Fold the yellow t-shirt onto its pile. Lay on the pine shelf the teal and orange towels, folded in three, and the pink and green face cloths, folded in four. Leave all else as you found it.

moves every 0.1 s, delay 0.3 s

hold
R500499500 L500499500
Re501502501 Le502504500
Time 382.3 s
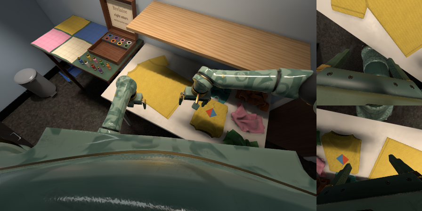C564 R545646320500600499400500509110e603561290 L466663325500600499600500490110e449610255 E505564

Re502503501 L500500500e503507499
R500500499 Le503506499
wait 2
R500500500500500500493 L497499505503500500493
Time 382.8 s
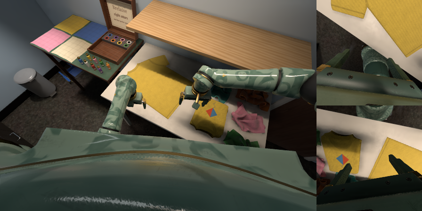C564 R545644320500600499400500509110e603560290 L466662325500600499600500490110e449610255 E505564

R500500500500500500481 L493498511507500499481
L490498517511500499500
R500500500500500500488 L488497521513500499488
L486497522514500499500
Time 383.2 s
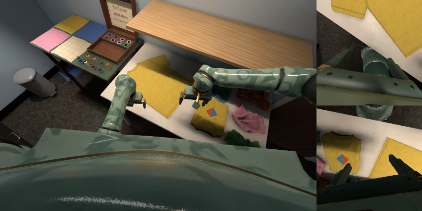C564 R545643320500600499400500509106e604559290 L465661325500600501600500490103e449610255 E505564

R500500499500500500487 L486497522514500498487
L487497522514500498500
R500499500500500500488 L487496522515500499488
R500499500 L487496522515500499500
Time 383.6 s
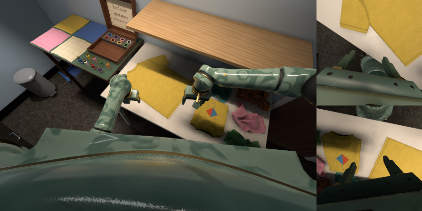C564 R545644320500600499400500509079e604560290 L460660334501598519600501490079e440611254 E505564

R500500500500500500490 L487497522514500498490
L487498520513500498500
R500500499500500500496 L489497518512500499496
R500499499 L492498513509500499500
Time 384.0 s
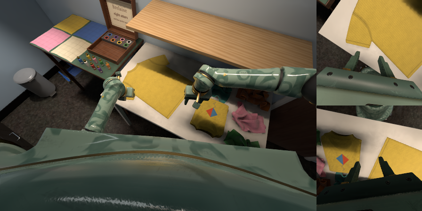C564 R545643320500600499400500509054e604559290 L455659343503593538600501490054e431610253 E505564

L495499508506500499500
L498499504
R500500500
hold
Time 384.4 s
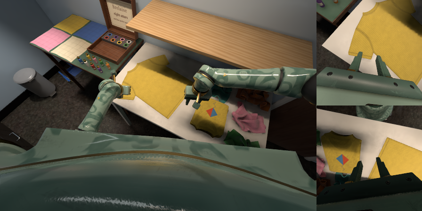C564 R545643320500600499400500509040e604559290 L450658352505583555600500490040e426609253 E505564

hold
hold
R498500499500501501500
R494500497498503502500
R488501493496506505500
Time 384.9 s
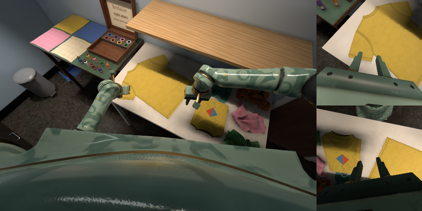C564 R545644320500600499400500509040e604559290 L449658353506582557600500490040e425609253 E505564

R481501490494510508500
R475500488491513510500
R469498486489516513500e496512497
R463496485486520515500e496514495
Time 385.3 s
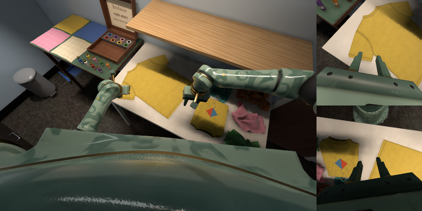C564 R541644318494600495401495516040e603561289 L449658353506582557600500490040e425609253 E505564

R458492485483523517500e495518493
R454488486480526519500e494521491
R452482489476530520500e494523488
R451475494471533522500e493525486
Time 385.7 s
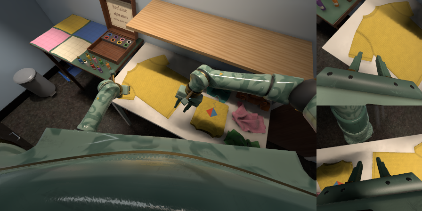C564 R529643313475595483410483540040e601567288 L449658353506582557600500490040e425609253 E505564

R454469501467534523500e492527484
R459464510463536524500e492528481
R467461520459537526500e492528478
R479461530455538527500e492528474
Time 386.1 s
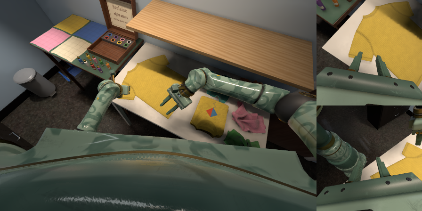C564 R508635309438573471443484580040e598577283 L449658353506582557600500490040e425609253 E505564

R495464541452538528500e491528471
R510470552449539530500e492526469
R524479559449540529500e495522470
R532489558454538525500e499515474
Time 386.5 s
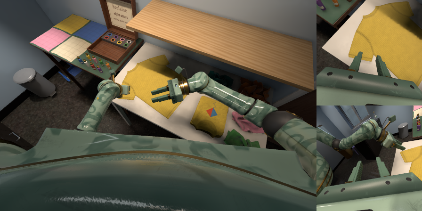C564 R493617319403521489498539592040e594588274 L449658353506582557600500490040e425609253 E505564

R538497552457536522500
R543504545458534522500
R549511537459533523500
R555519530460533525500
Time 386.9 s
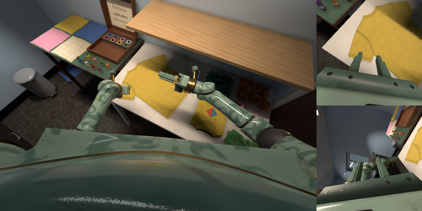C564 R504609344410493543510593536040e592597263 L449658353506582557600500490040e425609253 E505564

R556525520462533527500
R555530510464532527500e500507479
R553533500465531526500e503504482
R550534492468530525500e502504482
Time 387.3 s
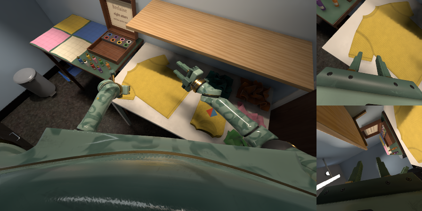C564 R526616360442506581477594476040e594600255 L449658353506582557600500490040e425609253 E505564

R546535485471530524500e501504483
R541534479473529522500e501503484
R536531475475527519500e501502485
R530527473478524516500e501501487
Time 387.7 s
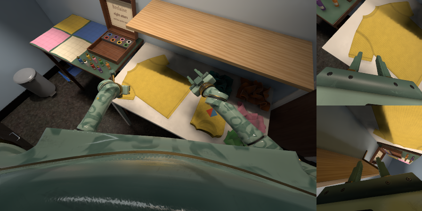C564 R546629359471532590434562457040e595602246 L449658353506582557600500490040e425609253 E505564

R526524472481523514500e502501488
R522521472483521512500e502501489
R517517473485518510500e501500491
R514513476487515507500e501500492
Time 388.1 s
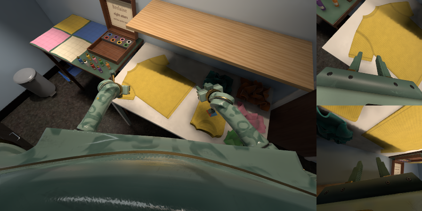C564 R562643349493560580406523474040e596603239 L449658353506582557600500490040e425609253 E505564

R511510480490512505500e501500494
R509507484492510504500e500500495
R506505489494507503500e500500497
R503503493497504502500
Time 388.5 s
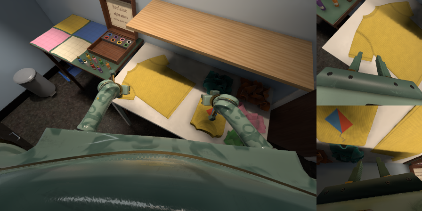C564 R570651336503577563400504500040e597603235 L449658353506582557600500490040e425609253 E505564

hold
hold
hold
R500499500
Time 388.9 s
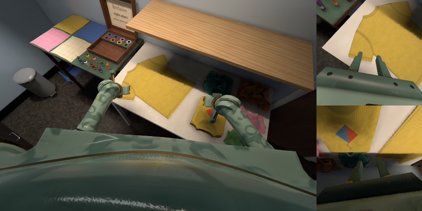C564 R573653332505582557400500509040e597603233 L449658353506582557600500490040e425609253 E505564

hold
Re501503501 L500499500e498503500
Re502506501 Le498506500
R500499500e502508501 Le499508500
Re502509501 Le500510500
Re502510501 Le500511500
R500499500e502512501 Le500513500
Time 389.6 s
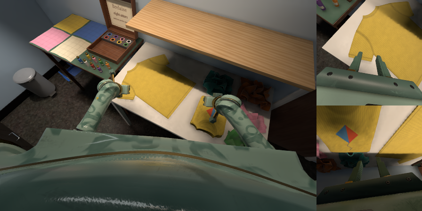C564 R573652332505582557400500509040e597603233 L449656353506582557600500490040e425609253 E505564

Re502514502 Le500515500
Re502515502 L500499500e501516501
Re502516503 Le501517501
R500499500e502518503 Le501519502
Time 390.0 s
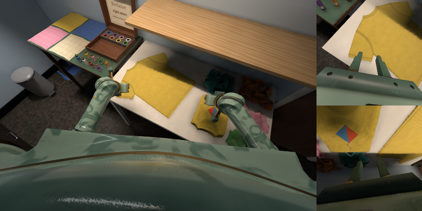C564 R572647331505582557400500509040e598603233 L449652353506582557600500490040e424610252 E505564

Re502519504 Le502520503
Re502519505 L500499500e502521503
Re502519506 Le502521504
Re501520506 L500499500e503521505
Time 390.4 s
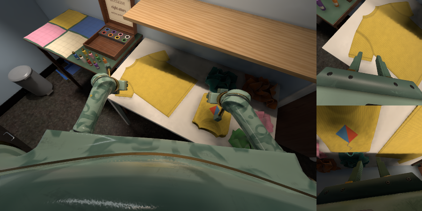C564 R572639330505582557400500509040e599602232 L449644351506582557600500490040e425609252 E505564

Re501520507 Le504521505
Re501520507 Le504521506
Re501520508 Le505521507
Re500520509 Le506521507
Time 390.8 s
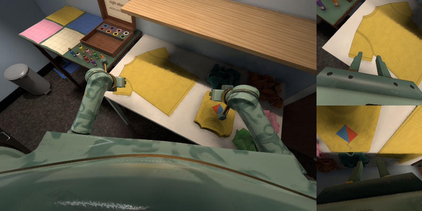C564 R572629328505582557400500509040e600601232 L449634349506582557600500490040e426609251 E505564

Re500520510 Le506521508
R500500500500501500500e500521511 L500500499e506521509
Re499521512 Le508521510
Re499521512 L500500500e509521511
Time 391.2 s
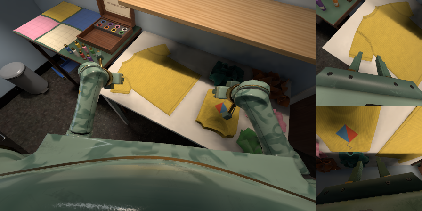C564 R572620325505582557400500509040e600601233 L448625347506582557600500490040e427610252 E505564

Re499521513 Le510521511
Re499520514 L500500500e511520512
Re499519515 Le511519513
R500500500e500517514 Le511517512
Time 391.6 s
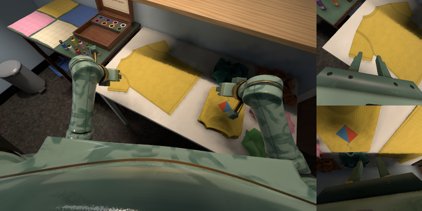C564 R572611322506582557400500510040e599601235 L448616344506582557600500490040e430610253 E505564

Re500513512 L500500500e510514510
R500500500e500510510 Le509511508
Re501508508 Le507509507
L500501500e506507505
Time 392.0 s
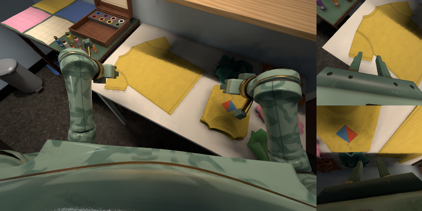C564 R571602319506582557400500509040e599601238 L448607341506582557600500490040e435610256 E505564

R500501500 Le505505503
hold
hold
hold
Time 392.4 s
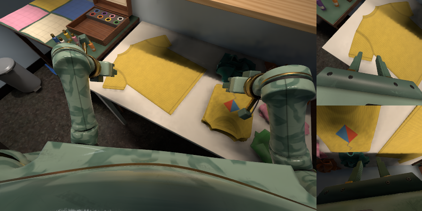C564 R571598317506582557400500509040e599600240 L448603339506582557600500490040e438609257 E505564

hold
B501502497
B504508489
B509517476
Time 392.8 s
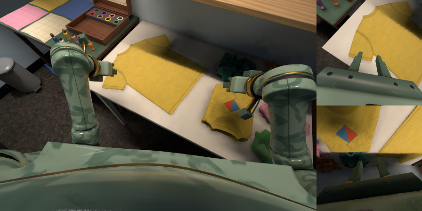C564 R571598317506582557400500509040e599600240 L448602339506582557600500490040e439609258 E505564

B515527462
B520535450
B524541441
B527546434
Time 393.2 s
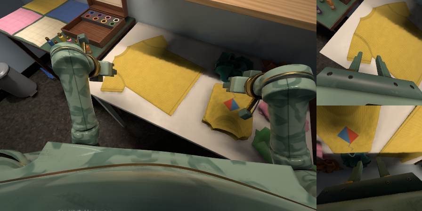C564 R571598318506582557400500509040e600600241 L448602339506582557600500490040e439609256 E505564

B529549429
B530550427
R500500500 B529549429
B527547433
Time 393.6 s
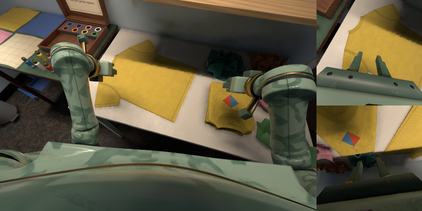C564 R571598317506582557400500509040e599600241 L448602339506582557600500490040e439609258 E505564

B525543438
L500500499 B522537447
B517530458
B511521470
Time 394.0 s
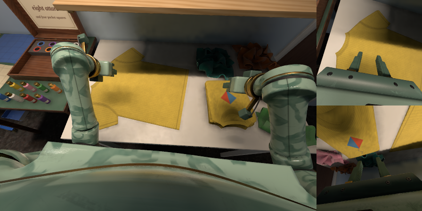C564 R571598317506582557400500509040e599600240 L448603339506582557600500490040e439609257 E505564

B506512483
R501499499500500501500
R501500499
hold
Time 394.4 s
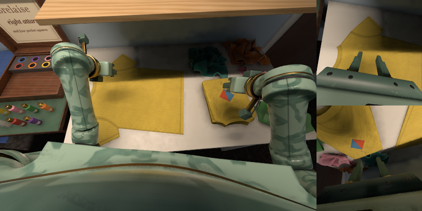C564 R571598317506582557400501509040e600600240 L448603339506582557600500490040e440609256 E505564

hold
hold
R492502505 L500504502
R483506510 L500508505
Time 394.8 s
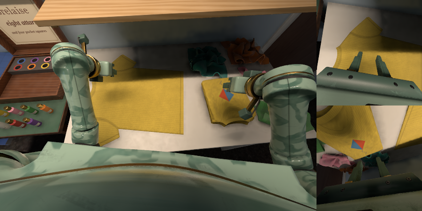C564 R571598317505582557400500509040e599600240 L448603339506582557600500490040e439609257 E505564

R474509516 L499512509
R468511520 L499515513
R467512522 L500516515
R467513523500499500500 L500515518
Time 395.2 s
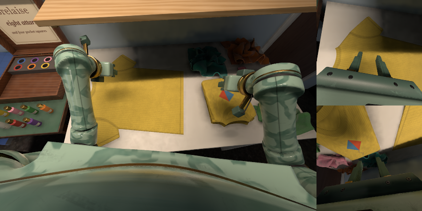C564 R566600321505582557400500509040e596601243 L448605340506582557600500490040e437609257 E505564

R468514524 L499515521500499500500
R470515525 L499515523
R472516527 L500515526
R474516528 L499514529501500500500
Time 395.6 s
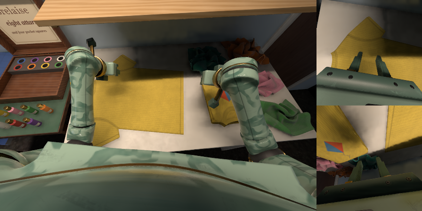C564 R552605331506582557400500509040e586603252 L448612348505582557600500491040e433609258 E505564

R477517529 L499514533
R480518530501499500500 L499513536
R482518529 L499511538
R485517526 L499510539
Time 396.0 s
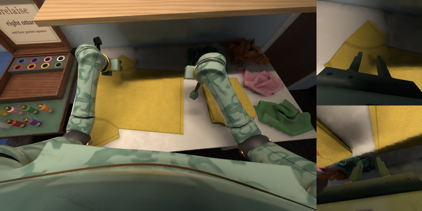C564 R540613343506582557400501509040e578601261 L447620360505582557600500491040e430606265 E505564

R487517525 L499508541
R490516523 L499507540
R492514521500499501500 L499505537
R495512518 L499504533
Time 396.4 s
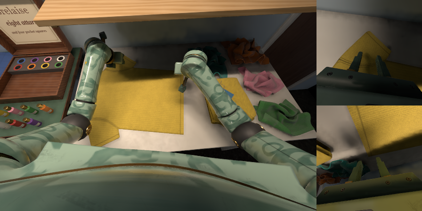C564 R533621355506582557400501509040e573598269 L446625377505582557600500491040e430601276 E505564

R497508512 L500502525
R499505507 L500500516
R500502504 L501499508
hold
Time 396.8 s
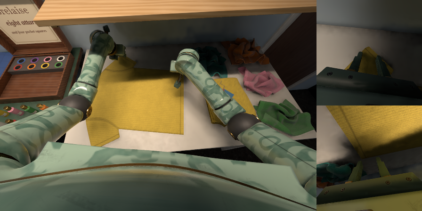C564 R529627364505582557400500508040e569594275 L446628393505582557600500491040e432591290 E505564

hold
R500500499
hold
hold
R500501500 L500501498
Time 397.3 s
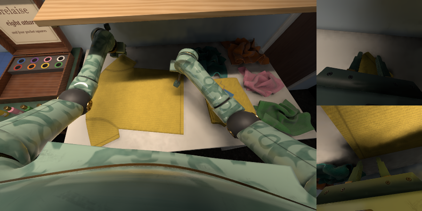C564 R529628366505582557400500508040e569593276 L446628396505582557600500491040e433587294 E505564

R500503500 L500503497
R499504500 L500504497
R499505500 L500504498
R500504500 L500504498
R500503500 L501503497
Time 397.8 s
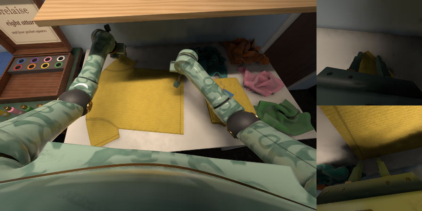C564 R529629366505582557400500508040e568593276 L446629396505582557600500491040e433588293 E505564

R500502500 L501502498
hold
hold
hold
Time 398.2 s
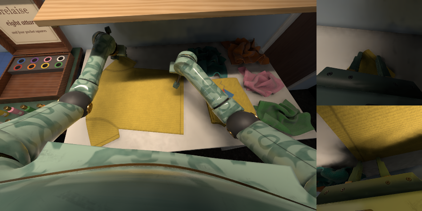C564 R529631366505582557400500508040e568593276 L446631395505582557600500491040e432589292 E505564

hold
L500499499
R500499499 L500498499
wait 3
L500500499
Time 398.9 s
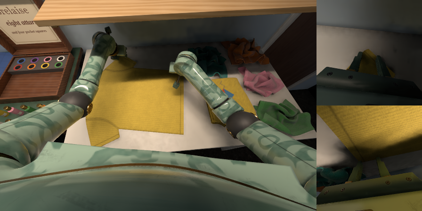C564 R529631366505582557400500508040e568593276 L446631395505582557600500491040e432589292 E505564

R501501499 L500502499
R500503499 L500503500
R500503500 L500503500
R500503500 L500502500
L500503499
L500503500
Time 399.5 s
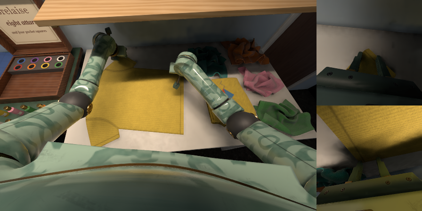C564 R529632366505582557400500508040e568593276 L446632395505582557600500491040e432589292 E505564

L500503500
L500504500
hold
hold
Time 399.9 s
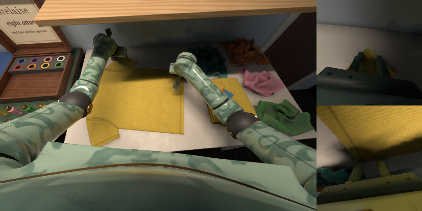C564 R529632366505582557400500508040e568594276 L446633395505582557600500491040e432589292 E505564

L500503500
R500503500500501500495 L500503500500499500495
hold
R499503499499500501497 L500503500499500500500
hold
R500503500 L500504500
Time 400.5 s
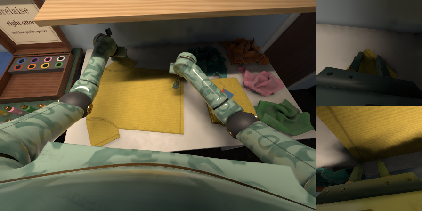C564 R529632367506581558400501509035e568594276 L446633395505582558600500492039e433589292 E505564

hold
L500503500
hold
R500503500499500500503
hold
R500503500500500500497
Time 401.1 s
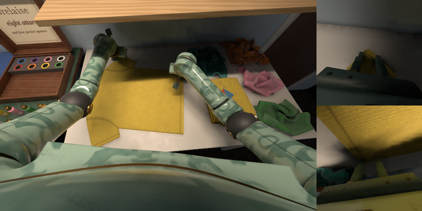C564 R529632366505582558400500509033e568594276 L446633395505582557600500492036e433589292 E505564

hold
hold
R500503500499500501500
hold
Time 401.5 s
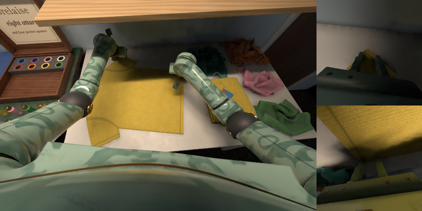C564 R529632366506581558400501509033e568594276 L446633395505582557600500492036e433589292 E505564

L500504500
R500503500499500500503
hold
L500503500
R500503500500500501497
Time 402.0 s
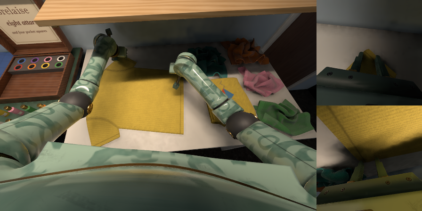C564 R529632366505582558400500509033e568594276 L446633395505582557600500492036e433589292 E505564

hold
hold
R500503500499500500500
L500504500
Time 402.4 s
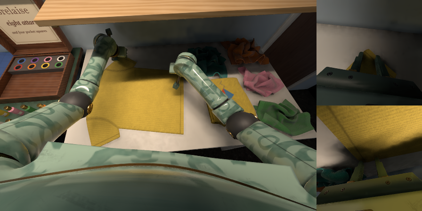C564 R529632366505582558400500509033e568594276 L446633395505582557600500492036e433589292 E505564

hold
R500503500499500500503
L500503500
hold
R500503500500500501497
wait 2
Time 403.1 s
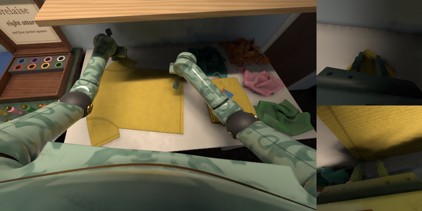C564 R529632366505582557400501509036e568594276 L446633395505582557600500492036e433589292 E505564

L500504500
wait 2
R499504500499500500503 L500503500
hold
R500503500
R500503500499500501497 L500504500
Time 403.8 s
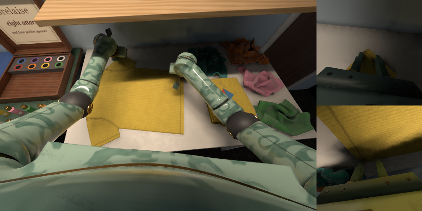C564 R529632367505581558400500509033e568594276 L446633395505582557600500492036e433589292 E505564

hold
hold
R500503500500500500500
L500503500
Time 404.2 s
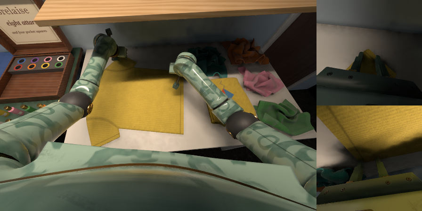C564 R529632367505582557400500509033e568594276 L446633395505582557600500492036e433589292 E505564

hold
R500503500499500500503
hold
L500504500
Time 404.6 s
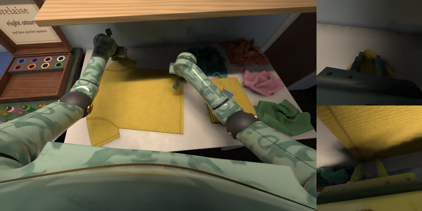C564 R529632366505581558400500509033e568594276 L446633395505582557600500492036e433589292 E505564

R500503500500500501497
hold
hold
R500504500499500500500 L500503500
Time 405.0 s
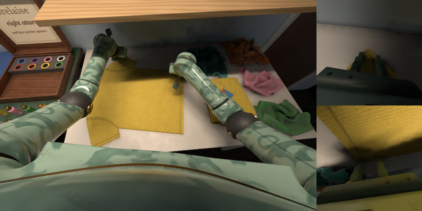C564 R529632367505582558400501509036e568594276 L446633395505582557600500492036e433589292 E505564

R500504500499500500497 L500503500500500500495
R500503500
L500504500
L499504500499500500497
hold
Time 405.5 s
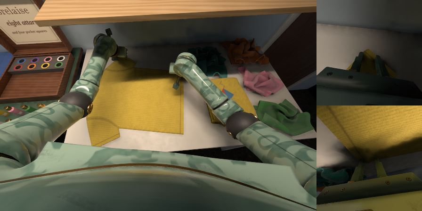C564 R529632367505581558400500509031e568594276 L446633395505582558600500492034e433589292 E505564

hold
R500503500499500500495 L499503499499500500497
hold
R500503500499500501497 L500504500
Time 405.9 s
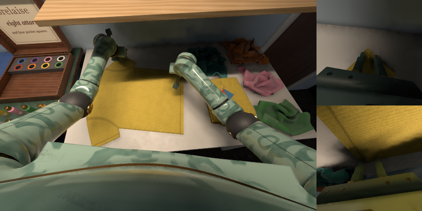C564 R529632367505581558400500509030e568594276 L446633395505582558600500492028e433589292 E505564

hold
R499503500500500500497 L500503500500500500495
hold
L499504500
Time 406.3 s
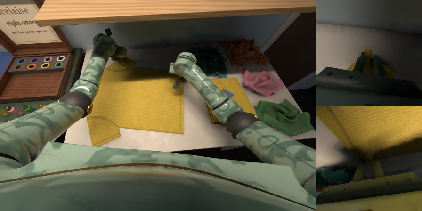C564 R529632366505582557400500509023e568594276 L446633395505582557600499492025e433589292 E505564

hold
R500503500499500501495 L499504500499500501495
hold
R500503500499500500497 L500503499499500500497
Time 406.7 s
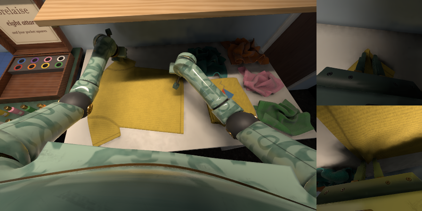C564 R529632367505581558400501509020e568594276 L446633395505581558600499492020e432589292 E505564

hold
R499504500500500500497 L499504500500500500497
R500503500
R500503499
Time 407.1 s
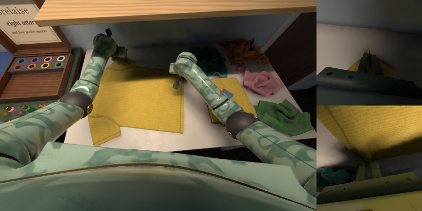C564 R529632367505582557400500509013e568594276 L446633395505582557600500492013e433589292 E505564

hold
R500503500499500500497 L499504500499500500497
R500504500499500500497
R500503500499500500497
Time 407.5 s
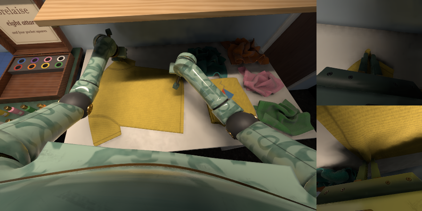C564 R529632366505581558400500509011e568594276 L446633395505581558600500491010e432590292 E505564

L499503500
hold
L499504500499500501495
hold
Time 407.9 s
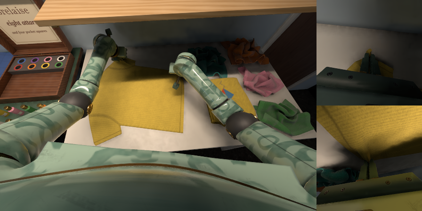C564 R529632366505582558400500509004e568594276 L446633395506581558600499491006e432589292 E505564

R500504500500500500490
hold
R501503500 L499503500
hold
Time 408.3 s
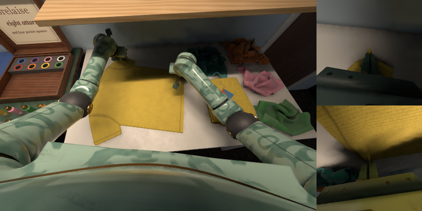C564 R529632366505582558400500509003e568594276 L446633395505582557600500491003e433589292 E505564

hold
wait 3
R501500500500501500500 L499497499501500500500
R501496499501502500500 L499490497503501500500
R501490497503502500500 L500480495504501500500
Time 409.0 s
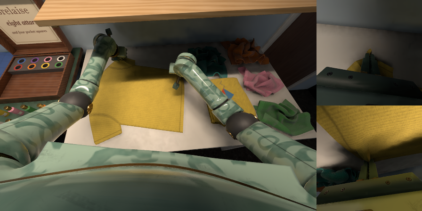C564 R529632366505581558400500508003e568594276 L446633395505582557600500491003e433589292 E505564

R501485496504502499500 L500474491505502500500
R501485494504502499500 L499473487506502500500
R501487493504502500500 L498476486506502499500
R501488493505502500500 L498478483506501499500
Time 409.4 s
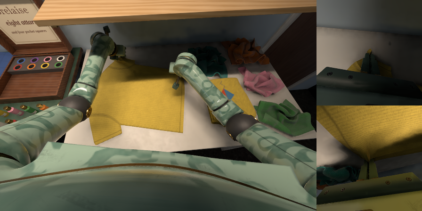C564 R529629365506580560401500511003e568595274 L446627393506579561599500490003e431591289 E505564

R500489491505501499500 L498480480505500500500
R499490490504500499500 L497483478505500500500
R499492489503500499500 L497486477504500499500
R499493489503500499500 L497489476503500499500
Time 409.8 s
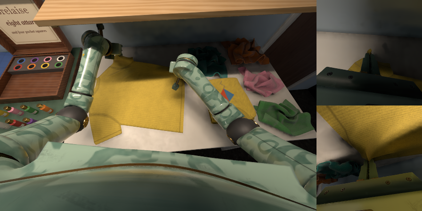C564 R529624362508575565401499513003e569597272 L446617386508573568599500488003e428596282 E505564

R499494489 L496490474
R499495488e503503494 L496491473501500500500
R499495488 L497493473
R499497488501500500500 L497495473
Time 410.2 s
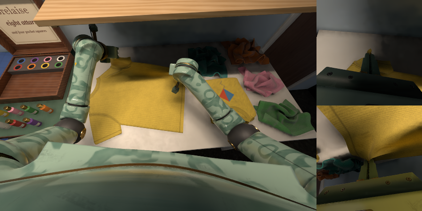C564 R529620358509572569401500513003e570599268 L444611376509569572599500488003e425601273 E505564

R499498488 L497497473
R499499488 L496499472
R499500487 L496501472
R499501487 L496503472
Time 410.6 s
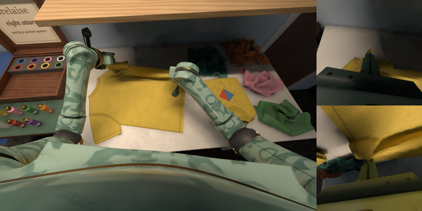C564 R528619353509571569401500513003e571601265 L443608365509569572599500488003e423605264 E505564

R499502488 L497505473499500500500
R498502488 L497506473
R498503488 L496507473
R499504488e502503493 L496509474499500501500
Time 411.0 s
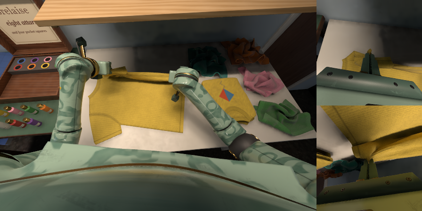C564 R528619347509571570401500513003e571603261 L441608352509569572599500488003e421608254 E505564

R499505489e503502494 L497511475
R499508490e503503493 L497514477
R499509490e502503493 L497517479
R499510492e503502493 L498520482499500500500
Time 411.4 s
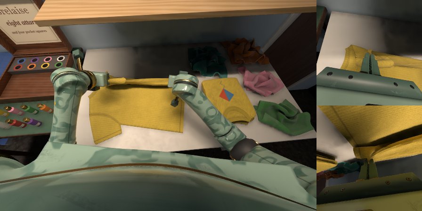C564 R527620342509571570401500513003e572605257 L440612340509570571599500487003e418608241 E505564

R500511493e503501494 L498522485
R500512495e503501495 L498523488
R500511496e502501497 L499521491
R500508498 L499516495
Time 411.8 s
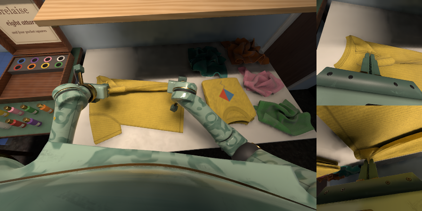C564 R526624338509571570401500513003e573606254 L439620331509570571599500488003e416608229 E505564

R500505499 L499510497
L499505499
hold
L500500500
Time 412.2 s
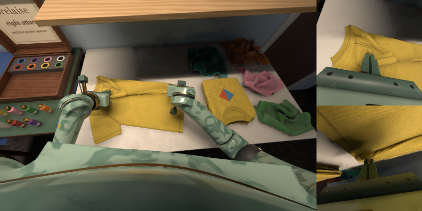C564 R526629337509571570401500513003e574606252 L438628328509570570599500488003e416606221 E505564

hold
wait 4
R501498501501500499500 L500494503501500500500
R501495502503500499500 L501487507503500500500
R501492504505501499500 L502482512506500499500
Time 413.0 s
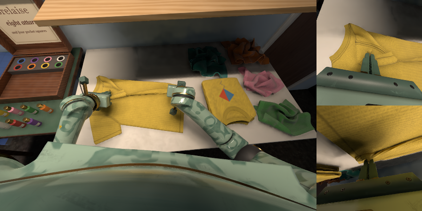C564 R526629337509571570401500513003e574606252 L439629328509570570599500488003e416606221 E505564

R501490505506501499500 L502479515507500499500
R501490506506500499500 L502478517508500499500
R502491507507500499500 L503479519508500499500
R502492509507500499500 L503480521508500499500
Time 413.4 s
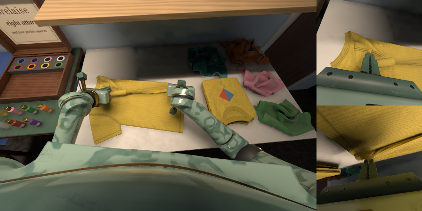C564 R526627338510567573401500513003e575606252 L439623332510566575599500488003e416607223 E505564

R502494510507500499500 L503482522508500499500
R502496511505500499500 L503485523507500499500
R502497512504500499500 L503487524506500500500
R502498513503500500500e503495510 L502489525505500500500
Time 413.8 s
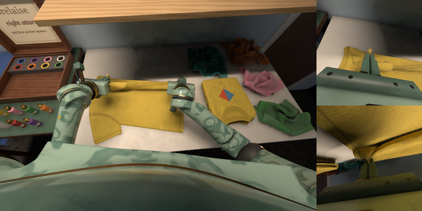C564 R527623342510560580401500513003e576605253 L440614341510556582599500488003e417608229 E505564

R502498514502500500500 L502491525504500499500
R502499515502500500500 L503492525504500499500
R501498514503500500500 L503491524504500500500
R501497513503500499500 L502490523505500500500
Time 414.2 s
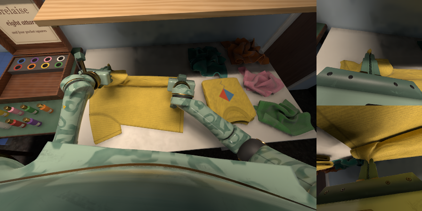C564 R528622347511555583401500513003e577604257 L441609352511549586599500487003e418609238 E505564

R502497511504500499500 L501489519507500499500
R500497500504500500500 L499491501507500499500
R499496489503500500500 L498493482505500499500
R498495483502500499500 L497494473504500500500
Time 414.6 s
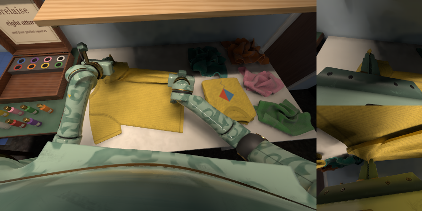C564 R528621353512552585401500513003e577602260 L443606362511544589599500487003e420608248 E505564

R499496484502500499500e504503491 L496497473504500500500
R499499486e504502492 L496501475503500500500
R499501487e502503492 L497504475502500500500
R499502488 L497507475502500500500
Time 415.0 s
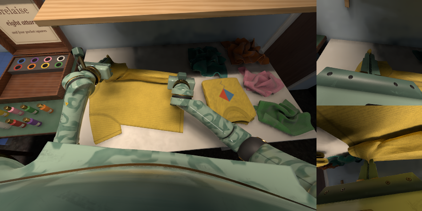C564 R528620350512548587401500513003e578603258 L442603357512537592599500487003e419609241 E505564

R499502489 L497511477
R499503492 L497513481501499500500
R499504494 L498513484
R500503496 L498510488501500500500
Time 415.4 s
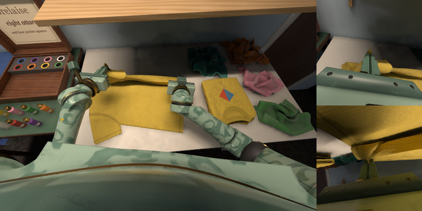C564 R527620344512547587401500513003e579604254 L440605345512533594599500487003e417608227 E505564

R500502497 L499507492
hold
L500501499
hold
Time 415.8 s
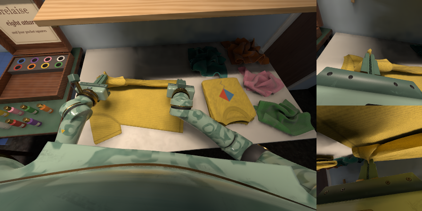C564 R527622341512547587401500513003e579605252 L439610338512532594599500488003e418606218 E505564

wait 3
R500499503499500500500 L500497506499500500500
R501498506 L501494513498500500500
R501498509498500500500 L502493521496500500500
R502499511497500501500 L503492526495500501500
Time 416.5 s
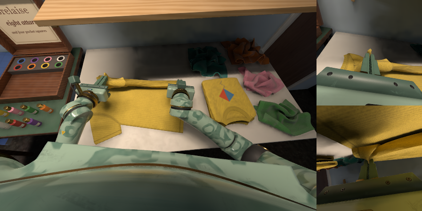C564 R527622341512547587401500513003e579605252 L439611338512532594599500488003e418605216 E505564

R502499513496500501500 L504492528495500501500
R502499513497500500500 L504494528495500501500
R502500513497500500500e499495512 L503496528494500501500
R502499514497500501500e499494513 L503497529494500501500
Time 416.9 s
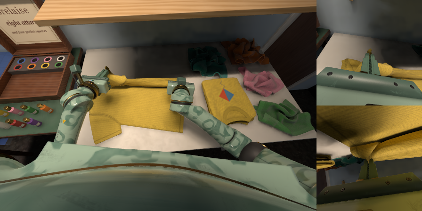C564 R527621345511550586401500513003e578604254 L440608347512537592599500487003e417608228 E505564

R503500514496500501500e498495512 L503498530495500501500
R503501514496500501500e497495511 L504500529495500500500
R503502514496500500500e496495512 L504502529494500500500
R503503514495500500500e496494512 L504504529494500501500
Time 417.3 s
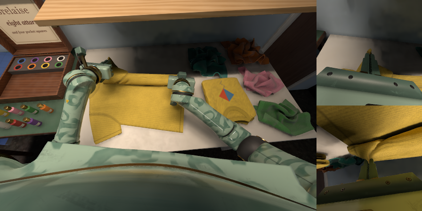C564 R528621350511555583401500513003e577603259 L442607359511545589599500487003e419608246 E505564

R503505514495501500500 L503507528494500501500
R502505514495501501500 L503509528494500501500
R502506512496500501500 L503510526494500501500
R503507512496500500500 L503510522495500501500
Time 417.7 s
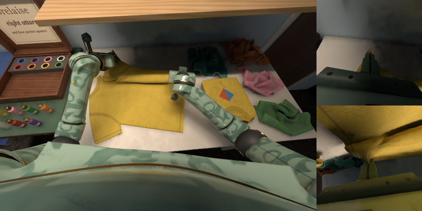C564 R528621356510560579401500512003e576600264 L444608372511552585599500487003e422606261 E505564

R503507511497500500500 L502508516497500501500
R503508512 L501507513498500500500
R504508512
L501503504499500500500
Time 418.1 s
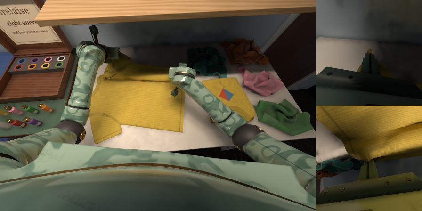C564 R529623360509566575401500513003e573599269 L445612384510559580599500487003e425602274 E505564

R502505508
hold
R500498497500500500500
R500500499
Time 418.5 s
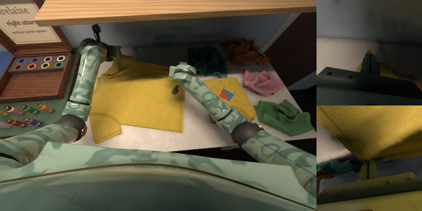C564 R529625362509567574401500513003e573598269 L445614386510561578599500487003e426600275 E505564

hold
L499500499
L499500499
hold
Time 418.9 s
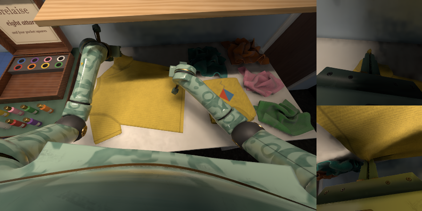C564 R529624362509567574401500513003e573598269 L446613386510561578599500487003e426600276 E505564

hold
hold
hold
hold
R500498497502500500500 L499496494502500500500
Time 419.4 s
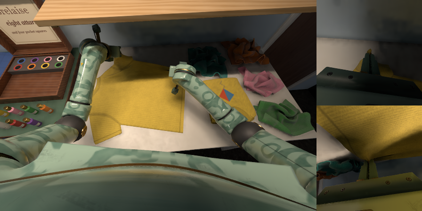C564 R529624362509567574401500513003e573598269 L445614386510561578599500487003e426601275 E505564

R500496493504500499500 L498493487505500500500
R499495490505500499500 L498491481507500499500
R498494488506500499500 L497490477508499499500
R499495488507500499500 L497489476509499499500
R500495489507500499500 L497489475509500499500
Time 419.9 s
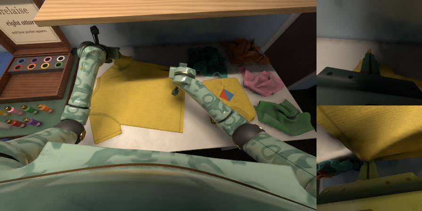C564 R529623360510564576401500513003e574599268 L445612382511557581599500487003e425602272 E505564

R499496489507500499500e506503492 L497489475509500500500
R498496488506500499500e505503492 L497490475508500500500
R499496489505500499500e503504492 L497490475508500499500
R499497490504500499500e502504492 L497491475508500499500
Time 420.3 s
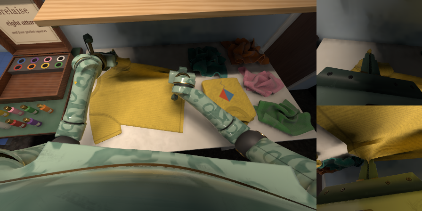C564 R529621356510556582401500513003e576601263 L444607372511546588599500488003e422606259 E505564

R499499489504500499500e502503492 L496494474508500499500
R499499489504501500500e503503492 L496497474507500499500
R499499489503501500500e502503492 L497500474505500499500
R499500490502500499500 L497503474504500500500
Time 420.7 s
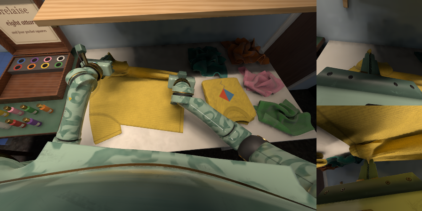C564 R528620351511549586401500512003e578603259 L442603360511535593599500488003e419608245 E505564

R499500490 L496506474503500500500
R499501490501500500500 L497508475502500500500
R499502491501500500500 L497509478502500500500
R499501493 L497509481502500500500
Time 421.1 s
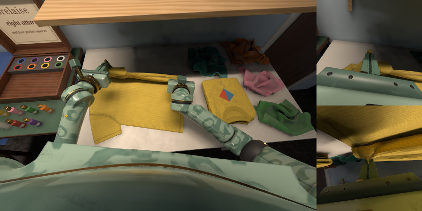C564 R527620346511546588401500513003e579604255 L441604349512528595599500488003e418608231 E505564

R500501495501500500500 L498508486502500500500
R500501496 L499506491
hold
hold
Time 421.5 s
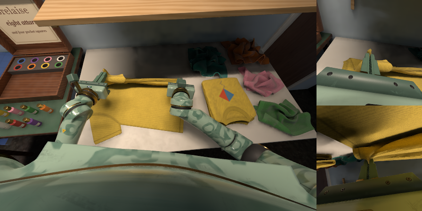C564 R527621342511545589401500513003e579605252 L440608339512525596599500487003e417606218 E505564

hold
L500500499
R500500500500501499510
R500500500500501499505 L499502497
R500500499501500500504 L499504496499500500500
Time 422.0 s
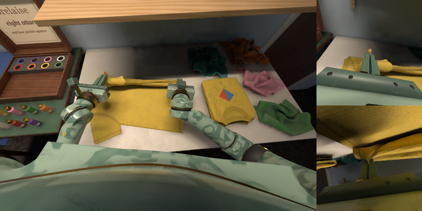C564 R527621342511544589401500512003e580605252 L439609338512524596599501487003e418605215 E505564

L499506493497500500500
R500499499500500500511 L499507491497500500500
L499508490497500500500
R499499499500500500506 L499508490497500500511
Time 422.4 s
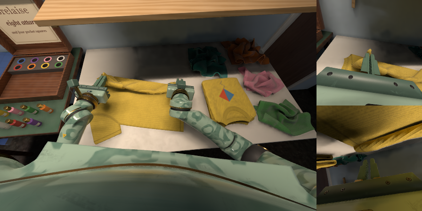C564 R527621342512544589401500513008e579605251 L439610337512525596599501487003e418605214 E505564

R499499498 L499508490497500500500
R500499496500500500506 L499507490497500500525
R499498495 L499506490497500500500
R499497494500500500505 L499506489496500501515
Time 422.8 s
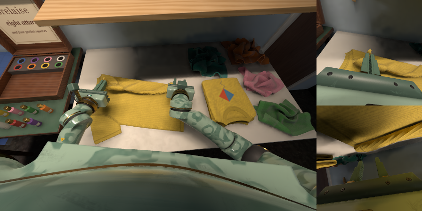C564 R527621341512544589401500513034e579605251 L439613333512530595599500487005e417603210 E505564

R499496492499500500500 L498505490495500501500
R501495490498500500500 L497503492495500501500
R501494490496501500500 L497500494494500501500
R502493490494501501500e498501497 L497498496493500500500
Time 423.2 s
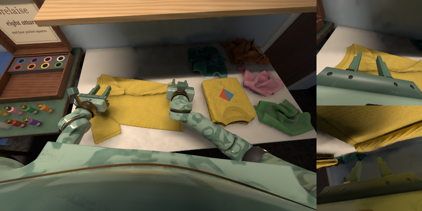C564 R526620339512544589401500513045e579606250 L438616328512535593599500487045e416601206 E505564

R502493490494500501500 L497497497494500500500
R503493491495500500500 L498496497494500501500
R502493491496500500500 L498494498495500501500
R502492492496500501500 L497493498495500501500
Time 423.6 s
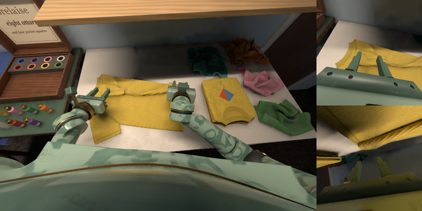C564 R527618335512549586401500514045e578607248 L437617325512543589599499487045e413600206 E505564

R503492492495500501500 L497493498495500501500
R504492492496500501500 L498492499496500500500
R503492492497500500500 L498492499496500500500
R503493493497501500500 L498493499496500501500
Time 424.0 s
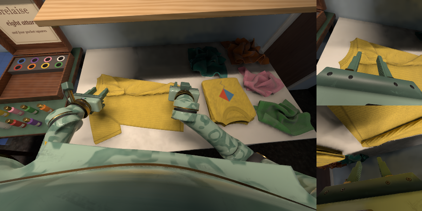C564 R528614331511555583401501513045e577607246 L436615324511551586599500487045e411600209 E505564

R502495495497501500500 L499494499
R502497497 L499495500499500500500
R501498498
hold
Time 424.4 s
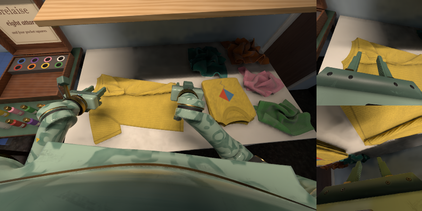C564 R529612328511559580401501513045e575608244 L435612324511556582599500487045e408600212 E505564

hold
R500500500
hold
hold
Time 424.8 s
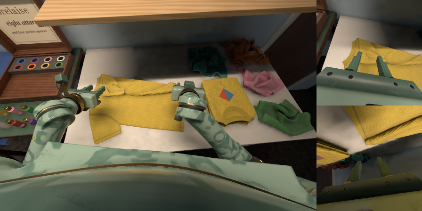C564 R530610327511561579401501513045e574609243 L434610324510557582599500487045e407600213 E505564

R497501504497500501494
R494503508494500501484
R491505512491500501500
R490506514488500502490e476498518
R490507515487500502500
R491508516487500502490
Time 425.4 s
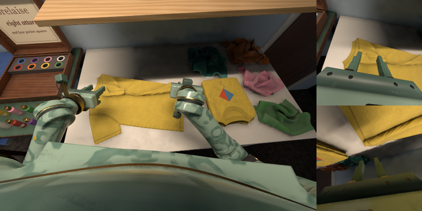C564 R528611329511566575401501513029e571609245 L434610324510557582599500487045e407600213 E505564

R491509516487500503500
R493509516488500502491
R495510516488500502500
R497510516488499502500
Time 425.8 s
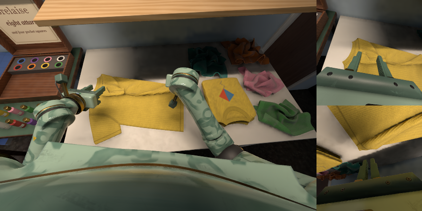C564 R524614336509578562401501513009e560607253 L434610324510557582599500487045e407600213 E505564

R498510517489499502500
R499510517490500502500
R500510516491500502500
R500511514491500501500
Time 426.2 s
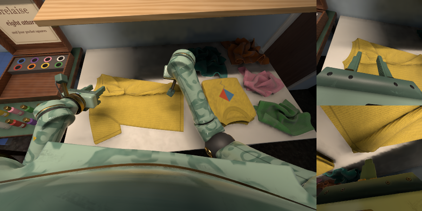C564 R522619343506588546401500513000e551603262 L434610324510557582599500487045e407600213 E505564

R499515509490500501500e498486518
R499518502488500502500e498489515
R498514493488500502500e494494507
R496508485490500502500e491498499
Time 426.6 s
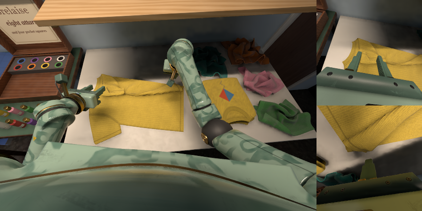C564 R521625351504595530401500513000e548596271 L434610324510557582599500487045e407600213 E505564

R497503480492500501500e495503494
R497501477494500500500e499507491
R498499477496500500500e498509487
R498499477e498509485
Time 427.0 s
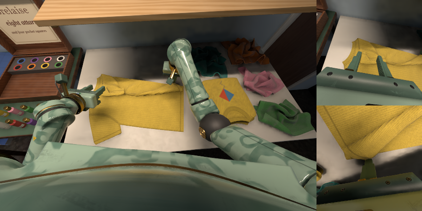C564 R520630348501599515401499513000e545593274 L434610324510557582599500487045e407600213 E505564

R497499477499500500500e500510485
R497499478e499510484
R497499479501501500500e501510483
R497500479502500500500e505510483
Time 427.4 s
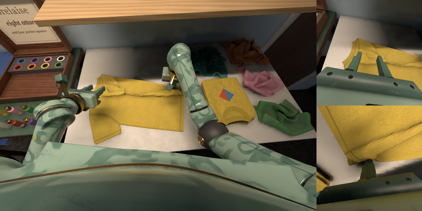C564 R519630338501600509401500513000e545597269 L434610324510557582599500487045e407600213 E505564

R498501479503500499500e505511482
R497500479504500499500e504511480
R498500480505500499500
R500498481507500499500
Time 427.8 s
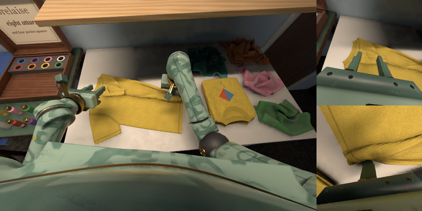C564 R518630328501599511401500513000e546602262 L434610324511557582599500487045e407600213 E505564

R501493483509500499500
R501487485510500499500e505507480
R501483489510500499500
R501481492509500498500
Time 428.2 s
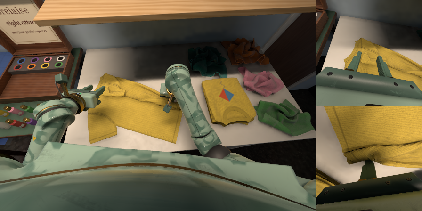C564 R517629319503598521401500513000e549606252 L434610324511557582599500487045e407600213 E505564

R501481494507500498500
R501483496506500499500
R500487498505500500500
R500492498503500500500
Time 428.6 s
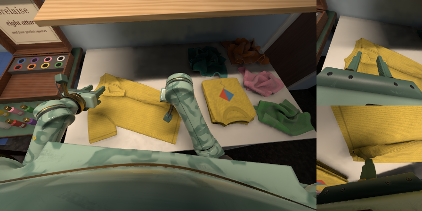C564 R517622314504593536401500513000e551609245 L434610324510557582599500487045e407600213 E505564

R501496499
hold
R500499500
hold
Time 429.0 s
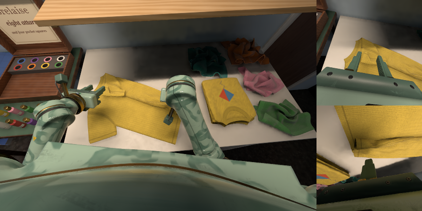C564 R517617313505591542401499512000e550609243 L434610324510557582599500487045e407600213 E505564

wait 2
R500500500
Re508500506
Re514499511
Re512499509
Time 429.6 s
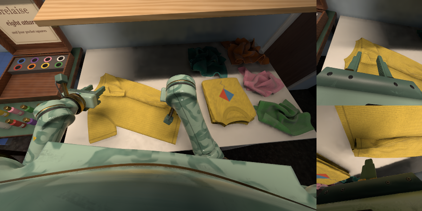C564 R518616313505591541401499512000e550609243 L434610324510557582599500487045e407600213 E505564

hold
hold
hold
B496502503
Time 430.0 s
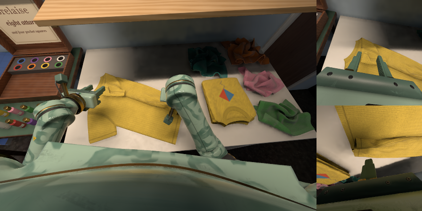C564 R518617313505591541401500513000e554609246 L434610324510557582599500487045e407600213 E505564

B486505511
B474510520
B465514527
B459516532
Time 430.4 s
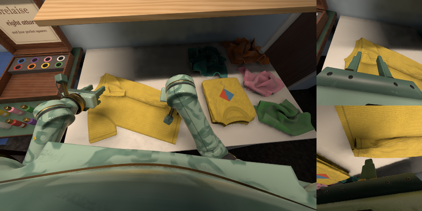C564 R518617313505591541401500512000e554609246 L434610324510557582599500487045e407600212 E505564

B457516534
B459515532
B465513528
B474510521
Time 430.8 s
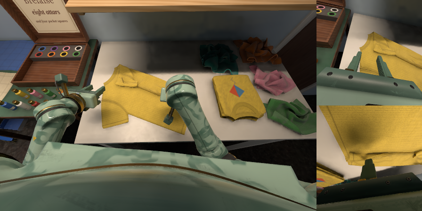C564 R518617313505591541401500512000e554609246 L434610324510557582599500487045e408600213 E505564

B485506512
hold
R501500502500500500500
hold
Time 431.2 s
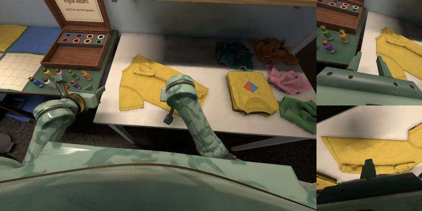C564 R518616313505591542401500512000e555609247 L435610324511557582599500487045e408600214 E505564

hold
hold
R500500499
hold
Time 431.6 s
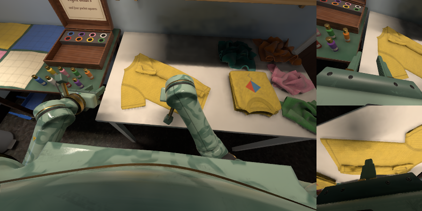C564 R518616313505591541401500512000e554609246 L434610324510557582599500487045e407600213 E505564

hold
hold
R500500500 L500500500
Re506496501 Le501497499
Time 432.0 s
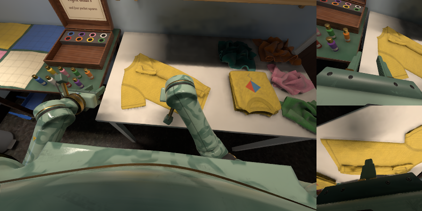C564 R517616313505591541401500512000e554609246 L434610324510557582599500487045e407600213 E505564

R500500500e510492501 Le502493497
Re512489501 L500501499e502491496
Re515487502 Le502489496
Re516484502 Le503487496
Re516482501 Le503486496
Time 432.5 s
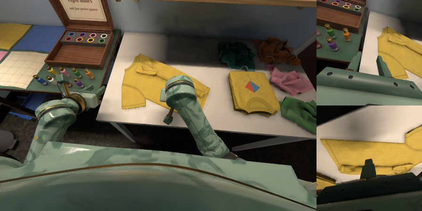C564 R518618314505591541401500513000e556609247 L434612324511557582599500487045e408600213 E505564

Re516480501 Le503484496
Re515478500 Le504483496
R500500500e514477500 Le504482497
Re512477500 Le503482497
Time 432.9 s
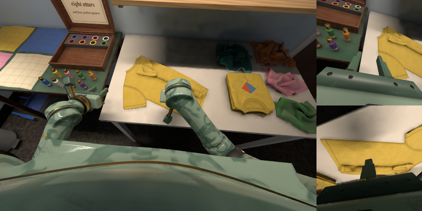C564 R518624316505591541401500513000e563608251 L435618327511557582599500487045e409601214 E505564

Re510477499 Le503483498
Re509478499 L500500500e503483498
Re508478499 Le503483499
R500499500e506478499 Le504483499
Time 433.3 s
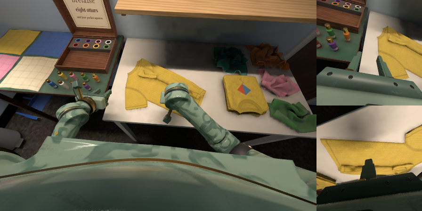C564 R518633319505591541401500513000e569607254 L435627330511557582599500487045e411602215 E505564

R500499500501499500500e505478498 Le504483499
Re505478499 Le503482500
Re503481499 L500499500e502485500
Re502486500 Le502488501
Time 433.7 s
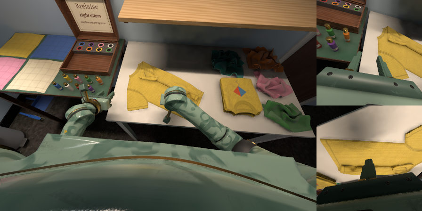C564 R518642322505591541401500513000e572606256 L435636332511557582599500487045e413603217 E505564

R500499499e501489500 Le502491500
R500498500e500492500
Re500495500 L500498499
hold
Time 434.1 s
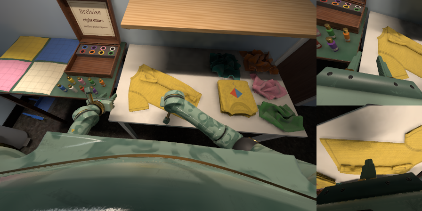C564 R519650324505591542401500512000e574605258 L435644334511557582599500487045e414604220 E505564

L500499500
hold
hold
R503499498499497500500 L504499498498503501500
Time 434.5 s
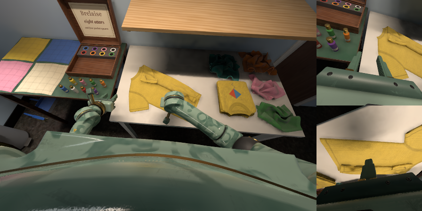C564 R519652324505591542401500512000e574605258 L435646335511557582599500487045e415605220 E505564

R506499495497494500510 L508499497495506503496
R509500493496491499508 L511500496492508504500
R512500492495489499510 L513501494491510504500
R512501492495488499500 L513502494490512505500
R512501492495487499514 L513503494489512505496
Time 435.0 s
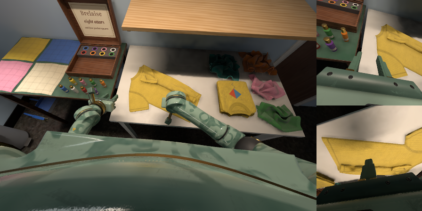C564 R520652324504591541400500509000e576605258 L437646334512559580599501484044e412604221 E505564

R511501493494488499500 L513503494490512505500
R511501493494488499504 L513503494490512505497
R511501493495488498500 L512503495490511505500
R511502493495488498504 L511504495490511505500
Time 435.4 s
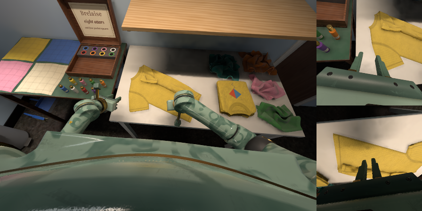C564 R525652320498594533401502489014e584602258 L443647332520572566594504466037e404602229 E505564

R510502493494488499500 L511504495489512505500
R509502493494488499503 L511504496489512505496
R509502494495488499500 L510505496490511505500
R510502494495487499503 L509505496490512505500
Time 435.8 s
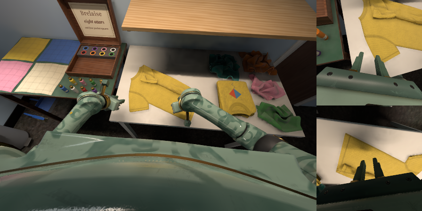C564 R530653317495597525404503471022e590600259 L448649329524583551586505450034e400601238 E505564

R509502495495488499500 L509505496491512505500
R508503496496488498500 L509505496492512506500
R508504495497488497500 L509506496493513507500
R508504495497488497500 L508506497495513507497
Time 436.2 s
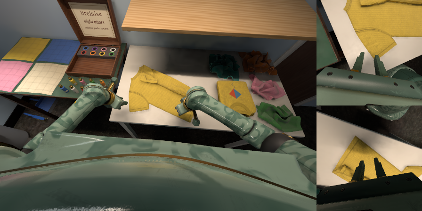C564 R534654314493599515412501453028e595597260 L453651327525591532575503434030e400600249 E505564

R507505495497488498500 L508507497496513507500
R507506496498488498500 L508508497496514507500
R507508496498488497500 L508509497496514507500
R506508496498488497500 L507510497496513507500
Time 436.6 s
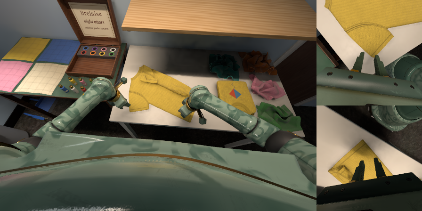C564 R538656312494599509422501437028e597595261 L456654326520596518561502420027e403600258 E505564

R505508496498488498500 L507511497496513507500
R506509496497488497500 L506511498497514508500
R505508497498489497500 L505510498497513507500
R504507498498490498500 L504509498497511506500
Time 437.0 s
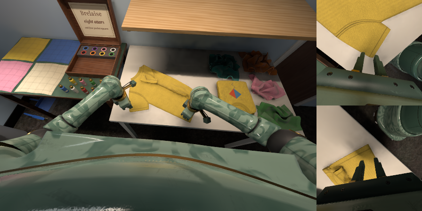C564 R541659310496600504436501424028e598594262 L460658325512599508542502409027e407600264 E505564

R503506498499492499500 L503507499498508504500
R502504498499495499500 L502505499499505503500
hold
hold
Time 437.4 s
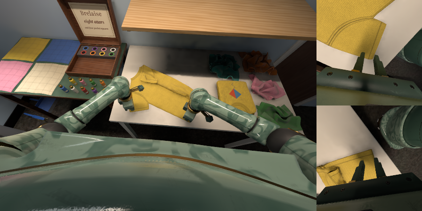C564 R543663309500600500450500414028e597594263 L462663324503600502523501403027e413601269 E505564

L500499500500500500500
hold
R500500500 L500500500
R500502500 L500503500
R500504501 L500506501
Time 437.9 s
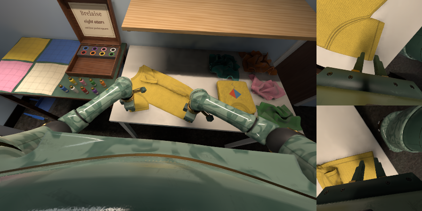C564 R544664308501600499454500411028e597594263 L463664324500600500519500402027e414601270 E505564

R501505501 L500506501
R501505500 L500506501
R500504500 L500506501
R500504501 L500506501
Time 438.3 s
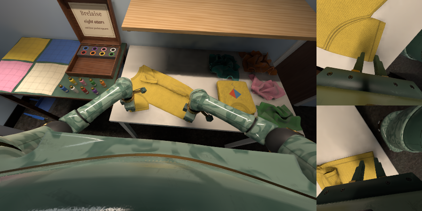C564 R544665309500600499454500411028e597594263 L463665324500600500519500402027e415601270 E505564

hold
hold
hold
hold
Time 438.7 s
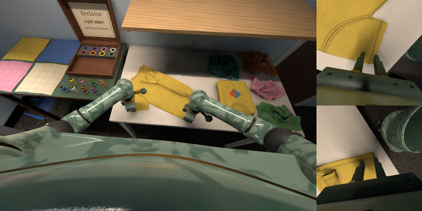C564 R544667309500600499454500411028e596595263 L463668324500600500519500402027e416601271 E505564

hold
R500501500 L500501500
R500502500 L500502500
R500502499 L500503500
R500502499
R500502500 L500503499
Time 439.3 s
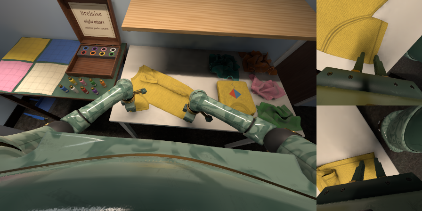C564 R544668309500600499454500411028e596595263 L463669325500600500519500402027e416601271 E505564

R500502500
R500502500 L500502500
R500502500500500500495 L500502500500500500496
hold
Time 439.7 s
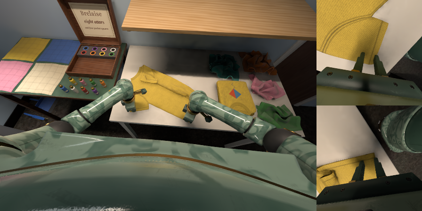C564 R544669309500600500454500411028e596595263 L463669325500600500519500402027e416601271 E505564

hold
hold
R500502500500500500495 L499502500500500500495
hold
R500502499499500500495 L500502500500500500495
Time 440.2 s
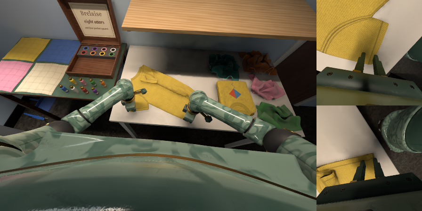C564 R544669309501600500453500411023e596595263 L463669325500600500519500402024e416601271 E505564

hold
R500502500500499500497 L499502499500500500497
hold
R500502499500500500494 L500502499500500500494
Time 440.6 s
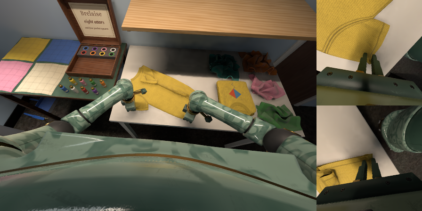C564 R544669309501600500453500412014e596595263 L463669325500600500518500402014e416601271 E505564

R500502499500500500494 L500502500500500501494
hold
L499502499500500500500
hold
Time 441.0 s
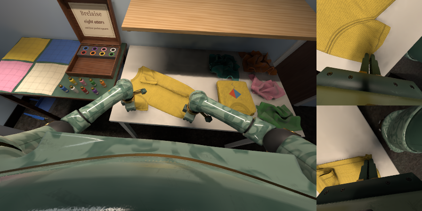C564 R544669309501600500454500411003e596595263 L463669325501600500518500402005e416601271 E505564

R500502499499500500500 L500503499500500500490
hold
L499502499
hold
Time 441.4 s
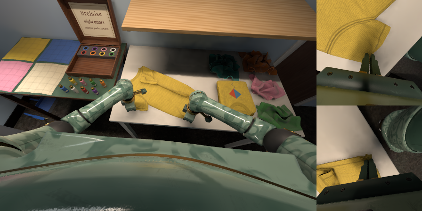C564 R544669309501600500454501411003e596595263 L463669325500600500518500402005e416601271 E505564

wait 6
L500503500
hold
L499502499
hold
hold
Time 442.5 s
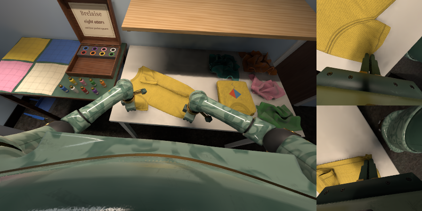C564 R544669309501600500454500411003e596595263 L463669325500600500518500402004e416601271 E505564

hold
hold
R500503499
hold
R500502499 L500503499
hold
hold
hold
L499502499
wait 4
L500503500
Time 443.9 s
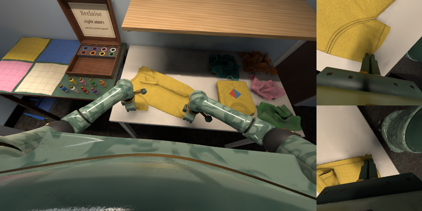C564 R544669309501600500454500411003e596595263 L463669325500600500518500402004e416601271 E505564

hold
hold
L499502499
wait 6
L500503499
hold
hold
L499502499
hold
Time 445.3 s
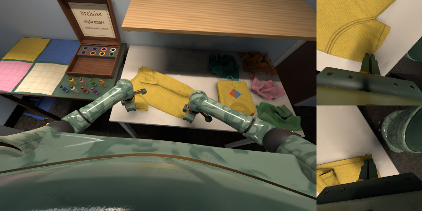C564 R544669309501600500454500411003e596595263 L463669325500600500518500402004e416601271 E505564

hold
hold
hold
L500503499
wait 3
R500498498500499500500 L499499494499499500500
R500495496500498501500 L498495488499498500500
R501493495500496501500 L497493481500496500500
R502494494500494500500 L498494475500494500500
R502496494500493500500 L500496473500494500500
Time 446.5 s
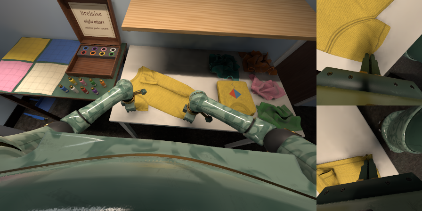C564 R544668309500600500455500411003e596595262 L462669323500600500519500402004e416601270 E505564

R502498495500493500500 L501498472499494500500
R503499494500494500500 L502499471499493500500
R503500494500494500500 L502500472500493500500
R502500494500493500500 L503500472500493500500
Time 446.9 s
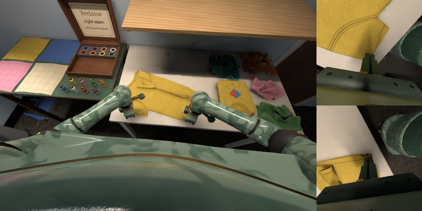C564 R545666306500600500463500407002e599594261 L462666312500600500528500404004e411602263 E505564

R502500493499492500500 L504500472499493500500
R503500494499492500500 L504500473499492500500
R503500494500492500500 L505500473500492500500
R502499494501493500500 L505500475500493500500
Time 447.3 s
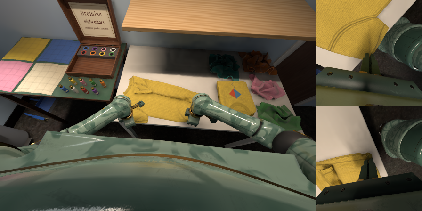C564 R546666304500600500472500404002e601593260 L463666301500600500537500407004e408603255 E505564

R501500495500494500500 L505500477500494500500
R501500496500495500500 L504500483500495500500
R501500498500497500500 L503500489500496500500
L502500495
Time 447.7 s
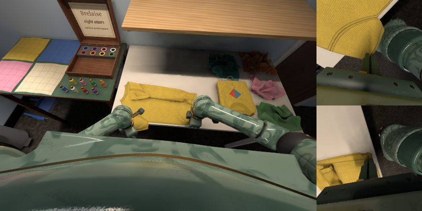C564 R547666301500600500484500401002e603592259 L465666289500600500548500413004e407604247 E505564

R500500500500499500500 L501500498
hold
hold
hold
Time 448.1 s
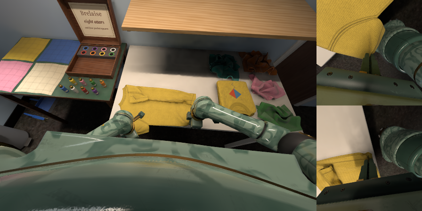C564 R547666300500600500488500401002e603592259 L466666284500600500552500415004e408605243 E505564

R500497500 L500493501500502500500
R500495500 L500485502500505500500
R501493501 L500479504500508500500
R501492503500500499500 L501474507500511501500
R500492504 L501472511499512501500
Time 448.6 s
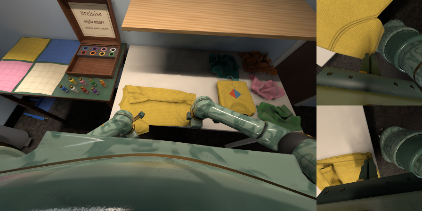C564 R547665300500600500489500401002e603592259 L466665285500600500551500414004e407604243 E505564

R500492504 L501474514499512500500
R500493505 L502477516500511500500
R500494505 L502478519500511500500
R500495506 L502480522500511500500e506498522
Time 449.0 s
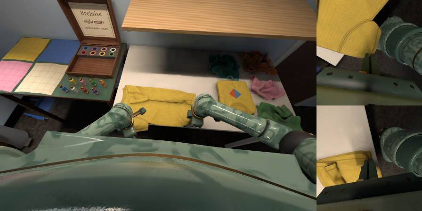C564 R548662302501600500489500401002e604591260 L467654288500600500537500407004e407604248 E505564

R501495508 L502484524500511500500e507498522
R501496508 L503487526500511500500e507496524
R501497508 L503488527501510500500e507495524
R501497508 L502490528501510500500e508495522
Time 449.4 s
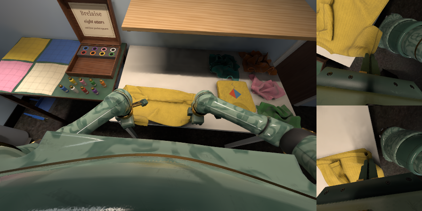C564 R548660304500600500489500401002e604590262 L467644296500600499521499402004e409603257 E505564

R501498508 L502493529500510500500
R501498509500499500500 L503496529500511500500
R501499509 L503498529501511500500
R501501508 L503501529501510500500
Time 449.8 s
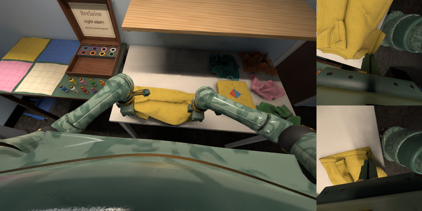C564 R548658308500600500489500401002e603589264 L469639308500600500504500400004e412601267 E505564

R500501508 L503504529501510500500e515499512
R500501509 L502506529501511500500e515499511
R501502508 L502507528501511500500e514497512
R501503508 L503510526501511500500
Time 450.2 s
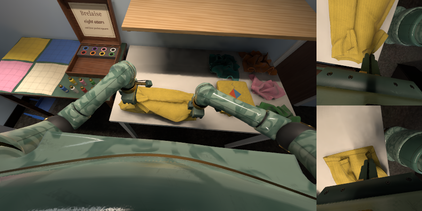C564 R548658311500600499490500401002e602589266 L470638320500600499490499401004e417599276 E505564

R501504507 L503514526501511500500
R501505506 L502517524501511500500
R501506506 L502520521501512499500
R500506505 L501523517501513500500
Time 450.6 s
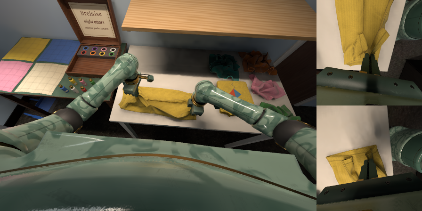C564 R549659316500600500490500401002e600589268 L471642334499600499471499404004e423598281 E505564

R500506504 L501525514501513500500
R500507503501499500500 L501525510501512500500
R500507502 L501523507501510500500
R500505500 L500517503501507500500
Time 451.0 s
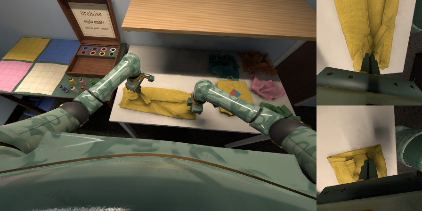C564 R549662318500600499490500401002e598590269 L472651344499600499454499411004e429595286 E505564

R500503500 L500511501501505500500
L500506500
hold
hold
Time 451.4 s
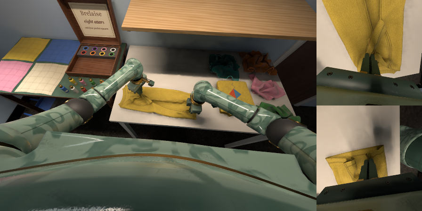C564 R549665319500600500491500400002e597590269 L472661347499600499441499419004e432594288 E505564

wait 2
R501499502
R501499505 L500500500
R501499509
R501499511
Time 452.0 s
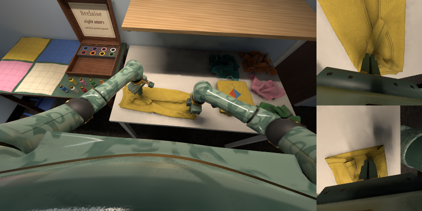C564 R549665320500600500491500400002e597590269 L472663347499600500440500420004e432594289 E505564

R501499511 L501500500
R502499510
R501499507 L500500499
R500499504500500500500
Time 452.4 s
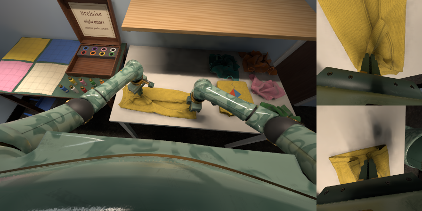C564 R549665322500600500491500400002e595590271 L472663347499600500440500420004e432594289 E505564

R500499502
hold
hold
hold
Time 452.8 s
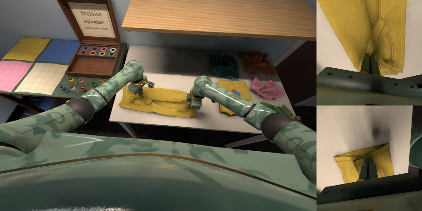C564 R550665326500600500491500400002e594589273 L472663347499600500440500420004e432594288 E505564

R500500500500500500508 L500500500500501500510
R501501501500500500519 L501500501500501500519
L501500501
R500500501 L501500501
hold
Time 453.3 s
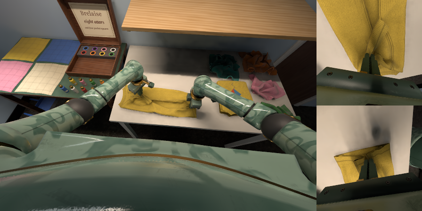C564 R550665327500600500491500400004e594589273 L472663347499600500439500421013e432594289 E505564

R500500500
hold
hold
R500500504 L502500503
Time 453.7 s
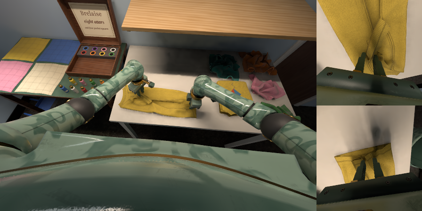C564 R550665327500600500491500400021e593589273 L473663348499600500439500421023e433594289 E505564

R500499508500500500503 L505499507500499500503
R501498512500501500500 L508498511
R501496513500503500503 L508496511500497500500
R501492509500507500500 L506492506500492500500
R501489504500511500500 L502489502501488499500
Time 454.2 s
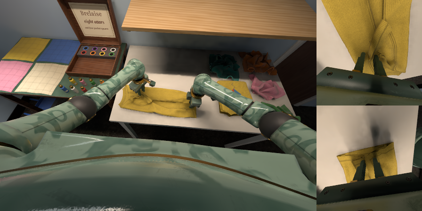C564 R550665330500600500490500400025e592589274 L474663350499600500440499420026e435593290 E505564

R502485502500512500500 L500485500501487499500
R503482501500511500503 L499483499500487500503
R503481500500510500500 L500482499500488500500
R503481500500510500500 L500482500500490500500
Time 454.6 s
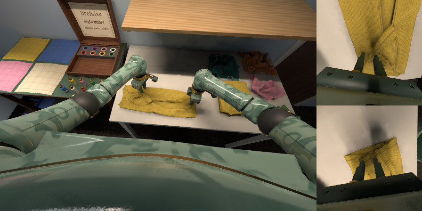C564 R551662333500600500480500402026e591588276 L476660352500600500449500414026e438592292 E505564

R503482500500508500500 L499483500499491500500
R502484500500506500500 L499485499499493500500
R501488500500505501500 L500489499500495500500
R501492500 L500493499500496500500
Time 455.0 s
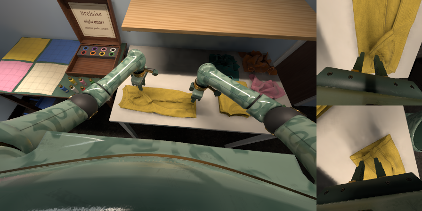C564 R552653334500600500463500407029e594586277 L476651352500600501467501406029e436592292 E505564

R501496499499501500500 L500496500
hold
R500500500
hold
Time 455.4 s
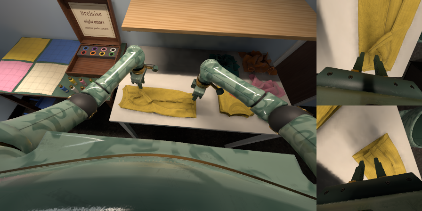C564 R553648334500600500458500409029e597584277 L476647352500600500474500403029e436592292 E505564

hold
B499495506
B497487516
B495477527
B493469535
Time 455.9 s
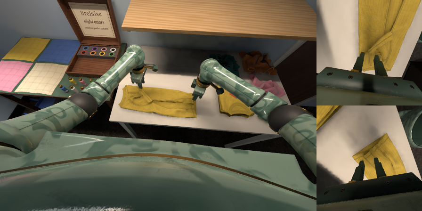C564 R553648334500600499457499410029e596584277 L476647352500600500474500403029e436592292 E505564

B492463543
B492459549
B492456552
B492455553
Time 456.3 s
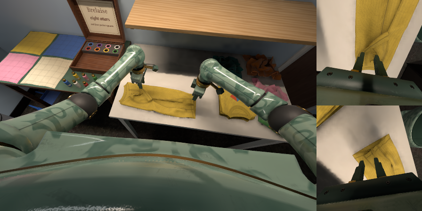C564 R553648334500600499457499410029e597584277 L476647352500600500474500403029e436592292 E505564

B492457551
B492461547
B493466540
B494473532
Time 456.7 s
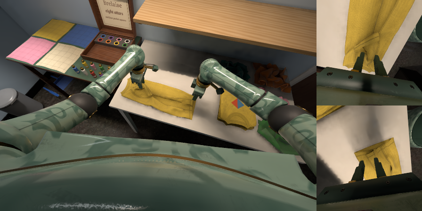C564 R553648334500600499457499410029e596584277 L476647352500600500474500403029e436592292 E505564

B496481522
B498490511
hold
hold
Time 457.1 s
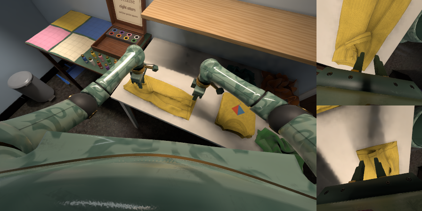C564 R553648334500600499457499410029e597584278 L476647353500600500474500403029e436592291 E505564

hold
hold
hold
R500503500 L500503500
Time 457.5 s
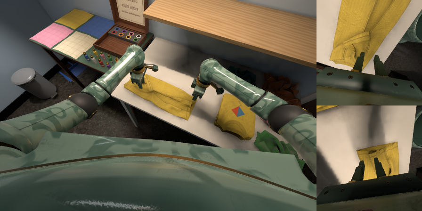C564 R553648334500600499457499410029e596584277 L476647352500600500474500403029e436592292 E505564

R499510500e502507502 L499510500e497508502
R499517499e504514504 L500517499e495517504
R500519500e505518504 L500520500e494521504
R500515501e505514504 L501515501e494517505
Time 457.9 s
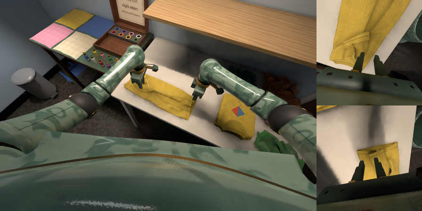C564 R553649334500600499457499410029e596584277 L476648353500600500474500403029e436592292 E505564

R500507499e504507504 L500507500e494508505
Re502500502 L500500499
hold
hold
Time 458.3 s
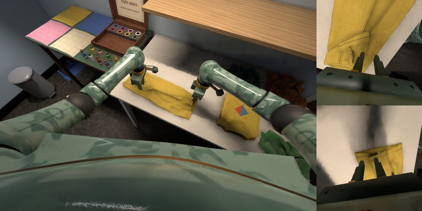C564 R553649332500600499457499410029e598582277 L476648350500600500474500403029e433591292 E505564

R500501500
L500500500500500500503
R500500500500498500500 L504500496500498499500
R501499501500494499503 L509500492500494497500
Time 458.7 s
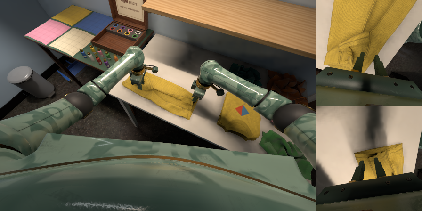C564 R553648332500600499457499410029e599582277 L476647350500600500474500403029e433591292 E505564

R501499503500490499500 L515500487501490495500
R501500504500487499500 L520500484501488494500
R501500504500486498500 L522499482501486493500
R502499504501486498500 L523499482501486493500
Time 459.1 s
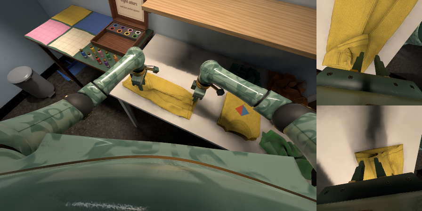C564 R553648332500600499460499408029e598582277 L477647349501600500476500403032e433592291 E505564

R502499504501485499500 L523500483501486493500
R501500504500485499503 L522500483500486493503
R501500503500486498500 L522500483500486493500
R501500503500486498500 L522500484501486493500
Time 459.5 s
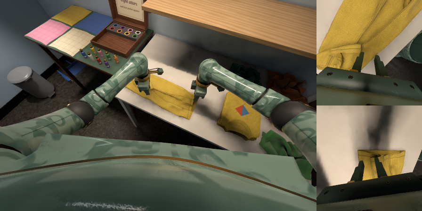C564 R554648334503600500481500402032e597581279 L487647341512599504499504400032e433597285 E505564

R501500503500486498500 L522499485501486493500
R501500503500486498500 L522500485501486493500
R501500503501485499500 L522500486501486493500
R501500502501486499500 L522500486501486493500
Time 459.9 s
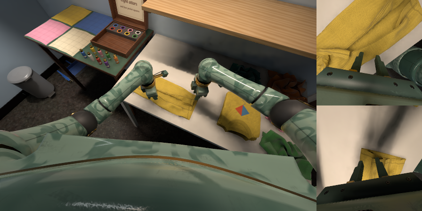C564 R554648336505600501504500400035e596581280 L497647334521597508521504402035e435601279 E505564

R501500501500490499500 L515500490501490495500e501503494
L506499496e489495510
Le483489520
L500500500e483487522
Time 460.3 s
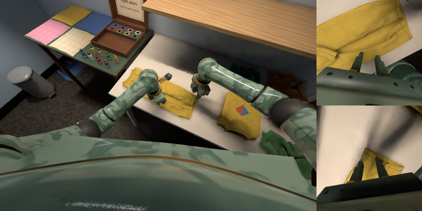C564 R555649337507600502526501403035e596580280 L507647328528595515543502410035e439605271 E505564

R500500500500497499500 L505500496500497498500e491493513
R500500500500490499500 L514500491500491496500e503502497
R500500501501486499500 L521500489501488495500
R501500501501485499500 L524499488502487497500
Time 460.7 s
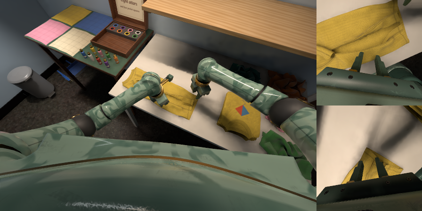C564 R555649337507600502529500404035e596580281 L509647327529594517546502411035e433601278 E505564

R501501501501484499500 L524500487502488498500
R500501502501484499500 L524502487501488498500
R500501501501484499500 L524502488502488498500
R500501501501484499500 L523503488502489499500
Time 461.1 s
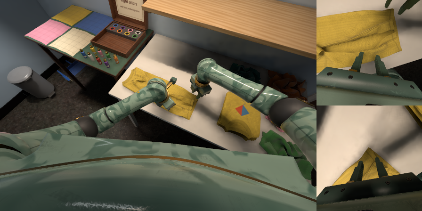C564 R555649338508600504544500410035e596580281 L516647323531592522558500418035e437603275 E505564

R501502501501485499500 L523503488502489498500
R500503501501485499500 L521505488502488498500
R500504501501484499500 L519505489502488498500
R500504501501484499500 L518506490502489498500e517499494
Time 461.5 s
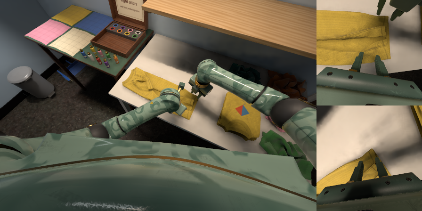C564 R555650339508599508567501426035e597580280 L528648317528591531573501432035e448606268 E505564

R500506500501486499500 L515509492501490499500e512497502
R500509500501489499500 L511512494501492499500e509496506
R500511500500493499500 L507513496501495499500e505497506
R499512500 L504513498
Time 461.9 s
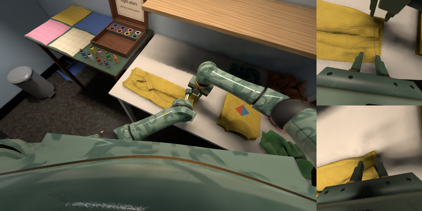C564 R555651339507599511583500445035e597580280 L537651313524589539585500447035e457606264 E505564

R499510500 L501510499
R500504499 L500504499500500500500
hold
hold
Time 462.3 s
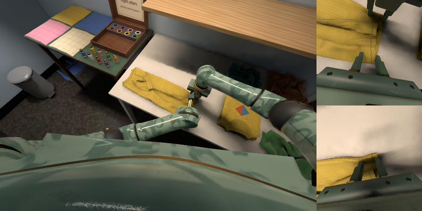C564 R555656339507599512589499455035e596582279 L540657311522588542589500454035e460605265 E505564

hold
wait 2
L500499501
hold
hold
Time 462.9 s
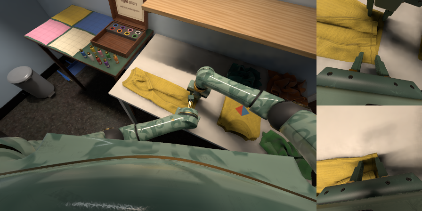C564 R555657339507599512589500454035e595582279 L540658311521588542589500454035e460605265 E505564

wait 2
R500501500 L499500500
R500502500 L499502500
R499502500 L500503500
R499502500 L500502499
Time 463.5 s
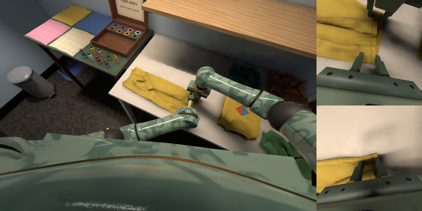C564 R555657339507599512589500454035e595582279 L540658311521588542589500454035e460605265 E505564

R500502499 L500502499
R500502499 L500503500
R500502500 L500502500
R500502500500500500496 L500502500500500500496
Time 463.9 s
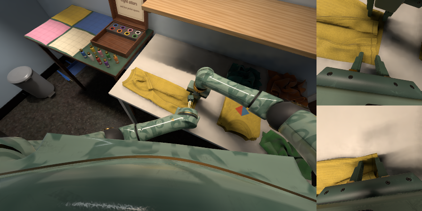C564 R555659339507599512589500454035e595582279 L540659311522588542589500454035e460605265 E505564

L500503500
R500502499500500501497
hold
R500503500500500500500
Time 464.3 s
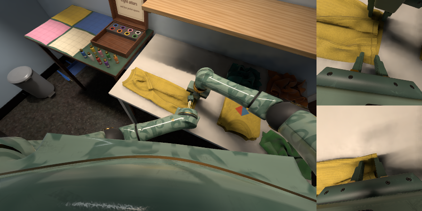C564 R555659339507599512589500454031e595583279 L541659311522588542589500454031e460605266 E505564

hold
R500502499
hold
R500502500500500500503
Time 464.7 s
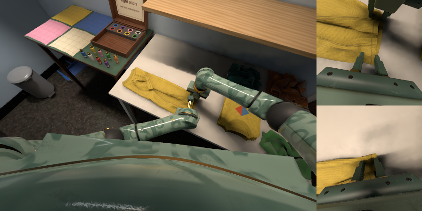C564 R555659339506599512589500454028e595583279 L541659311522588542589500454031e460605266 E505564

hold
R500502500500500500497
hold
hold
hold
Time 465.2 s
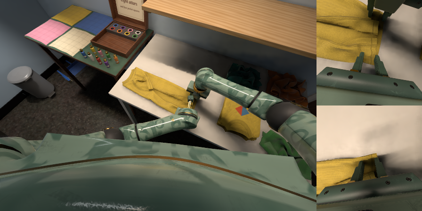C564 R555659339507599512589500455031e595583279 L541659311522588542589500454031e460605266 E505564

hold
hold
R500502499500500501503
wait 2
R501503500500500500497
hold
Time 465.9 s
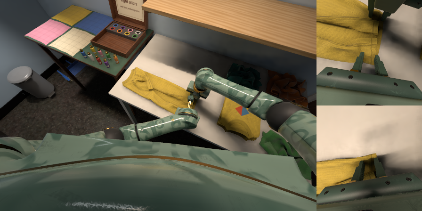C564 R555659339506599513589500455031e595583279 L541659311522588542589500454031e460605266 E505564

R500502499
hold
hold
hold
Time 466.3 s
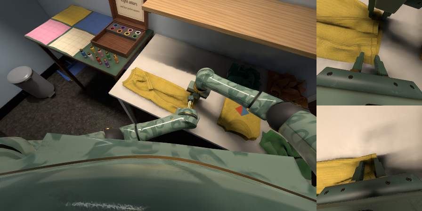C564 R555659339506599513589500455028e595583279 L541659311522588542589500454031e460605266 E505564

hold
hold
hold
hold
hold
hold
hold
hold
R500503500
hold
R500502500
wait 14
R500502500500500500496 L499503500499500500494
hold
R500503500500500500494 L499503500500500500494
hold
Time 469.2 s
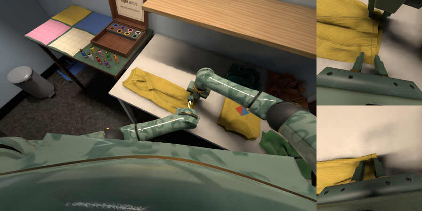C564 R555659339506599513589500455028e595583279 L541659311522588542589500454031e460605266 E505564

R500502499500501500494 L500503499499500501494
hold
R500502500500500501497 L500503500500500500497
hold
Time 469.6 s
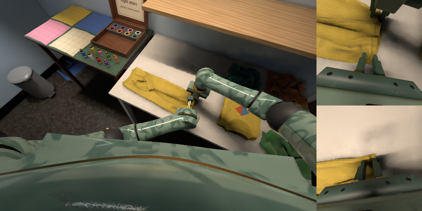C564 R555659339507599513589500455014e595583279 L541659311522588542589500454014e460605266 E505564

R500503499500500500488 L499503500499500500489
hold
hold
hold
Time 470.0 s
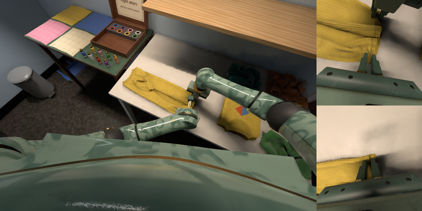C564 R555659339506599513589501454012e595583279 L541659311522588542589500454012e460605266 E505564

R500502500
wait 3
R500496499 L499496500
R500489500 L498489500
R498480501 L497480501
R496474501 L495475501
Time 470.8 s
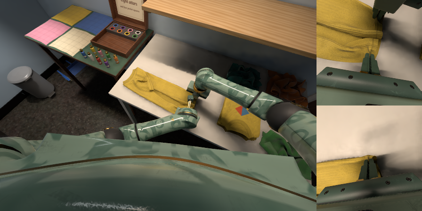C564 R555659339506599513589500454003e595583279 L540659311522588542589500454002e460605266 E505564

R494473502 L494473502
R493474504 L493474503
R491476505 L490475505e496500501
R488476506 L488477506
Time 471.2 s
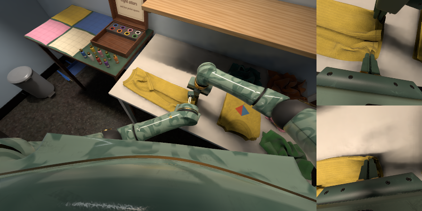C564 R554651339506599513589500454003e597580280 L539651311522588541589500454002e459605264 E505564

R487479506 L487480506
R487483506 L488483506
R490487505 L491487505
R494492503 L494492503
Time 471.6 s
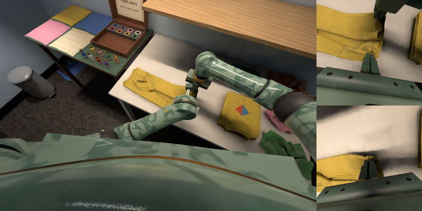C564 R549639342506599513589500454003e597576283 L534639314522588541589499454002e457606264 E505564

R497496501 L497496501
hold
hold
hold
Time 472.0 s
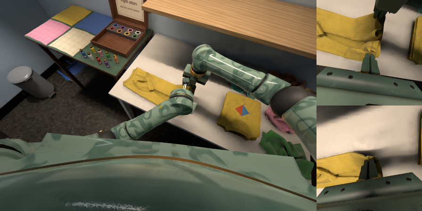C564 R546634344506599513589500454003e594574287 L531634316522588541589500454002e456606264 E505564

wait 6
B502504500
B505512500
B510522500
B515532500
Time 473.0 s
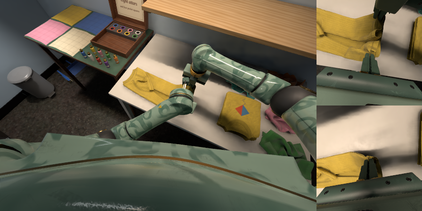C564 R545634344506599513589500454003e594574287 L531634316522588541589500454002e456606264 E505564

B519541500
B522547500
B525553500
B526556500
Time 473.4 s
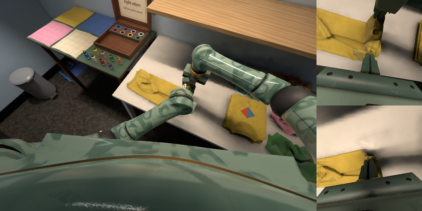C564 R545634344506599513589500454003e593574287 L530634316522588542589500454002e455606264 E505564

B527558500
B527557500
B525554500
B523551500
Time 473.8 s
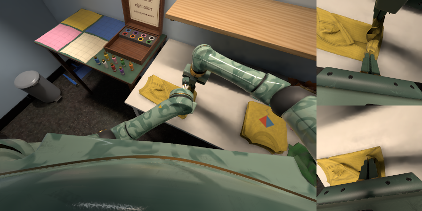C564 R545634344506599513589500454003e594574287 L530634316522588541589500454002e456606264 E505564

B521544500
B517537500
B513528500
B508518500
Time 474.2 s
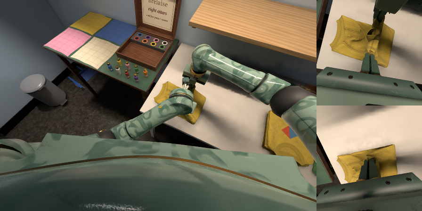C564 R546634344507599512589500454003e594574286 L531634316522588541589500454002e456606264 E505564

B503507500
hold
hold
hold
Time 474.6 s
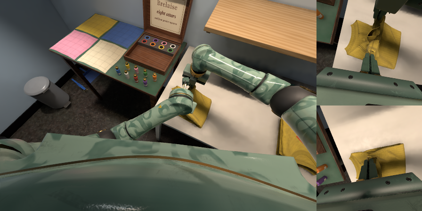C564 R546634344507599512589500454003e594574287 L531634316522588541589499454002e456606264 E505564

hold
hold
hold
hold
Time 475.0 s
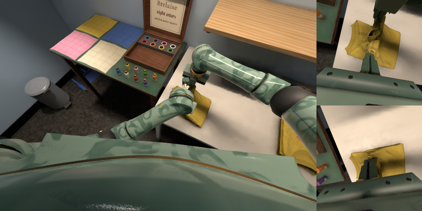C564 R545634344506599513589500454003e594574287 L530634316522588541589500454002e455606264 E505564

hold
R497503501 L497503501
R494508503 L494508503
R491512504 L491512505
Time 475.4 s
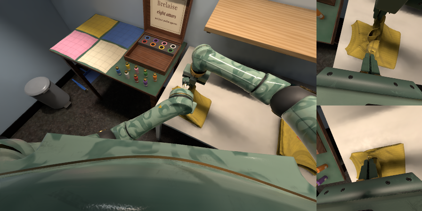C564 R545634344506599513589500454003e594574287 L530634316522588541589500454002e456606264 E505564

R490514505 L489515506
R489516506 L490516506
R490517505 L491517505
R491517504 L491518505
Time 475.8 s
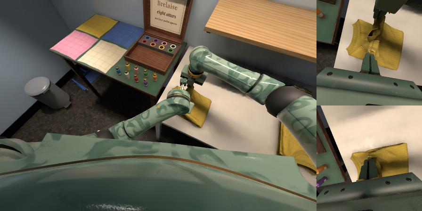C564 R544637345506599512589500454003e590575288 L529637317522588541589500454002e453607265 E505564

R492517504 L491518505
R493516504 L493516504
R494514503 L495514503
R496510502 L496511501
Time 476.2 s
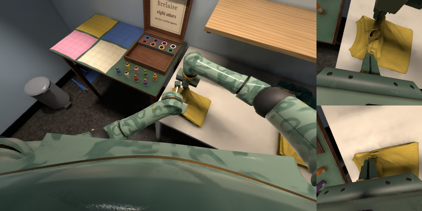C564 R539644347506599512589500454003e584578288 L524644319522588541589500454002e448607266 E505564

R498507501 L497508501
hold
hold
hold
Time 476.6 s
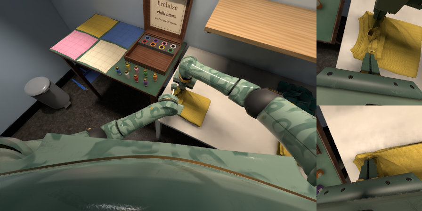C564 R537651349507599512589500454003e579580289 L522651321522588541589500454002e445607266 E505564

L500500499
R499499500500500500534 L500500499500500500535
L499499500
R500499500500500500540 L499498500500500500540
R500498499500500500537 L500498499500500500536e498499503
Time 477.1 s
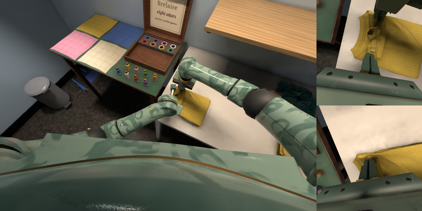C564 R536652349506599513589500454003e578580289 L521653321522588541589500454002e445607266 E505564

L500498499
R500499500
hold
hold
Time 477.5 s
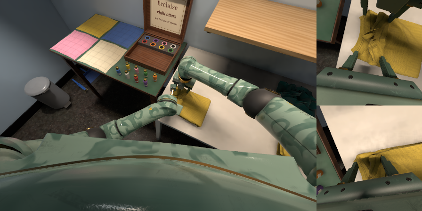C564 R536652349506599513589500454067e578580289 L521653321522588541589500454063e444607267 E505564

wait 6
R499502500 L500503501
R498505501500500500488 L498506502500500500489
R494504503501500501500 L494504503
R489501505501499502493 L489501505500500500482
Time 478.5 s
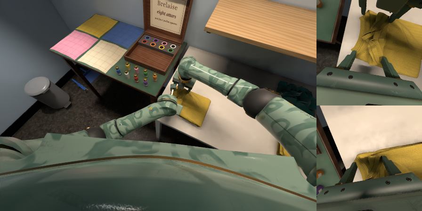C564 R536652349506599513589500454074e578580289 L521652321522588541589500454074e444607267 E505564

R487499505501499503500 L487500506
R487499506501500503491 L487500506500500500491
R487499506502499503500 L488500506
R488500506502499503492 L488500507500500500492
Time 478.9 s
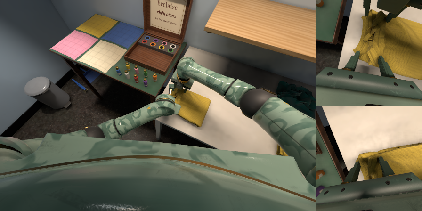C564 R534654350505599513589501454055e575580289 L519654322522589541589500454054e442607268 E505564

R487500506502499503500 L487500506
R487499506502500504492 L487499506500500500492
R490497505502500504500 L490497505
R494495503503499504500 L492494504
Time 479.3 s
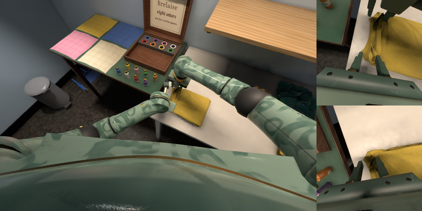C564 R528653354500599515589507456038e571580290 L513654326522589541589499454038e437606268 E505564

R497490501502499504500 L496490502
R499487500 L499487500
R500486500501500501500 L500486500
R500486500 L500486500
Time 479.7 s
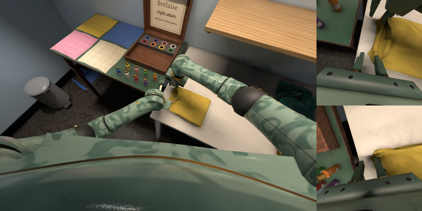C564 R523652356494598519589513457030e570580290 L508653328522589541589499454030e434606269 E505564

R500487500 L500487500e499499503
R501489500500500501500 L500488500e499498503
R500491500 L499491500e500499501
R500494500 L500494499
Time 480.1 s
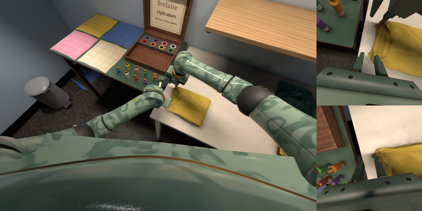C564 R523647356492598520589516457030e573579291 L508647328522589541589499454030e434606269 E505564

R500497500
L500499500
hold
hold
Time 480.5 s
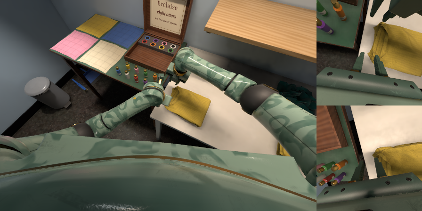C564 R523643356491598520589517457030e575578291 L508643328522589541589499454030e434605270 E505564

R509500495499500499500 L509500494
R519500490498500498503 L519500488500500501504
R530500485497501498500 L529499483499500501500
R536499482496501497504 L535499479499500501506
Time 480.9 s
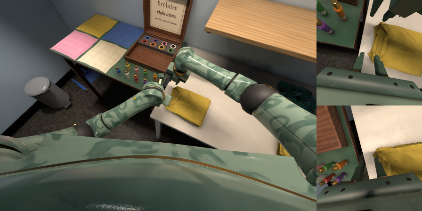C564 R523643356491598520589517457030e575578291 L508643328522589541589499454030e434605270 E505564

R539499481495500497500 L538500477498500501500
R539500480495500497503 L538500477498500501500e533499494
R539501480495501496500 L538499477e532497495
R536500482495501496500 L535499478499500501500e528494501
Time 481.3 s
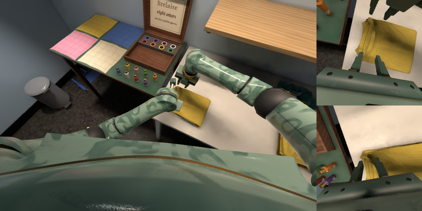C564 R537643349495599515589511456035e585578288 L521643320521589540589500454036e444607267 E505564

R522499489 L521499486e511491517
R507500496 L507499496499500500503e494487532
L499500500499500499500e489484538
Le489481539
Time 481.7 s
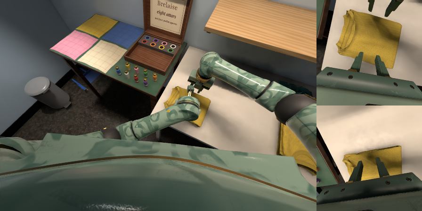C564 R553643341500600509589504455038e598577282 L537643311519591538589501454036e458605266 E505564

Le493477538
Le497473537
L500500500e500470535
Le503468533
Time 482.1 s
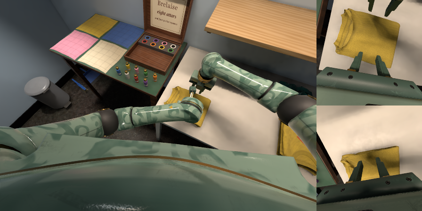C564 R554643341500600508589503455038e599577281 L538643310519590538589500454039e456598281 E505564

L500499499e506465530
R509499496499500499503 L508499494498500501500e515472518
R525500488497500498500 L523500485e528488500
R536504482496500499500 L534503478498500501500
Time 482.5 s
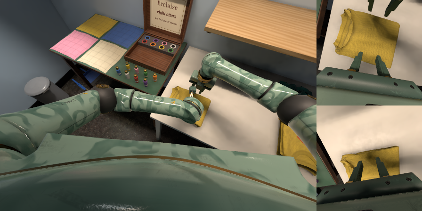C564 R554643341500600508589503455038e599577281 L538643311519590538589500454039e456586296 E505564

R539509481496500501500 L537508477497500501500
R532516483496500501500 L530514481498500501500
R521523489497500501500 L520521487499500501500
R511524494 L510524493499501500500
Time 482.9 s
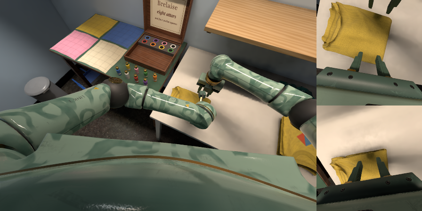C564 R565644335502600504589500455041e605575277 L549644304518592536589500455039e467579298 E505564

R504519498 L504520497
R501512500 L500513499
hold
hold
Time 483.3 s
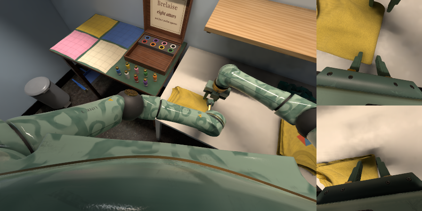C564 R573654331500600500589500455041e609577272 L556654299517593534589501455039e478582289 E505564

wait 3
L500500500
R499500499
R500502499 L500501500
R500503500 L500502500
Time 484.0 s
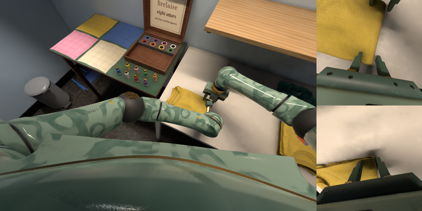C564 R574656331500600500589500455041e608578272 L556656299517593534589500454039e478583287 E505564

R500502500 L500503500
R500502500 L500503499
R500502500 L500502499
R499502500 L500501500
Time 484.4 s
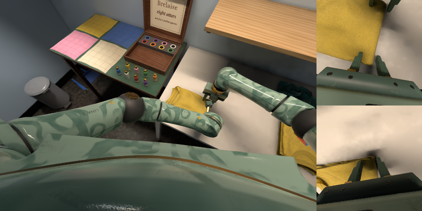C564 R574657331500600500589500455041e608579271 L556657299517593534589500454039e478583287 E505564

R499502500 L500501500
R500502499 L500502500
hold
R500500500500500500492 L500501499500500500494
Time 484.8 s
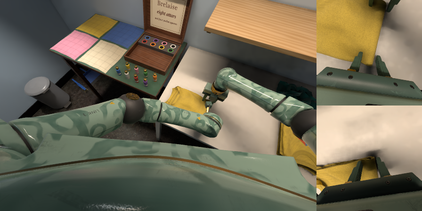C564 R573658331500600500589500454041e607579272 L557657299517593534589500454039e479583286 E505564

R500500500 L500502500
hold
R500501500
R500502500500500500494 L499502500500500500494
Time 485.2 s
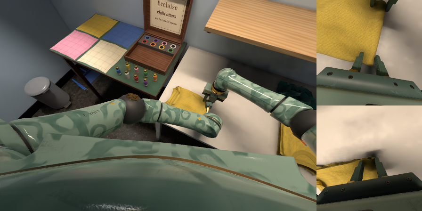C564 R573658331500600500589500455033e607579271 L557658299517593534589500454033e479583286 E505564

hold
R500502499500500500497 L500502499499500500497
hold
hold
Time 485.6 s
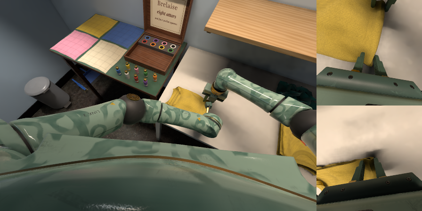C564 R573658331500600500589500455028e607580272 L557658299517592534589501454027e479583286 E505564

R500502500 L500503500
R500503500499500500494 L500502500500499499495
L500502499
R501502499
hold
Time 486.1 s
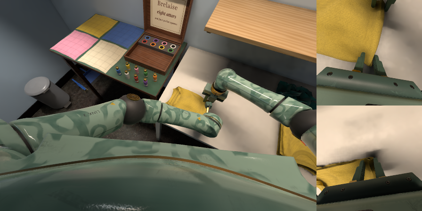C564 R573659331500600501589500455025e607580272 L557658299517593534589501454025e479583286 E505564

R501503499500500499493 L500502499499500500492
hold
hold
L500503500
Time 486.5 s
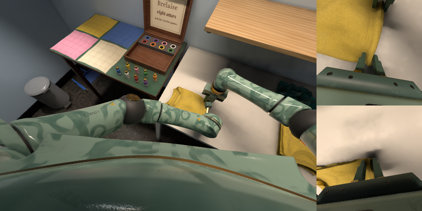C564 R573659331500600500589500455015e607580272 L557658299517592534589500455015e479584286 E505564

R502502499500500500493 L500503500500500500493
R502503499500500500493 L500502499500500500493
R501503499500500500495 L500502500499500500495
R501503499499500499495 L500503501499500500495
hold
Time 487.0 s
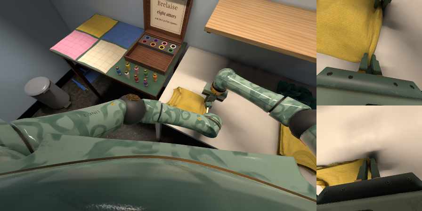C564 R573658332500600501589500455010e607580272 L557658299517592534589501455010e479584286 E505564

L499502500
hold
hold
L499503501
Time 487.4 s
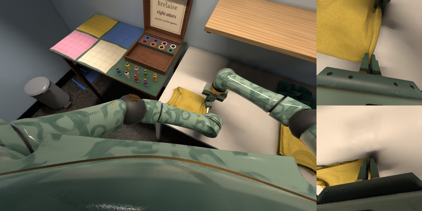C564 R573658332500600500589500455007e607580272 L557658299517593534589500454007e479584286 E505564

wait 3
R500495500 L498495501
R499485501500501500500 L497486502
R496476503 L495476503
R494468503 L494469502
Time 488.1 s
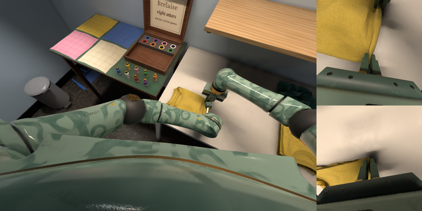C564 R573658331500600500589500455007e607580272 L557658299517593534589500454007e479584286 E505564

R493466503500501500500 L492467503500501501500e490489516
R492466503500503501500 L490467504500502502500e490487517
R492467504500505502500 L488468505500504502500e488488517
R492469504500506503500 L487469505500505503500
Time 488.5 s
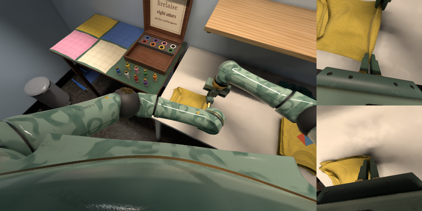C564 R572649332500600500589500454007e609576273 L555649300517593534589500454007e475582290 E505564

R491469503501506503500 L485470506500505503500
R490470503501507503500 L484471507500505503500
R490471503500507503500 L482471508501505503500
R490472503500507503500 L482472508501506503500
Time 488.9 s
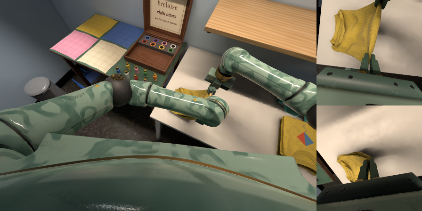C564 R568634334497600501586503448007e612570275 L550634302516593533586503449007e470576298 E505564

R491472502501508504500 L482472508500507504500
R492472501501509504500 L481473508501508504500
R491473499502512504500 L480474510502510504500
R490474498503514504500 L479475511502512504500
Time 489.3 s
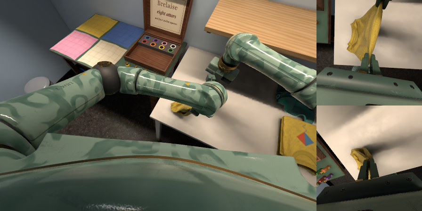C564 R564621335493600502579507440007e613565277 L542621306516593532581506442007e463570305 E505564

R490475498503514504500 L478475510503513504500
R490476496502515505500 L478476510503513505500
R490477495502515505500 L479477511502513505500
R490478494503515504500 L479478511503513504500
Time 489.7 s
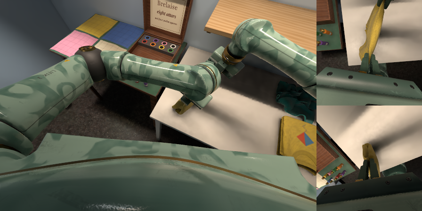C564 R559608335488599508565514425006e615560278 L532608311516593532569513429006e455563311 E505564

R491480493503515504500 L480481510503513504500
R492483492503515505500 L482483509503513505500
R493485492503515504500 L485485509504513504500
R494486492504515503500 L486487508504514503500
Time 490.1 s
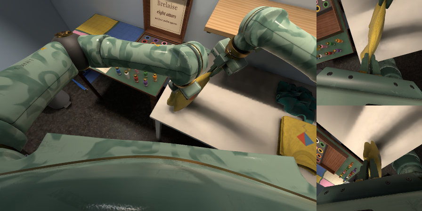C564 R555598332484597516545521413006e618556277 L523598315517593533552520417006e445555315 E505564

R493487491504516502500 L487488508504514502500
R493488490504516502500 L489488509504514502500
R494490490504515503500 L491490509504513503500
R494491490503515503500 L492492508504513503500e488503498
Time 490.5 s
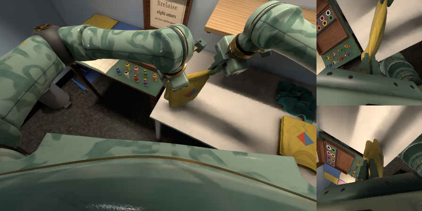C564 R552592329484595525522528407006e620553276 L516592319519592534532527409006e436552316 E505564

R495493490503514502500 L493493508503513502500e489506497
R495495491503512502500 L494495507503511502500
R496496493502510502500 L496496505503508501500
R497497494501507501500 L499498503502506501500
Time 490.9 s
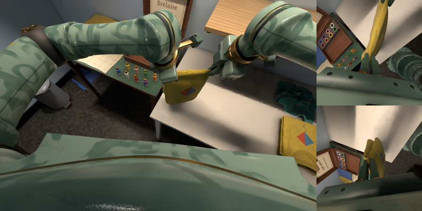C564 R549588325488593534499534406006e620550276 L512588323523591535512533406006e430552315 E505564

hold
hold
hold
hold
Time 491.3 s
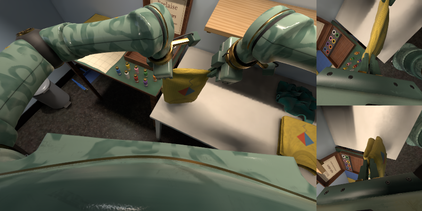C564 R548586322491592538486537408006e620548277 L511586326526590535500536407006e427553314 E505564

hold
hold
hold
hold
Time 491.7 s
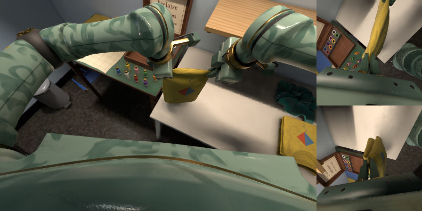C564 R548586322491592538486537408006e620548277 L511586326526590535500536407006e427553314 E505564

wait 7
B500497499
B499492496
B498487494
B498482492
B497477489
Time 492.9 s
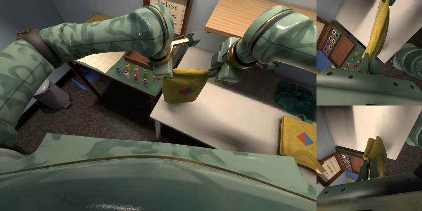C564 R548586322491592538486537408006e620548277 L511586326526590535501536407006e427553314 E505564

B496473487
B496468485
B496464483
B495460481
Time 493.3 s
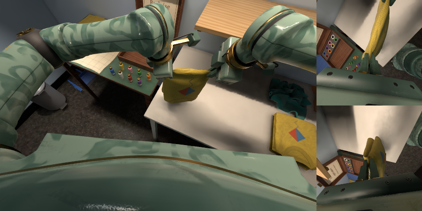C564 R548586322491592538486537408006e620548277 L511586325526590535500536407006e427553314 E505564

B494458480
B494455479
B494452478
B493450477
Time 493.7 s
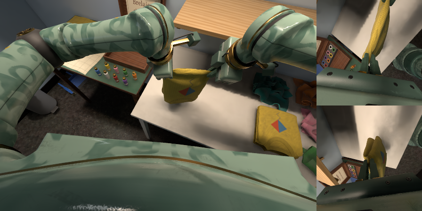C564 R548586322491592538486537408006e620548277 L511586325526590535500536407006e427553314 E505564

B493449476
L500499499 B493448475
B493448475
B493448475
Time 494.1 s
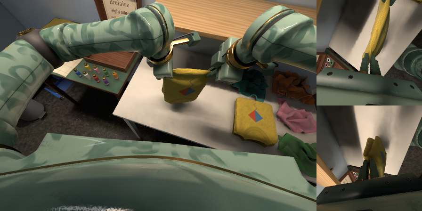C564 R548586322491592538486537408006e624548276 L511586325526590535500536407006e431553314 E505564

B493448476
B493450477
B494452477
B494454478
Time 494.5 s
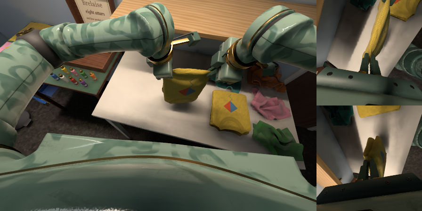C564 R548586322491592538486537408006e623548276 L511586326526590535500536407006e431553314 E505564

B494456479
B494459481
B495464483
B496467484
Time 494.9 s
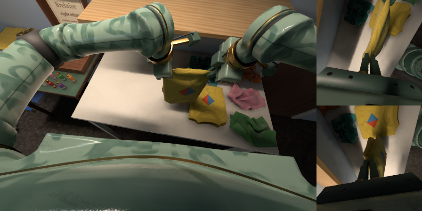C564 R548586322491592538486537408006e620548277 L511586326525590535500536407006e427553314 E505564

B497471486
B497475489
B497480491
B498485493
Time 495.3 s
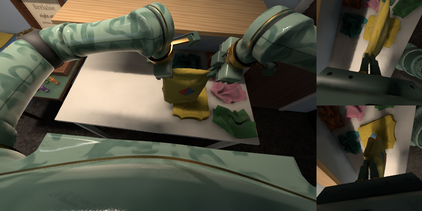C564 R548586322491592538486537408006e620548278 L511586326525590535500536407006e427553314 E505564

B499491495
B500496498
hold
hold
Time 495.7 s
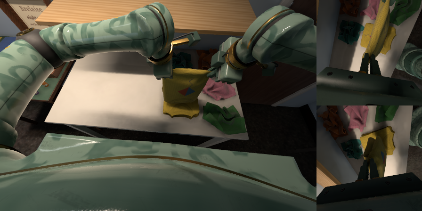C564 R548586322491592538486537408006e619548278 L511586326525590535500536407006e426553314 E505564

hold
hold
hold
hold
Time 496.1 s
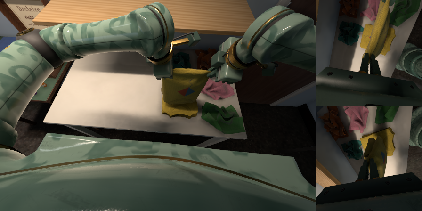C564 R548586322491592538486537408006e620548277 L511586326526590535500536407006e427553314 E505564

hold
hold
hold
hold
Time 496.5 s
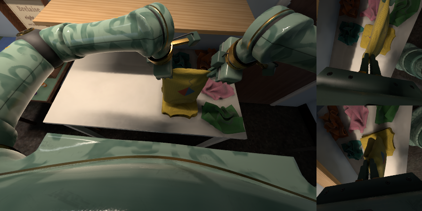C564 R548586322491592538486537408006e620548277 L511586326526590535500536407006e427553314 E505564

hold
hold
hold
R500499494498499500500 L500498493498500500500
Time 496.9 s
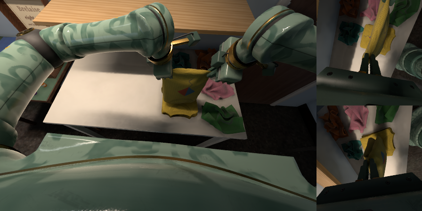C564 R548586322491592538486537408006e620548277 L511586326526590535500536407006e427553314 E505564

R500498488495498501500 L500498486495501501500
R501497481492498501500 L500498478492501501500
R501498476490497501500 L501498473489501501500
R500500474489497501500 L500499471488501501500
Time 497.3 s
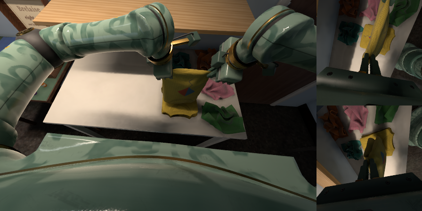C564 R548586321491593537487535407006e620548277 L511586324526590534501535406006e427553314 E505564

R499502473488497501500 L499501472489502501500
R499506474488498501500 L498505473489503501500e500506499
R499510477489499500500 L498511477489503501500
R499517489491499500500 L500517489491502500500
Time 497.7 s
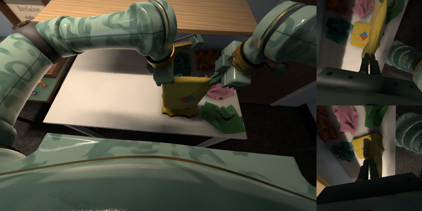C564 R548586311488597523490522403006e622545276 L511586314525595520499521402006e428549315 E505564

R500520502494499500500 L500520502495501500500
R501516514498500500500 L501516514
R502511521501500500500 L501510521501500500500
R502507524503500500500 L502507524502500500500
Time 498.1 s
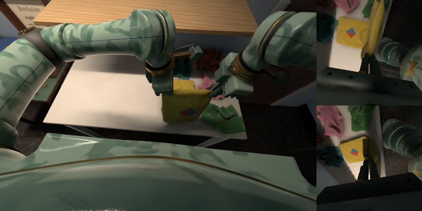C564 R548590303487599507493506400006e622546275 L511590305524597504495506400006e428554314 E505564

R502505524 L502506525502499500500
R502506524503501500500 L502506525503499499500
R502508524504501500500 L502508524503499499500e501511496
R502510523503501500500 L501510523503499499500
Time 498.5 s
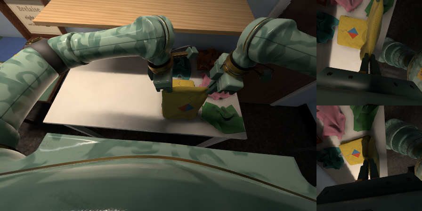C564 R548596311487599507493506400006e620550276 L511596313524597504495505400006e427558313 E505564

R502511523503501500500 L501511523504499499500
R502512522504500499500 L502512523504499499500
R502513521504500499500e493514502 L502513522504499499500
R502514520504501500500 L501514520504499499500
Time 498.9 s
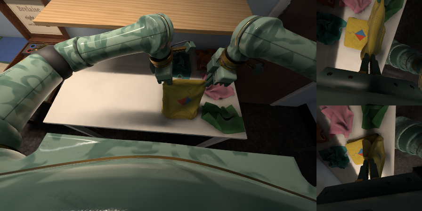C564 R549600322487599511492509401006e618553278 L512600324525596508496509400006e428562311 E505564

R502515520504501500500 L501515520504499499500
R502516519504501500500 L502516519504499499500
R501517518504500500500 L502517518504499499500
R501518517505500500500 L501518518504499499500
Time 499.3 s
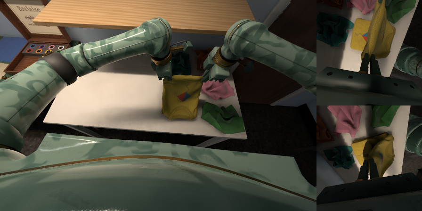C564 R550606331487598516492515401006e614558280 L513606334526596513498514401006e429567310 E505564

R501518517505501500500 L501517518504499499500
R502518517504501499500 L501518516504499499500
R502519516504501499500 L502519516504499498500
R501519515 L501519516504499498500
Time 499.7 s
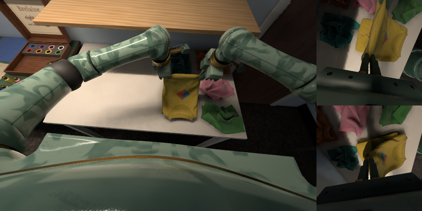C564 R550614340487597521491520402006e611563280 L514614342527594519499519402006e431571308 E505564

R501519515503500500500 L501519516503499498500
R501519515504500500500 L502519515503499498500
R501520514504501500500 L502519514503499499500
R501520514503501500500 L501520514503499499500
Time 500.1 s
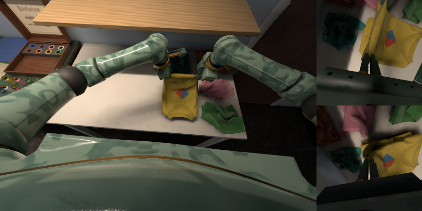C564 R551623347489596526490525404006e607568281 L514623350529593524501525403006e433575305 E505564

R501520513502500500500 L501521513503500498500
R501521512 L501521513501500499500
R501521511500500500500 L501521512499500499500
R501520510499500500500 L501519510
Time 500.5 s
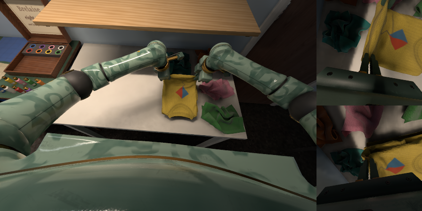C564 R552632354489595530490529405006e603572282 L515632357530591527503528404006e436578304 E505564

R500518508499500500500 L500517509499500500500
R500513506499500500500 L500513506
R500508504 L500508504
R500504501 L499504502500500500500
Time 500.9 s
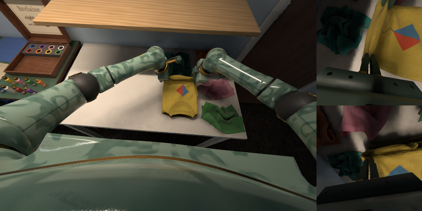C564 R552642360488595530490529405006e597576283 L515642362532591527503527404006e442580303 E505564

hold
hold
hold
hold
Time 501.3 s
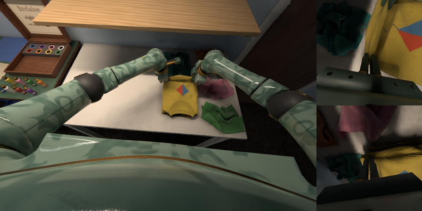C564 R552646362488595529490528404006e593577285 L515646364532591526502526404006e445580303 E505564

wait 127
R500493497 L500493497
R500484494501501500500 L499485494501500500500
R500476491502501500500 L498477490502500500500
R499471488 L499471486502499500500
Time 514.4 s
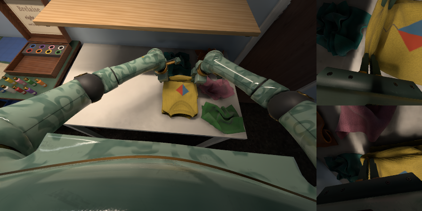C564 R552645361488595529490528404006e594577285 L515645364532591526503526404006e445580303 E505564

R499470486 L499470485501499501500
R499470485 L499471484499500501500
R499470483498500500500 L499471483498501501500
R499471482497500500500 L499471482497501502500
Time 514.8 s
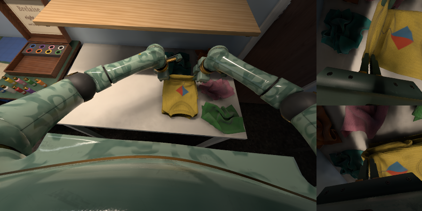C564 R552635357489595531489530405006e600574283 L515635359531591528503529404006e438579303 E505564

R499472481497499500500 L498472481497501502500
R498472480496499500500 L499472480497501502500
R498472480496500500500 L499472479496501502500
R498472480496499501500 L498473479496502502500
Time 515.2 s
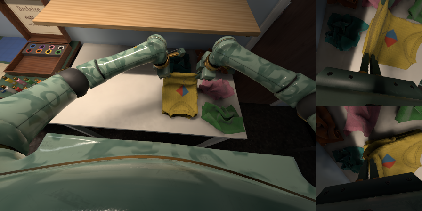C564 R551622349489595528490527404006e606569281 L514622351529592526502526404006e434576305 E505564

R498472480495499501500 L498472479495502501500
R498472480495500500500 L499472479495501501500
R498472479495499500500 L499473479495501501500
R498473478495499500500 L498474478495502501500
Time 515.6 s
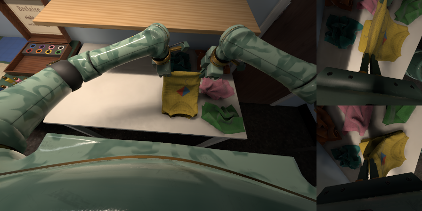C564 R551610340488597523491522403006e611563280 L513610343528594521499522402006e431571308 E505564

R498474477494499501500 L498474477495502501500
R497475476494499501500 L498475475494502502500
R498476475494499500500 L498476474494501502500
R498476473494499500500 L498477474494501501500
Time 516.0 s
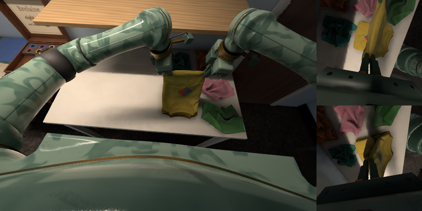C564 R550600332488598517491516402006e615555281 L513600334527595514498516401006e429564311 E505564

R497478472494499501500 L498479472494502501500
R497481471494499501500 L498481470494502501500
R497487468493499500500 L497487468494502501500e500488503
R497493466494499500500 L497493466494502501500e500494501
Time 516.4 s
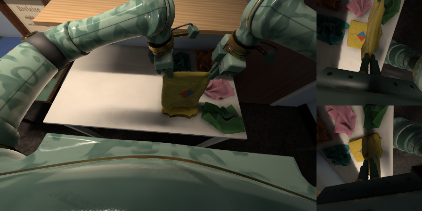C564 R549588320487599508493507401006e618547280 L512588322526597506496507400006e428555314 E505564

R496497465495500501500 L497498466495501501500e501496501
R496500465495500501500 L497500466496501501500e501498501
R497501468496499500500 L498501468496501501500e501500501
R497501472496499500500 L498502472497501500500
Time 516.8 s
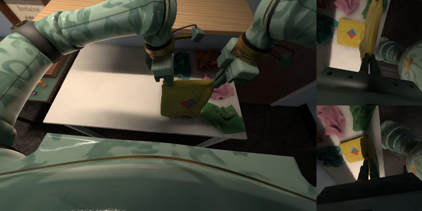C564 R548583306486599500494500400006e621542278 L511583308524597497493499400006e428550315 E505564

R498502479 L498502479497501500500
R499502486498500500500 L498502486
R499501492 L499501493
hold
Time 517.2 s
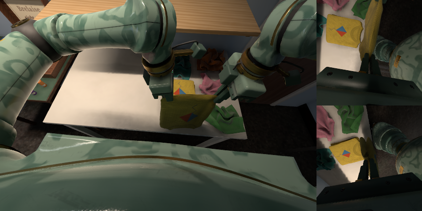C564 R547584293486599495494494400006e623541276 L510584295524597493492495400006e429549315 E505564

R500499500 L500499499
hold
hold
hold
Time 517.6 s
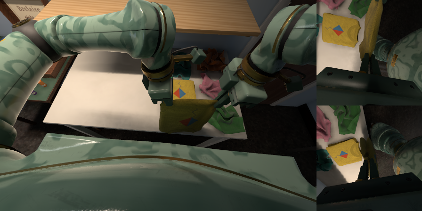C564 R546584290486599494494493400006e623540275 L509584292524597492492493401006e429549315 E505564

hold
hold
hold
hold
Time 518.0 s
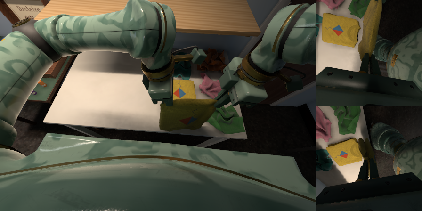C564 R547584290486599494494493400006e623540275 L509584292524597492492493401006e429549315 E505564

hold
hold
hold
hold
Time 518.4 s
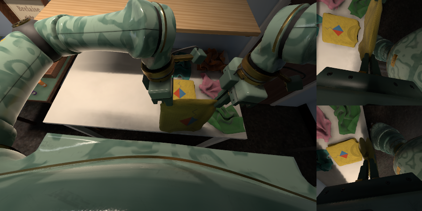C564 R547584290486599494494493400006e623540275 L509584292524597492492493401006e429549315 E505564

hold
hold
hold
hold
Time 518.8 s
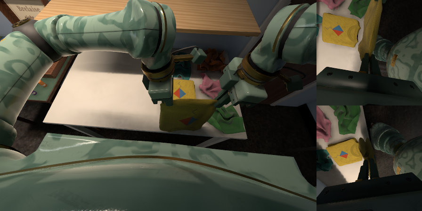C564 R547584290486599494494493400006e623540275 L509584292524597492492493401006e429549315 E505564

hold
hold
hold
R500506500 L500506500
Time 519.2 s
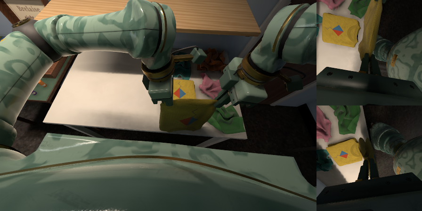C564 R547584290486599494494493400006e623540275 L509584292524597492492493401006e429549315 E505564

R500512500 L500512501
R500517502501500500500 L500517503501500500500
R500521505 L500521505
R500522507502500501500 L500523507501499500500e497522493
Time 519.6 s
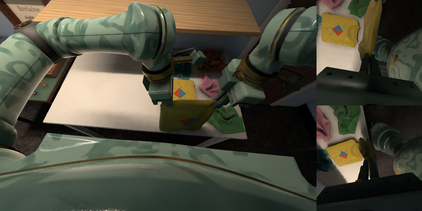C564 R547586290486599494494493400006e623541275 L510586292524597491492493401006e429550315 E505564

R500522510503500501500 L500522510502499500500e497522492
R501518514503500500500 L501518515503499500500
R502515518503500499500 L502515518503499500500
R502513521503501500500 L502513521503499500500
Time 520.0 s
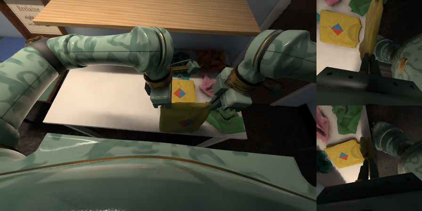C564 R547596293485599496494495400006e623548274 L510596295524597493493495400006e428558313 E505564

R502510523503501500500 L501510523504499499500
R502507523503500500500 L501507523
R502506523503500500500 L502506523503500500500
R502505524503501500500 L502505524503500500500
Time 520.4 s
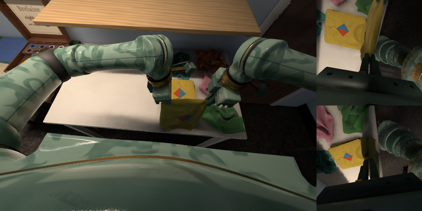C564 R547602300486599500494499400006e622553273 L510602302523597497494498400006e427564311 E505564

R503504524503501499500 L502504524503499500500e502506498
R502503524503500499500 L502503525503499499500
R502502525504500500500 L502502525503499499500
R502501525504501500500 L502501525503499499500
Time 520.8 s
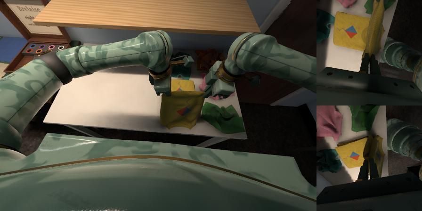C564 R548605312486599504493503400006e620555275 L511605315524597502494503400006e427565310 E505564

R502501524504501500500 L502501524504499499500
R502502524504501500500 L501502524504499499500
R502503524504501500500e492507505 L502503525504499499500
R502504524504501499500e492509504 L502505525505499499500
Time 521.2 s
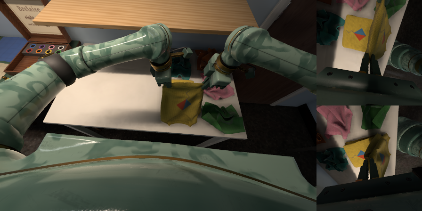C564 R549607322486599508493507401006e617556278 L512607324525597505495507400006e428567309 E505564

R503507524505501499500e492508504 L502507524505499498500
R502510523505500500500 L502509522505499498500
R502512521505500500500 L501511521505498499500
R502513520506501499500 L501513521505498499500
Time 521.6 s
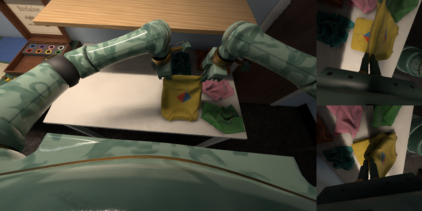C564 R550608333487598514492513401006e613559280 L513608336526596512497513401006e430568309 E505564

R502514519506501499500 L502514520505499499500
R501515518505501500500 L502515519505499498500
R502516518504501500500 L501516518504499498500
R501517517504500500500 L501517516504499498500
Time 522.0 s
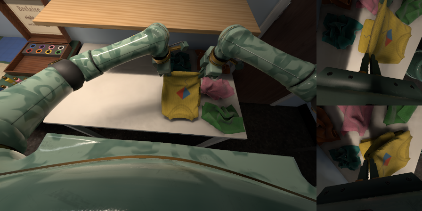C564 R551613343488597521491520402006e610563282 L514614346528594518499519402006e432571308 E505564

R501518515504500500500 L501518515504498498500
R501519514504501500500 L501519515504498498500
R501520514504501500500 L501520514504499499500
R501520513 L501520513
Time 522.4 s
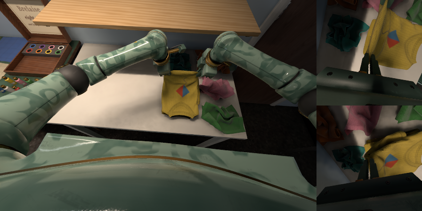C564 R551622352488595527491526404006e606567282 L515622355530592525501525403006e434574306 E505564

R501520512 L500520512
R500520510 L500521511
R501521509 L500521509500500499500
R501521506499500500500 L500520506499500499500
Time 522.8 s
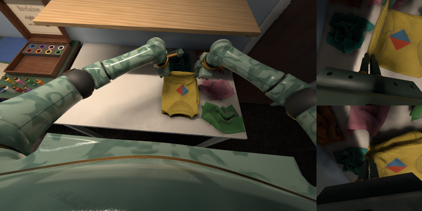C564 R552631358488594531490530405006e602572283 L515631361531591528503529404006e438577305 E505564

R500519503498500500500 L500518504498500500500
R500514502 L500514502
R500509501499500500500 L500509501499501500500
R500504500 L500504500
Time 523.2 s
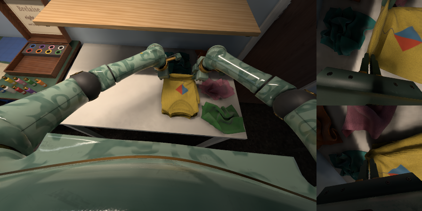C564 R552641362488595529490528405006e596575285 L515641365531591527503527404006e443579303 E505564

hold
L500500499
hold
hold
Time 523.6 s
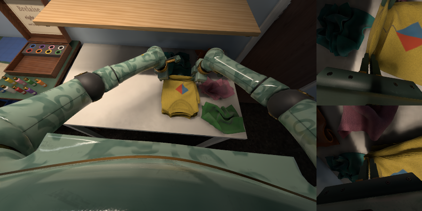C564 R552644363488595528490527404006e593576285 L515644365532591525502526403006e446579303 E505564

hold
R500499502501500499509 L500498502501499500510
R501498504501500499524 L500497505501499500524
R500497505 L500497505501500500500
R500497505501500500500 L500497505501500500500
R500498503
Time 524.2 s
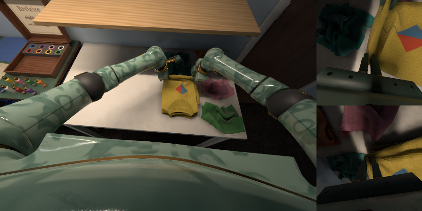C564 R552644363489595529490528404028e593576286 L515644366531591526503526404023e446579303 E505564

hold
hold
hold
hold
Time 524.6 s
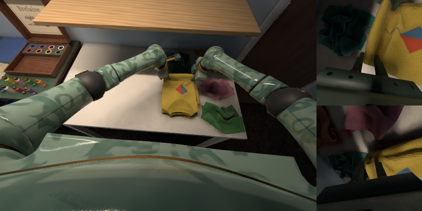C564 R552643365489595530490529405030e592576286 L515643367531591527503527404030e447578304 E505564

R501499506502500499500 L500499506502499500500
R502498511504500499500 L500498512504498500500
R503493510508501501500 L499492512507498500500
R505486506511502502500 L497486506510497500500
R508480499511502502500 L493481499511497499500
R509477494509501502500 L490479494509497499500
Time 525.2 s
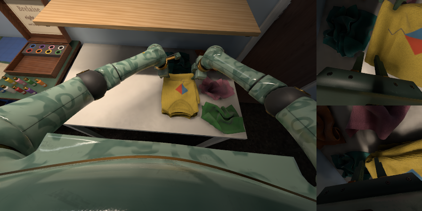C564 R553643368489593534490533406030e591575287 L515643371531590531505531405030e448577304 E505564

R511480489506501502500 L486480490505498500500
R514484486502501502500 L484484487
R515487483500500502500 L483488485
R515490481500499502500 L482490484
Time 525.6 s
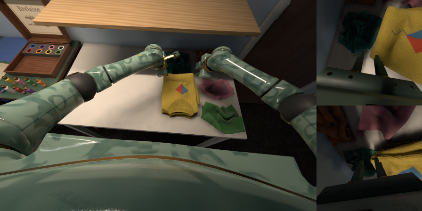C564 R556634367487587548487546412030e600575282 L512634370530584545509545411030e439579303 E505564

R515492481500500502500 L481492482
R516493480500500502500 L481494481
R515494479 L481495482
R515496480500500501500 L482496482
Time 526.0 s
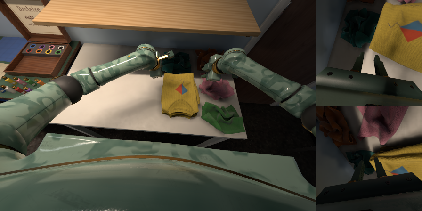C564 R563629360485586549485547413030e610573274 L504629364530584546509545411030e427580301 E505564

R514497481500500501500 L483498483
R512499483500500501500 L485499485500500500500
R509499488500500501500 L489500488
R506500491 L493499492
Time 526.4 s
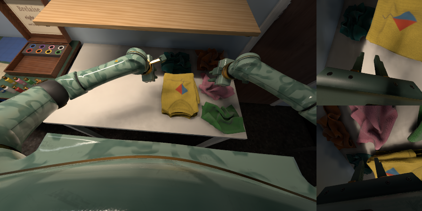C564 R570627351484586549484546413030e619570266 L496627356529584546509545411030e417581297 E505564

R503500495 L497500496
hold
L499500500
hold
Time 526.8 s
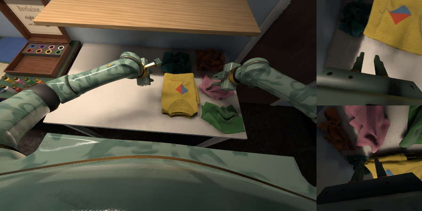C564 R573627346483586549483546413030e623568260 L491626351530584546509545411030e410581294 E505564

R500499500500500501500
R497500499499503503500 L499500499499497498500
R494501499499506505500 L497501499498495495500
R490502498499508508500 L495502498497492493500
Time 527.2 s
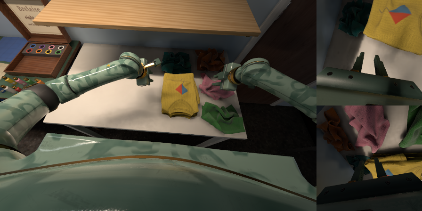C564 R573627346482586549483546413030e624568260 L491627351530584546509545411030e410581294 E505564

R488502497498510510503 L494502498496490491503
R488502497498512511500 L495502498496489490500
R488502498498512512500 L494503498497489491500
R487503497498512512500 L494503497496489491500
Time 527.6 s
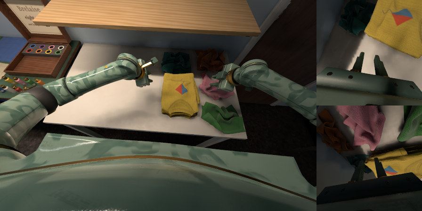C564 R570627345479585549470542414030e623569260 L490627351532583546521541411032e408582292 E505564

R487502497498512511500 L494502497496489490500
R487502498498511511500 L494502498496489490500
R488503498498511511500 L494503498496489491500
R489503497498512511500 L494503498496489491500
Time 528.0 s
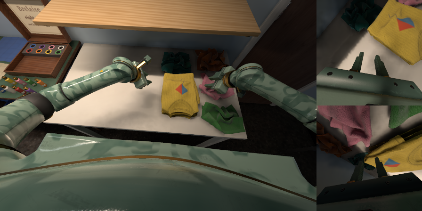C564 R565629344474582551448532421033e622572259 L487629350536581547542531414033e405584288 E505564

R488502497498512511503 L494502498497489490503
R487502497498511511500 L494502497497489491500
R487502497498511511500 L494503498496489491500
R489502498499511510500 L495503498496491491500
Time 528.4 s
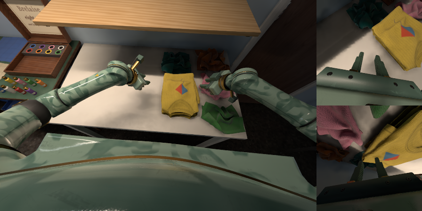C564 R559630343470579553430519431035e620576257 L484630349539578548560518422034e403587283 E505564

R490502499499510509500 L495502498497492492500
R492502498499507506500 L496501498498493494500
R495501498499504504500 L498501499499495496500
R498500499500502502500
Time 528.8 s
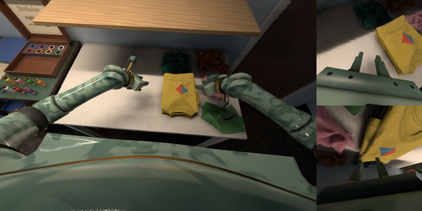C564 R554631342467575557417505444036e617581255 L482631348542575550573505432036e400589278 E505564

R500500500500501501500
L499499500
hold
hold
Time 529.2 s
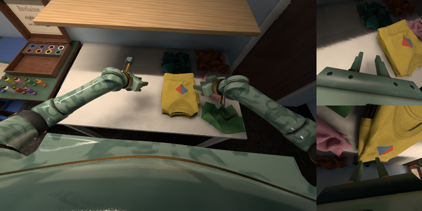C564 R552631342466574558414500449036e616583254 L481632348543574552577500436036e400590275 E505564

R500499500
Re503500502 L500499499e498501504
Re504503503 Le497503505
Re504506502 L500499500e498507505
R500498500e504507503 Le498509505
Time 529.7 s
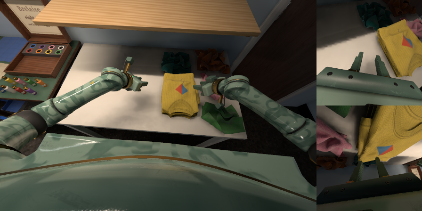C564 R552631342466574558414500449036e616583254 L481632348543574552577500436036e400590276 E505564

R500498499e505509503 Le498511505
Re505510504 Le498512506
Re505511505 Le497513507
Re506513505 Le497514508
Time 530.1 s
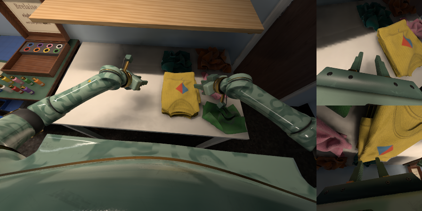C564 R552628341466574558414500449036e617582254 L481628347543574552577500436036e398589276 E505564

Re506513506 Le497515509
Re506513507 Le498515510
R499499500e506513507 Le498515510
Re505513507 Le498515511
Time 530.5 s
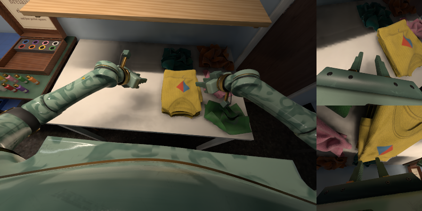C564 R552619338466574558414500449036e620579253 L481619344543574552577500436036e397586277 E505564

Re505513507 Le498515511
Re505513507 L500499499499500500500e499515511
Re505512508 Le499514512
R500500500e505511508 L500500499e499513512
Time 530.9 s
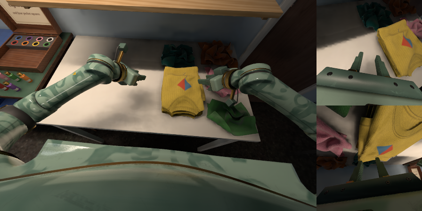C564 R552610335466574558414500449036e622575253 L480610341543574552577500436036e395584277 E505564

Re504510507 Le499511510
Re503509506 L500500500e500509509
Re503507505 Le500508507
R500501500e502506504 L500501500e500506506
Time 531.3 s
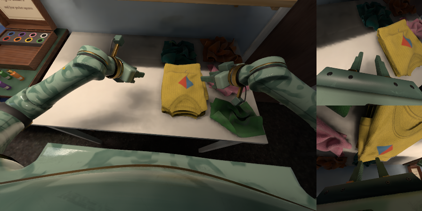C564 R551602332466574558414500449036e624573253 L480602337543574551577500436036e394582279 E505564

Re501505502 Le500504504
hold
hold
hold
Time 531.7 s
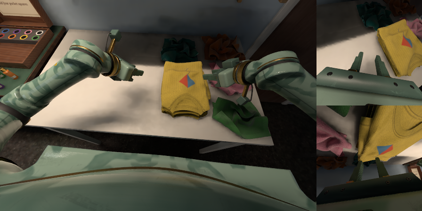C564 R551595329466574558414500449036e625569252 L480596335543574551577500436036e393579280 E505564

hold
hold
hold
hold
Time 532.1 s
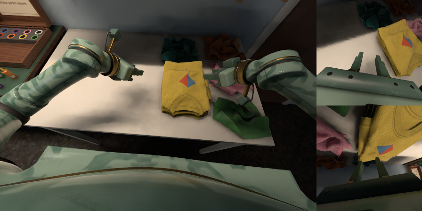C564 R551595329466574558414500449036e625569252 L480595334543574551577500436036e393579280 E505564

B504498500
B508494501
B513491501
B517489501
B520487501
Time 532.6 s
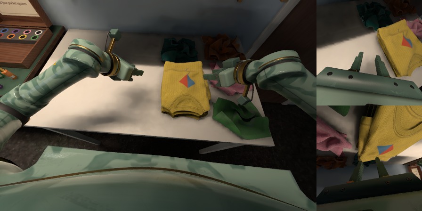C564 R551595329466574558414500449036e625569252 L480595335543574551577500436036e393579280 E505564

B522485501
B524484501
B525484502
B525484502
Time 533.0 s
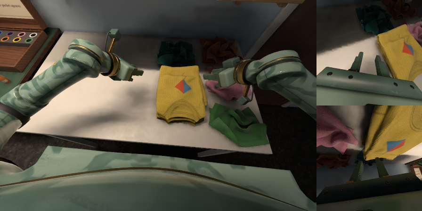C564 R551595329466574558414500449036e624569251 L480595334543574551577500436036e393579279 E505564

B524484502
B522485501
B518488501
B515490501
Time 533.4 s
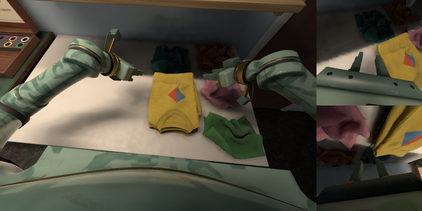C564 R551595329466574558414500449036e625569252 L480595334543574551577500436036e393579280 E505564

B511493501
B506496500
hold
hold
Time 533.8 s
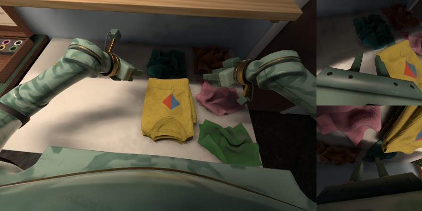C564 R551595329466574558414500449036e624569252 L480595334543574551577500436036e393579279 E505564

hold
hold
R498503505 L499504506
R496507510 L498509513
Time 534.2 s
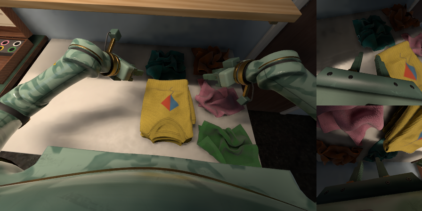C564 R551595329466574558414500449036e625569252 L480595335543574551577500436036e394579280 E505564

R494510517 L498514519
R492512522501501500500 L498517524
R491513524 L499517527
R491511526 L500515528500501500500
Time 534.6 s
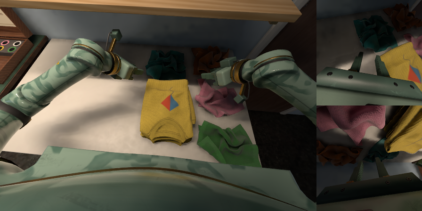C564 R550597332466574558414500449036e623571254 L479598338543574551577500436036e394579280 E505564

R492508528 L501511529
R492507529500501500500 L502508531500500501500
R492505530 L505505530
R493503530499500500500 L507502529499500501500
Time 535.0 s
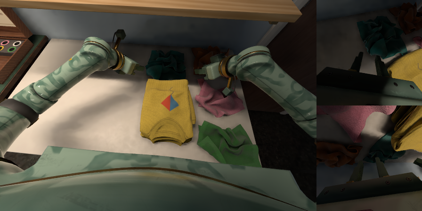C564 R546603343466574558414500450036e616576260 L479605351543575550576499435036e397581281 E505564

R493502530499500499500 L508501528499500501500
R493501531499500499500 L509501528499500501500
R493501531499500499500 L510501527498500502500
R493501531499500499500 L511501527
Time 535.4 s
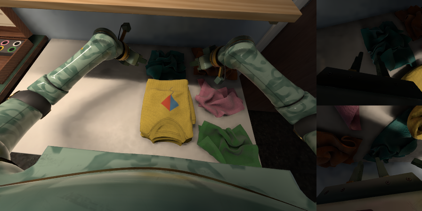C564 R543605355466575558413500450036e608578270 L481608362542576549576500435036e405581288 E505564

R492503531498501499500 L512502527499499502500
R490505530498501499500 L512504527498499502500
R489509527496500498500 L513507525497500503500
R489514524494500496500 L514509523496500503500
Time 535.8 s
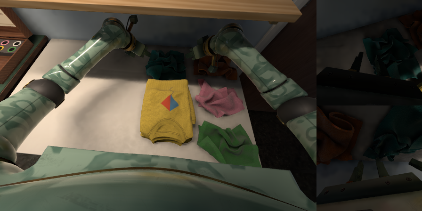C564 R539606371468577556413500450036e598576279 L486609376541578547576500435036e415578296 E505564

R490516520494500496500 L513510520496500503500
R490515517495500497500 L511509516497499503500
R492512512497500498500 L509507511498499503500
R495508507498501498500 L506505507
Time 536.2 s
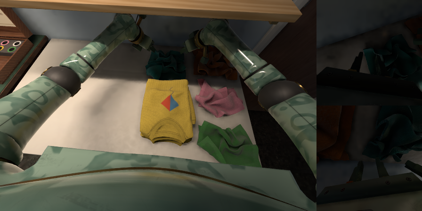C564 R534611383471582550413500450036e584571289 L492613387537582543576499435036e429573303 E505564

R498504503 L503502503
L501500500500500500500
hold
hold
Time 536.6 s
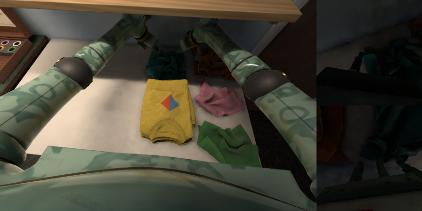C564 R532616388473585546413500450036e572567295 L495616392534585540576500435036e440568307 E505564

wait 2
R501502500 L501502500
R501504500 L501505501
R500505501 L501506501
R500505501 L502505501
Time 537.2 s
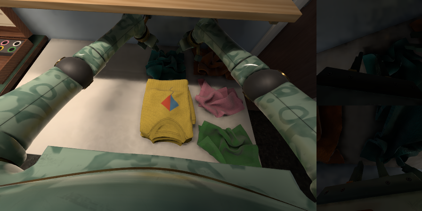C564 R532616388474585546413500451036e572567295 L495616392534585540576500435036e441568307 E505564

R500505501 L502506501
R501505500 L502505501
R501503500 L501503500
hold
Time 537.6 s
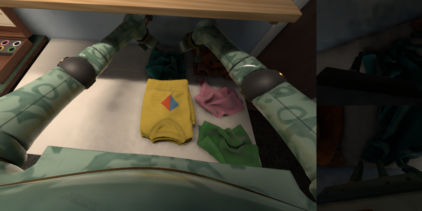C564 R532619389474585546413500451036e570567295 L496619393534585540576500435036e443568307 E505564

hold
hold
hold
hold
R500500500 L499500500
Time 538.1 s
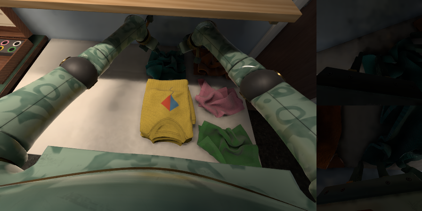C564 R532620389474585546413500451036e569567295 L496621393534585540576500435036e444568307 E505564

R500502500 L499502500
R500502499 L500502500
R500503499 L501502499
R500503499 L501502499
R500502499 L500503499
R500502499
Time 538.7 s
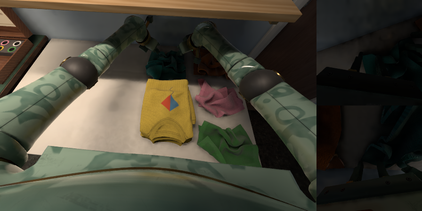C564 R532621389474585546413500451036e569567295 L496621393534585540576500435036e445568307 E505564

hold
R500503499 L500501500
R500503499499499500494 L500502500500500500494
hold
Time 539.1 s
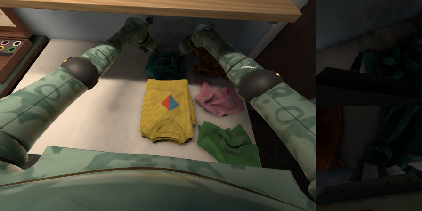C564 R532621389474585546413500451036e569568295 L496622393535585540576500435036e445568307 E505564

L500502500
R500502500
R500502500500500499495 L500502500500500501495
L500503500
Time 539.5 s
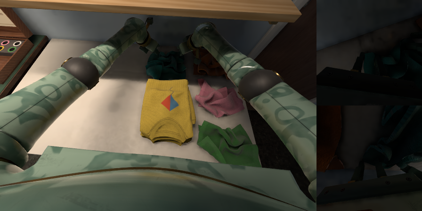C564 R532622389473585546413500450030e569567296 L496623393535585540576500435030e445568307 E505564

R500503499500500500497 L499503500500500500497
hold
R500503500499500500496 L499502500500500501497
L499503500
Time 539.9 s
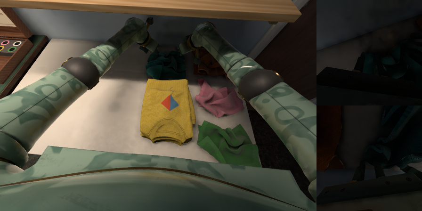C564 R532621389474585546413500450025e568567296 L496623393534585540576500435025e445568307 E505564

L499503501500500501497
hold
R500503500500501500494 L499503500500500501496
hold
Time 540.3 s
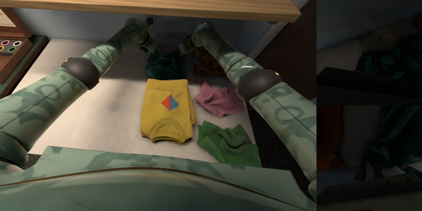C564 R532622389473585546413500450019e568567296 L496623393535585540576500435020e445568307 E505564

R501503499500500499493 L499503500500500500493
R500503500500500499493 L499503500500500500493
R500503500
R500503500499500500500
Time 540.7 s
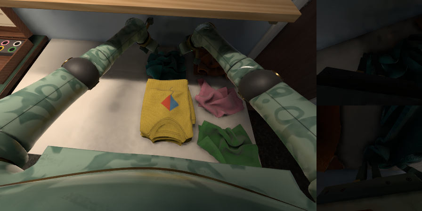C564 R532622389473585546413500451013e569567296 L497623393535585541576500435014e445568307 E505564

hold
hold
hold
hold
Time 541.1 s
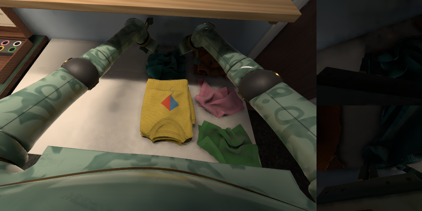C564 R532621389474585546413500451005e568567296 L497623393535584541576500435007e445568307 E505564

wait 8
L499504500
hold
L499503500
hold
hold
hold
hold
hold
L499504500
hold
L499503500
hold
hold
hold
L499504500
hold
L499503500
hold
hold
hold
L499504500
hold
L499503500
hold
hold
L499504500
hold
L499503500
hold
hold
hold
L499504500
hold
L499503500
hold
hold
L499504500
hold
hold
R500497499501500500500 L495497499
R499490498 L490490498
R495483498502500501500 L484483497501500499490
R492479497503500502500 L478480496502500498500
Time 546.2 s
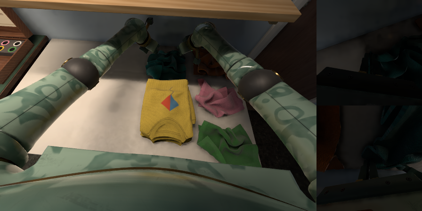C564 R532621389474585546413500451004e568567296 L496623393535584541576500435006e445568307 E505564

R489483496503501502500 L473483496503500498500
R486488498503502502500 L471487497502500498500
R483491498502502501500 L470490499502500498500
R480493497502502501500 L470493499502500498500
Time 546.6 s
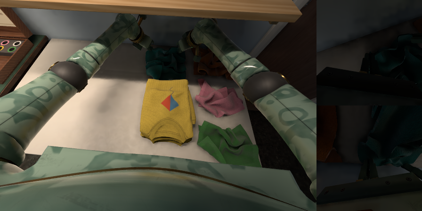C564 R529614388473583549413500451004e572568294 L488615392536583543576500435004e435570305 E505564

R481495498502501501500 L472495499502500498500
R482497498502501501500 L475497499
R486498498502501501500 L481498500501500499500
R491499499 L487499500
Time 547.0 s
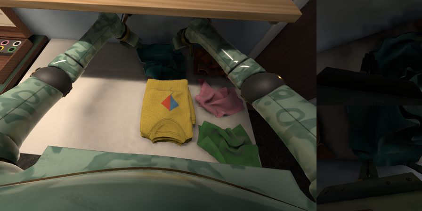C564 R522611387473580553411500454004e571569294 L475612391538580546577500436004e423572302 E505564

L493500499
R499500500
R500500499
hold
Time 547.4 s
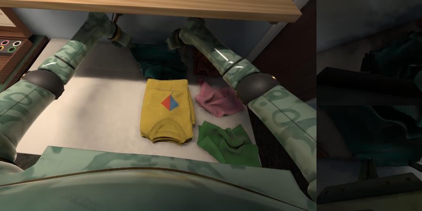C564 R516610387472579555411500454004e568570294 L467611391539579546577500436004e417573300 E505564

hold
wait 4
L500499500 B500503500
B500510500
B499519500
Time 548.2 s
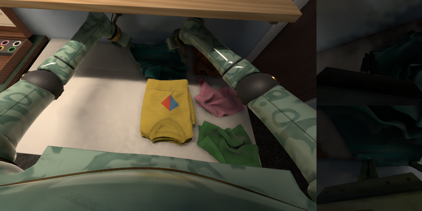C564 R516610387472579555411500454004e568570294 L467611391539579546577500436004e416573300 E505564

B498528500
B498537500
B498543500
B498549500
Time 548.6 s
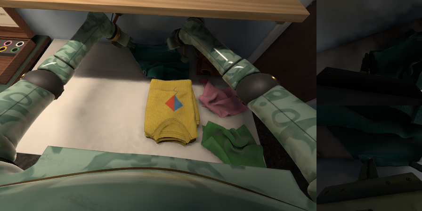C564 R516610387472579555411500454004e569570294 L467611391539580546577500436004e418573300 E505564

B498554500
B497556500
B497557500
B497558500
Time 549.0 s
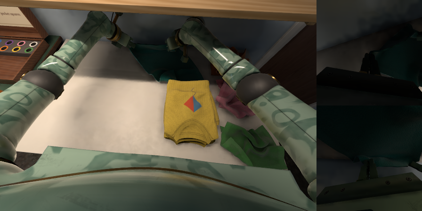C564 R516610387472579555411500454004e571570294 L467611391539580546577500436004e419573300 E505564

B498556500
B498553500
B498549500
B498544500
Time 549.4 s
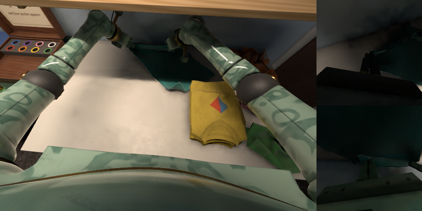C564 R516610387472579555411500454004e568570294 L467611391539579546577500436004e416573300 E505564

B498536500
B498528500
B499520500
B500511500
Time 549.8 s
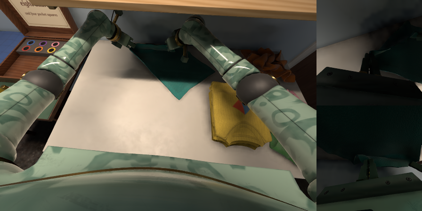C564 R516610387472579555411500454004e571570294 L467611391539579546577500436004e419573300 E505564

hold
hold
hold
hold
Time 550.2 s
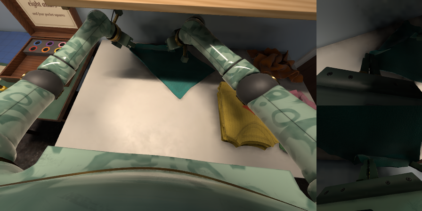C564 R516610387473579555411500454004e569570294 L467611391539579546577500436004e417573300 E505564

hold
hold
hold
hold
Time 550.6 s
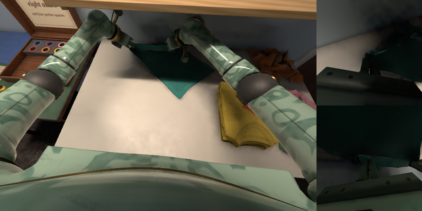C564 R516610387472579555411500454004e568570294 L467611391539579546577500436004e417573300 E505564

hold
R499498491501498498500 L498498491502502502500
R498496482502496495500 L495496482503504504500
R498494474504493493500 L493494473505507506500
R497493468504491491500 L492493467506509508500
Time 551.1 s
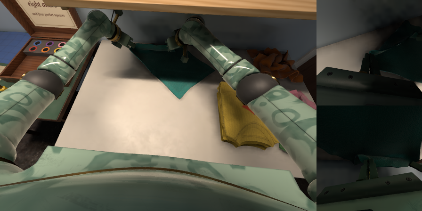C564 R516610386472579555411501454004e568570294 L467611391539579547576500435004e416573300 E505564

R497494469505490491500 L493494468507510508500
R497496472505489492500 L495495471507511507500
R498497476506487493500 L497496475507512506500
R499497479506487493500 L498497479508513505500
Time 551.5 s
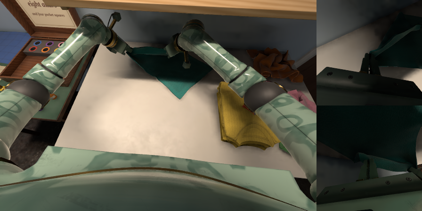C564 R515608376475579556416512446004e575574290 L464609381536579549570512429004e406575293 E505564

R499497481506487494500 L498497481508513504500
R499498483506486494500 L498497483507513504500
R499498484506486494500 L499498484507513505500
R499498485506487494500 L499498485507513505500
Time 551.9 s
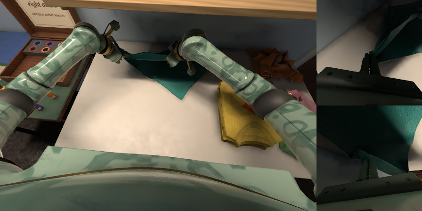C564 R514607365473577558430526434004e583577286 L463607370538577552555526421004e397576286 E505564

R499498486507487494500 L499498486508513504500
R499498486507487494500 L498498486508513504500
R500498485506487494500 L498498485507513505500
R500498485506487495500 L499498485507513505500
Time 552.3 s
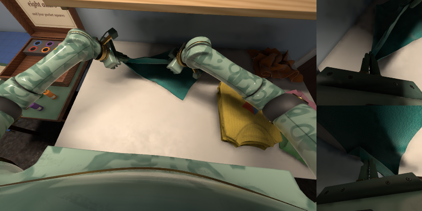C564 R513606357467573559450540423004e589577283 L462606362544573552534540415004e391575280 E505564

R499497484506487495500 L499497484508512504500
R499497483506487494500 L498497483508512504500
R500497481507487494500 L498497481507513505500
R500496479506487495500 L499496479506512504500
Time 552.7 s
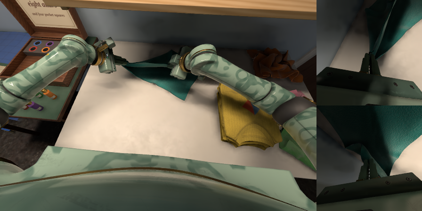C564 R513606351461570560470551420004e595577280 L461606355549571551514552415004e385573276 E505564

R501495474503491497500 L500494474504509502500
R503493469501495499500 L501493468501505501500
R505491466500497500500 L503491465500503500500
R507489466499499501500 L505490466499502499500
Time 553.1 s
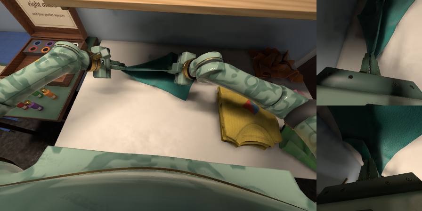C564 R513604343456568558489560421004e601576277 L461604348554569549497560420004e380570270 E505564

R508490469 L506490469498501499500
R507491472498499501500 L506491472
R505493479 L504493479499501500500
R504495486 L502495486
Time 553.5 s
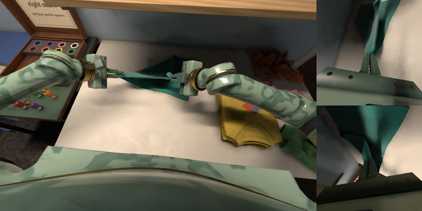C564 R515601329453568556493560421004e608575272 L462601333556568547493560421004e374564264 E505564

R502497493 L501498493499500500500
hold
hold
hold
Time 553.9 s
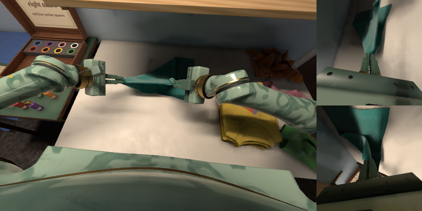C564 R518598319452569554493559420004e612574268 L464597323558568545492559420004e371561261 E505564

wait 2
R500498499e502495500 L499497500
R500494499e501492499 L499494499
R501490500e500490497 L499491499e500492498
R501487499e500487497 L500488499e501489499
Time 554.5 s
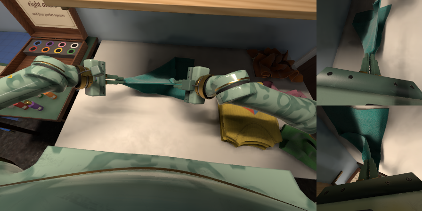C564 R518597319452569554493559419004e612574268 L464597323557568545493559419004e371561261 E505564

R501484499e500483496 L500484499e501485498
R501481500e500480495 L500481499e501482498
R500478499501500500500e499478495 L499478499e501479498
R500476499e500476496 L499475500501500500500e501478498
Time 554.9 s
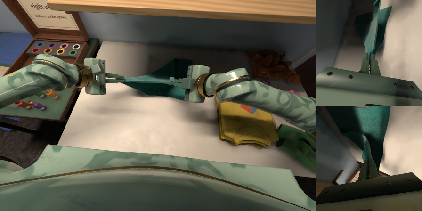C564 R518597320452569554493559419004e612573269 L464597325558568545493559419004e371561262 E505564

R500475499e500475497 L499474500e501478498
R501476500e499476497 L500476499e501479499
R501479500e499478496 L500479500e501480499
R500481499e499479496 L499481500e501481498
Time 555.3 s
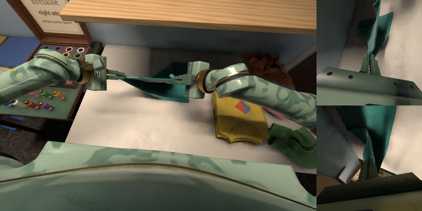C564 R518596324452568555493560420004e612572271 L465596329558568545493559420004e372561265 E505564

R500480499e499478496 L499480499e501481498
R501479500e499478496 L499479499e501480498
R501479499e499477497 L500479500e501480499
R500480499e499478497 L500480500e502481499
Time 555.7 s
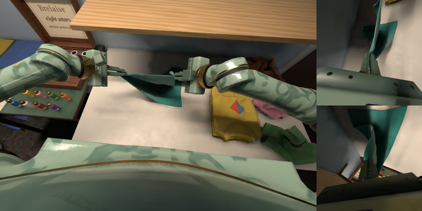C564 R519596327452568555493559420004e612571273 L465596332558568545493559420004e373561267 E505564

R500480500e499479496 L499481500e501481498
R500479500e499478497 L499480499e501479499
R501480499e500478497 L499479499e501480499
R501480499e500479497 L500480500e501481499
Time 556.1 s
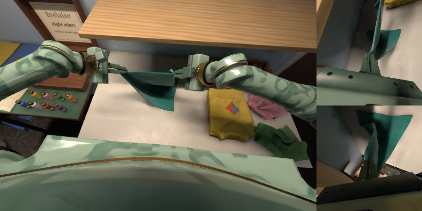C564 R519596330452568555493559420004e612570274 L465596335558568545493559420004e374561269 E505564

R500481500e499480497 L500481500e501481499
R500481500e499479497 L499481499e501480499
R501479499e500478498 L499479499e501479499
R501481499e500480497 L500481500e501481500
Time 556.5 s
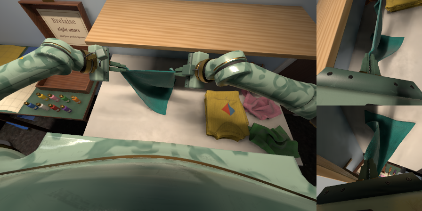C564 R519596332452568555493559420004e612569276 L466596337558568545493559420004e375562271 E505564

R501481500e499480497 L500482500e501482499
R500479500e499479498 L500479500e501480499
R500479499e499479498 L499479499e501479499
R500479499e500479498 L499479499e501479499
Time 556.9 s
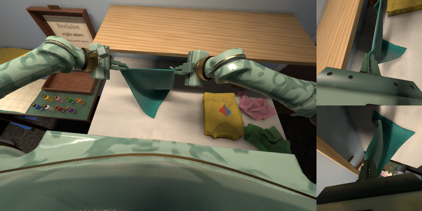C564 R519596334452568555493559420004e612568276 L466596339558568545493559420004e375560273 E505564

R501480500e500479498 L499480500e501479500
R501481500e500479498 L499481500e501480500
R501481499e500479498 L500480500e501480500
R500480499e500479499 L500479499e501480500
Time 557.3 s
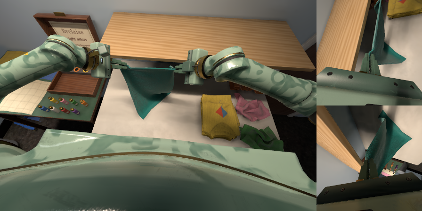C564 R519596336452568555493559420004e612569278 L466596341558568545493559420004e376562274 E505564

R500481499e499480499 L499481499e501480500
R501481500499500500500e499481498 L499482499e501480500
R501479500e500480499 L500480500e501480500
R501480500e500480499 L500480500499500501500e501480501
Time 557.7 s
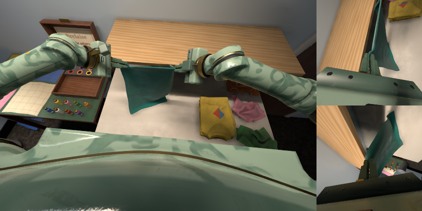C564 R520596338452568555493559420004e612568278 L466596342558568545493559420004e376562275 E505564

R501481499e500480499 L499480500e501480500
R500479499e500479499 L499479500e500479499
R500478500e500478499 L500479499e500478499
R501478500e500478499 L500478499e500477499
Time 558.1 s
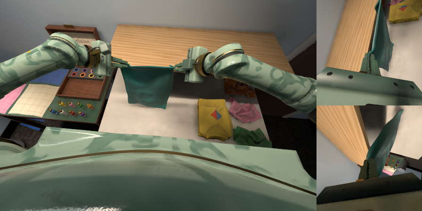C564 R520596338451569554493559419004e611567278 L466596343558568545493559420004e376561276 E505564

R501479499e500479499 L500479500e500478499
R501482499e500481498 L500483500e500480499
R500486500e500483498 L499486499e500482499
R500490500e500488499 L499489499e499486499
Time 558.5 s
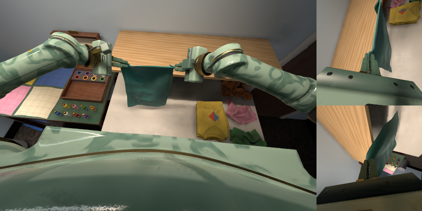C564 R520597339452569554493559419004e611568279 L466597344557569545493559419004e377562276 E505564

R500493499e500493499 L499492500e499491500
R501495499e501496500
hold
L500499499
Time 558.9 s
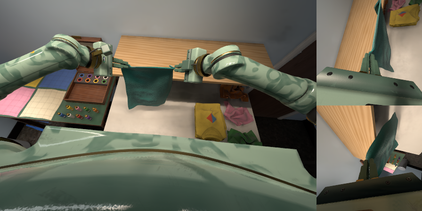C564 R520599340451569554493559419004e611569279 L466599344557569545493559419004e377562276 E505564

hold
hold
hold
hold
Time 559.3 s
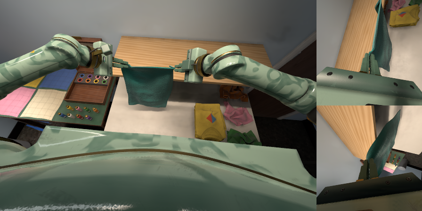C564 R520598340451569554493559419004e611569278 L466598344557569545493559419004e377562276 E505564

hold
hold
hold
hold
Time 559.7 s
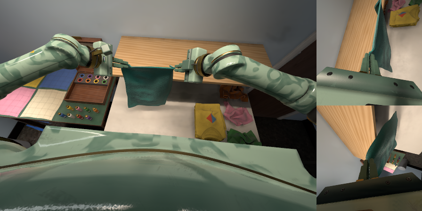C564 R520598340452569554493559419004e611569279 L466598344557569545493559419004e377562277 E505564

hold
hold
hold
hold
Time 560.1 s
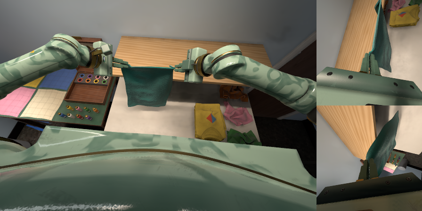C564 R520598340452569554493559419004e611569279 L466598344557569545493559419004e377562277 E505564

hold
hold
hold
hold
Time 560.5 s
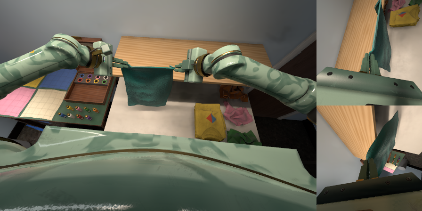C564 R520598340451569554493559419004e611569279 L466598344557569545493559419004e377562277 E505564

hold
hold
hold
hold
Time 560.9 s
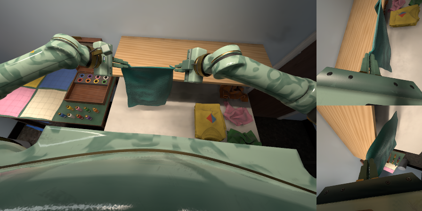C564 R520598340451569554493559419004e611569279 L466598344557569545493559419004e377562277 E505564

hold
hold
hold
hold
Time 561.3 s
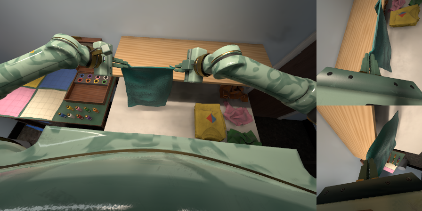C564 R520598340451569554493559419004e611569279 L466598344557569545493559419004e377562277 E505564

R500498500 L499498500
R500490500501500500500 L499491500502500500500
R500479500503500500500 L499483499503500500500
R499468499504500500500 L499475499503500500500
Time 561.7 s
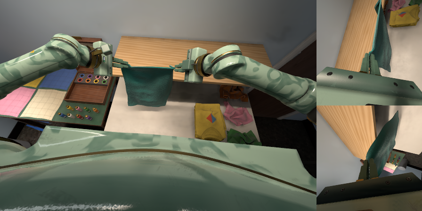C564 R520598340451569554493559419004e611569279 L466598344557569545493559419004e377562277 E505564

R498460500504501499500 L499468500504500500500
R498457501505501499500 L499464501505500500500
R498457501505500500500 L499464501505500500500
R498457501505500500500 L499463501506500500500
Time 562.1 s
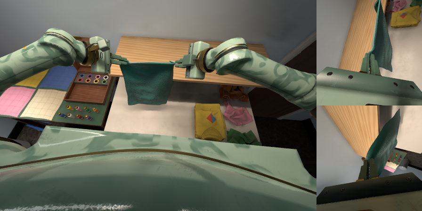C564 R520590340451567557493562422004e612566280 L466592344558567547493561421004e376559276 E505564

R499458501505500499500 L499463501506500500500
R499457501505500499500 L499462502505500500500
R498457502506500500500 L499461502505500499500
R499457504506500500500 L499460503507501499500
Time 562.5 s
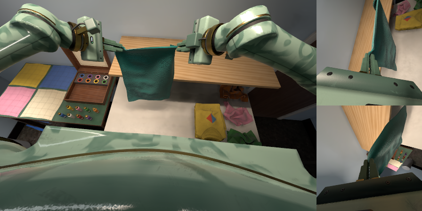C564 R519573340452563561493567426004e611557285 L466578345558563551494566425004e374554277 E505564

R500457505506500500500 L499459505507501500500
R500457506507500499500 L500459507507500500500
R500458508507500499500 L500459508507499499500
R500458509506500500500 L499458509507499499500
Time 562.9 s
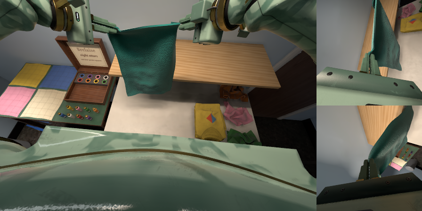C564 R518552342453558567494573432004e610546290 L465558346559558557494573432004e374549279 E505564

R500460509506500500500 L499459510507500500500
R500463509507500499500 L500462509506500500500
R501468509506500499500 L500466508505500499500
R501475507504500500500 L499474507505500499500
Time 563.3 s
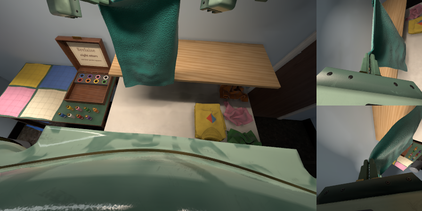C564 R518534345453551572495580440004e608536293 L465540350559551563495580440004e376544284 E505564

R500484504503500500500 L500483505
R500492501 L500491502
hold
L500500499501500500500
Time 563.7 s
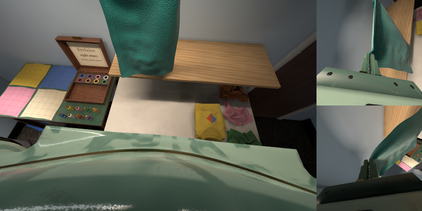C564 R518520349454546576496584446004e605529294 L465526354560546566495584446004e379540289 E505564

hold
hold
hold
hold
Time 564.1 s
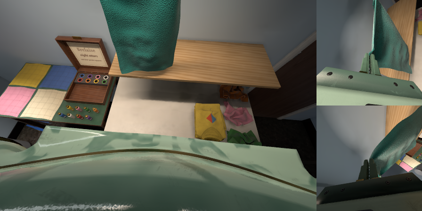C564 R518518350454545576496585447004e605529295 L465523355559545567495585447004e380540290 E505564

hold
L499499499
hold
B503506500
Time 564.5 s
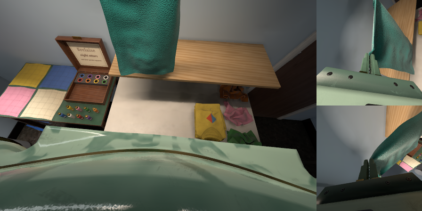C564 R518518350454545577496585448004e605529295 L465524355560545567495585447004e380540290 E505564

B508518501
B514531502
B517538502
B517537502
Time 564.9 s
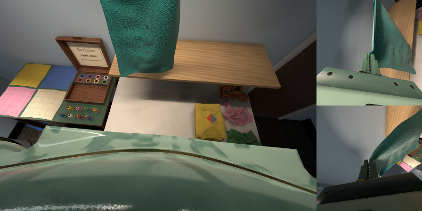C564 R518518350454545577495585448004e604529295 L465523355559545567495585447004e379540290 E505564

B512528502
B506513501
hold
hold
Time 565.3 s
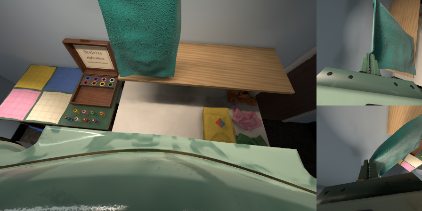C564 R518518350454545576496585447004e606529294 L465524355560545567496585447004e381540289 E505564

L503499498501499501500
hold
L493501503
hold
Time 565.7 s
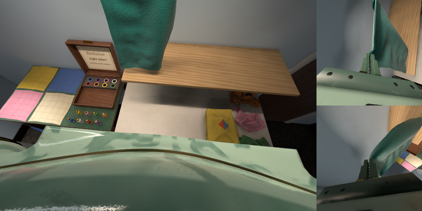C564 R518518350454545577495585448004e604529295 L465523355559545567495585447004e378540291 E505564

hold
hold
hold
hold
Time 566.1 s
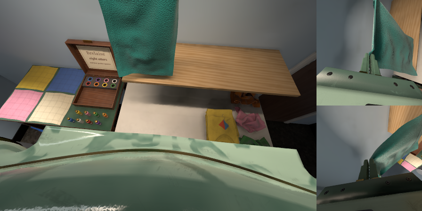C564 R518518350454545576496585447004e606529294 L465524355559545567495585448004e381540289 E505564

hold
hold
hold
hold
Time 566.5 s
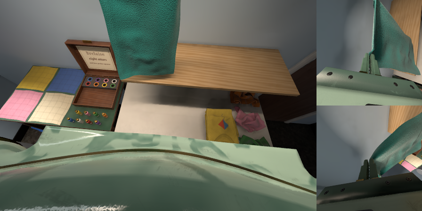C564 R518518350454545577495585448004e605529295 L465523355559545567495585448004e379540290 E505564

hold
hold
hold
hold
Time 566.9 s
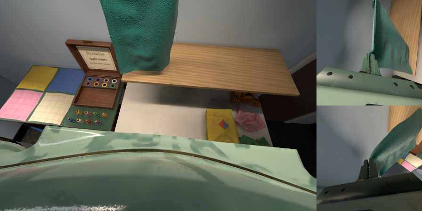C564 R518518350454545577496585448004e605529295 L465523355559545567495585448004e380540290 E505564

hold
hold
hold
hold
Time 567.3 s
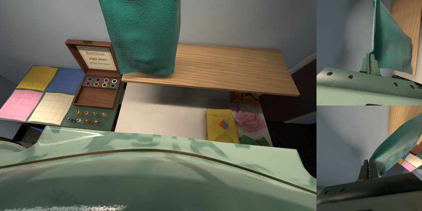C564 R518518350454545576496585447004e605529295 L465524355559545567495585448004e380540290 E505564

hold
hold
hold
hold
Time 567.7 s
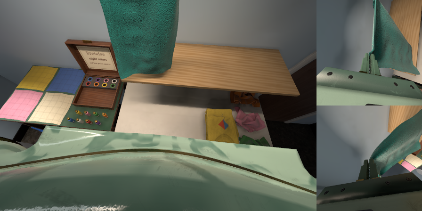C564 R518518350454545576496585447004e605529295 L465524355559545567495585448004e380540290 E505564

hold
hold
hold
hold
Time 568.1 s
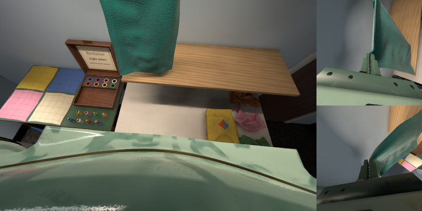C564 R518518350454545577496585448004e605529295 L465523355559545567495585448004e380540290 E505564

hold
hold
hold
hold
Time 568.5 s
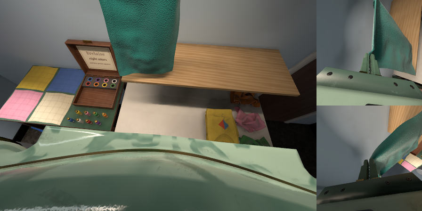C564 R518518350454545576496585447004e605529295 L465523355559545567495585448004e380540290 E505564

hold
hold
hold
hold
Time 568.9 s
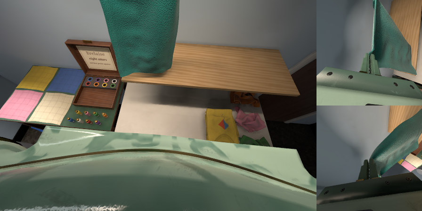C564 R518518350454545576496585447004e605529295 L465523355559545567495585448004e380540290 E505564

hold
hold
hold
hold
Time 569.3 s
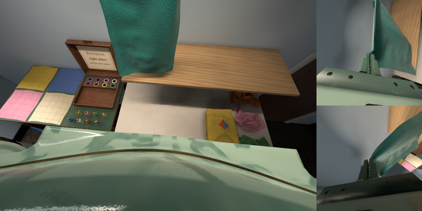C564 R518518350454545576496585448004e605529295 L465523355559545567495585448004e380540290 E505564

hold
hold
hold
hold
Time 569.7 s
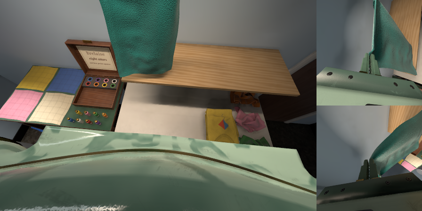C564 R518518350454545576496585448004e605529295 L465523355559545567495585448004e380540290 E505564

hold
hold
hold
hold
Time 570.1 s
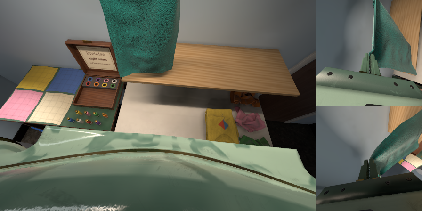C564 R518518350454545576496585447004e605529295 L465523355559545567495585448004e380540290 E505564

hold
hold
hold
hold
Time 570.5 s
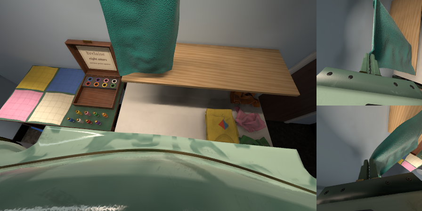C564 R518518350454545576496585448004e605529295 L465523355559545567495585448004e380540290 E505564

hold
hold
hold
hold
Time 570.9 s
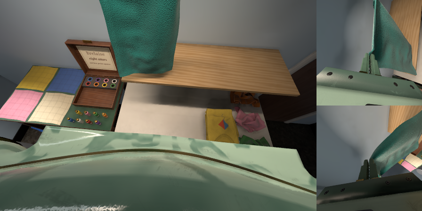C564 R518518350454545576496585447004e605529295 L465523355559545567495585448004e380540290 E505564

hold
hold
hold
hold
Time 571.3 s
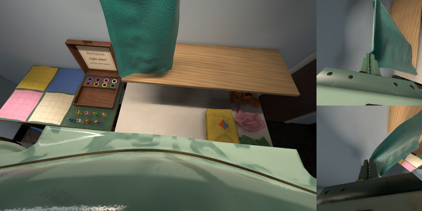C564 R518518350454545576496585448004e605529295 L465523355559545567495585448004e380540290 E505564

hold
hold
hold
R501500504500501500500 L501499505
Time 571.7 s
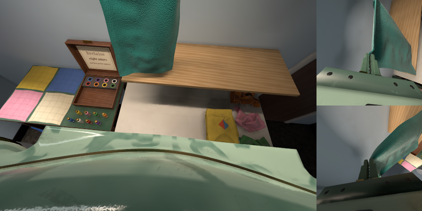C564 R518518350454545576496585447004e605529295 L465523355559545567495585448004e380540290 E505564

R502500509 L502499512501501500500
R503499515501502500500 L503500519501502500500
R504499518502503500500 L504500524502503500500
R504500519502503500500 L504500525502503500500
R504500519501503500500 L504499525502502500500
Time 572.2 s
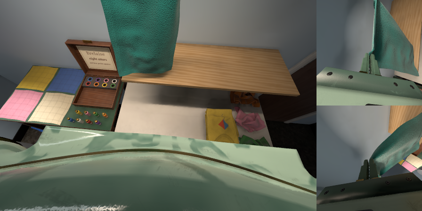C564 R518518353455545577495585448004e604529295 L466523358560544567495585448004e381540292 E505564

R504499519501503499500 L504499524502502500500
R504499519502503500500 L504499524502503499500
R503499519502503500500 L503499525502503499500
R503499519502503500500 L503499525502502500500
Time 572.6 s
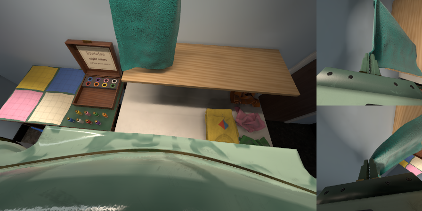C564 R520518362458543580493586449004e602530297 L468524370563543565492586450004e387542297 E505564

R503499519502503500500 L503499525502502500500
R503499520501503500500 L503499525502502500500
R503499520501504500500 L503499524502502500500
R502500520502503500500 L503499524502502500500
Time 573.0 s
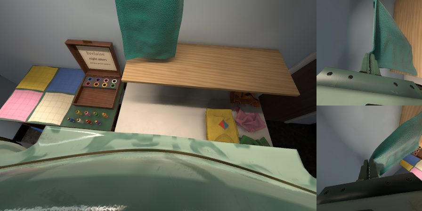C564 R521518370461542582491587452004e599531298 L469524380566541563491587452004e393544303 E505564

R503500520502503499500 L502499525502502500500
R503500520502503499500 L502499525502501500500
R502500521502502499500 L502499525502500500500
R502501521502502499500 L502500525502500500500
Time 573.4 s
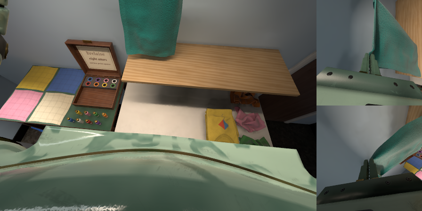C564 R522518380466540585489588454004e595532300 L471524392569540560489588454004e401543308 E505564

R503501521501502500500 L502500525502500500500
R502501521501502500500 L503500525502500500500
R502501521502503499500 L503502525502500500500
R502502521502503499500 L502502526503500500500
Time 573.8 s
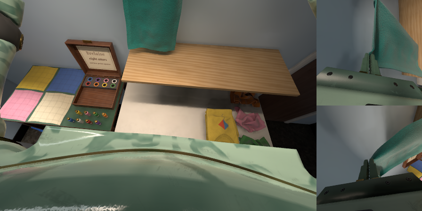C564 R523518389469539587489589456004e590532302 L472524402570539560488589456004e410541313 E505564

R502504521502503499500 L501504525503500500500
R502507518503503499500 L501507521503500500500
R501513507501502500500 L500513508501498501500
R500519495499499500500 L498518493499497501500
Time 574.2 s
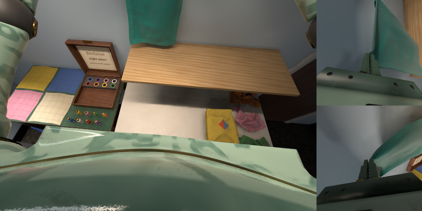C564 R524520400473537589488590458004e585531305 L473525415571536560488590459004e421536317 E505564

R500520488497497501500 L497520483498497501500
R499518486496497501500 L497518480496497501500
R499515485495497501500 L497516478495497501500
R500513485494496501500 L497514476494497501500
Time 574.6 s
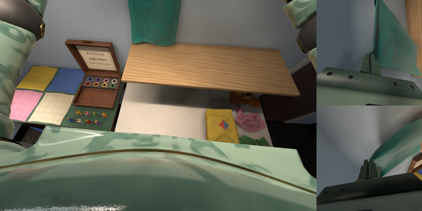C564 R524527402473538589489590458004e583534305 L473532417570537562488590459004e424537317 E505564

R500512484494496502500 L497513475493497502500
R499511483494496502500 L497513475493497502500
R499512482494496501500 L497513475493497501500
R499513482493496501500 L497513474493497501500
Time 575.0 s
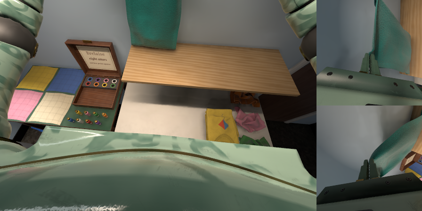C564 R524534396468544584489586451004e588538303 L472539408566543562489587451004e414546313 E505564

R499513482493496502500 L497513475492497501500
R499512482493496502500 L497513475492498501500e482499490
R498512482493496502500 L497514475492499500500
R498513481493496502500 L497514475492499500500
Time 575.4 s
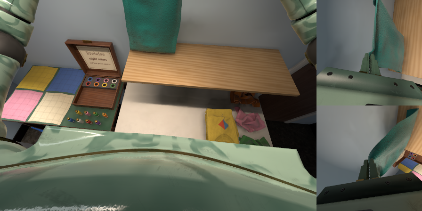C564 R523540388462551577490581442004e592540301 L471545397562550561491581442004e405550309 E505564

R498514480492496502500 L497514475492499501500
R499514480493497501500 L498515475492499501500
R499514480493498501500 L498516476492499501500
R498515480493499501500 L497515477492499501500
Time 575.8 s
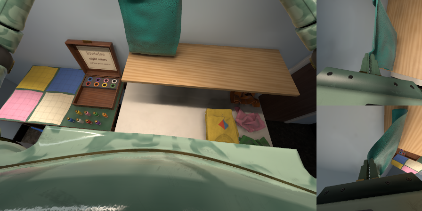C564 R522546380456557569492574433004e596542299 L470551387560557556492574434004e398551305 E505564

R498514481494499501500 L497514479493499501500
R498513483494499501500 L498514481494499501500
R499510487495500500500 L499511485495500500500
R499507491497500500500 L499506490496500500500
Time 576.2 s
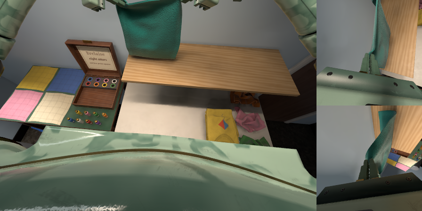C564 R521552372453563561492566426004e600544297 L469558377558563551492567426004e393551300 E505564

R500503495 L499503495
R500500498499499500495
hold
hold
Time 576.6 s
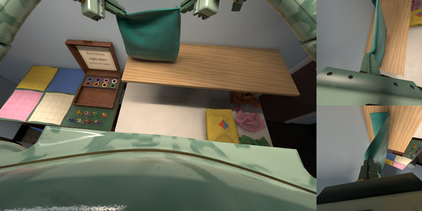C564 R521557367452567557492562422004e602546296 L468562372558566547493562422004e390552298 E505564

hold
hold
hold
hold
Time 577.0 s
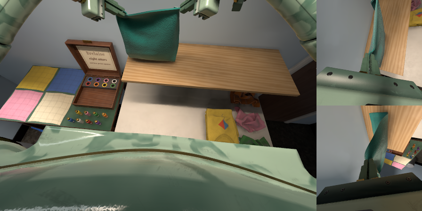C564 R521556367452567557493561421002e602545296 L468562371558567547493562422004e389552297 E505564

hold
hold
hold
hold
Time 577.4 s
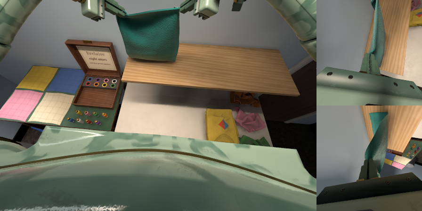C564 R521556367452567557493561421002e602545296 L468562371558567547493562422004e389552298 E505564

hold
hold
hold
hold
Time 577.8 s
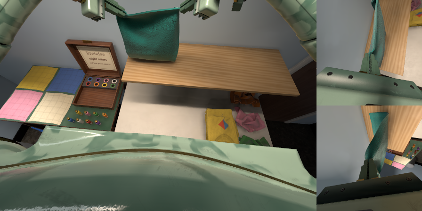C564 R521556367452567557493561421002e602545296 L468562371558567547493562422004e389552298 E505564

hold
hold
hold
hold
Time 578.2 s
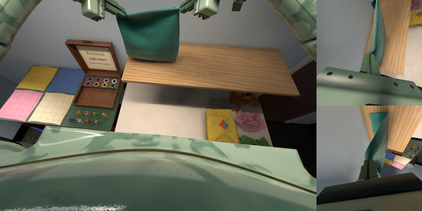C564 R521556367452567557493561421002e602545296 L468562371558567547493562422004e389552298 E505564

hold
hold
hold
hold
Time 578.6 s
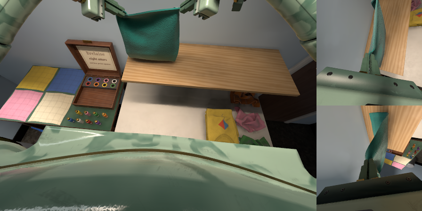C564 R521556367452567557493561421002e602545296 L468562371558567547493562422004e389552298 E505564

hold
hold
R501505501 L500504501
R501511503501501500500 L500510504
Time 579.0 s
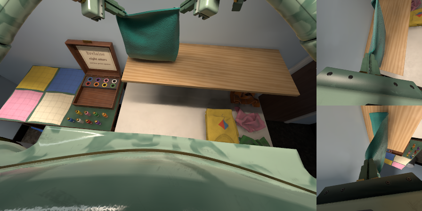C564 R521556367452567557493561421002e602545296 L468562371558567547493562422004e389552298 E505564

R501515507 L500514508
R501517511501500500500 L500516512501500501500
R501516515502500499500 L500516516
R501514517 L500514518501500500500
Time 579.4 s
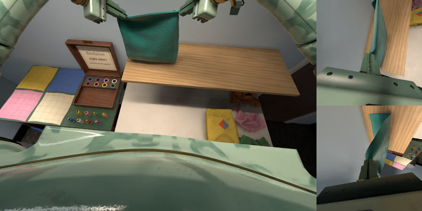C564 R521560368452566558492562422002e602547295 L469565373558567547493562422004e390553298 E505564

R502513518501500500500 L500513518502500500500
R502512518502500500500 L501512518
R502513518503501500500 L501513518502499500500
R502514517503501499500 L501514517503499500500
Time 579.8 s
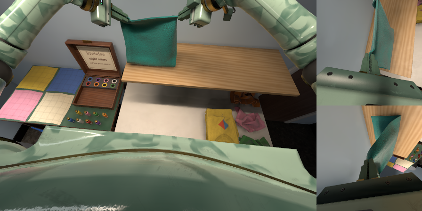C564 R521567375453566558493563423002e599551296 L469572380558566547492563423004e394557299 E505564

R502515516503501499500 L501515517503499500500
R502515516503501499500 L500515517503499500500
R501515516 L500515516503499501500
R502515516503500499500 L501515516503499501500
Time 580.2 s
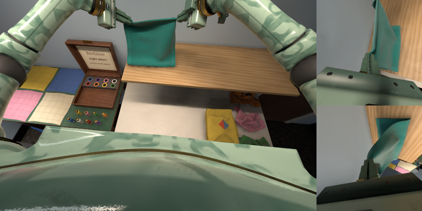C564 R522573383453564561493566425002e595555297 L469578388558564550492566425004e398560302 E505564

R502514514 L501514515503499500500
R502512512503501500500 L501512512503499500500
R501509509 L500509509
R501506506 L499506506
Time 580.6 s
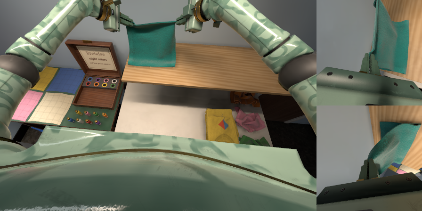C564 R522580390454562564493569428002e591558298 L470585396558562553493569428004e404563304 E505564

R501502503501500499500 L500502503501500500500
hold
hold
hold
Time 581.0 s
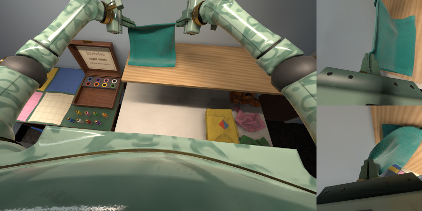C564 R523584394454561565493571429002e588560299 L470589400557561555493570429004e408565305 E505564

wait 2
R501495497 L499495497
R500490495 L499491494
R500485493500500500500 L499486492500500501500
R500482492499500500500 L499483492
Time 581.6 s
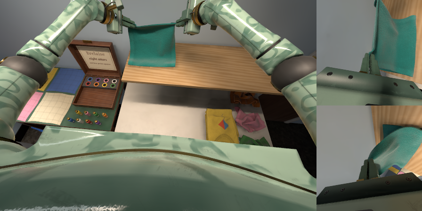C564 R523584395455561566493571430002e588560299 L470589400558561555493570429004e408565305 E505564

R500481492499500500500 L499481492
R500481492 L499481492499500500500
R499480493499500501500 L499482492
R499480493 L499481493
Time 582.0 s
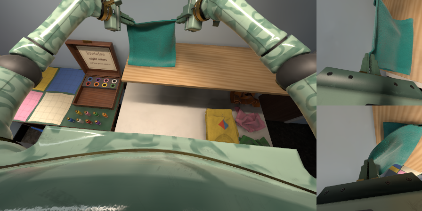C564 R523578392455561565493571429002e590557299 L470584397557561555493570429004e405563304 E505564

R500481493 L499480493
R500480494 L500481493
R500480494 L500480494
R500482496 L499482496
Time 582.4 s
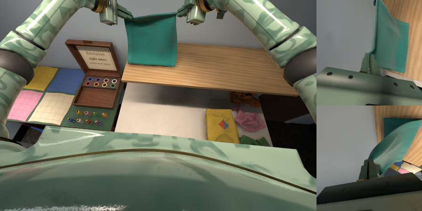C564 R522570389454561564493569428002e592554299 L470576394557562554493570429004e402560304 E505564

R500490502501500500500 L500490503
R501499509 L501498510501500500500
R502505515502501499500 L501505515502499500500
R502507517 L501508517502499500500
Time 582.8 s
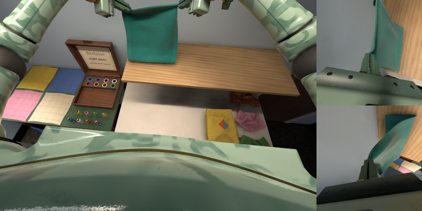C564 R522562387454561564493570428002e593550300 L469567392557562554493570429004e400556305 E505564

R502510517502500500500 L501509517503500500500
R502510516503500500500 L501509516503499500500
R502511515503501499500 L501511515503499501500
R503512514503501499500 L501512514503499501500
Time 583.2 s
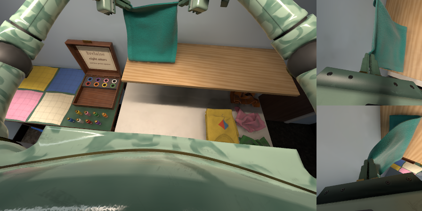C564 R522563393455561566493571430002e589550301 L470569398557561555493571430004e405556307 E505564

R502514513504501499500 L501513514504499500500
R502515511504501499500 L501514512504499500500
R501516507 L500516507503499501500
R501517503502500499500 L499517503502499501500
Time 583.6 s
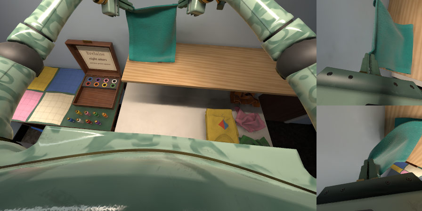C564 R523568400455558568493573432002e585552302 L471574405557559558493573433004e410558309 E505564

R501517500 L499517500
R501515499 L500515499
R500512499 L500511499
R500508499 L500508499
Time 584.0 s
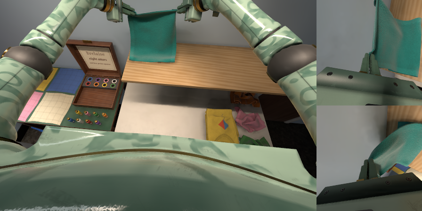C564 R523575404456556570493576435002e582555302 L471580409556557561493576435004e413562309 E505564

hold
R501500499
hold
hold
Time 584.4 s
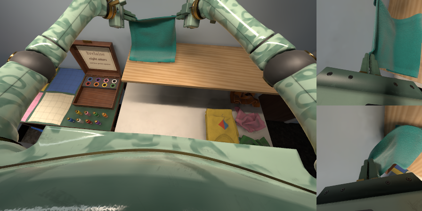C564 R523581404457556571494576436002e582558301 L471587409556556561493576436004e414564308 E505564

hold
hold
hold
hold
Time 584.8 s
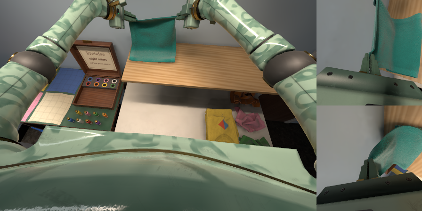C564 R524581404457556571494576436002e582558301 L471587409556556561493576436004e414564308 E505564

R501501503501501500500 L500502504501500500500
R501504507 L500505508502500500500
R501509510502501499500 L500508511502499500500
R501512511503501499500 L500511511503498500500
R500515506502501499500 L499514507
R499516501 L498517502502499501500
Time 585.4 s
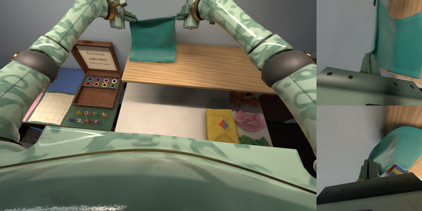C564 R524582405457555571493577436002e580558302 L471588410556556561493577436004e416564309 E505564

R500517497 L498517499
R499516493 L498517496
R499515490499501499500 L499515493498499501500
R499513488498501499500 L498512490
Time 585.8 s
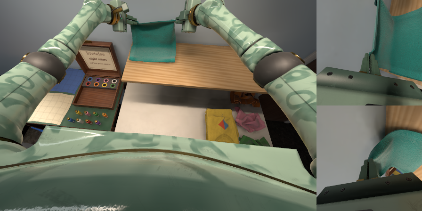C564 R524589408458554573494578438002e576560302 L471594414555554564494579439004e420566309 E505564

R499513486497501500500 L498512488498499501500
R499513485497501500500 L498512488497499501500
R499513486497501499500 L498512488497500501500
R499514487497501499500 L498512489497500501500
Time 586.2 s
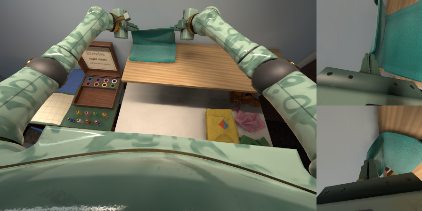C564 R523596405459555573494578437002e578564300 L471601411554555563494578437004e419569307 E505564

R498514487497500500500 L498513489497499501500
R498514487497500500500 L498513489497499501500
R499514487496501500500 L498513489496500501500
R499515487496501500500 L499513489496500501500
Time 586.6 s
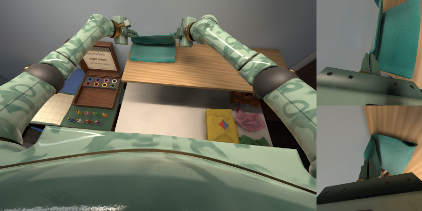C564 R522602399461559571493575434002e580568297 L470607406553559561493575434004e416572305 E505564

R499515488496500500500 L499513490496499501500
R499515488496500500500 L498513491496499501500
R499515489496501500500 L498513491496500501500
R499515489496501499500 L499512491496500501500
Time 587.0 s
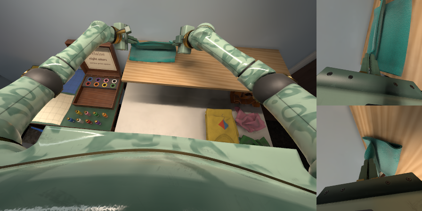C564 R522609393461563567492571430002e582572295 L469613401552563558493571430004e414574302 E505564

R499516489496500499500 L499512492496499501500
R499517490496501500500 L498513493496499502500
R499515491496501500500 L499512493496499502500
R499513492496501499500 L500510494496499501500
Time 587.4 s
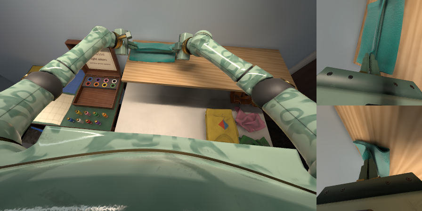C564 R521616388462567564492566426002e582574293 L469619398550567555493567426004e413576301 E505564

R500511494497501499500 L500507496497499501500
R500507496498500499500 L499505498498500501500
R500503497 L499503498
R501501499499500500500
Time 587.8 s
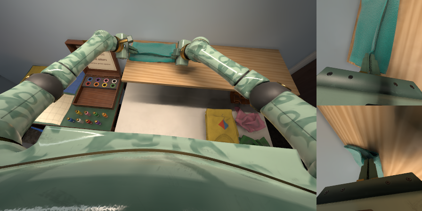C564 R520623385463571560492562422002e581577292 L469624395548571552493562422004e413577300 E505564

hold
hold
R500499497 L499500497499500501500
R500498495 L498498494
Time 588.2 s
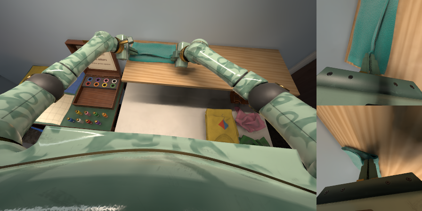C564 R520625384463572559492561421002e581577292 L469625394548571551493561421004e414577300 E505564

R500497494 L498497493499500501500
R500496494 L498497493499500501500
hold
R500499499499500499500 L500499498499500501500
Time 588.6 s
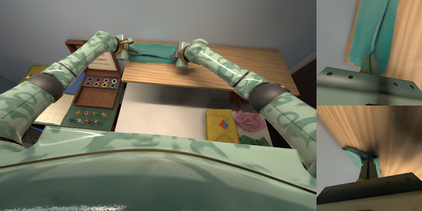C564 R520625383463572559492561421002e582577291 L468625393548572551492561421004e413577300 E505564

hold
hold
R501498499500500500510 L499498499500500500510
R501497498500500500517 L499496499501500500516
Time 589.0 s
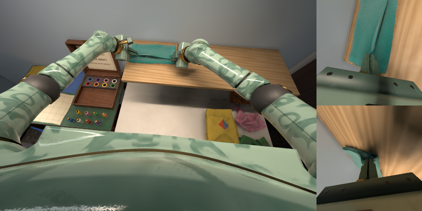C564 R520624381463572559492560421002e583577291 L468624392547573550492560420004e411577299 E505564

R500496498 L500495499
R500497498500500501500 L500495499500500499500
hold
hold
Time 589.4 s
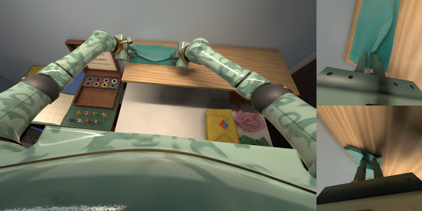C564 R520623381464573558492560420019e583577291 L468624391547573550492560420020e410577299 E505564

R500499500
hold
R500499498 L500499498
R501500493e507499498 L498499492
R502499486 L495500485
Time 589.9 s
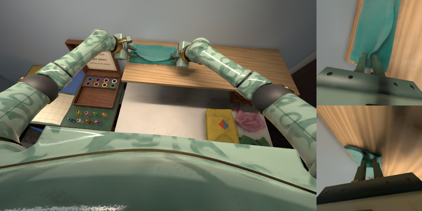C564 R521623381463572558492560420019e584577291 L468622391547572550492560420020e410577299 E505564

R506496480 L493497478
R512492477 L490492475
R517487479 L489487477e475493487
R519483482501499500500 L491484480
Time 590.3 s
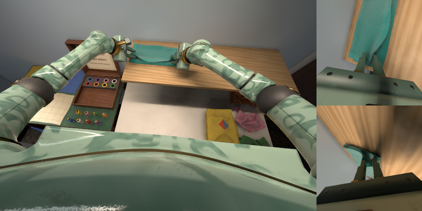C564 R521622377463572558492560420019e587577289 L466622387547572550492560420020e407577296 E505564

R518482482 L492483480
R515483480499500500500 L493483478
R513484477 L493483475
R512484474 L494485472499500500500
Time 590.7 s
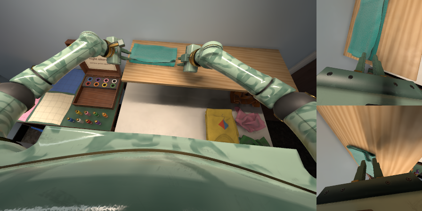C564 R528617369463572559492561421019e598577284 L462617378547572551493560421020e396575291 E505564

R511485474499500500500 L495486472
R510486474 L495486472499501500500
R508487473 L495487472
R507488471499500500500 L495488471499500500500
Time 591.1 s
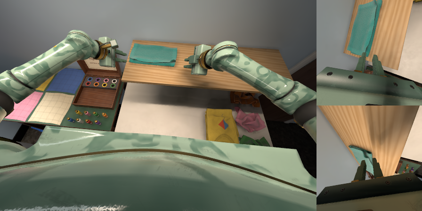C564 R535609357463573558492560420019e608574278 L459609366547573550493560420020e387571284 E505564

R506489471 L496489470498500500500
R505489471499499500500 L496489471
R503490473 L497491473
R501492476499500501500 L498493476
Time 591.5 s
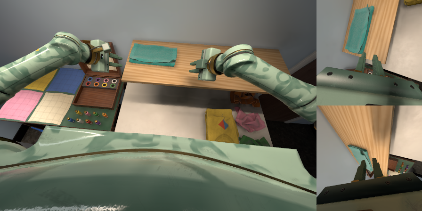C564 R538604345464573557492559420019e616571272 L457604353547573549493559420020e379566277 E505564

R501495482 L498495481
R500497488499500500500 L499496487499500500500
R500498494 L500498494
L500500499
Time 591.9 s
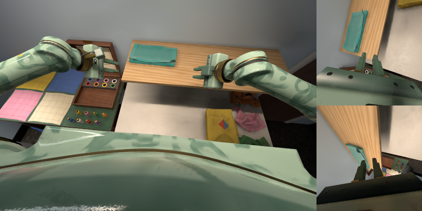C564 R539600334463574557492558419019e621569266 L455600342547574549493558419020e373560271 E505564

hold
hold
R500499500500498497500 L500499499499497499500
R502498500500496493500 L501498500497494498503
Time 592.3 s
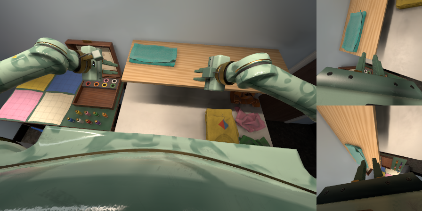C564 R540599331463574556492558419019e622568265 L455599340547574548493558419020e372558269 E505564

R503498500500495490500 L502498501496490496500
R504498500500494488503 L503498501495487496500
R505498499499493487500 L503498500494487496500
R505497499499493486500 L503497500494487495500
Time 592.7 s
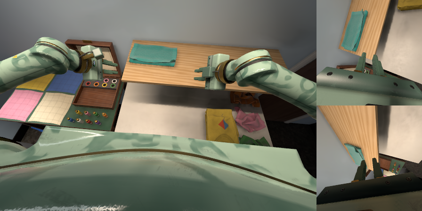C564 R540599332466577555500558419019e622567266 L455599340545574549499555417023e372558270 E505564

R504497500499494486500 L503497500495487495500
R504497500500494487500 L503497501495486495503
R504498500500493487500 L502497501494486495500
R505498500499493486503 L503497500494487496500
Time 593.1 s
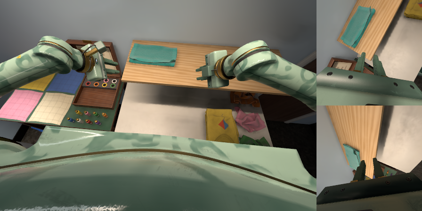C564 R542598331477583551520555419022e620564272 L457598340540576551521547414023e374561272 E505564

R505497500499493486500 L503497500494487496500
R505497499500493487500 L503498500494487495503
R504497499500494487500 L503498500495486495500
R504498499499494487500 L504497500495486495500
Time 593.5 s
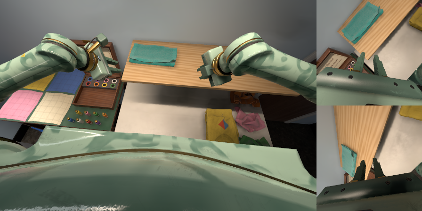C564 R544597332488586549537550422022e617561278 L458597340535577553539539417026e376563275 E505564

R505497500499493486500 L503497500494487495500
R505497500500493486500 L503498500494487496503
R505498499500494487500 L503498501494486496500
R504498499500493487503 L503497500494486495500
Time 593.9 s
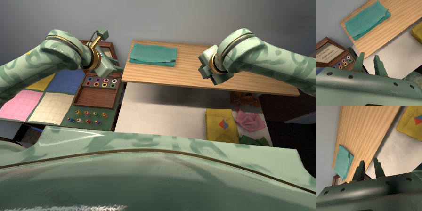C564 R546596331500588548554540426025e614557283 L459596341530579553559529424029e380566278 E505564

R504497500499493487500 L503497500494487495500
R504497500499493487500 L503497500495487495500
R504497499500493486500 L502498500495487495500
R505498499500494487500 L502498501494487496504
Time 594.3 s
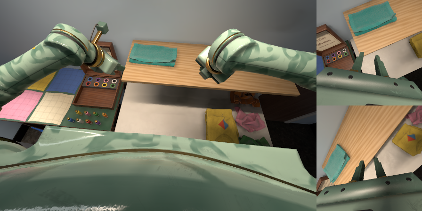C564 R549595331515586549571525434028e611554287 L461595341524582551577516438032e383567282 E505564

R504498500500494488500 L503498500494488496500
R504498500500495489500 L503497500495489496500
R503498499500496492500 L502498500497491497500
R502498499499497495500 L501499500498494498500
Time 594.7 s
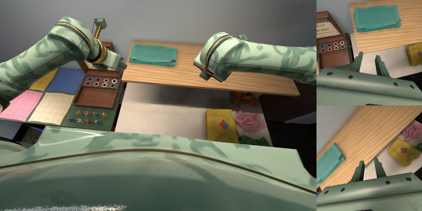C564 R551594331527582550581510442028e608551291 L462594341520585548589505454036e387567287 E505564

R501499499500499497500
hold
R500500500500500500500
hold
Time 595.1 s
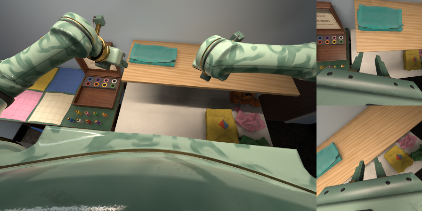C564 R552593332533579552585500447028e606548293 L462593341518586547594500465036e389567289 E505564

hold
hold
B499497501
B499493502
B498487504
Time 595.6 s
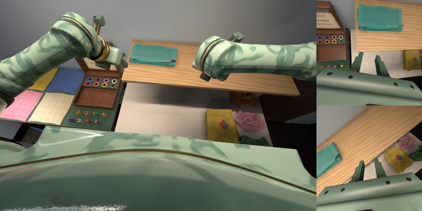C564 R552593332533579552584500446028e605548293 L462593341518587547593500464036e389567289 E505564

B496482505
B495477507
R501499498 B495472508
B494468510
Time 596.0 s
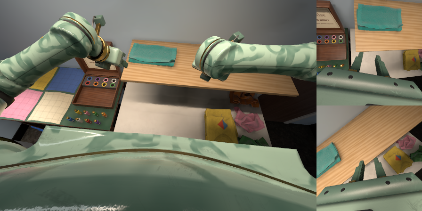C564 R552593332533579552584500446028e607548293 L463594341518586547593500464036e390567289 E505564

B493465511
B492461512
B492458512
L501499499 B491455513
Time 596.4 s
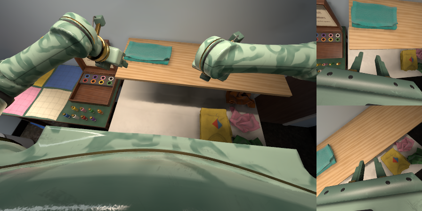C564 R552593331533579552584500446028e605548293 L463593341518586547593500464036e389567289 E505564

B491453514
B491452514
B491451514
B490452514
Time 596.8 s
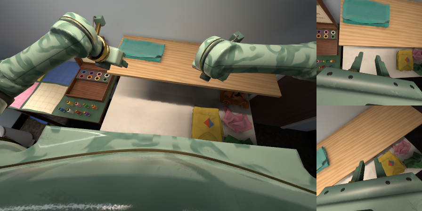C564 R552593331533579552584500446028e605548293 L463593341518586547593500464036e389567289 E505564

B490452515
B491452514
B492454513
B492457513
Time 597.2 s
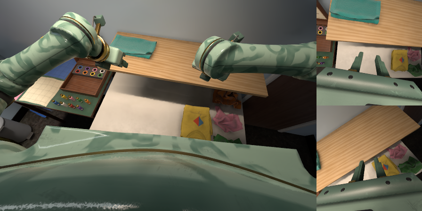C564 R552593331533579552584500446028e605548293 L462593341518587547593500464036e388567289 E505564

B492460512
B492463511
B493467510
B494470509
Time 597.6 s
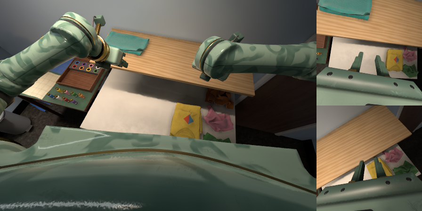C564 R552593332533579552584500446028e607548293 L462593341518586547593500464036e390567288 E505564

B495475507
B496480506
B497485505
B498490503
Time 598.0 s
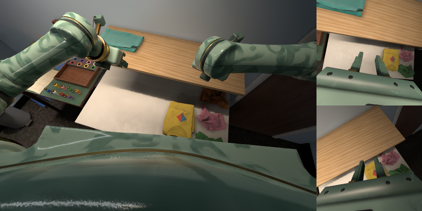C564 R552593332533579552584500446028e605548293 L462593341518586547593500464036e388567290 E505564

B499495501
R499500500
hold
hold
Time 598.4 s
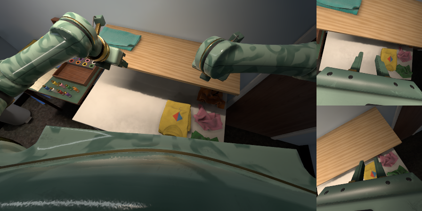C564 R552593331533579552584500446028e605548293 L462593341518587547593500464036e389567289 E505564

hold
hold
R503507498 L500507502
R506517497501500499500 L498516505500499500500
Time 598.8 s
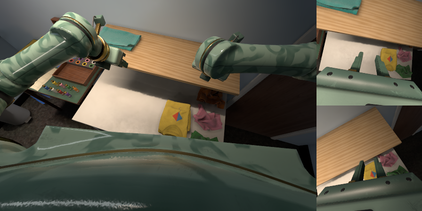C564 R552593331533579552584500446028e605548293 L463593341518587547593500464036e389567289 E505564

R510525496 L497525507
R512530495502500499500 L497530508500498500500
R513533495 L497532508
R513533495502500499500 L497532509501498500500
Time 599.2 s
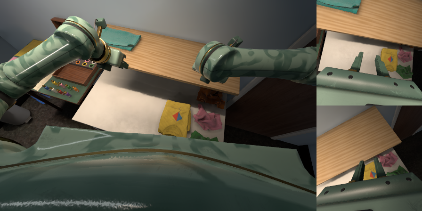C564 R553597331534578552584500446028e606551292 L462597342518587547594500465036e389569288 E505564

R513533495502499499500 L497533509501498500500
R512532495502499499500 L497532509500498500500
R511529495 L497529508
R510525495501500499500 L497526507500499500500
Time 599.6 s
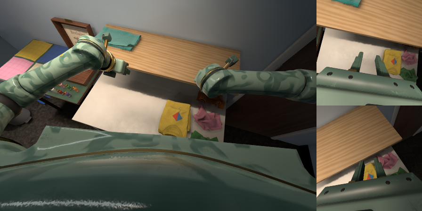C564 R559611329535577554584500446028e610560285 L461611347516587547595500468036e390575284 E505564

R508520496 L497520505
R505513497501500500500 L498512503501499500500
R502506498 L499505501
L500501500
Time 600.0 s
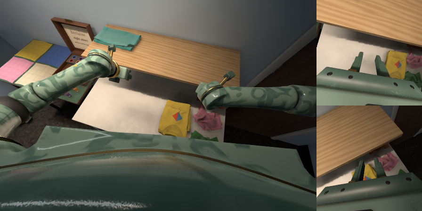C564 R564624327536575556585500447028e612566280 L459625350515587547595500470036e392580282 E505564

hold
hold
hold
hold
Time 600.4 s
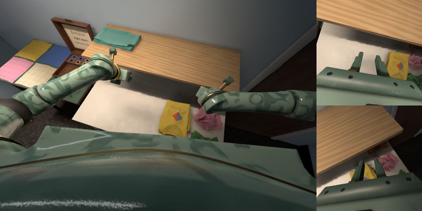C564 R565628326536574556585500447028e613567278 L459628351515586548596500470036e393581281 E505564

L501499500
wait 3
R500501500 L500501499
R500504500e501508497 L500504499e501506499
R500509500e501517494 L500509499e502512499
R500513500e501521494 L500513500e501517500
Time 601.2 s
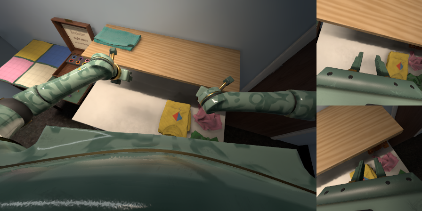C564 R565628326536574556585500447028e613567278 L459628351515586548596500470036e393581281 E505564

R500517500e501524495 L500517500e501520500
R500521499e501527495 L500522500e502523499
R500524499e500527495 L500524500e502524498
R500524500e500526496 L500523499e502523499
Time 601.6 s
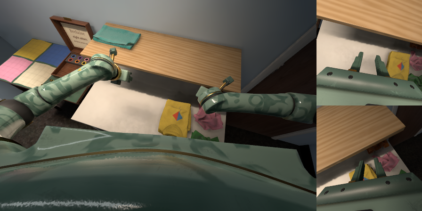C564 R565628326536574556585500447028e613569277 L459628351515586548596500470036e394582281 E505564

R500521500e500525497 L500520499e501522500
R500521499e500525497 L500521500e501522500
R500521499e500525497 L500522500e501522500
R500518500e501523498 L500519500e500521501
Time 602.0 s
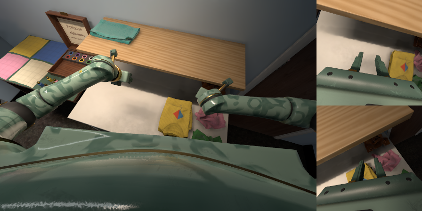C564 R565630326536575556585500447028e613573274 L459630351515587548595500470036e394585280 E505564

R500519500e501523498 L500519500e500521501
R500519500e500524498 L500519500e500521501
R500520500e500524498 L500520499e501522500
R500520499e500523499 L500519499e501521500
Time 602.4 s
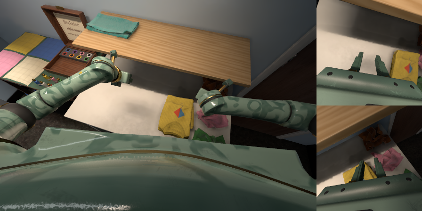C564 R565630325535575556585500447028e613574272 L459630350515586548596500470036e394584279 E505564

R500519499e501523499 L500518500e500521501
R500519500e501524498 L500520500e500522501
R500521500e500525498 L499521499499500500500e500522501
R500521500e500525498 L500521499e500522501
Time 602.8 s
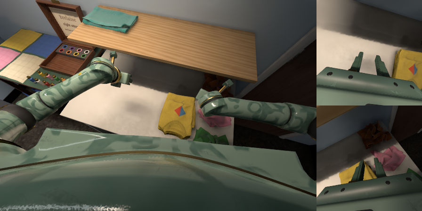C564 R565630324535575557585500447028e613576270 L459630349515586548596500470036e394585278 E505564

R500520499e500525498 L500521500e500522501
R500520499e500525498 L500520500e500522501
R500520500e500524499 L500519500e500522500
R500519500e500524499 L500519500e500522501
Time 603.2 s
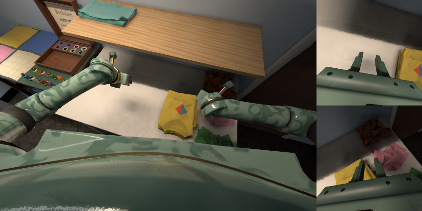C564 R565630322535575556585500447028e613577268 L459630347515587547595500470036e394585276 E505564

R500520500e500526498 L500520500e500522501
R501520500e500526497 L500519500e500522501
R501520499e500527497 L500520499e500522501
R500517499e499527497 L500518499e499522501
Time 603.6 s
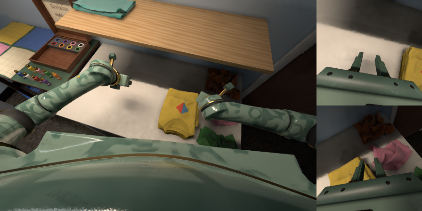C564 R564630321535575557585500447028e613579266 L459630345515587547595500470036e394586275 E505564

R500514500e499527498 L500514500e499521502
R500510500e499522497 L500509500e499516502
R500505500e498513496 L500505500e500509500
Re498506497 L500501500
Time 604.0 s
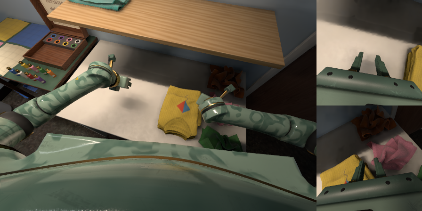C564 R564629318535575557585500447028e612582262 L458629343515587547595500470036e393586273 E505564

hold
hold
hold
R503502509
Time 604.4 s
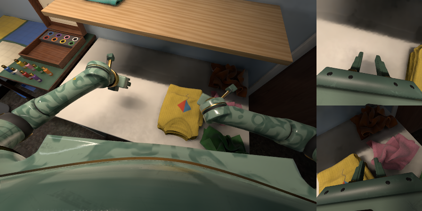C564 R564627317535575557585500447028e612584259 L458627342515587547595500470036e393586272 E505564

R506503520 L500500499501500500500
R508505531
R510507538
R511507540500500499500
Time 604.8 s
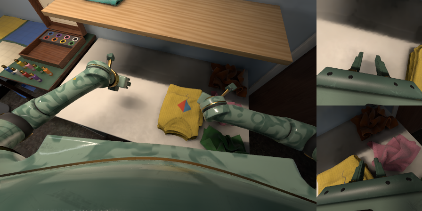C564 R565628320535574557585500447028e612583260 L458627342515587548595500470036e393586272 E505564

R511507540
R509506537
R509505533
R507504525
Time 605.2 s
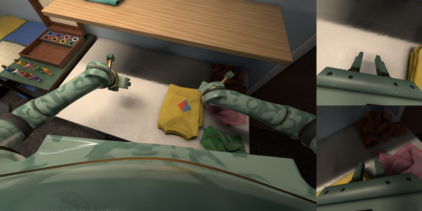C564 R569631334536574556585499447028e611580266 L458627342515586548596500470036e393586272 E505564

R504503516
R501501507
hold
R500500500
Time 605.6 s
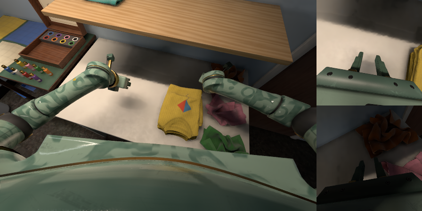C564 R573633349536574556584499446028e607578272 L458627342515586548596500470036e393586272 E505564

hold
hold
Re497509493
Re492519486
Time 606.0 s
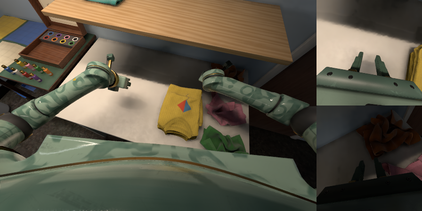C564 R573634351536574556585499447028e607578273 L458627342515586548595500470036e393586272 E505564

R501500499e489524482
R501500499e487525482
Re484525483
R501500499e481524483
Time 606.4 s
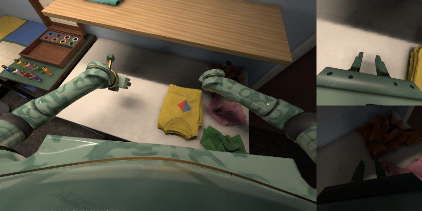C564 R573634351536574556585500447028e605582271 L458628342515586548596500470036e393587272 E505564

Re479522484
Re477521485
R501500499500501499500e482515489
hold
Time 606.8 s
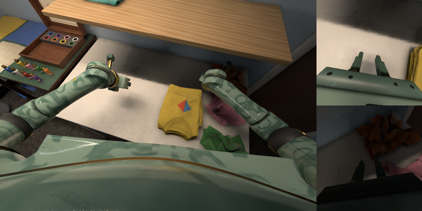C564 R573634351535575557585500447028e598593263 L458628342515586548595500470036e393587272 E505564

hold
hold
hold
R499499500e500505500 L500499500e500503502
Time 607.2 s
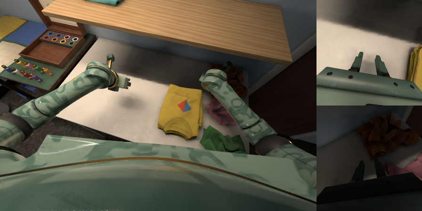C564 R573634351536574556584499447028e591599258 L458628342515586548595500470036e393587272 E505564

Re500509501 Le499506504
R500499500e501512501 Le498508505
R501498500e501515502 L500498500e498510506
Re500518503 Le497512507
Re499520504 L500499499e497513509
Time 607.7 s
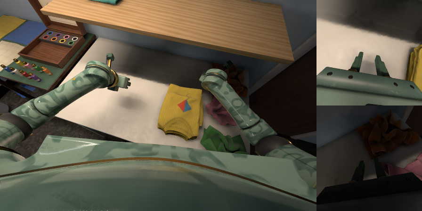C564 R573632350536574556585499447028e591599258 L458626341515586548595500470036e393586272 E505564

Re498521504 Le498514510
Re497521505 Le498514510
Re497522506 Le498514511
Re496522506 Le498514512
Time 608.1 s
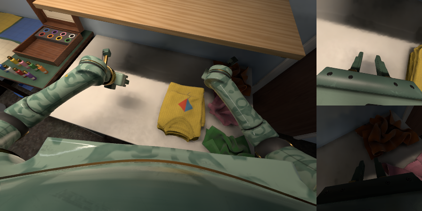C564 R573626348536574556585499447028e591601257 L458619339515586548595500470036e391585273 E505564

Re495522506 L500500500e498513512
R500500499e494521506 Le499512511
Re494518506 L500500499e499510511
R501500500e495515506 L500500499e499508509
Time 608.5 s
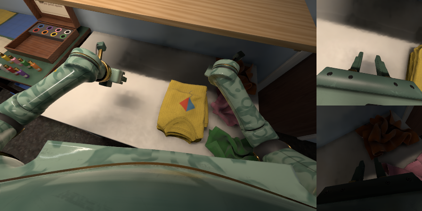C564 R573617345536574557585499447028e589601256 L458610336515586548596500470036e390582274 E505564

R501500500e496512504 Le500506507
R500501500e497508503 L500501500
Re498504502
R500500499
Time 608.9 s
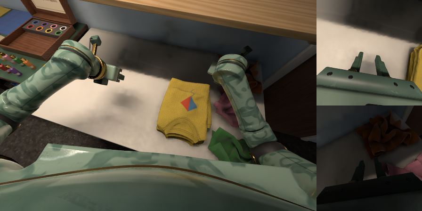C564 R572609342536574557585499447028e586602256 L457603332515586548596500470036e388579275 E505564

hold
hold
hold
hold
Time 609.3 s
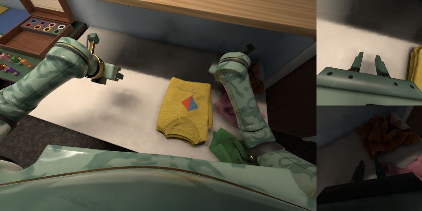C564 R572606341536574557585499447028e585601255 L457600331515586548596500470036e388578275 E505564

R502500508 L500500499
R503500517500500501500
R505501526
R507502531
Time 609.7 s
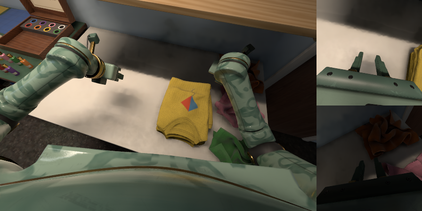C564 R572606341536574557585499447028e585601256 L457600331515586548596500470036e388578275 E505564

R509502533
R509503534
R509504533
R509505533
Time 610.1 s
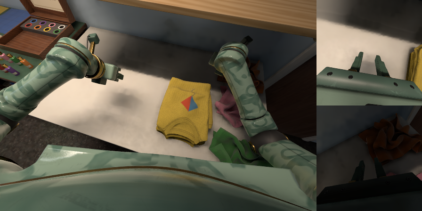C564 R575607353536574556584500447028e587597263 L457600331515586548596500470036e388578275 E505564

R510506532500499501500
R511508531499498502500
R513511529498498502500
R514513526498498502500
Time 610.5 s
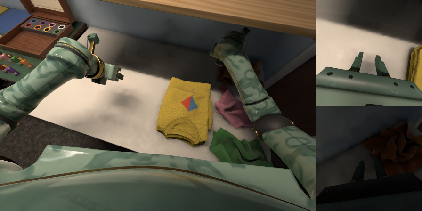C564 R580609368536575556584500446028e588590273 L457600331515586548596500470036e388578275 E505564

R514514523498498502500
R513513520498498501500
R510510514
R506507509500499501500
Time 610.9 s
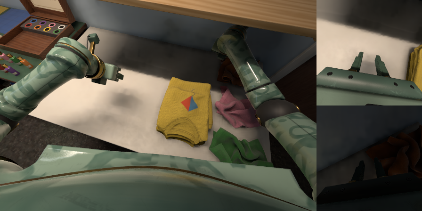C564 R586615381533578554585500448028e587582281 L457600331515586548596500470036e388578275 E505564

R503503504
R501500501
hold
hold
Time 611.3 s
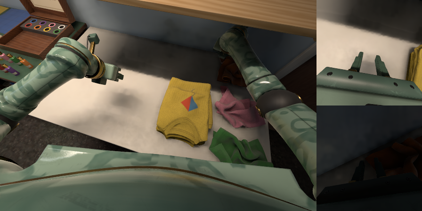C564 R590619387531579553586500449028e585577286 L457600331515586548596500470036e388578275 E505564

R501502500
R503505501
R503506502
R503505501
R503505501
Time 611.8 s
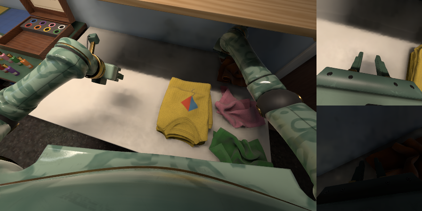C564 R590619387531579553586500449028e585576286 L457600331515586548596500470036e388578275 E505564

R503505501
R502503501
hold
hold
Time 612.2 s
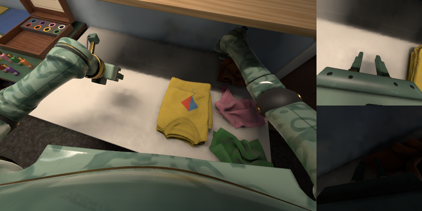C564 R592622388531579553586501449028e585576287 L457600331515586548596500470036e388578275 E505564

hold
R500500500
R500502500
R499502499
R499502499
R500503499
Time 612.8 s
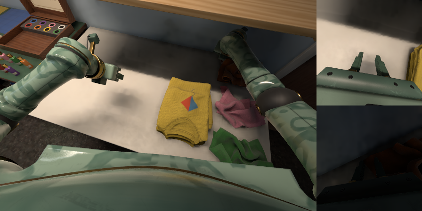C564 R592623388531579553586501449028e584576287 L457600331515586548596500470036e388578275 E505564

hold
hold
R500503499
hold
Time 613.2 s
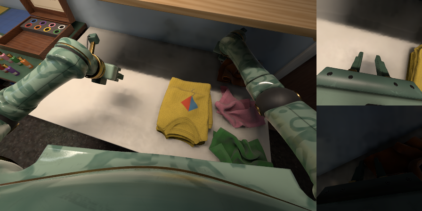C564 R592624388531578554586501449029e584576287 L457600331515586548596500470036e388578275 E505564

R500503499499500500496
hold
R500503500
R500503500500500501497
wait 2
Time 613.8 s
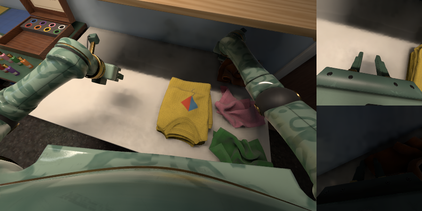C564 R592624388532578553586500449025e584576287 L457600331515586548596500470036e388578275 E505564

R500503499499500501497
hold
R500503500500500500497
hold
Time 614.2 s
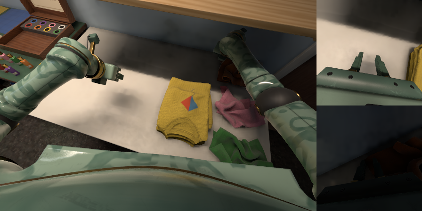C564 R592624388531579553586500449020e584576287 L457600331515586548596500470036e388578275 E505564

R500503499500500501496
hold
R500503499499500500493
R500503499499500500493
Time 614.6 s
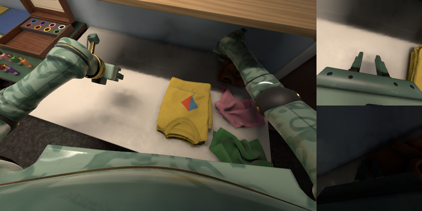C564 R592624388531578554586500449014e584576287 L457600331515586548596500470036e388578275 E505564

hold
hold
hold
hold
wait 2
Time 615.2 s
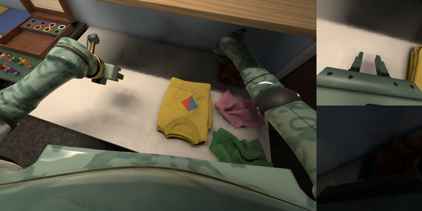C564 R592624388531579553586500449006e584576287 L457600331515586548596500470036e388578275 E505564

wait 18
R500504500
hold
R500503499
hold
hold
hold
hold
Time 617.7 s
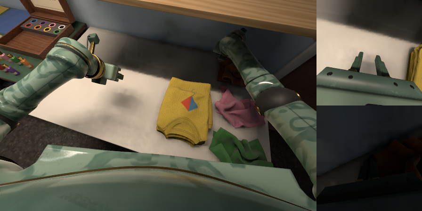C564 R592624388531579553586500449006e584576287 L457600331515586548596500470036e388578275 E505564

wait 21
R499500499 L507499496
R498496499 L514498492
R496491499500500501495 L520497488
R492488498 L524497485
R488488498 L526496484
R489492499 L521497487
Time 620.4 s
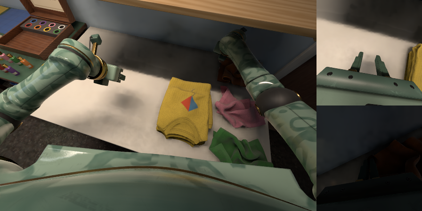C564 R592623388531579553586500449005e584576287 L460600330515586548596500470036e390579276 E505564

L510499493499500500500
hold
hold
R501500499500500500509
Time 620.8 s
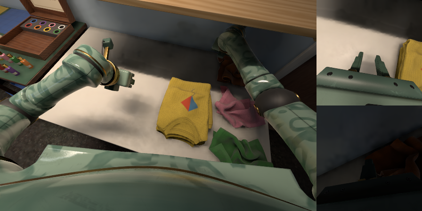C564 R588619387530579553586501450000e584576287 L470599324515586548596500470036e398581282 E505564

R503500498500500500525
R505500497
R505501497500500500513
R505501497
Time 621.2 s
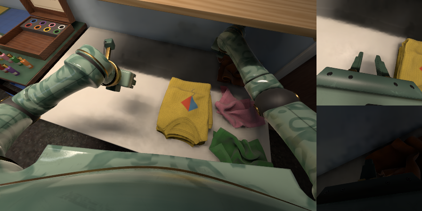C564 R588619387530579553586501450007e584576287 L471599323515587548596500470036e399581283 E505564

R505500497500500499506
R504500498
R502500498
hold
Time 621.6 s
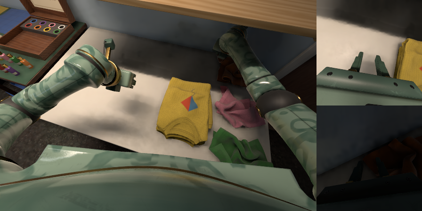C564 R589619386530579553586501450038e585577286 L471599323515587548596500470036e399581283 E505564

hold
hold
R501501500500501500500
R502502501500503500500
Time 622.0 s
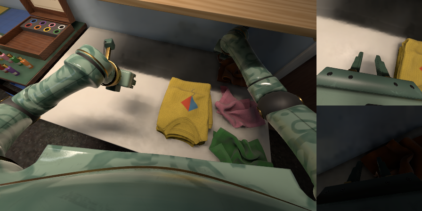C564 R591620386531579553586500450044e586577285 L471599323515587548596500470036e399581283 E505564

R502503501500504500500
R503504501500505500500
R504505500500505500500
R503504500500504500500
R501503500500504500500
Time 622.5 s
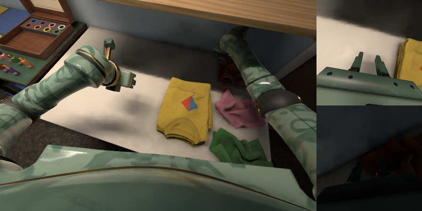C564 R591621386533579552584500446044e585577286 L471599323515587548596500470036e399581283 E505564

R501502500
R501500500500501500500
hold
hold
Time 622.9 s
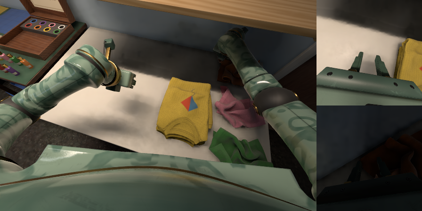C564 R593623386536579550581500441044e583576287 L471599323515587548596500470036e399581283 E505564

hold
R500500500
R500502500
R500503500
R500503499500500500497
R500503499500500500508
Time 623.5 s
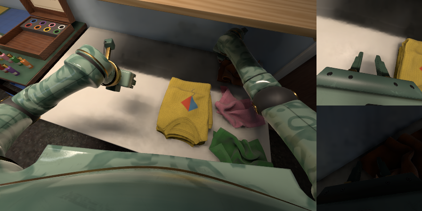C564 R593623387537579549580500440044e582576288 L471599323515587548596500470036e399581283 E505564

R500503500
R500503500
R500504499
hold
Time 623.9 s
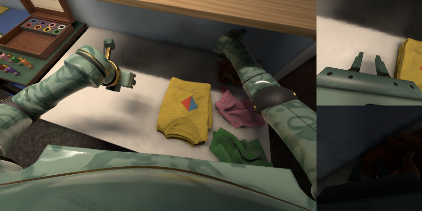C564 R593624387537579549580500440041e582576288 L471599323515587548596500470036e399581283 E505564

R500503499500500501500
R500504499500500501495
hold
R500503499499500500497
hold
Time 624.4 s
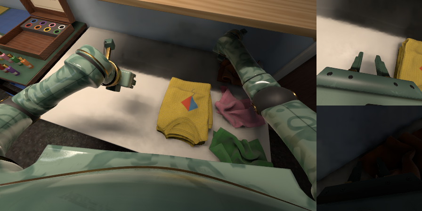C564 R593624387537579550580500440040e582576288 L471599323515587548596500470036e399581283 E505564

R500504500500500501496
R500504500500500501500
R500503499499500500497
hold
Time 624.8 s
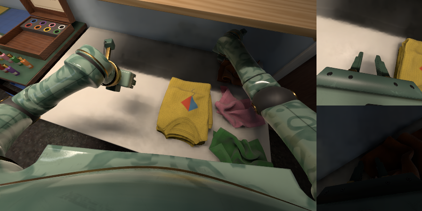C564 R593624387537579549580500440035e582576288 L471599323515587548596500470036e399581283 E505564

R500504499500500501496
hold
hold
hold
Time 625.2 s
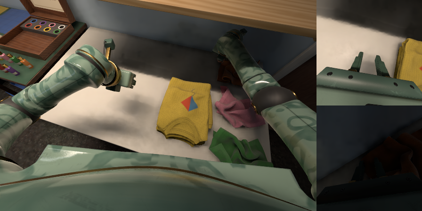C564 R593624387537579549580500440025e582576288 L471599323515587548596500470036e399581283 E505564

R500503499499500500494
hold
R500504500
hold
R500504499499500501494
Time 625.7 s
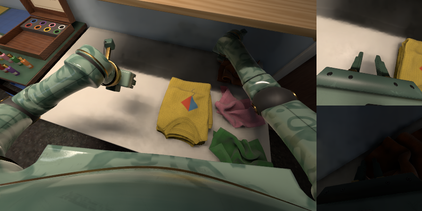C564 R593624387537578550580500440019e582576288 L471599323515587548596500470036e399581283 E505564

hold
R500503499500500500497
hold
R500504499499500501494
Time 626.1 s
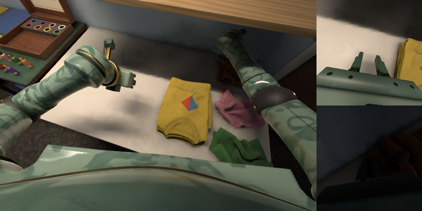C564 R593624387537579549580500440014e582576288 L471599323515587548596500470036e399581283 E505564

R500504499499500501494
hold
hold
hold
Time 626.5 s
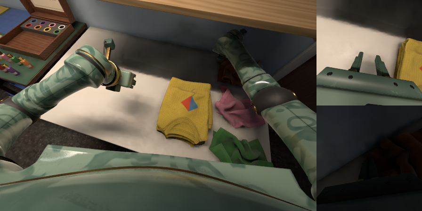C564 R593624387537578550580500440004e582576288 L471599323515587548596500470036e399581283 E505564

hold
hold
hold
hold
hold
hold
R500503499
hold
R500504499
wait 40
R500501500
R500501499
R500501499499500500495
hold
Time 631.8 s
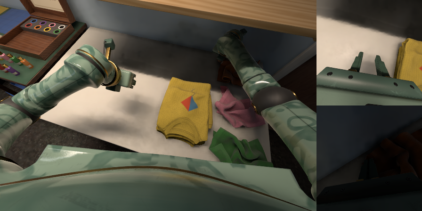C564 R593624387537579550580500440003e582576288 L471599323515587548596500470036e399581283 E505564

R500500499
R500499499
hold
hold
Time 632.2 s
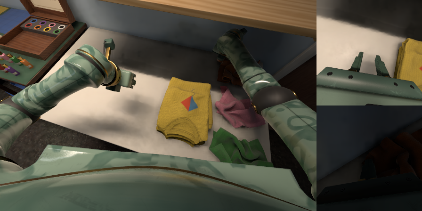C564 R593624387537579549580500440000e582575288 L471599323515587548596500470036e399581283 E505564

hold
R500497499
R501494498
R501493497
R501493497
R501493498
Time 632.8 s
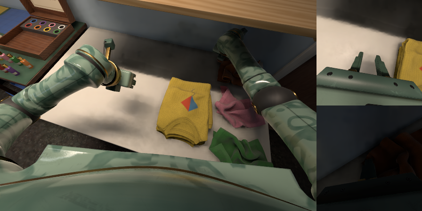C564 R593623386537579549580500440000e582576288 L471599323515587548596500470036e399581283 E505564

hold
R500499499
R500499499501500500500
hold
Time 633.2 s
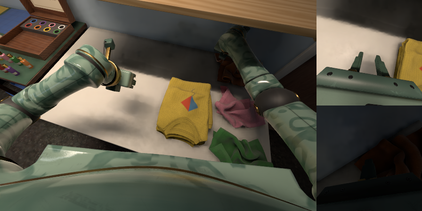C564 R593620385537579549580500440000e584576287 L471599323515587548596500470036e399581283 E505564

hold
R500499501499497500517
R499499502498493501540
R499500503497489502533
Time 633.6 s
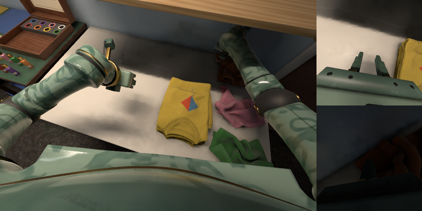C564 R593620385537579549580500440000e584577286 L471599323515587548596500470036e399581283 E505564

R499501503496487502519
R499502503496486502500
R499503503497487502500
R500504502498490502500
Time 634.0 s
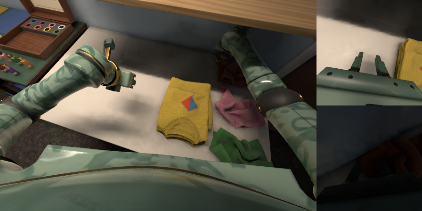C564 R593620386531581550585500448049e586575287 L471599323515587548596500470036e399581283 E505564

R500505501498492501500
R500504500499495500500
R500503500499497500500
hold
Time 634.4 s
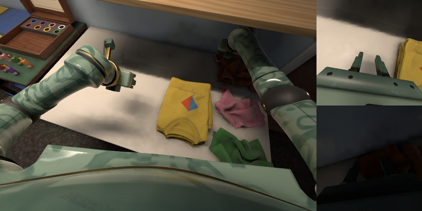C564 R593622388519584551594500465059e587573287 L471599323515587548596500470036e399581283 E505564

hold
hold
R500500499
R500502499
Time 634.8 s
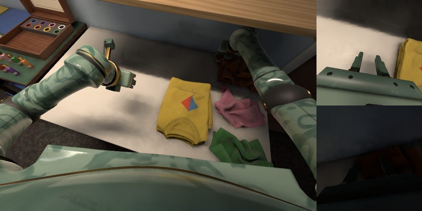C564 R593623388516585550596500470059e587573288 L471599323515587548596500470036e399581283 E505564

R500503500
R499504500
R500504499
R500504499
hold
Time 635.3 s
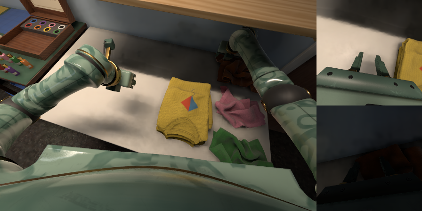C564 R593624388516585550595500470059e587573288 L471599323515587548596500470036e399581283 E505564

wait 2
R500505499
R500505499500500501495
R500504499
hold
R500504499499500500497
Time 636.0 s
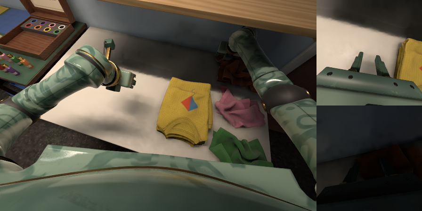C564 R593624388516585551595500470059e587573288 L471599323515587548596500470036e399581283 E505564

hold
hold
R500505499499500501496
hold
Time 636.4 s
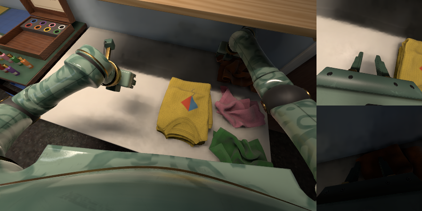C564 R593624388516584551595500470052e587573288 L471599323515587548596500470036e399581283 E505564

R500504499
hold
R500504499500500500494
hold
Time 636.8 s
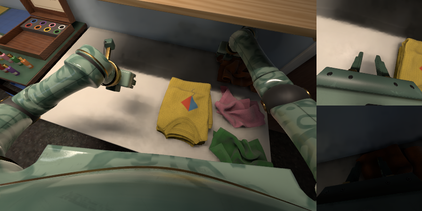C564 R593624388516585551595500470049e587573288 L471599323515587548596500470036e399581283 E505564

R500504499499500500497
hold
R500505499499500501496
hold
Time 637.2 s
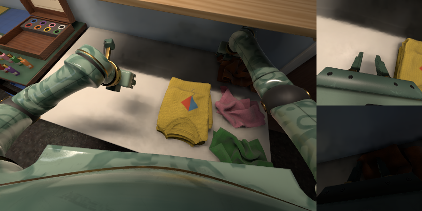C564 R593624388516584551596500470043e587573288 L471599323515587548596500470036e399581283 E505564

R500504499
hold
R500504499500500500494
hold
R500505499499500500497
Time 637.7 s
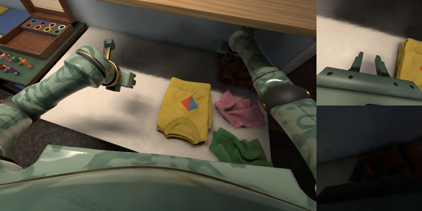C564 R593624388516585551596500470037e587573288 L471599323515587548596500470036e399581283 E505564

hold
R500504499499500501496
hold
hold
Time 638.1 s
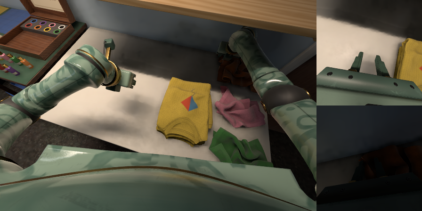C564 R593624388516584551596500470029e587573288 L471599323515587548596500470036e399581283 E505564

R500505499
R500505499500500500494
R500504499
hold
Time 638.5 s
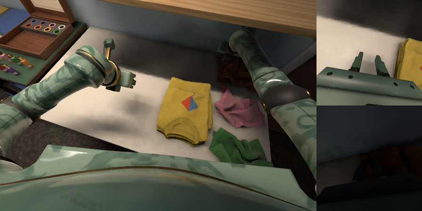C564 R593624388516585551596500470025e587573288 L471599323515587548596500470036e399581283 E505564

hold
R500505499499500500493
hold
R500504499
hold
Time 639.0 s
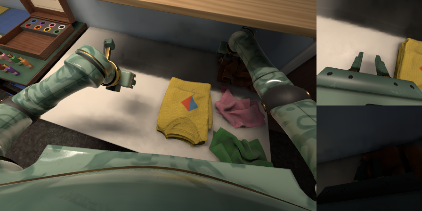C564 R593624388516584552596500470020e587573288 L471599323515587548596500470036e399581283 E505564

R500504499499500501493
R500504499499500501493
R500505499
hold
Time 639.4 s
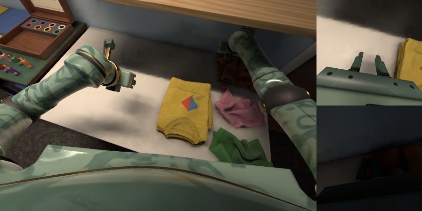C564 R593624388516584551596500470015e587573288 L471599323515587548596500470036e399581283 E505564

R500504499
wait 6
R500505499
hold
R500504499
hold
hold
hold
hold
R500505499
hold
R500504499
hold
hold
hold
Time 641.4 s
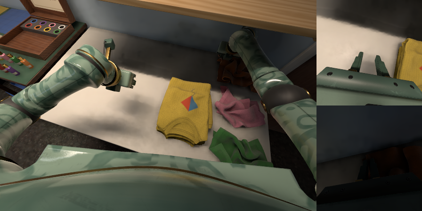C564 R593624388516584551596500470007e587573288 L471599323515587548596500470036e399581283 E505564

hold
R500505499
hold
R500504499
hold
hold
R500505499
hold
R500504499
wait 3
R500505499
hold
R500504499
hold
hold
R500505499
hold
R500504499
hold
hold
R500505499
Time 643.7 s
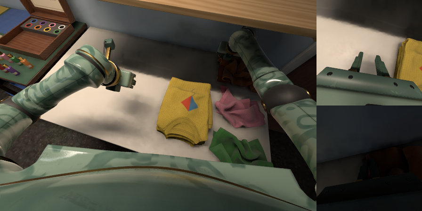C564 R593624388516584551596500470007e587573288 L471599323515587548596500470036e399581283 E505564

hold
R500504499
hold
hold
R500505499
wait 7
R500500499500500500500
hold
R500498499
R499495498500500500500
R498493498501500499500
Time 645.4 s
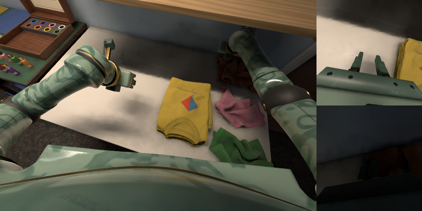C564 R593624388516584551596500470007e587573288 L471599323515587548596500470036e399581283 E505564

R497492498502501499495
R496493498
R496493498502501500500
R495493498502501500500
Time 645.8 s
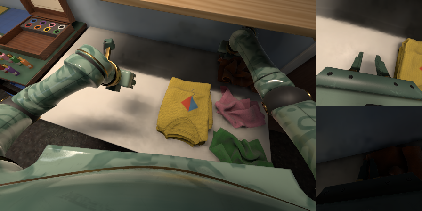C564 R592622387516584552596500471006e588574286 L471599323515587548596500470036e399581283 E505564

R495494498501501499500
R495495498501501499500
R495496498501501500500
R496497498501501500500
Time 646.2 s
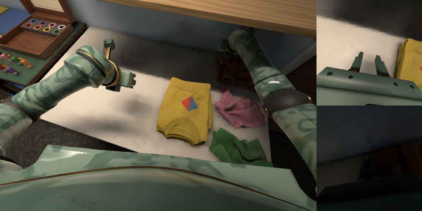C564 R591620387517583554595500469004e589575285 L471599323515587548596500470036e399581283 E505564

R497498499
hold
hold
hold
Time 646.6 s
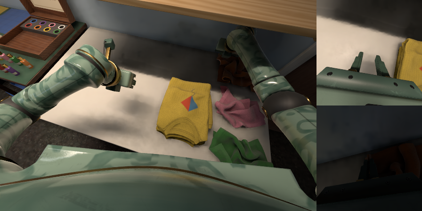C564 R588618386519581555595500467004e589576284 L471599323515587548596500470036e399581283 E505564

R497498500501501500500 L504499497
R493496500 L508498494
R489495500502501499500 L512498492
R486495501503502499500 L515498491
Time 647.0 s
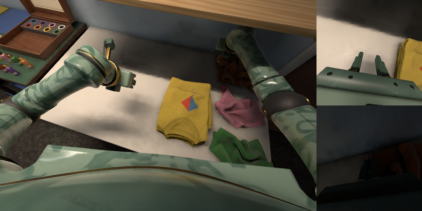C564 R588617386519581555594500467004e589577284 L471599323515587548596500471036e399581283 E505564

R483496501502503499500 L516498490
R482497501502503499500 L514497490
R482497501501504500500 L513498491
R481498501500504500500 L513498492
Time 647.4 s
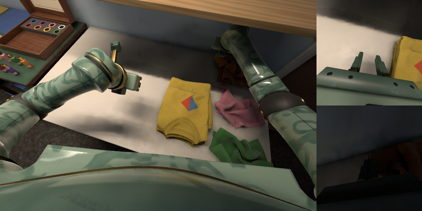C564 R583616386521579557594500465004e587578284 L476598320515587548596500470036e403582286 E505564

R482499501500504500500 L511499492
R482499501500504500500 L509499493
R483499501500504500500 L508498494
R485499500500503500500 L507499495
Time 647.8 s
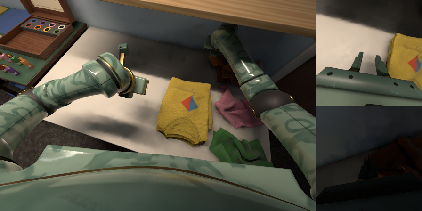C564 R574615387525579557592500460004e582578286 L483597316515586548596500470036e409581290 E505564

R489499500500503500500 L505499497e502492507
R492499500 L503499497e499490508
hold
L500500499
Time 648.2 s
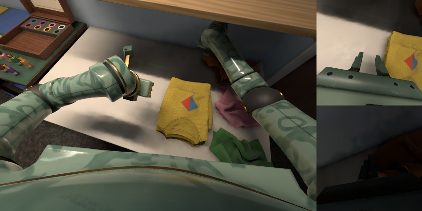C564 R567615387528579555589500455004e576577288 L486597314515586548595500470036e413580293 E505564

hold
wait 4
B502505502
B504514505
B507524509
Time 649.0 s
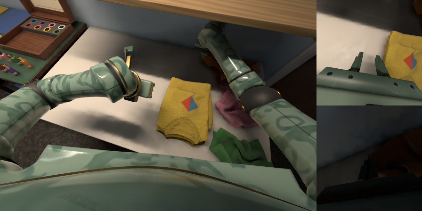C564 R566615388528579555589500454004e574577289 L487597313515586548596500470036e413578295 E505564

B510534513
B512543517
B513549519
B515555521
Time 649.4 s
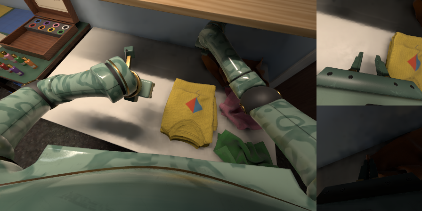C564 R566615388528579555589500455004e574577289 L487597313515587548596500470036e412578295 E505564

B517559523
B517562524
B517564524
B517564524
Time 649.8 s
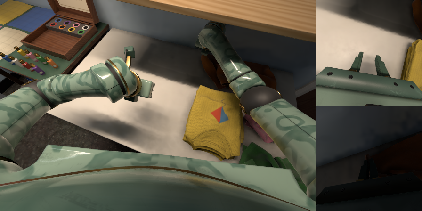C564 R566615388528579555589500454004e574577289 L487597313515586548596500470036e412578295 E505564

R499499499 B517560523
B516556522
B515552520
B513545517
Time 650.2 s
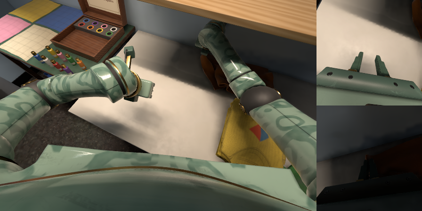C564 R566615388529579555589500454004e574577289 L487597313515586548596500470036e413578295 E505564

B510538515
B508529511
B506519507
B503509504
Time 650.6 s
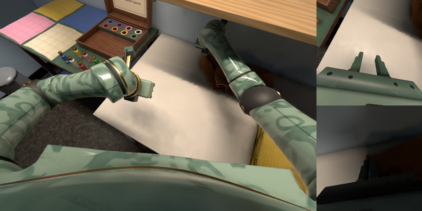C564 R566615387529579555589500454004e572577290 L487597313515587548596500470036e410578295 E505564

hold
hold
hold
hold
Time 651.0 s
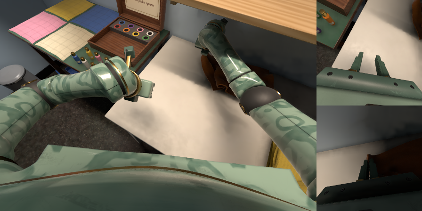C564 R566615387529579555589499454004e574577289 L487597313515587548595500470036e413578295 E505564

hold
hold
R496499492500501500500
R492499485500503500500
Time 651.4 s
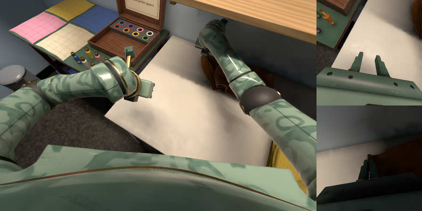C564 R566615387529579555589500454004e574577289 L487597313515587548596500470036e413578295 E505564

R489499478500505500500
R485498472500506500500
R484498469500507500500
R485499469499508500500
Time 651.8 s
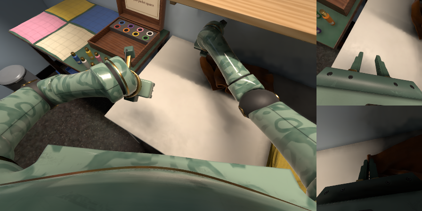C564 R564615384530579554588500452004e574580287 L487597313515587548596500470036e413578295 E505564

R486499469499508501500
R486499469499508501500
R487499468498508500500
R487498468498508500500
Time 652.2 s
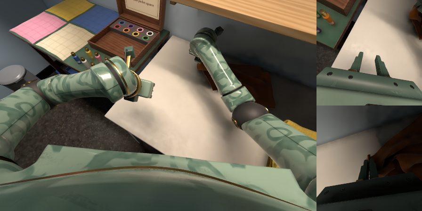C564 R557614372534579551583500444004e571588281 L487597313515587548596500470036e413578295 E505564

R488498470498508501500
R490499473499507501500
R493499479499505500500
R496499486499504500500
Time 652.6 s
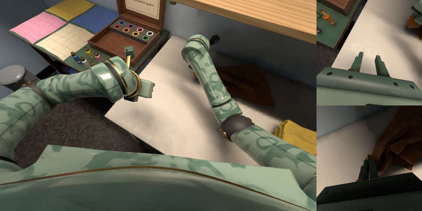C564 R552613359538580547577500436004e563596273 L487597313515587548596500470036e413578295 E505564

R499499493
hold
hold
R499500500
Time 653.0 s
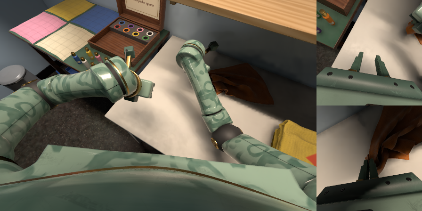C564 R548613349541581542571501430004e556599267 L487597313515586548596500470036e413578295 E505564

hold
R499500500500501500500 L500498499e498493503
L500495499e496483506
R500500499e505492499 L500492500e495478506
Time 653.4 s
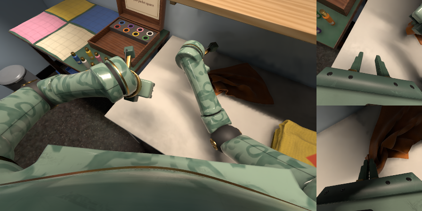C564 R548613348541581542571500429004e556600267 L487597313515586548596500470036e413578295 E505564

Re507490498 L500490499e495476504
Re506487497 L500487499e496475502
Re506485496 L500485500e496474500
Re506482496 L500484499e496473499
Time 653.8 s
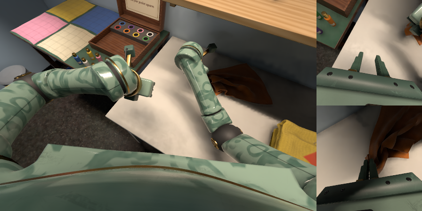C564 R548615349542581541570500429004e557600268 L487596314515586548596500471036e411574298 E505564

R500501500e507480496 L500482499e496472498
Re507479497 L500480499e497471498
Re506479497 L500479500e497471498
R499499499e504478497 L500479500e497471498
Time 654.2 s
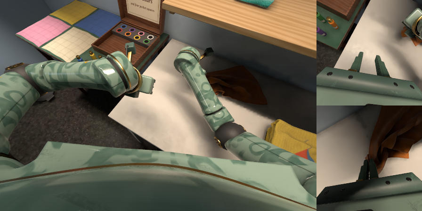C564 R548621352542581541570500428004e559599269 L487596317515586548596500471036e410568301 E505564

Re504478497 L500479499e498471497
Re503478497 L500479499e498472497
R500500500500499500500e502477498 L500479500e498473497
R500499500e501477498 L500480500e498474496
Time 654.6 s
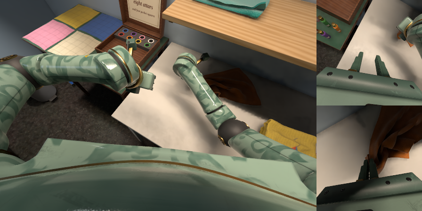C564 R549631355542581541570500428004e562599271 L487596320515586548596500470036e409565304 E505564

Re500477499 L500482499e498476496
Re500478500 L500483499e498477496
Re499481500 L500485500e499480497
Re499485500 L500488500e499483499
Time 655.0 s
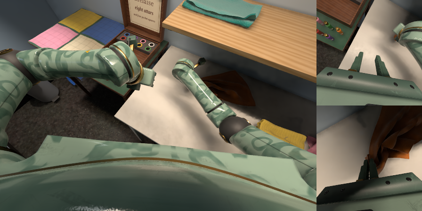C564 R549639358542581541570500429004e563597273 L488596323515586548596500471036e409561305 E505564

R499499499e499489500 L500490500e499486499
Re499492500 L500492500e499489500
R500498500 L500495499e499491500
R500498500 Le500495501
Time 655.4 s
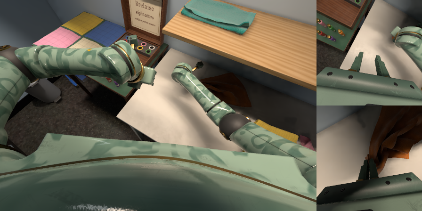C564 R549647360542581541570500429004e563596276 L488597325515587548596500471036e408559306 E505564

hold
L500499500
hold
hold
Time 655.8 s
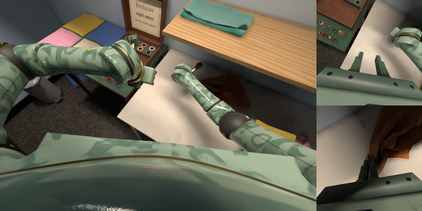C564 R549649361542581541570500429004e563595276 L488597326515587548596500471036e408557307 E505564

R500498491499503501500
R501498481498506502500
R502496471497509504500
R502495465497512505500
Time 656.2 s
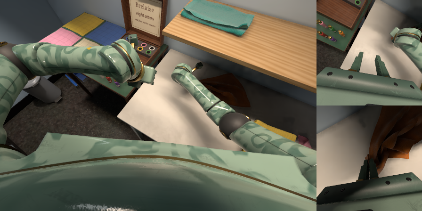C564 R549648360542581541570500429004e563596276 L488597326515587548596500470036e408557307 E505564

R504494464496514505500
R504493466496514505500
R504493470499513506500
R506492473502512508500
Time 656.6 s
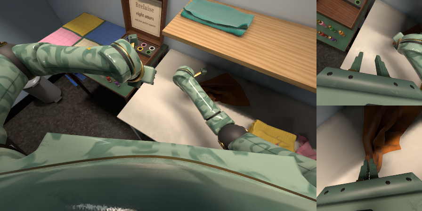C564 R550647347541585532559501419004e563601268 L488597326515587548596500470036e408557307 E505564

R506491475504511509500
R505490477506511509500
R505490479507511509500
R505489480506510509500
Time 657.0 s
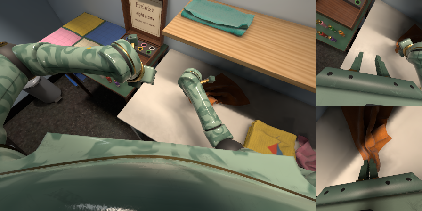C564 R552643334536590525543508410004e560607256 L488597326515587548596500470036e408557307 E505564

R506488482506510509500
R506487484506510509500
R506487487506510508500
R505488491505508507500
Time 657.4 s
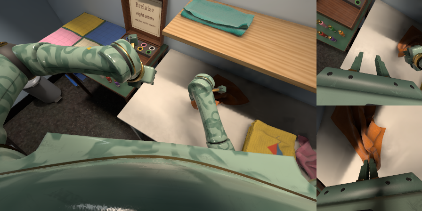C564 R554639326528592529529520406004e559610244 L488597326515587548596500470036e408557307 E505564

R504491494504506506500
R503494497503504504500
R501497498
R500499499500501500500
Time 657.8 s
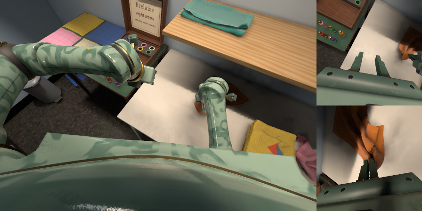C564 R556634321520592533512531406004e557611237 L488597326515587548596500470036e408557307 E505564

R500499500500501500500
hold
hold
hold
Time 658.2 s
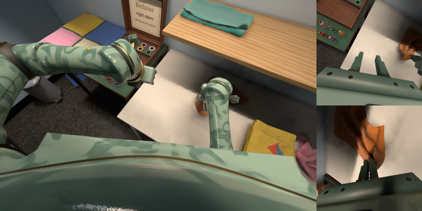C564 R557632320519592535507534406004e557611235 L488597326515587548596500470036e408557307 E505564

hold
R500498500e504497500 L500498499
R500494500e504494500 L500494499e500491499
R500489499e501490499 L500489499e499486499
R500485499e500486499 L500485500e499483498
R499482500e500481499 L500482500e499479497
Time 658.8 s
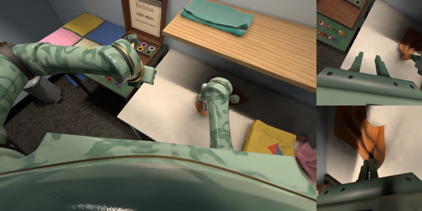C564 R557632320519592535507534406004e557611235 L488597326515587548596500470036e408557307 E505564

R499479500e500479499 L500479500e499476497
R500476499e499479500 L500475499e499474498
R500474499e497479501 L500474499e500474499
R500475500e497479501 L500476500e500475498
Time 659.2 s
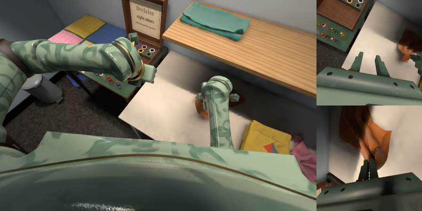C564 R557632322519592535507534406004e558611237 L488597327515586548596500470036e408556308 E505564

R500478500e499479500 L500479500e499477498
R500480500e501479499 L500480499e499479497
R500480500e501479499 L500479499e499479497
R500479499e500479499 L500479500e499478498
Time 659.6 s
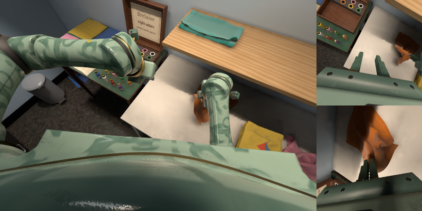C564 R557630323518592535507534406004e557610239 L488595329515586548596500471036e408552309 E505564

R500478499e500479499 L500479500e500477498
R500478500e500479499 L500478500e500477498
R500479500e501479499 L500479499e500479498
R500479500e500479499 L500479499e499479498
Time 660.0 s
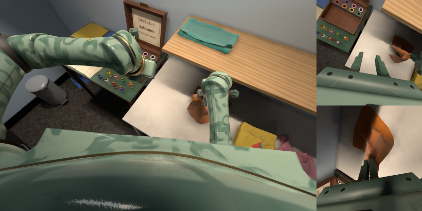C564 R557630325519592535507534406004e557611241 L488595331515587548596500470036e408553309 E505564

R500479500e501479499 L500480500e499478498
R500479500e500479499 L500479500e500478499
R500478499e499480499 L500478500e500478499
R500479499e500480499 L500479500e500479499
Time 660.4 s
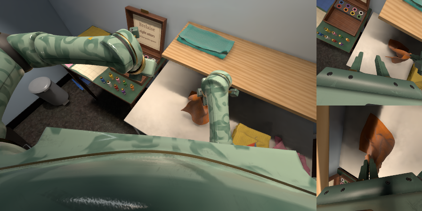C564 R558630326519592535507534406004e557611242 L488595332515587548596500470036e408553310 E505564

R500480500e500480499 L500480499e500479499
R500481500e501480499 L500481499e500480499
R500480500e501480499 L500480500e500480499
R500479500e500480499 L500479500e500479499
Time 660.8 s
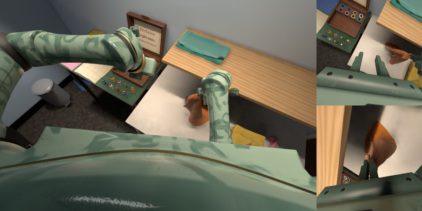C564 R558630327519592535507534406004e557611242 L489595333515587548596500471036e408552310 E505564

R500479500e500480499 L500479500e500479499
R500479499e500480500 L500479500e500479500
R500480499e500481499 L500481499e500480500
R500480500e500480499 L500481499e500480500
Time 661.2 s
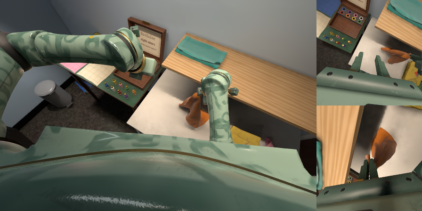C564 R558631327519592535507534406004e558611243 L489596333515587548596500470036e408552310 E505564

R500480500e500480499 L500480500e500480499
R500479500e500480500 L500479500e500479500
R500480499e500480500 L500480499e500479500
R500482499e501480499 L500482499e500481499
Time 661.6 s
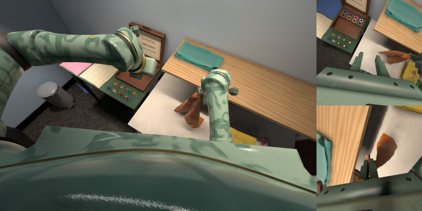C564 R558631327519592535507534406004e558609243 L489596333515587548596500471036e408550310 E505564

R500485500e504480498 L500485500e499483499
R500489500e503485498 L500489500e500487499
R500493499e501492499 L500493500e500493500
Le500497500
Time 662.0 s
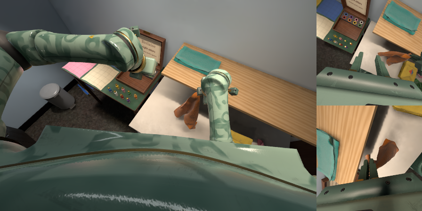C564 R558631327519592535507534406004e558611243 L489596333515586548596500470036e408552310 E505564

hold
hold
R500499500
hold
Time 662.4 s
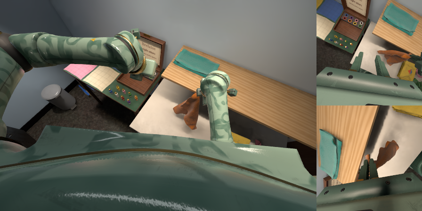C564 R558633327519592535507534406004e559611242 L489598334515587548596500471036e408553310 E505564

L500499499
hold
hold
hold
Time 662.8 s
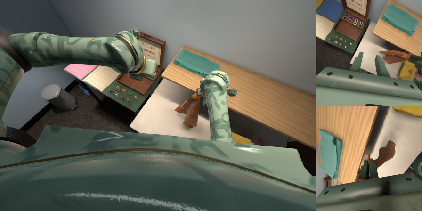C564 R558633328519592535507534406004e559611243 L489598334515587548596500471036e408552310 E505564

hold
hold
hold
hold
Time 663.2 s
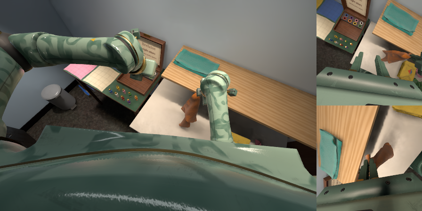C564 R558633328519592535507534406004e559611242 L489598333515587548596500471036e408552310 E505564

hold
hold
hold
hold
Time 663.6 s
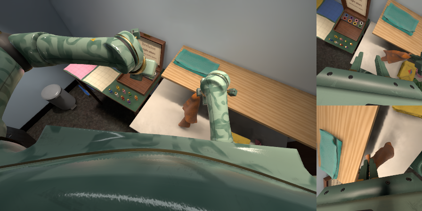C564 R558633328519592535507534406004e559611243 L489598333515587548596500471036e408552310 E505564

hold
hold
hold
hold
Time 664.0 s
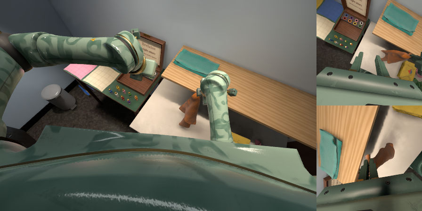C564 R558633328519592535507534406004e559611243 L489598333515587548596500471036e408552310 E505564

hold
hold
hold
hold
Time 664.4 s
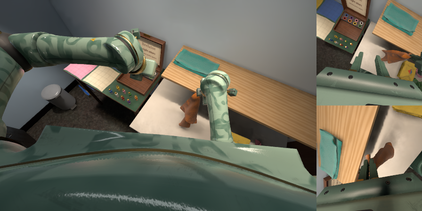C564 R558633328519592535507534406004e559611243 L489598333515587548596500471036e408552310 E505564

hold
hold
hold
hold
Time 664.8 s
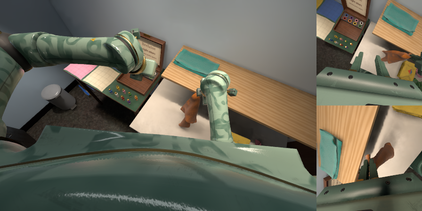C564 R558633328519592535507534406004e559611243 L489598333515587548596500471036e408552310 E505564

hold
hold
hold
hold
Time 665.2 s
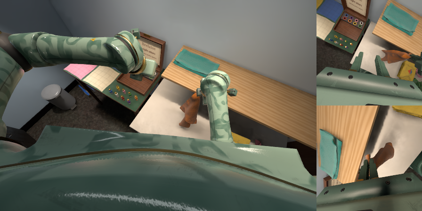C564 R558633328519592535507534406004e559611243 L489598333515587548596500471036e408552310 E505564

hold
hold
hold
hold
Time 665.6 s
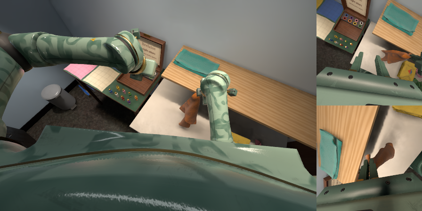C564 R558633328519592535507534406004e559611243 L489598333515587548596500471036e408552310 E505564

hold
hold
hold
hold
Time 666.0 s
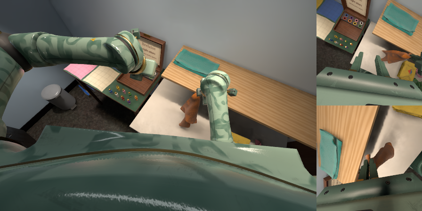C564 R558633328519592535507534406004e559611243 L489598333515587548596500471036e408552310 E505564

hold
hold
hold
hold
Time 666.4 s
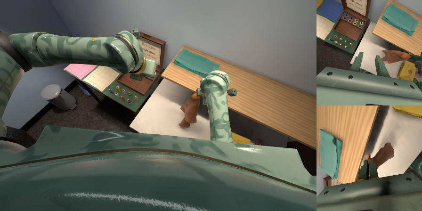C564 R558633328519592535507534406004e559611243 L489598333515587548596500471036e408552310 E505564

hold
hold
hold
hold
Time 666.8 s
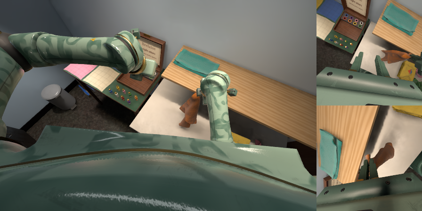C564 R558633328519592535507534406004e559611243 L489598333515587548596500471036e408552310 E505564

hold
hold
hold
hold
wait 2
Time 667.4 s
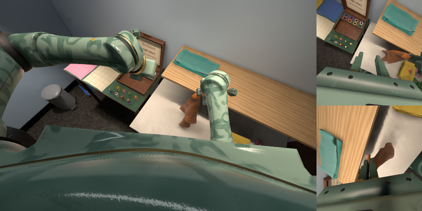C564 R558633328519592535507534406004e559611243 L489598333515587548596500471036e408552310 E505564

hold
hold
Re508501502
R499499500e526499506
R500498501501500501500e540496510
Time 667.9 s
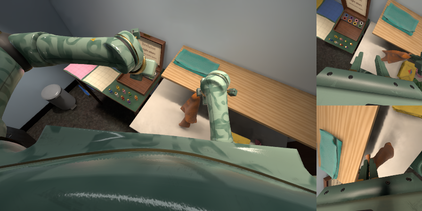C564 R558633328519592535507534406004e559611243 L489598333515587548596500471036e408552310 E505564

Re546492513
R500499501e547488516
Re546483519
R499499500e544479520
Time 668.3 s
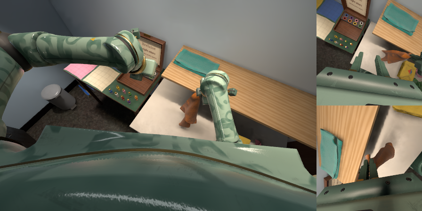C564 R558632328519592535507535406004e569610245 L489597333515586548596500470036e408552310 E505564

R499499500e541476522
R499499501e538472524
R499499501500499501500e535469525
R499499500e530467525
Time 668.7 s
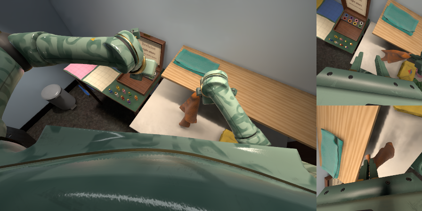C564 R558632328519592535507534406004e589603253 L489598333515587548596500471036e408552310 E505564

R499499500e525466525
R499499500500500501500e521465525
Re514473518
hold
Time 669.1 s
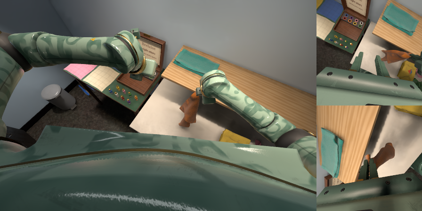C564 R557633328519592535508534406004e603590263 L489598333515587548596500471036e408552310 E505564

hold
hold
hold
hold
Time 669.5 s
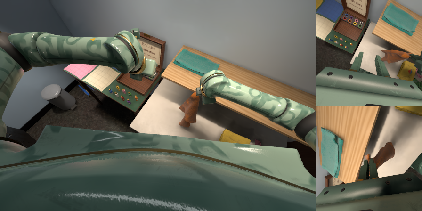C564 R558633327518592535507534406004e609580271 L489598333515587548596500471036e408552310 E505564

hold
hold
hold
hold
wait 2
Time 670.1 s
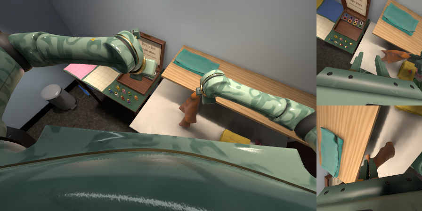C564 R558633327518592535508534406004e609580271 L489598333515587548596500471036e408552310 E505564

hold
R500490500502501501500 L498499501501503500500
R501480500504501502500 L496498502502507499504
R501471501505500502500 L494497503502511499500
R501464501507501502500 L492497505502513499500
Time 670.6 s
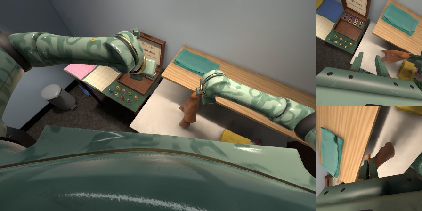C564 R558633327518592535508534406004e609580271 L489598333515587548596500471036e408552310 E505564

R500461501507501502500 L492497506503514498500
R501461502508501503500 L493496506503515498505
R501462503508501503500 L493496506503515498500
R502463502508501503500 L493495506503516499500
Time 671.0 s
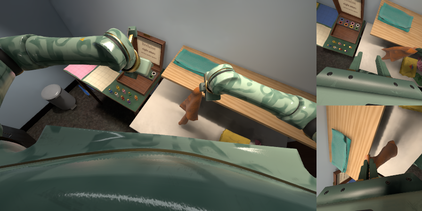C564 R558623328516590541506540409004e613576271 L487597335521585548591500459040e401553306 E505564

R501466503507501502500 L494495506505515500500
R500469503506501501500 L495495506507514500503
R498472504506500501500 L495496507508514500500
R497474505506500502500 L495495508508514500500
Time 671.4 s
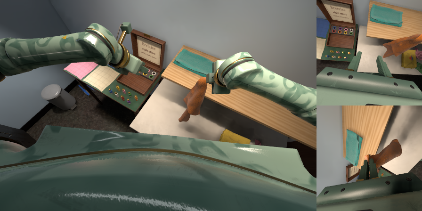C564 R558604329512585552502552415004e617570271 L483595338536582544577500437045e392553300 E505564

R495474506506501502500 L496494508508514500500
R494475506506501501500 L496494508509514500503
R494476507506500501500 L497494509509514501500
R493475507505500501500 L497494508508514501500
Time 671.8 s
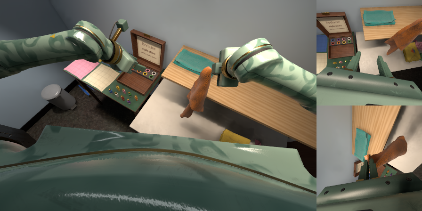C564 R558593330511580559501559419004e617566274 L481594341544578544564507423048e387552295 E505564

R492475508505500501500 L498494507508514500500
R492476509506500502500 L497494507508514500503
R492475509506500502500 L498494505508514501500
R492473509506501501500 L499494504508514500500
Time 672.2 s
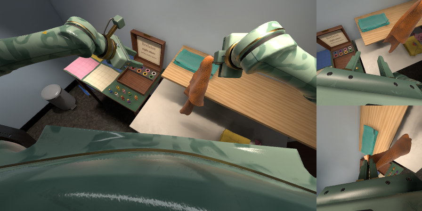C564 R556582334510575565500565424004e616562279 L480591345553573543546518413051e384551292 E505564

R492471510506501501500 L498495503506512498500
R491469511506500501500 L498494501505510495503
R490467513506500501500 L499494500503508491500
R489466515506500501500 L499494500501505488500
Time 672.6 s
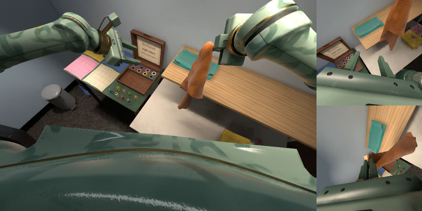C564 R552569338509569572498572431004e612557284 L479588348563568538524530408054e382549290 E505564

R488466515506500501500 L498494500500504488500
R488466516506500501500e483488515 L498495499500504488500
R489467517506500501500 L499496499500504488500
R489468517505500501500 L499495499500503489503
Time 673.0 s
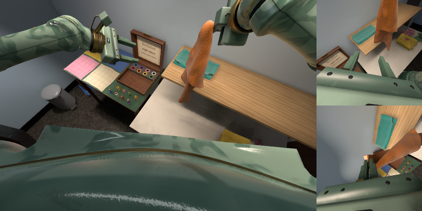C564 R547555344508563577496578437004e608550291 L478586348575557533517531407057e379550287 E505564

R489470516505500500500 L499495499500503490500
R490474514505500500500 L499496499500503491500
R492480510 L500497498500502493500
R495486506502500501500 L500498498500501495500
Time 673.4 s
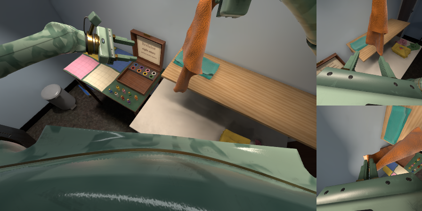C564 R542540352508557582496582443004e601543297 L478584348586543528517528405060e378554283 E505564

hold
R500498500
R500499499501500500500
hold
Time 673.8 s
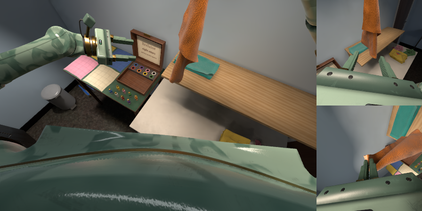C564 R538531357508554584495584447004e596539300 L477582348591533525517526405060e378558281 E505564

R500500500
hold
hold
L500500499
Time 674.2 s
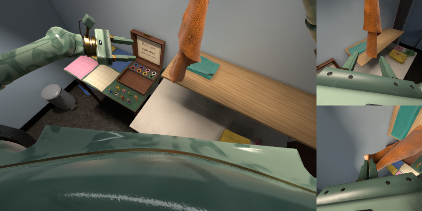C564 R538531357507553585495585447004e595539300 L477582348591533525517526405060e378558281 E505564

hold
hold
hold
R500499499
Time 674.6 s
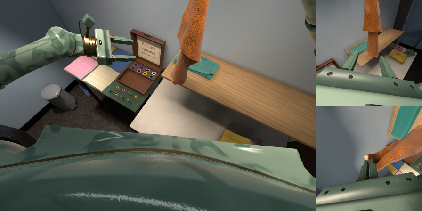C564 R538531357507553585495585447004e595539300 L477582348591533525517526405060e378558281 E505564

hold
hold
hold
hold
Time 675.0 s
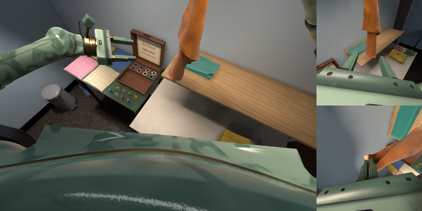C564 R538531357507553585495585447004e595539300 L477582347591533525517526405060e378558281 E505564

B500499499
B500498497
B500497495
B500496494
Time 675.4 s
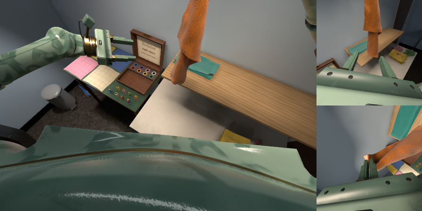C564 R538531357507553585495585447004e595539300 L477582348591533525517526405060e378558281 E505564

B500495492
B501494490
B501493489
B500492488
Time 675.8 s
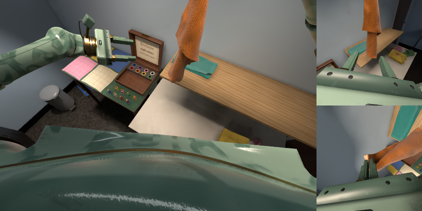C564 R538531357507553585495585447004e595539300 L477582348591533525517526405060e378558281 E505564

B500491487
B501490486
B501490485
B500490484
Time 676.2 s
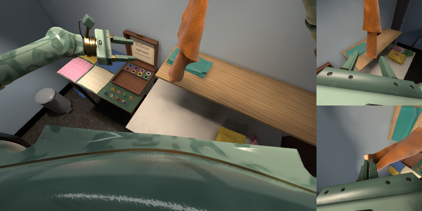C564 R538531357507553585495585447004e596539300 L477582347591533525517526405060e379558281 E505564

B500490484
B501490485
B501490485
B500490484
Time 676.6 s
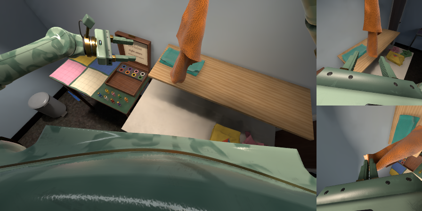C564 R538531357507553585495585447004e595539300 L477582347591533525517526405060e378558281 E505564

B500490485
B501491486
B501491487
B500492488
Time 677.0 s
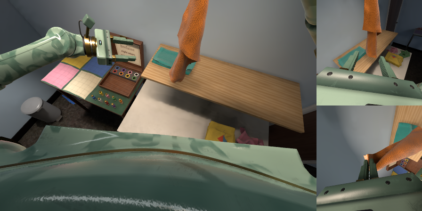C564 R538531357507553585495585447004e595539300 L477582347591533525517526405060e378558281 E505564

B500493489
B500494491
B500495492
B501496494
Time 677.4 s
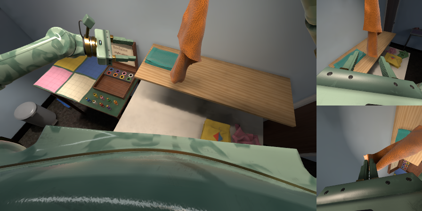C564 R538531357507553585495585447004e595539300 L477582347591533525517526405060e378558281 E505564

B501497496
B500498497
hold
hold
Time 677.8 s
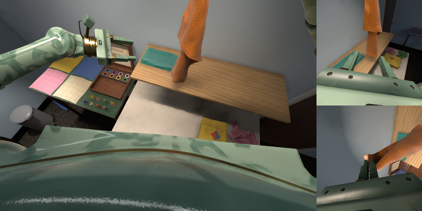C564 R538531357507553585495585447004e596539300 L477582348591533525517526405060e378558281 E505564

hold
hold
hold
hold
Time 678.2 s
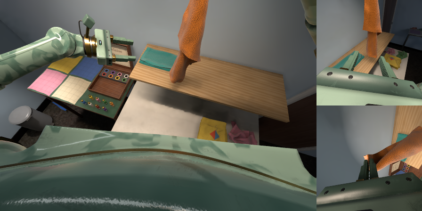C564 R538531357507553585495585447004e595539300 L477582347591533525517526405060e378558281 E505564

hold
hold
hold
hold
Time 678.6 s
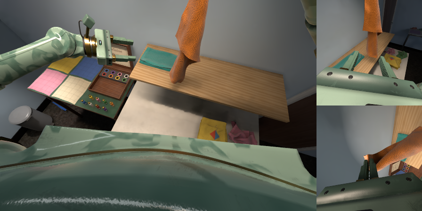C564 R538531357507553585495585447004e595539300 L477582347591533525517526405060e378558281 E505564

hold
hold
hold
hold
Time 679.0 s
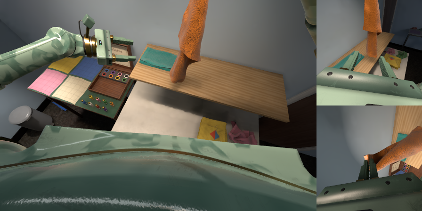C564 R538531357507553585495585447004e595539300 L477582348591533525517526405060e378558281 E505564

hold
hold
hold
hold
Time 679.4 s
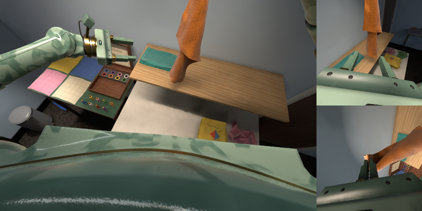C564 R538531357507553585495585447004e595539300 L477582348591533525517526405060e378558281 E505564

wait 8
B500499498
B498493488
B495484471
B493475455
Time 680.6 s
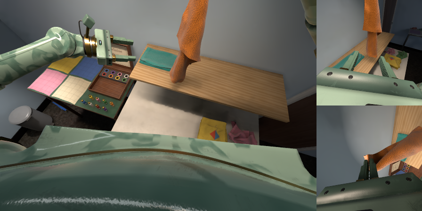C564 R538531357507553585495585447004e595539300 L477582348591533525517526405060e378558281 E505564

B491470446
B491470446
B492474455
B495483470
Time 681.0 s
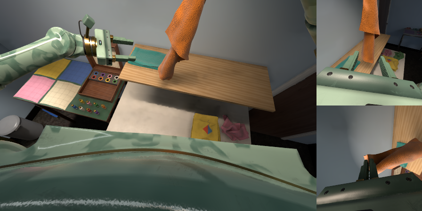C564 R538531357508553585496585447004e593539303 L477583347591533525517526405060e376558278 E505564

B498493488
B502499498
B504499501
B504499501
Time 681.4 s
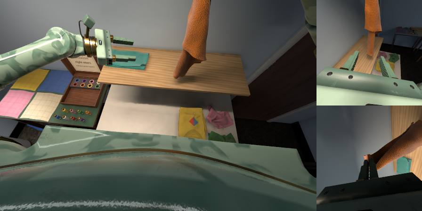C564 R538531357507553585495585448004e593539301 L477582348591533525517526405060e376558281 E505564

hold
hold
hold
hold
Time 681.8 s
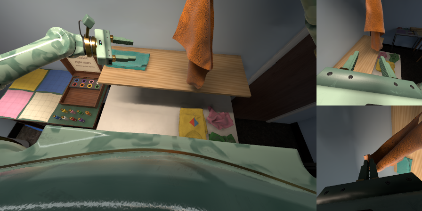C564 R538531357508553585495585447004e596539300 L477583347591533525517526405060e379558280 E505564

hold
hold
hold
hold
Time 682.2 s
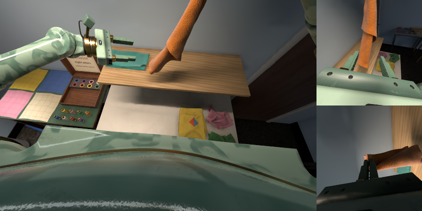C564 R538531357507553585495585448004e596539301 L477582348591533525517526405060e378558281 E505564

hold
hold
hold
hold
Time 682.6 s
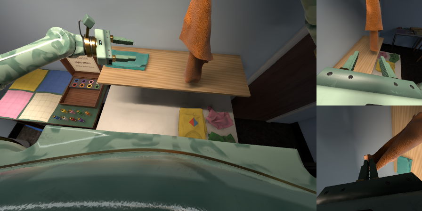C564 R538531357507553585495585447004e595539300 L477582347591533525517526405060e377558281 E505564

hold
hold
hold
hold
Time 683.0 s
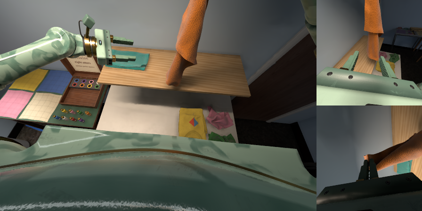C564 R538531357507553585495585447004e596539300 L477582347591533525517526405060e378558281 E505564

hold
hold
hold
hold
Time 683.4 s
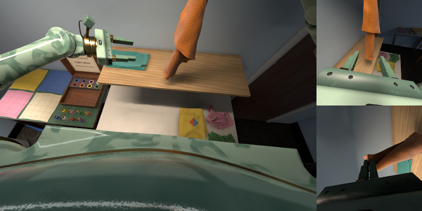C564 R538531357507553585495585447004e595539300 L477582348591533525517526405060e378558281 E505564

hold
hold
hold
hold
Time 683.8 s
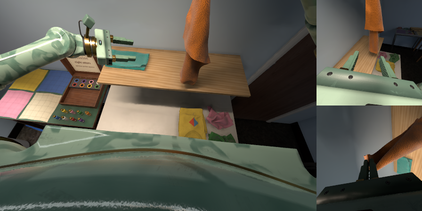C564 R538531357507553585495585447004e595539300 L477582348591533525517526405060e378558281 E505564

hold
hold
hold
hold
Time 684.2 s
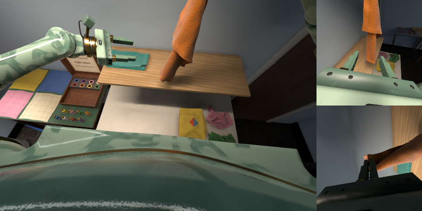C564 R538531357507553585495585447004e595539300 L477582347591533525517526405060e378558281 E505564

hold
hold
hold
hold
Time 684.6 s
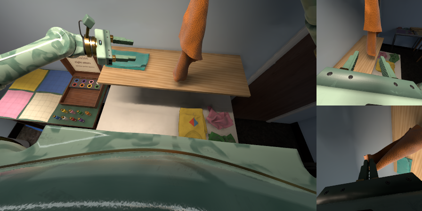C564 R538531357507553585495585447004e595539300 L477582348591533525517526405060e378558281 E505564

hold
hold
hold
hold
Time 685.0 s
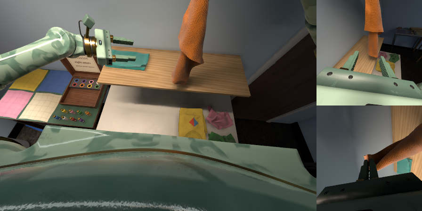C564 R538531357507553585495585447004e595539300 L477582348591533525517526405060e378558281 E505564

hold
hold
hold
hold
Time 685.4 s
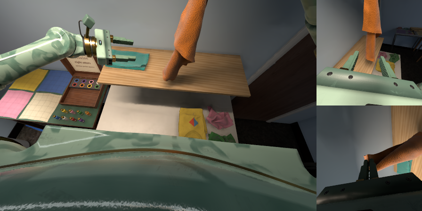C564 R538531357507553585495585447004e595539300 L477582348591533525517526405060e378558281 E505564

hold
hold
hold
hold
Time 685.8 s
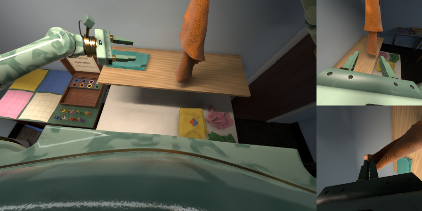C564 R538531357507553585495585447004e595539300 L477582348591533525517526405060e378558281 E505564

R500500500500497500500 L502499500499501499500
R501499500500494500500 L504499500499502498497
R502499501501492500500 L505499501498502497500
R502500502501490500500 L507498502498503496500
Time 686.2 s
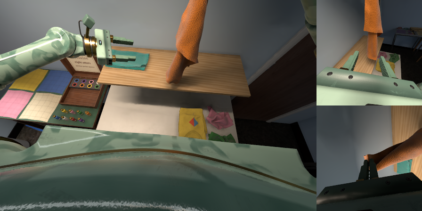C564 R538531357507553585496585447004e595539300 L477582348591533525517526405060e378558281 E505564

R502499502500488501500 L507499501498504495500
R501499502500488500500 L507499501497504495500
R501499502501488500500 L507499502497503496500
R501499501501488500500 L507499502497503496497
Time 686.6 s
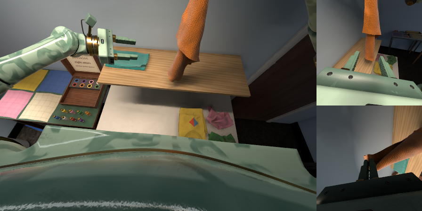C564 R539531358495553585503585447004e598543298 L480582348594529520514522403057e380561283 E505564

R501500501500488500500e505512494 L507499501497503496500
R501500501500488500500 L507499501498503496500
R501500502500488500500 L506499502498504496500e511512504
R501500502500488500500 L506499502497504495500e512514504
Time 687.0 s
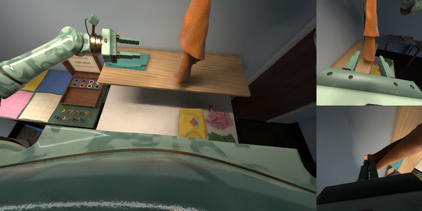C564 R539531359479552583513585449004e603548295 L483582349596523514510517402054e384565285 E505564

R501500501500488500500 L507499501497503495500e512512504
R501500501501488500500 L507499501498503496497e512511504
R501499502501488499500 L507498501498503496500e513510505
R501500502500488499500 L507499501497504496500e513510505
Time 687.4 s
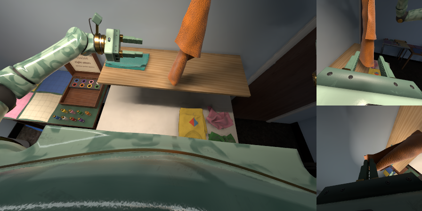C564 R539531360464553577522585452004e604552293 L486581350598516507506512401054e389570287 E505564

R500500501500488500500 L507499502497504496500e514510505
R501500501500489500500 L507499502497503496500e514510504
R501500502500489500500 L507498502497503495500e513509504
R501500501500488500500 L507499501498503495496e514508505
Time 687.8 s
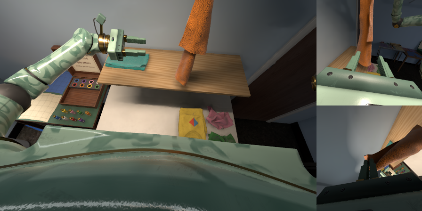C564 R540531361451553569531585457004e606554291 L489581351599511501500508400051e394574289 E505564

R500500501500488500500 L507498501498503496500e514508505
R500499502500488500500 L507499501497504496500e515507505
R500500501500489500500 L506499502497503496500e514507504
R501500501501491499500 L505499502498502497500e513506503
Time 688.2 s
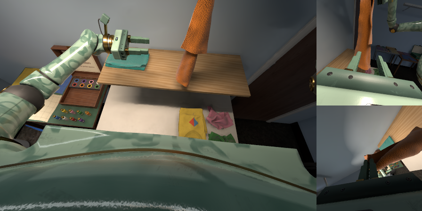C564 R540531362439553559538585463004e605555291 L492581352600503496496504400047e400579291 E505564

R501500501501493499500 L504500500499502498500e511506502
R500499500500495500500 L503499499499502498500e508504501
Le504503501
hold
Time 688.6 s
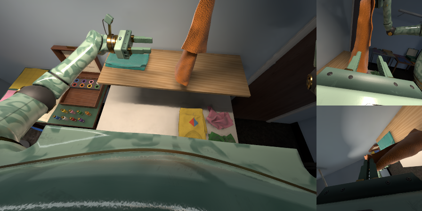C564 R540531363431553550543585469004e604555292 L494580353600498492492501400047e406582292 E505564

hold
hold
hold
L500500500
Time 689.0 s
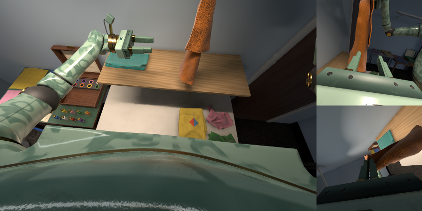C564 R540531363429553547544585471004e603554293 L495580353599496490490500400047e408583293 E505564

hold
hold
hold
hold
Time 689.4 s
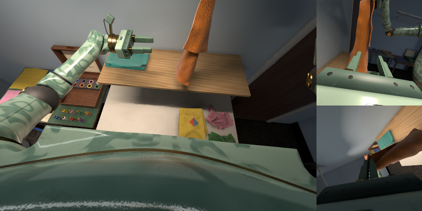C564 R540531363429553547544585471004e603554293 L495580353599497490490500400047e408583293 E505564

hold
hold
hold
hold
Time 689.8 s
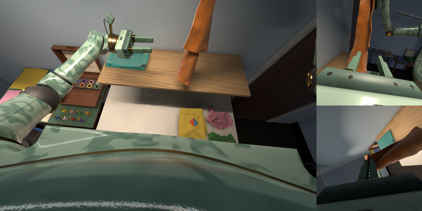C564 R540531363429553547544585471004e603554293 L495580353599497490490500400047e409583293 E505564

hold
hold
hold
hold
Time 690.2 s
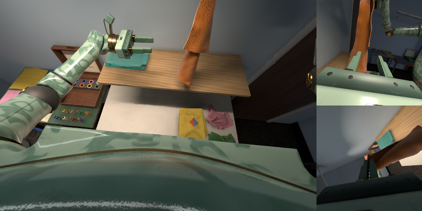C564 R540531363429553547544585471004e603554293 L495580353599497490490500400047e409583293 E505564

hold
hold
hold
hold
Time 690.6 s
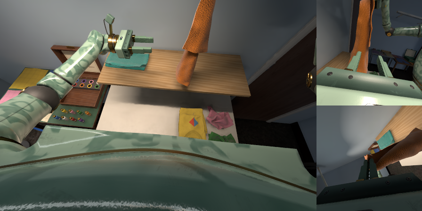C564 R540531363429553547544585471004e603554293 L495580353599497490490500400047e409583293 E505564

hold
hold
hold
hold
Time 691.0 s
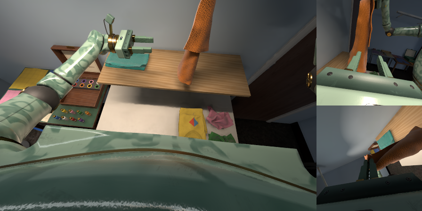C564 R540531363429553547544585471004e603554293 L495580353599497490490500400047e409583293 E505564

hold
hold
hold
hold
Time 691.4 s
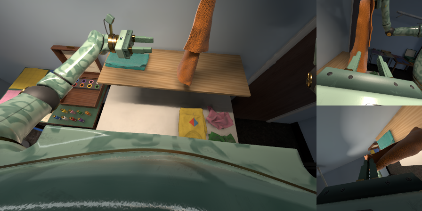C564 R540531363429553547544585471004e603554293 L495580353599497490490500400047e409583293 E505564

hold
hold
hold
hold
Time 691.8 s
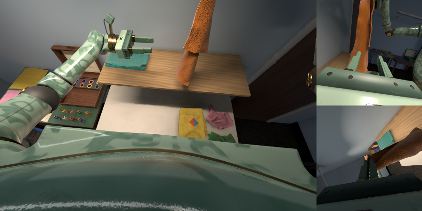C564 R540531363429553547544585471004e603554293 L495580353599497490490500400047e409583293 E505564

hold
hold
hold
L507500499500500500495e507505499
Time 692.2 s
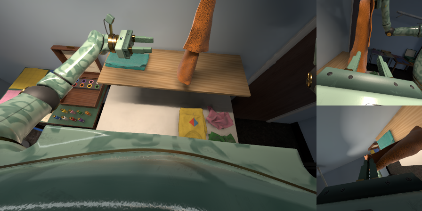C564 R540531363429553547544585471004e603554293 L495580353599497490490500400047e409583293 E505564

L515502498500500499488e516510498
L523502498500500498500e523514498
L527502498500499498494e525513499
L530502498499499498500
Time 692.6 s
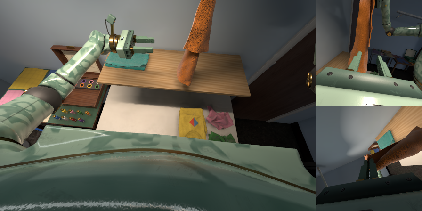C564 R540531363429553547544585471004e603554293 L496580353599497490490500400044e410583293 E505564

L530501498499500498494
L529501497500500498500
L529500498
L530499498500499499500
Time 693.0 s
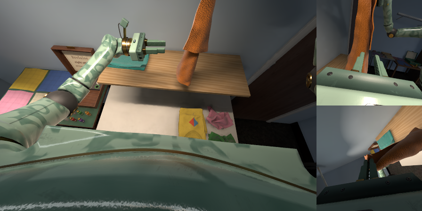C564 R540531363429553547544585471004e603554293 L509582352599493491491500400023e420589293 E505564

L529498497
L526498497500500499500
L523497497
L518498498
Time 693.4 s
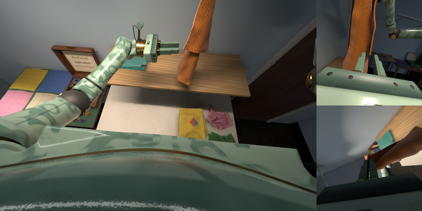C564 R540531363429553547544585471004e603554293 L523582351599491491491500400023e430590294 E505564

L512498498
L505498499
hold
hold
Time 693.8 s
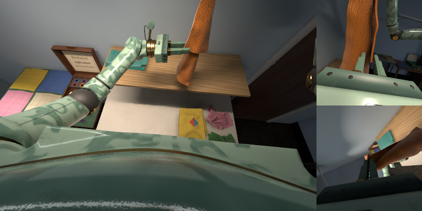C564 R540531363429553547544585471004e603554293 L532581350599490491491500400023e437590295 E505564

hold
hold
hold
hold
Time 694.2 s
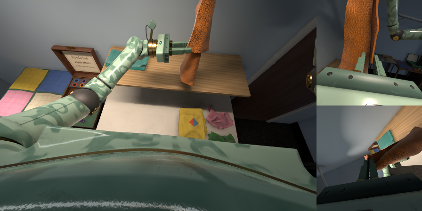C564 R540531363429553547544585471004e603554293 L533581350599490491491500400023e438590295 E505564

hold
hold
hold
hold
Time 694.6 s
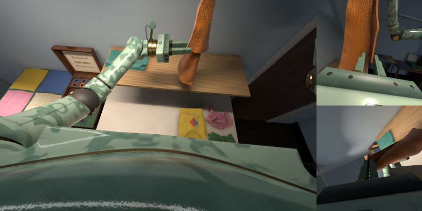C564 R540531363429553547544585471004e603554293 L533581350599490491491500400023e438590295 E505564

hold
hold
hold
hold
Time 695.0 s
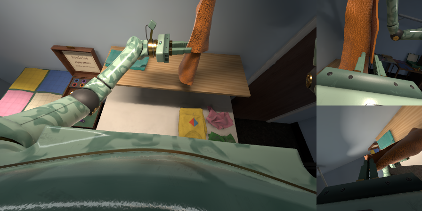C564 R540531363429553547544585471004e603554293 L533581350599490491491500400023e438590295 E505564

hold
hold
hold
hold
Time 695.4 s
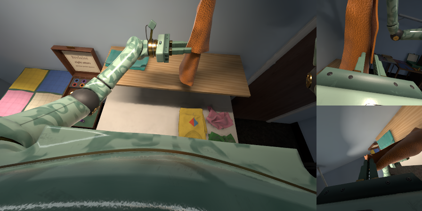C564 R540531363429553547544585471004e603554293 L533581350599490491491500400023e438590295 E505564

hold
hold
hold
hold
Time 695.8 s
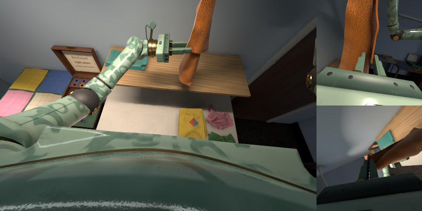C564 R540531363429553547544585471004e603554293 L533581350599490491491500400023e438590295 E505564

hold
hold
hold
hold
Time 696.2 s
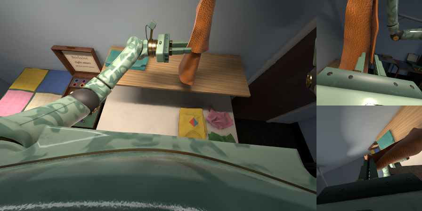C564 R540531363429553547544585471004e603554293 L533581350599490491491500400023e438590295 E505564

hold
hold
hold
hold
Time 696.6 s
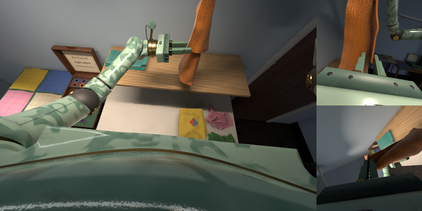C564 R540531363429553547544585471004e603554293 L533581350599490491491500400023e438590295 E505564

hold
hold
hold
hold
hold
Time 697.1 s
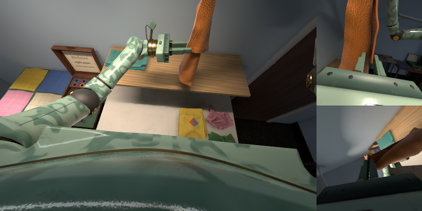C564 R540531363429553547544585471004e603554293 L533581350599490491491500400023e438590295 E505564

hold
L501499498500500499496
L501499498500500499491
L502499498
L502499498500500500493
L502499498500500500493
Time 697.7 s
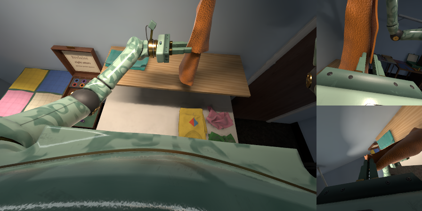C564 R540531363429553547544585471004e603554292 L533581350599489491491500400014e438590295 E505564

L502499499500500500495
hold
hold
hold
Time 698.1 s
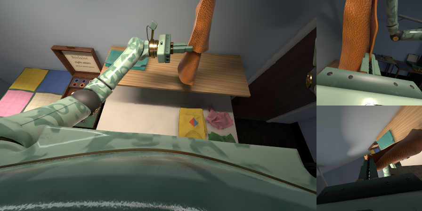C564 R540531363429553547544585471004e603554293 L534580349599489491491500400003e439590295 E505564

hold
hold
hold
hold
hold
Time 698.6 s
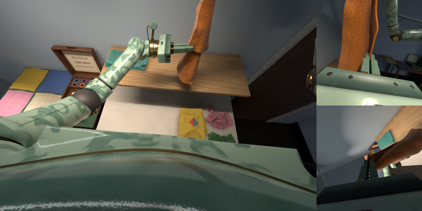C564 R540531363429553547544585471004e603554293 L534580350599489491491500400003e439590295 E505564

hold
hold
hold
hold
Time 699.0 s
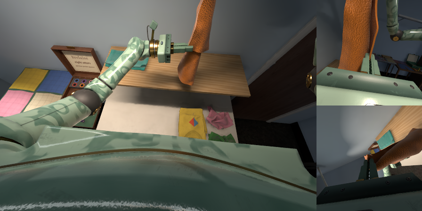C564 R540531363429553547544585471004e603554293 L534580350599489491491500400003e439590295 E505564

hold
hold
hold
hold
hold
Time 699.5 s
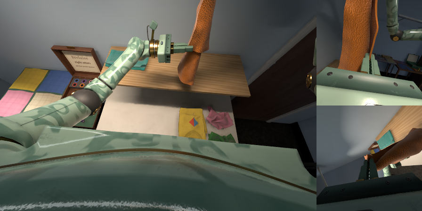C564 R540531363429553547544585471004e603554293 L534580350599489491491500400003e439590295 E505564

hold
hold
hold
hold
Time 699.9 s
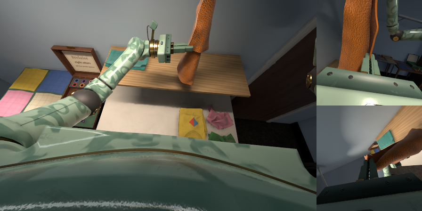C564 R540531363429553547544585471004e603554293 L534580350599489491491500400003e439590295 E505564

R500499499500501500500 L494499501502500502500
R500499500500504500500 L488497503504500504500e485495505
R500498500500506500500 L482495505506499506500e480492507
R500498501500507500500 L478494507508499507500e478490506
R500498501501508500500 L476493508509499508500
R501499501501509500500 L477493508509499508500
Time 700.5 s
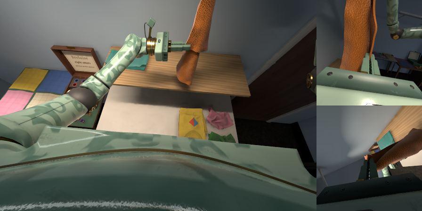C564 R540531363431553550543585469004e603554292 L531580351599494491491504400003e436589296 E505564

R502499502500509500500 L478492509509499508500
R501498502499509500500 L479491509509498509500
R501498503500509500500 L480491509509498509500
R501498503500509500500 L481490509509499509500
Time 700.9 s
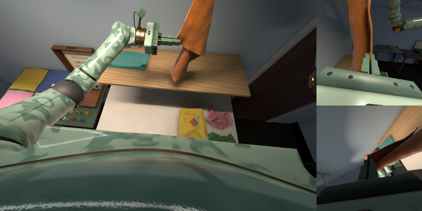C564 R541531364438553559539585464004e605554292 L520577355600507493492516402003e426584299 E505564

R501499503500509500500 L483489510509498509500
R501498503500509500500 L485489510509497508500
R501498503500508501500 L486488509509496507500
R501499504501508501500 L486487509510496507500
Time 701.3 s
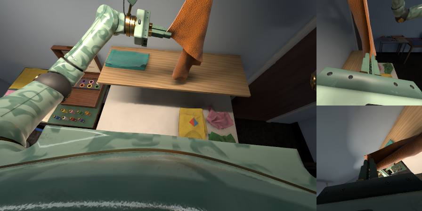C564 R541530366447553566533585459004e605553292 L512573359598521497491528404003e419578302 E505564

R501499504501508501500 L487486509510495508500
R502499504500508500500 L488485510509495508500
R502499505500508500500 L488484510509495507500
R501499506501508501500 L489484510509495507500
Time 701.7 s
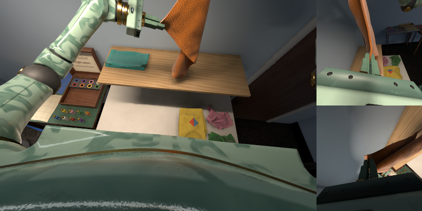C564 R542530368455552573527585456004e604553293 L505567364594532507493540409003e413572304 E505564

R501499507501508501500 L490483511509495507500
R501499507501508500500 L490483511509495508500
R501499507501508500500 L491483511509495508500
R501499507500508501500 L493482511509495507500
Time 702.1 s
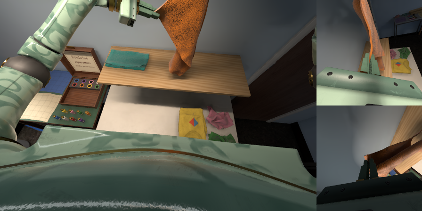C564 R542530370464551578521586453004e603552294 L500561368589541519495552415003e409566305 E505564

R501499507500507501500 L493482512510495507500
R502499508501507500500 L494482513510495507500
R502500509501508500500 L495482513509494506500
R502500510501508500500 L495482514509493506500
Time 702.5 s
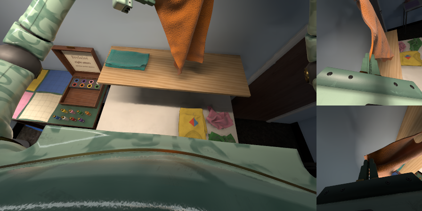C564 R543530374474551582515586452004e600551296 L496553374582548532494563422003e408559308 E505564

R502500511502507500500 L495481515509493505500
R502500512502507501500 L496479516509492505500
R502499513502507501500 L497479517509492505500
R503499514501507500500 L497480517509493505500
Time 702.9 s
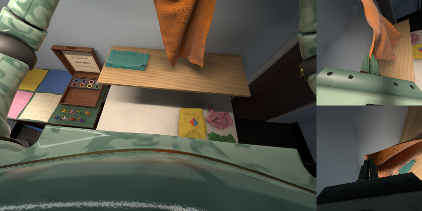C564 R544530379484549585510587452004e597550298 L494545380573550546494572431003e408553310 E505564

R502499515501507500500 L498481518509493505500
R502500516502507501500 L498481519509492505500
R501500516502507501500 L499481519509492505500
R502499516502506500500 L499482519509493504500
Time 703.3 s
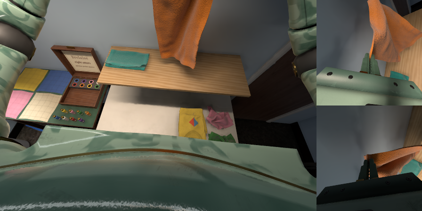C564 R545530384491548587505588453004e593549300 L493537387565549559495579440003e411547313 E505564

R502499517502505500500 L500482520507495503500
R502500519502504500500 L500483520505496501500
R502500520502504500500 L500484521505496501500
R502499520503503500500 L501485522505496501500
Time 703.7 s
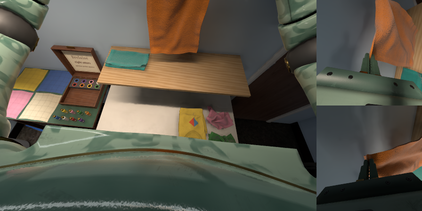C564 R546530393501545589500589455004e588547302 L492529398553544572495587451003e417542315 E505564

R501499519503503500500 L501486521504497501500
R502499517502503500500 L501488518504497501500
R501499513 L501490513503497501500
R501499508501501500500 L501494508502498501500
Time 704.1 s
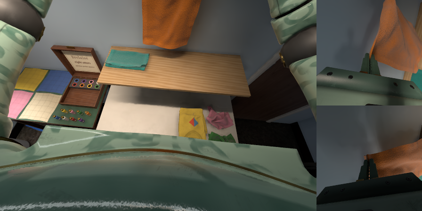C564 R547530402506542590497591458004e583545304 L492522408548540578496590456003e424537318 E505564

R500499503 L500496503
R500499500
hold
hold
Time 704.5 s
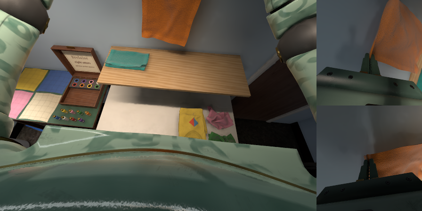C564 R547530408508541591496591459004e579542306 L493519413545538581496591459003e429533319 E505564

hold
hold
hold
hold
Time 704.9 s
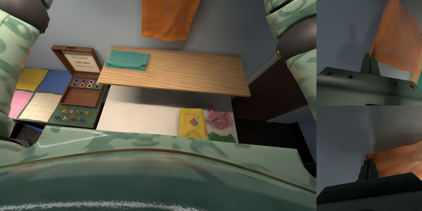C564 R547530408508541591496591459004e579542306 L493518413545538581496591459003e430533319 E505564

hold
hold
hold
hold
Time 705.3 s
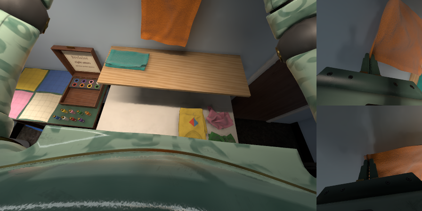C564 R547530408508541591496591459004e579542306 L493519413545538581496591459003e429533319 E505564

hold
hold
hold
hold
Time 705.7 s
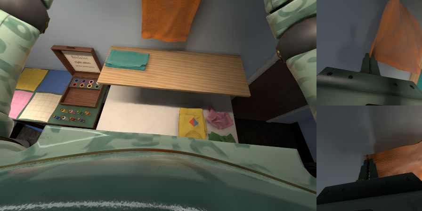C564 R547530408508541591496591459004e579542306 L493519413545538581496591459003e429533319 E505564

hold
hold
hold
hold
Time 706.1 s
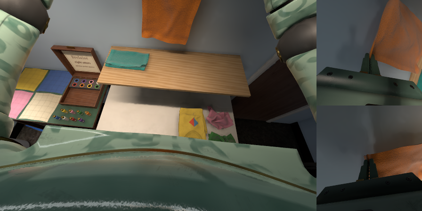C564 R547530408508541591496591459004e579542306 L493519413545538581496591459003e429533319 E505564

E498488
E493462
E487430
E483408
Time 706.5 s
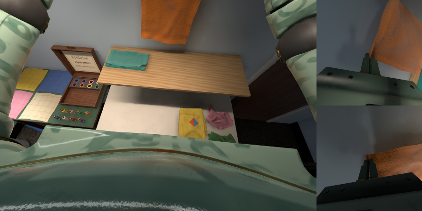C564 R547530408508541591496591459004e579542306 L493519413545538581496591459003e429533319 E505564

E483404
E486421
hold
hold
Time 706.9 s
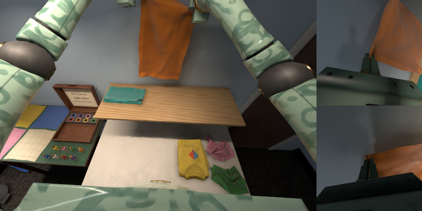C547 R537535406503541591499591459004e575548305 L483524408541538583498591459003e425539310 E502547

hold
hold
hold
hold
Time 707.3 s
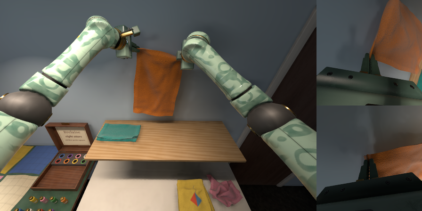C535 R531540405500541591500591459004e572552306 L476529405537538585500591459003e422544305 E500535

hold
hold
hold
hold
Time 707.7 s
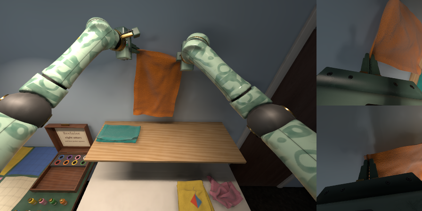C534 R531540405500541591500591459004e572553306 L476529405537538585500591459003e422544305 E500534

hold
hold
hold
hold
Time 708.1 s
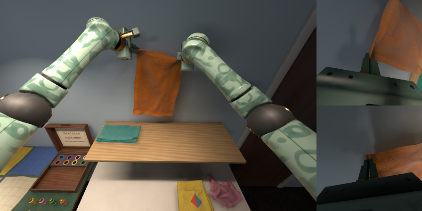C534 R531540405500541591500591459004e572553306 L476529405537538585500591459003e422544305 E500534

hold
hold
hold
hold
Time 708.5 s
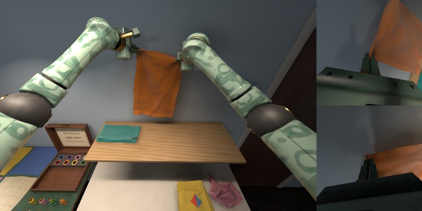C534 R531540405500541591500591459004e572553306 L476529405537538585500591459003e422544305 E500534

hold
hold
hold
hold
hold
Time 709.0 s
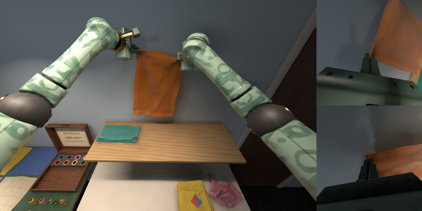C534 R531540405500541591500591459004e572553306 L476529405537538585500591459003e422544305 E500534

hold
hold
hold
hold
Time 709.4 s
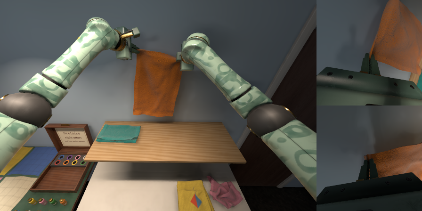C534 R531540405500541591500591459004e572553306 L476529405537538585500591459003e422544305 E500534

hold
hold
hold
hold
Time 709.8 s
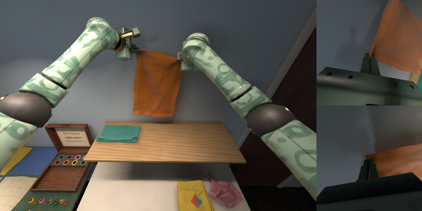C534 R531540405500541591500591459004e572553306 L476529405537538585500591459003e422544305 E500534

L500501500
R501499500 L499504501
R501499501 L499507502
R501499502 L498508503501500499500
R500499502 L498508504
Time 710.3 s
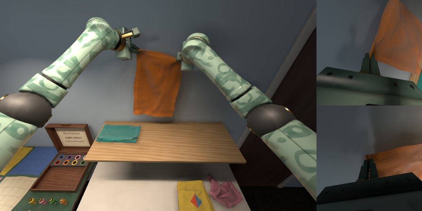C534 R531540405500541591500591459004e572553306 L476529405537538585500591459003e422544305 E500534

R501499501 L498508503
R501499501 L499507502
R501499501 L499506502
R501499500 L500505502
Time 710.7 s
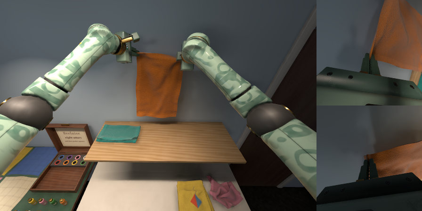C534 R531540406500541591500591459004e571552306 L475533406538537585500591459003e422546305 E500534

R501500500501500501500 L500503501
hold
R500499499 L499500499
hold
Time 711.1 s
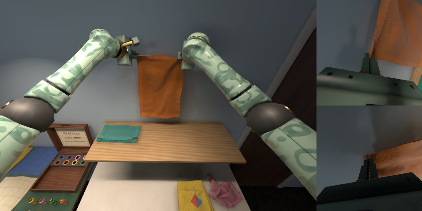C534 R531540407500541591500591459004e571552306 L475536408538537585500591459003e422548305 E500534

hold
hold
hold
hold
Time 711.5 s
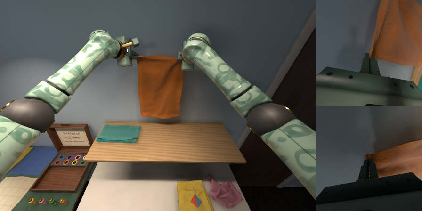C534 R531540407500540591500591460004e571552306 L474537408538537585501591459003e422548305 E500534

hold
hold
hold
R500500499 L500500499
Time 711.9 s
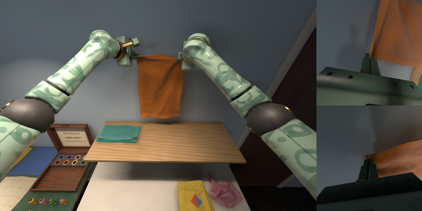C534 R531540407500540591500591460004e571552306 L474537408538537585501591459003e422548305 E500534

R500504499e495508500 L501504499e500506501
R500512499500501500500e493518500 L500511499e501514501
R500519500e494525500 L500519500e502522500
R500525500e495529500 L500524500e502527500
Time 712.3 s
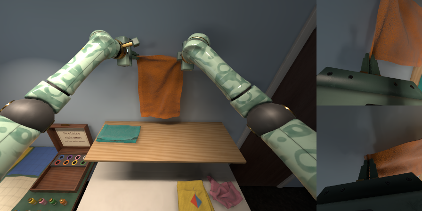C534 R531540407500540591500591460004e571552306 L475537408538537585501591459003e422548305 E500534

R501523500e497527500 L500523500e501525500
R501521499e497525500 L500521499e501523500
R500517498e497521500 L500517498e501520500
R499514498e498518500 L500514498e501517501
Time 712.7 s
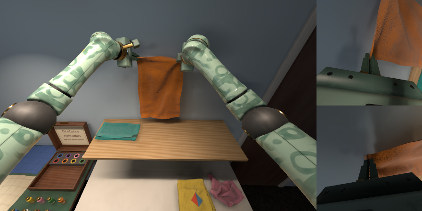C534 R531542407500541591500591459004e569555306 L475538408538538585500591459003e423550305 E500534

R500516499e497519500 L500516499e501518501
R500515500e497518500 L500514500e501517501
R500516500e497519501 L500515500e501518501
R501515499e496521501 L500515499e502519501
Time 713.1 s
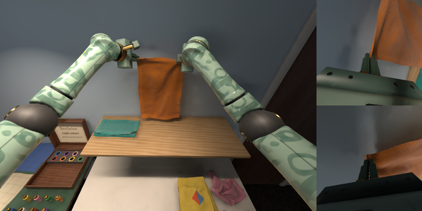C534 R531542407500541591500591459004e568557306 L475539408538537585500591459003e423551305 E500534

R501510499e495517501 L500509498e502515501
Re496508501 Le502507501
L500499499
hold
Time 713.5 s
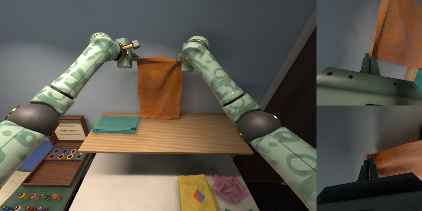C534 R531542406500541591500591459004e566558306 L474538408538537585500591459003e423551305 E500534

hold
R500500499
hold
hold
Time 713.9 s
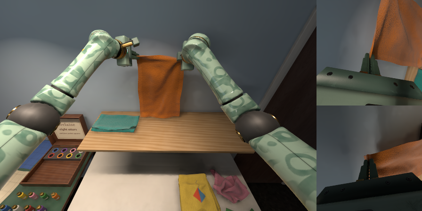C534 R531540406500540591500591460004e565558306 L475537408538537585501591460003e424551305 E500534

hold
hold
hold
hold
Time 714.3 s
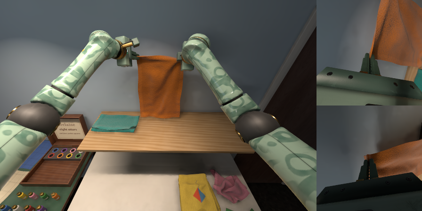C534 R531540406500540591500591460004e565558306 L475537408538537585500591459003e424551305 E500534

hold
hold
hold
hold
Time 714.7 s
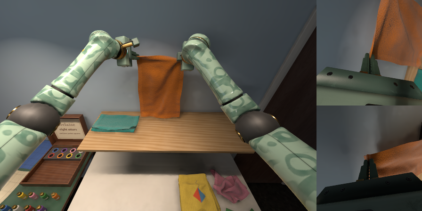C534 R531540406500540591500591460004e565558306 L475537408538537585500591459003e424551305 E500534

hold
hold
hold
hold
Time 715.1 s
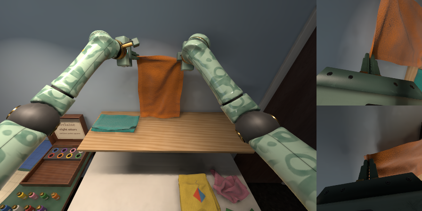C534 R531540406500540591500591460004e565558306 L475537408538537585500591459003e424551305 E500534

hold
hold
hold
hold
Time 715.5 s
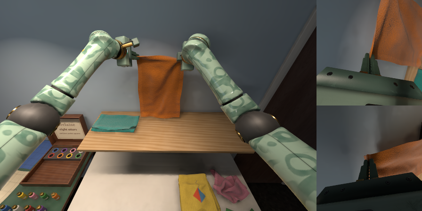C534 R531540406500540591500591460004e565558306 L475537408538537585500591459003e424551305 E500534

hold
hold
hold
R505501501499500500500 L505501498
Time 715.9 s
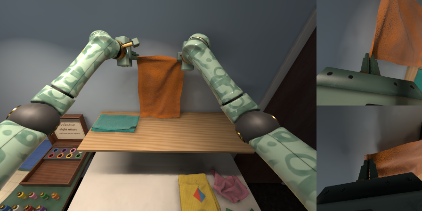C534 R531540406500540591500591460004e565558306 L475537408538537585500591459003e424551305 E500534

R509504501498500500500 L509504497499500501500
R507509496496500500500 L508510492496500501500
R504514490494500500500 L504514487494500500500
R501515485494500500500 L500515484493500500500
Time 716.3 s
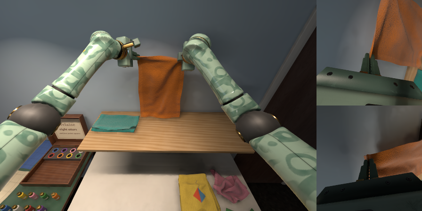C534 R533541407500541591500591459004e566558306 L476538407538538585500591459003e425551305 E500534

R499514482494500500500 L499514483494501500500
R500514481493500500500 L500514482494501500500
R501514482493501501500 L500514482493500500500
R501514482493501501500 L501515482493500500500
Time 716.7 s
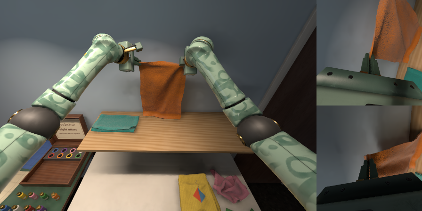C534 R534547402500549587500587451004e567561305 L477544402537545581500587451003e423554305 E500534

R500515482493500500500 L501514481494500500500
R499514482494500500500 L500514481494500500500
R500513481493500500500 L500514481493500500500
R500513481493500500500 L499513481493500500500
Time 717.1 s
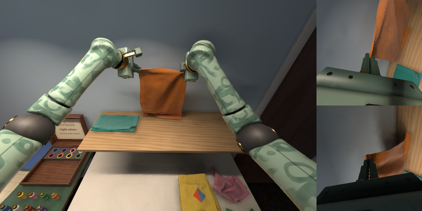C534 R534554394500557582500582443004e568567303 L477550394538552576500582443003e419558303 E500534

R500513482493500500500 L500513481493501500500
R500514481493500500500 L500513481493501500500
R500513481494500500500 L500513481494500500500
R500513481494500500500 L500513481494500500500
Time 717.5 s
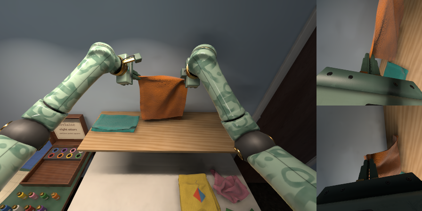C534 R534560386500565576500576435004e568572302 L477556386538559571500577436003e415561301 E500534

R500513481494501500500 L500513481494500501500
R500512481494501500500 L501513480494500501500
R500512481493500500500 L500512480494500500500
R500512482494500500500 L500511482494501500500
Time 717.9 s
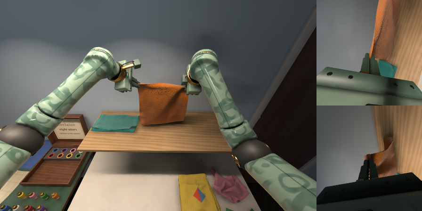C534 R534566378500571570500570429004e567578299 L477562378538566566500571429003e412563299 E500534

R500510485495500500500 L500510484495501500500
R500507488496500500500 L500507488496500500500
R500504492497500500500 L500504492497500500500
R500503496 L500502496
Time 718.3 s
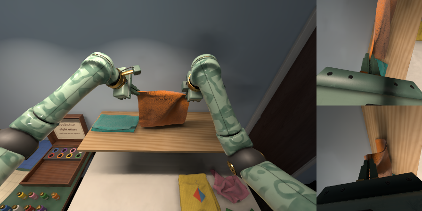C534 R534571370500577564500564423004e564583297 L477568369538571560500564424003e408564297 E500534

hold
hold
hold
hold
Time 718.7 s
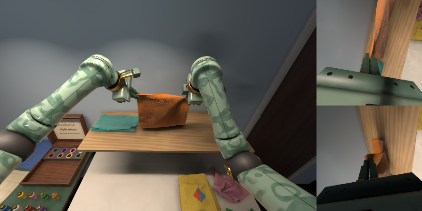C534 R534573367500579562500562421004e562585295 L477570367538573557500562422003e407565297 E500534

hold
L501499499499500500500
hold
hold
hold
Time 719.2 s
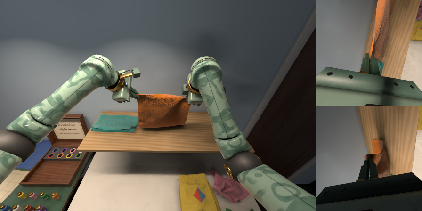C534 R534573367500579562500562421004e562585295 L477570367538573557500562422003e407565297 E500534

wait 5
R500500502 L500500505501500500500
R500502506501500500500 L500500511
R500504510502500500500 L501500516502500500500
R501506514502500500500 L501500520503499500500
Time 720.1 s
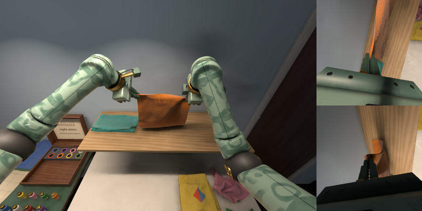C534 R534573367500579562500562421004e562585295 L477570367538573557500561421003e407565297 E500534

R501508516503500500500 L501502521503499500500
R500509516503500500500 L500505521503500500500
R500510516503500500500 L499508519503500500500
R500511517503500500500 L499511518503500500500
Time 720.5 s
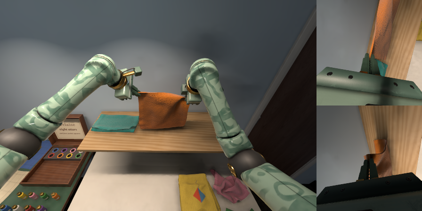C534 R534575372500577563500563423004e565584296 L478570374537572559500564423003e410565298 E500534

R500512517503500500500 L500512517503500500500
R500512516503500500500 L501512517503499499500
R500513516504499500500 L500513517504499500500
R500514516504499500500 L500513516504500500500
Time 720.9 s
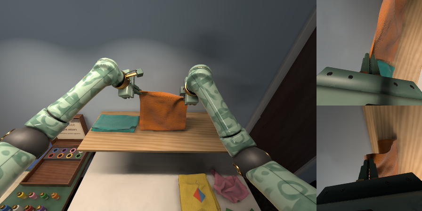C534 R534580379500575567500567425004e568583297 L478574383537569562499567426003e414566299 E500534

R500513515503500500500 L500513515503500500500
R500513514503500500500 L499514515503500500500
R499514515504500500500 L500514515504500500500
R500514515504500500500 L500514515504499500500
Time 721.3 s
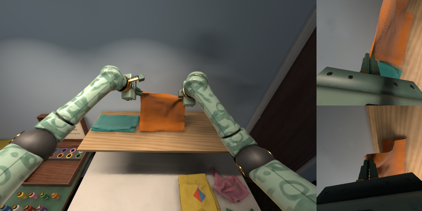C534 R534586387500571570500570429004e570582297 L478580390538566565500570429003e418569300 E500534

R500513513504500500500 L500513514504500500500
R500512511504500500500 L500511511504500500500
R500509507503500500500 L499508508
R499505504 L500506505502500500500
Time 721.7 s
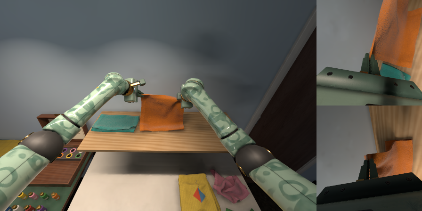C534 R534592394501568573500573432004e570582297 L478586397537563568500573432003e422571300 E500534

R500502502501500500500
hold
hold
hold
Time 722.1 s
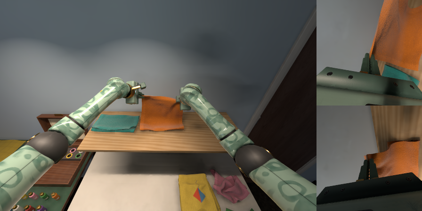C534 R534597398501565576500576435004e569582297 L478591402538560570500576435003e424572300 E500534

hold
R500499499501500500500
hold
hold
R500501503501500500500 L500502503502500500500
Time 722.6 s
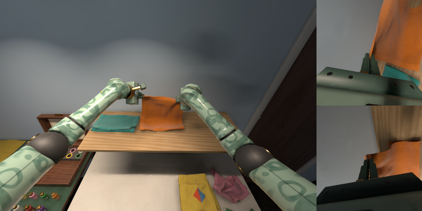C534 R534597398501565576500576435004e569582297 L478591402537560571500576435003e424572300 E500534

R500503508502500500500 L499505506
R500505512503499501500 L499508508503500500500
R499506514504499501500 L499510510504500500500
R500507514505500500500 L500512510504500500500
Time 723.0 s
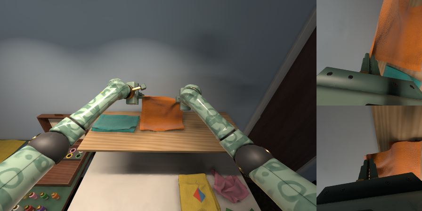C534 R534597400501564577500577436004e569582297 L478592403538559571500577436003e424572300 E500534

R500507513505500500500 L500512509504499500500
R500508513504499500500 L500512507504499500500
R500508513504500500500 L500513506504500500500
R499508512504500500500 L500514505504500500500
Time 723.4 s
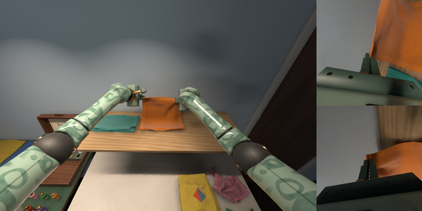C534 R534600405500560580500580440004e567580298 L478596407538556574500580439003e427573300 E500534

R499509509 L500514503504500500500
R500510501499500500500 L500514497499500500500
R500511494494500500500 L500514491494500500500
R500510489492500500500 L500512487492500500500
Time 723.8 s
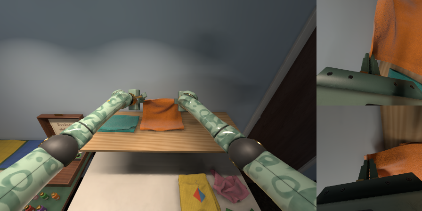C534 R534604411500556583500583444004e564578299 L478602410537552577500583444003e430575300 E500534

R500509486493500500500 L500512485493500500500
R501508484494500500500 L500511484494500500500
R501507484494500500500 L500510484494500500500
R500509484494500500500 L500510484494500500500
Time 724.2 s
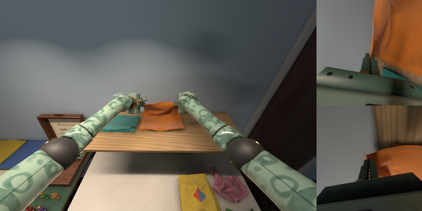C534 R534609409500562578500578438004e563577300 L478609406537557573500578438003e430577299 E500534

R500509485495500500500 L500510485494500500500
R500509486495500500500 L500509487495501500500
R500508488496500500500 L500509488496501500500
R500507491497500500500 L500507491497500500500
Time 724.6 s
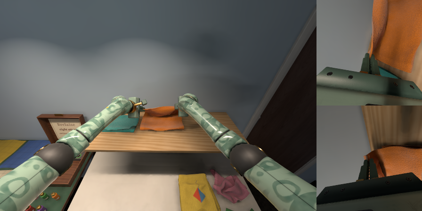C534 R534613402499568573500573432004e565582297 L477614399537564568500573431003e427580297 E500534

R500504494498500500500 L500504494498500500500
R501502496498500500500 L500502497
L500501499
R500500500
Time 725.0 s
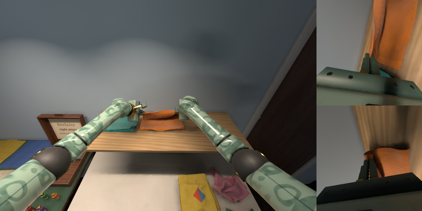C534 R534617398499572569500569428004e567585295 L478617395537567564500569428003e425582295 E500534

hold
hold
hold
R500501498499500500500 L500501496499500500500
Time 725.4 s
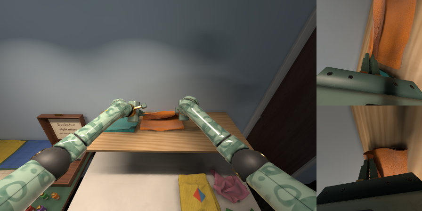C534 R534617398499573569500569427004e567585295 L478618395537567564500569427003e424583295 E500534

R500504496498501500500 L500503494498500500500
R500507494497501500500 L500505492497500500500
R499508493497500500500 L500506489496500500500
R499508493497500500500 L500507489496500500500
R500508493497500500500 L500507490497500500500
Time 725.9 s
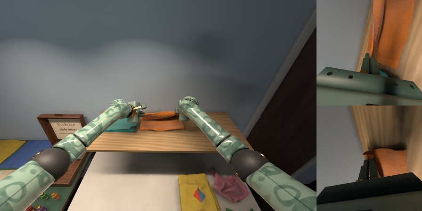C534 R534618397500574568500568426004e567585295 L477619394537568563500568427003e424583295 E500534

R500508493497500500500 L500508490497500500500
R501508492497500500500 L500509489497500500500
R500508492497500500500 L500508490497500500500
R500509492497500500500 L500508490497500500500
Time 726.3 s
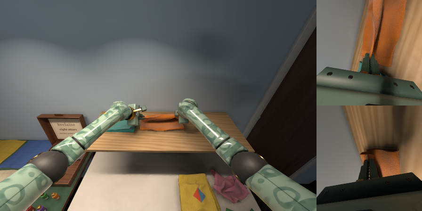C534 R534622394500576564500564424004e567587294 L477622389537571559500564423003e422585293 E500534

R500508492497500500500 L501508491497500500500
R500506492497500500500 L500507492497500500500
R500504494 L500505494
R501503496 L500503496
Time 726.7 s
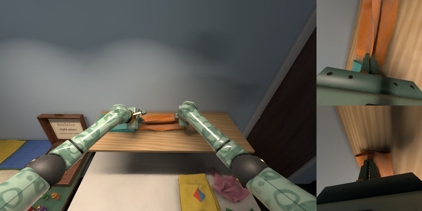C534 R534625391500579562500562421004e567589293 L477625386537573557500561421003e421587291 E500534

R501502498499501500500
R500500499
L500500500
hold
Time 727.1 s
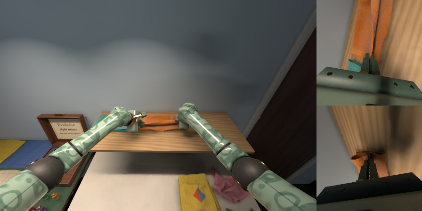C534 R534628388500581559500559419004e568590292 L478628382537575555500559419003e420588290 E500534

hold
R500499499500499500510 L500499499500500500510
R500498498 L500498498500500500509
R501498497
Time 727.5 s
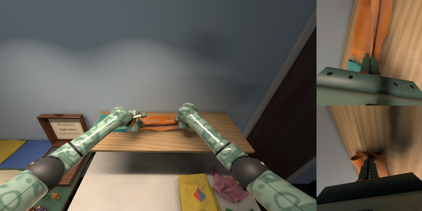C534 R534628388500581559499559419004e567590292 L478629382537575555500559419003e420588290 E500534

R500498497500500500508 L500499499500501500506
R500498497 L500498499
R500498497
L500499499
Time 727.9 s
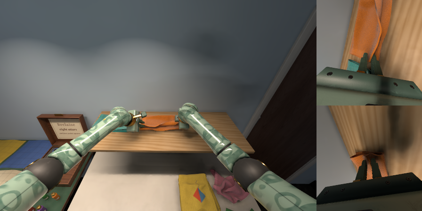C534 R534628388500581559500559419014e568591291 L478628382537575555500559419012e420588290 E500534

hold
hold
L500499499
hold
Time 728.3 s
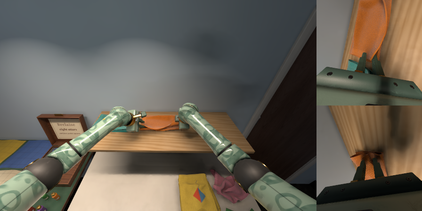C534 R534627387500581559500559419022e568591291 L478628382538575554500559419018e419588290 E500534

hold
hold
hold
R500498496500500500504 L500499495
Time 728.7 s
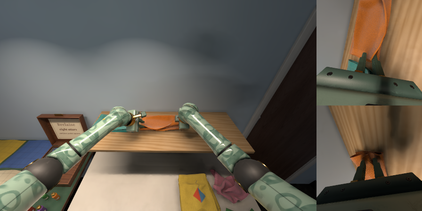C534 R534627387500581559500559419022e568591291 L478628382538575554500559419018e419588290 E500534

R501497491501500500510 L500499491500500500503
R501497486 L499498487
R501495484 L498496484500499500500
R502494483 L497494483
R502492484500500500504 L497492484500500500503
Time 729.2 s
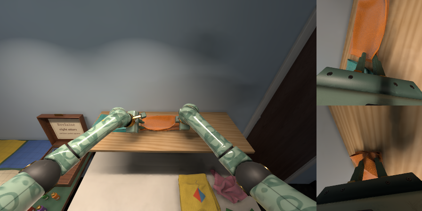C534 R534627384500581559500559419032e569593290 L478628379538575554500559419021e418589289 E500534

R502491485 L497489486
R503491486 L496489487
R503490487 L496488488
R503489487499499501500 L496487489500500500503
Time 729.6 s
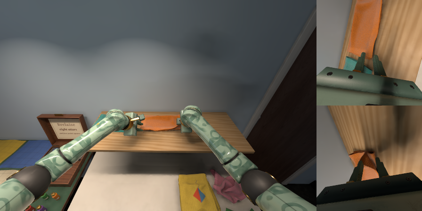C534 R535624378500580560500560420036e573597286 L476625373537575555500559419024e413591285 E500534

R503487488499499502500 L497486489
R504486490500499503500 L497486490
R504486491500498503500e511500498 L497485491
R504486491500498502500 L497485492499500500503
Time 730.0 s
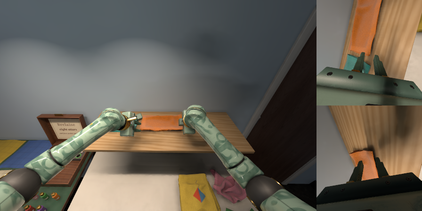C534 R536619371498581559501559419036e576599283 L474619367537575555500559419027e408590283 E500534

R504486493500499502500 L498486493
R504487494500499502500 L498488494
R503490496 L499491496
R502493497 L500494497
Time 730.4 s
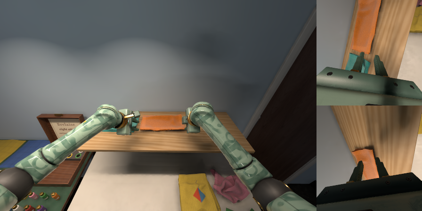C534 R538613368494580559500559419036e580599282 L473613364537575555500559419030e404588283 E500534

L500496499
hold
hold
L500500499
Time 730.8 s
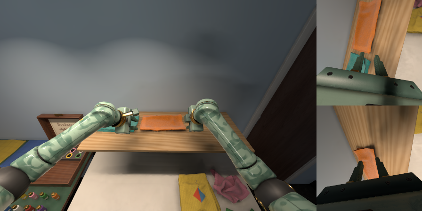C534 R539609366492580559500559420036e581599281 L473609362537575554500558419030e402586283 E500534

E498502
E485519
E463547
E441575
E431588
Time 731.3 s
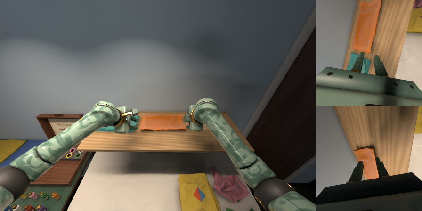C535 R538609366492580559500559419036e581598282 L472609362537575555501558419030e402586283 E500535

E438580
E459553
hold
hold
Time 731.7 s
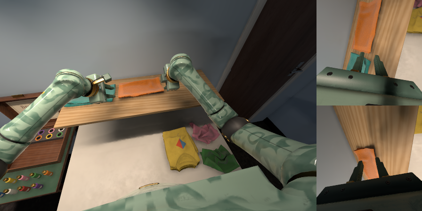C550 R509603373480580556517559421036e568593300 L445603356525575561517558421030e393580264 E488550

hold
hold
hold
hold
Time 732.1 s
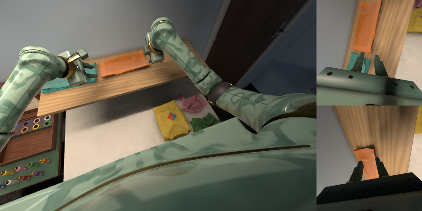C560 R489599376472580553528559424036e557589311 L428599349516575564528558424030e389577251 E480560

R507500493499501501500 L503495498500502497500
R515500484497504501503 L506490496500505493503
R522500477497506501500 L510485494500506489500
R526502473496508501500 L512482493500507487500
R528503473495509500500 L513481493500508487500
R527504476495509500503 L512482494500509487500
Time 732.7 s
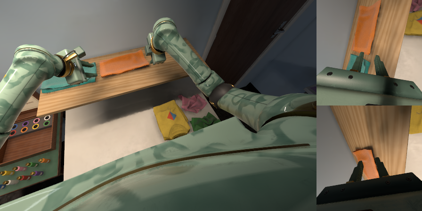C560 R492600372473581552525558422039e560591309 L429597349522574563529557423033e388576250 E480560

R525505479495509501500 L512483495500509486500
R524505481495509501500 L513484495499508486503
R523506483493510502500 L513485496499506487500
R522508485491512504500 L513485497499505487500
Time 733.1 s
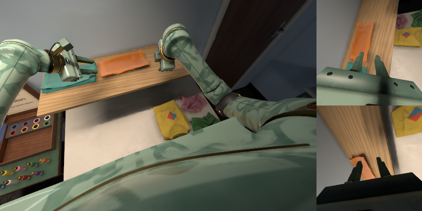C560 R503601361478584550514553417042e567596303 L434590346544568559530551419033e386574249 E480560

R521510487491513504500 L514486497498504488500
R520512488491513504503 L514487497498504488500
R519514489491513504500e509505486 L514487498499504488500
R518516489491512504500e509505485 L515487498498504488500
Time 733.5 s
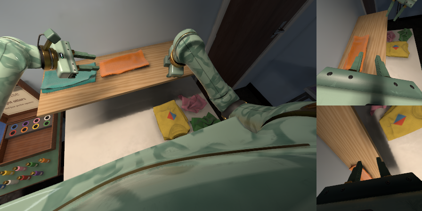C560 R513603354482588544499545411042e572599298 L440583344562557553532543416036e386575250 E480560

R518518490491512505500e510505485 L515487498498504488500
R517519492491512505503 L514488499499504488503
R517521494491513504500 L514488499499504488500
R516522496491513504500 L515488499498504488500
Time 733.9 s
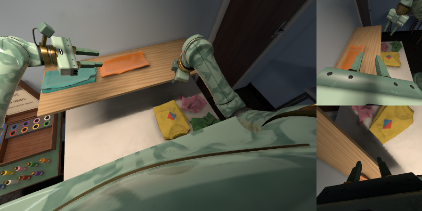C560 R522610349483592535478531408045e577601291 L446577343575546547534534412036e389576251 E480560

R516526497493513504500 L515488499497504487500
R516531497495513504500e501508477 L515487499496503486500
R515535497495512503500e499509475 L515488500496502486500
R514538497496512502500e499507477 L515489500496501486500
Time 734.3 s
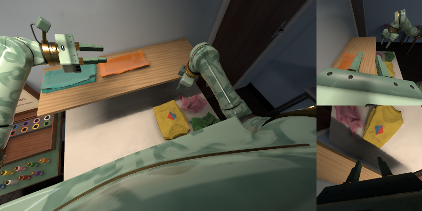C560 R528618346483595527461518410048e581603285 L452572343584534542534527410039e392578254 E480560

R513540499497511502500e500506480 L514490500496501487500
R512541500497511502500e499505483 L513491500497501488500
R510537500498509502500e498503487 L511492500497501490500
R508532500498508502500 L509493500497501492500
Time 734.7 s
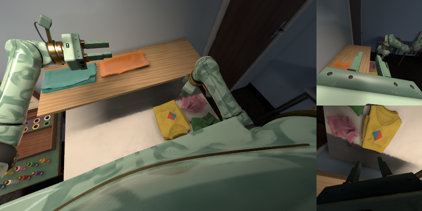C560 R535635345482596521441507419048e581606275 L460567343592516537535513407039e397581256 E480560

R506524500499506501500 L507495500498501494500
R504516500499504500500 L505497500499501495500
R501508500 L502498500
hold
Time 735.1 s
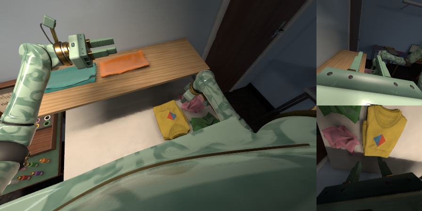C560 R540652346482596519430501429048e580608269 L465563343594503535535503406039e401584257 E480560

hold
hold
B500498500
B500493500
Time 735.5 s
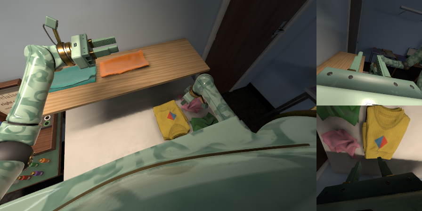C560 R541656346482597519427500432048e580608269 L466562344594499534534500406039e403585257 E480560

R501500500 B499485500
B499476500
R503501500500500501500 B499469500
B498464499
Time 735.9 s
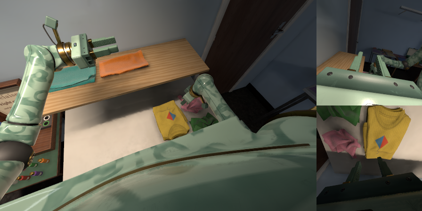C560 R541656346482597519427500431048e581608269 L466562344594499534534500406039e403585258 E480560

B498459499
B498456500
B498455500
B498454500
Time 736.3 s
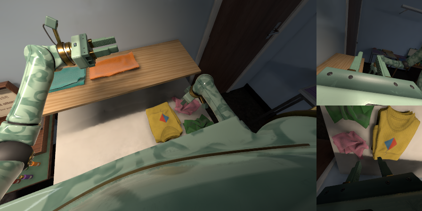C560 R541656346482596519427500432048e578608268 L466562344594499534534500406039e400585256 E480560

B499455500
R500499500 B499457499
B498461499
B498467500
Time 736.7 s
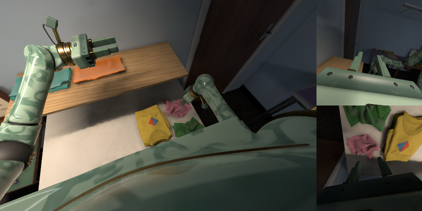C560 R541656346482596519427500432048e580608269 L466562344594499534534500406039e402585257 E480560

B499473500
B499480500
B499488500
hold
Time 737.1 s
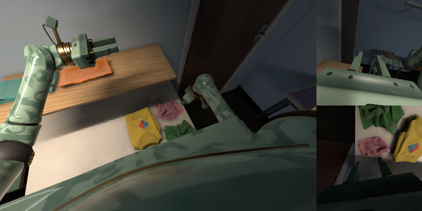C560 R540656346481596519427500431048e578608268 L466562344594500534534500406039e400585257 E480560

hold
hold
R500502500e504501502 L500502500
R501508500e511504505 L502508500e504512501
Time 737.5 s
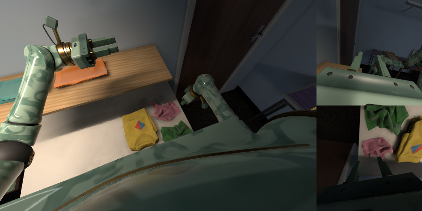C560 R541656346482596519427500431048e580608269 L466562344594500534534500406039e402585257 E480560

R501516500e516509507 L502516500e506521501
R500522500e516512508 L500522500e505525500
R499526500e515513508 L499526500e505526499
R499523500e512513507 L499523500e503524500
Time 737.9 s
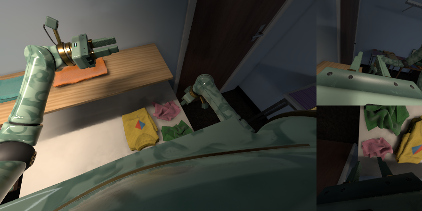C560 R541656346482596519427500432048e582606270 L466563343594500534534500406039e403585257 E480560

R500520500e511514506 L500521500e502523500
R500518500e511513507 L501519499e501522501
R500518500e511513507 L500519499e501522501
R499519500e512512508 L499519499e500522501
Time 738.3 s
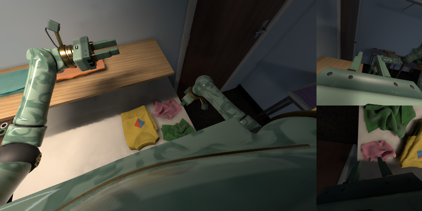C560 R541658345482597519427500432048e589604272 L466564343594499534534500406039e406588257 E480560

R499516500e514510510 L500516500e499521502
R500508500e514504511 L500508500e499515502
Re510497508
hold
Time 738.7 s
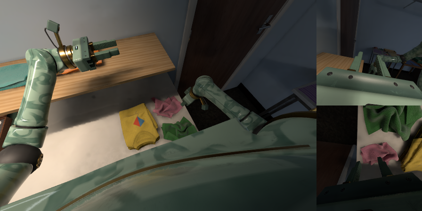C560 R541657344482597519427500432048e594599275 L466564342594499534534500406039e406588256 E480560

hold
L500501499
hold
R500504502500499500500
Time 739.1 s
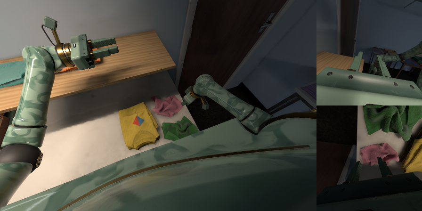C560 R541656344482597519427500432048e598597278 L466562342594499534534500406039e406588256 E480560

R499510505
R497517507499498499500
R495523509498497498500
R495527510498497498500
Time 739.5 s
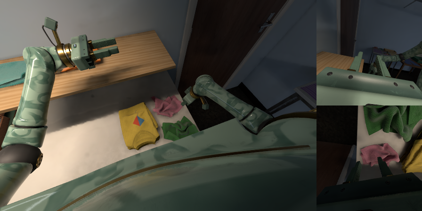C560 R541657345482597519428500431048e598597278 L466562342594499534534500406039e406589256 E480560

R496528509499497498500
R497528508499497498500
R498529507499497498500
R497528505499498498500
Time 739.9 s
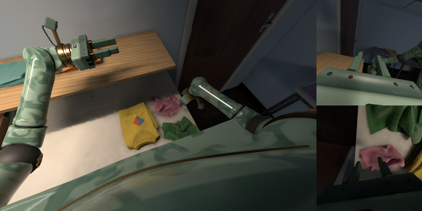C560 R540668349484597515430500428048e591600282 L466562342594500534534500406039e406589256 E480560

R498526504499498498500
R499521502
R500514501
R500508500500500500500
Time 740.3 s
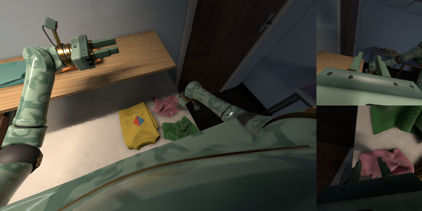C560 R538679352486598513433500426048e582602286 L466562342594500534534500406039e406589256 E480560

R500503500500500500497
R500500500500500500496
hold
R500499500500500500503
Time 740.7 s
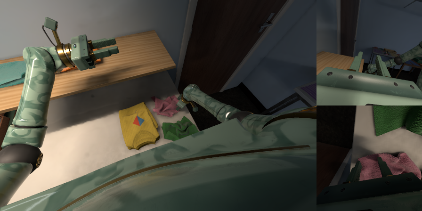C560 R538687353487598512434500425047e578602288 L466562342594500534534500406039e406589256 E480560

hold
hold
hold
hold
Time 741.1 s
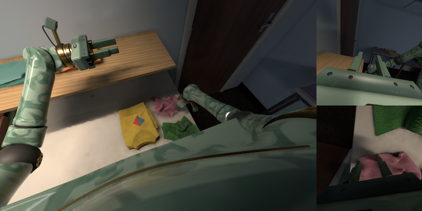C560 R538687353487598512434500425047e577602288 L466562342594499534534500406039e406589256 E480560

R500500500
hold
R500500500
hold
R500500500
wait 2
R500501499
R500502499
R500503500
R500503500
R500502500
R500502500
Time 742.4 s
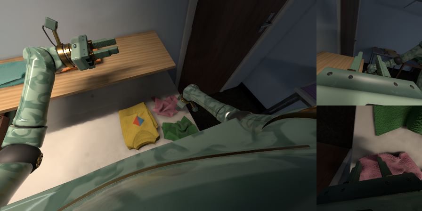C560 R538687353486598512434500425047e577602288 L466562342594499534534500406039e406589256 E480560

hold
hold
hold
R500502499500500500495
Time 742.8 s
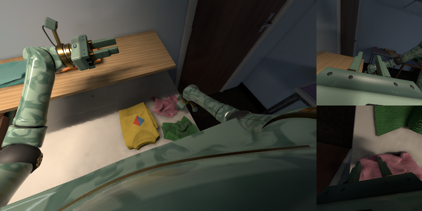C560 R538688353486598512434500425047e576602289 L466562342594499534534500406039e406589256 E480560

hold
R500502499500500500497
hold
R501502500500500500496
hold
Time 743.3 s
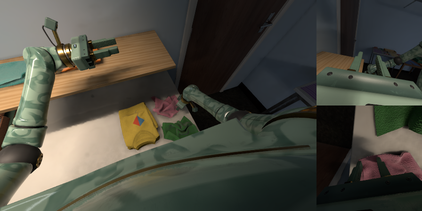C560 R538688353486598512434500425040e576602289 L466562342594499534534500406039e406589256 E480560

hold
hold
R501502500500500499494
hold
R500502499500500500500
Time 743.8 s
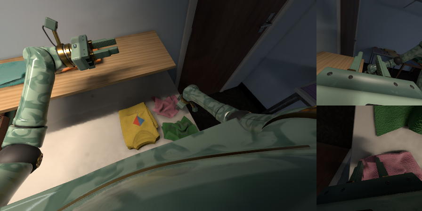C560 R538688353486598512434500425036e576602289 L466562342594499534534500406039e406589256 E480560

hold
R500502499500500500495
hold
R501502499500500500497
hold
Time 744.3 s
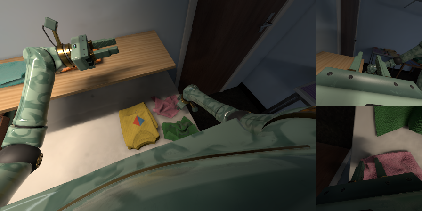C560 R538688353486598512434500425030e576602289 L466562342594499534534500406039e406589256 E480560

R501502500500500500496
hold
hold
hold
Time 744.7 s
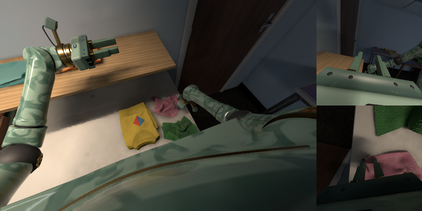C560 R538688353486598512434500425022e576602289 L466562342594499534534500406039e406589256 E480560

R500503499500500499494
hold
R500502499500500500500
hold
R500502499500500500493
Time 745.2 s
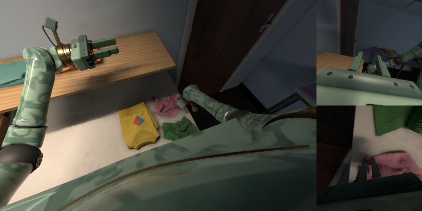C560 R538688353487598512434500425013e576602289 L466562342594499534534500406039e406589256 E480560

R500502499500500500493
hold
hold
hold
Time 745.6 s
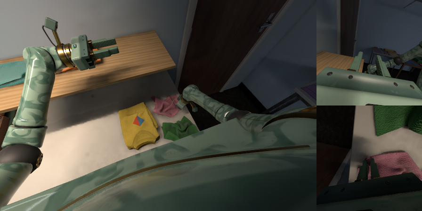C560 R538688353487598512434500425009e576602289 L466562342594499534534500406039e406589256 E480560

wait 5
R501497500
R501493499
R501488499
R501484499
R501483499
R500485499
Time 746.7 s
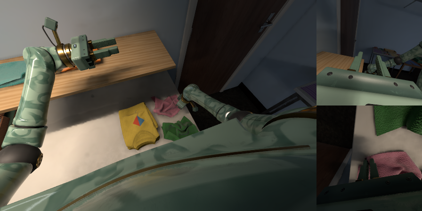C560 R538687353487598512434500425006e577602288 L466562342594499534534500406039e406589256 E480560

R500489500
R500492500500501500500
hold
hold
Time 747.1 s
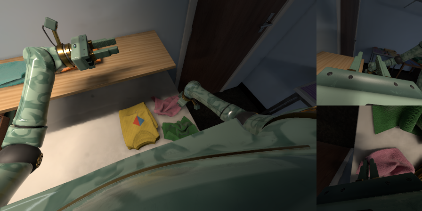C560 R538680352487598512434500425006e581601287 L466562342594499534534500406039e406589256 E480560

hold
R499489498500497500500
R499478496501495500500
R499468495502493500500
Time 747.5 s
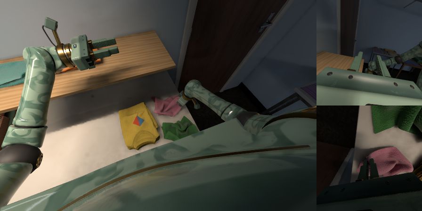C560 R538678352487598512433500425006e582601287 L466562342594499534534500406039e406589256 E480560

R498461494502490500500
R498458494501489500500
R497458495501489500500
R497457496502489500500
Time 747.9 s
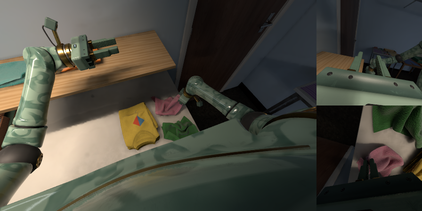C560 R538669351486598513439502421006e587600286 L466562342594499534534500406039e406589256 E480560

R497457496502489500500
R497457496503488500500
R497457497505486500500
R497456497506485500500e512485508
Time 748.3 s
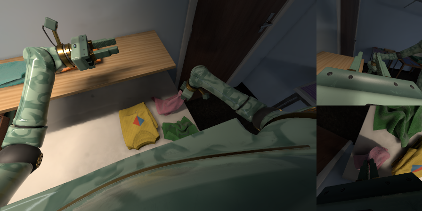C560 R537648348484598513455505411006e595594288 L466562342594499534534500406039e406589256 E480560

R497456498506485500500e510485509
R497457498505485500500e510483511
R497458498505485500500e509482512
R497457498506485500500e508481512
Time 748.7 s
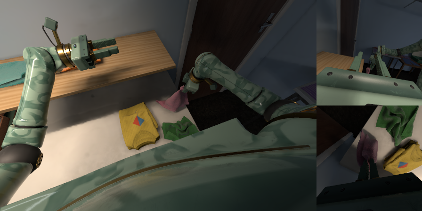C560 R536629347481597518475512404006e601588291 L466562342594499534534500406039e406589256 E480560

R496456498506485500500e507481512
R496457498506486500500e506481512
R496458499507487501490e505481511
R496457500508487502500e504483510
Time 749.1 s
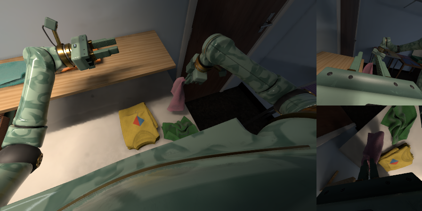C560 R534610346477595521497521402006e606580296 L466562342594499534534500406039e406589256 E480560

R495456501509488502500e503486509
R495457502509489502500
R494457504509489503500
R493456505510489503500
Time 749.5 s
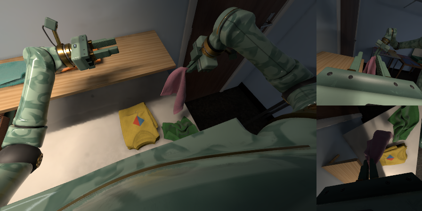C560 R533591346471592527516533407005e608571301 L466562342594499534534500406039e406588256 E480560

R492457506510489503500e494490512
R492457507510489503500e491491513
R492458508510489502500e490490514
R492458509510489502500e489489515
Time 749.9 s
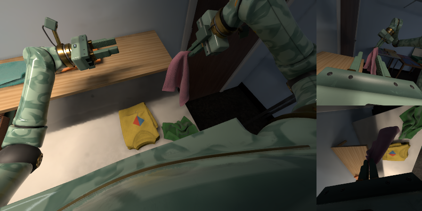C560 R530572347462586534530546417005e608564306 L466562342594499534534500406039e406589256 E480560

R491458509509489503500e487490515
R491458510509488504500e485491515
R490458511508487505500e483492515
R490459513507487506500e480491516
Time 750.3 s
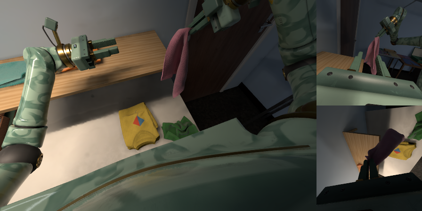C560 R527553351453579539541559430005e604559312 L466562342594499534534500406039e406589256 E480560

R489460515507488506500e478491516
R488463517507488505500e474490517
R486465519508487505500
R485469522507486505500
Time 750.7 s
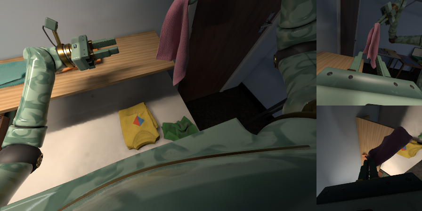C560 R522535357439571537549569447005e596555319 L466562342594499534534500406039e406589256 E480560

R485473524505486505500
R485477525503488505500
R486482524503489505500
R489488519502492504500
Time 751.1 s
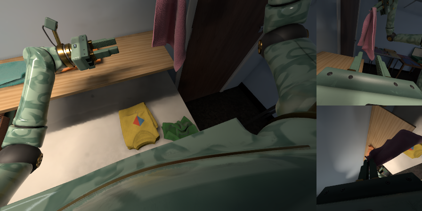C560 R516520366428563529553577464005e584550327 L466562342594499534534500406039e406589256 E480560

R493494513502495502500
R497497506
hold
hold
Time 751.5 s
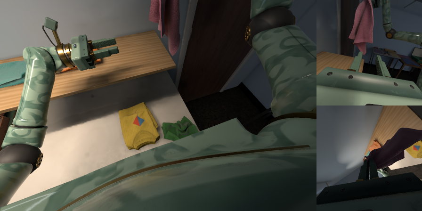C560 R510513375420557518553581475005e572543331 L466562342594499534534500406039e406589256 E480560

hold
R500500500
hold
hold
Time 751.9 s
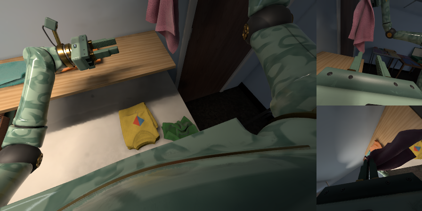C560 R510512377420557518553582476005e570542331 L466562342594499534534500406039e406589256 E480560

hold
hold
hold
hold
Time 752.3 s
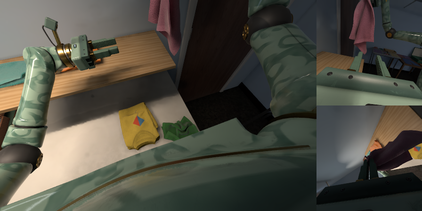C560 R510512377420557518553582476005e570542331 L466562342594499534534500406039e406589256 E480560

hold
hold
hold
hold
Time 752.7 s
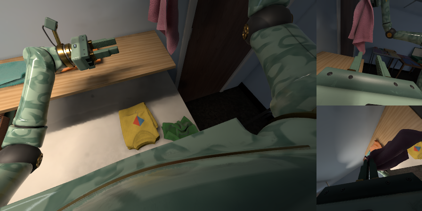C560 R510512377420557518553582476005e570542331 L466562342594499534534500406039e406589256 E480560

hold
hold
hold
hold
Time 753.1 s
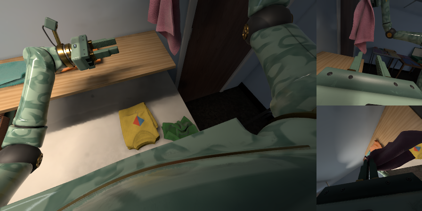C560 R510512377420557518553582476005e570542331 L466562342594499534534500406039e406589256 E480560

E501498
E503481
E506455
E509431
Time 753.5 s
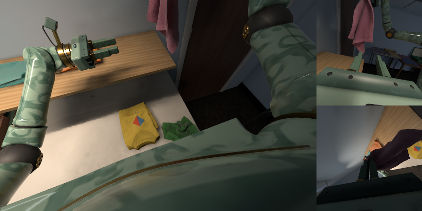C560 R510512377420557519553582476005e570542331 L466562342594499534534500406039e406589256 E480560

E510423
E509438
hold
hold
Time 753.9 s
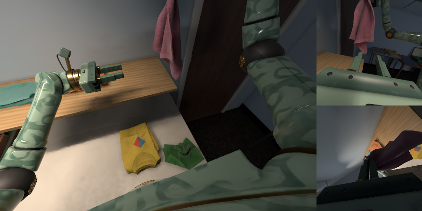C549 R514516373421557521552582475005e573546327 L469566340595499532532500405039e407592256 E481549

hold
hold
hold
hold
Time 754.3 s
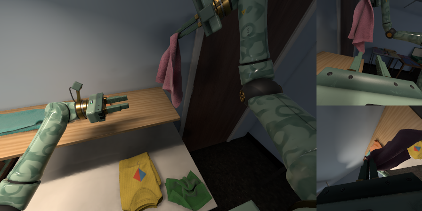C539 R517520371421557523551582473005e575550323 L472570339596499529529500404039e408596256 E483539

hold
hold
hold
hold
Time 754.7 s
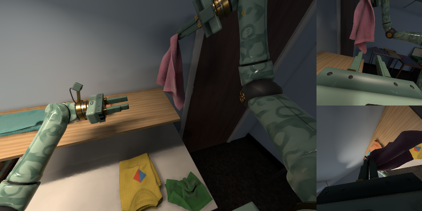C539 R517520371421557523551582473005e575550323 L472570339596499529529500404039e408596256 E483539

hold
hold
hold
hold
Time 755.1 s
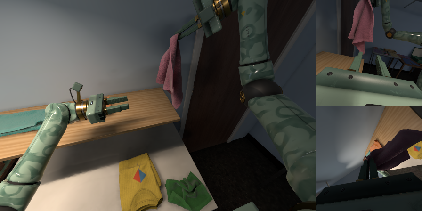C539 R517520371421557523551582473005e575550323 L472570339596499529529500404039e408596256 E483539

hold
hold
hold
hold
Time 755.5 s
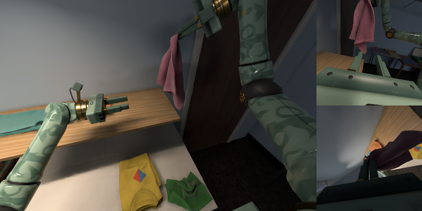C539 R517520371421557523551582473005e575550323 L472570339596499529529500404039e408596256 E483539

hold
hold
hold
hold
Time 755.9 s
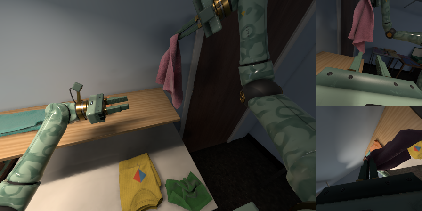C539 R517520371421557523551582473005e575550323 L472570339596499529529500404039e408596256 E483539

hold
hold
hold
hold
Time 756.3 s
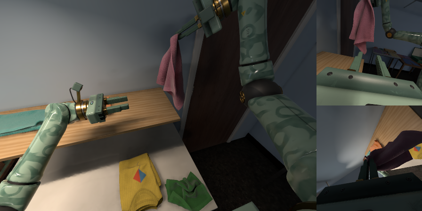C539 R517520371421557523551582473005e575550323 L472570339596499529529500404039e408596256 E483539

hold
hold
hold
hold
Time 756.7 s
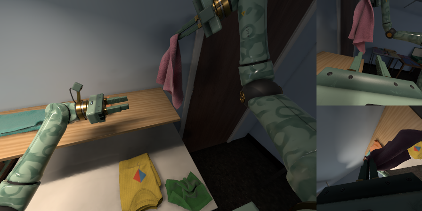C539 R517520371421557523551582473005e575550323 L472570339596499529529500404039e408596256 E483539

hold
hold
hold
hold
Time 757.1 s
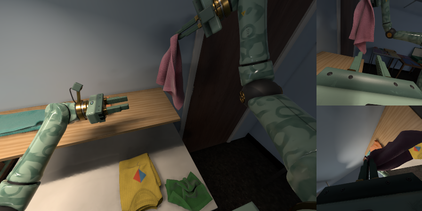C539 R517520371421557523551582473005e575550323 L472570339596499529529500404039e408596256 E483539

hold
hold
R501499500500502500500 L502500500500498500500
R502499502500504501500e498504500 L504499501500495499500
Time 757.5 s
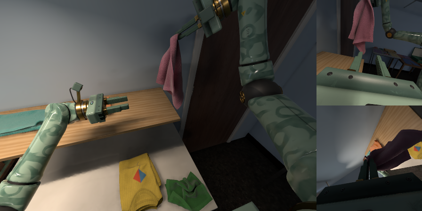C539 R517520371421557523551582473005e575550323 L472570339596499529529500404039e408596256 E483539

R502499503501507501500e498505500 L506498501501493499500
R502499503501510500500 L507498501501491499500
R502500503500510500500 L508498501501491499500
R502500504500510500500 L508498501501491498497
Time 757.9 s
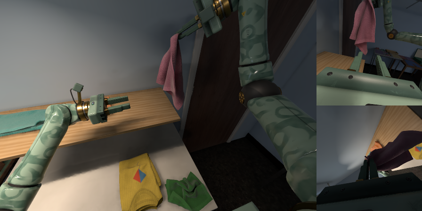C539 R518520372422556526549582471005e575551323 L473570339594499534534500406039e408597255 E483539

R503499505500510500500 L508498502501490498500
R502499504500510501500 L508498502501490499497
R502499503500511501500 L508498502501491499500
R502499503500511500500 L507498502501491499500
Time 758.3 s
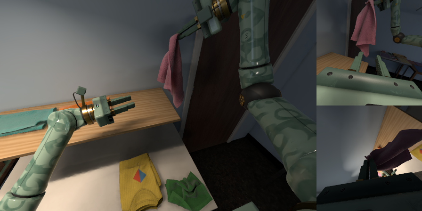C539 R519520374427557538545582464005e576552322 L477569340588496547547501412036e411601252 E483539

R502499504500510500500e498503500 L507498502501490499500
R502499504500510501500 L508498502501490498500
R502500504500510501500 L508498502501491498500
R503500504500510500500 L508498502501491499497
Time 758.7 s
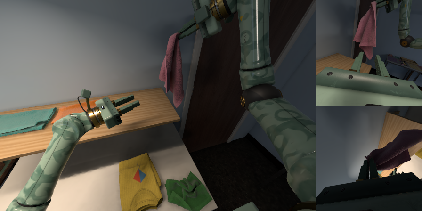C539 R520520376434557550538582457005e577553322 L480569341580495559559501420035e414605249 E483539

R502499504500510500500 L508498501501491499500
R502499504500511500500 L508498501501491499500
R502499503500510500500 L507499502501491499500
R502499502500508500500 L506498502501492499500
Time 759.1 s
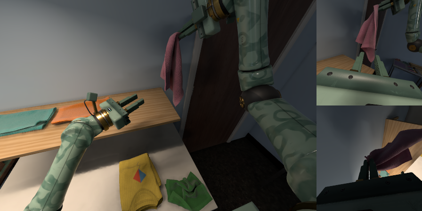C539 R521520378442556559530582452005e576554322 L484568342571492570570501429032e421609246 E483539

R501499502500506501500 L504498501500494499500
R501499502500504501500 L502499501500496499500
R500500500500502500500
L500500499500499500500
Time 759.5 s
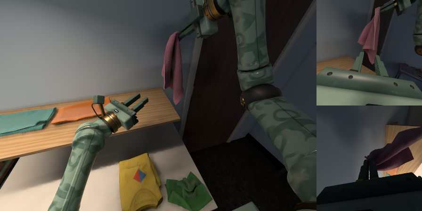C539 R521520380451556566524582448005e576553322 L487567343562490578578500438032e433613244 E483539

hold
hold
hold
hold
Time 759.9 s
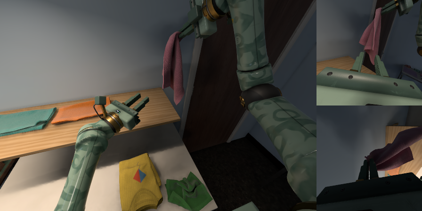C539 R521520380453556568522582447005e576553322 L487567343559490580580500441032e437614243 E483539

R499499499 L500499500
hold
hold
hold
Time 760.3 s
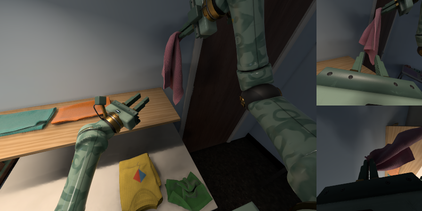C539 R521520380453556568522582447005e576553322 L487567343559490580580500441032e437614243 E483539

hold
hold
hold
hold
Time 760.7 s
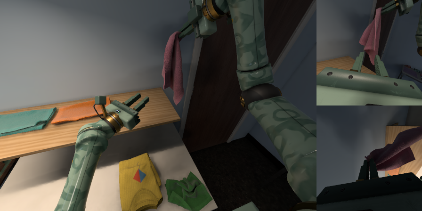C539 R521520380453556568522582447005e576552322 L487567344559490580580500441032e437614243 E483539

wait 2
L505500503501501500497
L510500506
L515499511501502499500
L518499514501503499500
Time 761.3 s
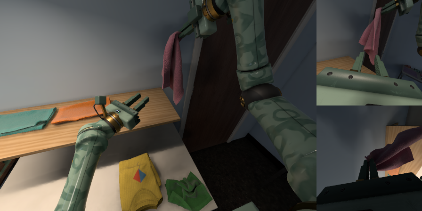C539 R521520380452556568522582447005e576552322 L487567344559490580580500441032e437614243 E483539

L518500514501503499500
L517500515501503499500e506492515
L518499516
L518498516501501500500
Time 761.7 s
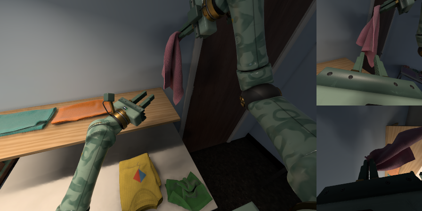C539 R521520380453556568522582447005e576552322 L492567347561488578579500438029e439611248 E483539

L517498516500501500500
L515497516
L513496516
L511496514
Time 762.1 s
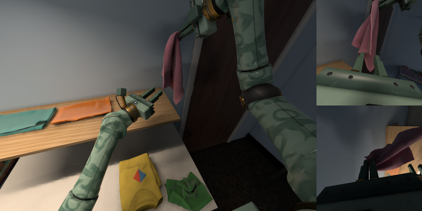C539 R521520380453556568522582447005e576552322 L501567356564486576576501435029e442607255 E483539

L509497510
L506498507
hold
hold
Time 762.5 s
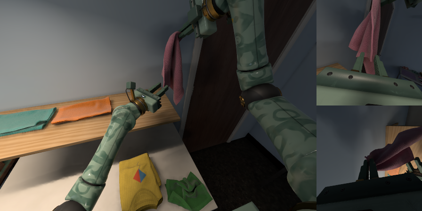C539 R521520380453556568522582447005e576552322 L508565363564486575576500435029e445602261 E483539

hold
hold
L500499500500500500489
L500499500500500500481
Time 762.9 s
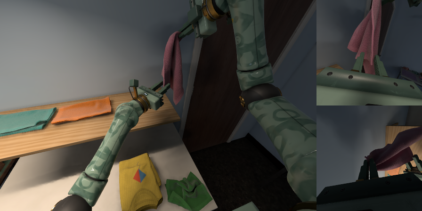C539 R521520380452556568522582447005e576552322 L509565365564486575576500435029e446601263 E483539

hold
L500500499501500500490
hold
L500500499500500500500
hold
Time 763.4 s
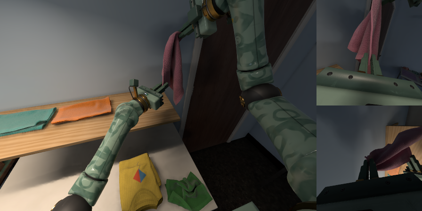C539 R521520380452556568522582447005e576552322 L509565365564486575576500435010e446601263 E483539

hold
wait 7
R500500500 L496498499500500503500
R501501500 L492496499500501506500
R501502501499501500500 L488495499500502509500
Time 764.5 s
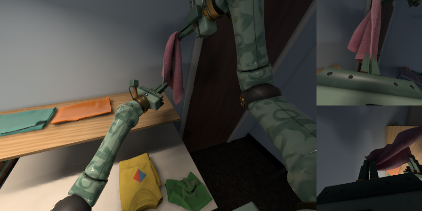C539 R521520380452556568522582447005e576552322 L509565365564486575576500435003e446601263 E483539

R501503502 L485494499501503511500
R501503502 L485494499501503512500
R501503502500501500500 L486494499501502512500e482490509
R502504502 L486493499501502512500e483488509
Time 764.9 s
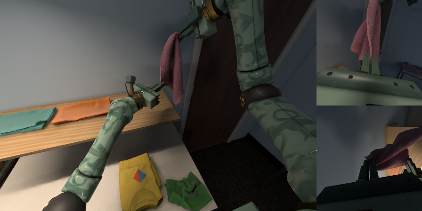C539 R522521380453557568522582447005e576553322 L505563365567493574574508434003e442600264 E483539

R502505501499501500500 L486492499501503512500e481485510
R501504502 L487492500500503513500
R501504502 L487493500500502512500
R501505502500501500500 L487493501501502512500
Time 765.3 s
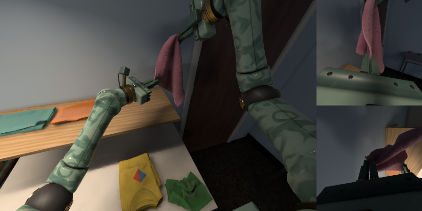C539 R522523382454557568522582446005e576554322 L498561364570504571569523431003e433595268 E483539

R501505502e497505500 L488492501501502513500
R501505503499501499500e496504500 L488492501501501513500
R501506503 L488492501501500512500
R501506503499501500500 L488491502501500512500
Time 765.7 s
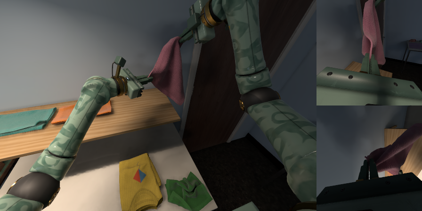C539 R523525383454557568521581446005e577555322 L493558365570515569562534429003e425588273 E483539

R501506503 L488490502501499513500
R501506504499501500500 L488490503501499513500
R501507504 L489490503501499512500
R500507504499501500500 L489490503501499512500
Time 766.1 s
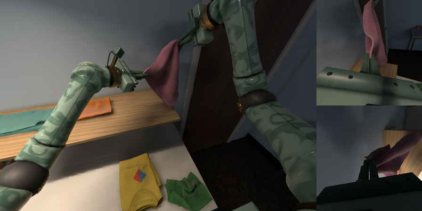C539 R523528384456559568521580444005e576557322 L488555366567528569554546429003e420579276 E483539

R500507504 L489490503501499512500
R500507504499501500500 L490491504501499513500
R500507504 L491491505501499513500
R500508504499501499500 L492492505501498512500
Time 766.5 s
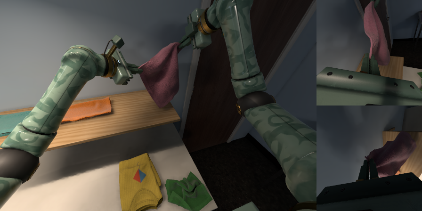C539 R523531386457560567521580443005e575559321 L483550367559539571545557431003e417571279 E483539

R500508504 L493494506501498511500
R499507505499501500500 L493494507501496511500
R499507505499502500500 L493494507500494511500
R499508505 L493494508500494511500
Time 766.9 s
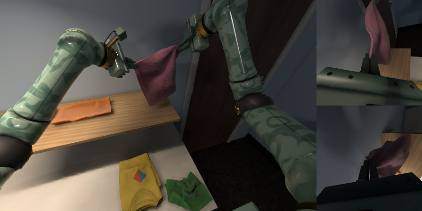C539 R523535389458561567521578442005e575560321 L478547370548549573534566433003e416562282 E483539

R498508506499501500500 L493495508500494511500
R498508506499501500500 L493496509501493511500
R498508506499501500500 L493496510501493511500
R499508506499501500500 L495496509500494510500
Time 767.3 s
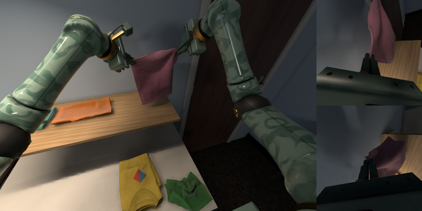C539 R523538392459562567520578440005e574562321 L475544374534556576527571435003e418554285 E483539

R499506505499501499500 L496497508500495509500
R499505504e494503501 L497498506500497506500
R499503502500501500500 L498499504500498504500
R499501501 L499498501501499502500
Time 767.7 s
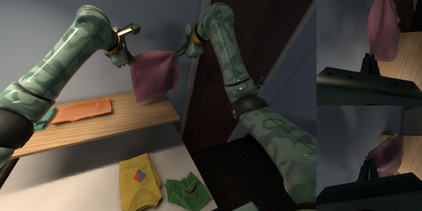C539 R522542395460563567519577439005e573563321 L472543378517560578522575438003e422547287 E483539

L500498499501499501500
hold
hold
L500500500
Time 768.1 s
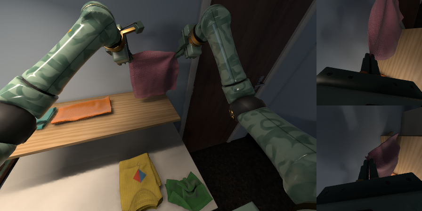C539 R522543396461563567519576439005e571563321 L471542380511560579519577439003e425544287 E483539

hold
hold
L500499499
hold
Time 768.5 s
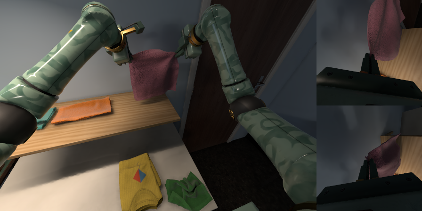C539 R521543396461563567519577439005e571563321 L471542380511560579520577439003e425544288 E483539

hold
hold
hold
hold
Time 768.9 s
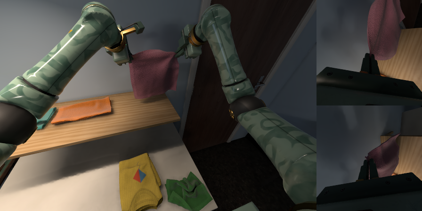C539 R522543396461563567519577439005e571563321 L471542380511560579520577439003e425544288 E483539

hold
hold
hold
hold
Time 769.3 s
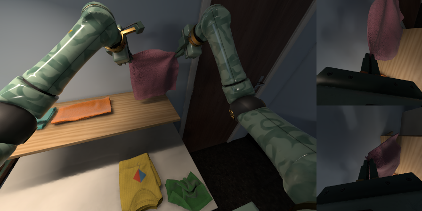C539 R522543396461563567519577439005e571563321 L471542380511560579520577439003e425544288 E483539

hold
hold
hold
hold
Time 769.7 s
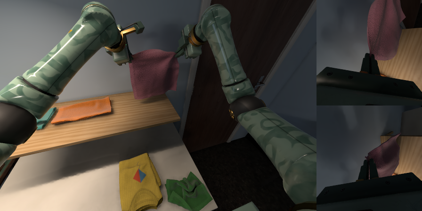C539 R522543396461563567519577439005e571563321 L471542380511560579520577439003e425544288 E483539

hold
hold
hold
hold
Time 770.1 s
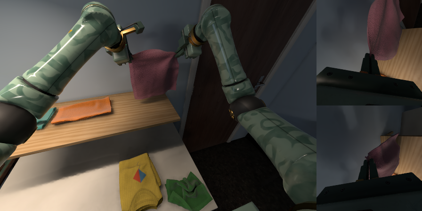C539 R522543396461563567519577439005e571563321 L471542380511560579520577439003e425544288 E483539

hold
hold
hold
hold
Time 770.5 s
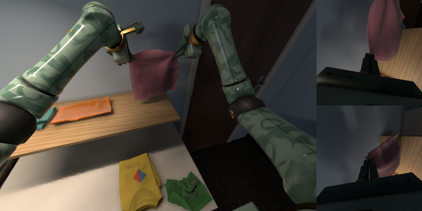C539 R522543396461563567519577439005e571563321 L471542380511560579520577439003e425544288 E483539

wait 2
R500500499 L500500499
R500504499 L499502497
R500508499 L499505496
R500512499 L498508495
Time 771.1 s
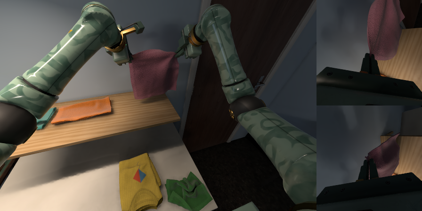C539 R522543396461563567519577439005e571563321 L471542380511560579520577439003e425544288 E483539

R501515499 L497511495
R501516499 L497513496
R500517500 L498513498
R500516501501500501500 L498513501500501501500
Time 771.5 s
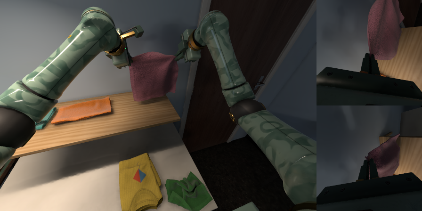C539 R521547396461563567519577439005e572566320 L471544379511560579520577439003e424547287 E483539

R499514503502500501500 L498513504502501501500
R498512507503500501500 L497512508503500501500
R497510511504500501500 L495511511504500502500
R497509512504500501500 L495509512505500502500
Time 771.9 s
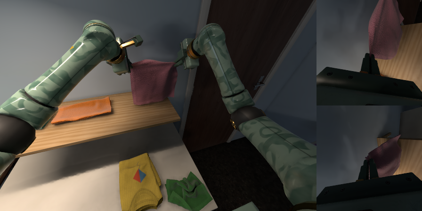C539 R521555396460562567519577439005e574571318 L470551379511560579519577439003e422551286 E483539

R497508512505500501500 L495509513505500502500
R497509512505500501500 L496509512505500501500
R497510512504501502500 L496509511505500501500
R497510511504501502500 L495510512504499502500
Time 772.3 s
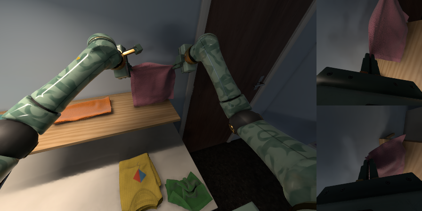C539 R520559401459558571518581444005e573575316 L468556384510555583517581444003e422554286 E483539

R496510510505500501500 L496511512504499501500
R497511511505500501500e494508496 L496511511504500501500
R497511511504500501500 L496511510504500502500
R497511510504500501500 L496510510505500502500
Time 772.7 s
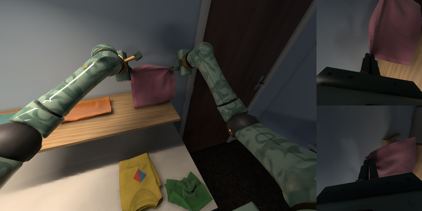C539 R518564407458552574516585449005e572577315 L466561389509550586515585449003e422557286 E483539

R496511510504500502500 L497511511505500501500
R497511510504501502500 L497511511504500501500
R497511510505501501500 L496511511504500501500
R497511510505500501500 L496511510504500501500
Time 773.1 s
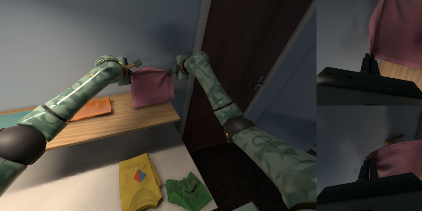C539 R517570412457547577515588454005e569580314 L464566395508545589514588454003e424559285 E483539

R497512510504500501500 L497511509504500501500
R497511509504500501500 L497510509504499501500
R498509508503500501500 L497509508504499501500
R499506505502500501500 L498507505503500501500
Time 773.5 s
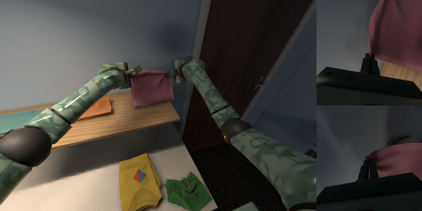C539 R515575417456541580512591460005e568582313 L463572400508540591512591459003e426561285 E483539

R499504503502500501500 L499505503
L499502501
hold
hold
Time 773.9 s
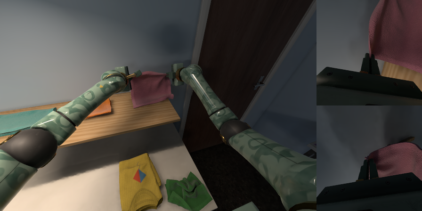C539 R514579420456538581511592463004e566583313 L462576403507536593511592464003e429562286 E483539

hold
hold
hold
hold
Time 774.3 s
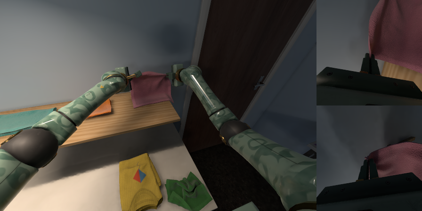C539 R514579420455537581511593464004e566583313 L462576403507536593511593464003e429562286 E483539

hold
hold
hold
hold
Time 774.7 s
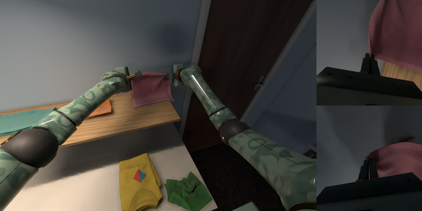C539 R514579420455537581511593464004e566583313 L462576403507536593511592464003e429562286 E483539

R499501503 L499501502
R498503506501500500500 L498503505501500501500
R497505508 L497505507502500501500
R496507509502501500500 L497507508
R497509508 L498509507502499500500
R498511506502500500500 L498510505
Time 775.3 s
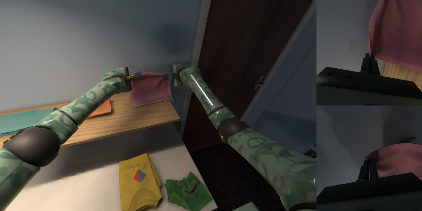C539 R513580422455537582511593464004e565582314 L461577405507535593510593464003e430562286 E483539

R499511503499500499500 L500511501499500500500
R500511499495501498500 L501511498495500499500
R501510495491500497500 L502511494491499497500
R502509492489500497500 L502511489489500497500
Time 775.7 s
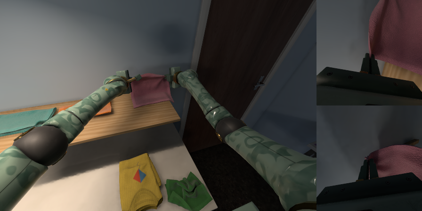C539 R512584426456535583511594466004e562581314 L460581408506533594511594466003e435561287 E483539

R503508490489500496500 L504509486489500497500
R503508488489500496500 L504509486488500496500
R504507488488500497500 L504509486488500496500
R504506488488500497500 L505508485489500497500
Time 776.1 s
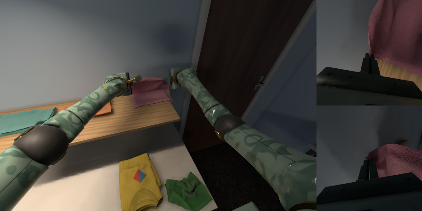C539 R512590424458548577515587454004e561580315 L461587405508546589514587454003e435561287 E483539

R504507489490500497500 L504508486491500497500
R503507489492500497500 L504509487492500497500
R503508489493500497500 L504510487492500498500
R503508490493500498500 L503510488493500498500
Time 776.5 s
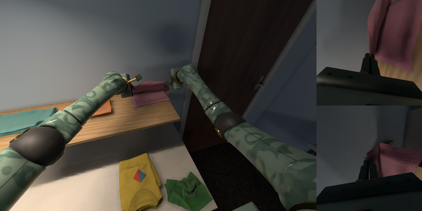C539 R514593419461561569519579441004e562578316 L463591399510558581518579441003e433561287 E483539

R503509490493500498500 L503510488493500498500
R503509490493500498500 L503510488493500498500
R503509490493500498500 L504511488494500498500
R503509491494500498500 L504511489494500498500
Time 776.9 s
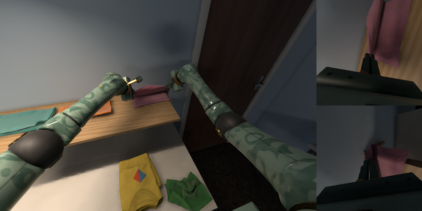C539 R515597414463571561522570432004e562578316 L465596393513567573522570432003e432563286 E483539

R503509492495500499500 L503510490495500499500
R503508493496500499500 L503509491496500499500
R502506494497500499500 L502507493497500499500
R501504496498500499500 L501504496497500499500
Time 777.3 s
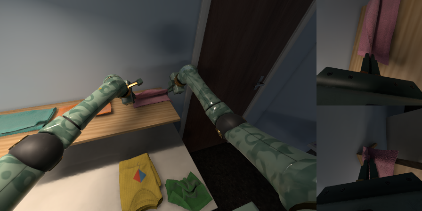C539 R517601410465577554524563426004e562578316 L466600389515573567523563426003e431566285 E483539

L500502498
R500500499499500500500
R500500499 L500499499
hold
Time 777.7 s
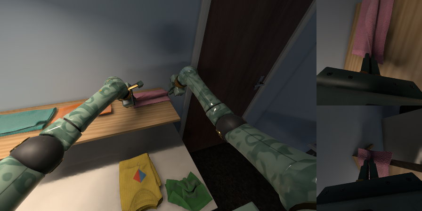C539 R517604409466579551524559423004e563579316 L467603386516576563524559423003e431567285 E483539

R500499499500500500510 L500499499500500500510
R501499499500500500504 L500499499500500500505
R501498498 L500499498500500500507
R501497497 L499498498
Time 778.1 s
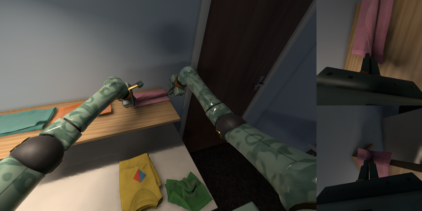C539 R517604408466579550524559423010e562579316 L467603386516576563524559423003e431567285 E483539

R501497497500500500514 L499498498500500500508
R501498498 L500498498
R501498498 L500498498
hold
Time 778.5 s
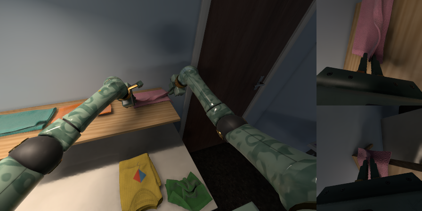C539 R518603408466579550524559423008e563579315 L467603386516576563524559423012e430567284 E483539

hold
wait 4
R501498495500500500504 L501499494
R503497490500500500511e504509495 L502499489500500500503
R506496485 L503498485500501499500
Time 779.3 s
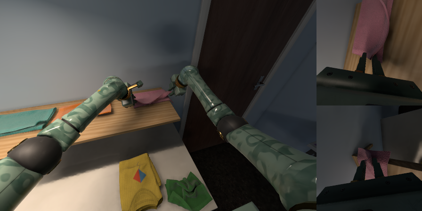C539 R518603407466580550524559423022e564580315 L467603385516576563524559423018e430567284 E483539

R506495483 L504497482
R507493483 L503494481500501499500e483504494
R508492484500500500505 L501491482500501499504e484502495
R507492487 L499488484500501498500
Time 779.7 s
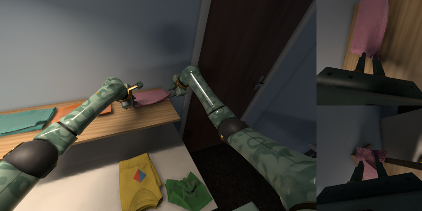C539 R519602403466580550524559423033e566583313 L468602381516576563524559423021e426570282 E483539

R507493490 L498488485500502498500
R507494492500498502500 L498488484500503497500
R507494495501497504500 L497488484500503495500
R507495496502497505500 L497487484501504494500
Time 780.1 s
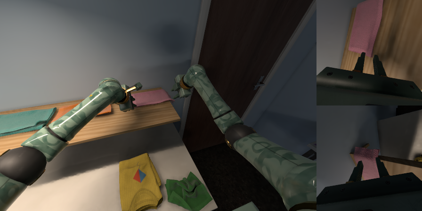C539 R523599397466579551524559423038e571586310 L468598374519575563525559423025e419572280 E483539

R507495497502497505503 L496487485501504494503
R508495498502497504500 L495488485501504495500
R508496498502497504500 L494488485501504495500
R509496498503497504500 L494488486501504494500
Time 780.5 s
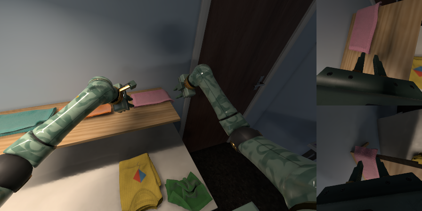C539 R525597394462578550524561425038e575587308 L467594368525574563525558422025e412574276 E483539

R510497499503498504500 L493487486500504494500
R509497500502498504500 L492487486500504495500
R509497501502497504503 L492488487501504495503
R508498501502497504500 L492489489501504495500
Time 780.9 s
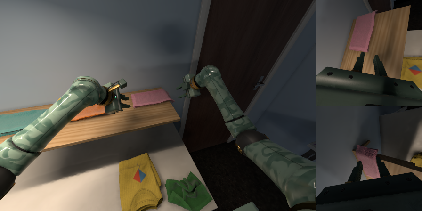C539 R529595393454572551523566428041e580589306 L465588360536569562525557422028e405575271 E483539

R508499501502498503500 L493490490501503496500
R506500501501499502500 L494492493501502497500
R504500501500499501500 L496494495500501498500
R502500500500499501500 L498497498500501499500
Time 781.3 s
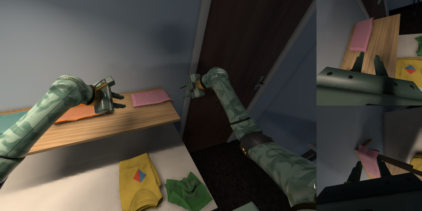C539 R533594394447568551522569431044e583589304 L461582355545565561525556421031e398575267 E483539

hold
hold
L500499499
R500499500501500500500 L499498498
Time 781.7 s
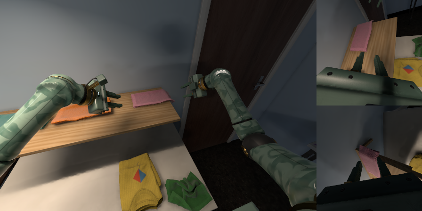C539 R535594394445566551521570432044e584589304 L459580353548564560525556421031e396575265 E483539

R500499501502499501500 L496494495499500497500
R500500503504498503500 L492489491499501494500
R500501505507497505500 L487484486499501491500
R500501506509496506503 L484479483499501489500
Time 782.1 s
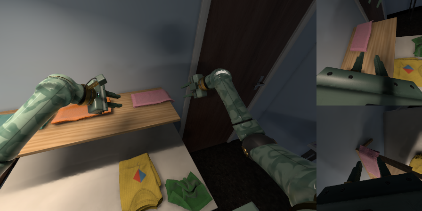C539 R535594394444565551521571433044e584590303 L459580352549563560525556421031e395575265 E483539

R500501506510495506500 L484478482499502487500
R500501506511495507500 L484478481499502486500
R499502507511495508500e489510495 L483478481499502486500
R498502507512495507500 L483479481498502485500
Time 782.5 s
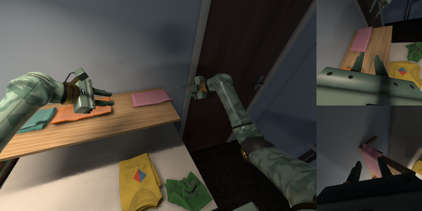C539 R535594397437555555519580443047e583592302 L453572346559556558532550419031e390574259 E483539

R497502507513495504500 L484480481498501485500
R497501506514495501500 L486482483498499485500
R496501505514494500500 L487483484498497484500
R495502505514494500503 L487483484498497484500
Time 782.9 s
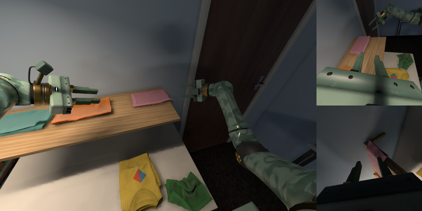C539 R534595400428539557514589457047e579596300 L446563339570545556539542418031e383575250 E483539

R495501505515495500500 L487484484498497484500
R494501505515495500500 L488486485497497484500
R494501505513495500500 L490488486498498485500
R494501504511495499500 L492489488498498487500
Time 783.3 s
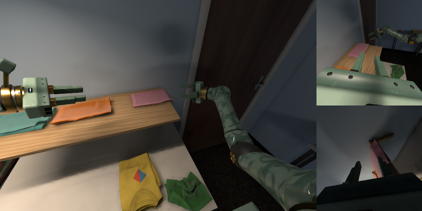C539 R533596403422526557516596478049e575597300 L440555331577529557551528418031e379577241 E483539

R496500502509497499500 L494492491499498490500
R497501501506498500500 L496494494499499493500
hold
L500499499
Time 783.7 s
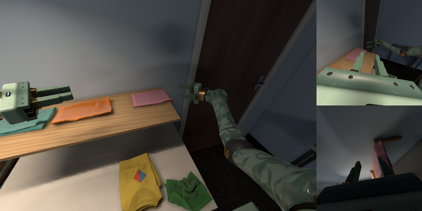C539 R530596405418513555517599501050e571596303 L435549325579512561559512420031e377580232 E483539

R500499500500500500500
hold
R500500499 Le502504501
R501506500e499506500 L500505500e502509501
R501514500e500514501 L501514500e500515500
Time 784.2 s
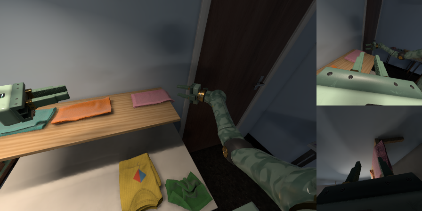C539 R529596406417511554516599505050e569595303 L434548324579509561560508421031e377580230 E483539

R500520500e501521500 L500521500e499520500
R500524500e501523500 L500524500e500523499
R500524500e500522500 L500523500e500523499
R500520499e501522500 L500520499e499520499
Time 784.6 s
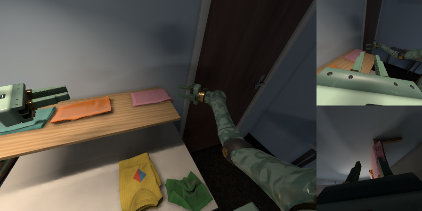C539 R530597405417511554516599505050e569595303 L434549323579509561560508421031e377581230 E483539

R500513499e502522500 L500514499e497517501
Re503514501 Le497509502
hold
hold
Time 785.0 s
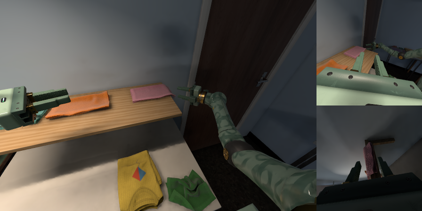C539 R530598404417511554516599505050e570598302 L435550322579509561560508421031e377583228 E483539

hold
hold
R497500502
R493500503
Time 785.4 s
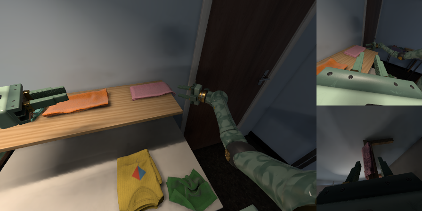C539 R530596403417511554516599505050e571597301 L435548321579509561560508421031e377581228 E483539

R490500504
R487499506500500501503
R486499506
R486499506
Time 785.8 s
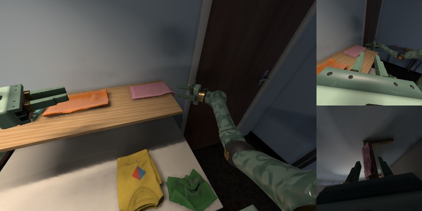C539 R529596404417511554516599505050e570596302 L435548321579509561560508421031e377581228 E483539

R486500506499499501500
R487499506
R488500504500500501500
R489500503
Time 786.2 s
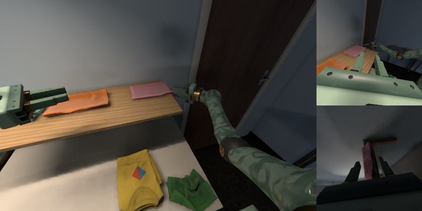C539 R523596407417510554516599505053e566594304 L435548321579509561560508421031e377581228 E483539

R491500503
R494499502
hold
R500500500
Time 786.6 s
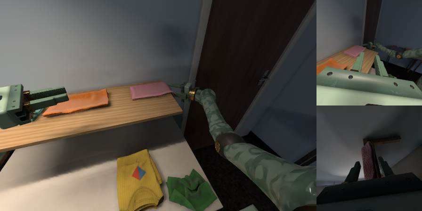C539 R517596409416509553514599505053e562592307 L435548321579509561560508421031e377581228 E483539

hold
hold
R500498499500500500488
R500496499500501501469
R501495499
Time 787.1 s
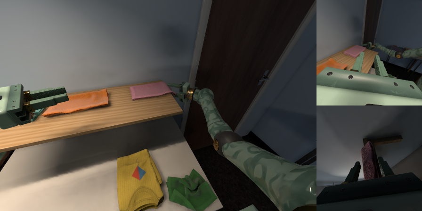C539 R516596410416509554514599505053e561591308 L435548321579509561560508421031e377581228 E483539

R501497499499500500490
R500495500499500500490
R500496500500500500493
R500496500500500500493
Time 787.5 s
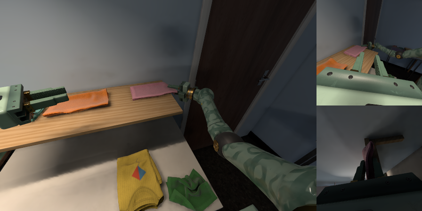C539 R516595410416508554513599504022e561592307 L435548321579509561560508421031e377581228 E483539

hold
hold
hold
hold
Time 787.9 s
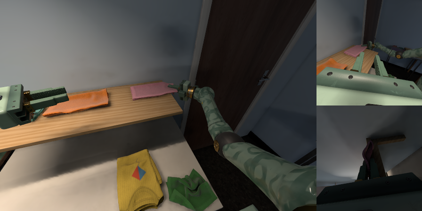C539 R516593410416509554513599504008e562591307 L435548321579509561560508421031e377581228 E483539

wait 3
R500496500501500497500
R500492500503500493500
R500489499504500490500
R500487499504500488500
R499486499504500488500
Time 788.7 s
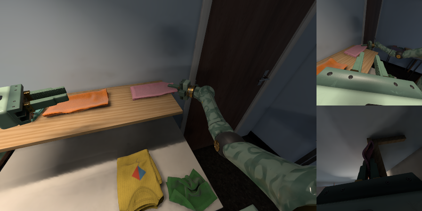C539 R516592410417510554514599504008e562591307 L435548321579509561560508421031e377581228 E483539

R498486499504500488500
R497487499504500487500
R496487499504499487500
R495487498504499487500
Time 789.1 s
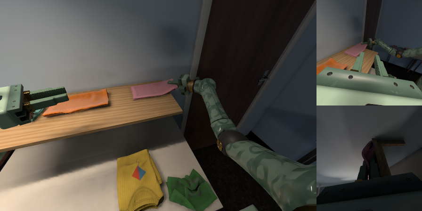C539 R515586409420522555533594511008e564590308 L435548321579509561560508421031e377581228 E483539

R494488498504500488500
R494488498504500488500
R494487497504500487500
R492487497504500487500
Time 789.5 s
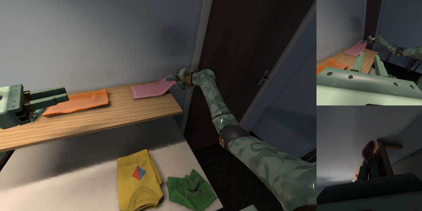C539 R513582409424533556549586516008e566587310 L435548321579509561560508421031e377581228 E483539

R491486497504500488500
R490487496504500488500
R490487496504500487500
R489489496503500487500
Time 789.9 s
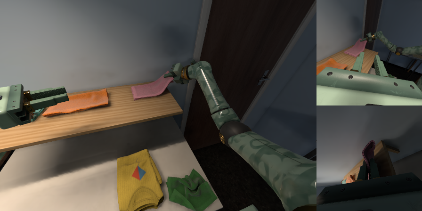C539 R510576408433544559566572521008e566584312 L435548321579509561560508421031e377581228 E483539

R488490496503500487500
R488491496504500487500
R487492495504500488500
R487493495504500488500
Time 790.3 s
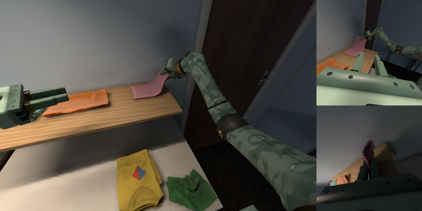C539 R505571406443553562579556525008e563579315 L435548321579509561560508421031e377581228 E483539

R486494495504500487500
R485495495504500487500
R485495495504500488500e484494502
R487496495503500489500
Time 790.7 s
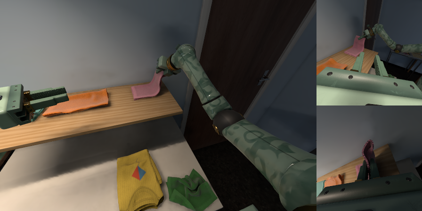C539 R499568405454559566588538528008e559575317 L435548321579509561560508421031e377581228 E483539

R487497495503499490500
R490498496502500492500
R494499497502500495500
R498499499501500498500
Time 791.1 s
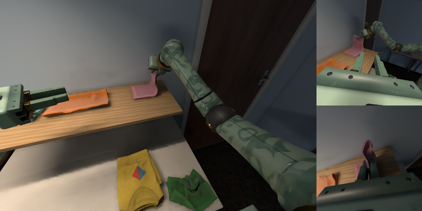C539 R493566403465563569593520529008e553572319 L435548321579509561560508421031e377581228 E483539

hold
R500499499
hold
R499500499
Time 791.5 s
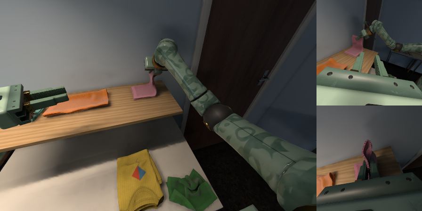C539 R491566402469564571595513530008e550570319 L435548321579509561560508421031e377581228 E483539

R497500499501500498500
R494500498501500496500
R491501496502500494500
R489503496503500492500
R489503496503500491500
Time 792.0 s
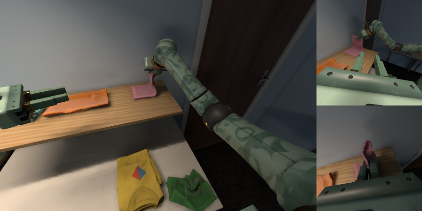C539 R490566402469564571595512530008e549570319 L435548321579509561560508421031e377581228 E483539

R489503495502500491500
R489504495502500491500
R489505496503500491500
R489505496503500492500
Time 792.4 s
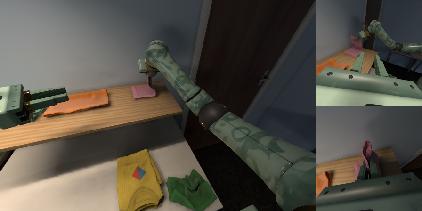C539 R486567400475564573595503530008e545569319 L435548321579509561560508421031e377581228 E483539

R489506496502500492500
R490507496502500493500
R490508496502499493500
R491509496502499494500
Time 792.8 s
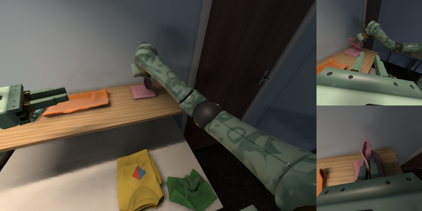C539 R480570399485564576595487530008e540568318 L435548321579509561560508421031e377581228 E483539

R492509497502500494500
R492510497502500494500
R492509497502500494500
R492510496502500494500
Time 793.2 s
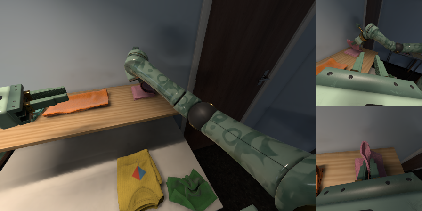C539 R476573397491563577593477530008e536567317 L435548321579509561560508421031e377581228 E483539

R493510497502500494500
R493511497502500495500
R493511497502500495500
R494510497501500495500
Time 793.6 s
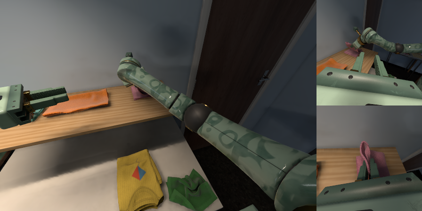C539 R472578396497561579590467529008e532568316 L435548321579509561560508421031e377581228 E483539

R496509498501500496500
R497507498501500497500
R498505499
hold
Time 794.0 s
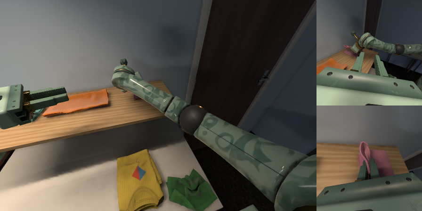C539 R470583395502559581587460528008e528568314 L435548321579509561560508421031e377581228 E483539

hold
hold
R501499499500500500496
R502500500500500500506
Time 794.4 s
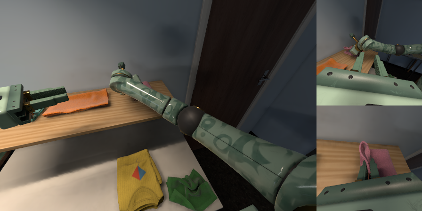C539 R468586395504558581586456527008e527568313 L435548321579509561560508421031e377581228 E483539

R503500500
R503500500500500499507
R502500500
R502500500
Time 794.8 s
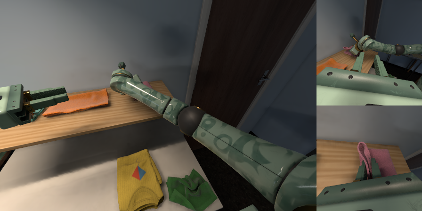C539 R469586395504558581586456527014e527568314 L435548321579509561560508421031e377581228 E483539

hold
hold
hold
R497499499
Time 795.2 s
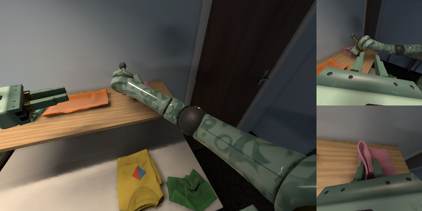C539 R470586395504558581585456527021e528569314 L435548321579509561560508421031e377581228 E483539

R495498497501500501503
R493497496
R492497495
R492495495
R493494494499500501500
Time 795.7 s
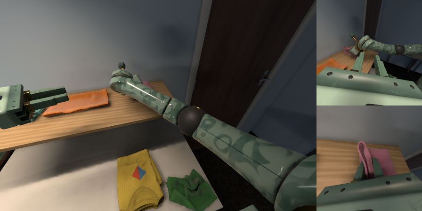C539 R469586395504558581586456527021e527568313 L435548321579509561560508421031e377581228 E483539

R494493494499500502500
R495493494500500502504
R496493494
R498493494500500501500
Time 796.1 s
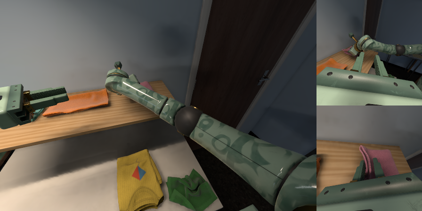C539 R465584393503558581586457527024e525567313 L435548321579509561560508421031e377581228 E483539

R499494496
R500496497499500501500
hold
R500499499500500500500
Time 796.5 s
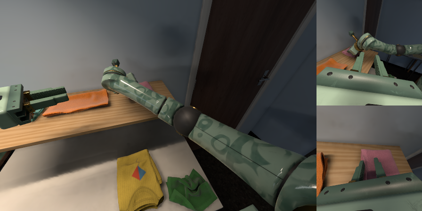C539 R463581390502558581587459527028e524567312 L435548321579509561560508421031e377581228 E483539

hold
hold
R504491498498500503503
R508482496496501507506
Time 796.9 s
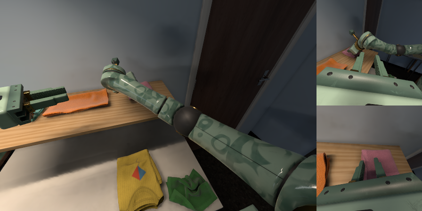C539 R463580389501559581587460528028e524567312 L435548321579509561560508421031e377581228 E483539

R512477495495501511500
R516476495493501514500
R520481498494501516500
R523488502496501516500
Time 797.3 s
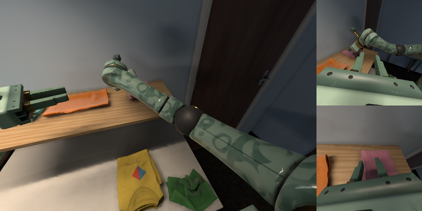C539 R464576388499561579589465528034e525567313 L435548321579509561560508421031e377581228 E483539

R527492505496501516500
R531492506496500516503
R533493507497500517500
R535495508497501517500
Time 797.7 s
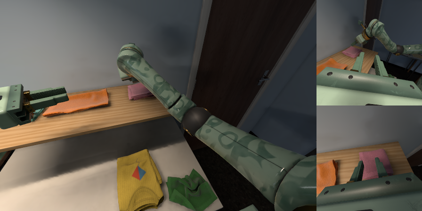C539 R472568388485566574595489529034e533571315 L435548321579509561560508421031e377581228 E483539

R535496508497501516500
R534496508497500516500e525512497
R532497507497500516500e523512495
R530498506497501516503e521511495
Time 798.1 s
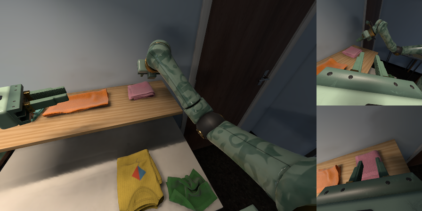C539 R487565391468563570595516529037e546577316 L435548321579509561560508421031e377581228 E483539

R526499504495502515500
R522500502493503514500
R519500501492505513500
R518500500491506512500
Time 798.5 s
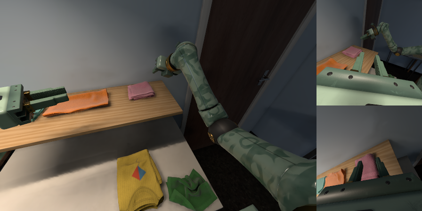C539 R501564394453557568588540527040e557582314 L435548321579509561560508421031e377581228 E483539

R519500499490506511500
R519501499490506511500
R518501498490506512500
R518501497490506512503
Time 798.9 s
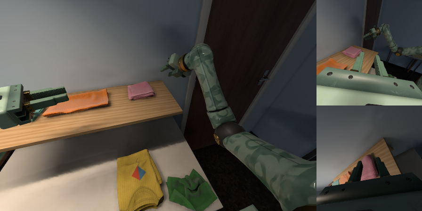C539 R510564394446555564579560515040e562584312 L435548321579509561560508421031e377581228 E483539

R518501497489506511500e504503498
R516501496489506511500
R515502496490506512500
R515503495490507512500
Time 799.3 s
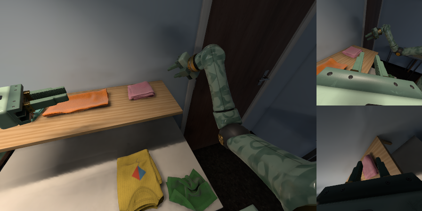C539 R517564394443554561569573500040e566585311 L435548321579509561560508421031e377581228 E483539

R514503494490507511500
R513503493490506511500
R512504493490506512500
R511504492490506512500
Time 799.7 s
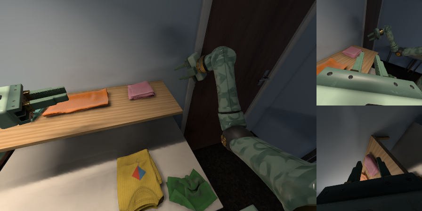C539 R525565392438553558551583479043e568587310 L435548321579509561560508421031e377581228 E483539

R509504492491505511500
R507505493492505509500
R504503494494504507500e500505495
R502502495496502505500
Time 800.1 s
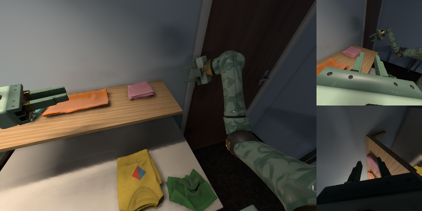C539 R530566389435551556536586463043e572590307 L435548321579509561560508421031e377581228 E483539

hold
hold
hold
R506504493497502499500
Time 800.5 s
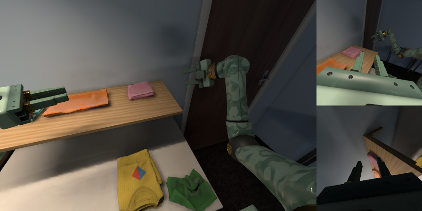C539 R532568386432548555521585451043e573593304 L435548321579509561560508421031e377581228 E483539

R513508485493504497503
R519511478490506496500
R522514474488507496500
R522516473487507496500e527502486
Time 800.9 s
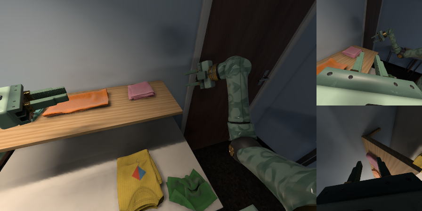C539 R534570384433551555520583448044e574593303 L435549321579509561560508421031e377581228 E483539

R521517473487507495500
R519518473487508495500
R517519473487508495500
R514520474487508496500
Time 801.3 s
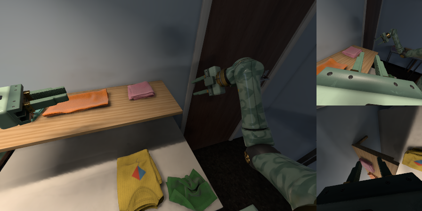C539 R542576375442563552519573434046e585594298 L435548321579509561560508421031e377581228 E483539

R511520474488508496500e521496485
R509521474489510496500e518499484
R508522475490512497500e516500483
R507523477491512497500
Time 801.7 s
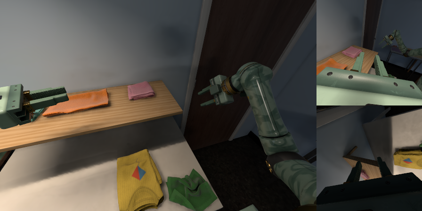C539 R550584363453576545514557419046e598593291 L435548321579509561560508421031e377581228 E483539

R507524478491512497500
R507525478491513497500
R507525478491513497500
R506525478491512497500e508500487
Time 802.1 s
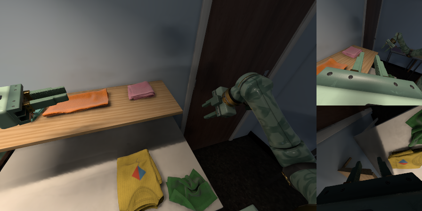C539 R554595351466585540500542409046e605593283 L435548321579509561560508421031e377581228 E483539

R506525478491512497500e506501487
R507526478491513497500e506500486
R508526477491513498500e506501484
R507526476491513500500
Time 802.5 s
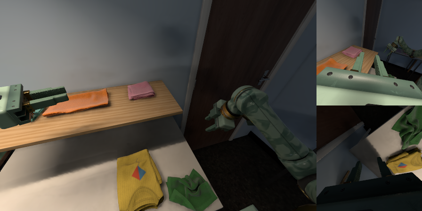C539 R557607341477592533483530406046e610593276 L435548321579509561560508421031e377581228 E483539

R505526476492513501500
R505526477493514501500
R505527476493514500500e499508479
R504527476492513500500e497509479
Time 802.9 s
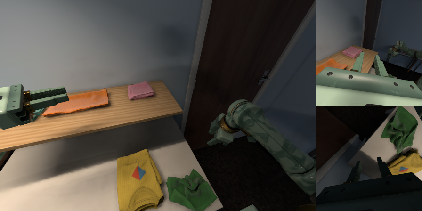C539 R560619331485596524464518408046e613594269 L435548321579509561560508421031e377581228 E483539

R504528475492513501500e496508478
R504528475493514501500e496508476
R504529475493514501500e494509474
R504531474495514500500e489511468
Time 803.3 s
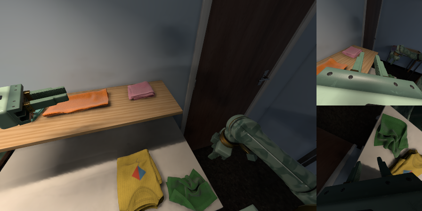C539 R562629322488598517448509415046e612597259 L435548321579509561560508421031e377581228 E483539

R504533473498514500500e485511460
R504534472499514500500e483510457
R504535473500514499500
R503532476500513499500
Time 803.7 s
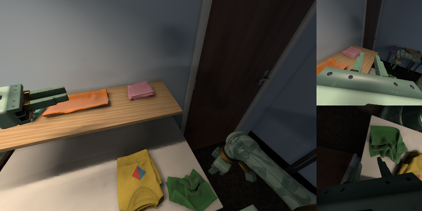C539 R564645309490599510428500430046e609602246 L435548321579509561560508421031e377581228 E483539

R502528479500511500500
R501521483500508500500
R501514489500505500500
R501507495
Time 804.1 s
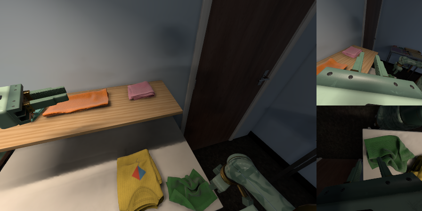C539 R565659298493599511416500446046e602605228 L435548321579509561560508421031e377581228 E483539

hold
hold
R500499500
hold
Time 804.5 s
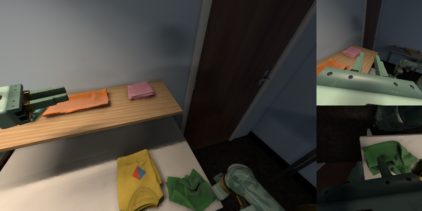C539 R565665294493599512412500452046e599604222 L435548321579509561560508421031e377581228 E483539

R500503499
R499508498501500500500
R499514496
R499519494
R498521494501499500500
R498520495
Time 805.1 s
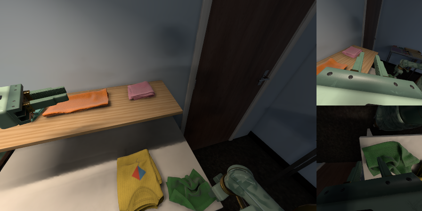C539 R565666294493599512412500452046e599604221 L435548321579509561560508421031e377581228 E483539

R499516495501499500500e494501495
R500511496
R500506498
R500502499
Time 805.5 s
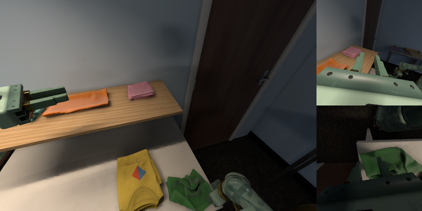C539 R564674292493599513413500452046e597605220 L435548321579509561560508421031e377581228 E483539

R500500500
hold
hold
R500500500
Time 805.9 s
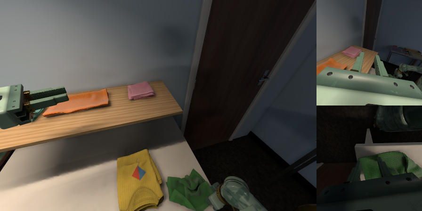C539 R564679291493599514413501451046e596605219 L435548321579509561560508421031e377581228 E483539

R500501500
R500502500
R500502500
R500502500
R500502499
R500502499
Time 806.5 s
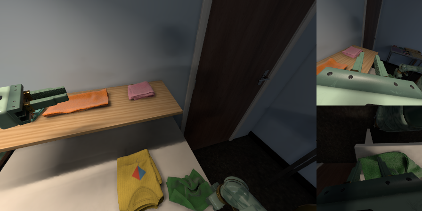C539 R564679291493599514413501451046e595605219 L435548321579509561560508421031e377581228 E483539

R500502500
R500502500
R500502500
R500502500500500500496
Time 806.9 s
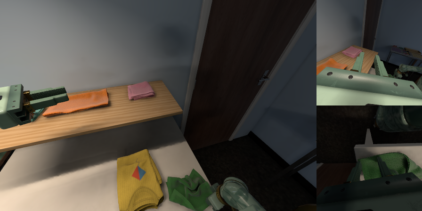C539 R564680291493599514413501451046e595605219 L435548321579509561560508421031e377581228 E483539

hold
R500502500500500500497
hold
R501502500500500500496
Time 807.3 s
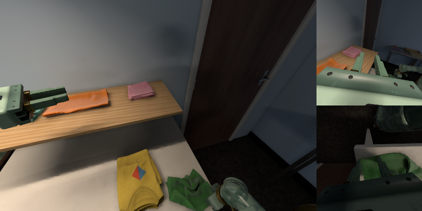C539 R564681291493599514413500451042e595605219 L435548321579509561560508421031e377581228 E483539

hold
hold
hold
R501501500500500500495
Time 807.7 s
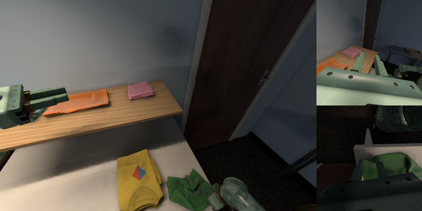C539 R564681291492599514413500451036e595605219 L435548321579509561560508421031e377581228 E483539

hold
R501502500501500499497
hold
R500502500500500500496
hold
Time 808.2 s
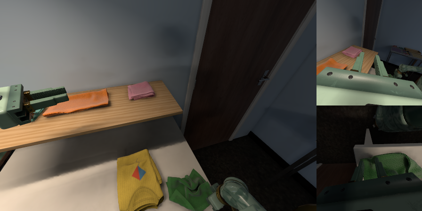C539 R564681291492599514413500451031e596605219 L435548321579509561560508421031e377581228 E483539

R501502500 L501500500
hold
R501502500500500500495
hold
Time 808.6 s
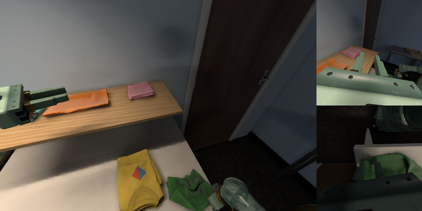C539 R564681291492599514413500451024e595605219 L435548321579509561560508421031e377581228 E483539

R501502500500500499497
hold
R501502500500500500496
hold
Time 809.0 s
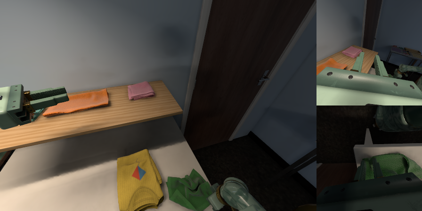C539 R564681291492599514413500451017e596605219 L435548321579509561560508421031e377581228 E483539

R501502500
hold
R501502500500501499493
R501502500500501499493
R501502500500500500500
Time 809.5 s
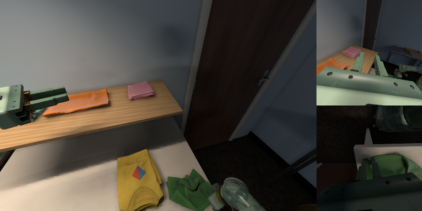C539 R564681291492599514413500451014e596605219 L435548321579509561560508421031e377581228 E483539

hold
hold
hold
hold
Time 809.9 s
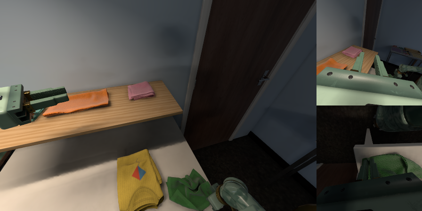C539 R564681291493599514413500451007e595605219 L435548321579509561560508421031e377581228 E483539

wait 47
R500497500
R501492501
R501488501
R500484501
R500483501
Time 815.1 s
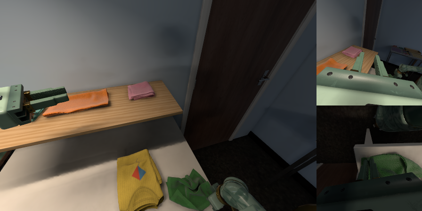C539 R564680291492599514413500451006e595605219 L435548321579509561560508421031e377581228 E483539

R500485501
R500489501
R500492501
hold
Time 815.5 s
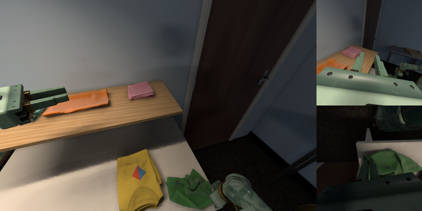C539 R564673291493599514413500451006e597604219 L435548321579509561560508421031e377581228 E483539

R500499500
hold
hold
R498491504500497500500 L501499500
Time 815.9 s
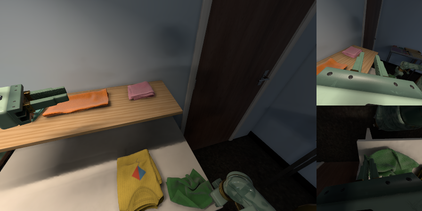C539 R564670292493599514413500451006e598604219 L435548321579509561560508421031e377581228 E483539

R497480509500494500500 L503499500
R496471515500492500500 L505500501
R494465518500490501500 L505500502
R493462519500489501500 L505500502
R493462519500488501500 L506500501
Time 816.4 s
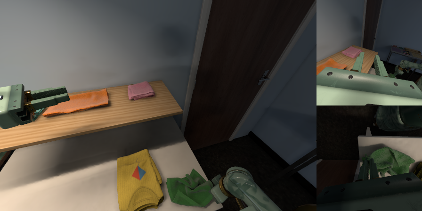C539 R563664294492599514416500446006e599604221 L436548322579509561560508421031e377581229 E483539

R493462520500488501500 L507500501
R492462520501489500500e514494541 L507500502501499500500
R492462521503488499500e512492540 L506499502501499499500
R491463521505487499500e511489538 L506500502
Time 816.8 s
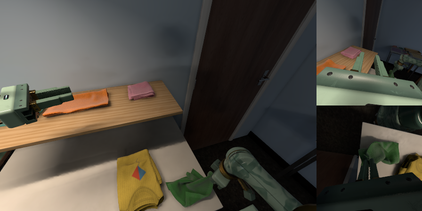C539 R560648303488599512427500432006e605603234 L438548322579509561560508421031e377581230 E483539

R491463522506487499500e510486539 L507500501501499499500
R491463523506487499500e509485539 L508500501501499498500
R490463523506486499500e506484539 L508500502
R489463523507486499500 L507500503500499499500
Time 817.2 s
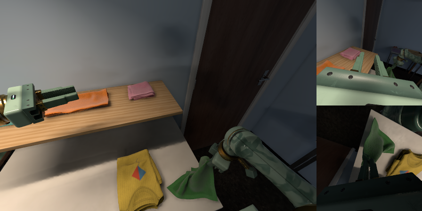C539 R557631312488598516441506419006e611600251 L441549323578508562561508421031e379582231 E483539

R489463522507487499500 L507500502501499498500
R490462521507487499500e500482533 L508500501501499498500
R490461520507487499500e497484531 L509500502
R490461519507487499500 L509500502501499499500
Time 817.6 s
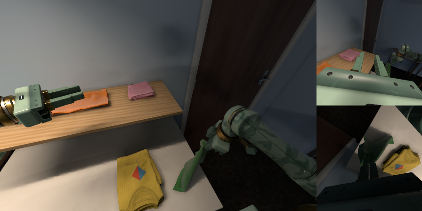C539 R552615322486596523459515410006e614592269 L444549324578505563563508422031e380584232 E483539

R490460517508489499500 L509500502501499498500
R490458515510490500500e495482524 L510500502500499498500
R490458513510490499500e493484522 L509501502500498499500
R490458512510491499500e492482522 L509500502500498499500
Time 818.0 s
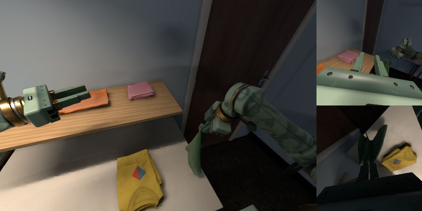C539 R548597331483594530478526406006e614583284 L448549325577503564564507423031e382586234 E483539

R490457511510491499500e492480522 L510500502500499498500
R490458511510491499500e491481521 L511501502500499498500
R490458512510491499500e489481520 L511500502
R489458512509491499500 L511500502500499499500
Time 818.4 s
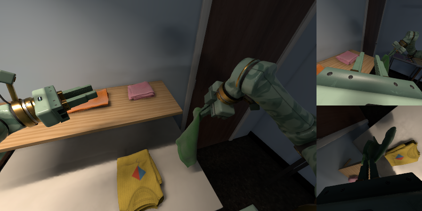C539 R544579337480589541492541409006e611574295 L453549327575501566566506425031e384587236 E483539

R489458512510491499500e491477516 L512501503500499498500
R490458513510491500500 L512500503501498498500
R490457514509493500495 L513500503501498498500
R490458514508495501500e489478514 L513501503500499498500
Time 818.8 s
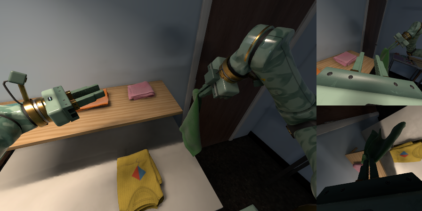C539 R540560342475583550506553416006e607564304 L458550328574499567567504426031e386589238 E483539

R490459514508495501500 L513501504500499498500
R491459515509495501500 L514501504500498498500
R491459516509495502500 L515501504500498498500
R490460517508495502500e483484511 L516501504501498498500
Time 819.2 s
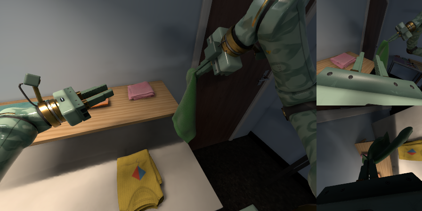C539 R535542349470576558514564424004e602554310 L463550330573496569569502427031e391592241 E483539

R490461520509495501500 L516501504501498498500
R489463524509495501500 L517501505500498498500
R488468528508495502500 L517501505501498498500
R488472531506496502500e463499513 L516501505
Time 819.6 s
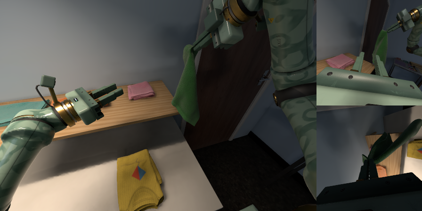C539 R531524356464568564518572434004e594546316 L470550332570494571571501429031e398596245 E483539

R489477530505496502500e462500511 L514501504501498499500
R489482528505497501500e465500508 L512500503501498499500
R492488522504498501500e473501505 L510500502501499499500
R495493514503499501500 L507500502
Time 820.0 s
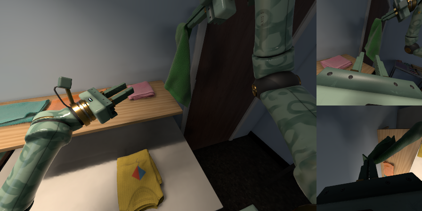C539 R525510369457561567522579442004e580542321 L478551334568491572573500431031e406601248 E483539

R498497507
hold
hold
hold
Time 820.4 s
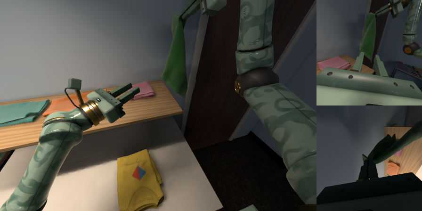C539 R522505377454557568522581446004e569541324 L481551336567489573574500432031e413603250 E483539

hold
hold
hold
hold
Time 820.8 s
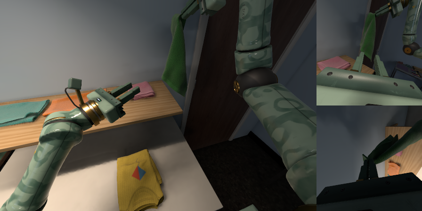C539 R522505378454557568522582447004e568541324 L482551336567490573574500432031e413603250 E483539

hold
hold
hold
hold
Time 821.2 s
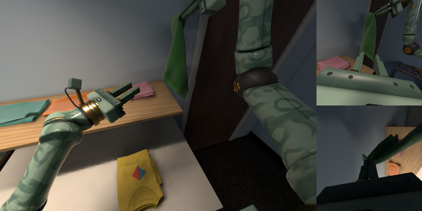C539 R522505378454557568522582447004e568541324 L481551336567490573574500432031e413603250 E483539

hold
hold
hold
hold
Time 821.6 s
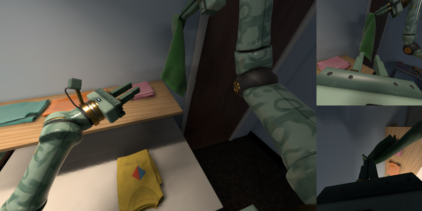C539 R522505378454557568522582447004e568541324 L481551336567490573574500432031e413603250 E483539

hold
hold
hold
hold
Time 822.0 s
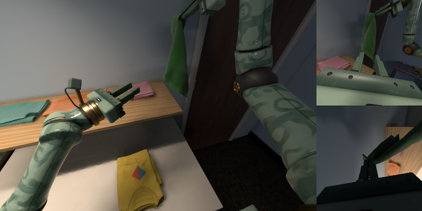C539 R522505378454557568522582447004e568541324 L481551336567490573574500432031e412603250 E483539

hold
hold
hold
hold
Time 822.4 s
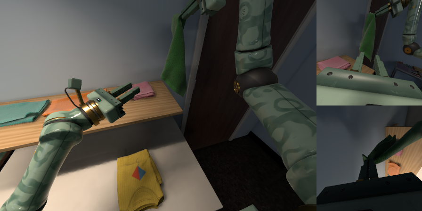C539 R522505378454557568522582447004e568541324 L481551336567490573574500432031e413603250 E483539

hold
hold
hold
hold
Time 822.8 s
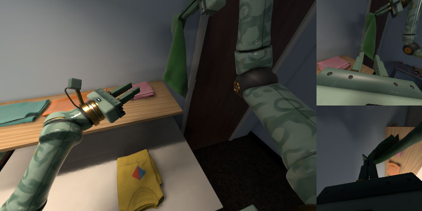C539 R522505378454557568522582447004e568541324 L481551336567490573574500432031e413603250 E483539

hold
hold
hold
hold
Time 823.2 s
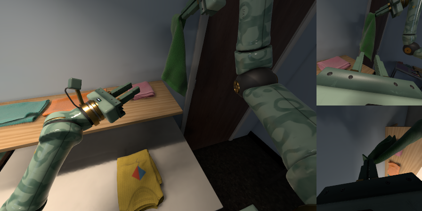C539 R522505378454557568522582447004e568541324 L481551336567490573574500432031e413603250 E483539

hold
hold
hold
hold
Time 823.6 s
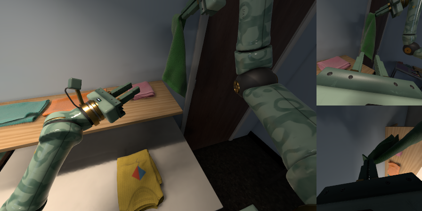C539 R522505378454557568522582447004e568541324 L481551336567490573574500432031e413603250 E483539

hold
hold
hold
hold
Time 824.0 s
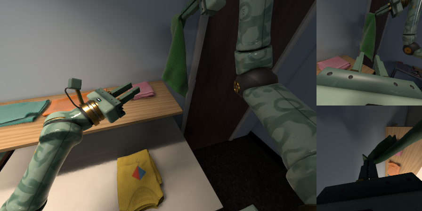C539 R522505378454557568522582447004e568541324 L481551336567490573574500432031e413603250 E483539

hold
hold
hold
hold
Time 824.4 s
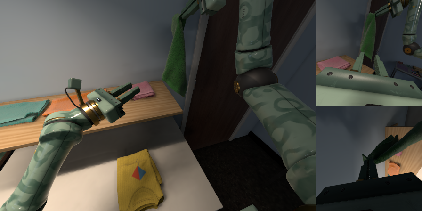C539 R522505378454557568522582447004e568541324 L481551336567490573574500432031e413603250 E483539

hold
hold
hold
hold
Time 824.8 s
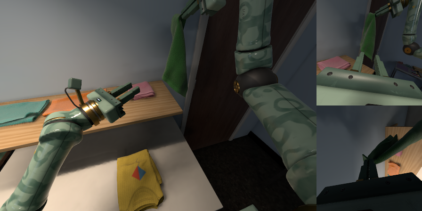C539 R522505378454557568522582447004e568541324 L481551336567490573574500432031e413603250 E483539

hold
hold
hold
hold
hold
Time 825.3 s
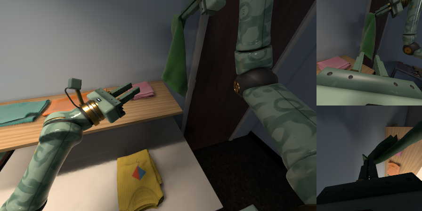C539 R522505378454557568522582447004e568541324 L481551336567490573574500432031e413603250 E483539

hold
hold
hold
hold
hold
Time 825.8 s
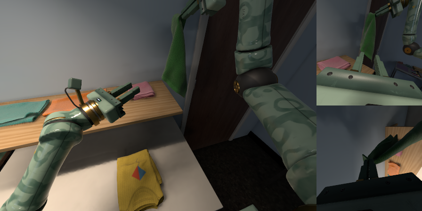C539 R522505378454557568522582447004e568541324 L481551336567490573574500432031e413603250 E483539

hold
hold
R501500499502497499500
R501500497503494498500
R501500496504492496500
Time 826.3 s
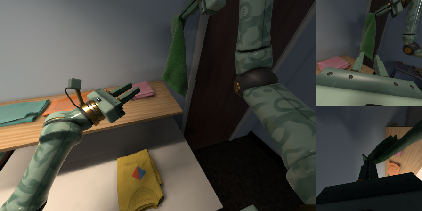C539 R522505378454557568522582447004e568541324 L481551336567490573574500432031e413603250 E483539

R500500495505491495500
R500500495506490495500
R500500495506490495500
R500501494506490495500
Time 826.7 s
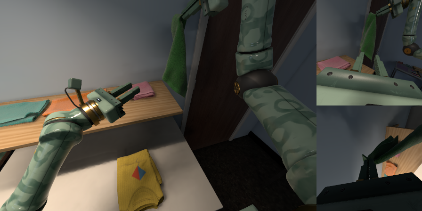C539 R522505377450556566531583453004e569543324 L481551336567490573574500432031e412603250 E483539

R500501494506490495500
R500500495505489494500e497503500
R500500495505489494500
R500500495506490495500
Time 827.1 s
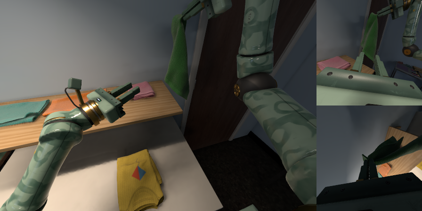C539 R522506375444554563543584467004e569545324 L481551336567490573574500432031e412603250 E483539

R500501495506490495500
R500501494506490495500
R501500494506490495500
R500500495505490495500e509497499
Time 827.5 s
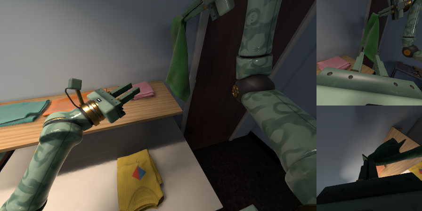C539 R522506373439554559553582480004e569546324 L481552336567490573574500432031e413603250 E483539

R500500495505490494500e509496499
R501500494506490495500e505500499
R501500495506490495500e500500500
R500501495506489495500
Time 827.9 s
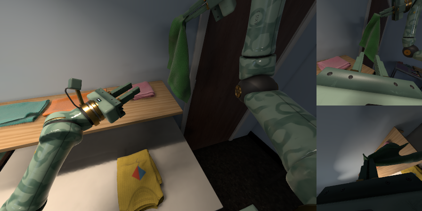C539 R522507370435554553562578497004e571546323 L481551336567490573574500432031e413603250 E483539

R499501495506489495500
R500500494506490495500e506497499
R501500494506490495500e512495498
R500500494505490495500e507495499
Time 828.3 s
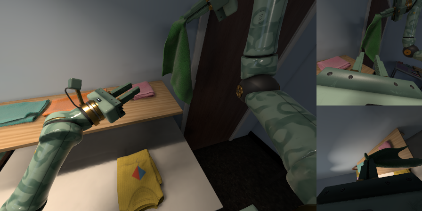C539 R523507368431555547567572515004e572546323 L481551336567490573574500432031e413603250 E483539

R500500495505490495500
R499500495506490494500
R500501495506490494500
R501500495505490495500e508495498
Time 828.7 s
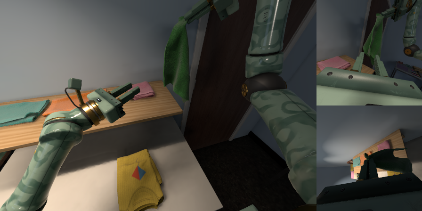C539 R523507366428557541569565531004e575545323 L481551336567490573574500432031e412603250 E483539

R501500495505492496500e508496498
R501500496504494497500
R500500497503495498500
hold
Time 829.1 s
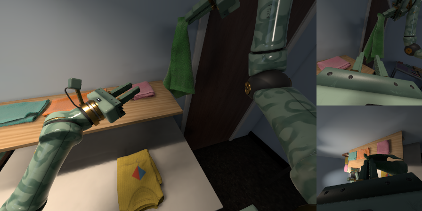C539 R523508364428559535568556547004e576543323 L482551336567490573574500432031e413603250 E483539

hold
hold
hold
hold
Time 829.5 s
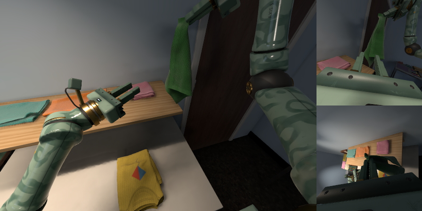C539 R523508363427560533567553552004e577542322 L481551336567490573574500432031e413603250 E483539

hold
hold
hold
hold
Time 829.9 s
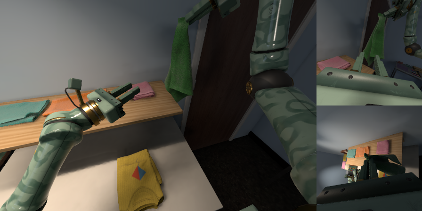C539 R523508363427560533567553552004e577542322 L481551336567490573574500432031e413603250 E483539

hold
hold
hold
hold
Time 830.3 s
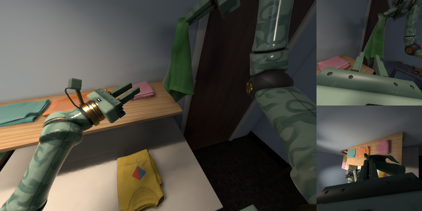C539 R523508363427560533567553552004e577542322 L481551336567490573574500432031e412603250 E483539

hold
hold
hold
hold
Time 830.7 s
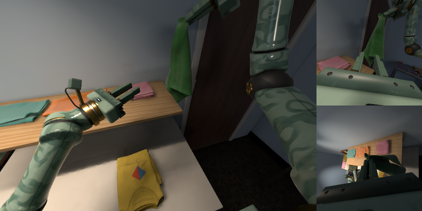C539 R523508363427560533567553552004e577542322 L481551336567490573574500432031e412603250 E483539

hold
hold
hold
hold
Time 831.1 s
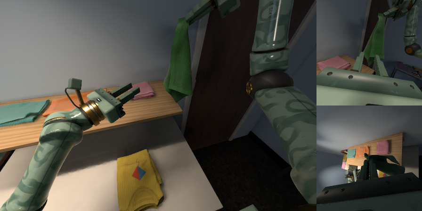C539 R523508363427560533567553552004e577542322 L481551336567490573574500432031e412603250 E483539

hold
hold
hold
hold
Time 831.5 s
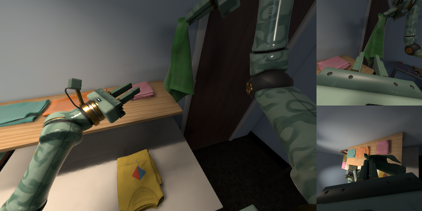C539 R523508363427560533567553552004e577542322 L481551336567490573574500432031e412603250 E483539

hold
hold
hold
hold
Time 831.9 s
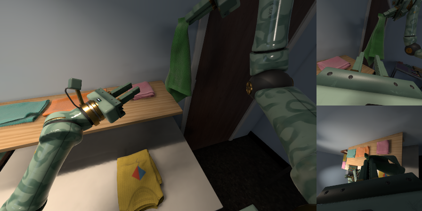C539 R523508363427560533567553552004e577542322 L481551336567490573574500432031e412603250 E483539

hold
hold
hold
hold
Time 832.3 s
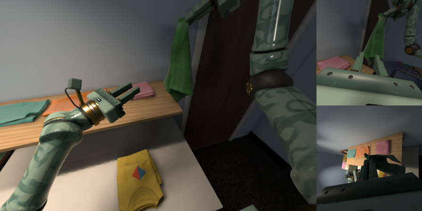C539 R523508363427560533567553552004e577542322 L481551336567490573574500432031e412603250 E483539

hold
hold
hold
hold
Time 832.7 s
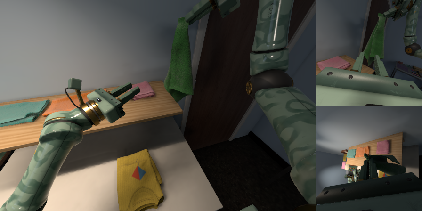C539 R523508363427560533567553552004e577542322 L481551336567490573574500432031e412603250 E483539

hold
hold
hold
hold
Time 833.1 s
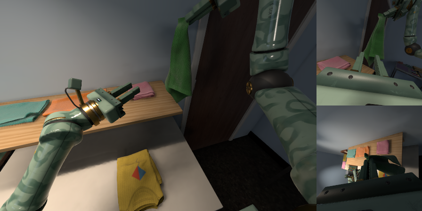C539 R523508363427560533567553552004e577542322 L481551336567490573574500432031e412603250 E483539

hold
hold
hold
hold
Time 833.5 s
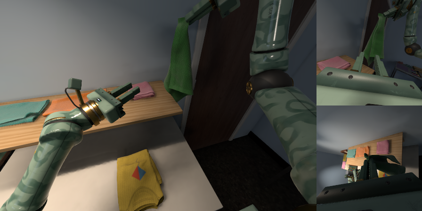C539 R523508363427560533567553552004e577542322 L481551336567490573574500432031e412603250 E483539

hold
hold
hold
hold
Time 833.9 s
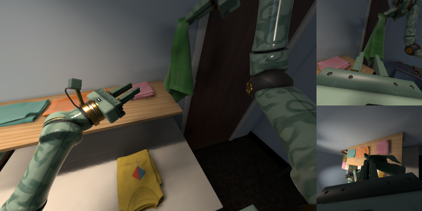C539 R523508363427560533567553552004e577542322 L481551336567490573574500432031e412603250 E483539

hold
hold
R498499498500499500500 L500500500500502500500
R497498496500497500500 L500501500500504500500
R496497495500495500500 L499502500501507500500
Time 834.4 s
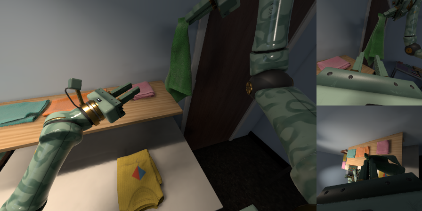C539 R523508363427560533567553552004e577542322 L481551336567490573574500432031e412603250 E483539

R495497494500494500500 L498502500500509500500
R494496493501494500500e504495499 L497502501500509500500
R495496492501494500500e507495498 L498503501500509500497
R496496492500494500500e502496499 L498503501500509500497
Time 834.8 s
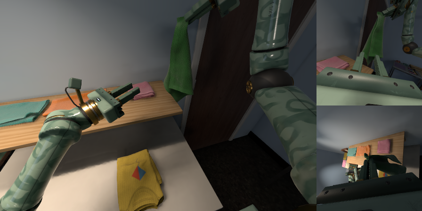C539 R522507362426560530565553554004e577542322 L481552336572489569569500428031e408600250 E483539

R496496493500494500500 L498502500500509500500
R495497493500494500500 L498502500500509500500
R495497493500495500500 L498502501500509500500
R495496493500495500500 L499502501500510500500
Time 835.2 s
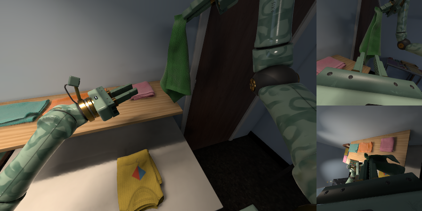C539 R519506359423560523560553560004e578539322 L480553336581489558559500419028e400593252 E483539

R495496493500494500500 L499503500500510501500
R495497493500494500500 L499502500500509500500
R495497493500494501500 L498502501500509500500
R495496492500494501500 L498502501500509500500
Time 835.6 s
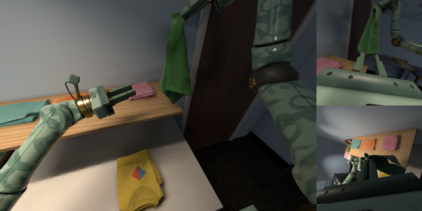C539 R518505357422560518556553564004e577538322 L480554337587489548548500412028e401592254 E483539

R495496492500494500500 L499502500500509500500
R495497493501494500500 L499503500500509500500
R495497493501494500500 L499503501500509500500
R496496493500494500500 L498502501500510500500
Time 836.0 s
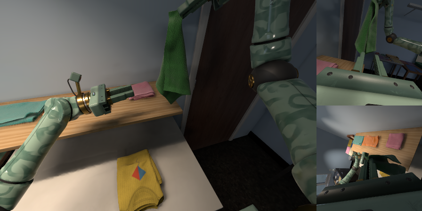C539 R515503353420560510548553569004e576536322 L479556337594489533533500406028e404591258 E483539

R496496493500494500500 L498503501500509500500
R495497493500495500500 L499503501500508501500
R495497494500495500500 L499502500500508501500
R497498495500496500500 L499500500500506500500
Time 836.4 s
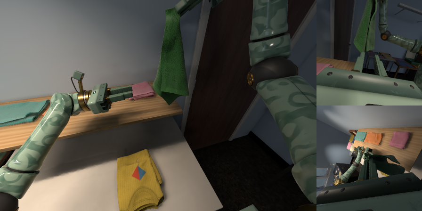C539 R513502351420560504543553573004e574534323 L478557338597489521521500402028e406589262 E483539

R498498496 L500501500500503500500
R500499498500499501500 Le504501502
R500499499 L500500499500501500500
hold
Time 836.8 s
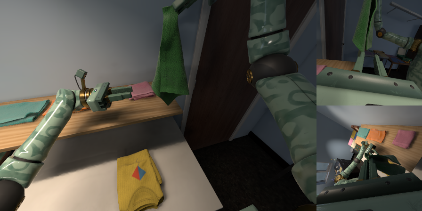C539 R511501348420560497537553576004e573533323 L477558338599489508508500400028e408585266 E483539

hold
hold
hold
hold
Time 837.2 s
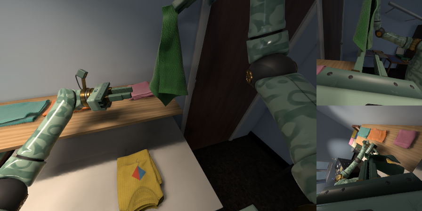C539 R511501348420560496536553577004e573533323 L477558338599489506506500400028e410585267 E483539

hold
hold
hold
hold
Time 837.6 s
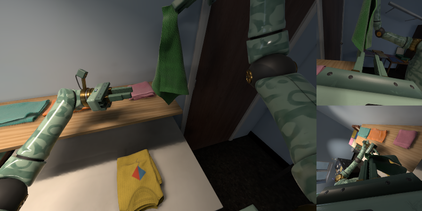C539 R511501348420560496536553576004e573533323 L477558338599489506506500400028e410585267 E483539

hold
hold
hold
hold
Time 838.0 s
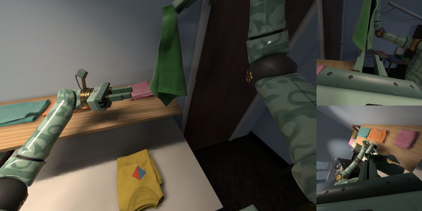C539 R511501348420560496536553576004e573533323 L477558338599489506506500400028e410585267 E483539

hold
hold
hold
hold
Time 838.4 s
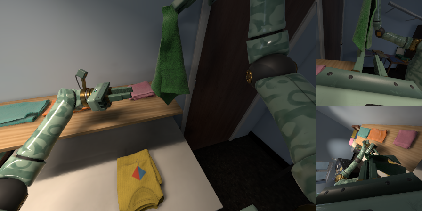C539 R511501348420560496536553576004e573533323 L477558338599489506506500400028e410585267 E483539

hold
hold
hold
hold
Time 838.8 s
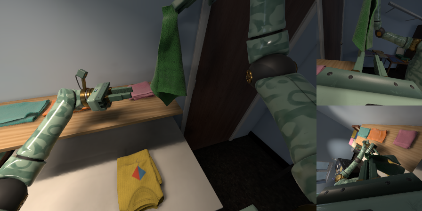C539 R511501348420560496536553576004e573533323 L477558338599489506506500400028e410585267 E483539

hold
hold
hold
hold
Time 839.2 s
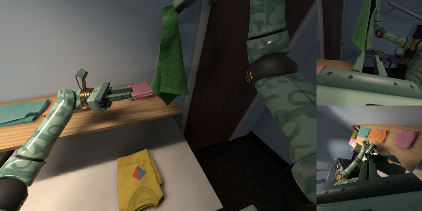C539 R511501348420560496536553576004e573533323 L477558338599489506506500400028e410585267 E483539

hold
hold
hold
hold
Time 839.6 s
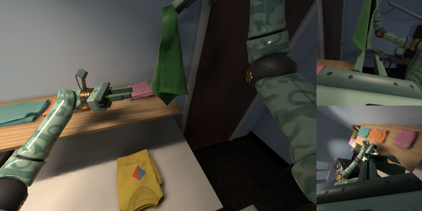C539 R511501348420560496536553576004e573533323 L477558338599489506506500400028e410585267 E483539

hold
hold
hold
hold
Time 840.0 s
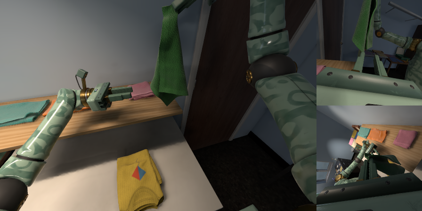C539 R511501348420560496536553576004e573533323 L477558338599489506506500400028e410585267 E483539

hold
hold
hold
hold
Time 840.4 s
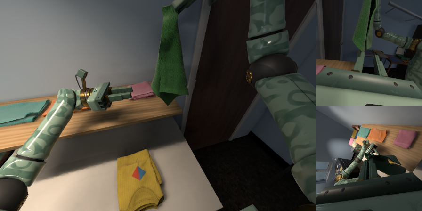C539 R511501348420560496536553576004e573533323 L477558338599489506506500400028e410585267 E483539

hold
hold
hold
hold
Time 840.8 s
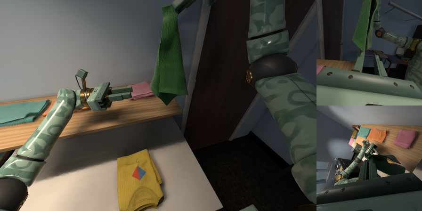C539 R511501348420560496536553576004e573533323 L477558338599489506506500400028e410585267 E483539

hold
hold
hold
hold
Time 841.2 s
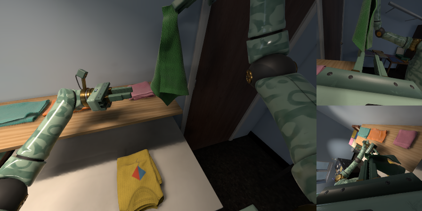C539 R511501348420560496536553576004e573533323 L477558338599489506506500400028e410585267 E483539

hold
hold
hold
hold
hold
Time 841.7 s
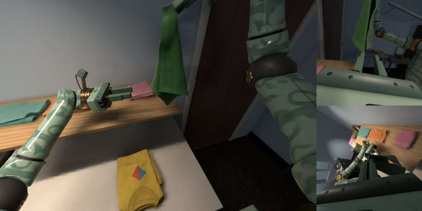C539 R511501348420560496536553576004e573533323 L477558338599489506506500400028e410585267 E483539

hold
hold
hold
hold
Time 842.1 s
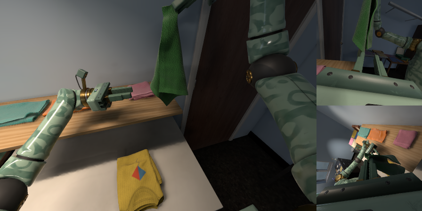C539 R511501348420560496536553576004e573533323 L477558338599489506506500400028e410585267 E483539

hold
hold
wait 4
R500497499e506494498 L500496499e503500500
R500490498e511485496 L500490499e508496500
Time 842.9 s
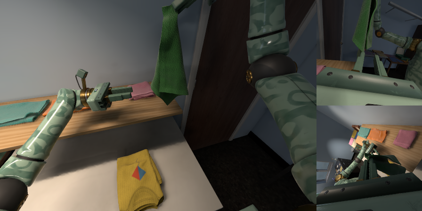C539 R511501348420560496536553576004e573533323 L477558338599489506506500400028e410585267 E483539

R501481498e510477495 L501482499e511489500
R502475498501500500500e507472495 L501476498e511483500
R501474498e505471495 L500474499e508480500
R499477499e503474496 L500477500e507480500
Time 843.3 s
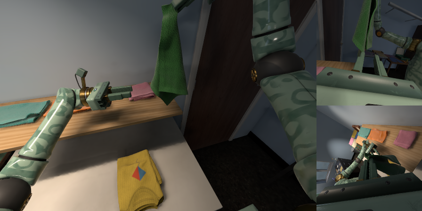C539 R511500348420560496536553576004e575532322 L477558339599489506506500400028e411587267 E483539

R499481501e502479497 L500481500e506481499
R500481501e502479497 L500481500e505481499
R500482500e502480498 L500481500e505482499
R500487499e503485498 L500487499e506484498
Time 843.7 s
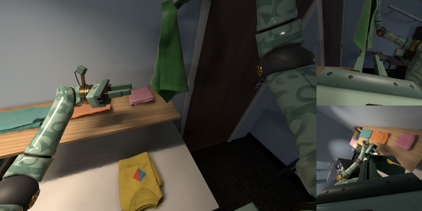C539 R510499350420560497536553577004e577529322 L477556340599489506506500400028e414588269 E483539

Le505492498
hold
hold
hold
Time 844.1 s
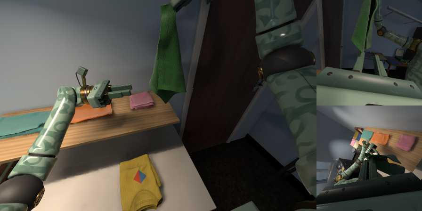C539 R510501351420560497536553577004e578529322 L476558341599489506506501400028e417588270 E483539

hold
hold
hold
hold
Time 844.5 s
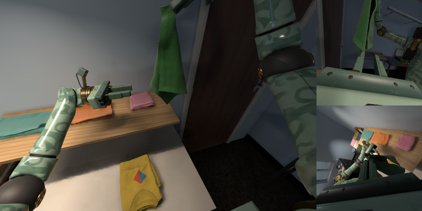C539 R510501351420560496536553577004e578529321 L476558341599489506506500400028e417588269 E483539

hold
hold
hold
hold
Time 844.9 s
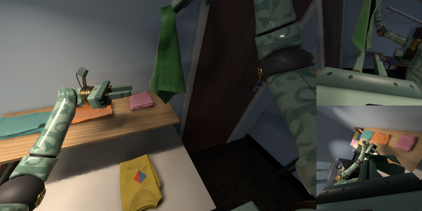C539 R510501351420560497536553577004e578529321 L476558341599489506506500400028e417588270 E483539

hold
hold
L503503500499500498497
L506506500497500496496
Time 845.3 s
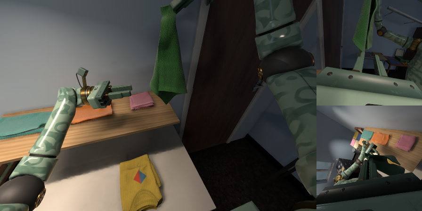C539 R510501351420560497536553577004e578529322 L476558341599489506506500400028e417588270 E483539

L508509500495500494500
L509512501495500492500
L510513501495501491500
L511513501494501491497
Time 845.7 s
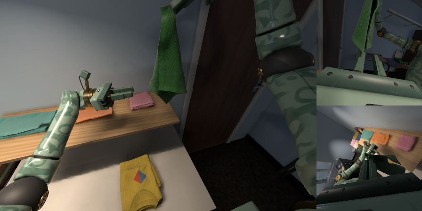C539 R510501351420560497536553577004e578529322 L478560341599485507506497400024e419589269 E483539

L510512501494500492500
L508510500495500493500
R500499499 L506507499497501495500
L504505500498500497500
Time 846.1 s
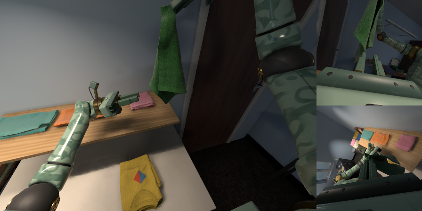C539 R510501351420560497536553577004e578529321 L482565342596474507504489401021e425594267 E483539

hold
hold
L500500499
hold
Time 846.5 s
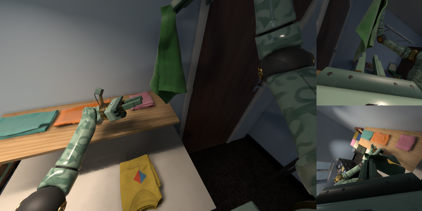C539 R510501351420560497536553577004e578529321 L485569342594467509503483402021e429597266 E483539

L501500499
L505499500
L510499500
L516498500
L520497500
L521495500500501499500
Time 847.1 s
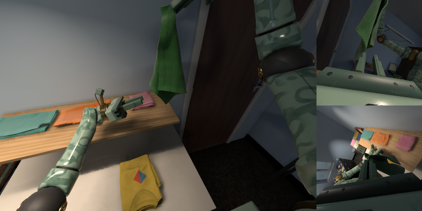C539 R510501351420560497536553577004e578529321 L486569342594467509503483402021e430597266 E483539

L520494500
L519492500500500500500
L518490500
L517488501
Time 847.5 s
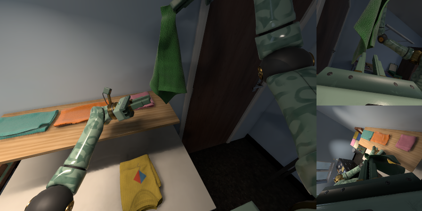C539 R510501351420560497536553577004e578529322 L494568343594466508502483402021e434597267 E483539

L515486502
L511485502
L506484501
L503487500
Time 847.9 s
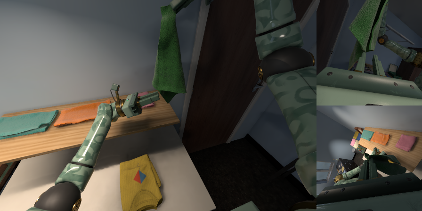C539 R510501351420560497536553577004e578529322 L502564343594466508502483402021e439596269 E483539

L502492499
L501495499
L500498499500500500497
L500499500
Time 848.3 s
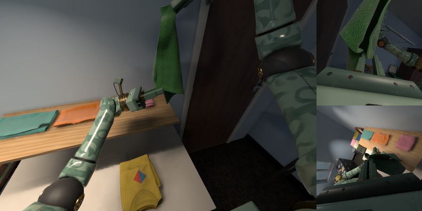C539 R510501351420560497536553577004e578529321 L506558344594466508502482402021e440593270 E483539

hold
hold
L500500499
hold
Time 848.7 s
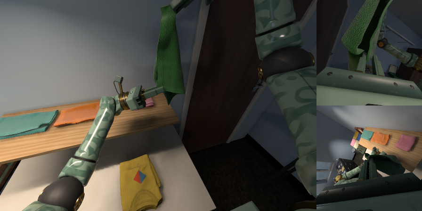C539 R510501351420560497536553577004e578529321 L506557344594466508502482402018e440593271 E483539

L500500499500500500503
hold
hold
hold
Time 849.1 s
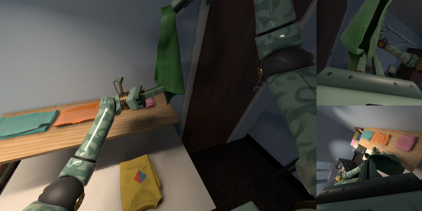C539 R510501351420560497536553577004e578529321 L506557344594466508502482402018e440593271 E483539

hold
hold
hold
L500499499500500500497
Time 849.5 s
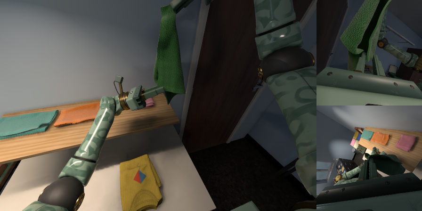C539 R510501351420560497536553577004e578529321 L506557344594466508502482402021e440593271 E483539

hold
hold
hold
hold
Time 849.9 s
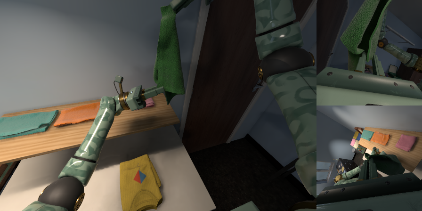C539 R510501351420560497536553577004e578529321 L506557344594466508502482402018e440593271 E483539

hold
L500500500500500500503
hold
L500499499
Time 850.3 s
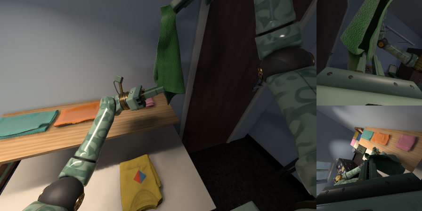C539 R510501351420560497536553577004e578529321 L506557344594466508502482402018e440593271 E483539

hold
L500499499500500500497
hold
hold
L500500500
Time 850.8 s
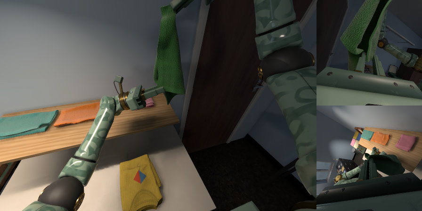C539 R510501351420560497536553577004e578529321 L506557344594466508502482402021e440593271 E483539

hold
hold
L500499499500500500503
hold
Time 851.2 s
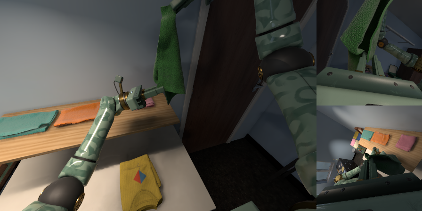C539 R510501351420560497536553577004e578529321 L506557344594466508502482402018e440593271 E483539

hold
hold
L500500499500500500497
hold
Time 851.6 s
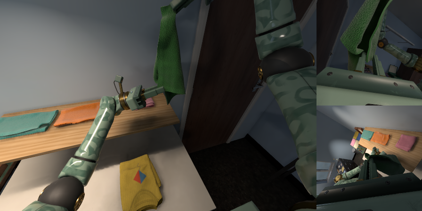C539 R510501351420560497536553577004e578529321 L506557344594466508502482402021e440593271 E483539

L500500500500500500503
hold
L500499499
hold
hold
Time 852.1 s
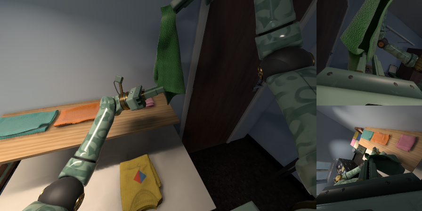C539 R510501351420560497536553577004e578529321 L506557344594466508502482402020e440593271 E483539

hold
hold
hold
hold
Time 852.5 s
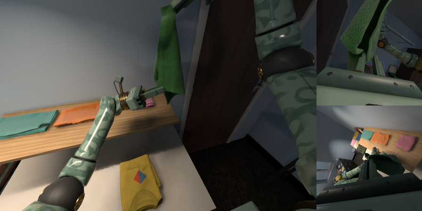C539 R510501351420560497536553577004e578529321 L506557344594466508502482402021e440593271 E483539

hold
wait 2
L500499499500500500497
L500498499500500500494
L500498500
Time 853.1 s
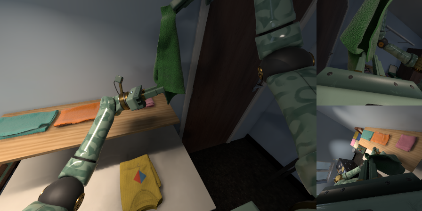C539 R510501351420560497536553577004e578529321 L506557344594466508502482402021e440593271 E483539

L500498500501500500493
L500498499501500500493
L500498499500500500495
hold
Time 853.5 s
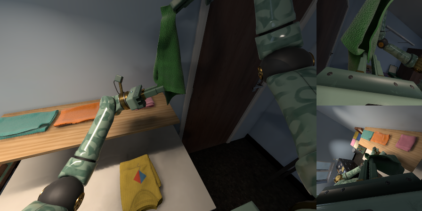C539 R510501351420560497536553577004e578529321 L506556344594466508502482402005e440593271 E483539

hold
hold
hold
hold
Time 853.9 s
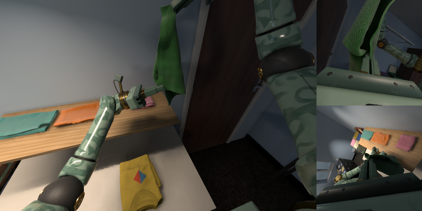C539 R510501351420560497536553577004e578529321 L506556344594466508502483402003e440593271 E483539

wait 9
R501501500499502501500 L497500499501499502500
R503503500497505501500 L494500498503498504500
R504504501496508502500 L491500497505498507500
R504505501495510503500 L490501497506497509500
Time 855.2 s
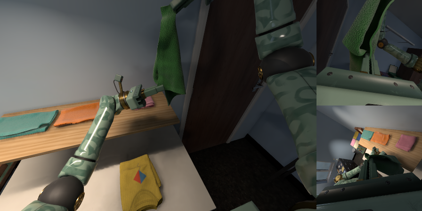C539 R510501351420560497536553577004e578529321 L506556344594466508502483402003e440593271 E483539

R505506502495511503500 L490501498507496509500
R505506502495511503500 L489500498507497509500
R505506502494511503500 L489500498507497509500
R505507502494511502500 L490500498506496509500
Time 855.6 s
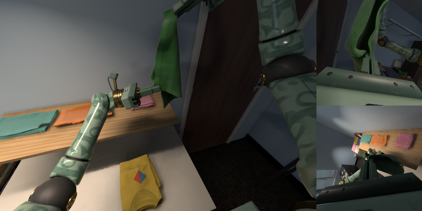C539 R512503352418557504545559567004e582533321 L502557343597477510508491401003e435593271 E483539

R506507502495511502500 L490500498506496509500
R505507502495511503500 L491499498507497510500
R505507502495510503500 L492499498506496510500
R505508502495509502500 L492499499505495510500
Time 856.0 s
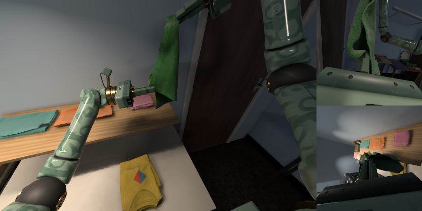C539 R514506353417555512552566555004e587537319 L498557343598488513514501401003e429592270 E483539

R506508502495509502500 L492499499505495510500
R506507502496509502500 L492498498505495510500
R505508502496509502500 L492497498505495511500
R505508502496509502500 L492497499505495511500
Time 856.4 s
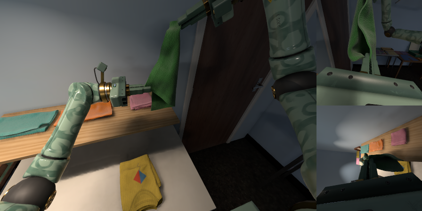C539 R516510354418553522557572540004e592541318 L493557342598503520519513403003e423590270 E483539

R505509502496509502500 L492497499505495510500
R505508502495508502500 L493497499505495510500
R506509502495508502500 L494496499505495511500
R506509502496509502500 L494496500505495511500
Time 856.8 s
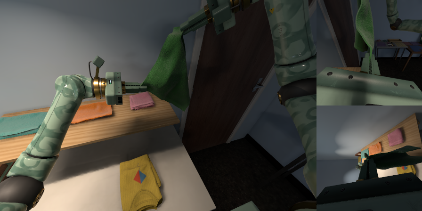C539 R518514356420552530559576527004e596544315 L490556342594517528524524406003e416587270 E483539

R505509502496509502500 L494496500505495510500
R505509502496509502500 L494497499505495510500
R505510502496509502500 L494496499505495511500
R505509502495509502500 L495496500504495511500
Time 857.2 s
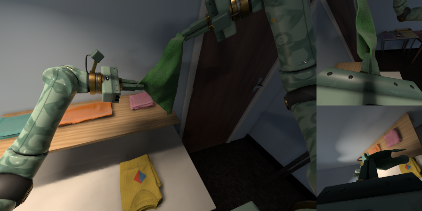C539 R521518357423552537560579514004e600547313 L487554342588530537526535410003e411582271 E483539

R506510502495509502500 L495496501504494510500
R505510502495509502500 L496496500505494510500
R505510502495510502500 L496496500504494510500
R505510502495510502500 L496496500503494511500
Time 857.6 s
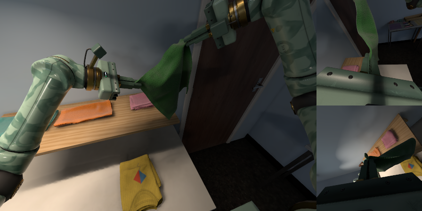C539 R523523358427552544558581500004e604549310 L484553342579540546527545415003e408577272 E483539

R505511502495511503500 L496496501504494511500
R505511502495511503500 L496496501504494510500
R505512501495510502500 L497496501504493510500
R505511501495510502500 L497496501504493510500
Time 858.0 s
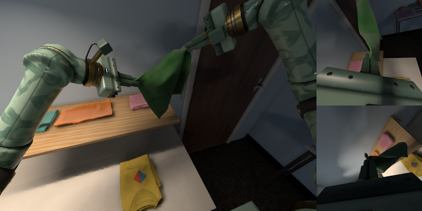C539 R525527359432553550555583487004e607550307 L483552343568548555527554420003e405572274 E483539

R505512502495511503500 L497496501503494511500
R505512502495511503500 L498496501503494511500
R505512501495510502500 L499496501504494510500
R504512501495510502500 L499497501504493509500
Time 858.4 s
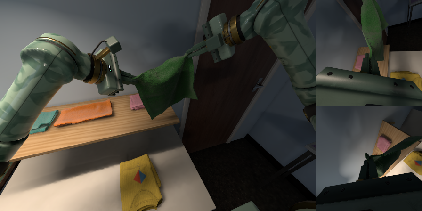C539 R527533360439555557547583470004e610550305 L481550343552555565525563427003e405565276 E483539

R504513502494511503500 L499498502502493508500
R504513502494511503500 L499497502502493508500
R504513501495511502500 L499498502502493508500
R504512501495511502500 L499498502502493507500
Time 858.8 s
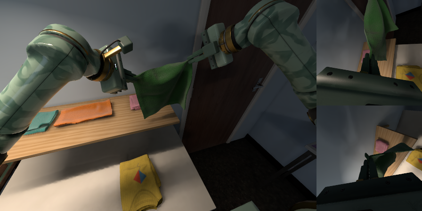C539 R529539361447557562538582457004e612551303 L480549344537558572522570432003e406559279 E483539

R503512501495510502500 L499498501502494506500
R502511500495509502500 L500499501501495506500
R502508500496507502500 L500499501501496505500
R501505500498505502500 L499499501501497503500
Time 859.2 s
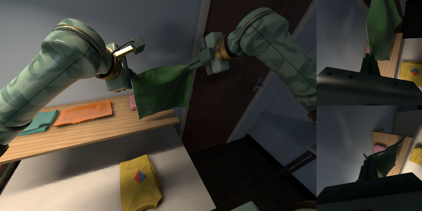C539 R531545362456561566527579445004e612551303 L480548345522559577521575437003e409553281 E483539

hold
R500500500 L500499499
R500500500
hold
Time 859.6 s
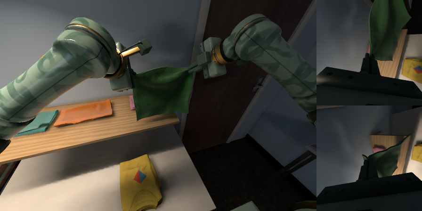C539 R532548362460563567519577439004e611551303 L479547346515560579520577439003e411550283 E483539

hold
hold
hold
hold
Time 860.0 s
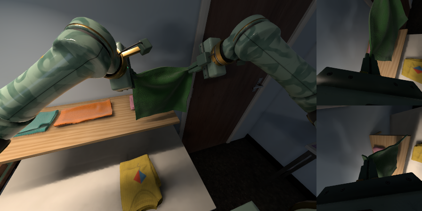C539 R532549363460563567519577439004e612551303 L480547346515560579520577439003e411549283 E483539

hold
hold
hold
hold
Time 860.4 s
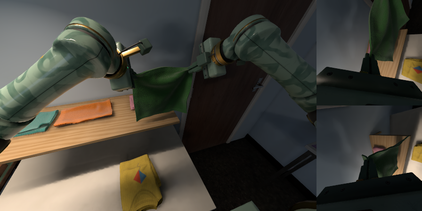C539 R532549363460563567519577439004e612551303 L480547346515560579520576439003e411549283 E483539

hold
hold
hold
hold
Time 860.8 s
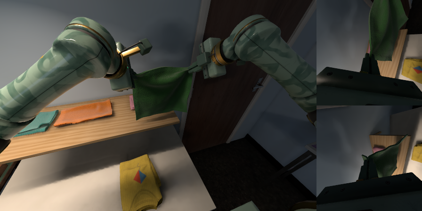C539 R532549363460563567519577439004e612551303 L480547346515560579520576439003e411549283 E483539

hold
hold
hold
hold
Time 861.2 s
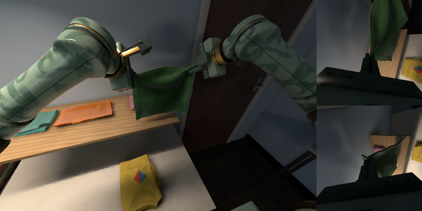C539 R532549363460563567519577439004e612551303 L480547346515560579520576439003e411549283 E483539

hold
R500504499 L500503499
R500508499 L500508499
R501513500499500500500 L499512500
R501516501 L498514501
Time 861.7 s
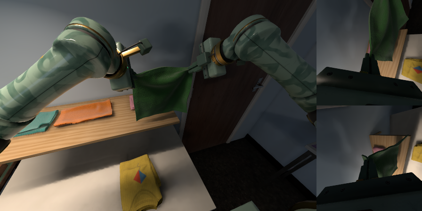C539 R532549363460563567519577439004e612551303 L480547346515560579520576439003e411549283 E483539

R500517501 L498516501500500501500
R499517502 L499516502501500501500
R499516505502501500500 L498515504502500501500
R498514508504501501500 L498514506504500501500
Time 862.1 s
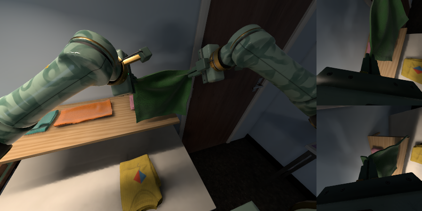C539 R532554363460563566519577439004e613553301 L479552346515560579519576439003e410553282 E483539

R496512510504500501500 L497512510505500501500
R496510512504500502500 L496509513505500502500
R496509513504500502500 L495509513504500502500
R496510513504500501500 L495510513504500501500
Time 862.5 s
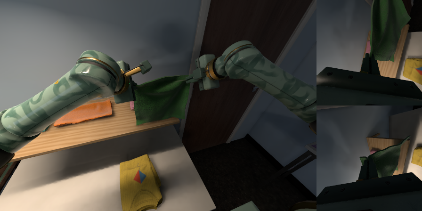C539 R532561365460561569519578441004e614557300 L478559348514558581518578441003e410559281 E483539

R496511512504500501500 L496511512504500501500
R496510511504500502500 L495511512505500501500
R496510512504500502500 L496511512505500501500
R496511512504501501500 L496512511504500501500
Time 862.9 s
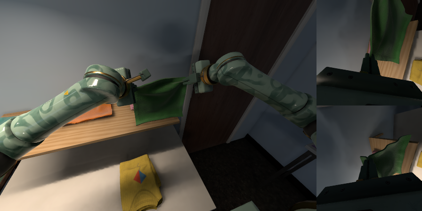C539 R530566370459557571517582445004e612561300 L477563353513553584517582445003e409563279 E483539

R497512511504501501500 L496511511503500501500
R497512511504500501500 L496511511504500501500
R497511511504500501500 L496512511504500501500
R496512510504500501500 L497512511504500501500
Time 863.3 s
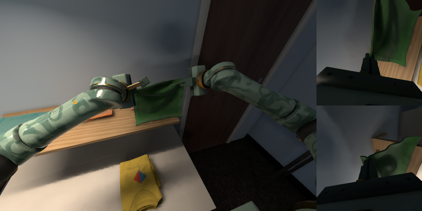C539 R528571377458551575515585450004e610566300 L475570360512548587515586451003e409566278 E483539

R496512511504500501500 L497512511504500501500
R497512511504500501500 L496512510504500501500
R497511509504500501500 L496511509503500501500
R498510508503500501500 L497510508503500501500
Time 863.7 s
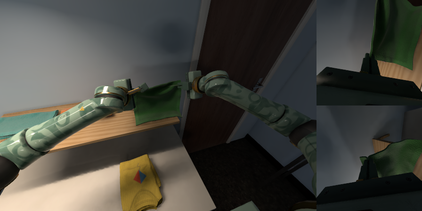C539 R526576381457547577514588454004e608570300 L473574364511544589514588455003e409569277 E483539

R498507506502500501500 L499507505
R499505503 L499505503502500501500
R499502501501500501500 L499502502
R500500500
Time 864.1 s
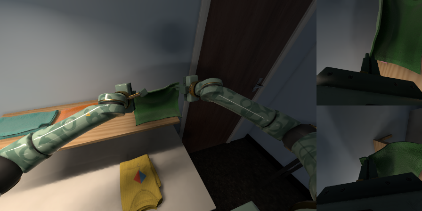C539 R525582386456542580513591460004e606574300 L472580369511539592512591460003e409572276 E483539

hold
L500499499
hold
hold
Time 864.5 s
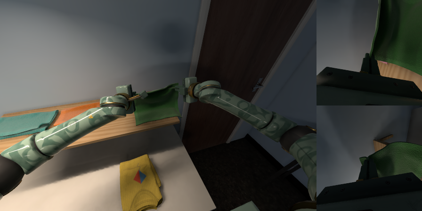C539 R524584388456540580512591461004e605575300 L471582371510538592512592461003e410573276 E483539

hold
R499499499
hold
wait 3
R501496497 L501496497499500499500
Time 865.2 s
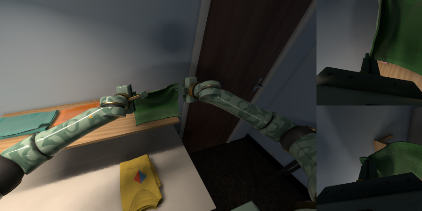C539 R524583387456540580512591461004e605575300 L471582371510538592512592461003e410573276 E483539

R503492494499500499500 L502492494498500499500
R504487491498500499500 L503488491498500499500
R504485490497500499500 L504485489497500499500
R504485489497500499500 L504485488497499499500
R505485489497501499500 L505485488497500499500
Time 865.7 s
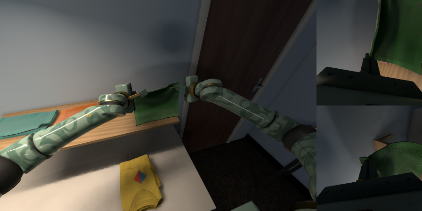C539 R525581386456542580513591460004e606574300 L472580369511539591513591460003e409572276 E483539

R505485488497500499500 L505485488496500499500
R504485487497500499500 L504486488496500499500
R504486487497500499500 L504486487497500499500
R504486488496500499500 L504486487497500499500
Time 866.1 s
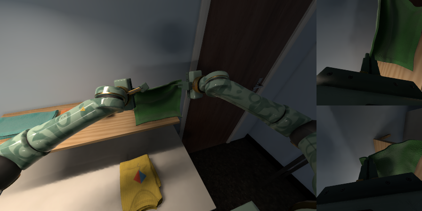C539 R527575381458546578514588455004e608570300 L474573364511543589514588455003e409570277 E483539

R503486487496500499500 L504486488496500499500
R504486487496500499500 L504486488496500499500
R504486487496500499500 L504487487496500499500
R504487486496500499500 L505487486496500499500
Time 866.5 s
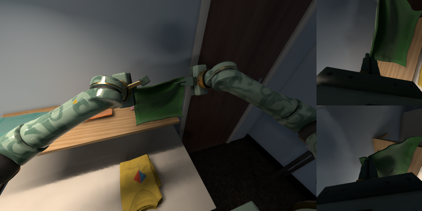C539 R529569376458551575516586451004e611565300 L476567358512548587516586451003e410567278 E483539

R504488485496500499500 L505488485496500499500
R505490485496500499500 L505489484496500499500
R505491484496500499500 L505491483496500498500
R505492483496500499500 L505493483496499498500
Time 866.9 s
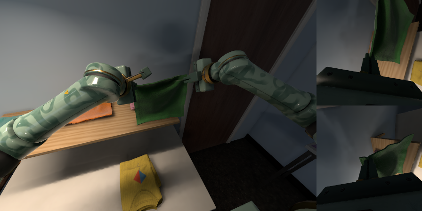C539 R531563370459556572517583446004e613560300 L478561353513553584517582446003e410563280 E483539

R504494483496500499500 L504494484496499499500
R505495486497500499500 L504495486497500499500
R503497489498500499500 L504496489498500499500
R502498492498500499500 L503498493498500500500
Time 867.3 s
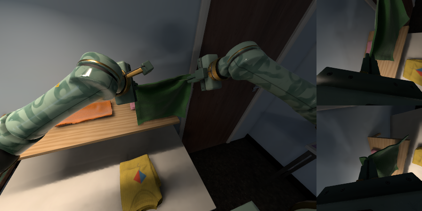C539 R533559362460560569518579442004e616555298 L480557345514557581519579441003e411560281 E483539

L501499496
hold
hold
L500500500
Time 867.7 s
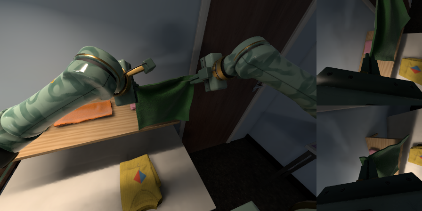C539 R534558358461563567519577439004e617553297 L481556341514559579520577439003e412557282 E483539

hold
hold
hold
hold
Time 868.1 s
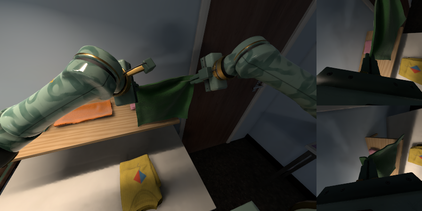C539 R534558358461563567519577439004e617553297 L481556341514559579520577439003e412557282 E483539

hold
hold
hold
hold
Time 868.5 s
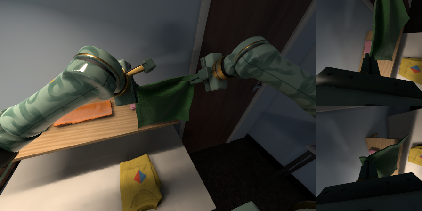C539 R534558358461563567519577439004e617553297 L481556341514559579520577439003e412557282 E483539

hold
hold
hold
hold
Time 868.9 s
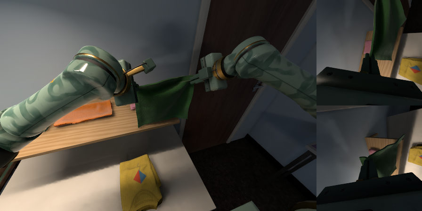C539 R534558358461563567519577439004e617553297 L481556341514559579520577439003e412557282 E483539

hold
hold
hold
hold
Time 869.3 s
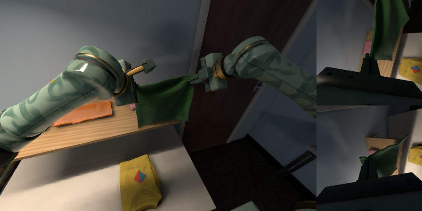C539 R534558358461563567519577439004e617553297 L481556341514559579520577439003e412557282 E483539

hold
hold
hold
hold
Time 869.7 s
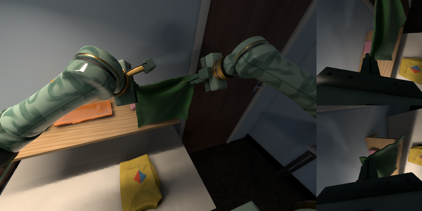C539 R534558358461563567519577439004e617553297 L481556341514559579520577439003e412557282 E483539

hold
hold
hold
hold
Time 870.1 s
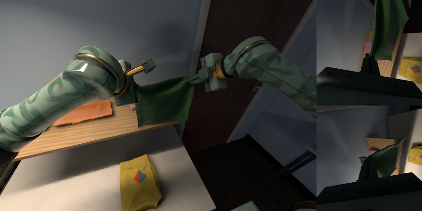C539 R534558358461563567519577439004e617553297 L481556341514559579520577439003e412557282 E483539

hold
hold
hold
hold
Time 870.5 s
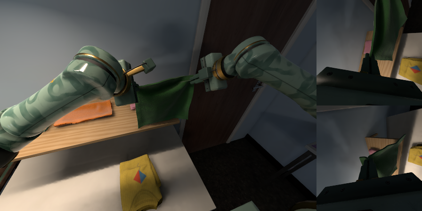C539 R534558358461563567519577439004e617553297 L481556341514559579520577439003e412557282 E483539

hold
hold
hold
hold
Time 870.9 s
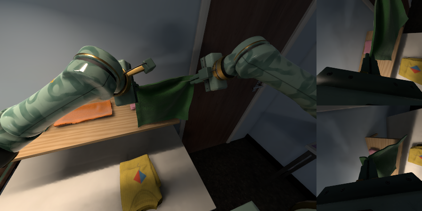C539 R534558358461563567519577439004e617553297 L481556341514559579520577439003e412557282 E483539

hold
hold
hold
hold
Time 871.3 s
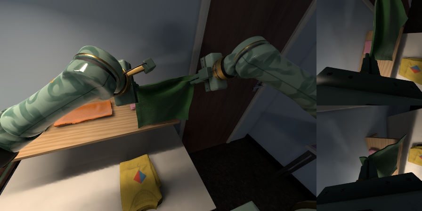C539 R534558358461563567519577439004e617553297 L481556341514559579520577439003e412557282 E483539

hold
hold
hold
hold
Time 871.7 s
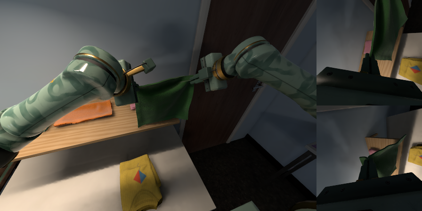C539 R534558358461563567519577439004e617553297 L481556341514559579520577439003e412557282 E483539

R500503500 L500503501
R499507502501500500500 L500507502501501500500
R498510506503500501500 L498510505503501501500
R497511509504500502500 L497511509504500501500
R497510511504500501500 L496511512504500501500
R496509513504500501500 L496510513504500501500
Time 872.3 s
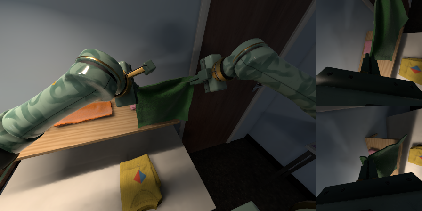C539 R534559358461563567519577439004e617553297 L481557342514559579520577439003e411559282 E483539

R496510513504500501500 L495509513504500501500
R496510512504500501500 L495510512504500501500
R496510511504500501500 L496511511504500501500
R497510511503500501500 L497510511504500501500
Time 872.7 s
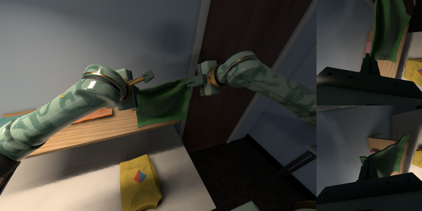C539 R533564364460558571518581444004e617557296 L480563347513554583518581444003e411563280 E483539

R497511511503500501500 L496511511503500501500
R496511511504500501500 L496511511503500501500
R496511511504500502500 L496511511504500501500
R497511510504500502500 L496511510504500501500
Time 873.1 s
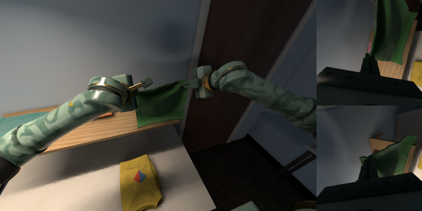C539 R531569369459553574517584449004e615561297 L478567353513550586516584449003e410567278 E483539

R497511510504500501500 L496511510504500501500
R497511510504500501500e493514500 L497511510504500501500
R496511510503500501500 L497512510504500501500
R497511510503501501500 L497512510503500501500
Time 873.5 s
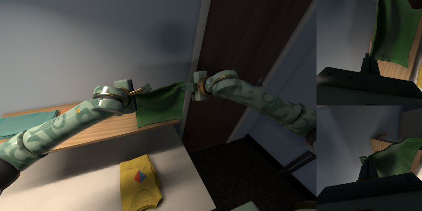C539 R530574374458549576515587453004e613566297 L476572357512546588515587452003e409570277 E483539

R497511509504500501500 L497511509503500501500
R498510508503500501500 L497509508503501501500
R498507505502500501500 L498506505502500501500
R499505503 L499504503502500501500
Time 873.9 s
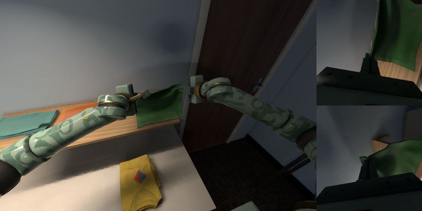C539 R528580379457544579513590457004e611571297 L475578362511541590514589457003e409572275 E483539

R500502501501500500500
R500500500 L500500500
hold
hold
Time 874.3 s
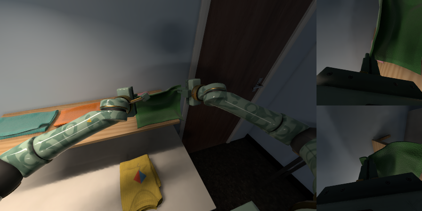C539 R527583382456541580512591460004e609574297 L474582365511538592512591460003e409574275 E483539

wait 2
R499500503501500500500 L499500502
R498501506 L497502506
R497503509501500501500 L496504510501500500500
R496505511 L496505512
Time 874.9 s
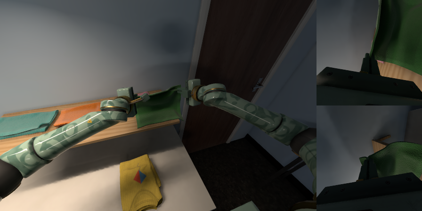C539 R527584383456540580513591461004e609574297 L474582366511538592512591461003e409574275 E483539

R496506512502501500500 L496506511502499500500
R496507511502501500500 L496507510
R497509508502500501500 L497509508502500501500
R498511505 L498511505
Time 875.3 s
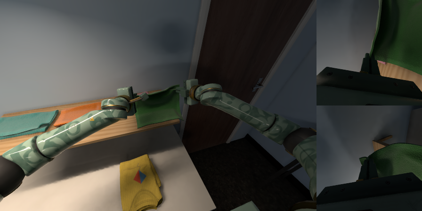C539 R525586387456539581512592462004e606576298 L472584370511537592512592462003e410574275 E483539

R500512501496500499500 L500512499496500499500
R501511496491500497500 L502512494491500497500
R502510493489500496500 L503511491489500496500
R502510491489500497500 L503510489489500497500
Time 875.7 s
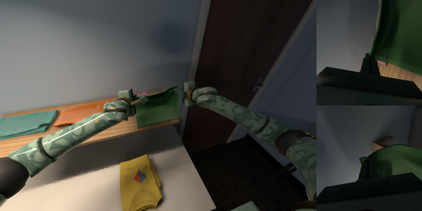C539 R524590390456538581512592463004e603579299 L471589373510536593512592463003e411575275 E483539

R503509490489500497500 L504509487490500497500
R504508488490500497500 L504509486490500497500e498496501
R504507488491500497500 L504509486490500497500
R503508489491500497500 L504509486490500497500
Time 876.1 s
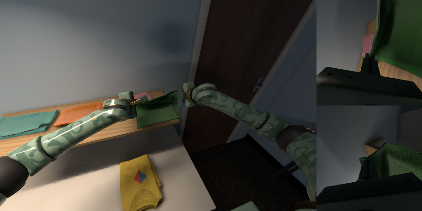C539 R525595388459553574516584449004e603576301 L472594369512550586516584449003e411575275 E483539

R503509489491500497500 L504510487491500497500
R503509490491500497500 L503510488492500498500
R503510490492500498500 L503511488492500498500
R503510490493500498500 L503512488492500498500
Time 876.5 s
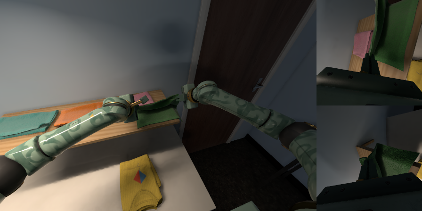C539 R527599383461564566520576438004e604573302 L474598363515561578520575437003e410574276 E483539

R503510489493500498500 L504511489493500498500
R503510489493500498500 L503511489494500498500
R503509490494500498500 L503511490494500498500
R502508491495500498500 L503509492495500498500
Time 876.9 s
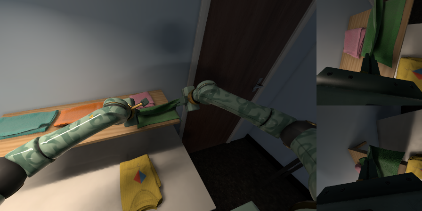C539 R528603379463572559522568430004e605572302 L476602359517568571522568430003e410575275 E483539

R502506493496500499500 L502507494496500499500
R501504496497500499500 L501505495497500499500
R501502498
R500500499 L500500499
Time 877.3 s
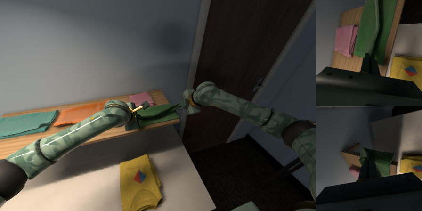C539 R529607374466578552524561424004e605572302 L477607355519574565524560424003e411576274 E483539

R500500499
hold
hold
hold
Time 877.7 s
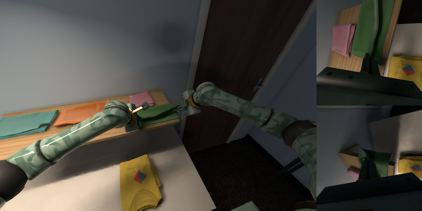C539 R530608373466579550524559423004e605572302 L477609354519575563525559423003e410576274 E483539

R500499499500500500510 L499499499500500500510
R499498498500500500511 L499499499500500500509
R499498497 L499498498
R499498497499500500507 L499498498500500500506
R499498498 L498498499
R499498498 L498498499
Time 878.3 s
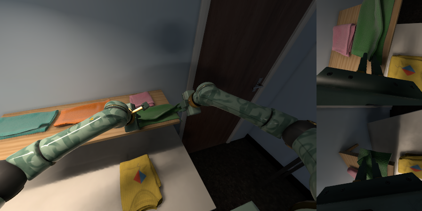C539 R529608373466579551524559423015e605572302 L477608354519575563525559423012e410576274 E483539

hold
R500499499
hold
hold
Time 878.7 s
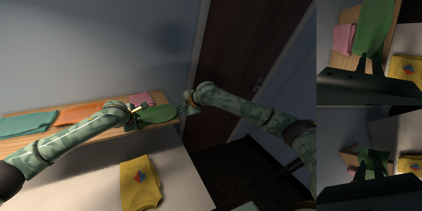C539 R529607372466580550524559423022e605571302 L476608353519575563525559423018e409576274 E483539

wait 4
R501499496500500500504 L502500495
R502498492500500500510 L503500490500500501503
R503497488 L503499485
R504496485501500500503 L503497482500501500503
R506494484 L502495482
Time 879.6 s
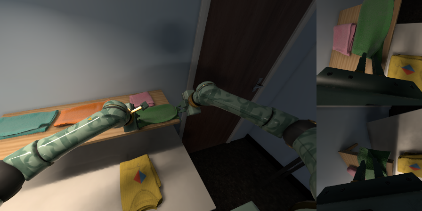C539 R529607372466580550524558423022e606571302 L476608353519575563525559423018e409576274 E483539

R507493485 L501493483
R507492488 L500490484
R508492490500499501504 L499488485500500500503
R508493493500498502500 L497488486500501499500
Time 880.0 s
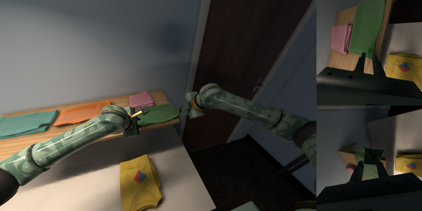C539 R531606366466579551524559423035e610569299 L478606345519575563524559423022e407577272 E483539

R508495497501497504500 L496488487499501498500
R508496500503496505500 L493488487499502497500
R509496501503496505503 L492489487499502496503
R510497501503496505500 L491490488499502496500
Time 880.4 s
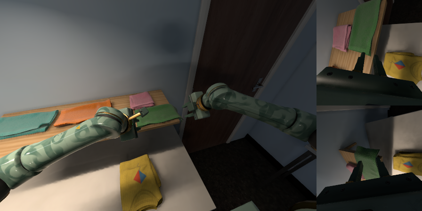C539 R535602361465579550524560424039e615565295 L477602339520575563524559423025e404576271 E483539

R511497501503496505500 L490490489499502496500
R511497502502497505500 L488490490499502497500
R511498502502497505500 L487491490499502497500
R511499503503497505500 L488492492499502497500
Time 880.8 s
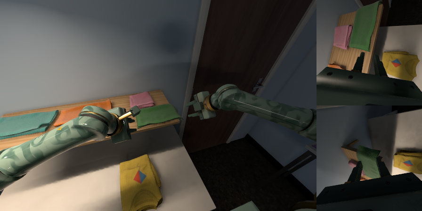C539 R538601361457574551524564427042e621561290 L474597334525575562525557421028e397574267 E483539

R510499503502497504503 L489493493499502498500
R508499502501498502500 L491494495500501498500
R505499501501499502500 L494497497
R502499500
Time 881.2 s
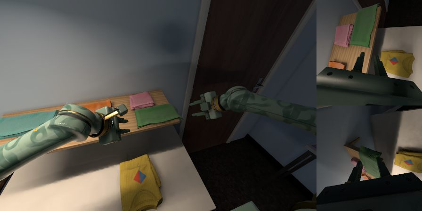C539 R544600363447568552522569431042e625557285 L469593329531574560525554420028e391572262 E483539

L499499500
hold
R500500500
R500500500501500500500 L500500499500500500505
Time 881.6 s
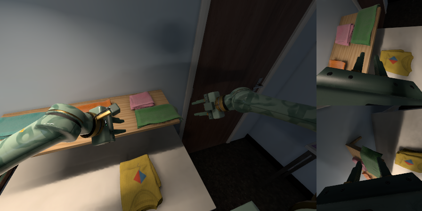C539 R546600364444565551521571433045e626555283 L466591328533573559525554419028e388571259 E483539

R500502500503498500500 L497500498
R501504500506495501500 L494500497499500500506
R502505500510493502500 L490500496
R502507500512492502500 L487500494499499501505
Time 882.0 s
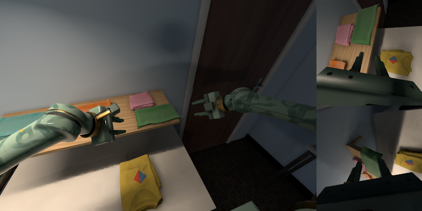C539 R546600364444565552521572434045e626555283 L466591327533573559525554419033e388571259 E483539

R501508500513491502500 L485500491
R501507501513491502503 L484500490499499501506
R501507502513492502500 L484501490498499501500
R501508503514492502500e498524493 L483501489498500501506
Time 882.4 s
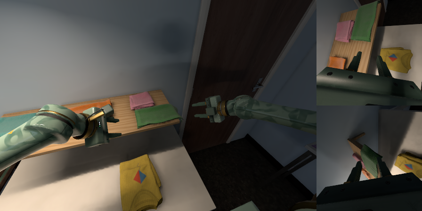C539 R547603364436555554526581448045e627554281 L461591325532574558526553419044e385570256 E483539

R501509503514491501500 L482501488499500501500
R501509502514491502500 L482502487499499501505
R501507503513492502500e485551484 L482502487499499501500
R501508503513492502503e479552485 L481502486499499502506
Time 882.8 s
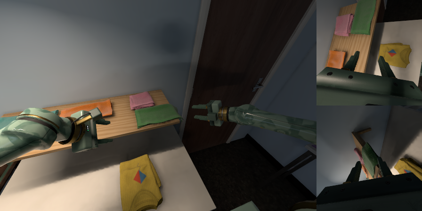C539 R547606365428541555528591469048e627559279 L453592321531576557525551418056e380568250 E483539

R500509503513491502500e474549489 L480502486
R499509503513492502500e471543493 L480503485498499501507
R499509503509494505500e470536497 L479503485498499501500
R498509504505496508500e470530500 L479504484498499502509
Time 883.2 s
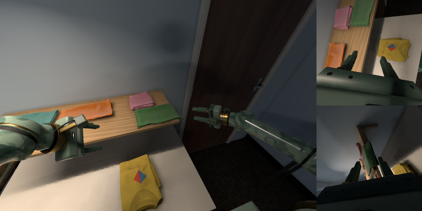C539 R547610367419528552527596492051e621581273 L445593315528577557526551418067e374566241 E483539

R496509504500498512500e470526502 L478506482497498503500
R494508504497499514500e470523503 L477508481496498503508
R493508504495500515500e470520504 L476511479496498503500
R492509505495500515500e469517506 L475513477496497504509
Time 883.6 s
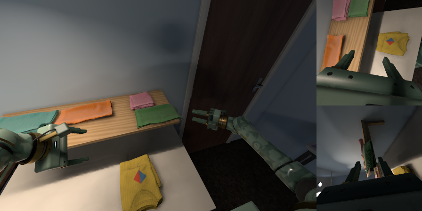C539 R546614368413513547518598506051e608598271 L436595308526580555526549417083e369563231 E483539

R491509505495500515500e469514508 L474514476496497504500
R490509506495501515500e469511508 L474515476496498503507
R490508506495501514500e470509509 L475515477497498503500
R491507505496500512500e474506509 L478514478497498503503
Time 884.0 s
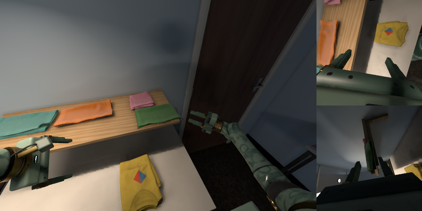C539 R543617371411496546494600499051e594606273 L425600298519584551527546415100e366558218 E483539

R493505503497500509500e480504508 L483511483497499502500
R496503502498500506500e487502505 L489507489
R498502501e493501503 L495503494499500501500
hold
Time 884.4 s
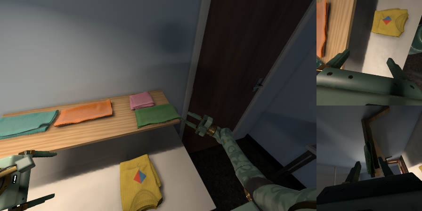C539 R539621373414481547474596493051e581611277 L414606288514587547527543414110e365552204 E483539

R500499500 L500499500
hold
hold
R498500501 L500500500
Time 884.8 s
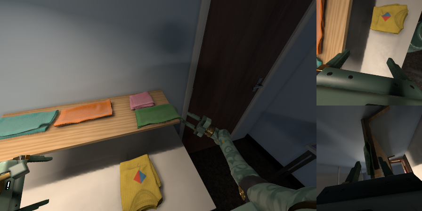C539 R539622373415478547471595491051e577611279 L412607286513588546527542413110e365549201 E483539

R496500502
R495500502e492501502
R495499502
R495499503
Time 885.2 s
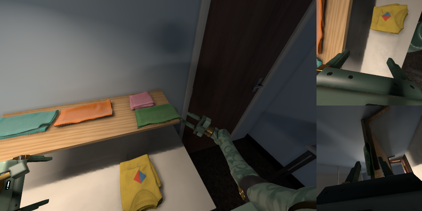C539 R538621374415478547471595491051e577611279 L412607286513588546527542413110e365549201 E483539

R495500502
R495500502
R495499502e492500503
R495499502e491500503
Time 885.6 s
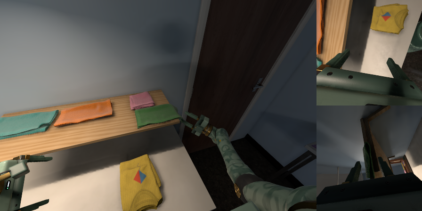C539 R536621375415478547471595491051e575611280 L412607286513588546527542413110e365549201 E483539

R495499503e494500503
R495499502e495500502
R496498502499500501500e495500502
R496498502e495500502
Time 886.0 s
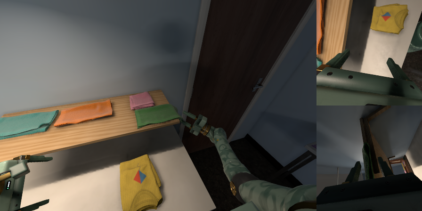C539 R533621376415478547471595492051e572611281 L412608286513588546527542413110e365549201 E483539

R495498502500500500500e495500502
R495498503e495500502
R495498503e495500502
R496498502e496500502
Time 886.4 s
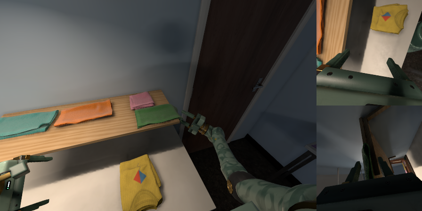C539 R531621377415478548470595491051e569611282 L412608286513588546527542413110e365549201 E483539

R498495501e497500500
R499494500e497501499
R500494500e498501499
R500494500e499501499
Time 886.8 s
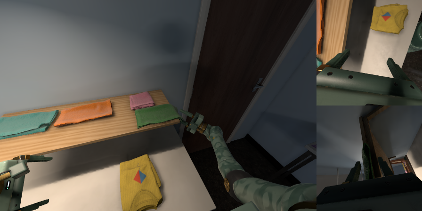C539 R529620378415478548470595491051e567611283 L412607286513588546527542413110e365549201 E483539

R501494500
R501495500
R501495500500500500497
R501494500500500499500
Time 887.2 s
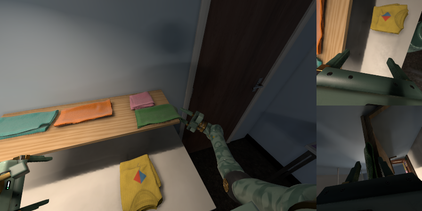C539 R529617379415478547470595491051e566611283 L412607286513588546527542413110e365549201 E483539

R501494500500500498500
R501494500501500498500
R500494500501500498497
R500494500501500497500
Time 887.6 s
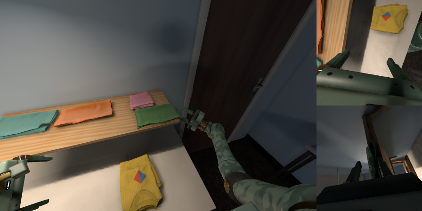C539 R529615379415479548472595491048e567612282 L412607286513588546527542413110e365549201 E483539

R500495500501500497500
R501495500501500496500
R500495499501500496495
R499495499502500496500
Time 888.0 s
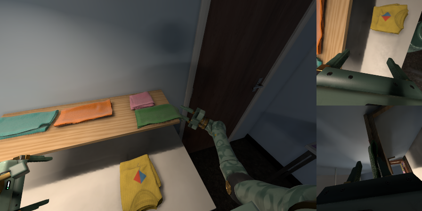C539 R529612379414482547475597492045e568612281 L412607286513588546527542413110e365549201 E483539

R498496499502500495500
R497496499501500496500
R497497499501500497500
R498498499501500497500
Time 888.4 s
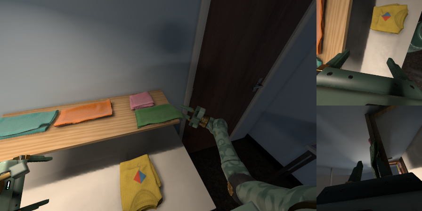C539 R529610379413486547482598494040e569612281 L412607286513588546527542413110e365549201 E483539

hold
hold
hold
hold
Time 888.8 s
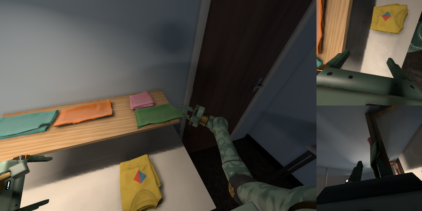C539 R528610378412490547487599495040e570612280 L412607286513588546527542413110e365549201 E483539

hold
hold
R500500500500500499493
R500501500501500498482
R500501499501500497500
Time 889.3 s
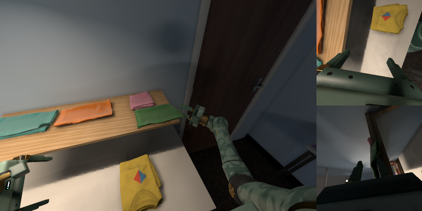C539 R528610378412490547487599496040e570612280 L412607286513588546527542413110e365549201 E483539

R499502499501500496490
R499502499502499495500
R499502500502499495495
R500502500502500496500
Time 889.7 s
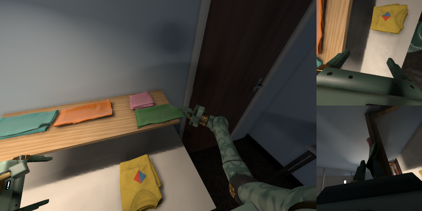C539 R528610378412493547490599497012e571612280 L412607286513588546527542413110e365549201 E483539

R500501499501500496500
R500501499501500497500
hold
R500501500500500499490
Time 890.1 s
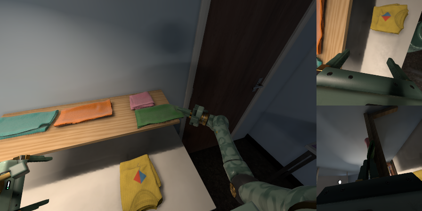C539 R528611378411498546497600499006e571612280 L412607286513588546527542413110e365549201 E483539

hold
hold
R500499499
hold
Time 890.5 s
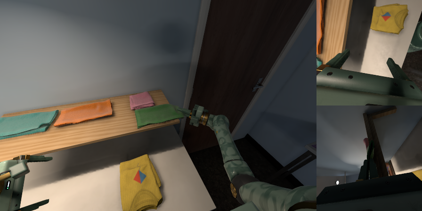C539 R527612378411500546500600500004e572612280 L412607286513588546527542413110e365549201 E483539

hold
R500498500501500497500
R499495500502500494500
R498492499503500490500
R498491499504500488500
R498490499504500487500
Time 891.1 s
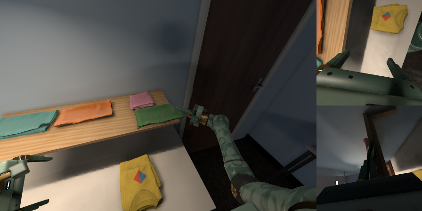C539 R527611378411501546501600501004e572612280 L412607286513588546527542413110e365549201 E483539

R498490499504500487500
R497490499504500487500
R497490499504500487500
R496490498504500487500
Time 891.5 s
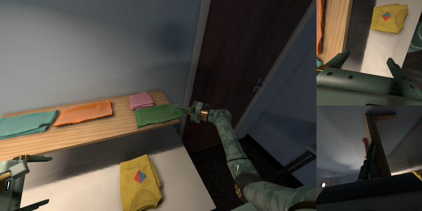C539 R526608378413514547518598506004e576611280 L412607286513588546527542413110e365549201 E483539

R496490498504500487500
R496490499504500487500
R495490498504499487500
R494489498504499487500
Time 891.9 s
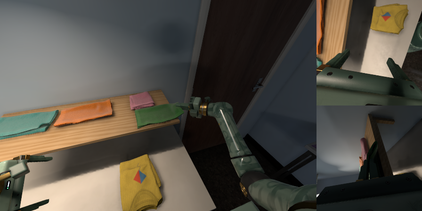C539 R525604377416526548535593511004e579609281 L412607286513588546527542413110e365549201 E483539

R493489498504500487500
R492487498504500487500
R491487497504500487500e498494511
R490487496504500487500
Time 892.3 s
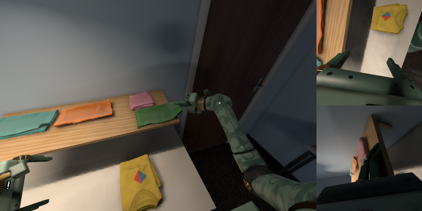C539 R522599376424541550555582517004e582606285 L412607286513588546527542413110e365549201 E483539

R488488496504499487500
R488489496504499487500
R488490496504500488500
R488491496504500488500
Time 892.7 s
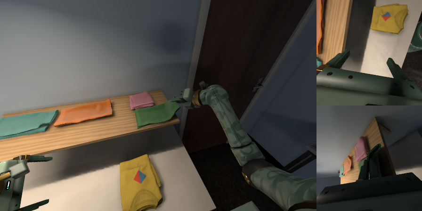C539 R518594375433552553570568522004e582603290 L412607286513588546527542413110e365549201 E483539

R488492496504500487500
R487494496504500487500
R487495495504500487500e485494512
R486495495504500487500e483494511
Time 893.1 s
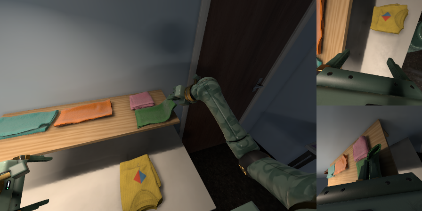C539 R513590373444561556582552526004e580599296 L412607286513588546527542413110e365549201 E483539

R486496495503500487500e483493511
R487496495503500488500
R488497496503500490500
R491498497503500492500
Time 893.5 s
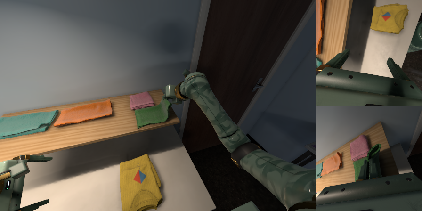C539 R507588372457567561590532528004e574596301 L412607286513588546527542413110e365549201 E483539

R494499497502500495500
R497499499501500497500
hold
hold
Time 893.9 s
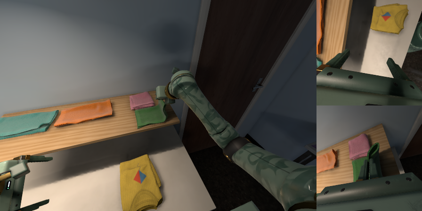C539 R503587370467570564594518529004e568594305 L412608286513588546527542413110e365549201 E483539

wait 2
R501500499
hold
R501501500
hold
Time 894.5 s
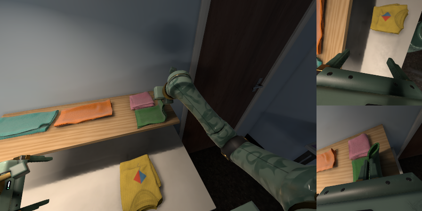C539 R501587370470570565595514530004e567594305 L412608286513588546527542413110e365549201 E483539

hold
hold
R500499499
hold
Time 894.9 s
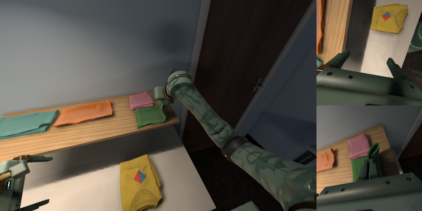C539 R502587370469570565595514530004e567594305 L412608286513588546527542413110e365549201 E483539

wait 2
R496500499501500497500
R492501498502500494500
R488501496503500491500
R486502495503500489500
R485505494503500488500
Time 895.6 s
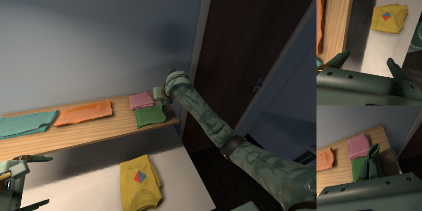C539 R500587369472570565595511530004e566594305 L412608286513588546527542413110e365549201 E483539

R485506495504500489500
R485507495504500489500
R486508495503500489500
R486510495503500489500
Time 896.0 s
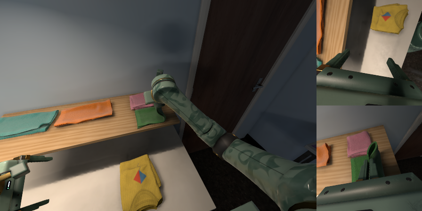C539 R494589367483571569595494530004e559592307 L412608286513588546527542413110e365549201 E483539

R486512494503499490500
R487514494503499491500
R489514495503500492500
R489515495502500492500
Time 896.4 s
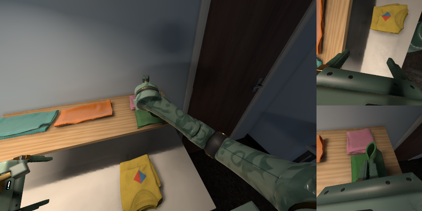C539 R489593366493569572593478529004e551592307 L412608286513588546527542413110e365549201 E483539

R489515496502500493500
R490514496502500494500
R492513496501500495500
R494510497501500496500
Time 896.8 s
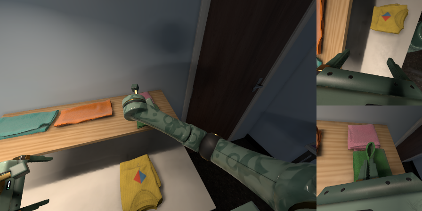C539 R482600363503566575589464528004e546592306 L412608286513588546527542413110e365549201 E483539

R497507498501500497500
R499503499
hold
hold
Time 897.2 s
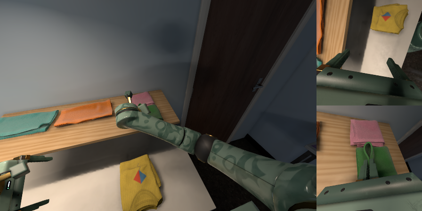C539 R479606362508564576586457527004e542592305 L412608286513588546527542413110e365549201 E483539

hold
R498500499501500499500
R496500498501500498500
R495500498501500497500
R495501498
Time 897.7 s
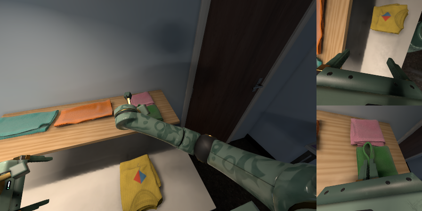C539 R479606362508564576586457527004e542593305 L412608286513588546527542413110e365549201 E483539

hold
R499500500500500499500
hold
hold
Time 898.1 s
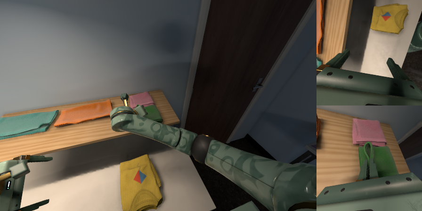C539 R477607361510563577584453526004e540592304 L412608286513588546527542413110e365549201 E483539

R501499499500500500510
R501499499
hold
R500499500500500500507
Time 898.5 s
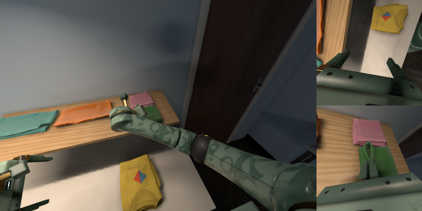C539 R477606362511562577584453526007e539592304 L412608286513588546527542413110e365549201 E483539

hold
R500499499
hold
hold
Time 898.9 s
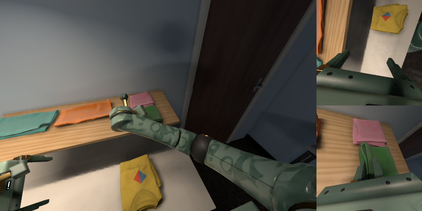C539 R477606361511563577584453527021e539592304 L412608286513588546527542413110e365549201 E483539

hold
R497499499
R493497497
R490495496501500501500
R489494495
R489492493500500501500
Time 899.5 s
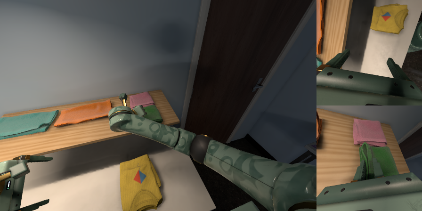C539 R476606361511563577584453527021e538592304 L412608286513588546527542413110e365549201 E483539

R492491491499500502503
R494490490
R497489490499500502500
R500488491499500504500
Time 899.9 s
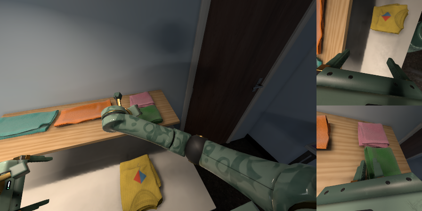C539 R471603358510562578585454526021e534591303 L412608286513588546527542413110e365549201 E483539

R502488491499500505503
R504488492498500505500
R504488492498500505500
R503489492499500505500
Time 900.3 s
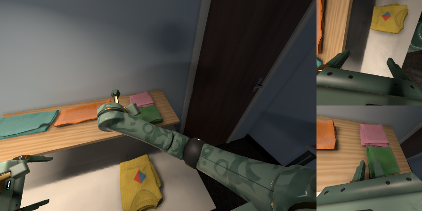C539 R470598354506564577587459527028e531592301 L412608286513588546527542413110e365549201 E483539

R502491492499500504500
R502493494499500503500
R501494497499501502503
R501497499
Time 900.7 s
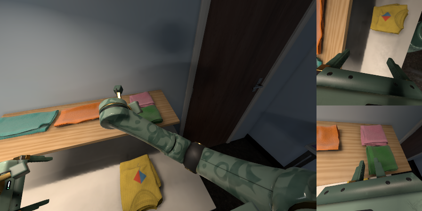C539 R471593351501566575590467529027e531595298 L412608286513588546527542413110e365549201 E483539

hold
hold
hold
hold
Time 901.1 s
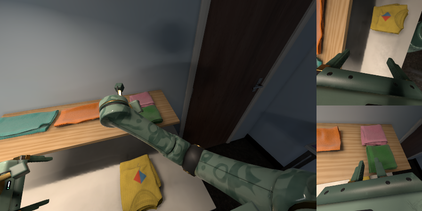C539 R471591349500567574591469528030e530596297 L412608286513588546527542413110e365549201 E483539

R508498499500500504504
R517496499500499508513
R526495499499499511500
R532495499498500514509
R535496500499500515500
R535497500499500515508
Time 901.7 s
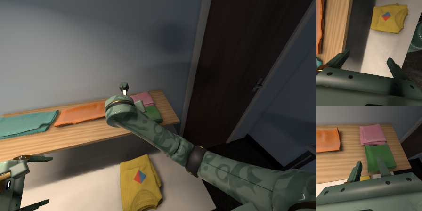C539 R474591349497567574592473529044e534598297 L412608286513588546527542413110e365549201 E483539

R534498499499500515500
R534499498499500514509
R535501498499500513500
R535502497499501511508e543506485
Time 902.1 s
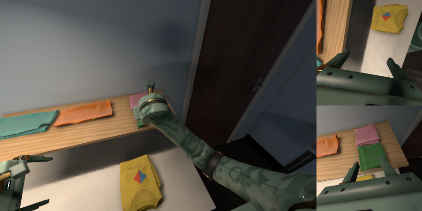C539 R490589349479566572595497530060e551604295 L412608286513588546527542413110e365549201 E483539

R535504497499501510500e542504481
R534506497498501510508e544501477
R535507497499501509500e545499473
R535509497499501509508e544497468
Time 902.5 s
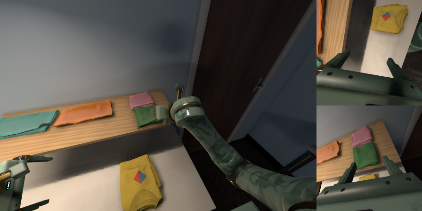C539 R505589347467562571594517530077e571606290 L412607286513588546527542413110e365549201 E483539

R534510496499500510500e541496463
R533511496499500509508e536495459
R532513496499501509500e530494458
R532514496499501509506e525493457
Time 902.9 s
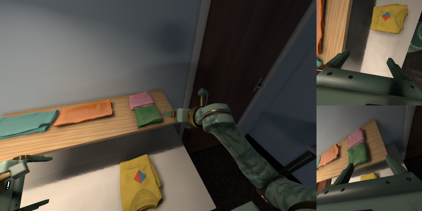C539 R520592346458558570591532528093e591606278 L412607286513588546527542413110e365549201 E483539

R529513496500501508500e519494461
R526512496500501507503e513494467
R519510497499500505500e508495476
R512507498499500504500e504496485
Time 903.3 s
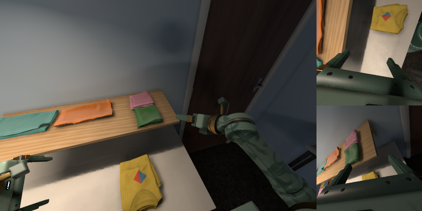C539 R533597345451553569586544527107e605603259 L412607286513588546527542413110e365549201 E483539

R506504499e502498492
Re500500498
hold
hold
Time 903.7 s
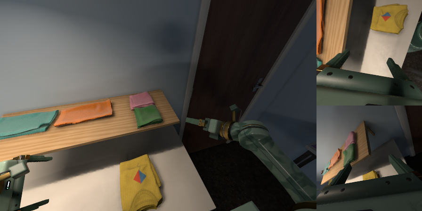C539 R543602343446548569581553526110e610601248 L412607286513588546527542413110e365549201 E483539

hold
hold
hold
hold
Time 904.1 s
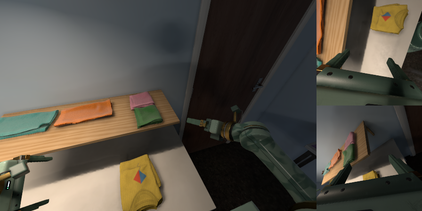C539 R544602343446548569581553526110e610601247 L412607286513588546527542413110e365549201 E483539

hold
hold
hold
hold
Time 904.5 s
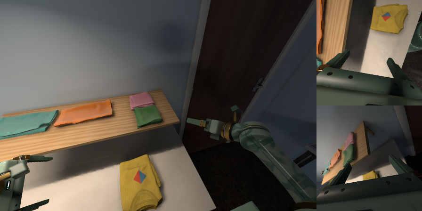C539 R544602343446548569581553526110e610601247 L412607286513588546527542413110e365549201 E483539

done
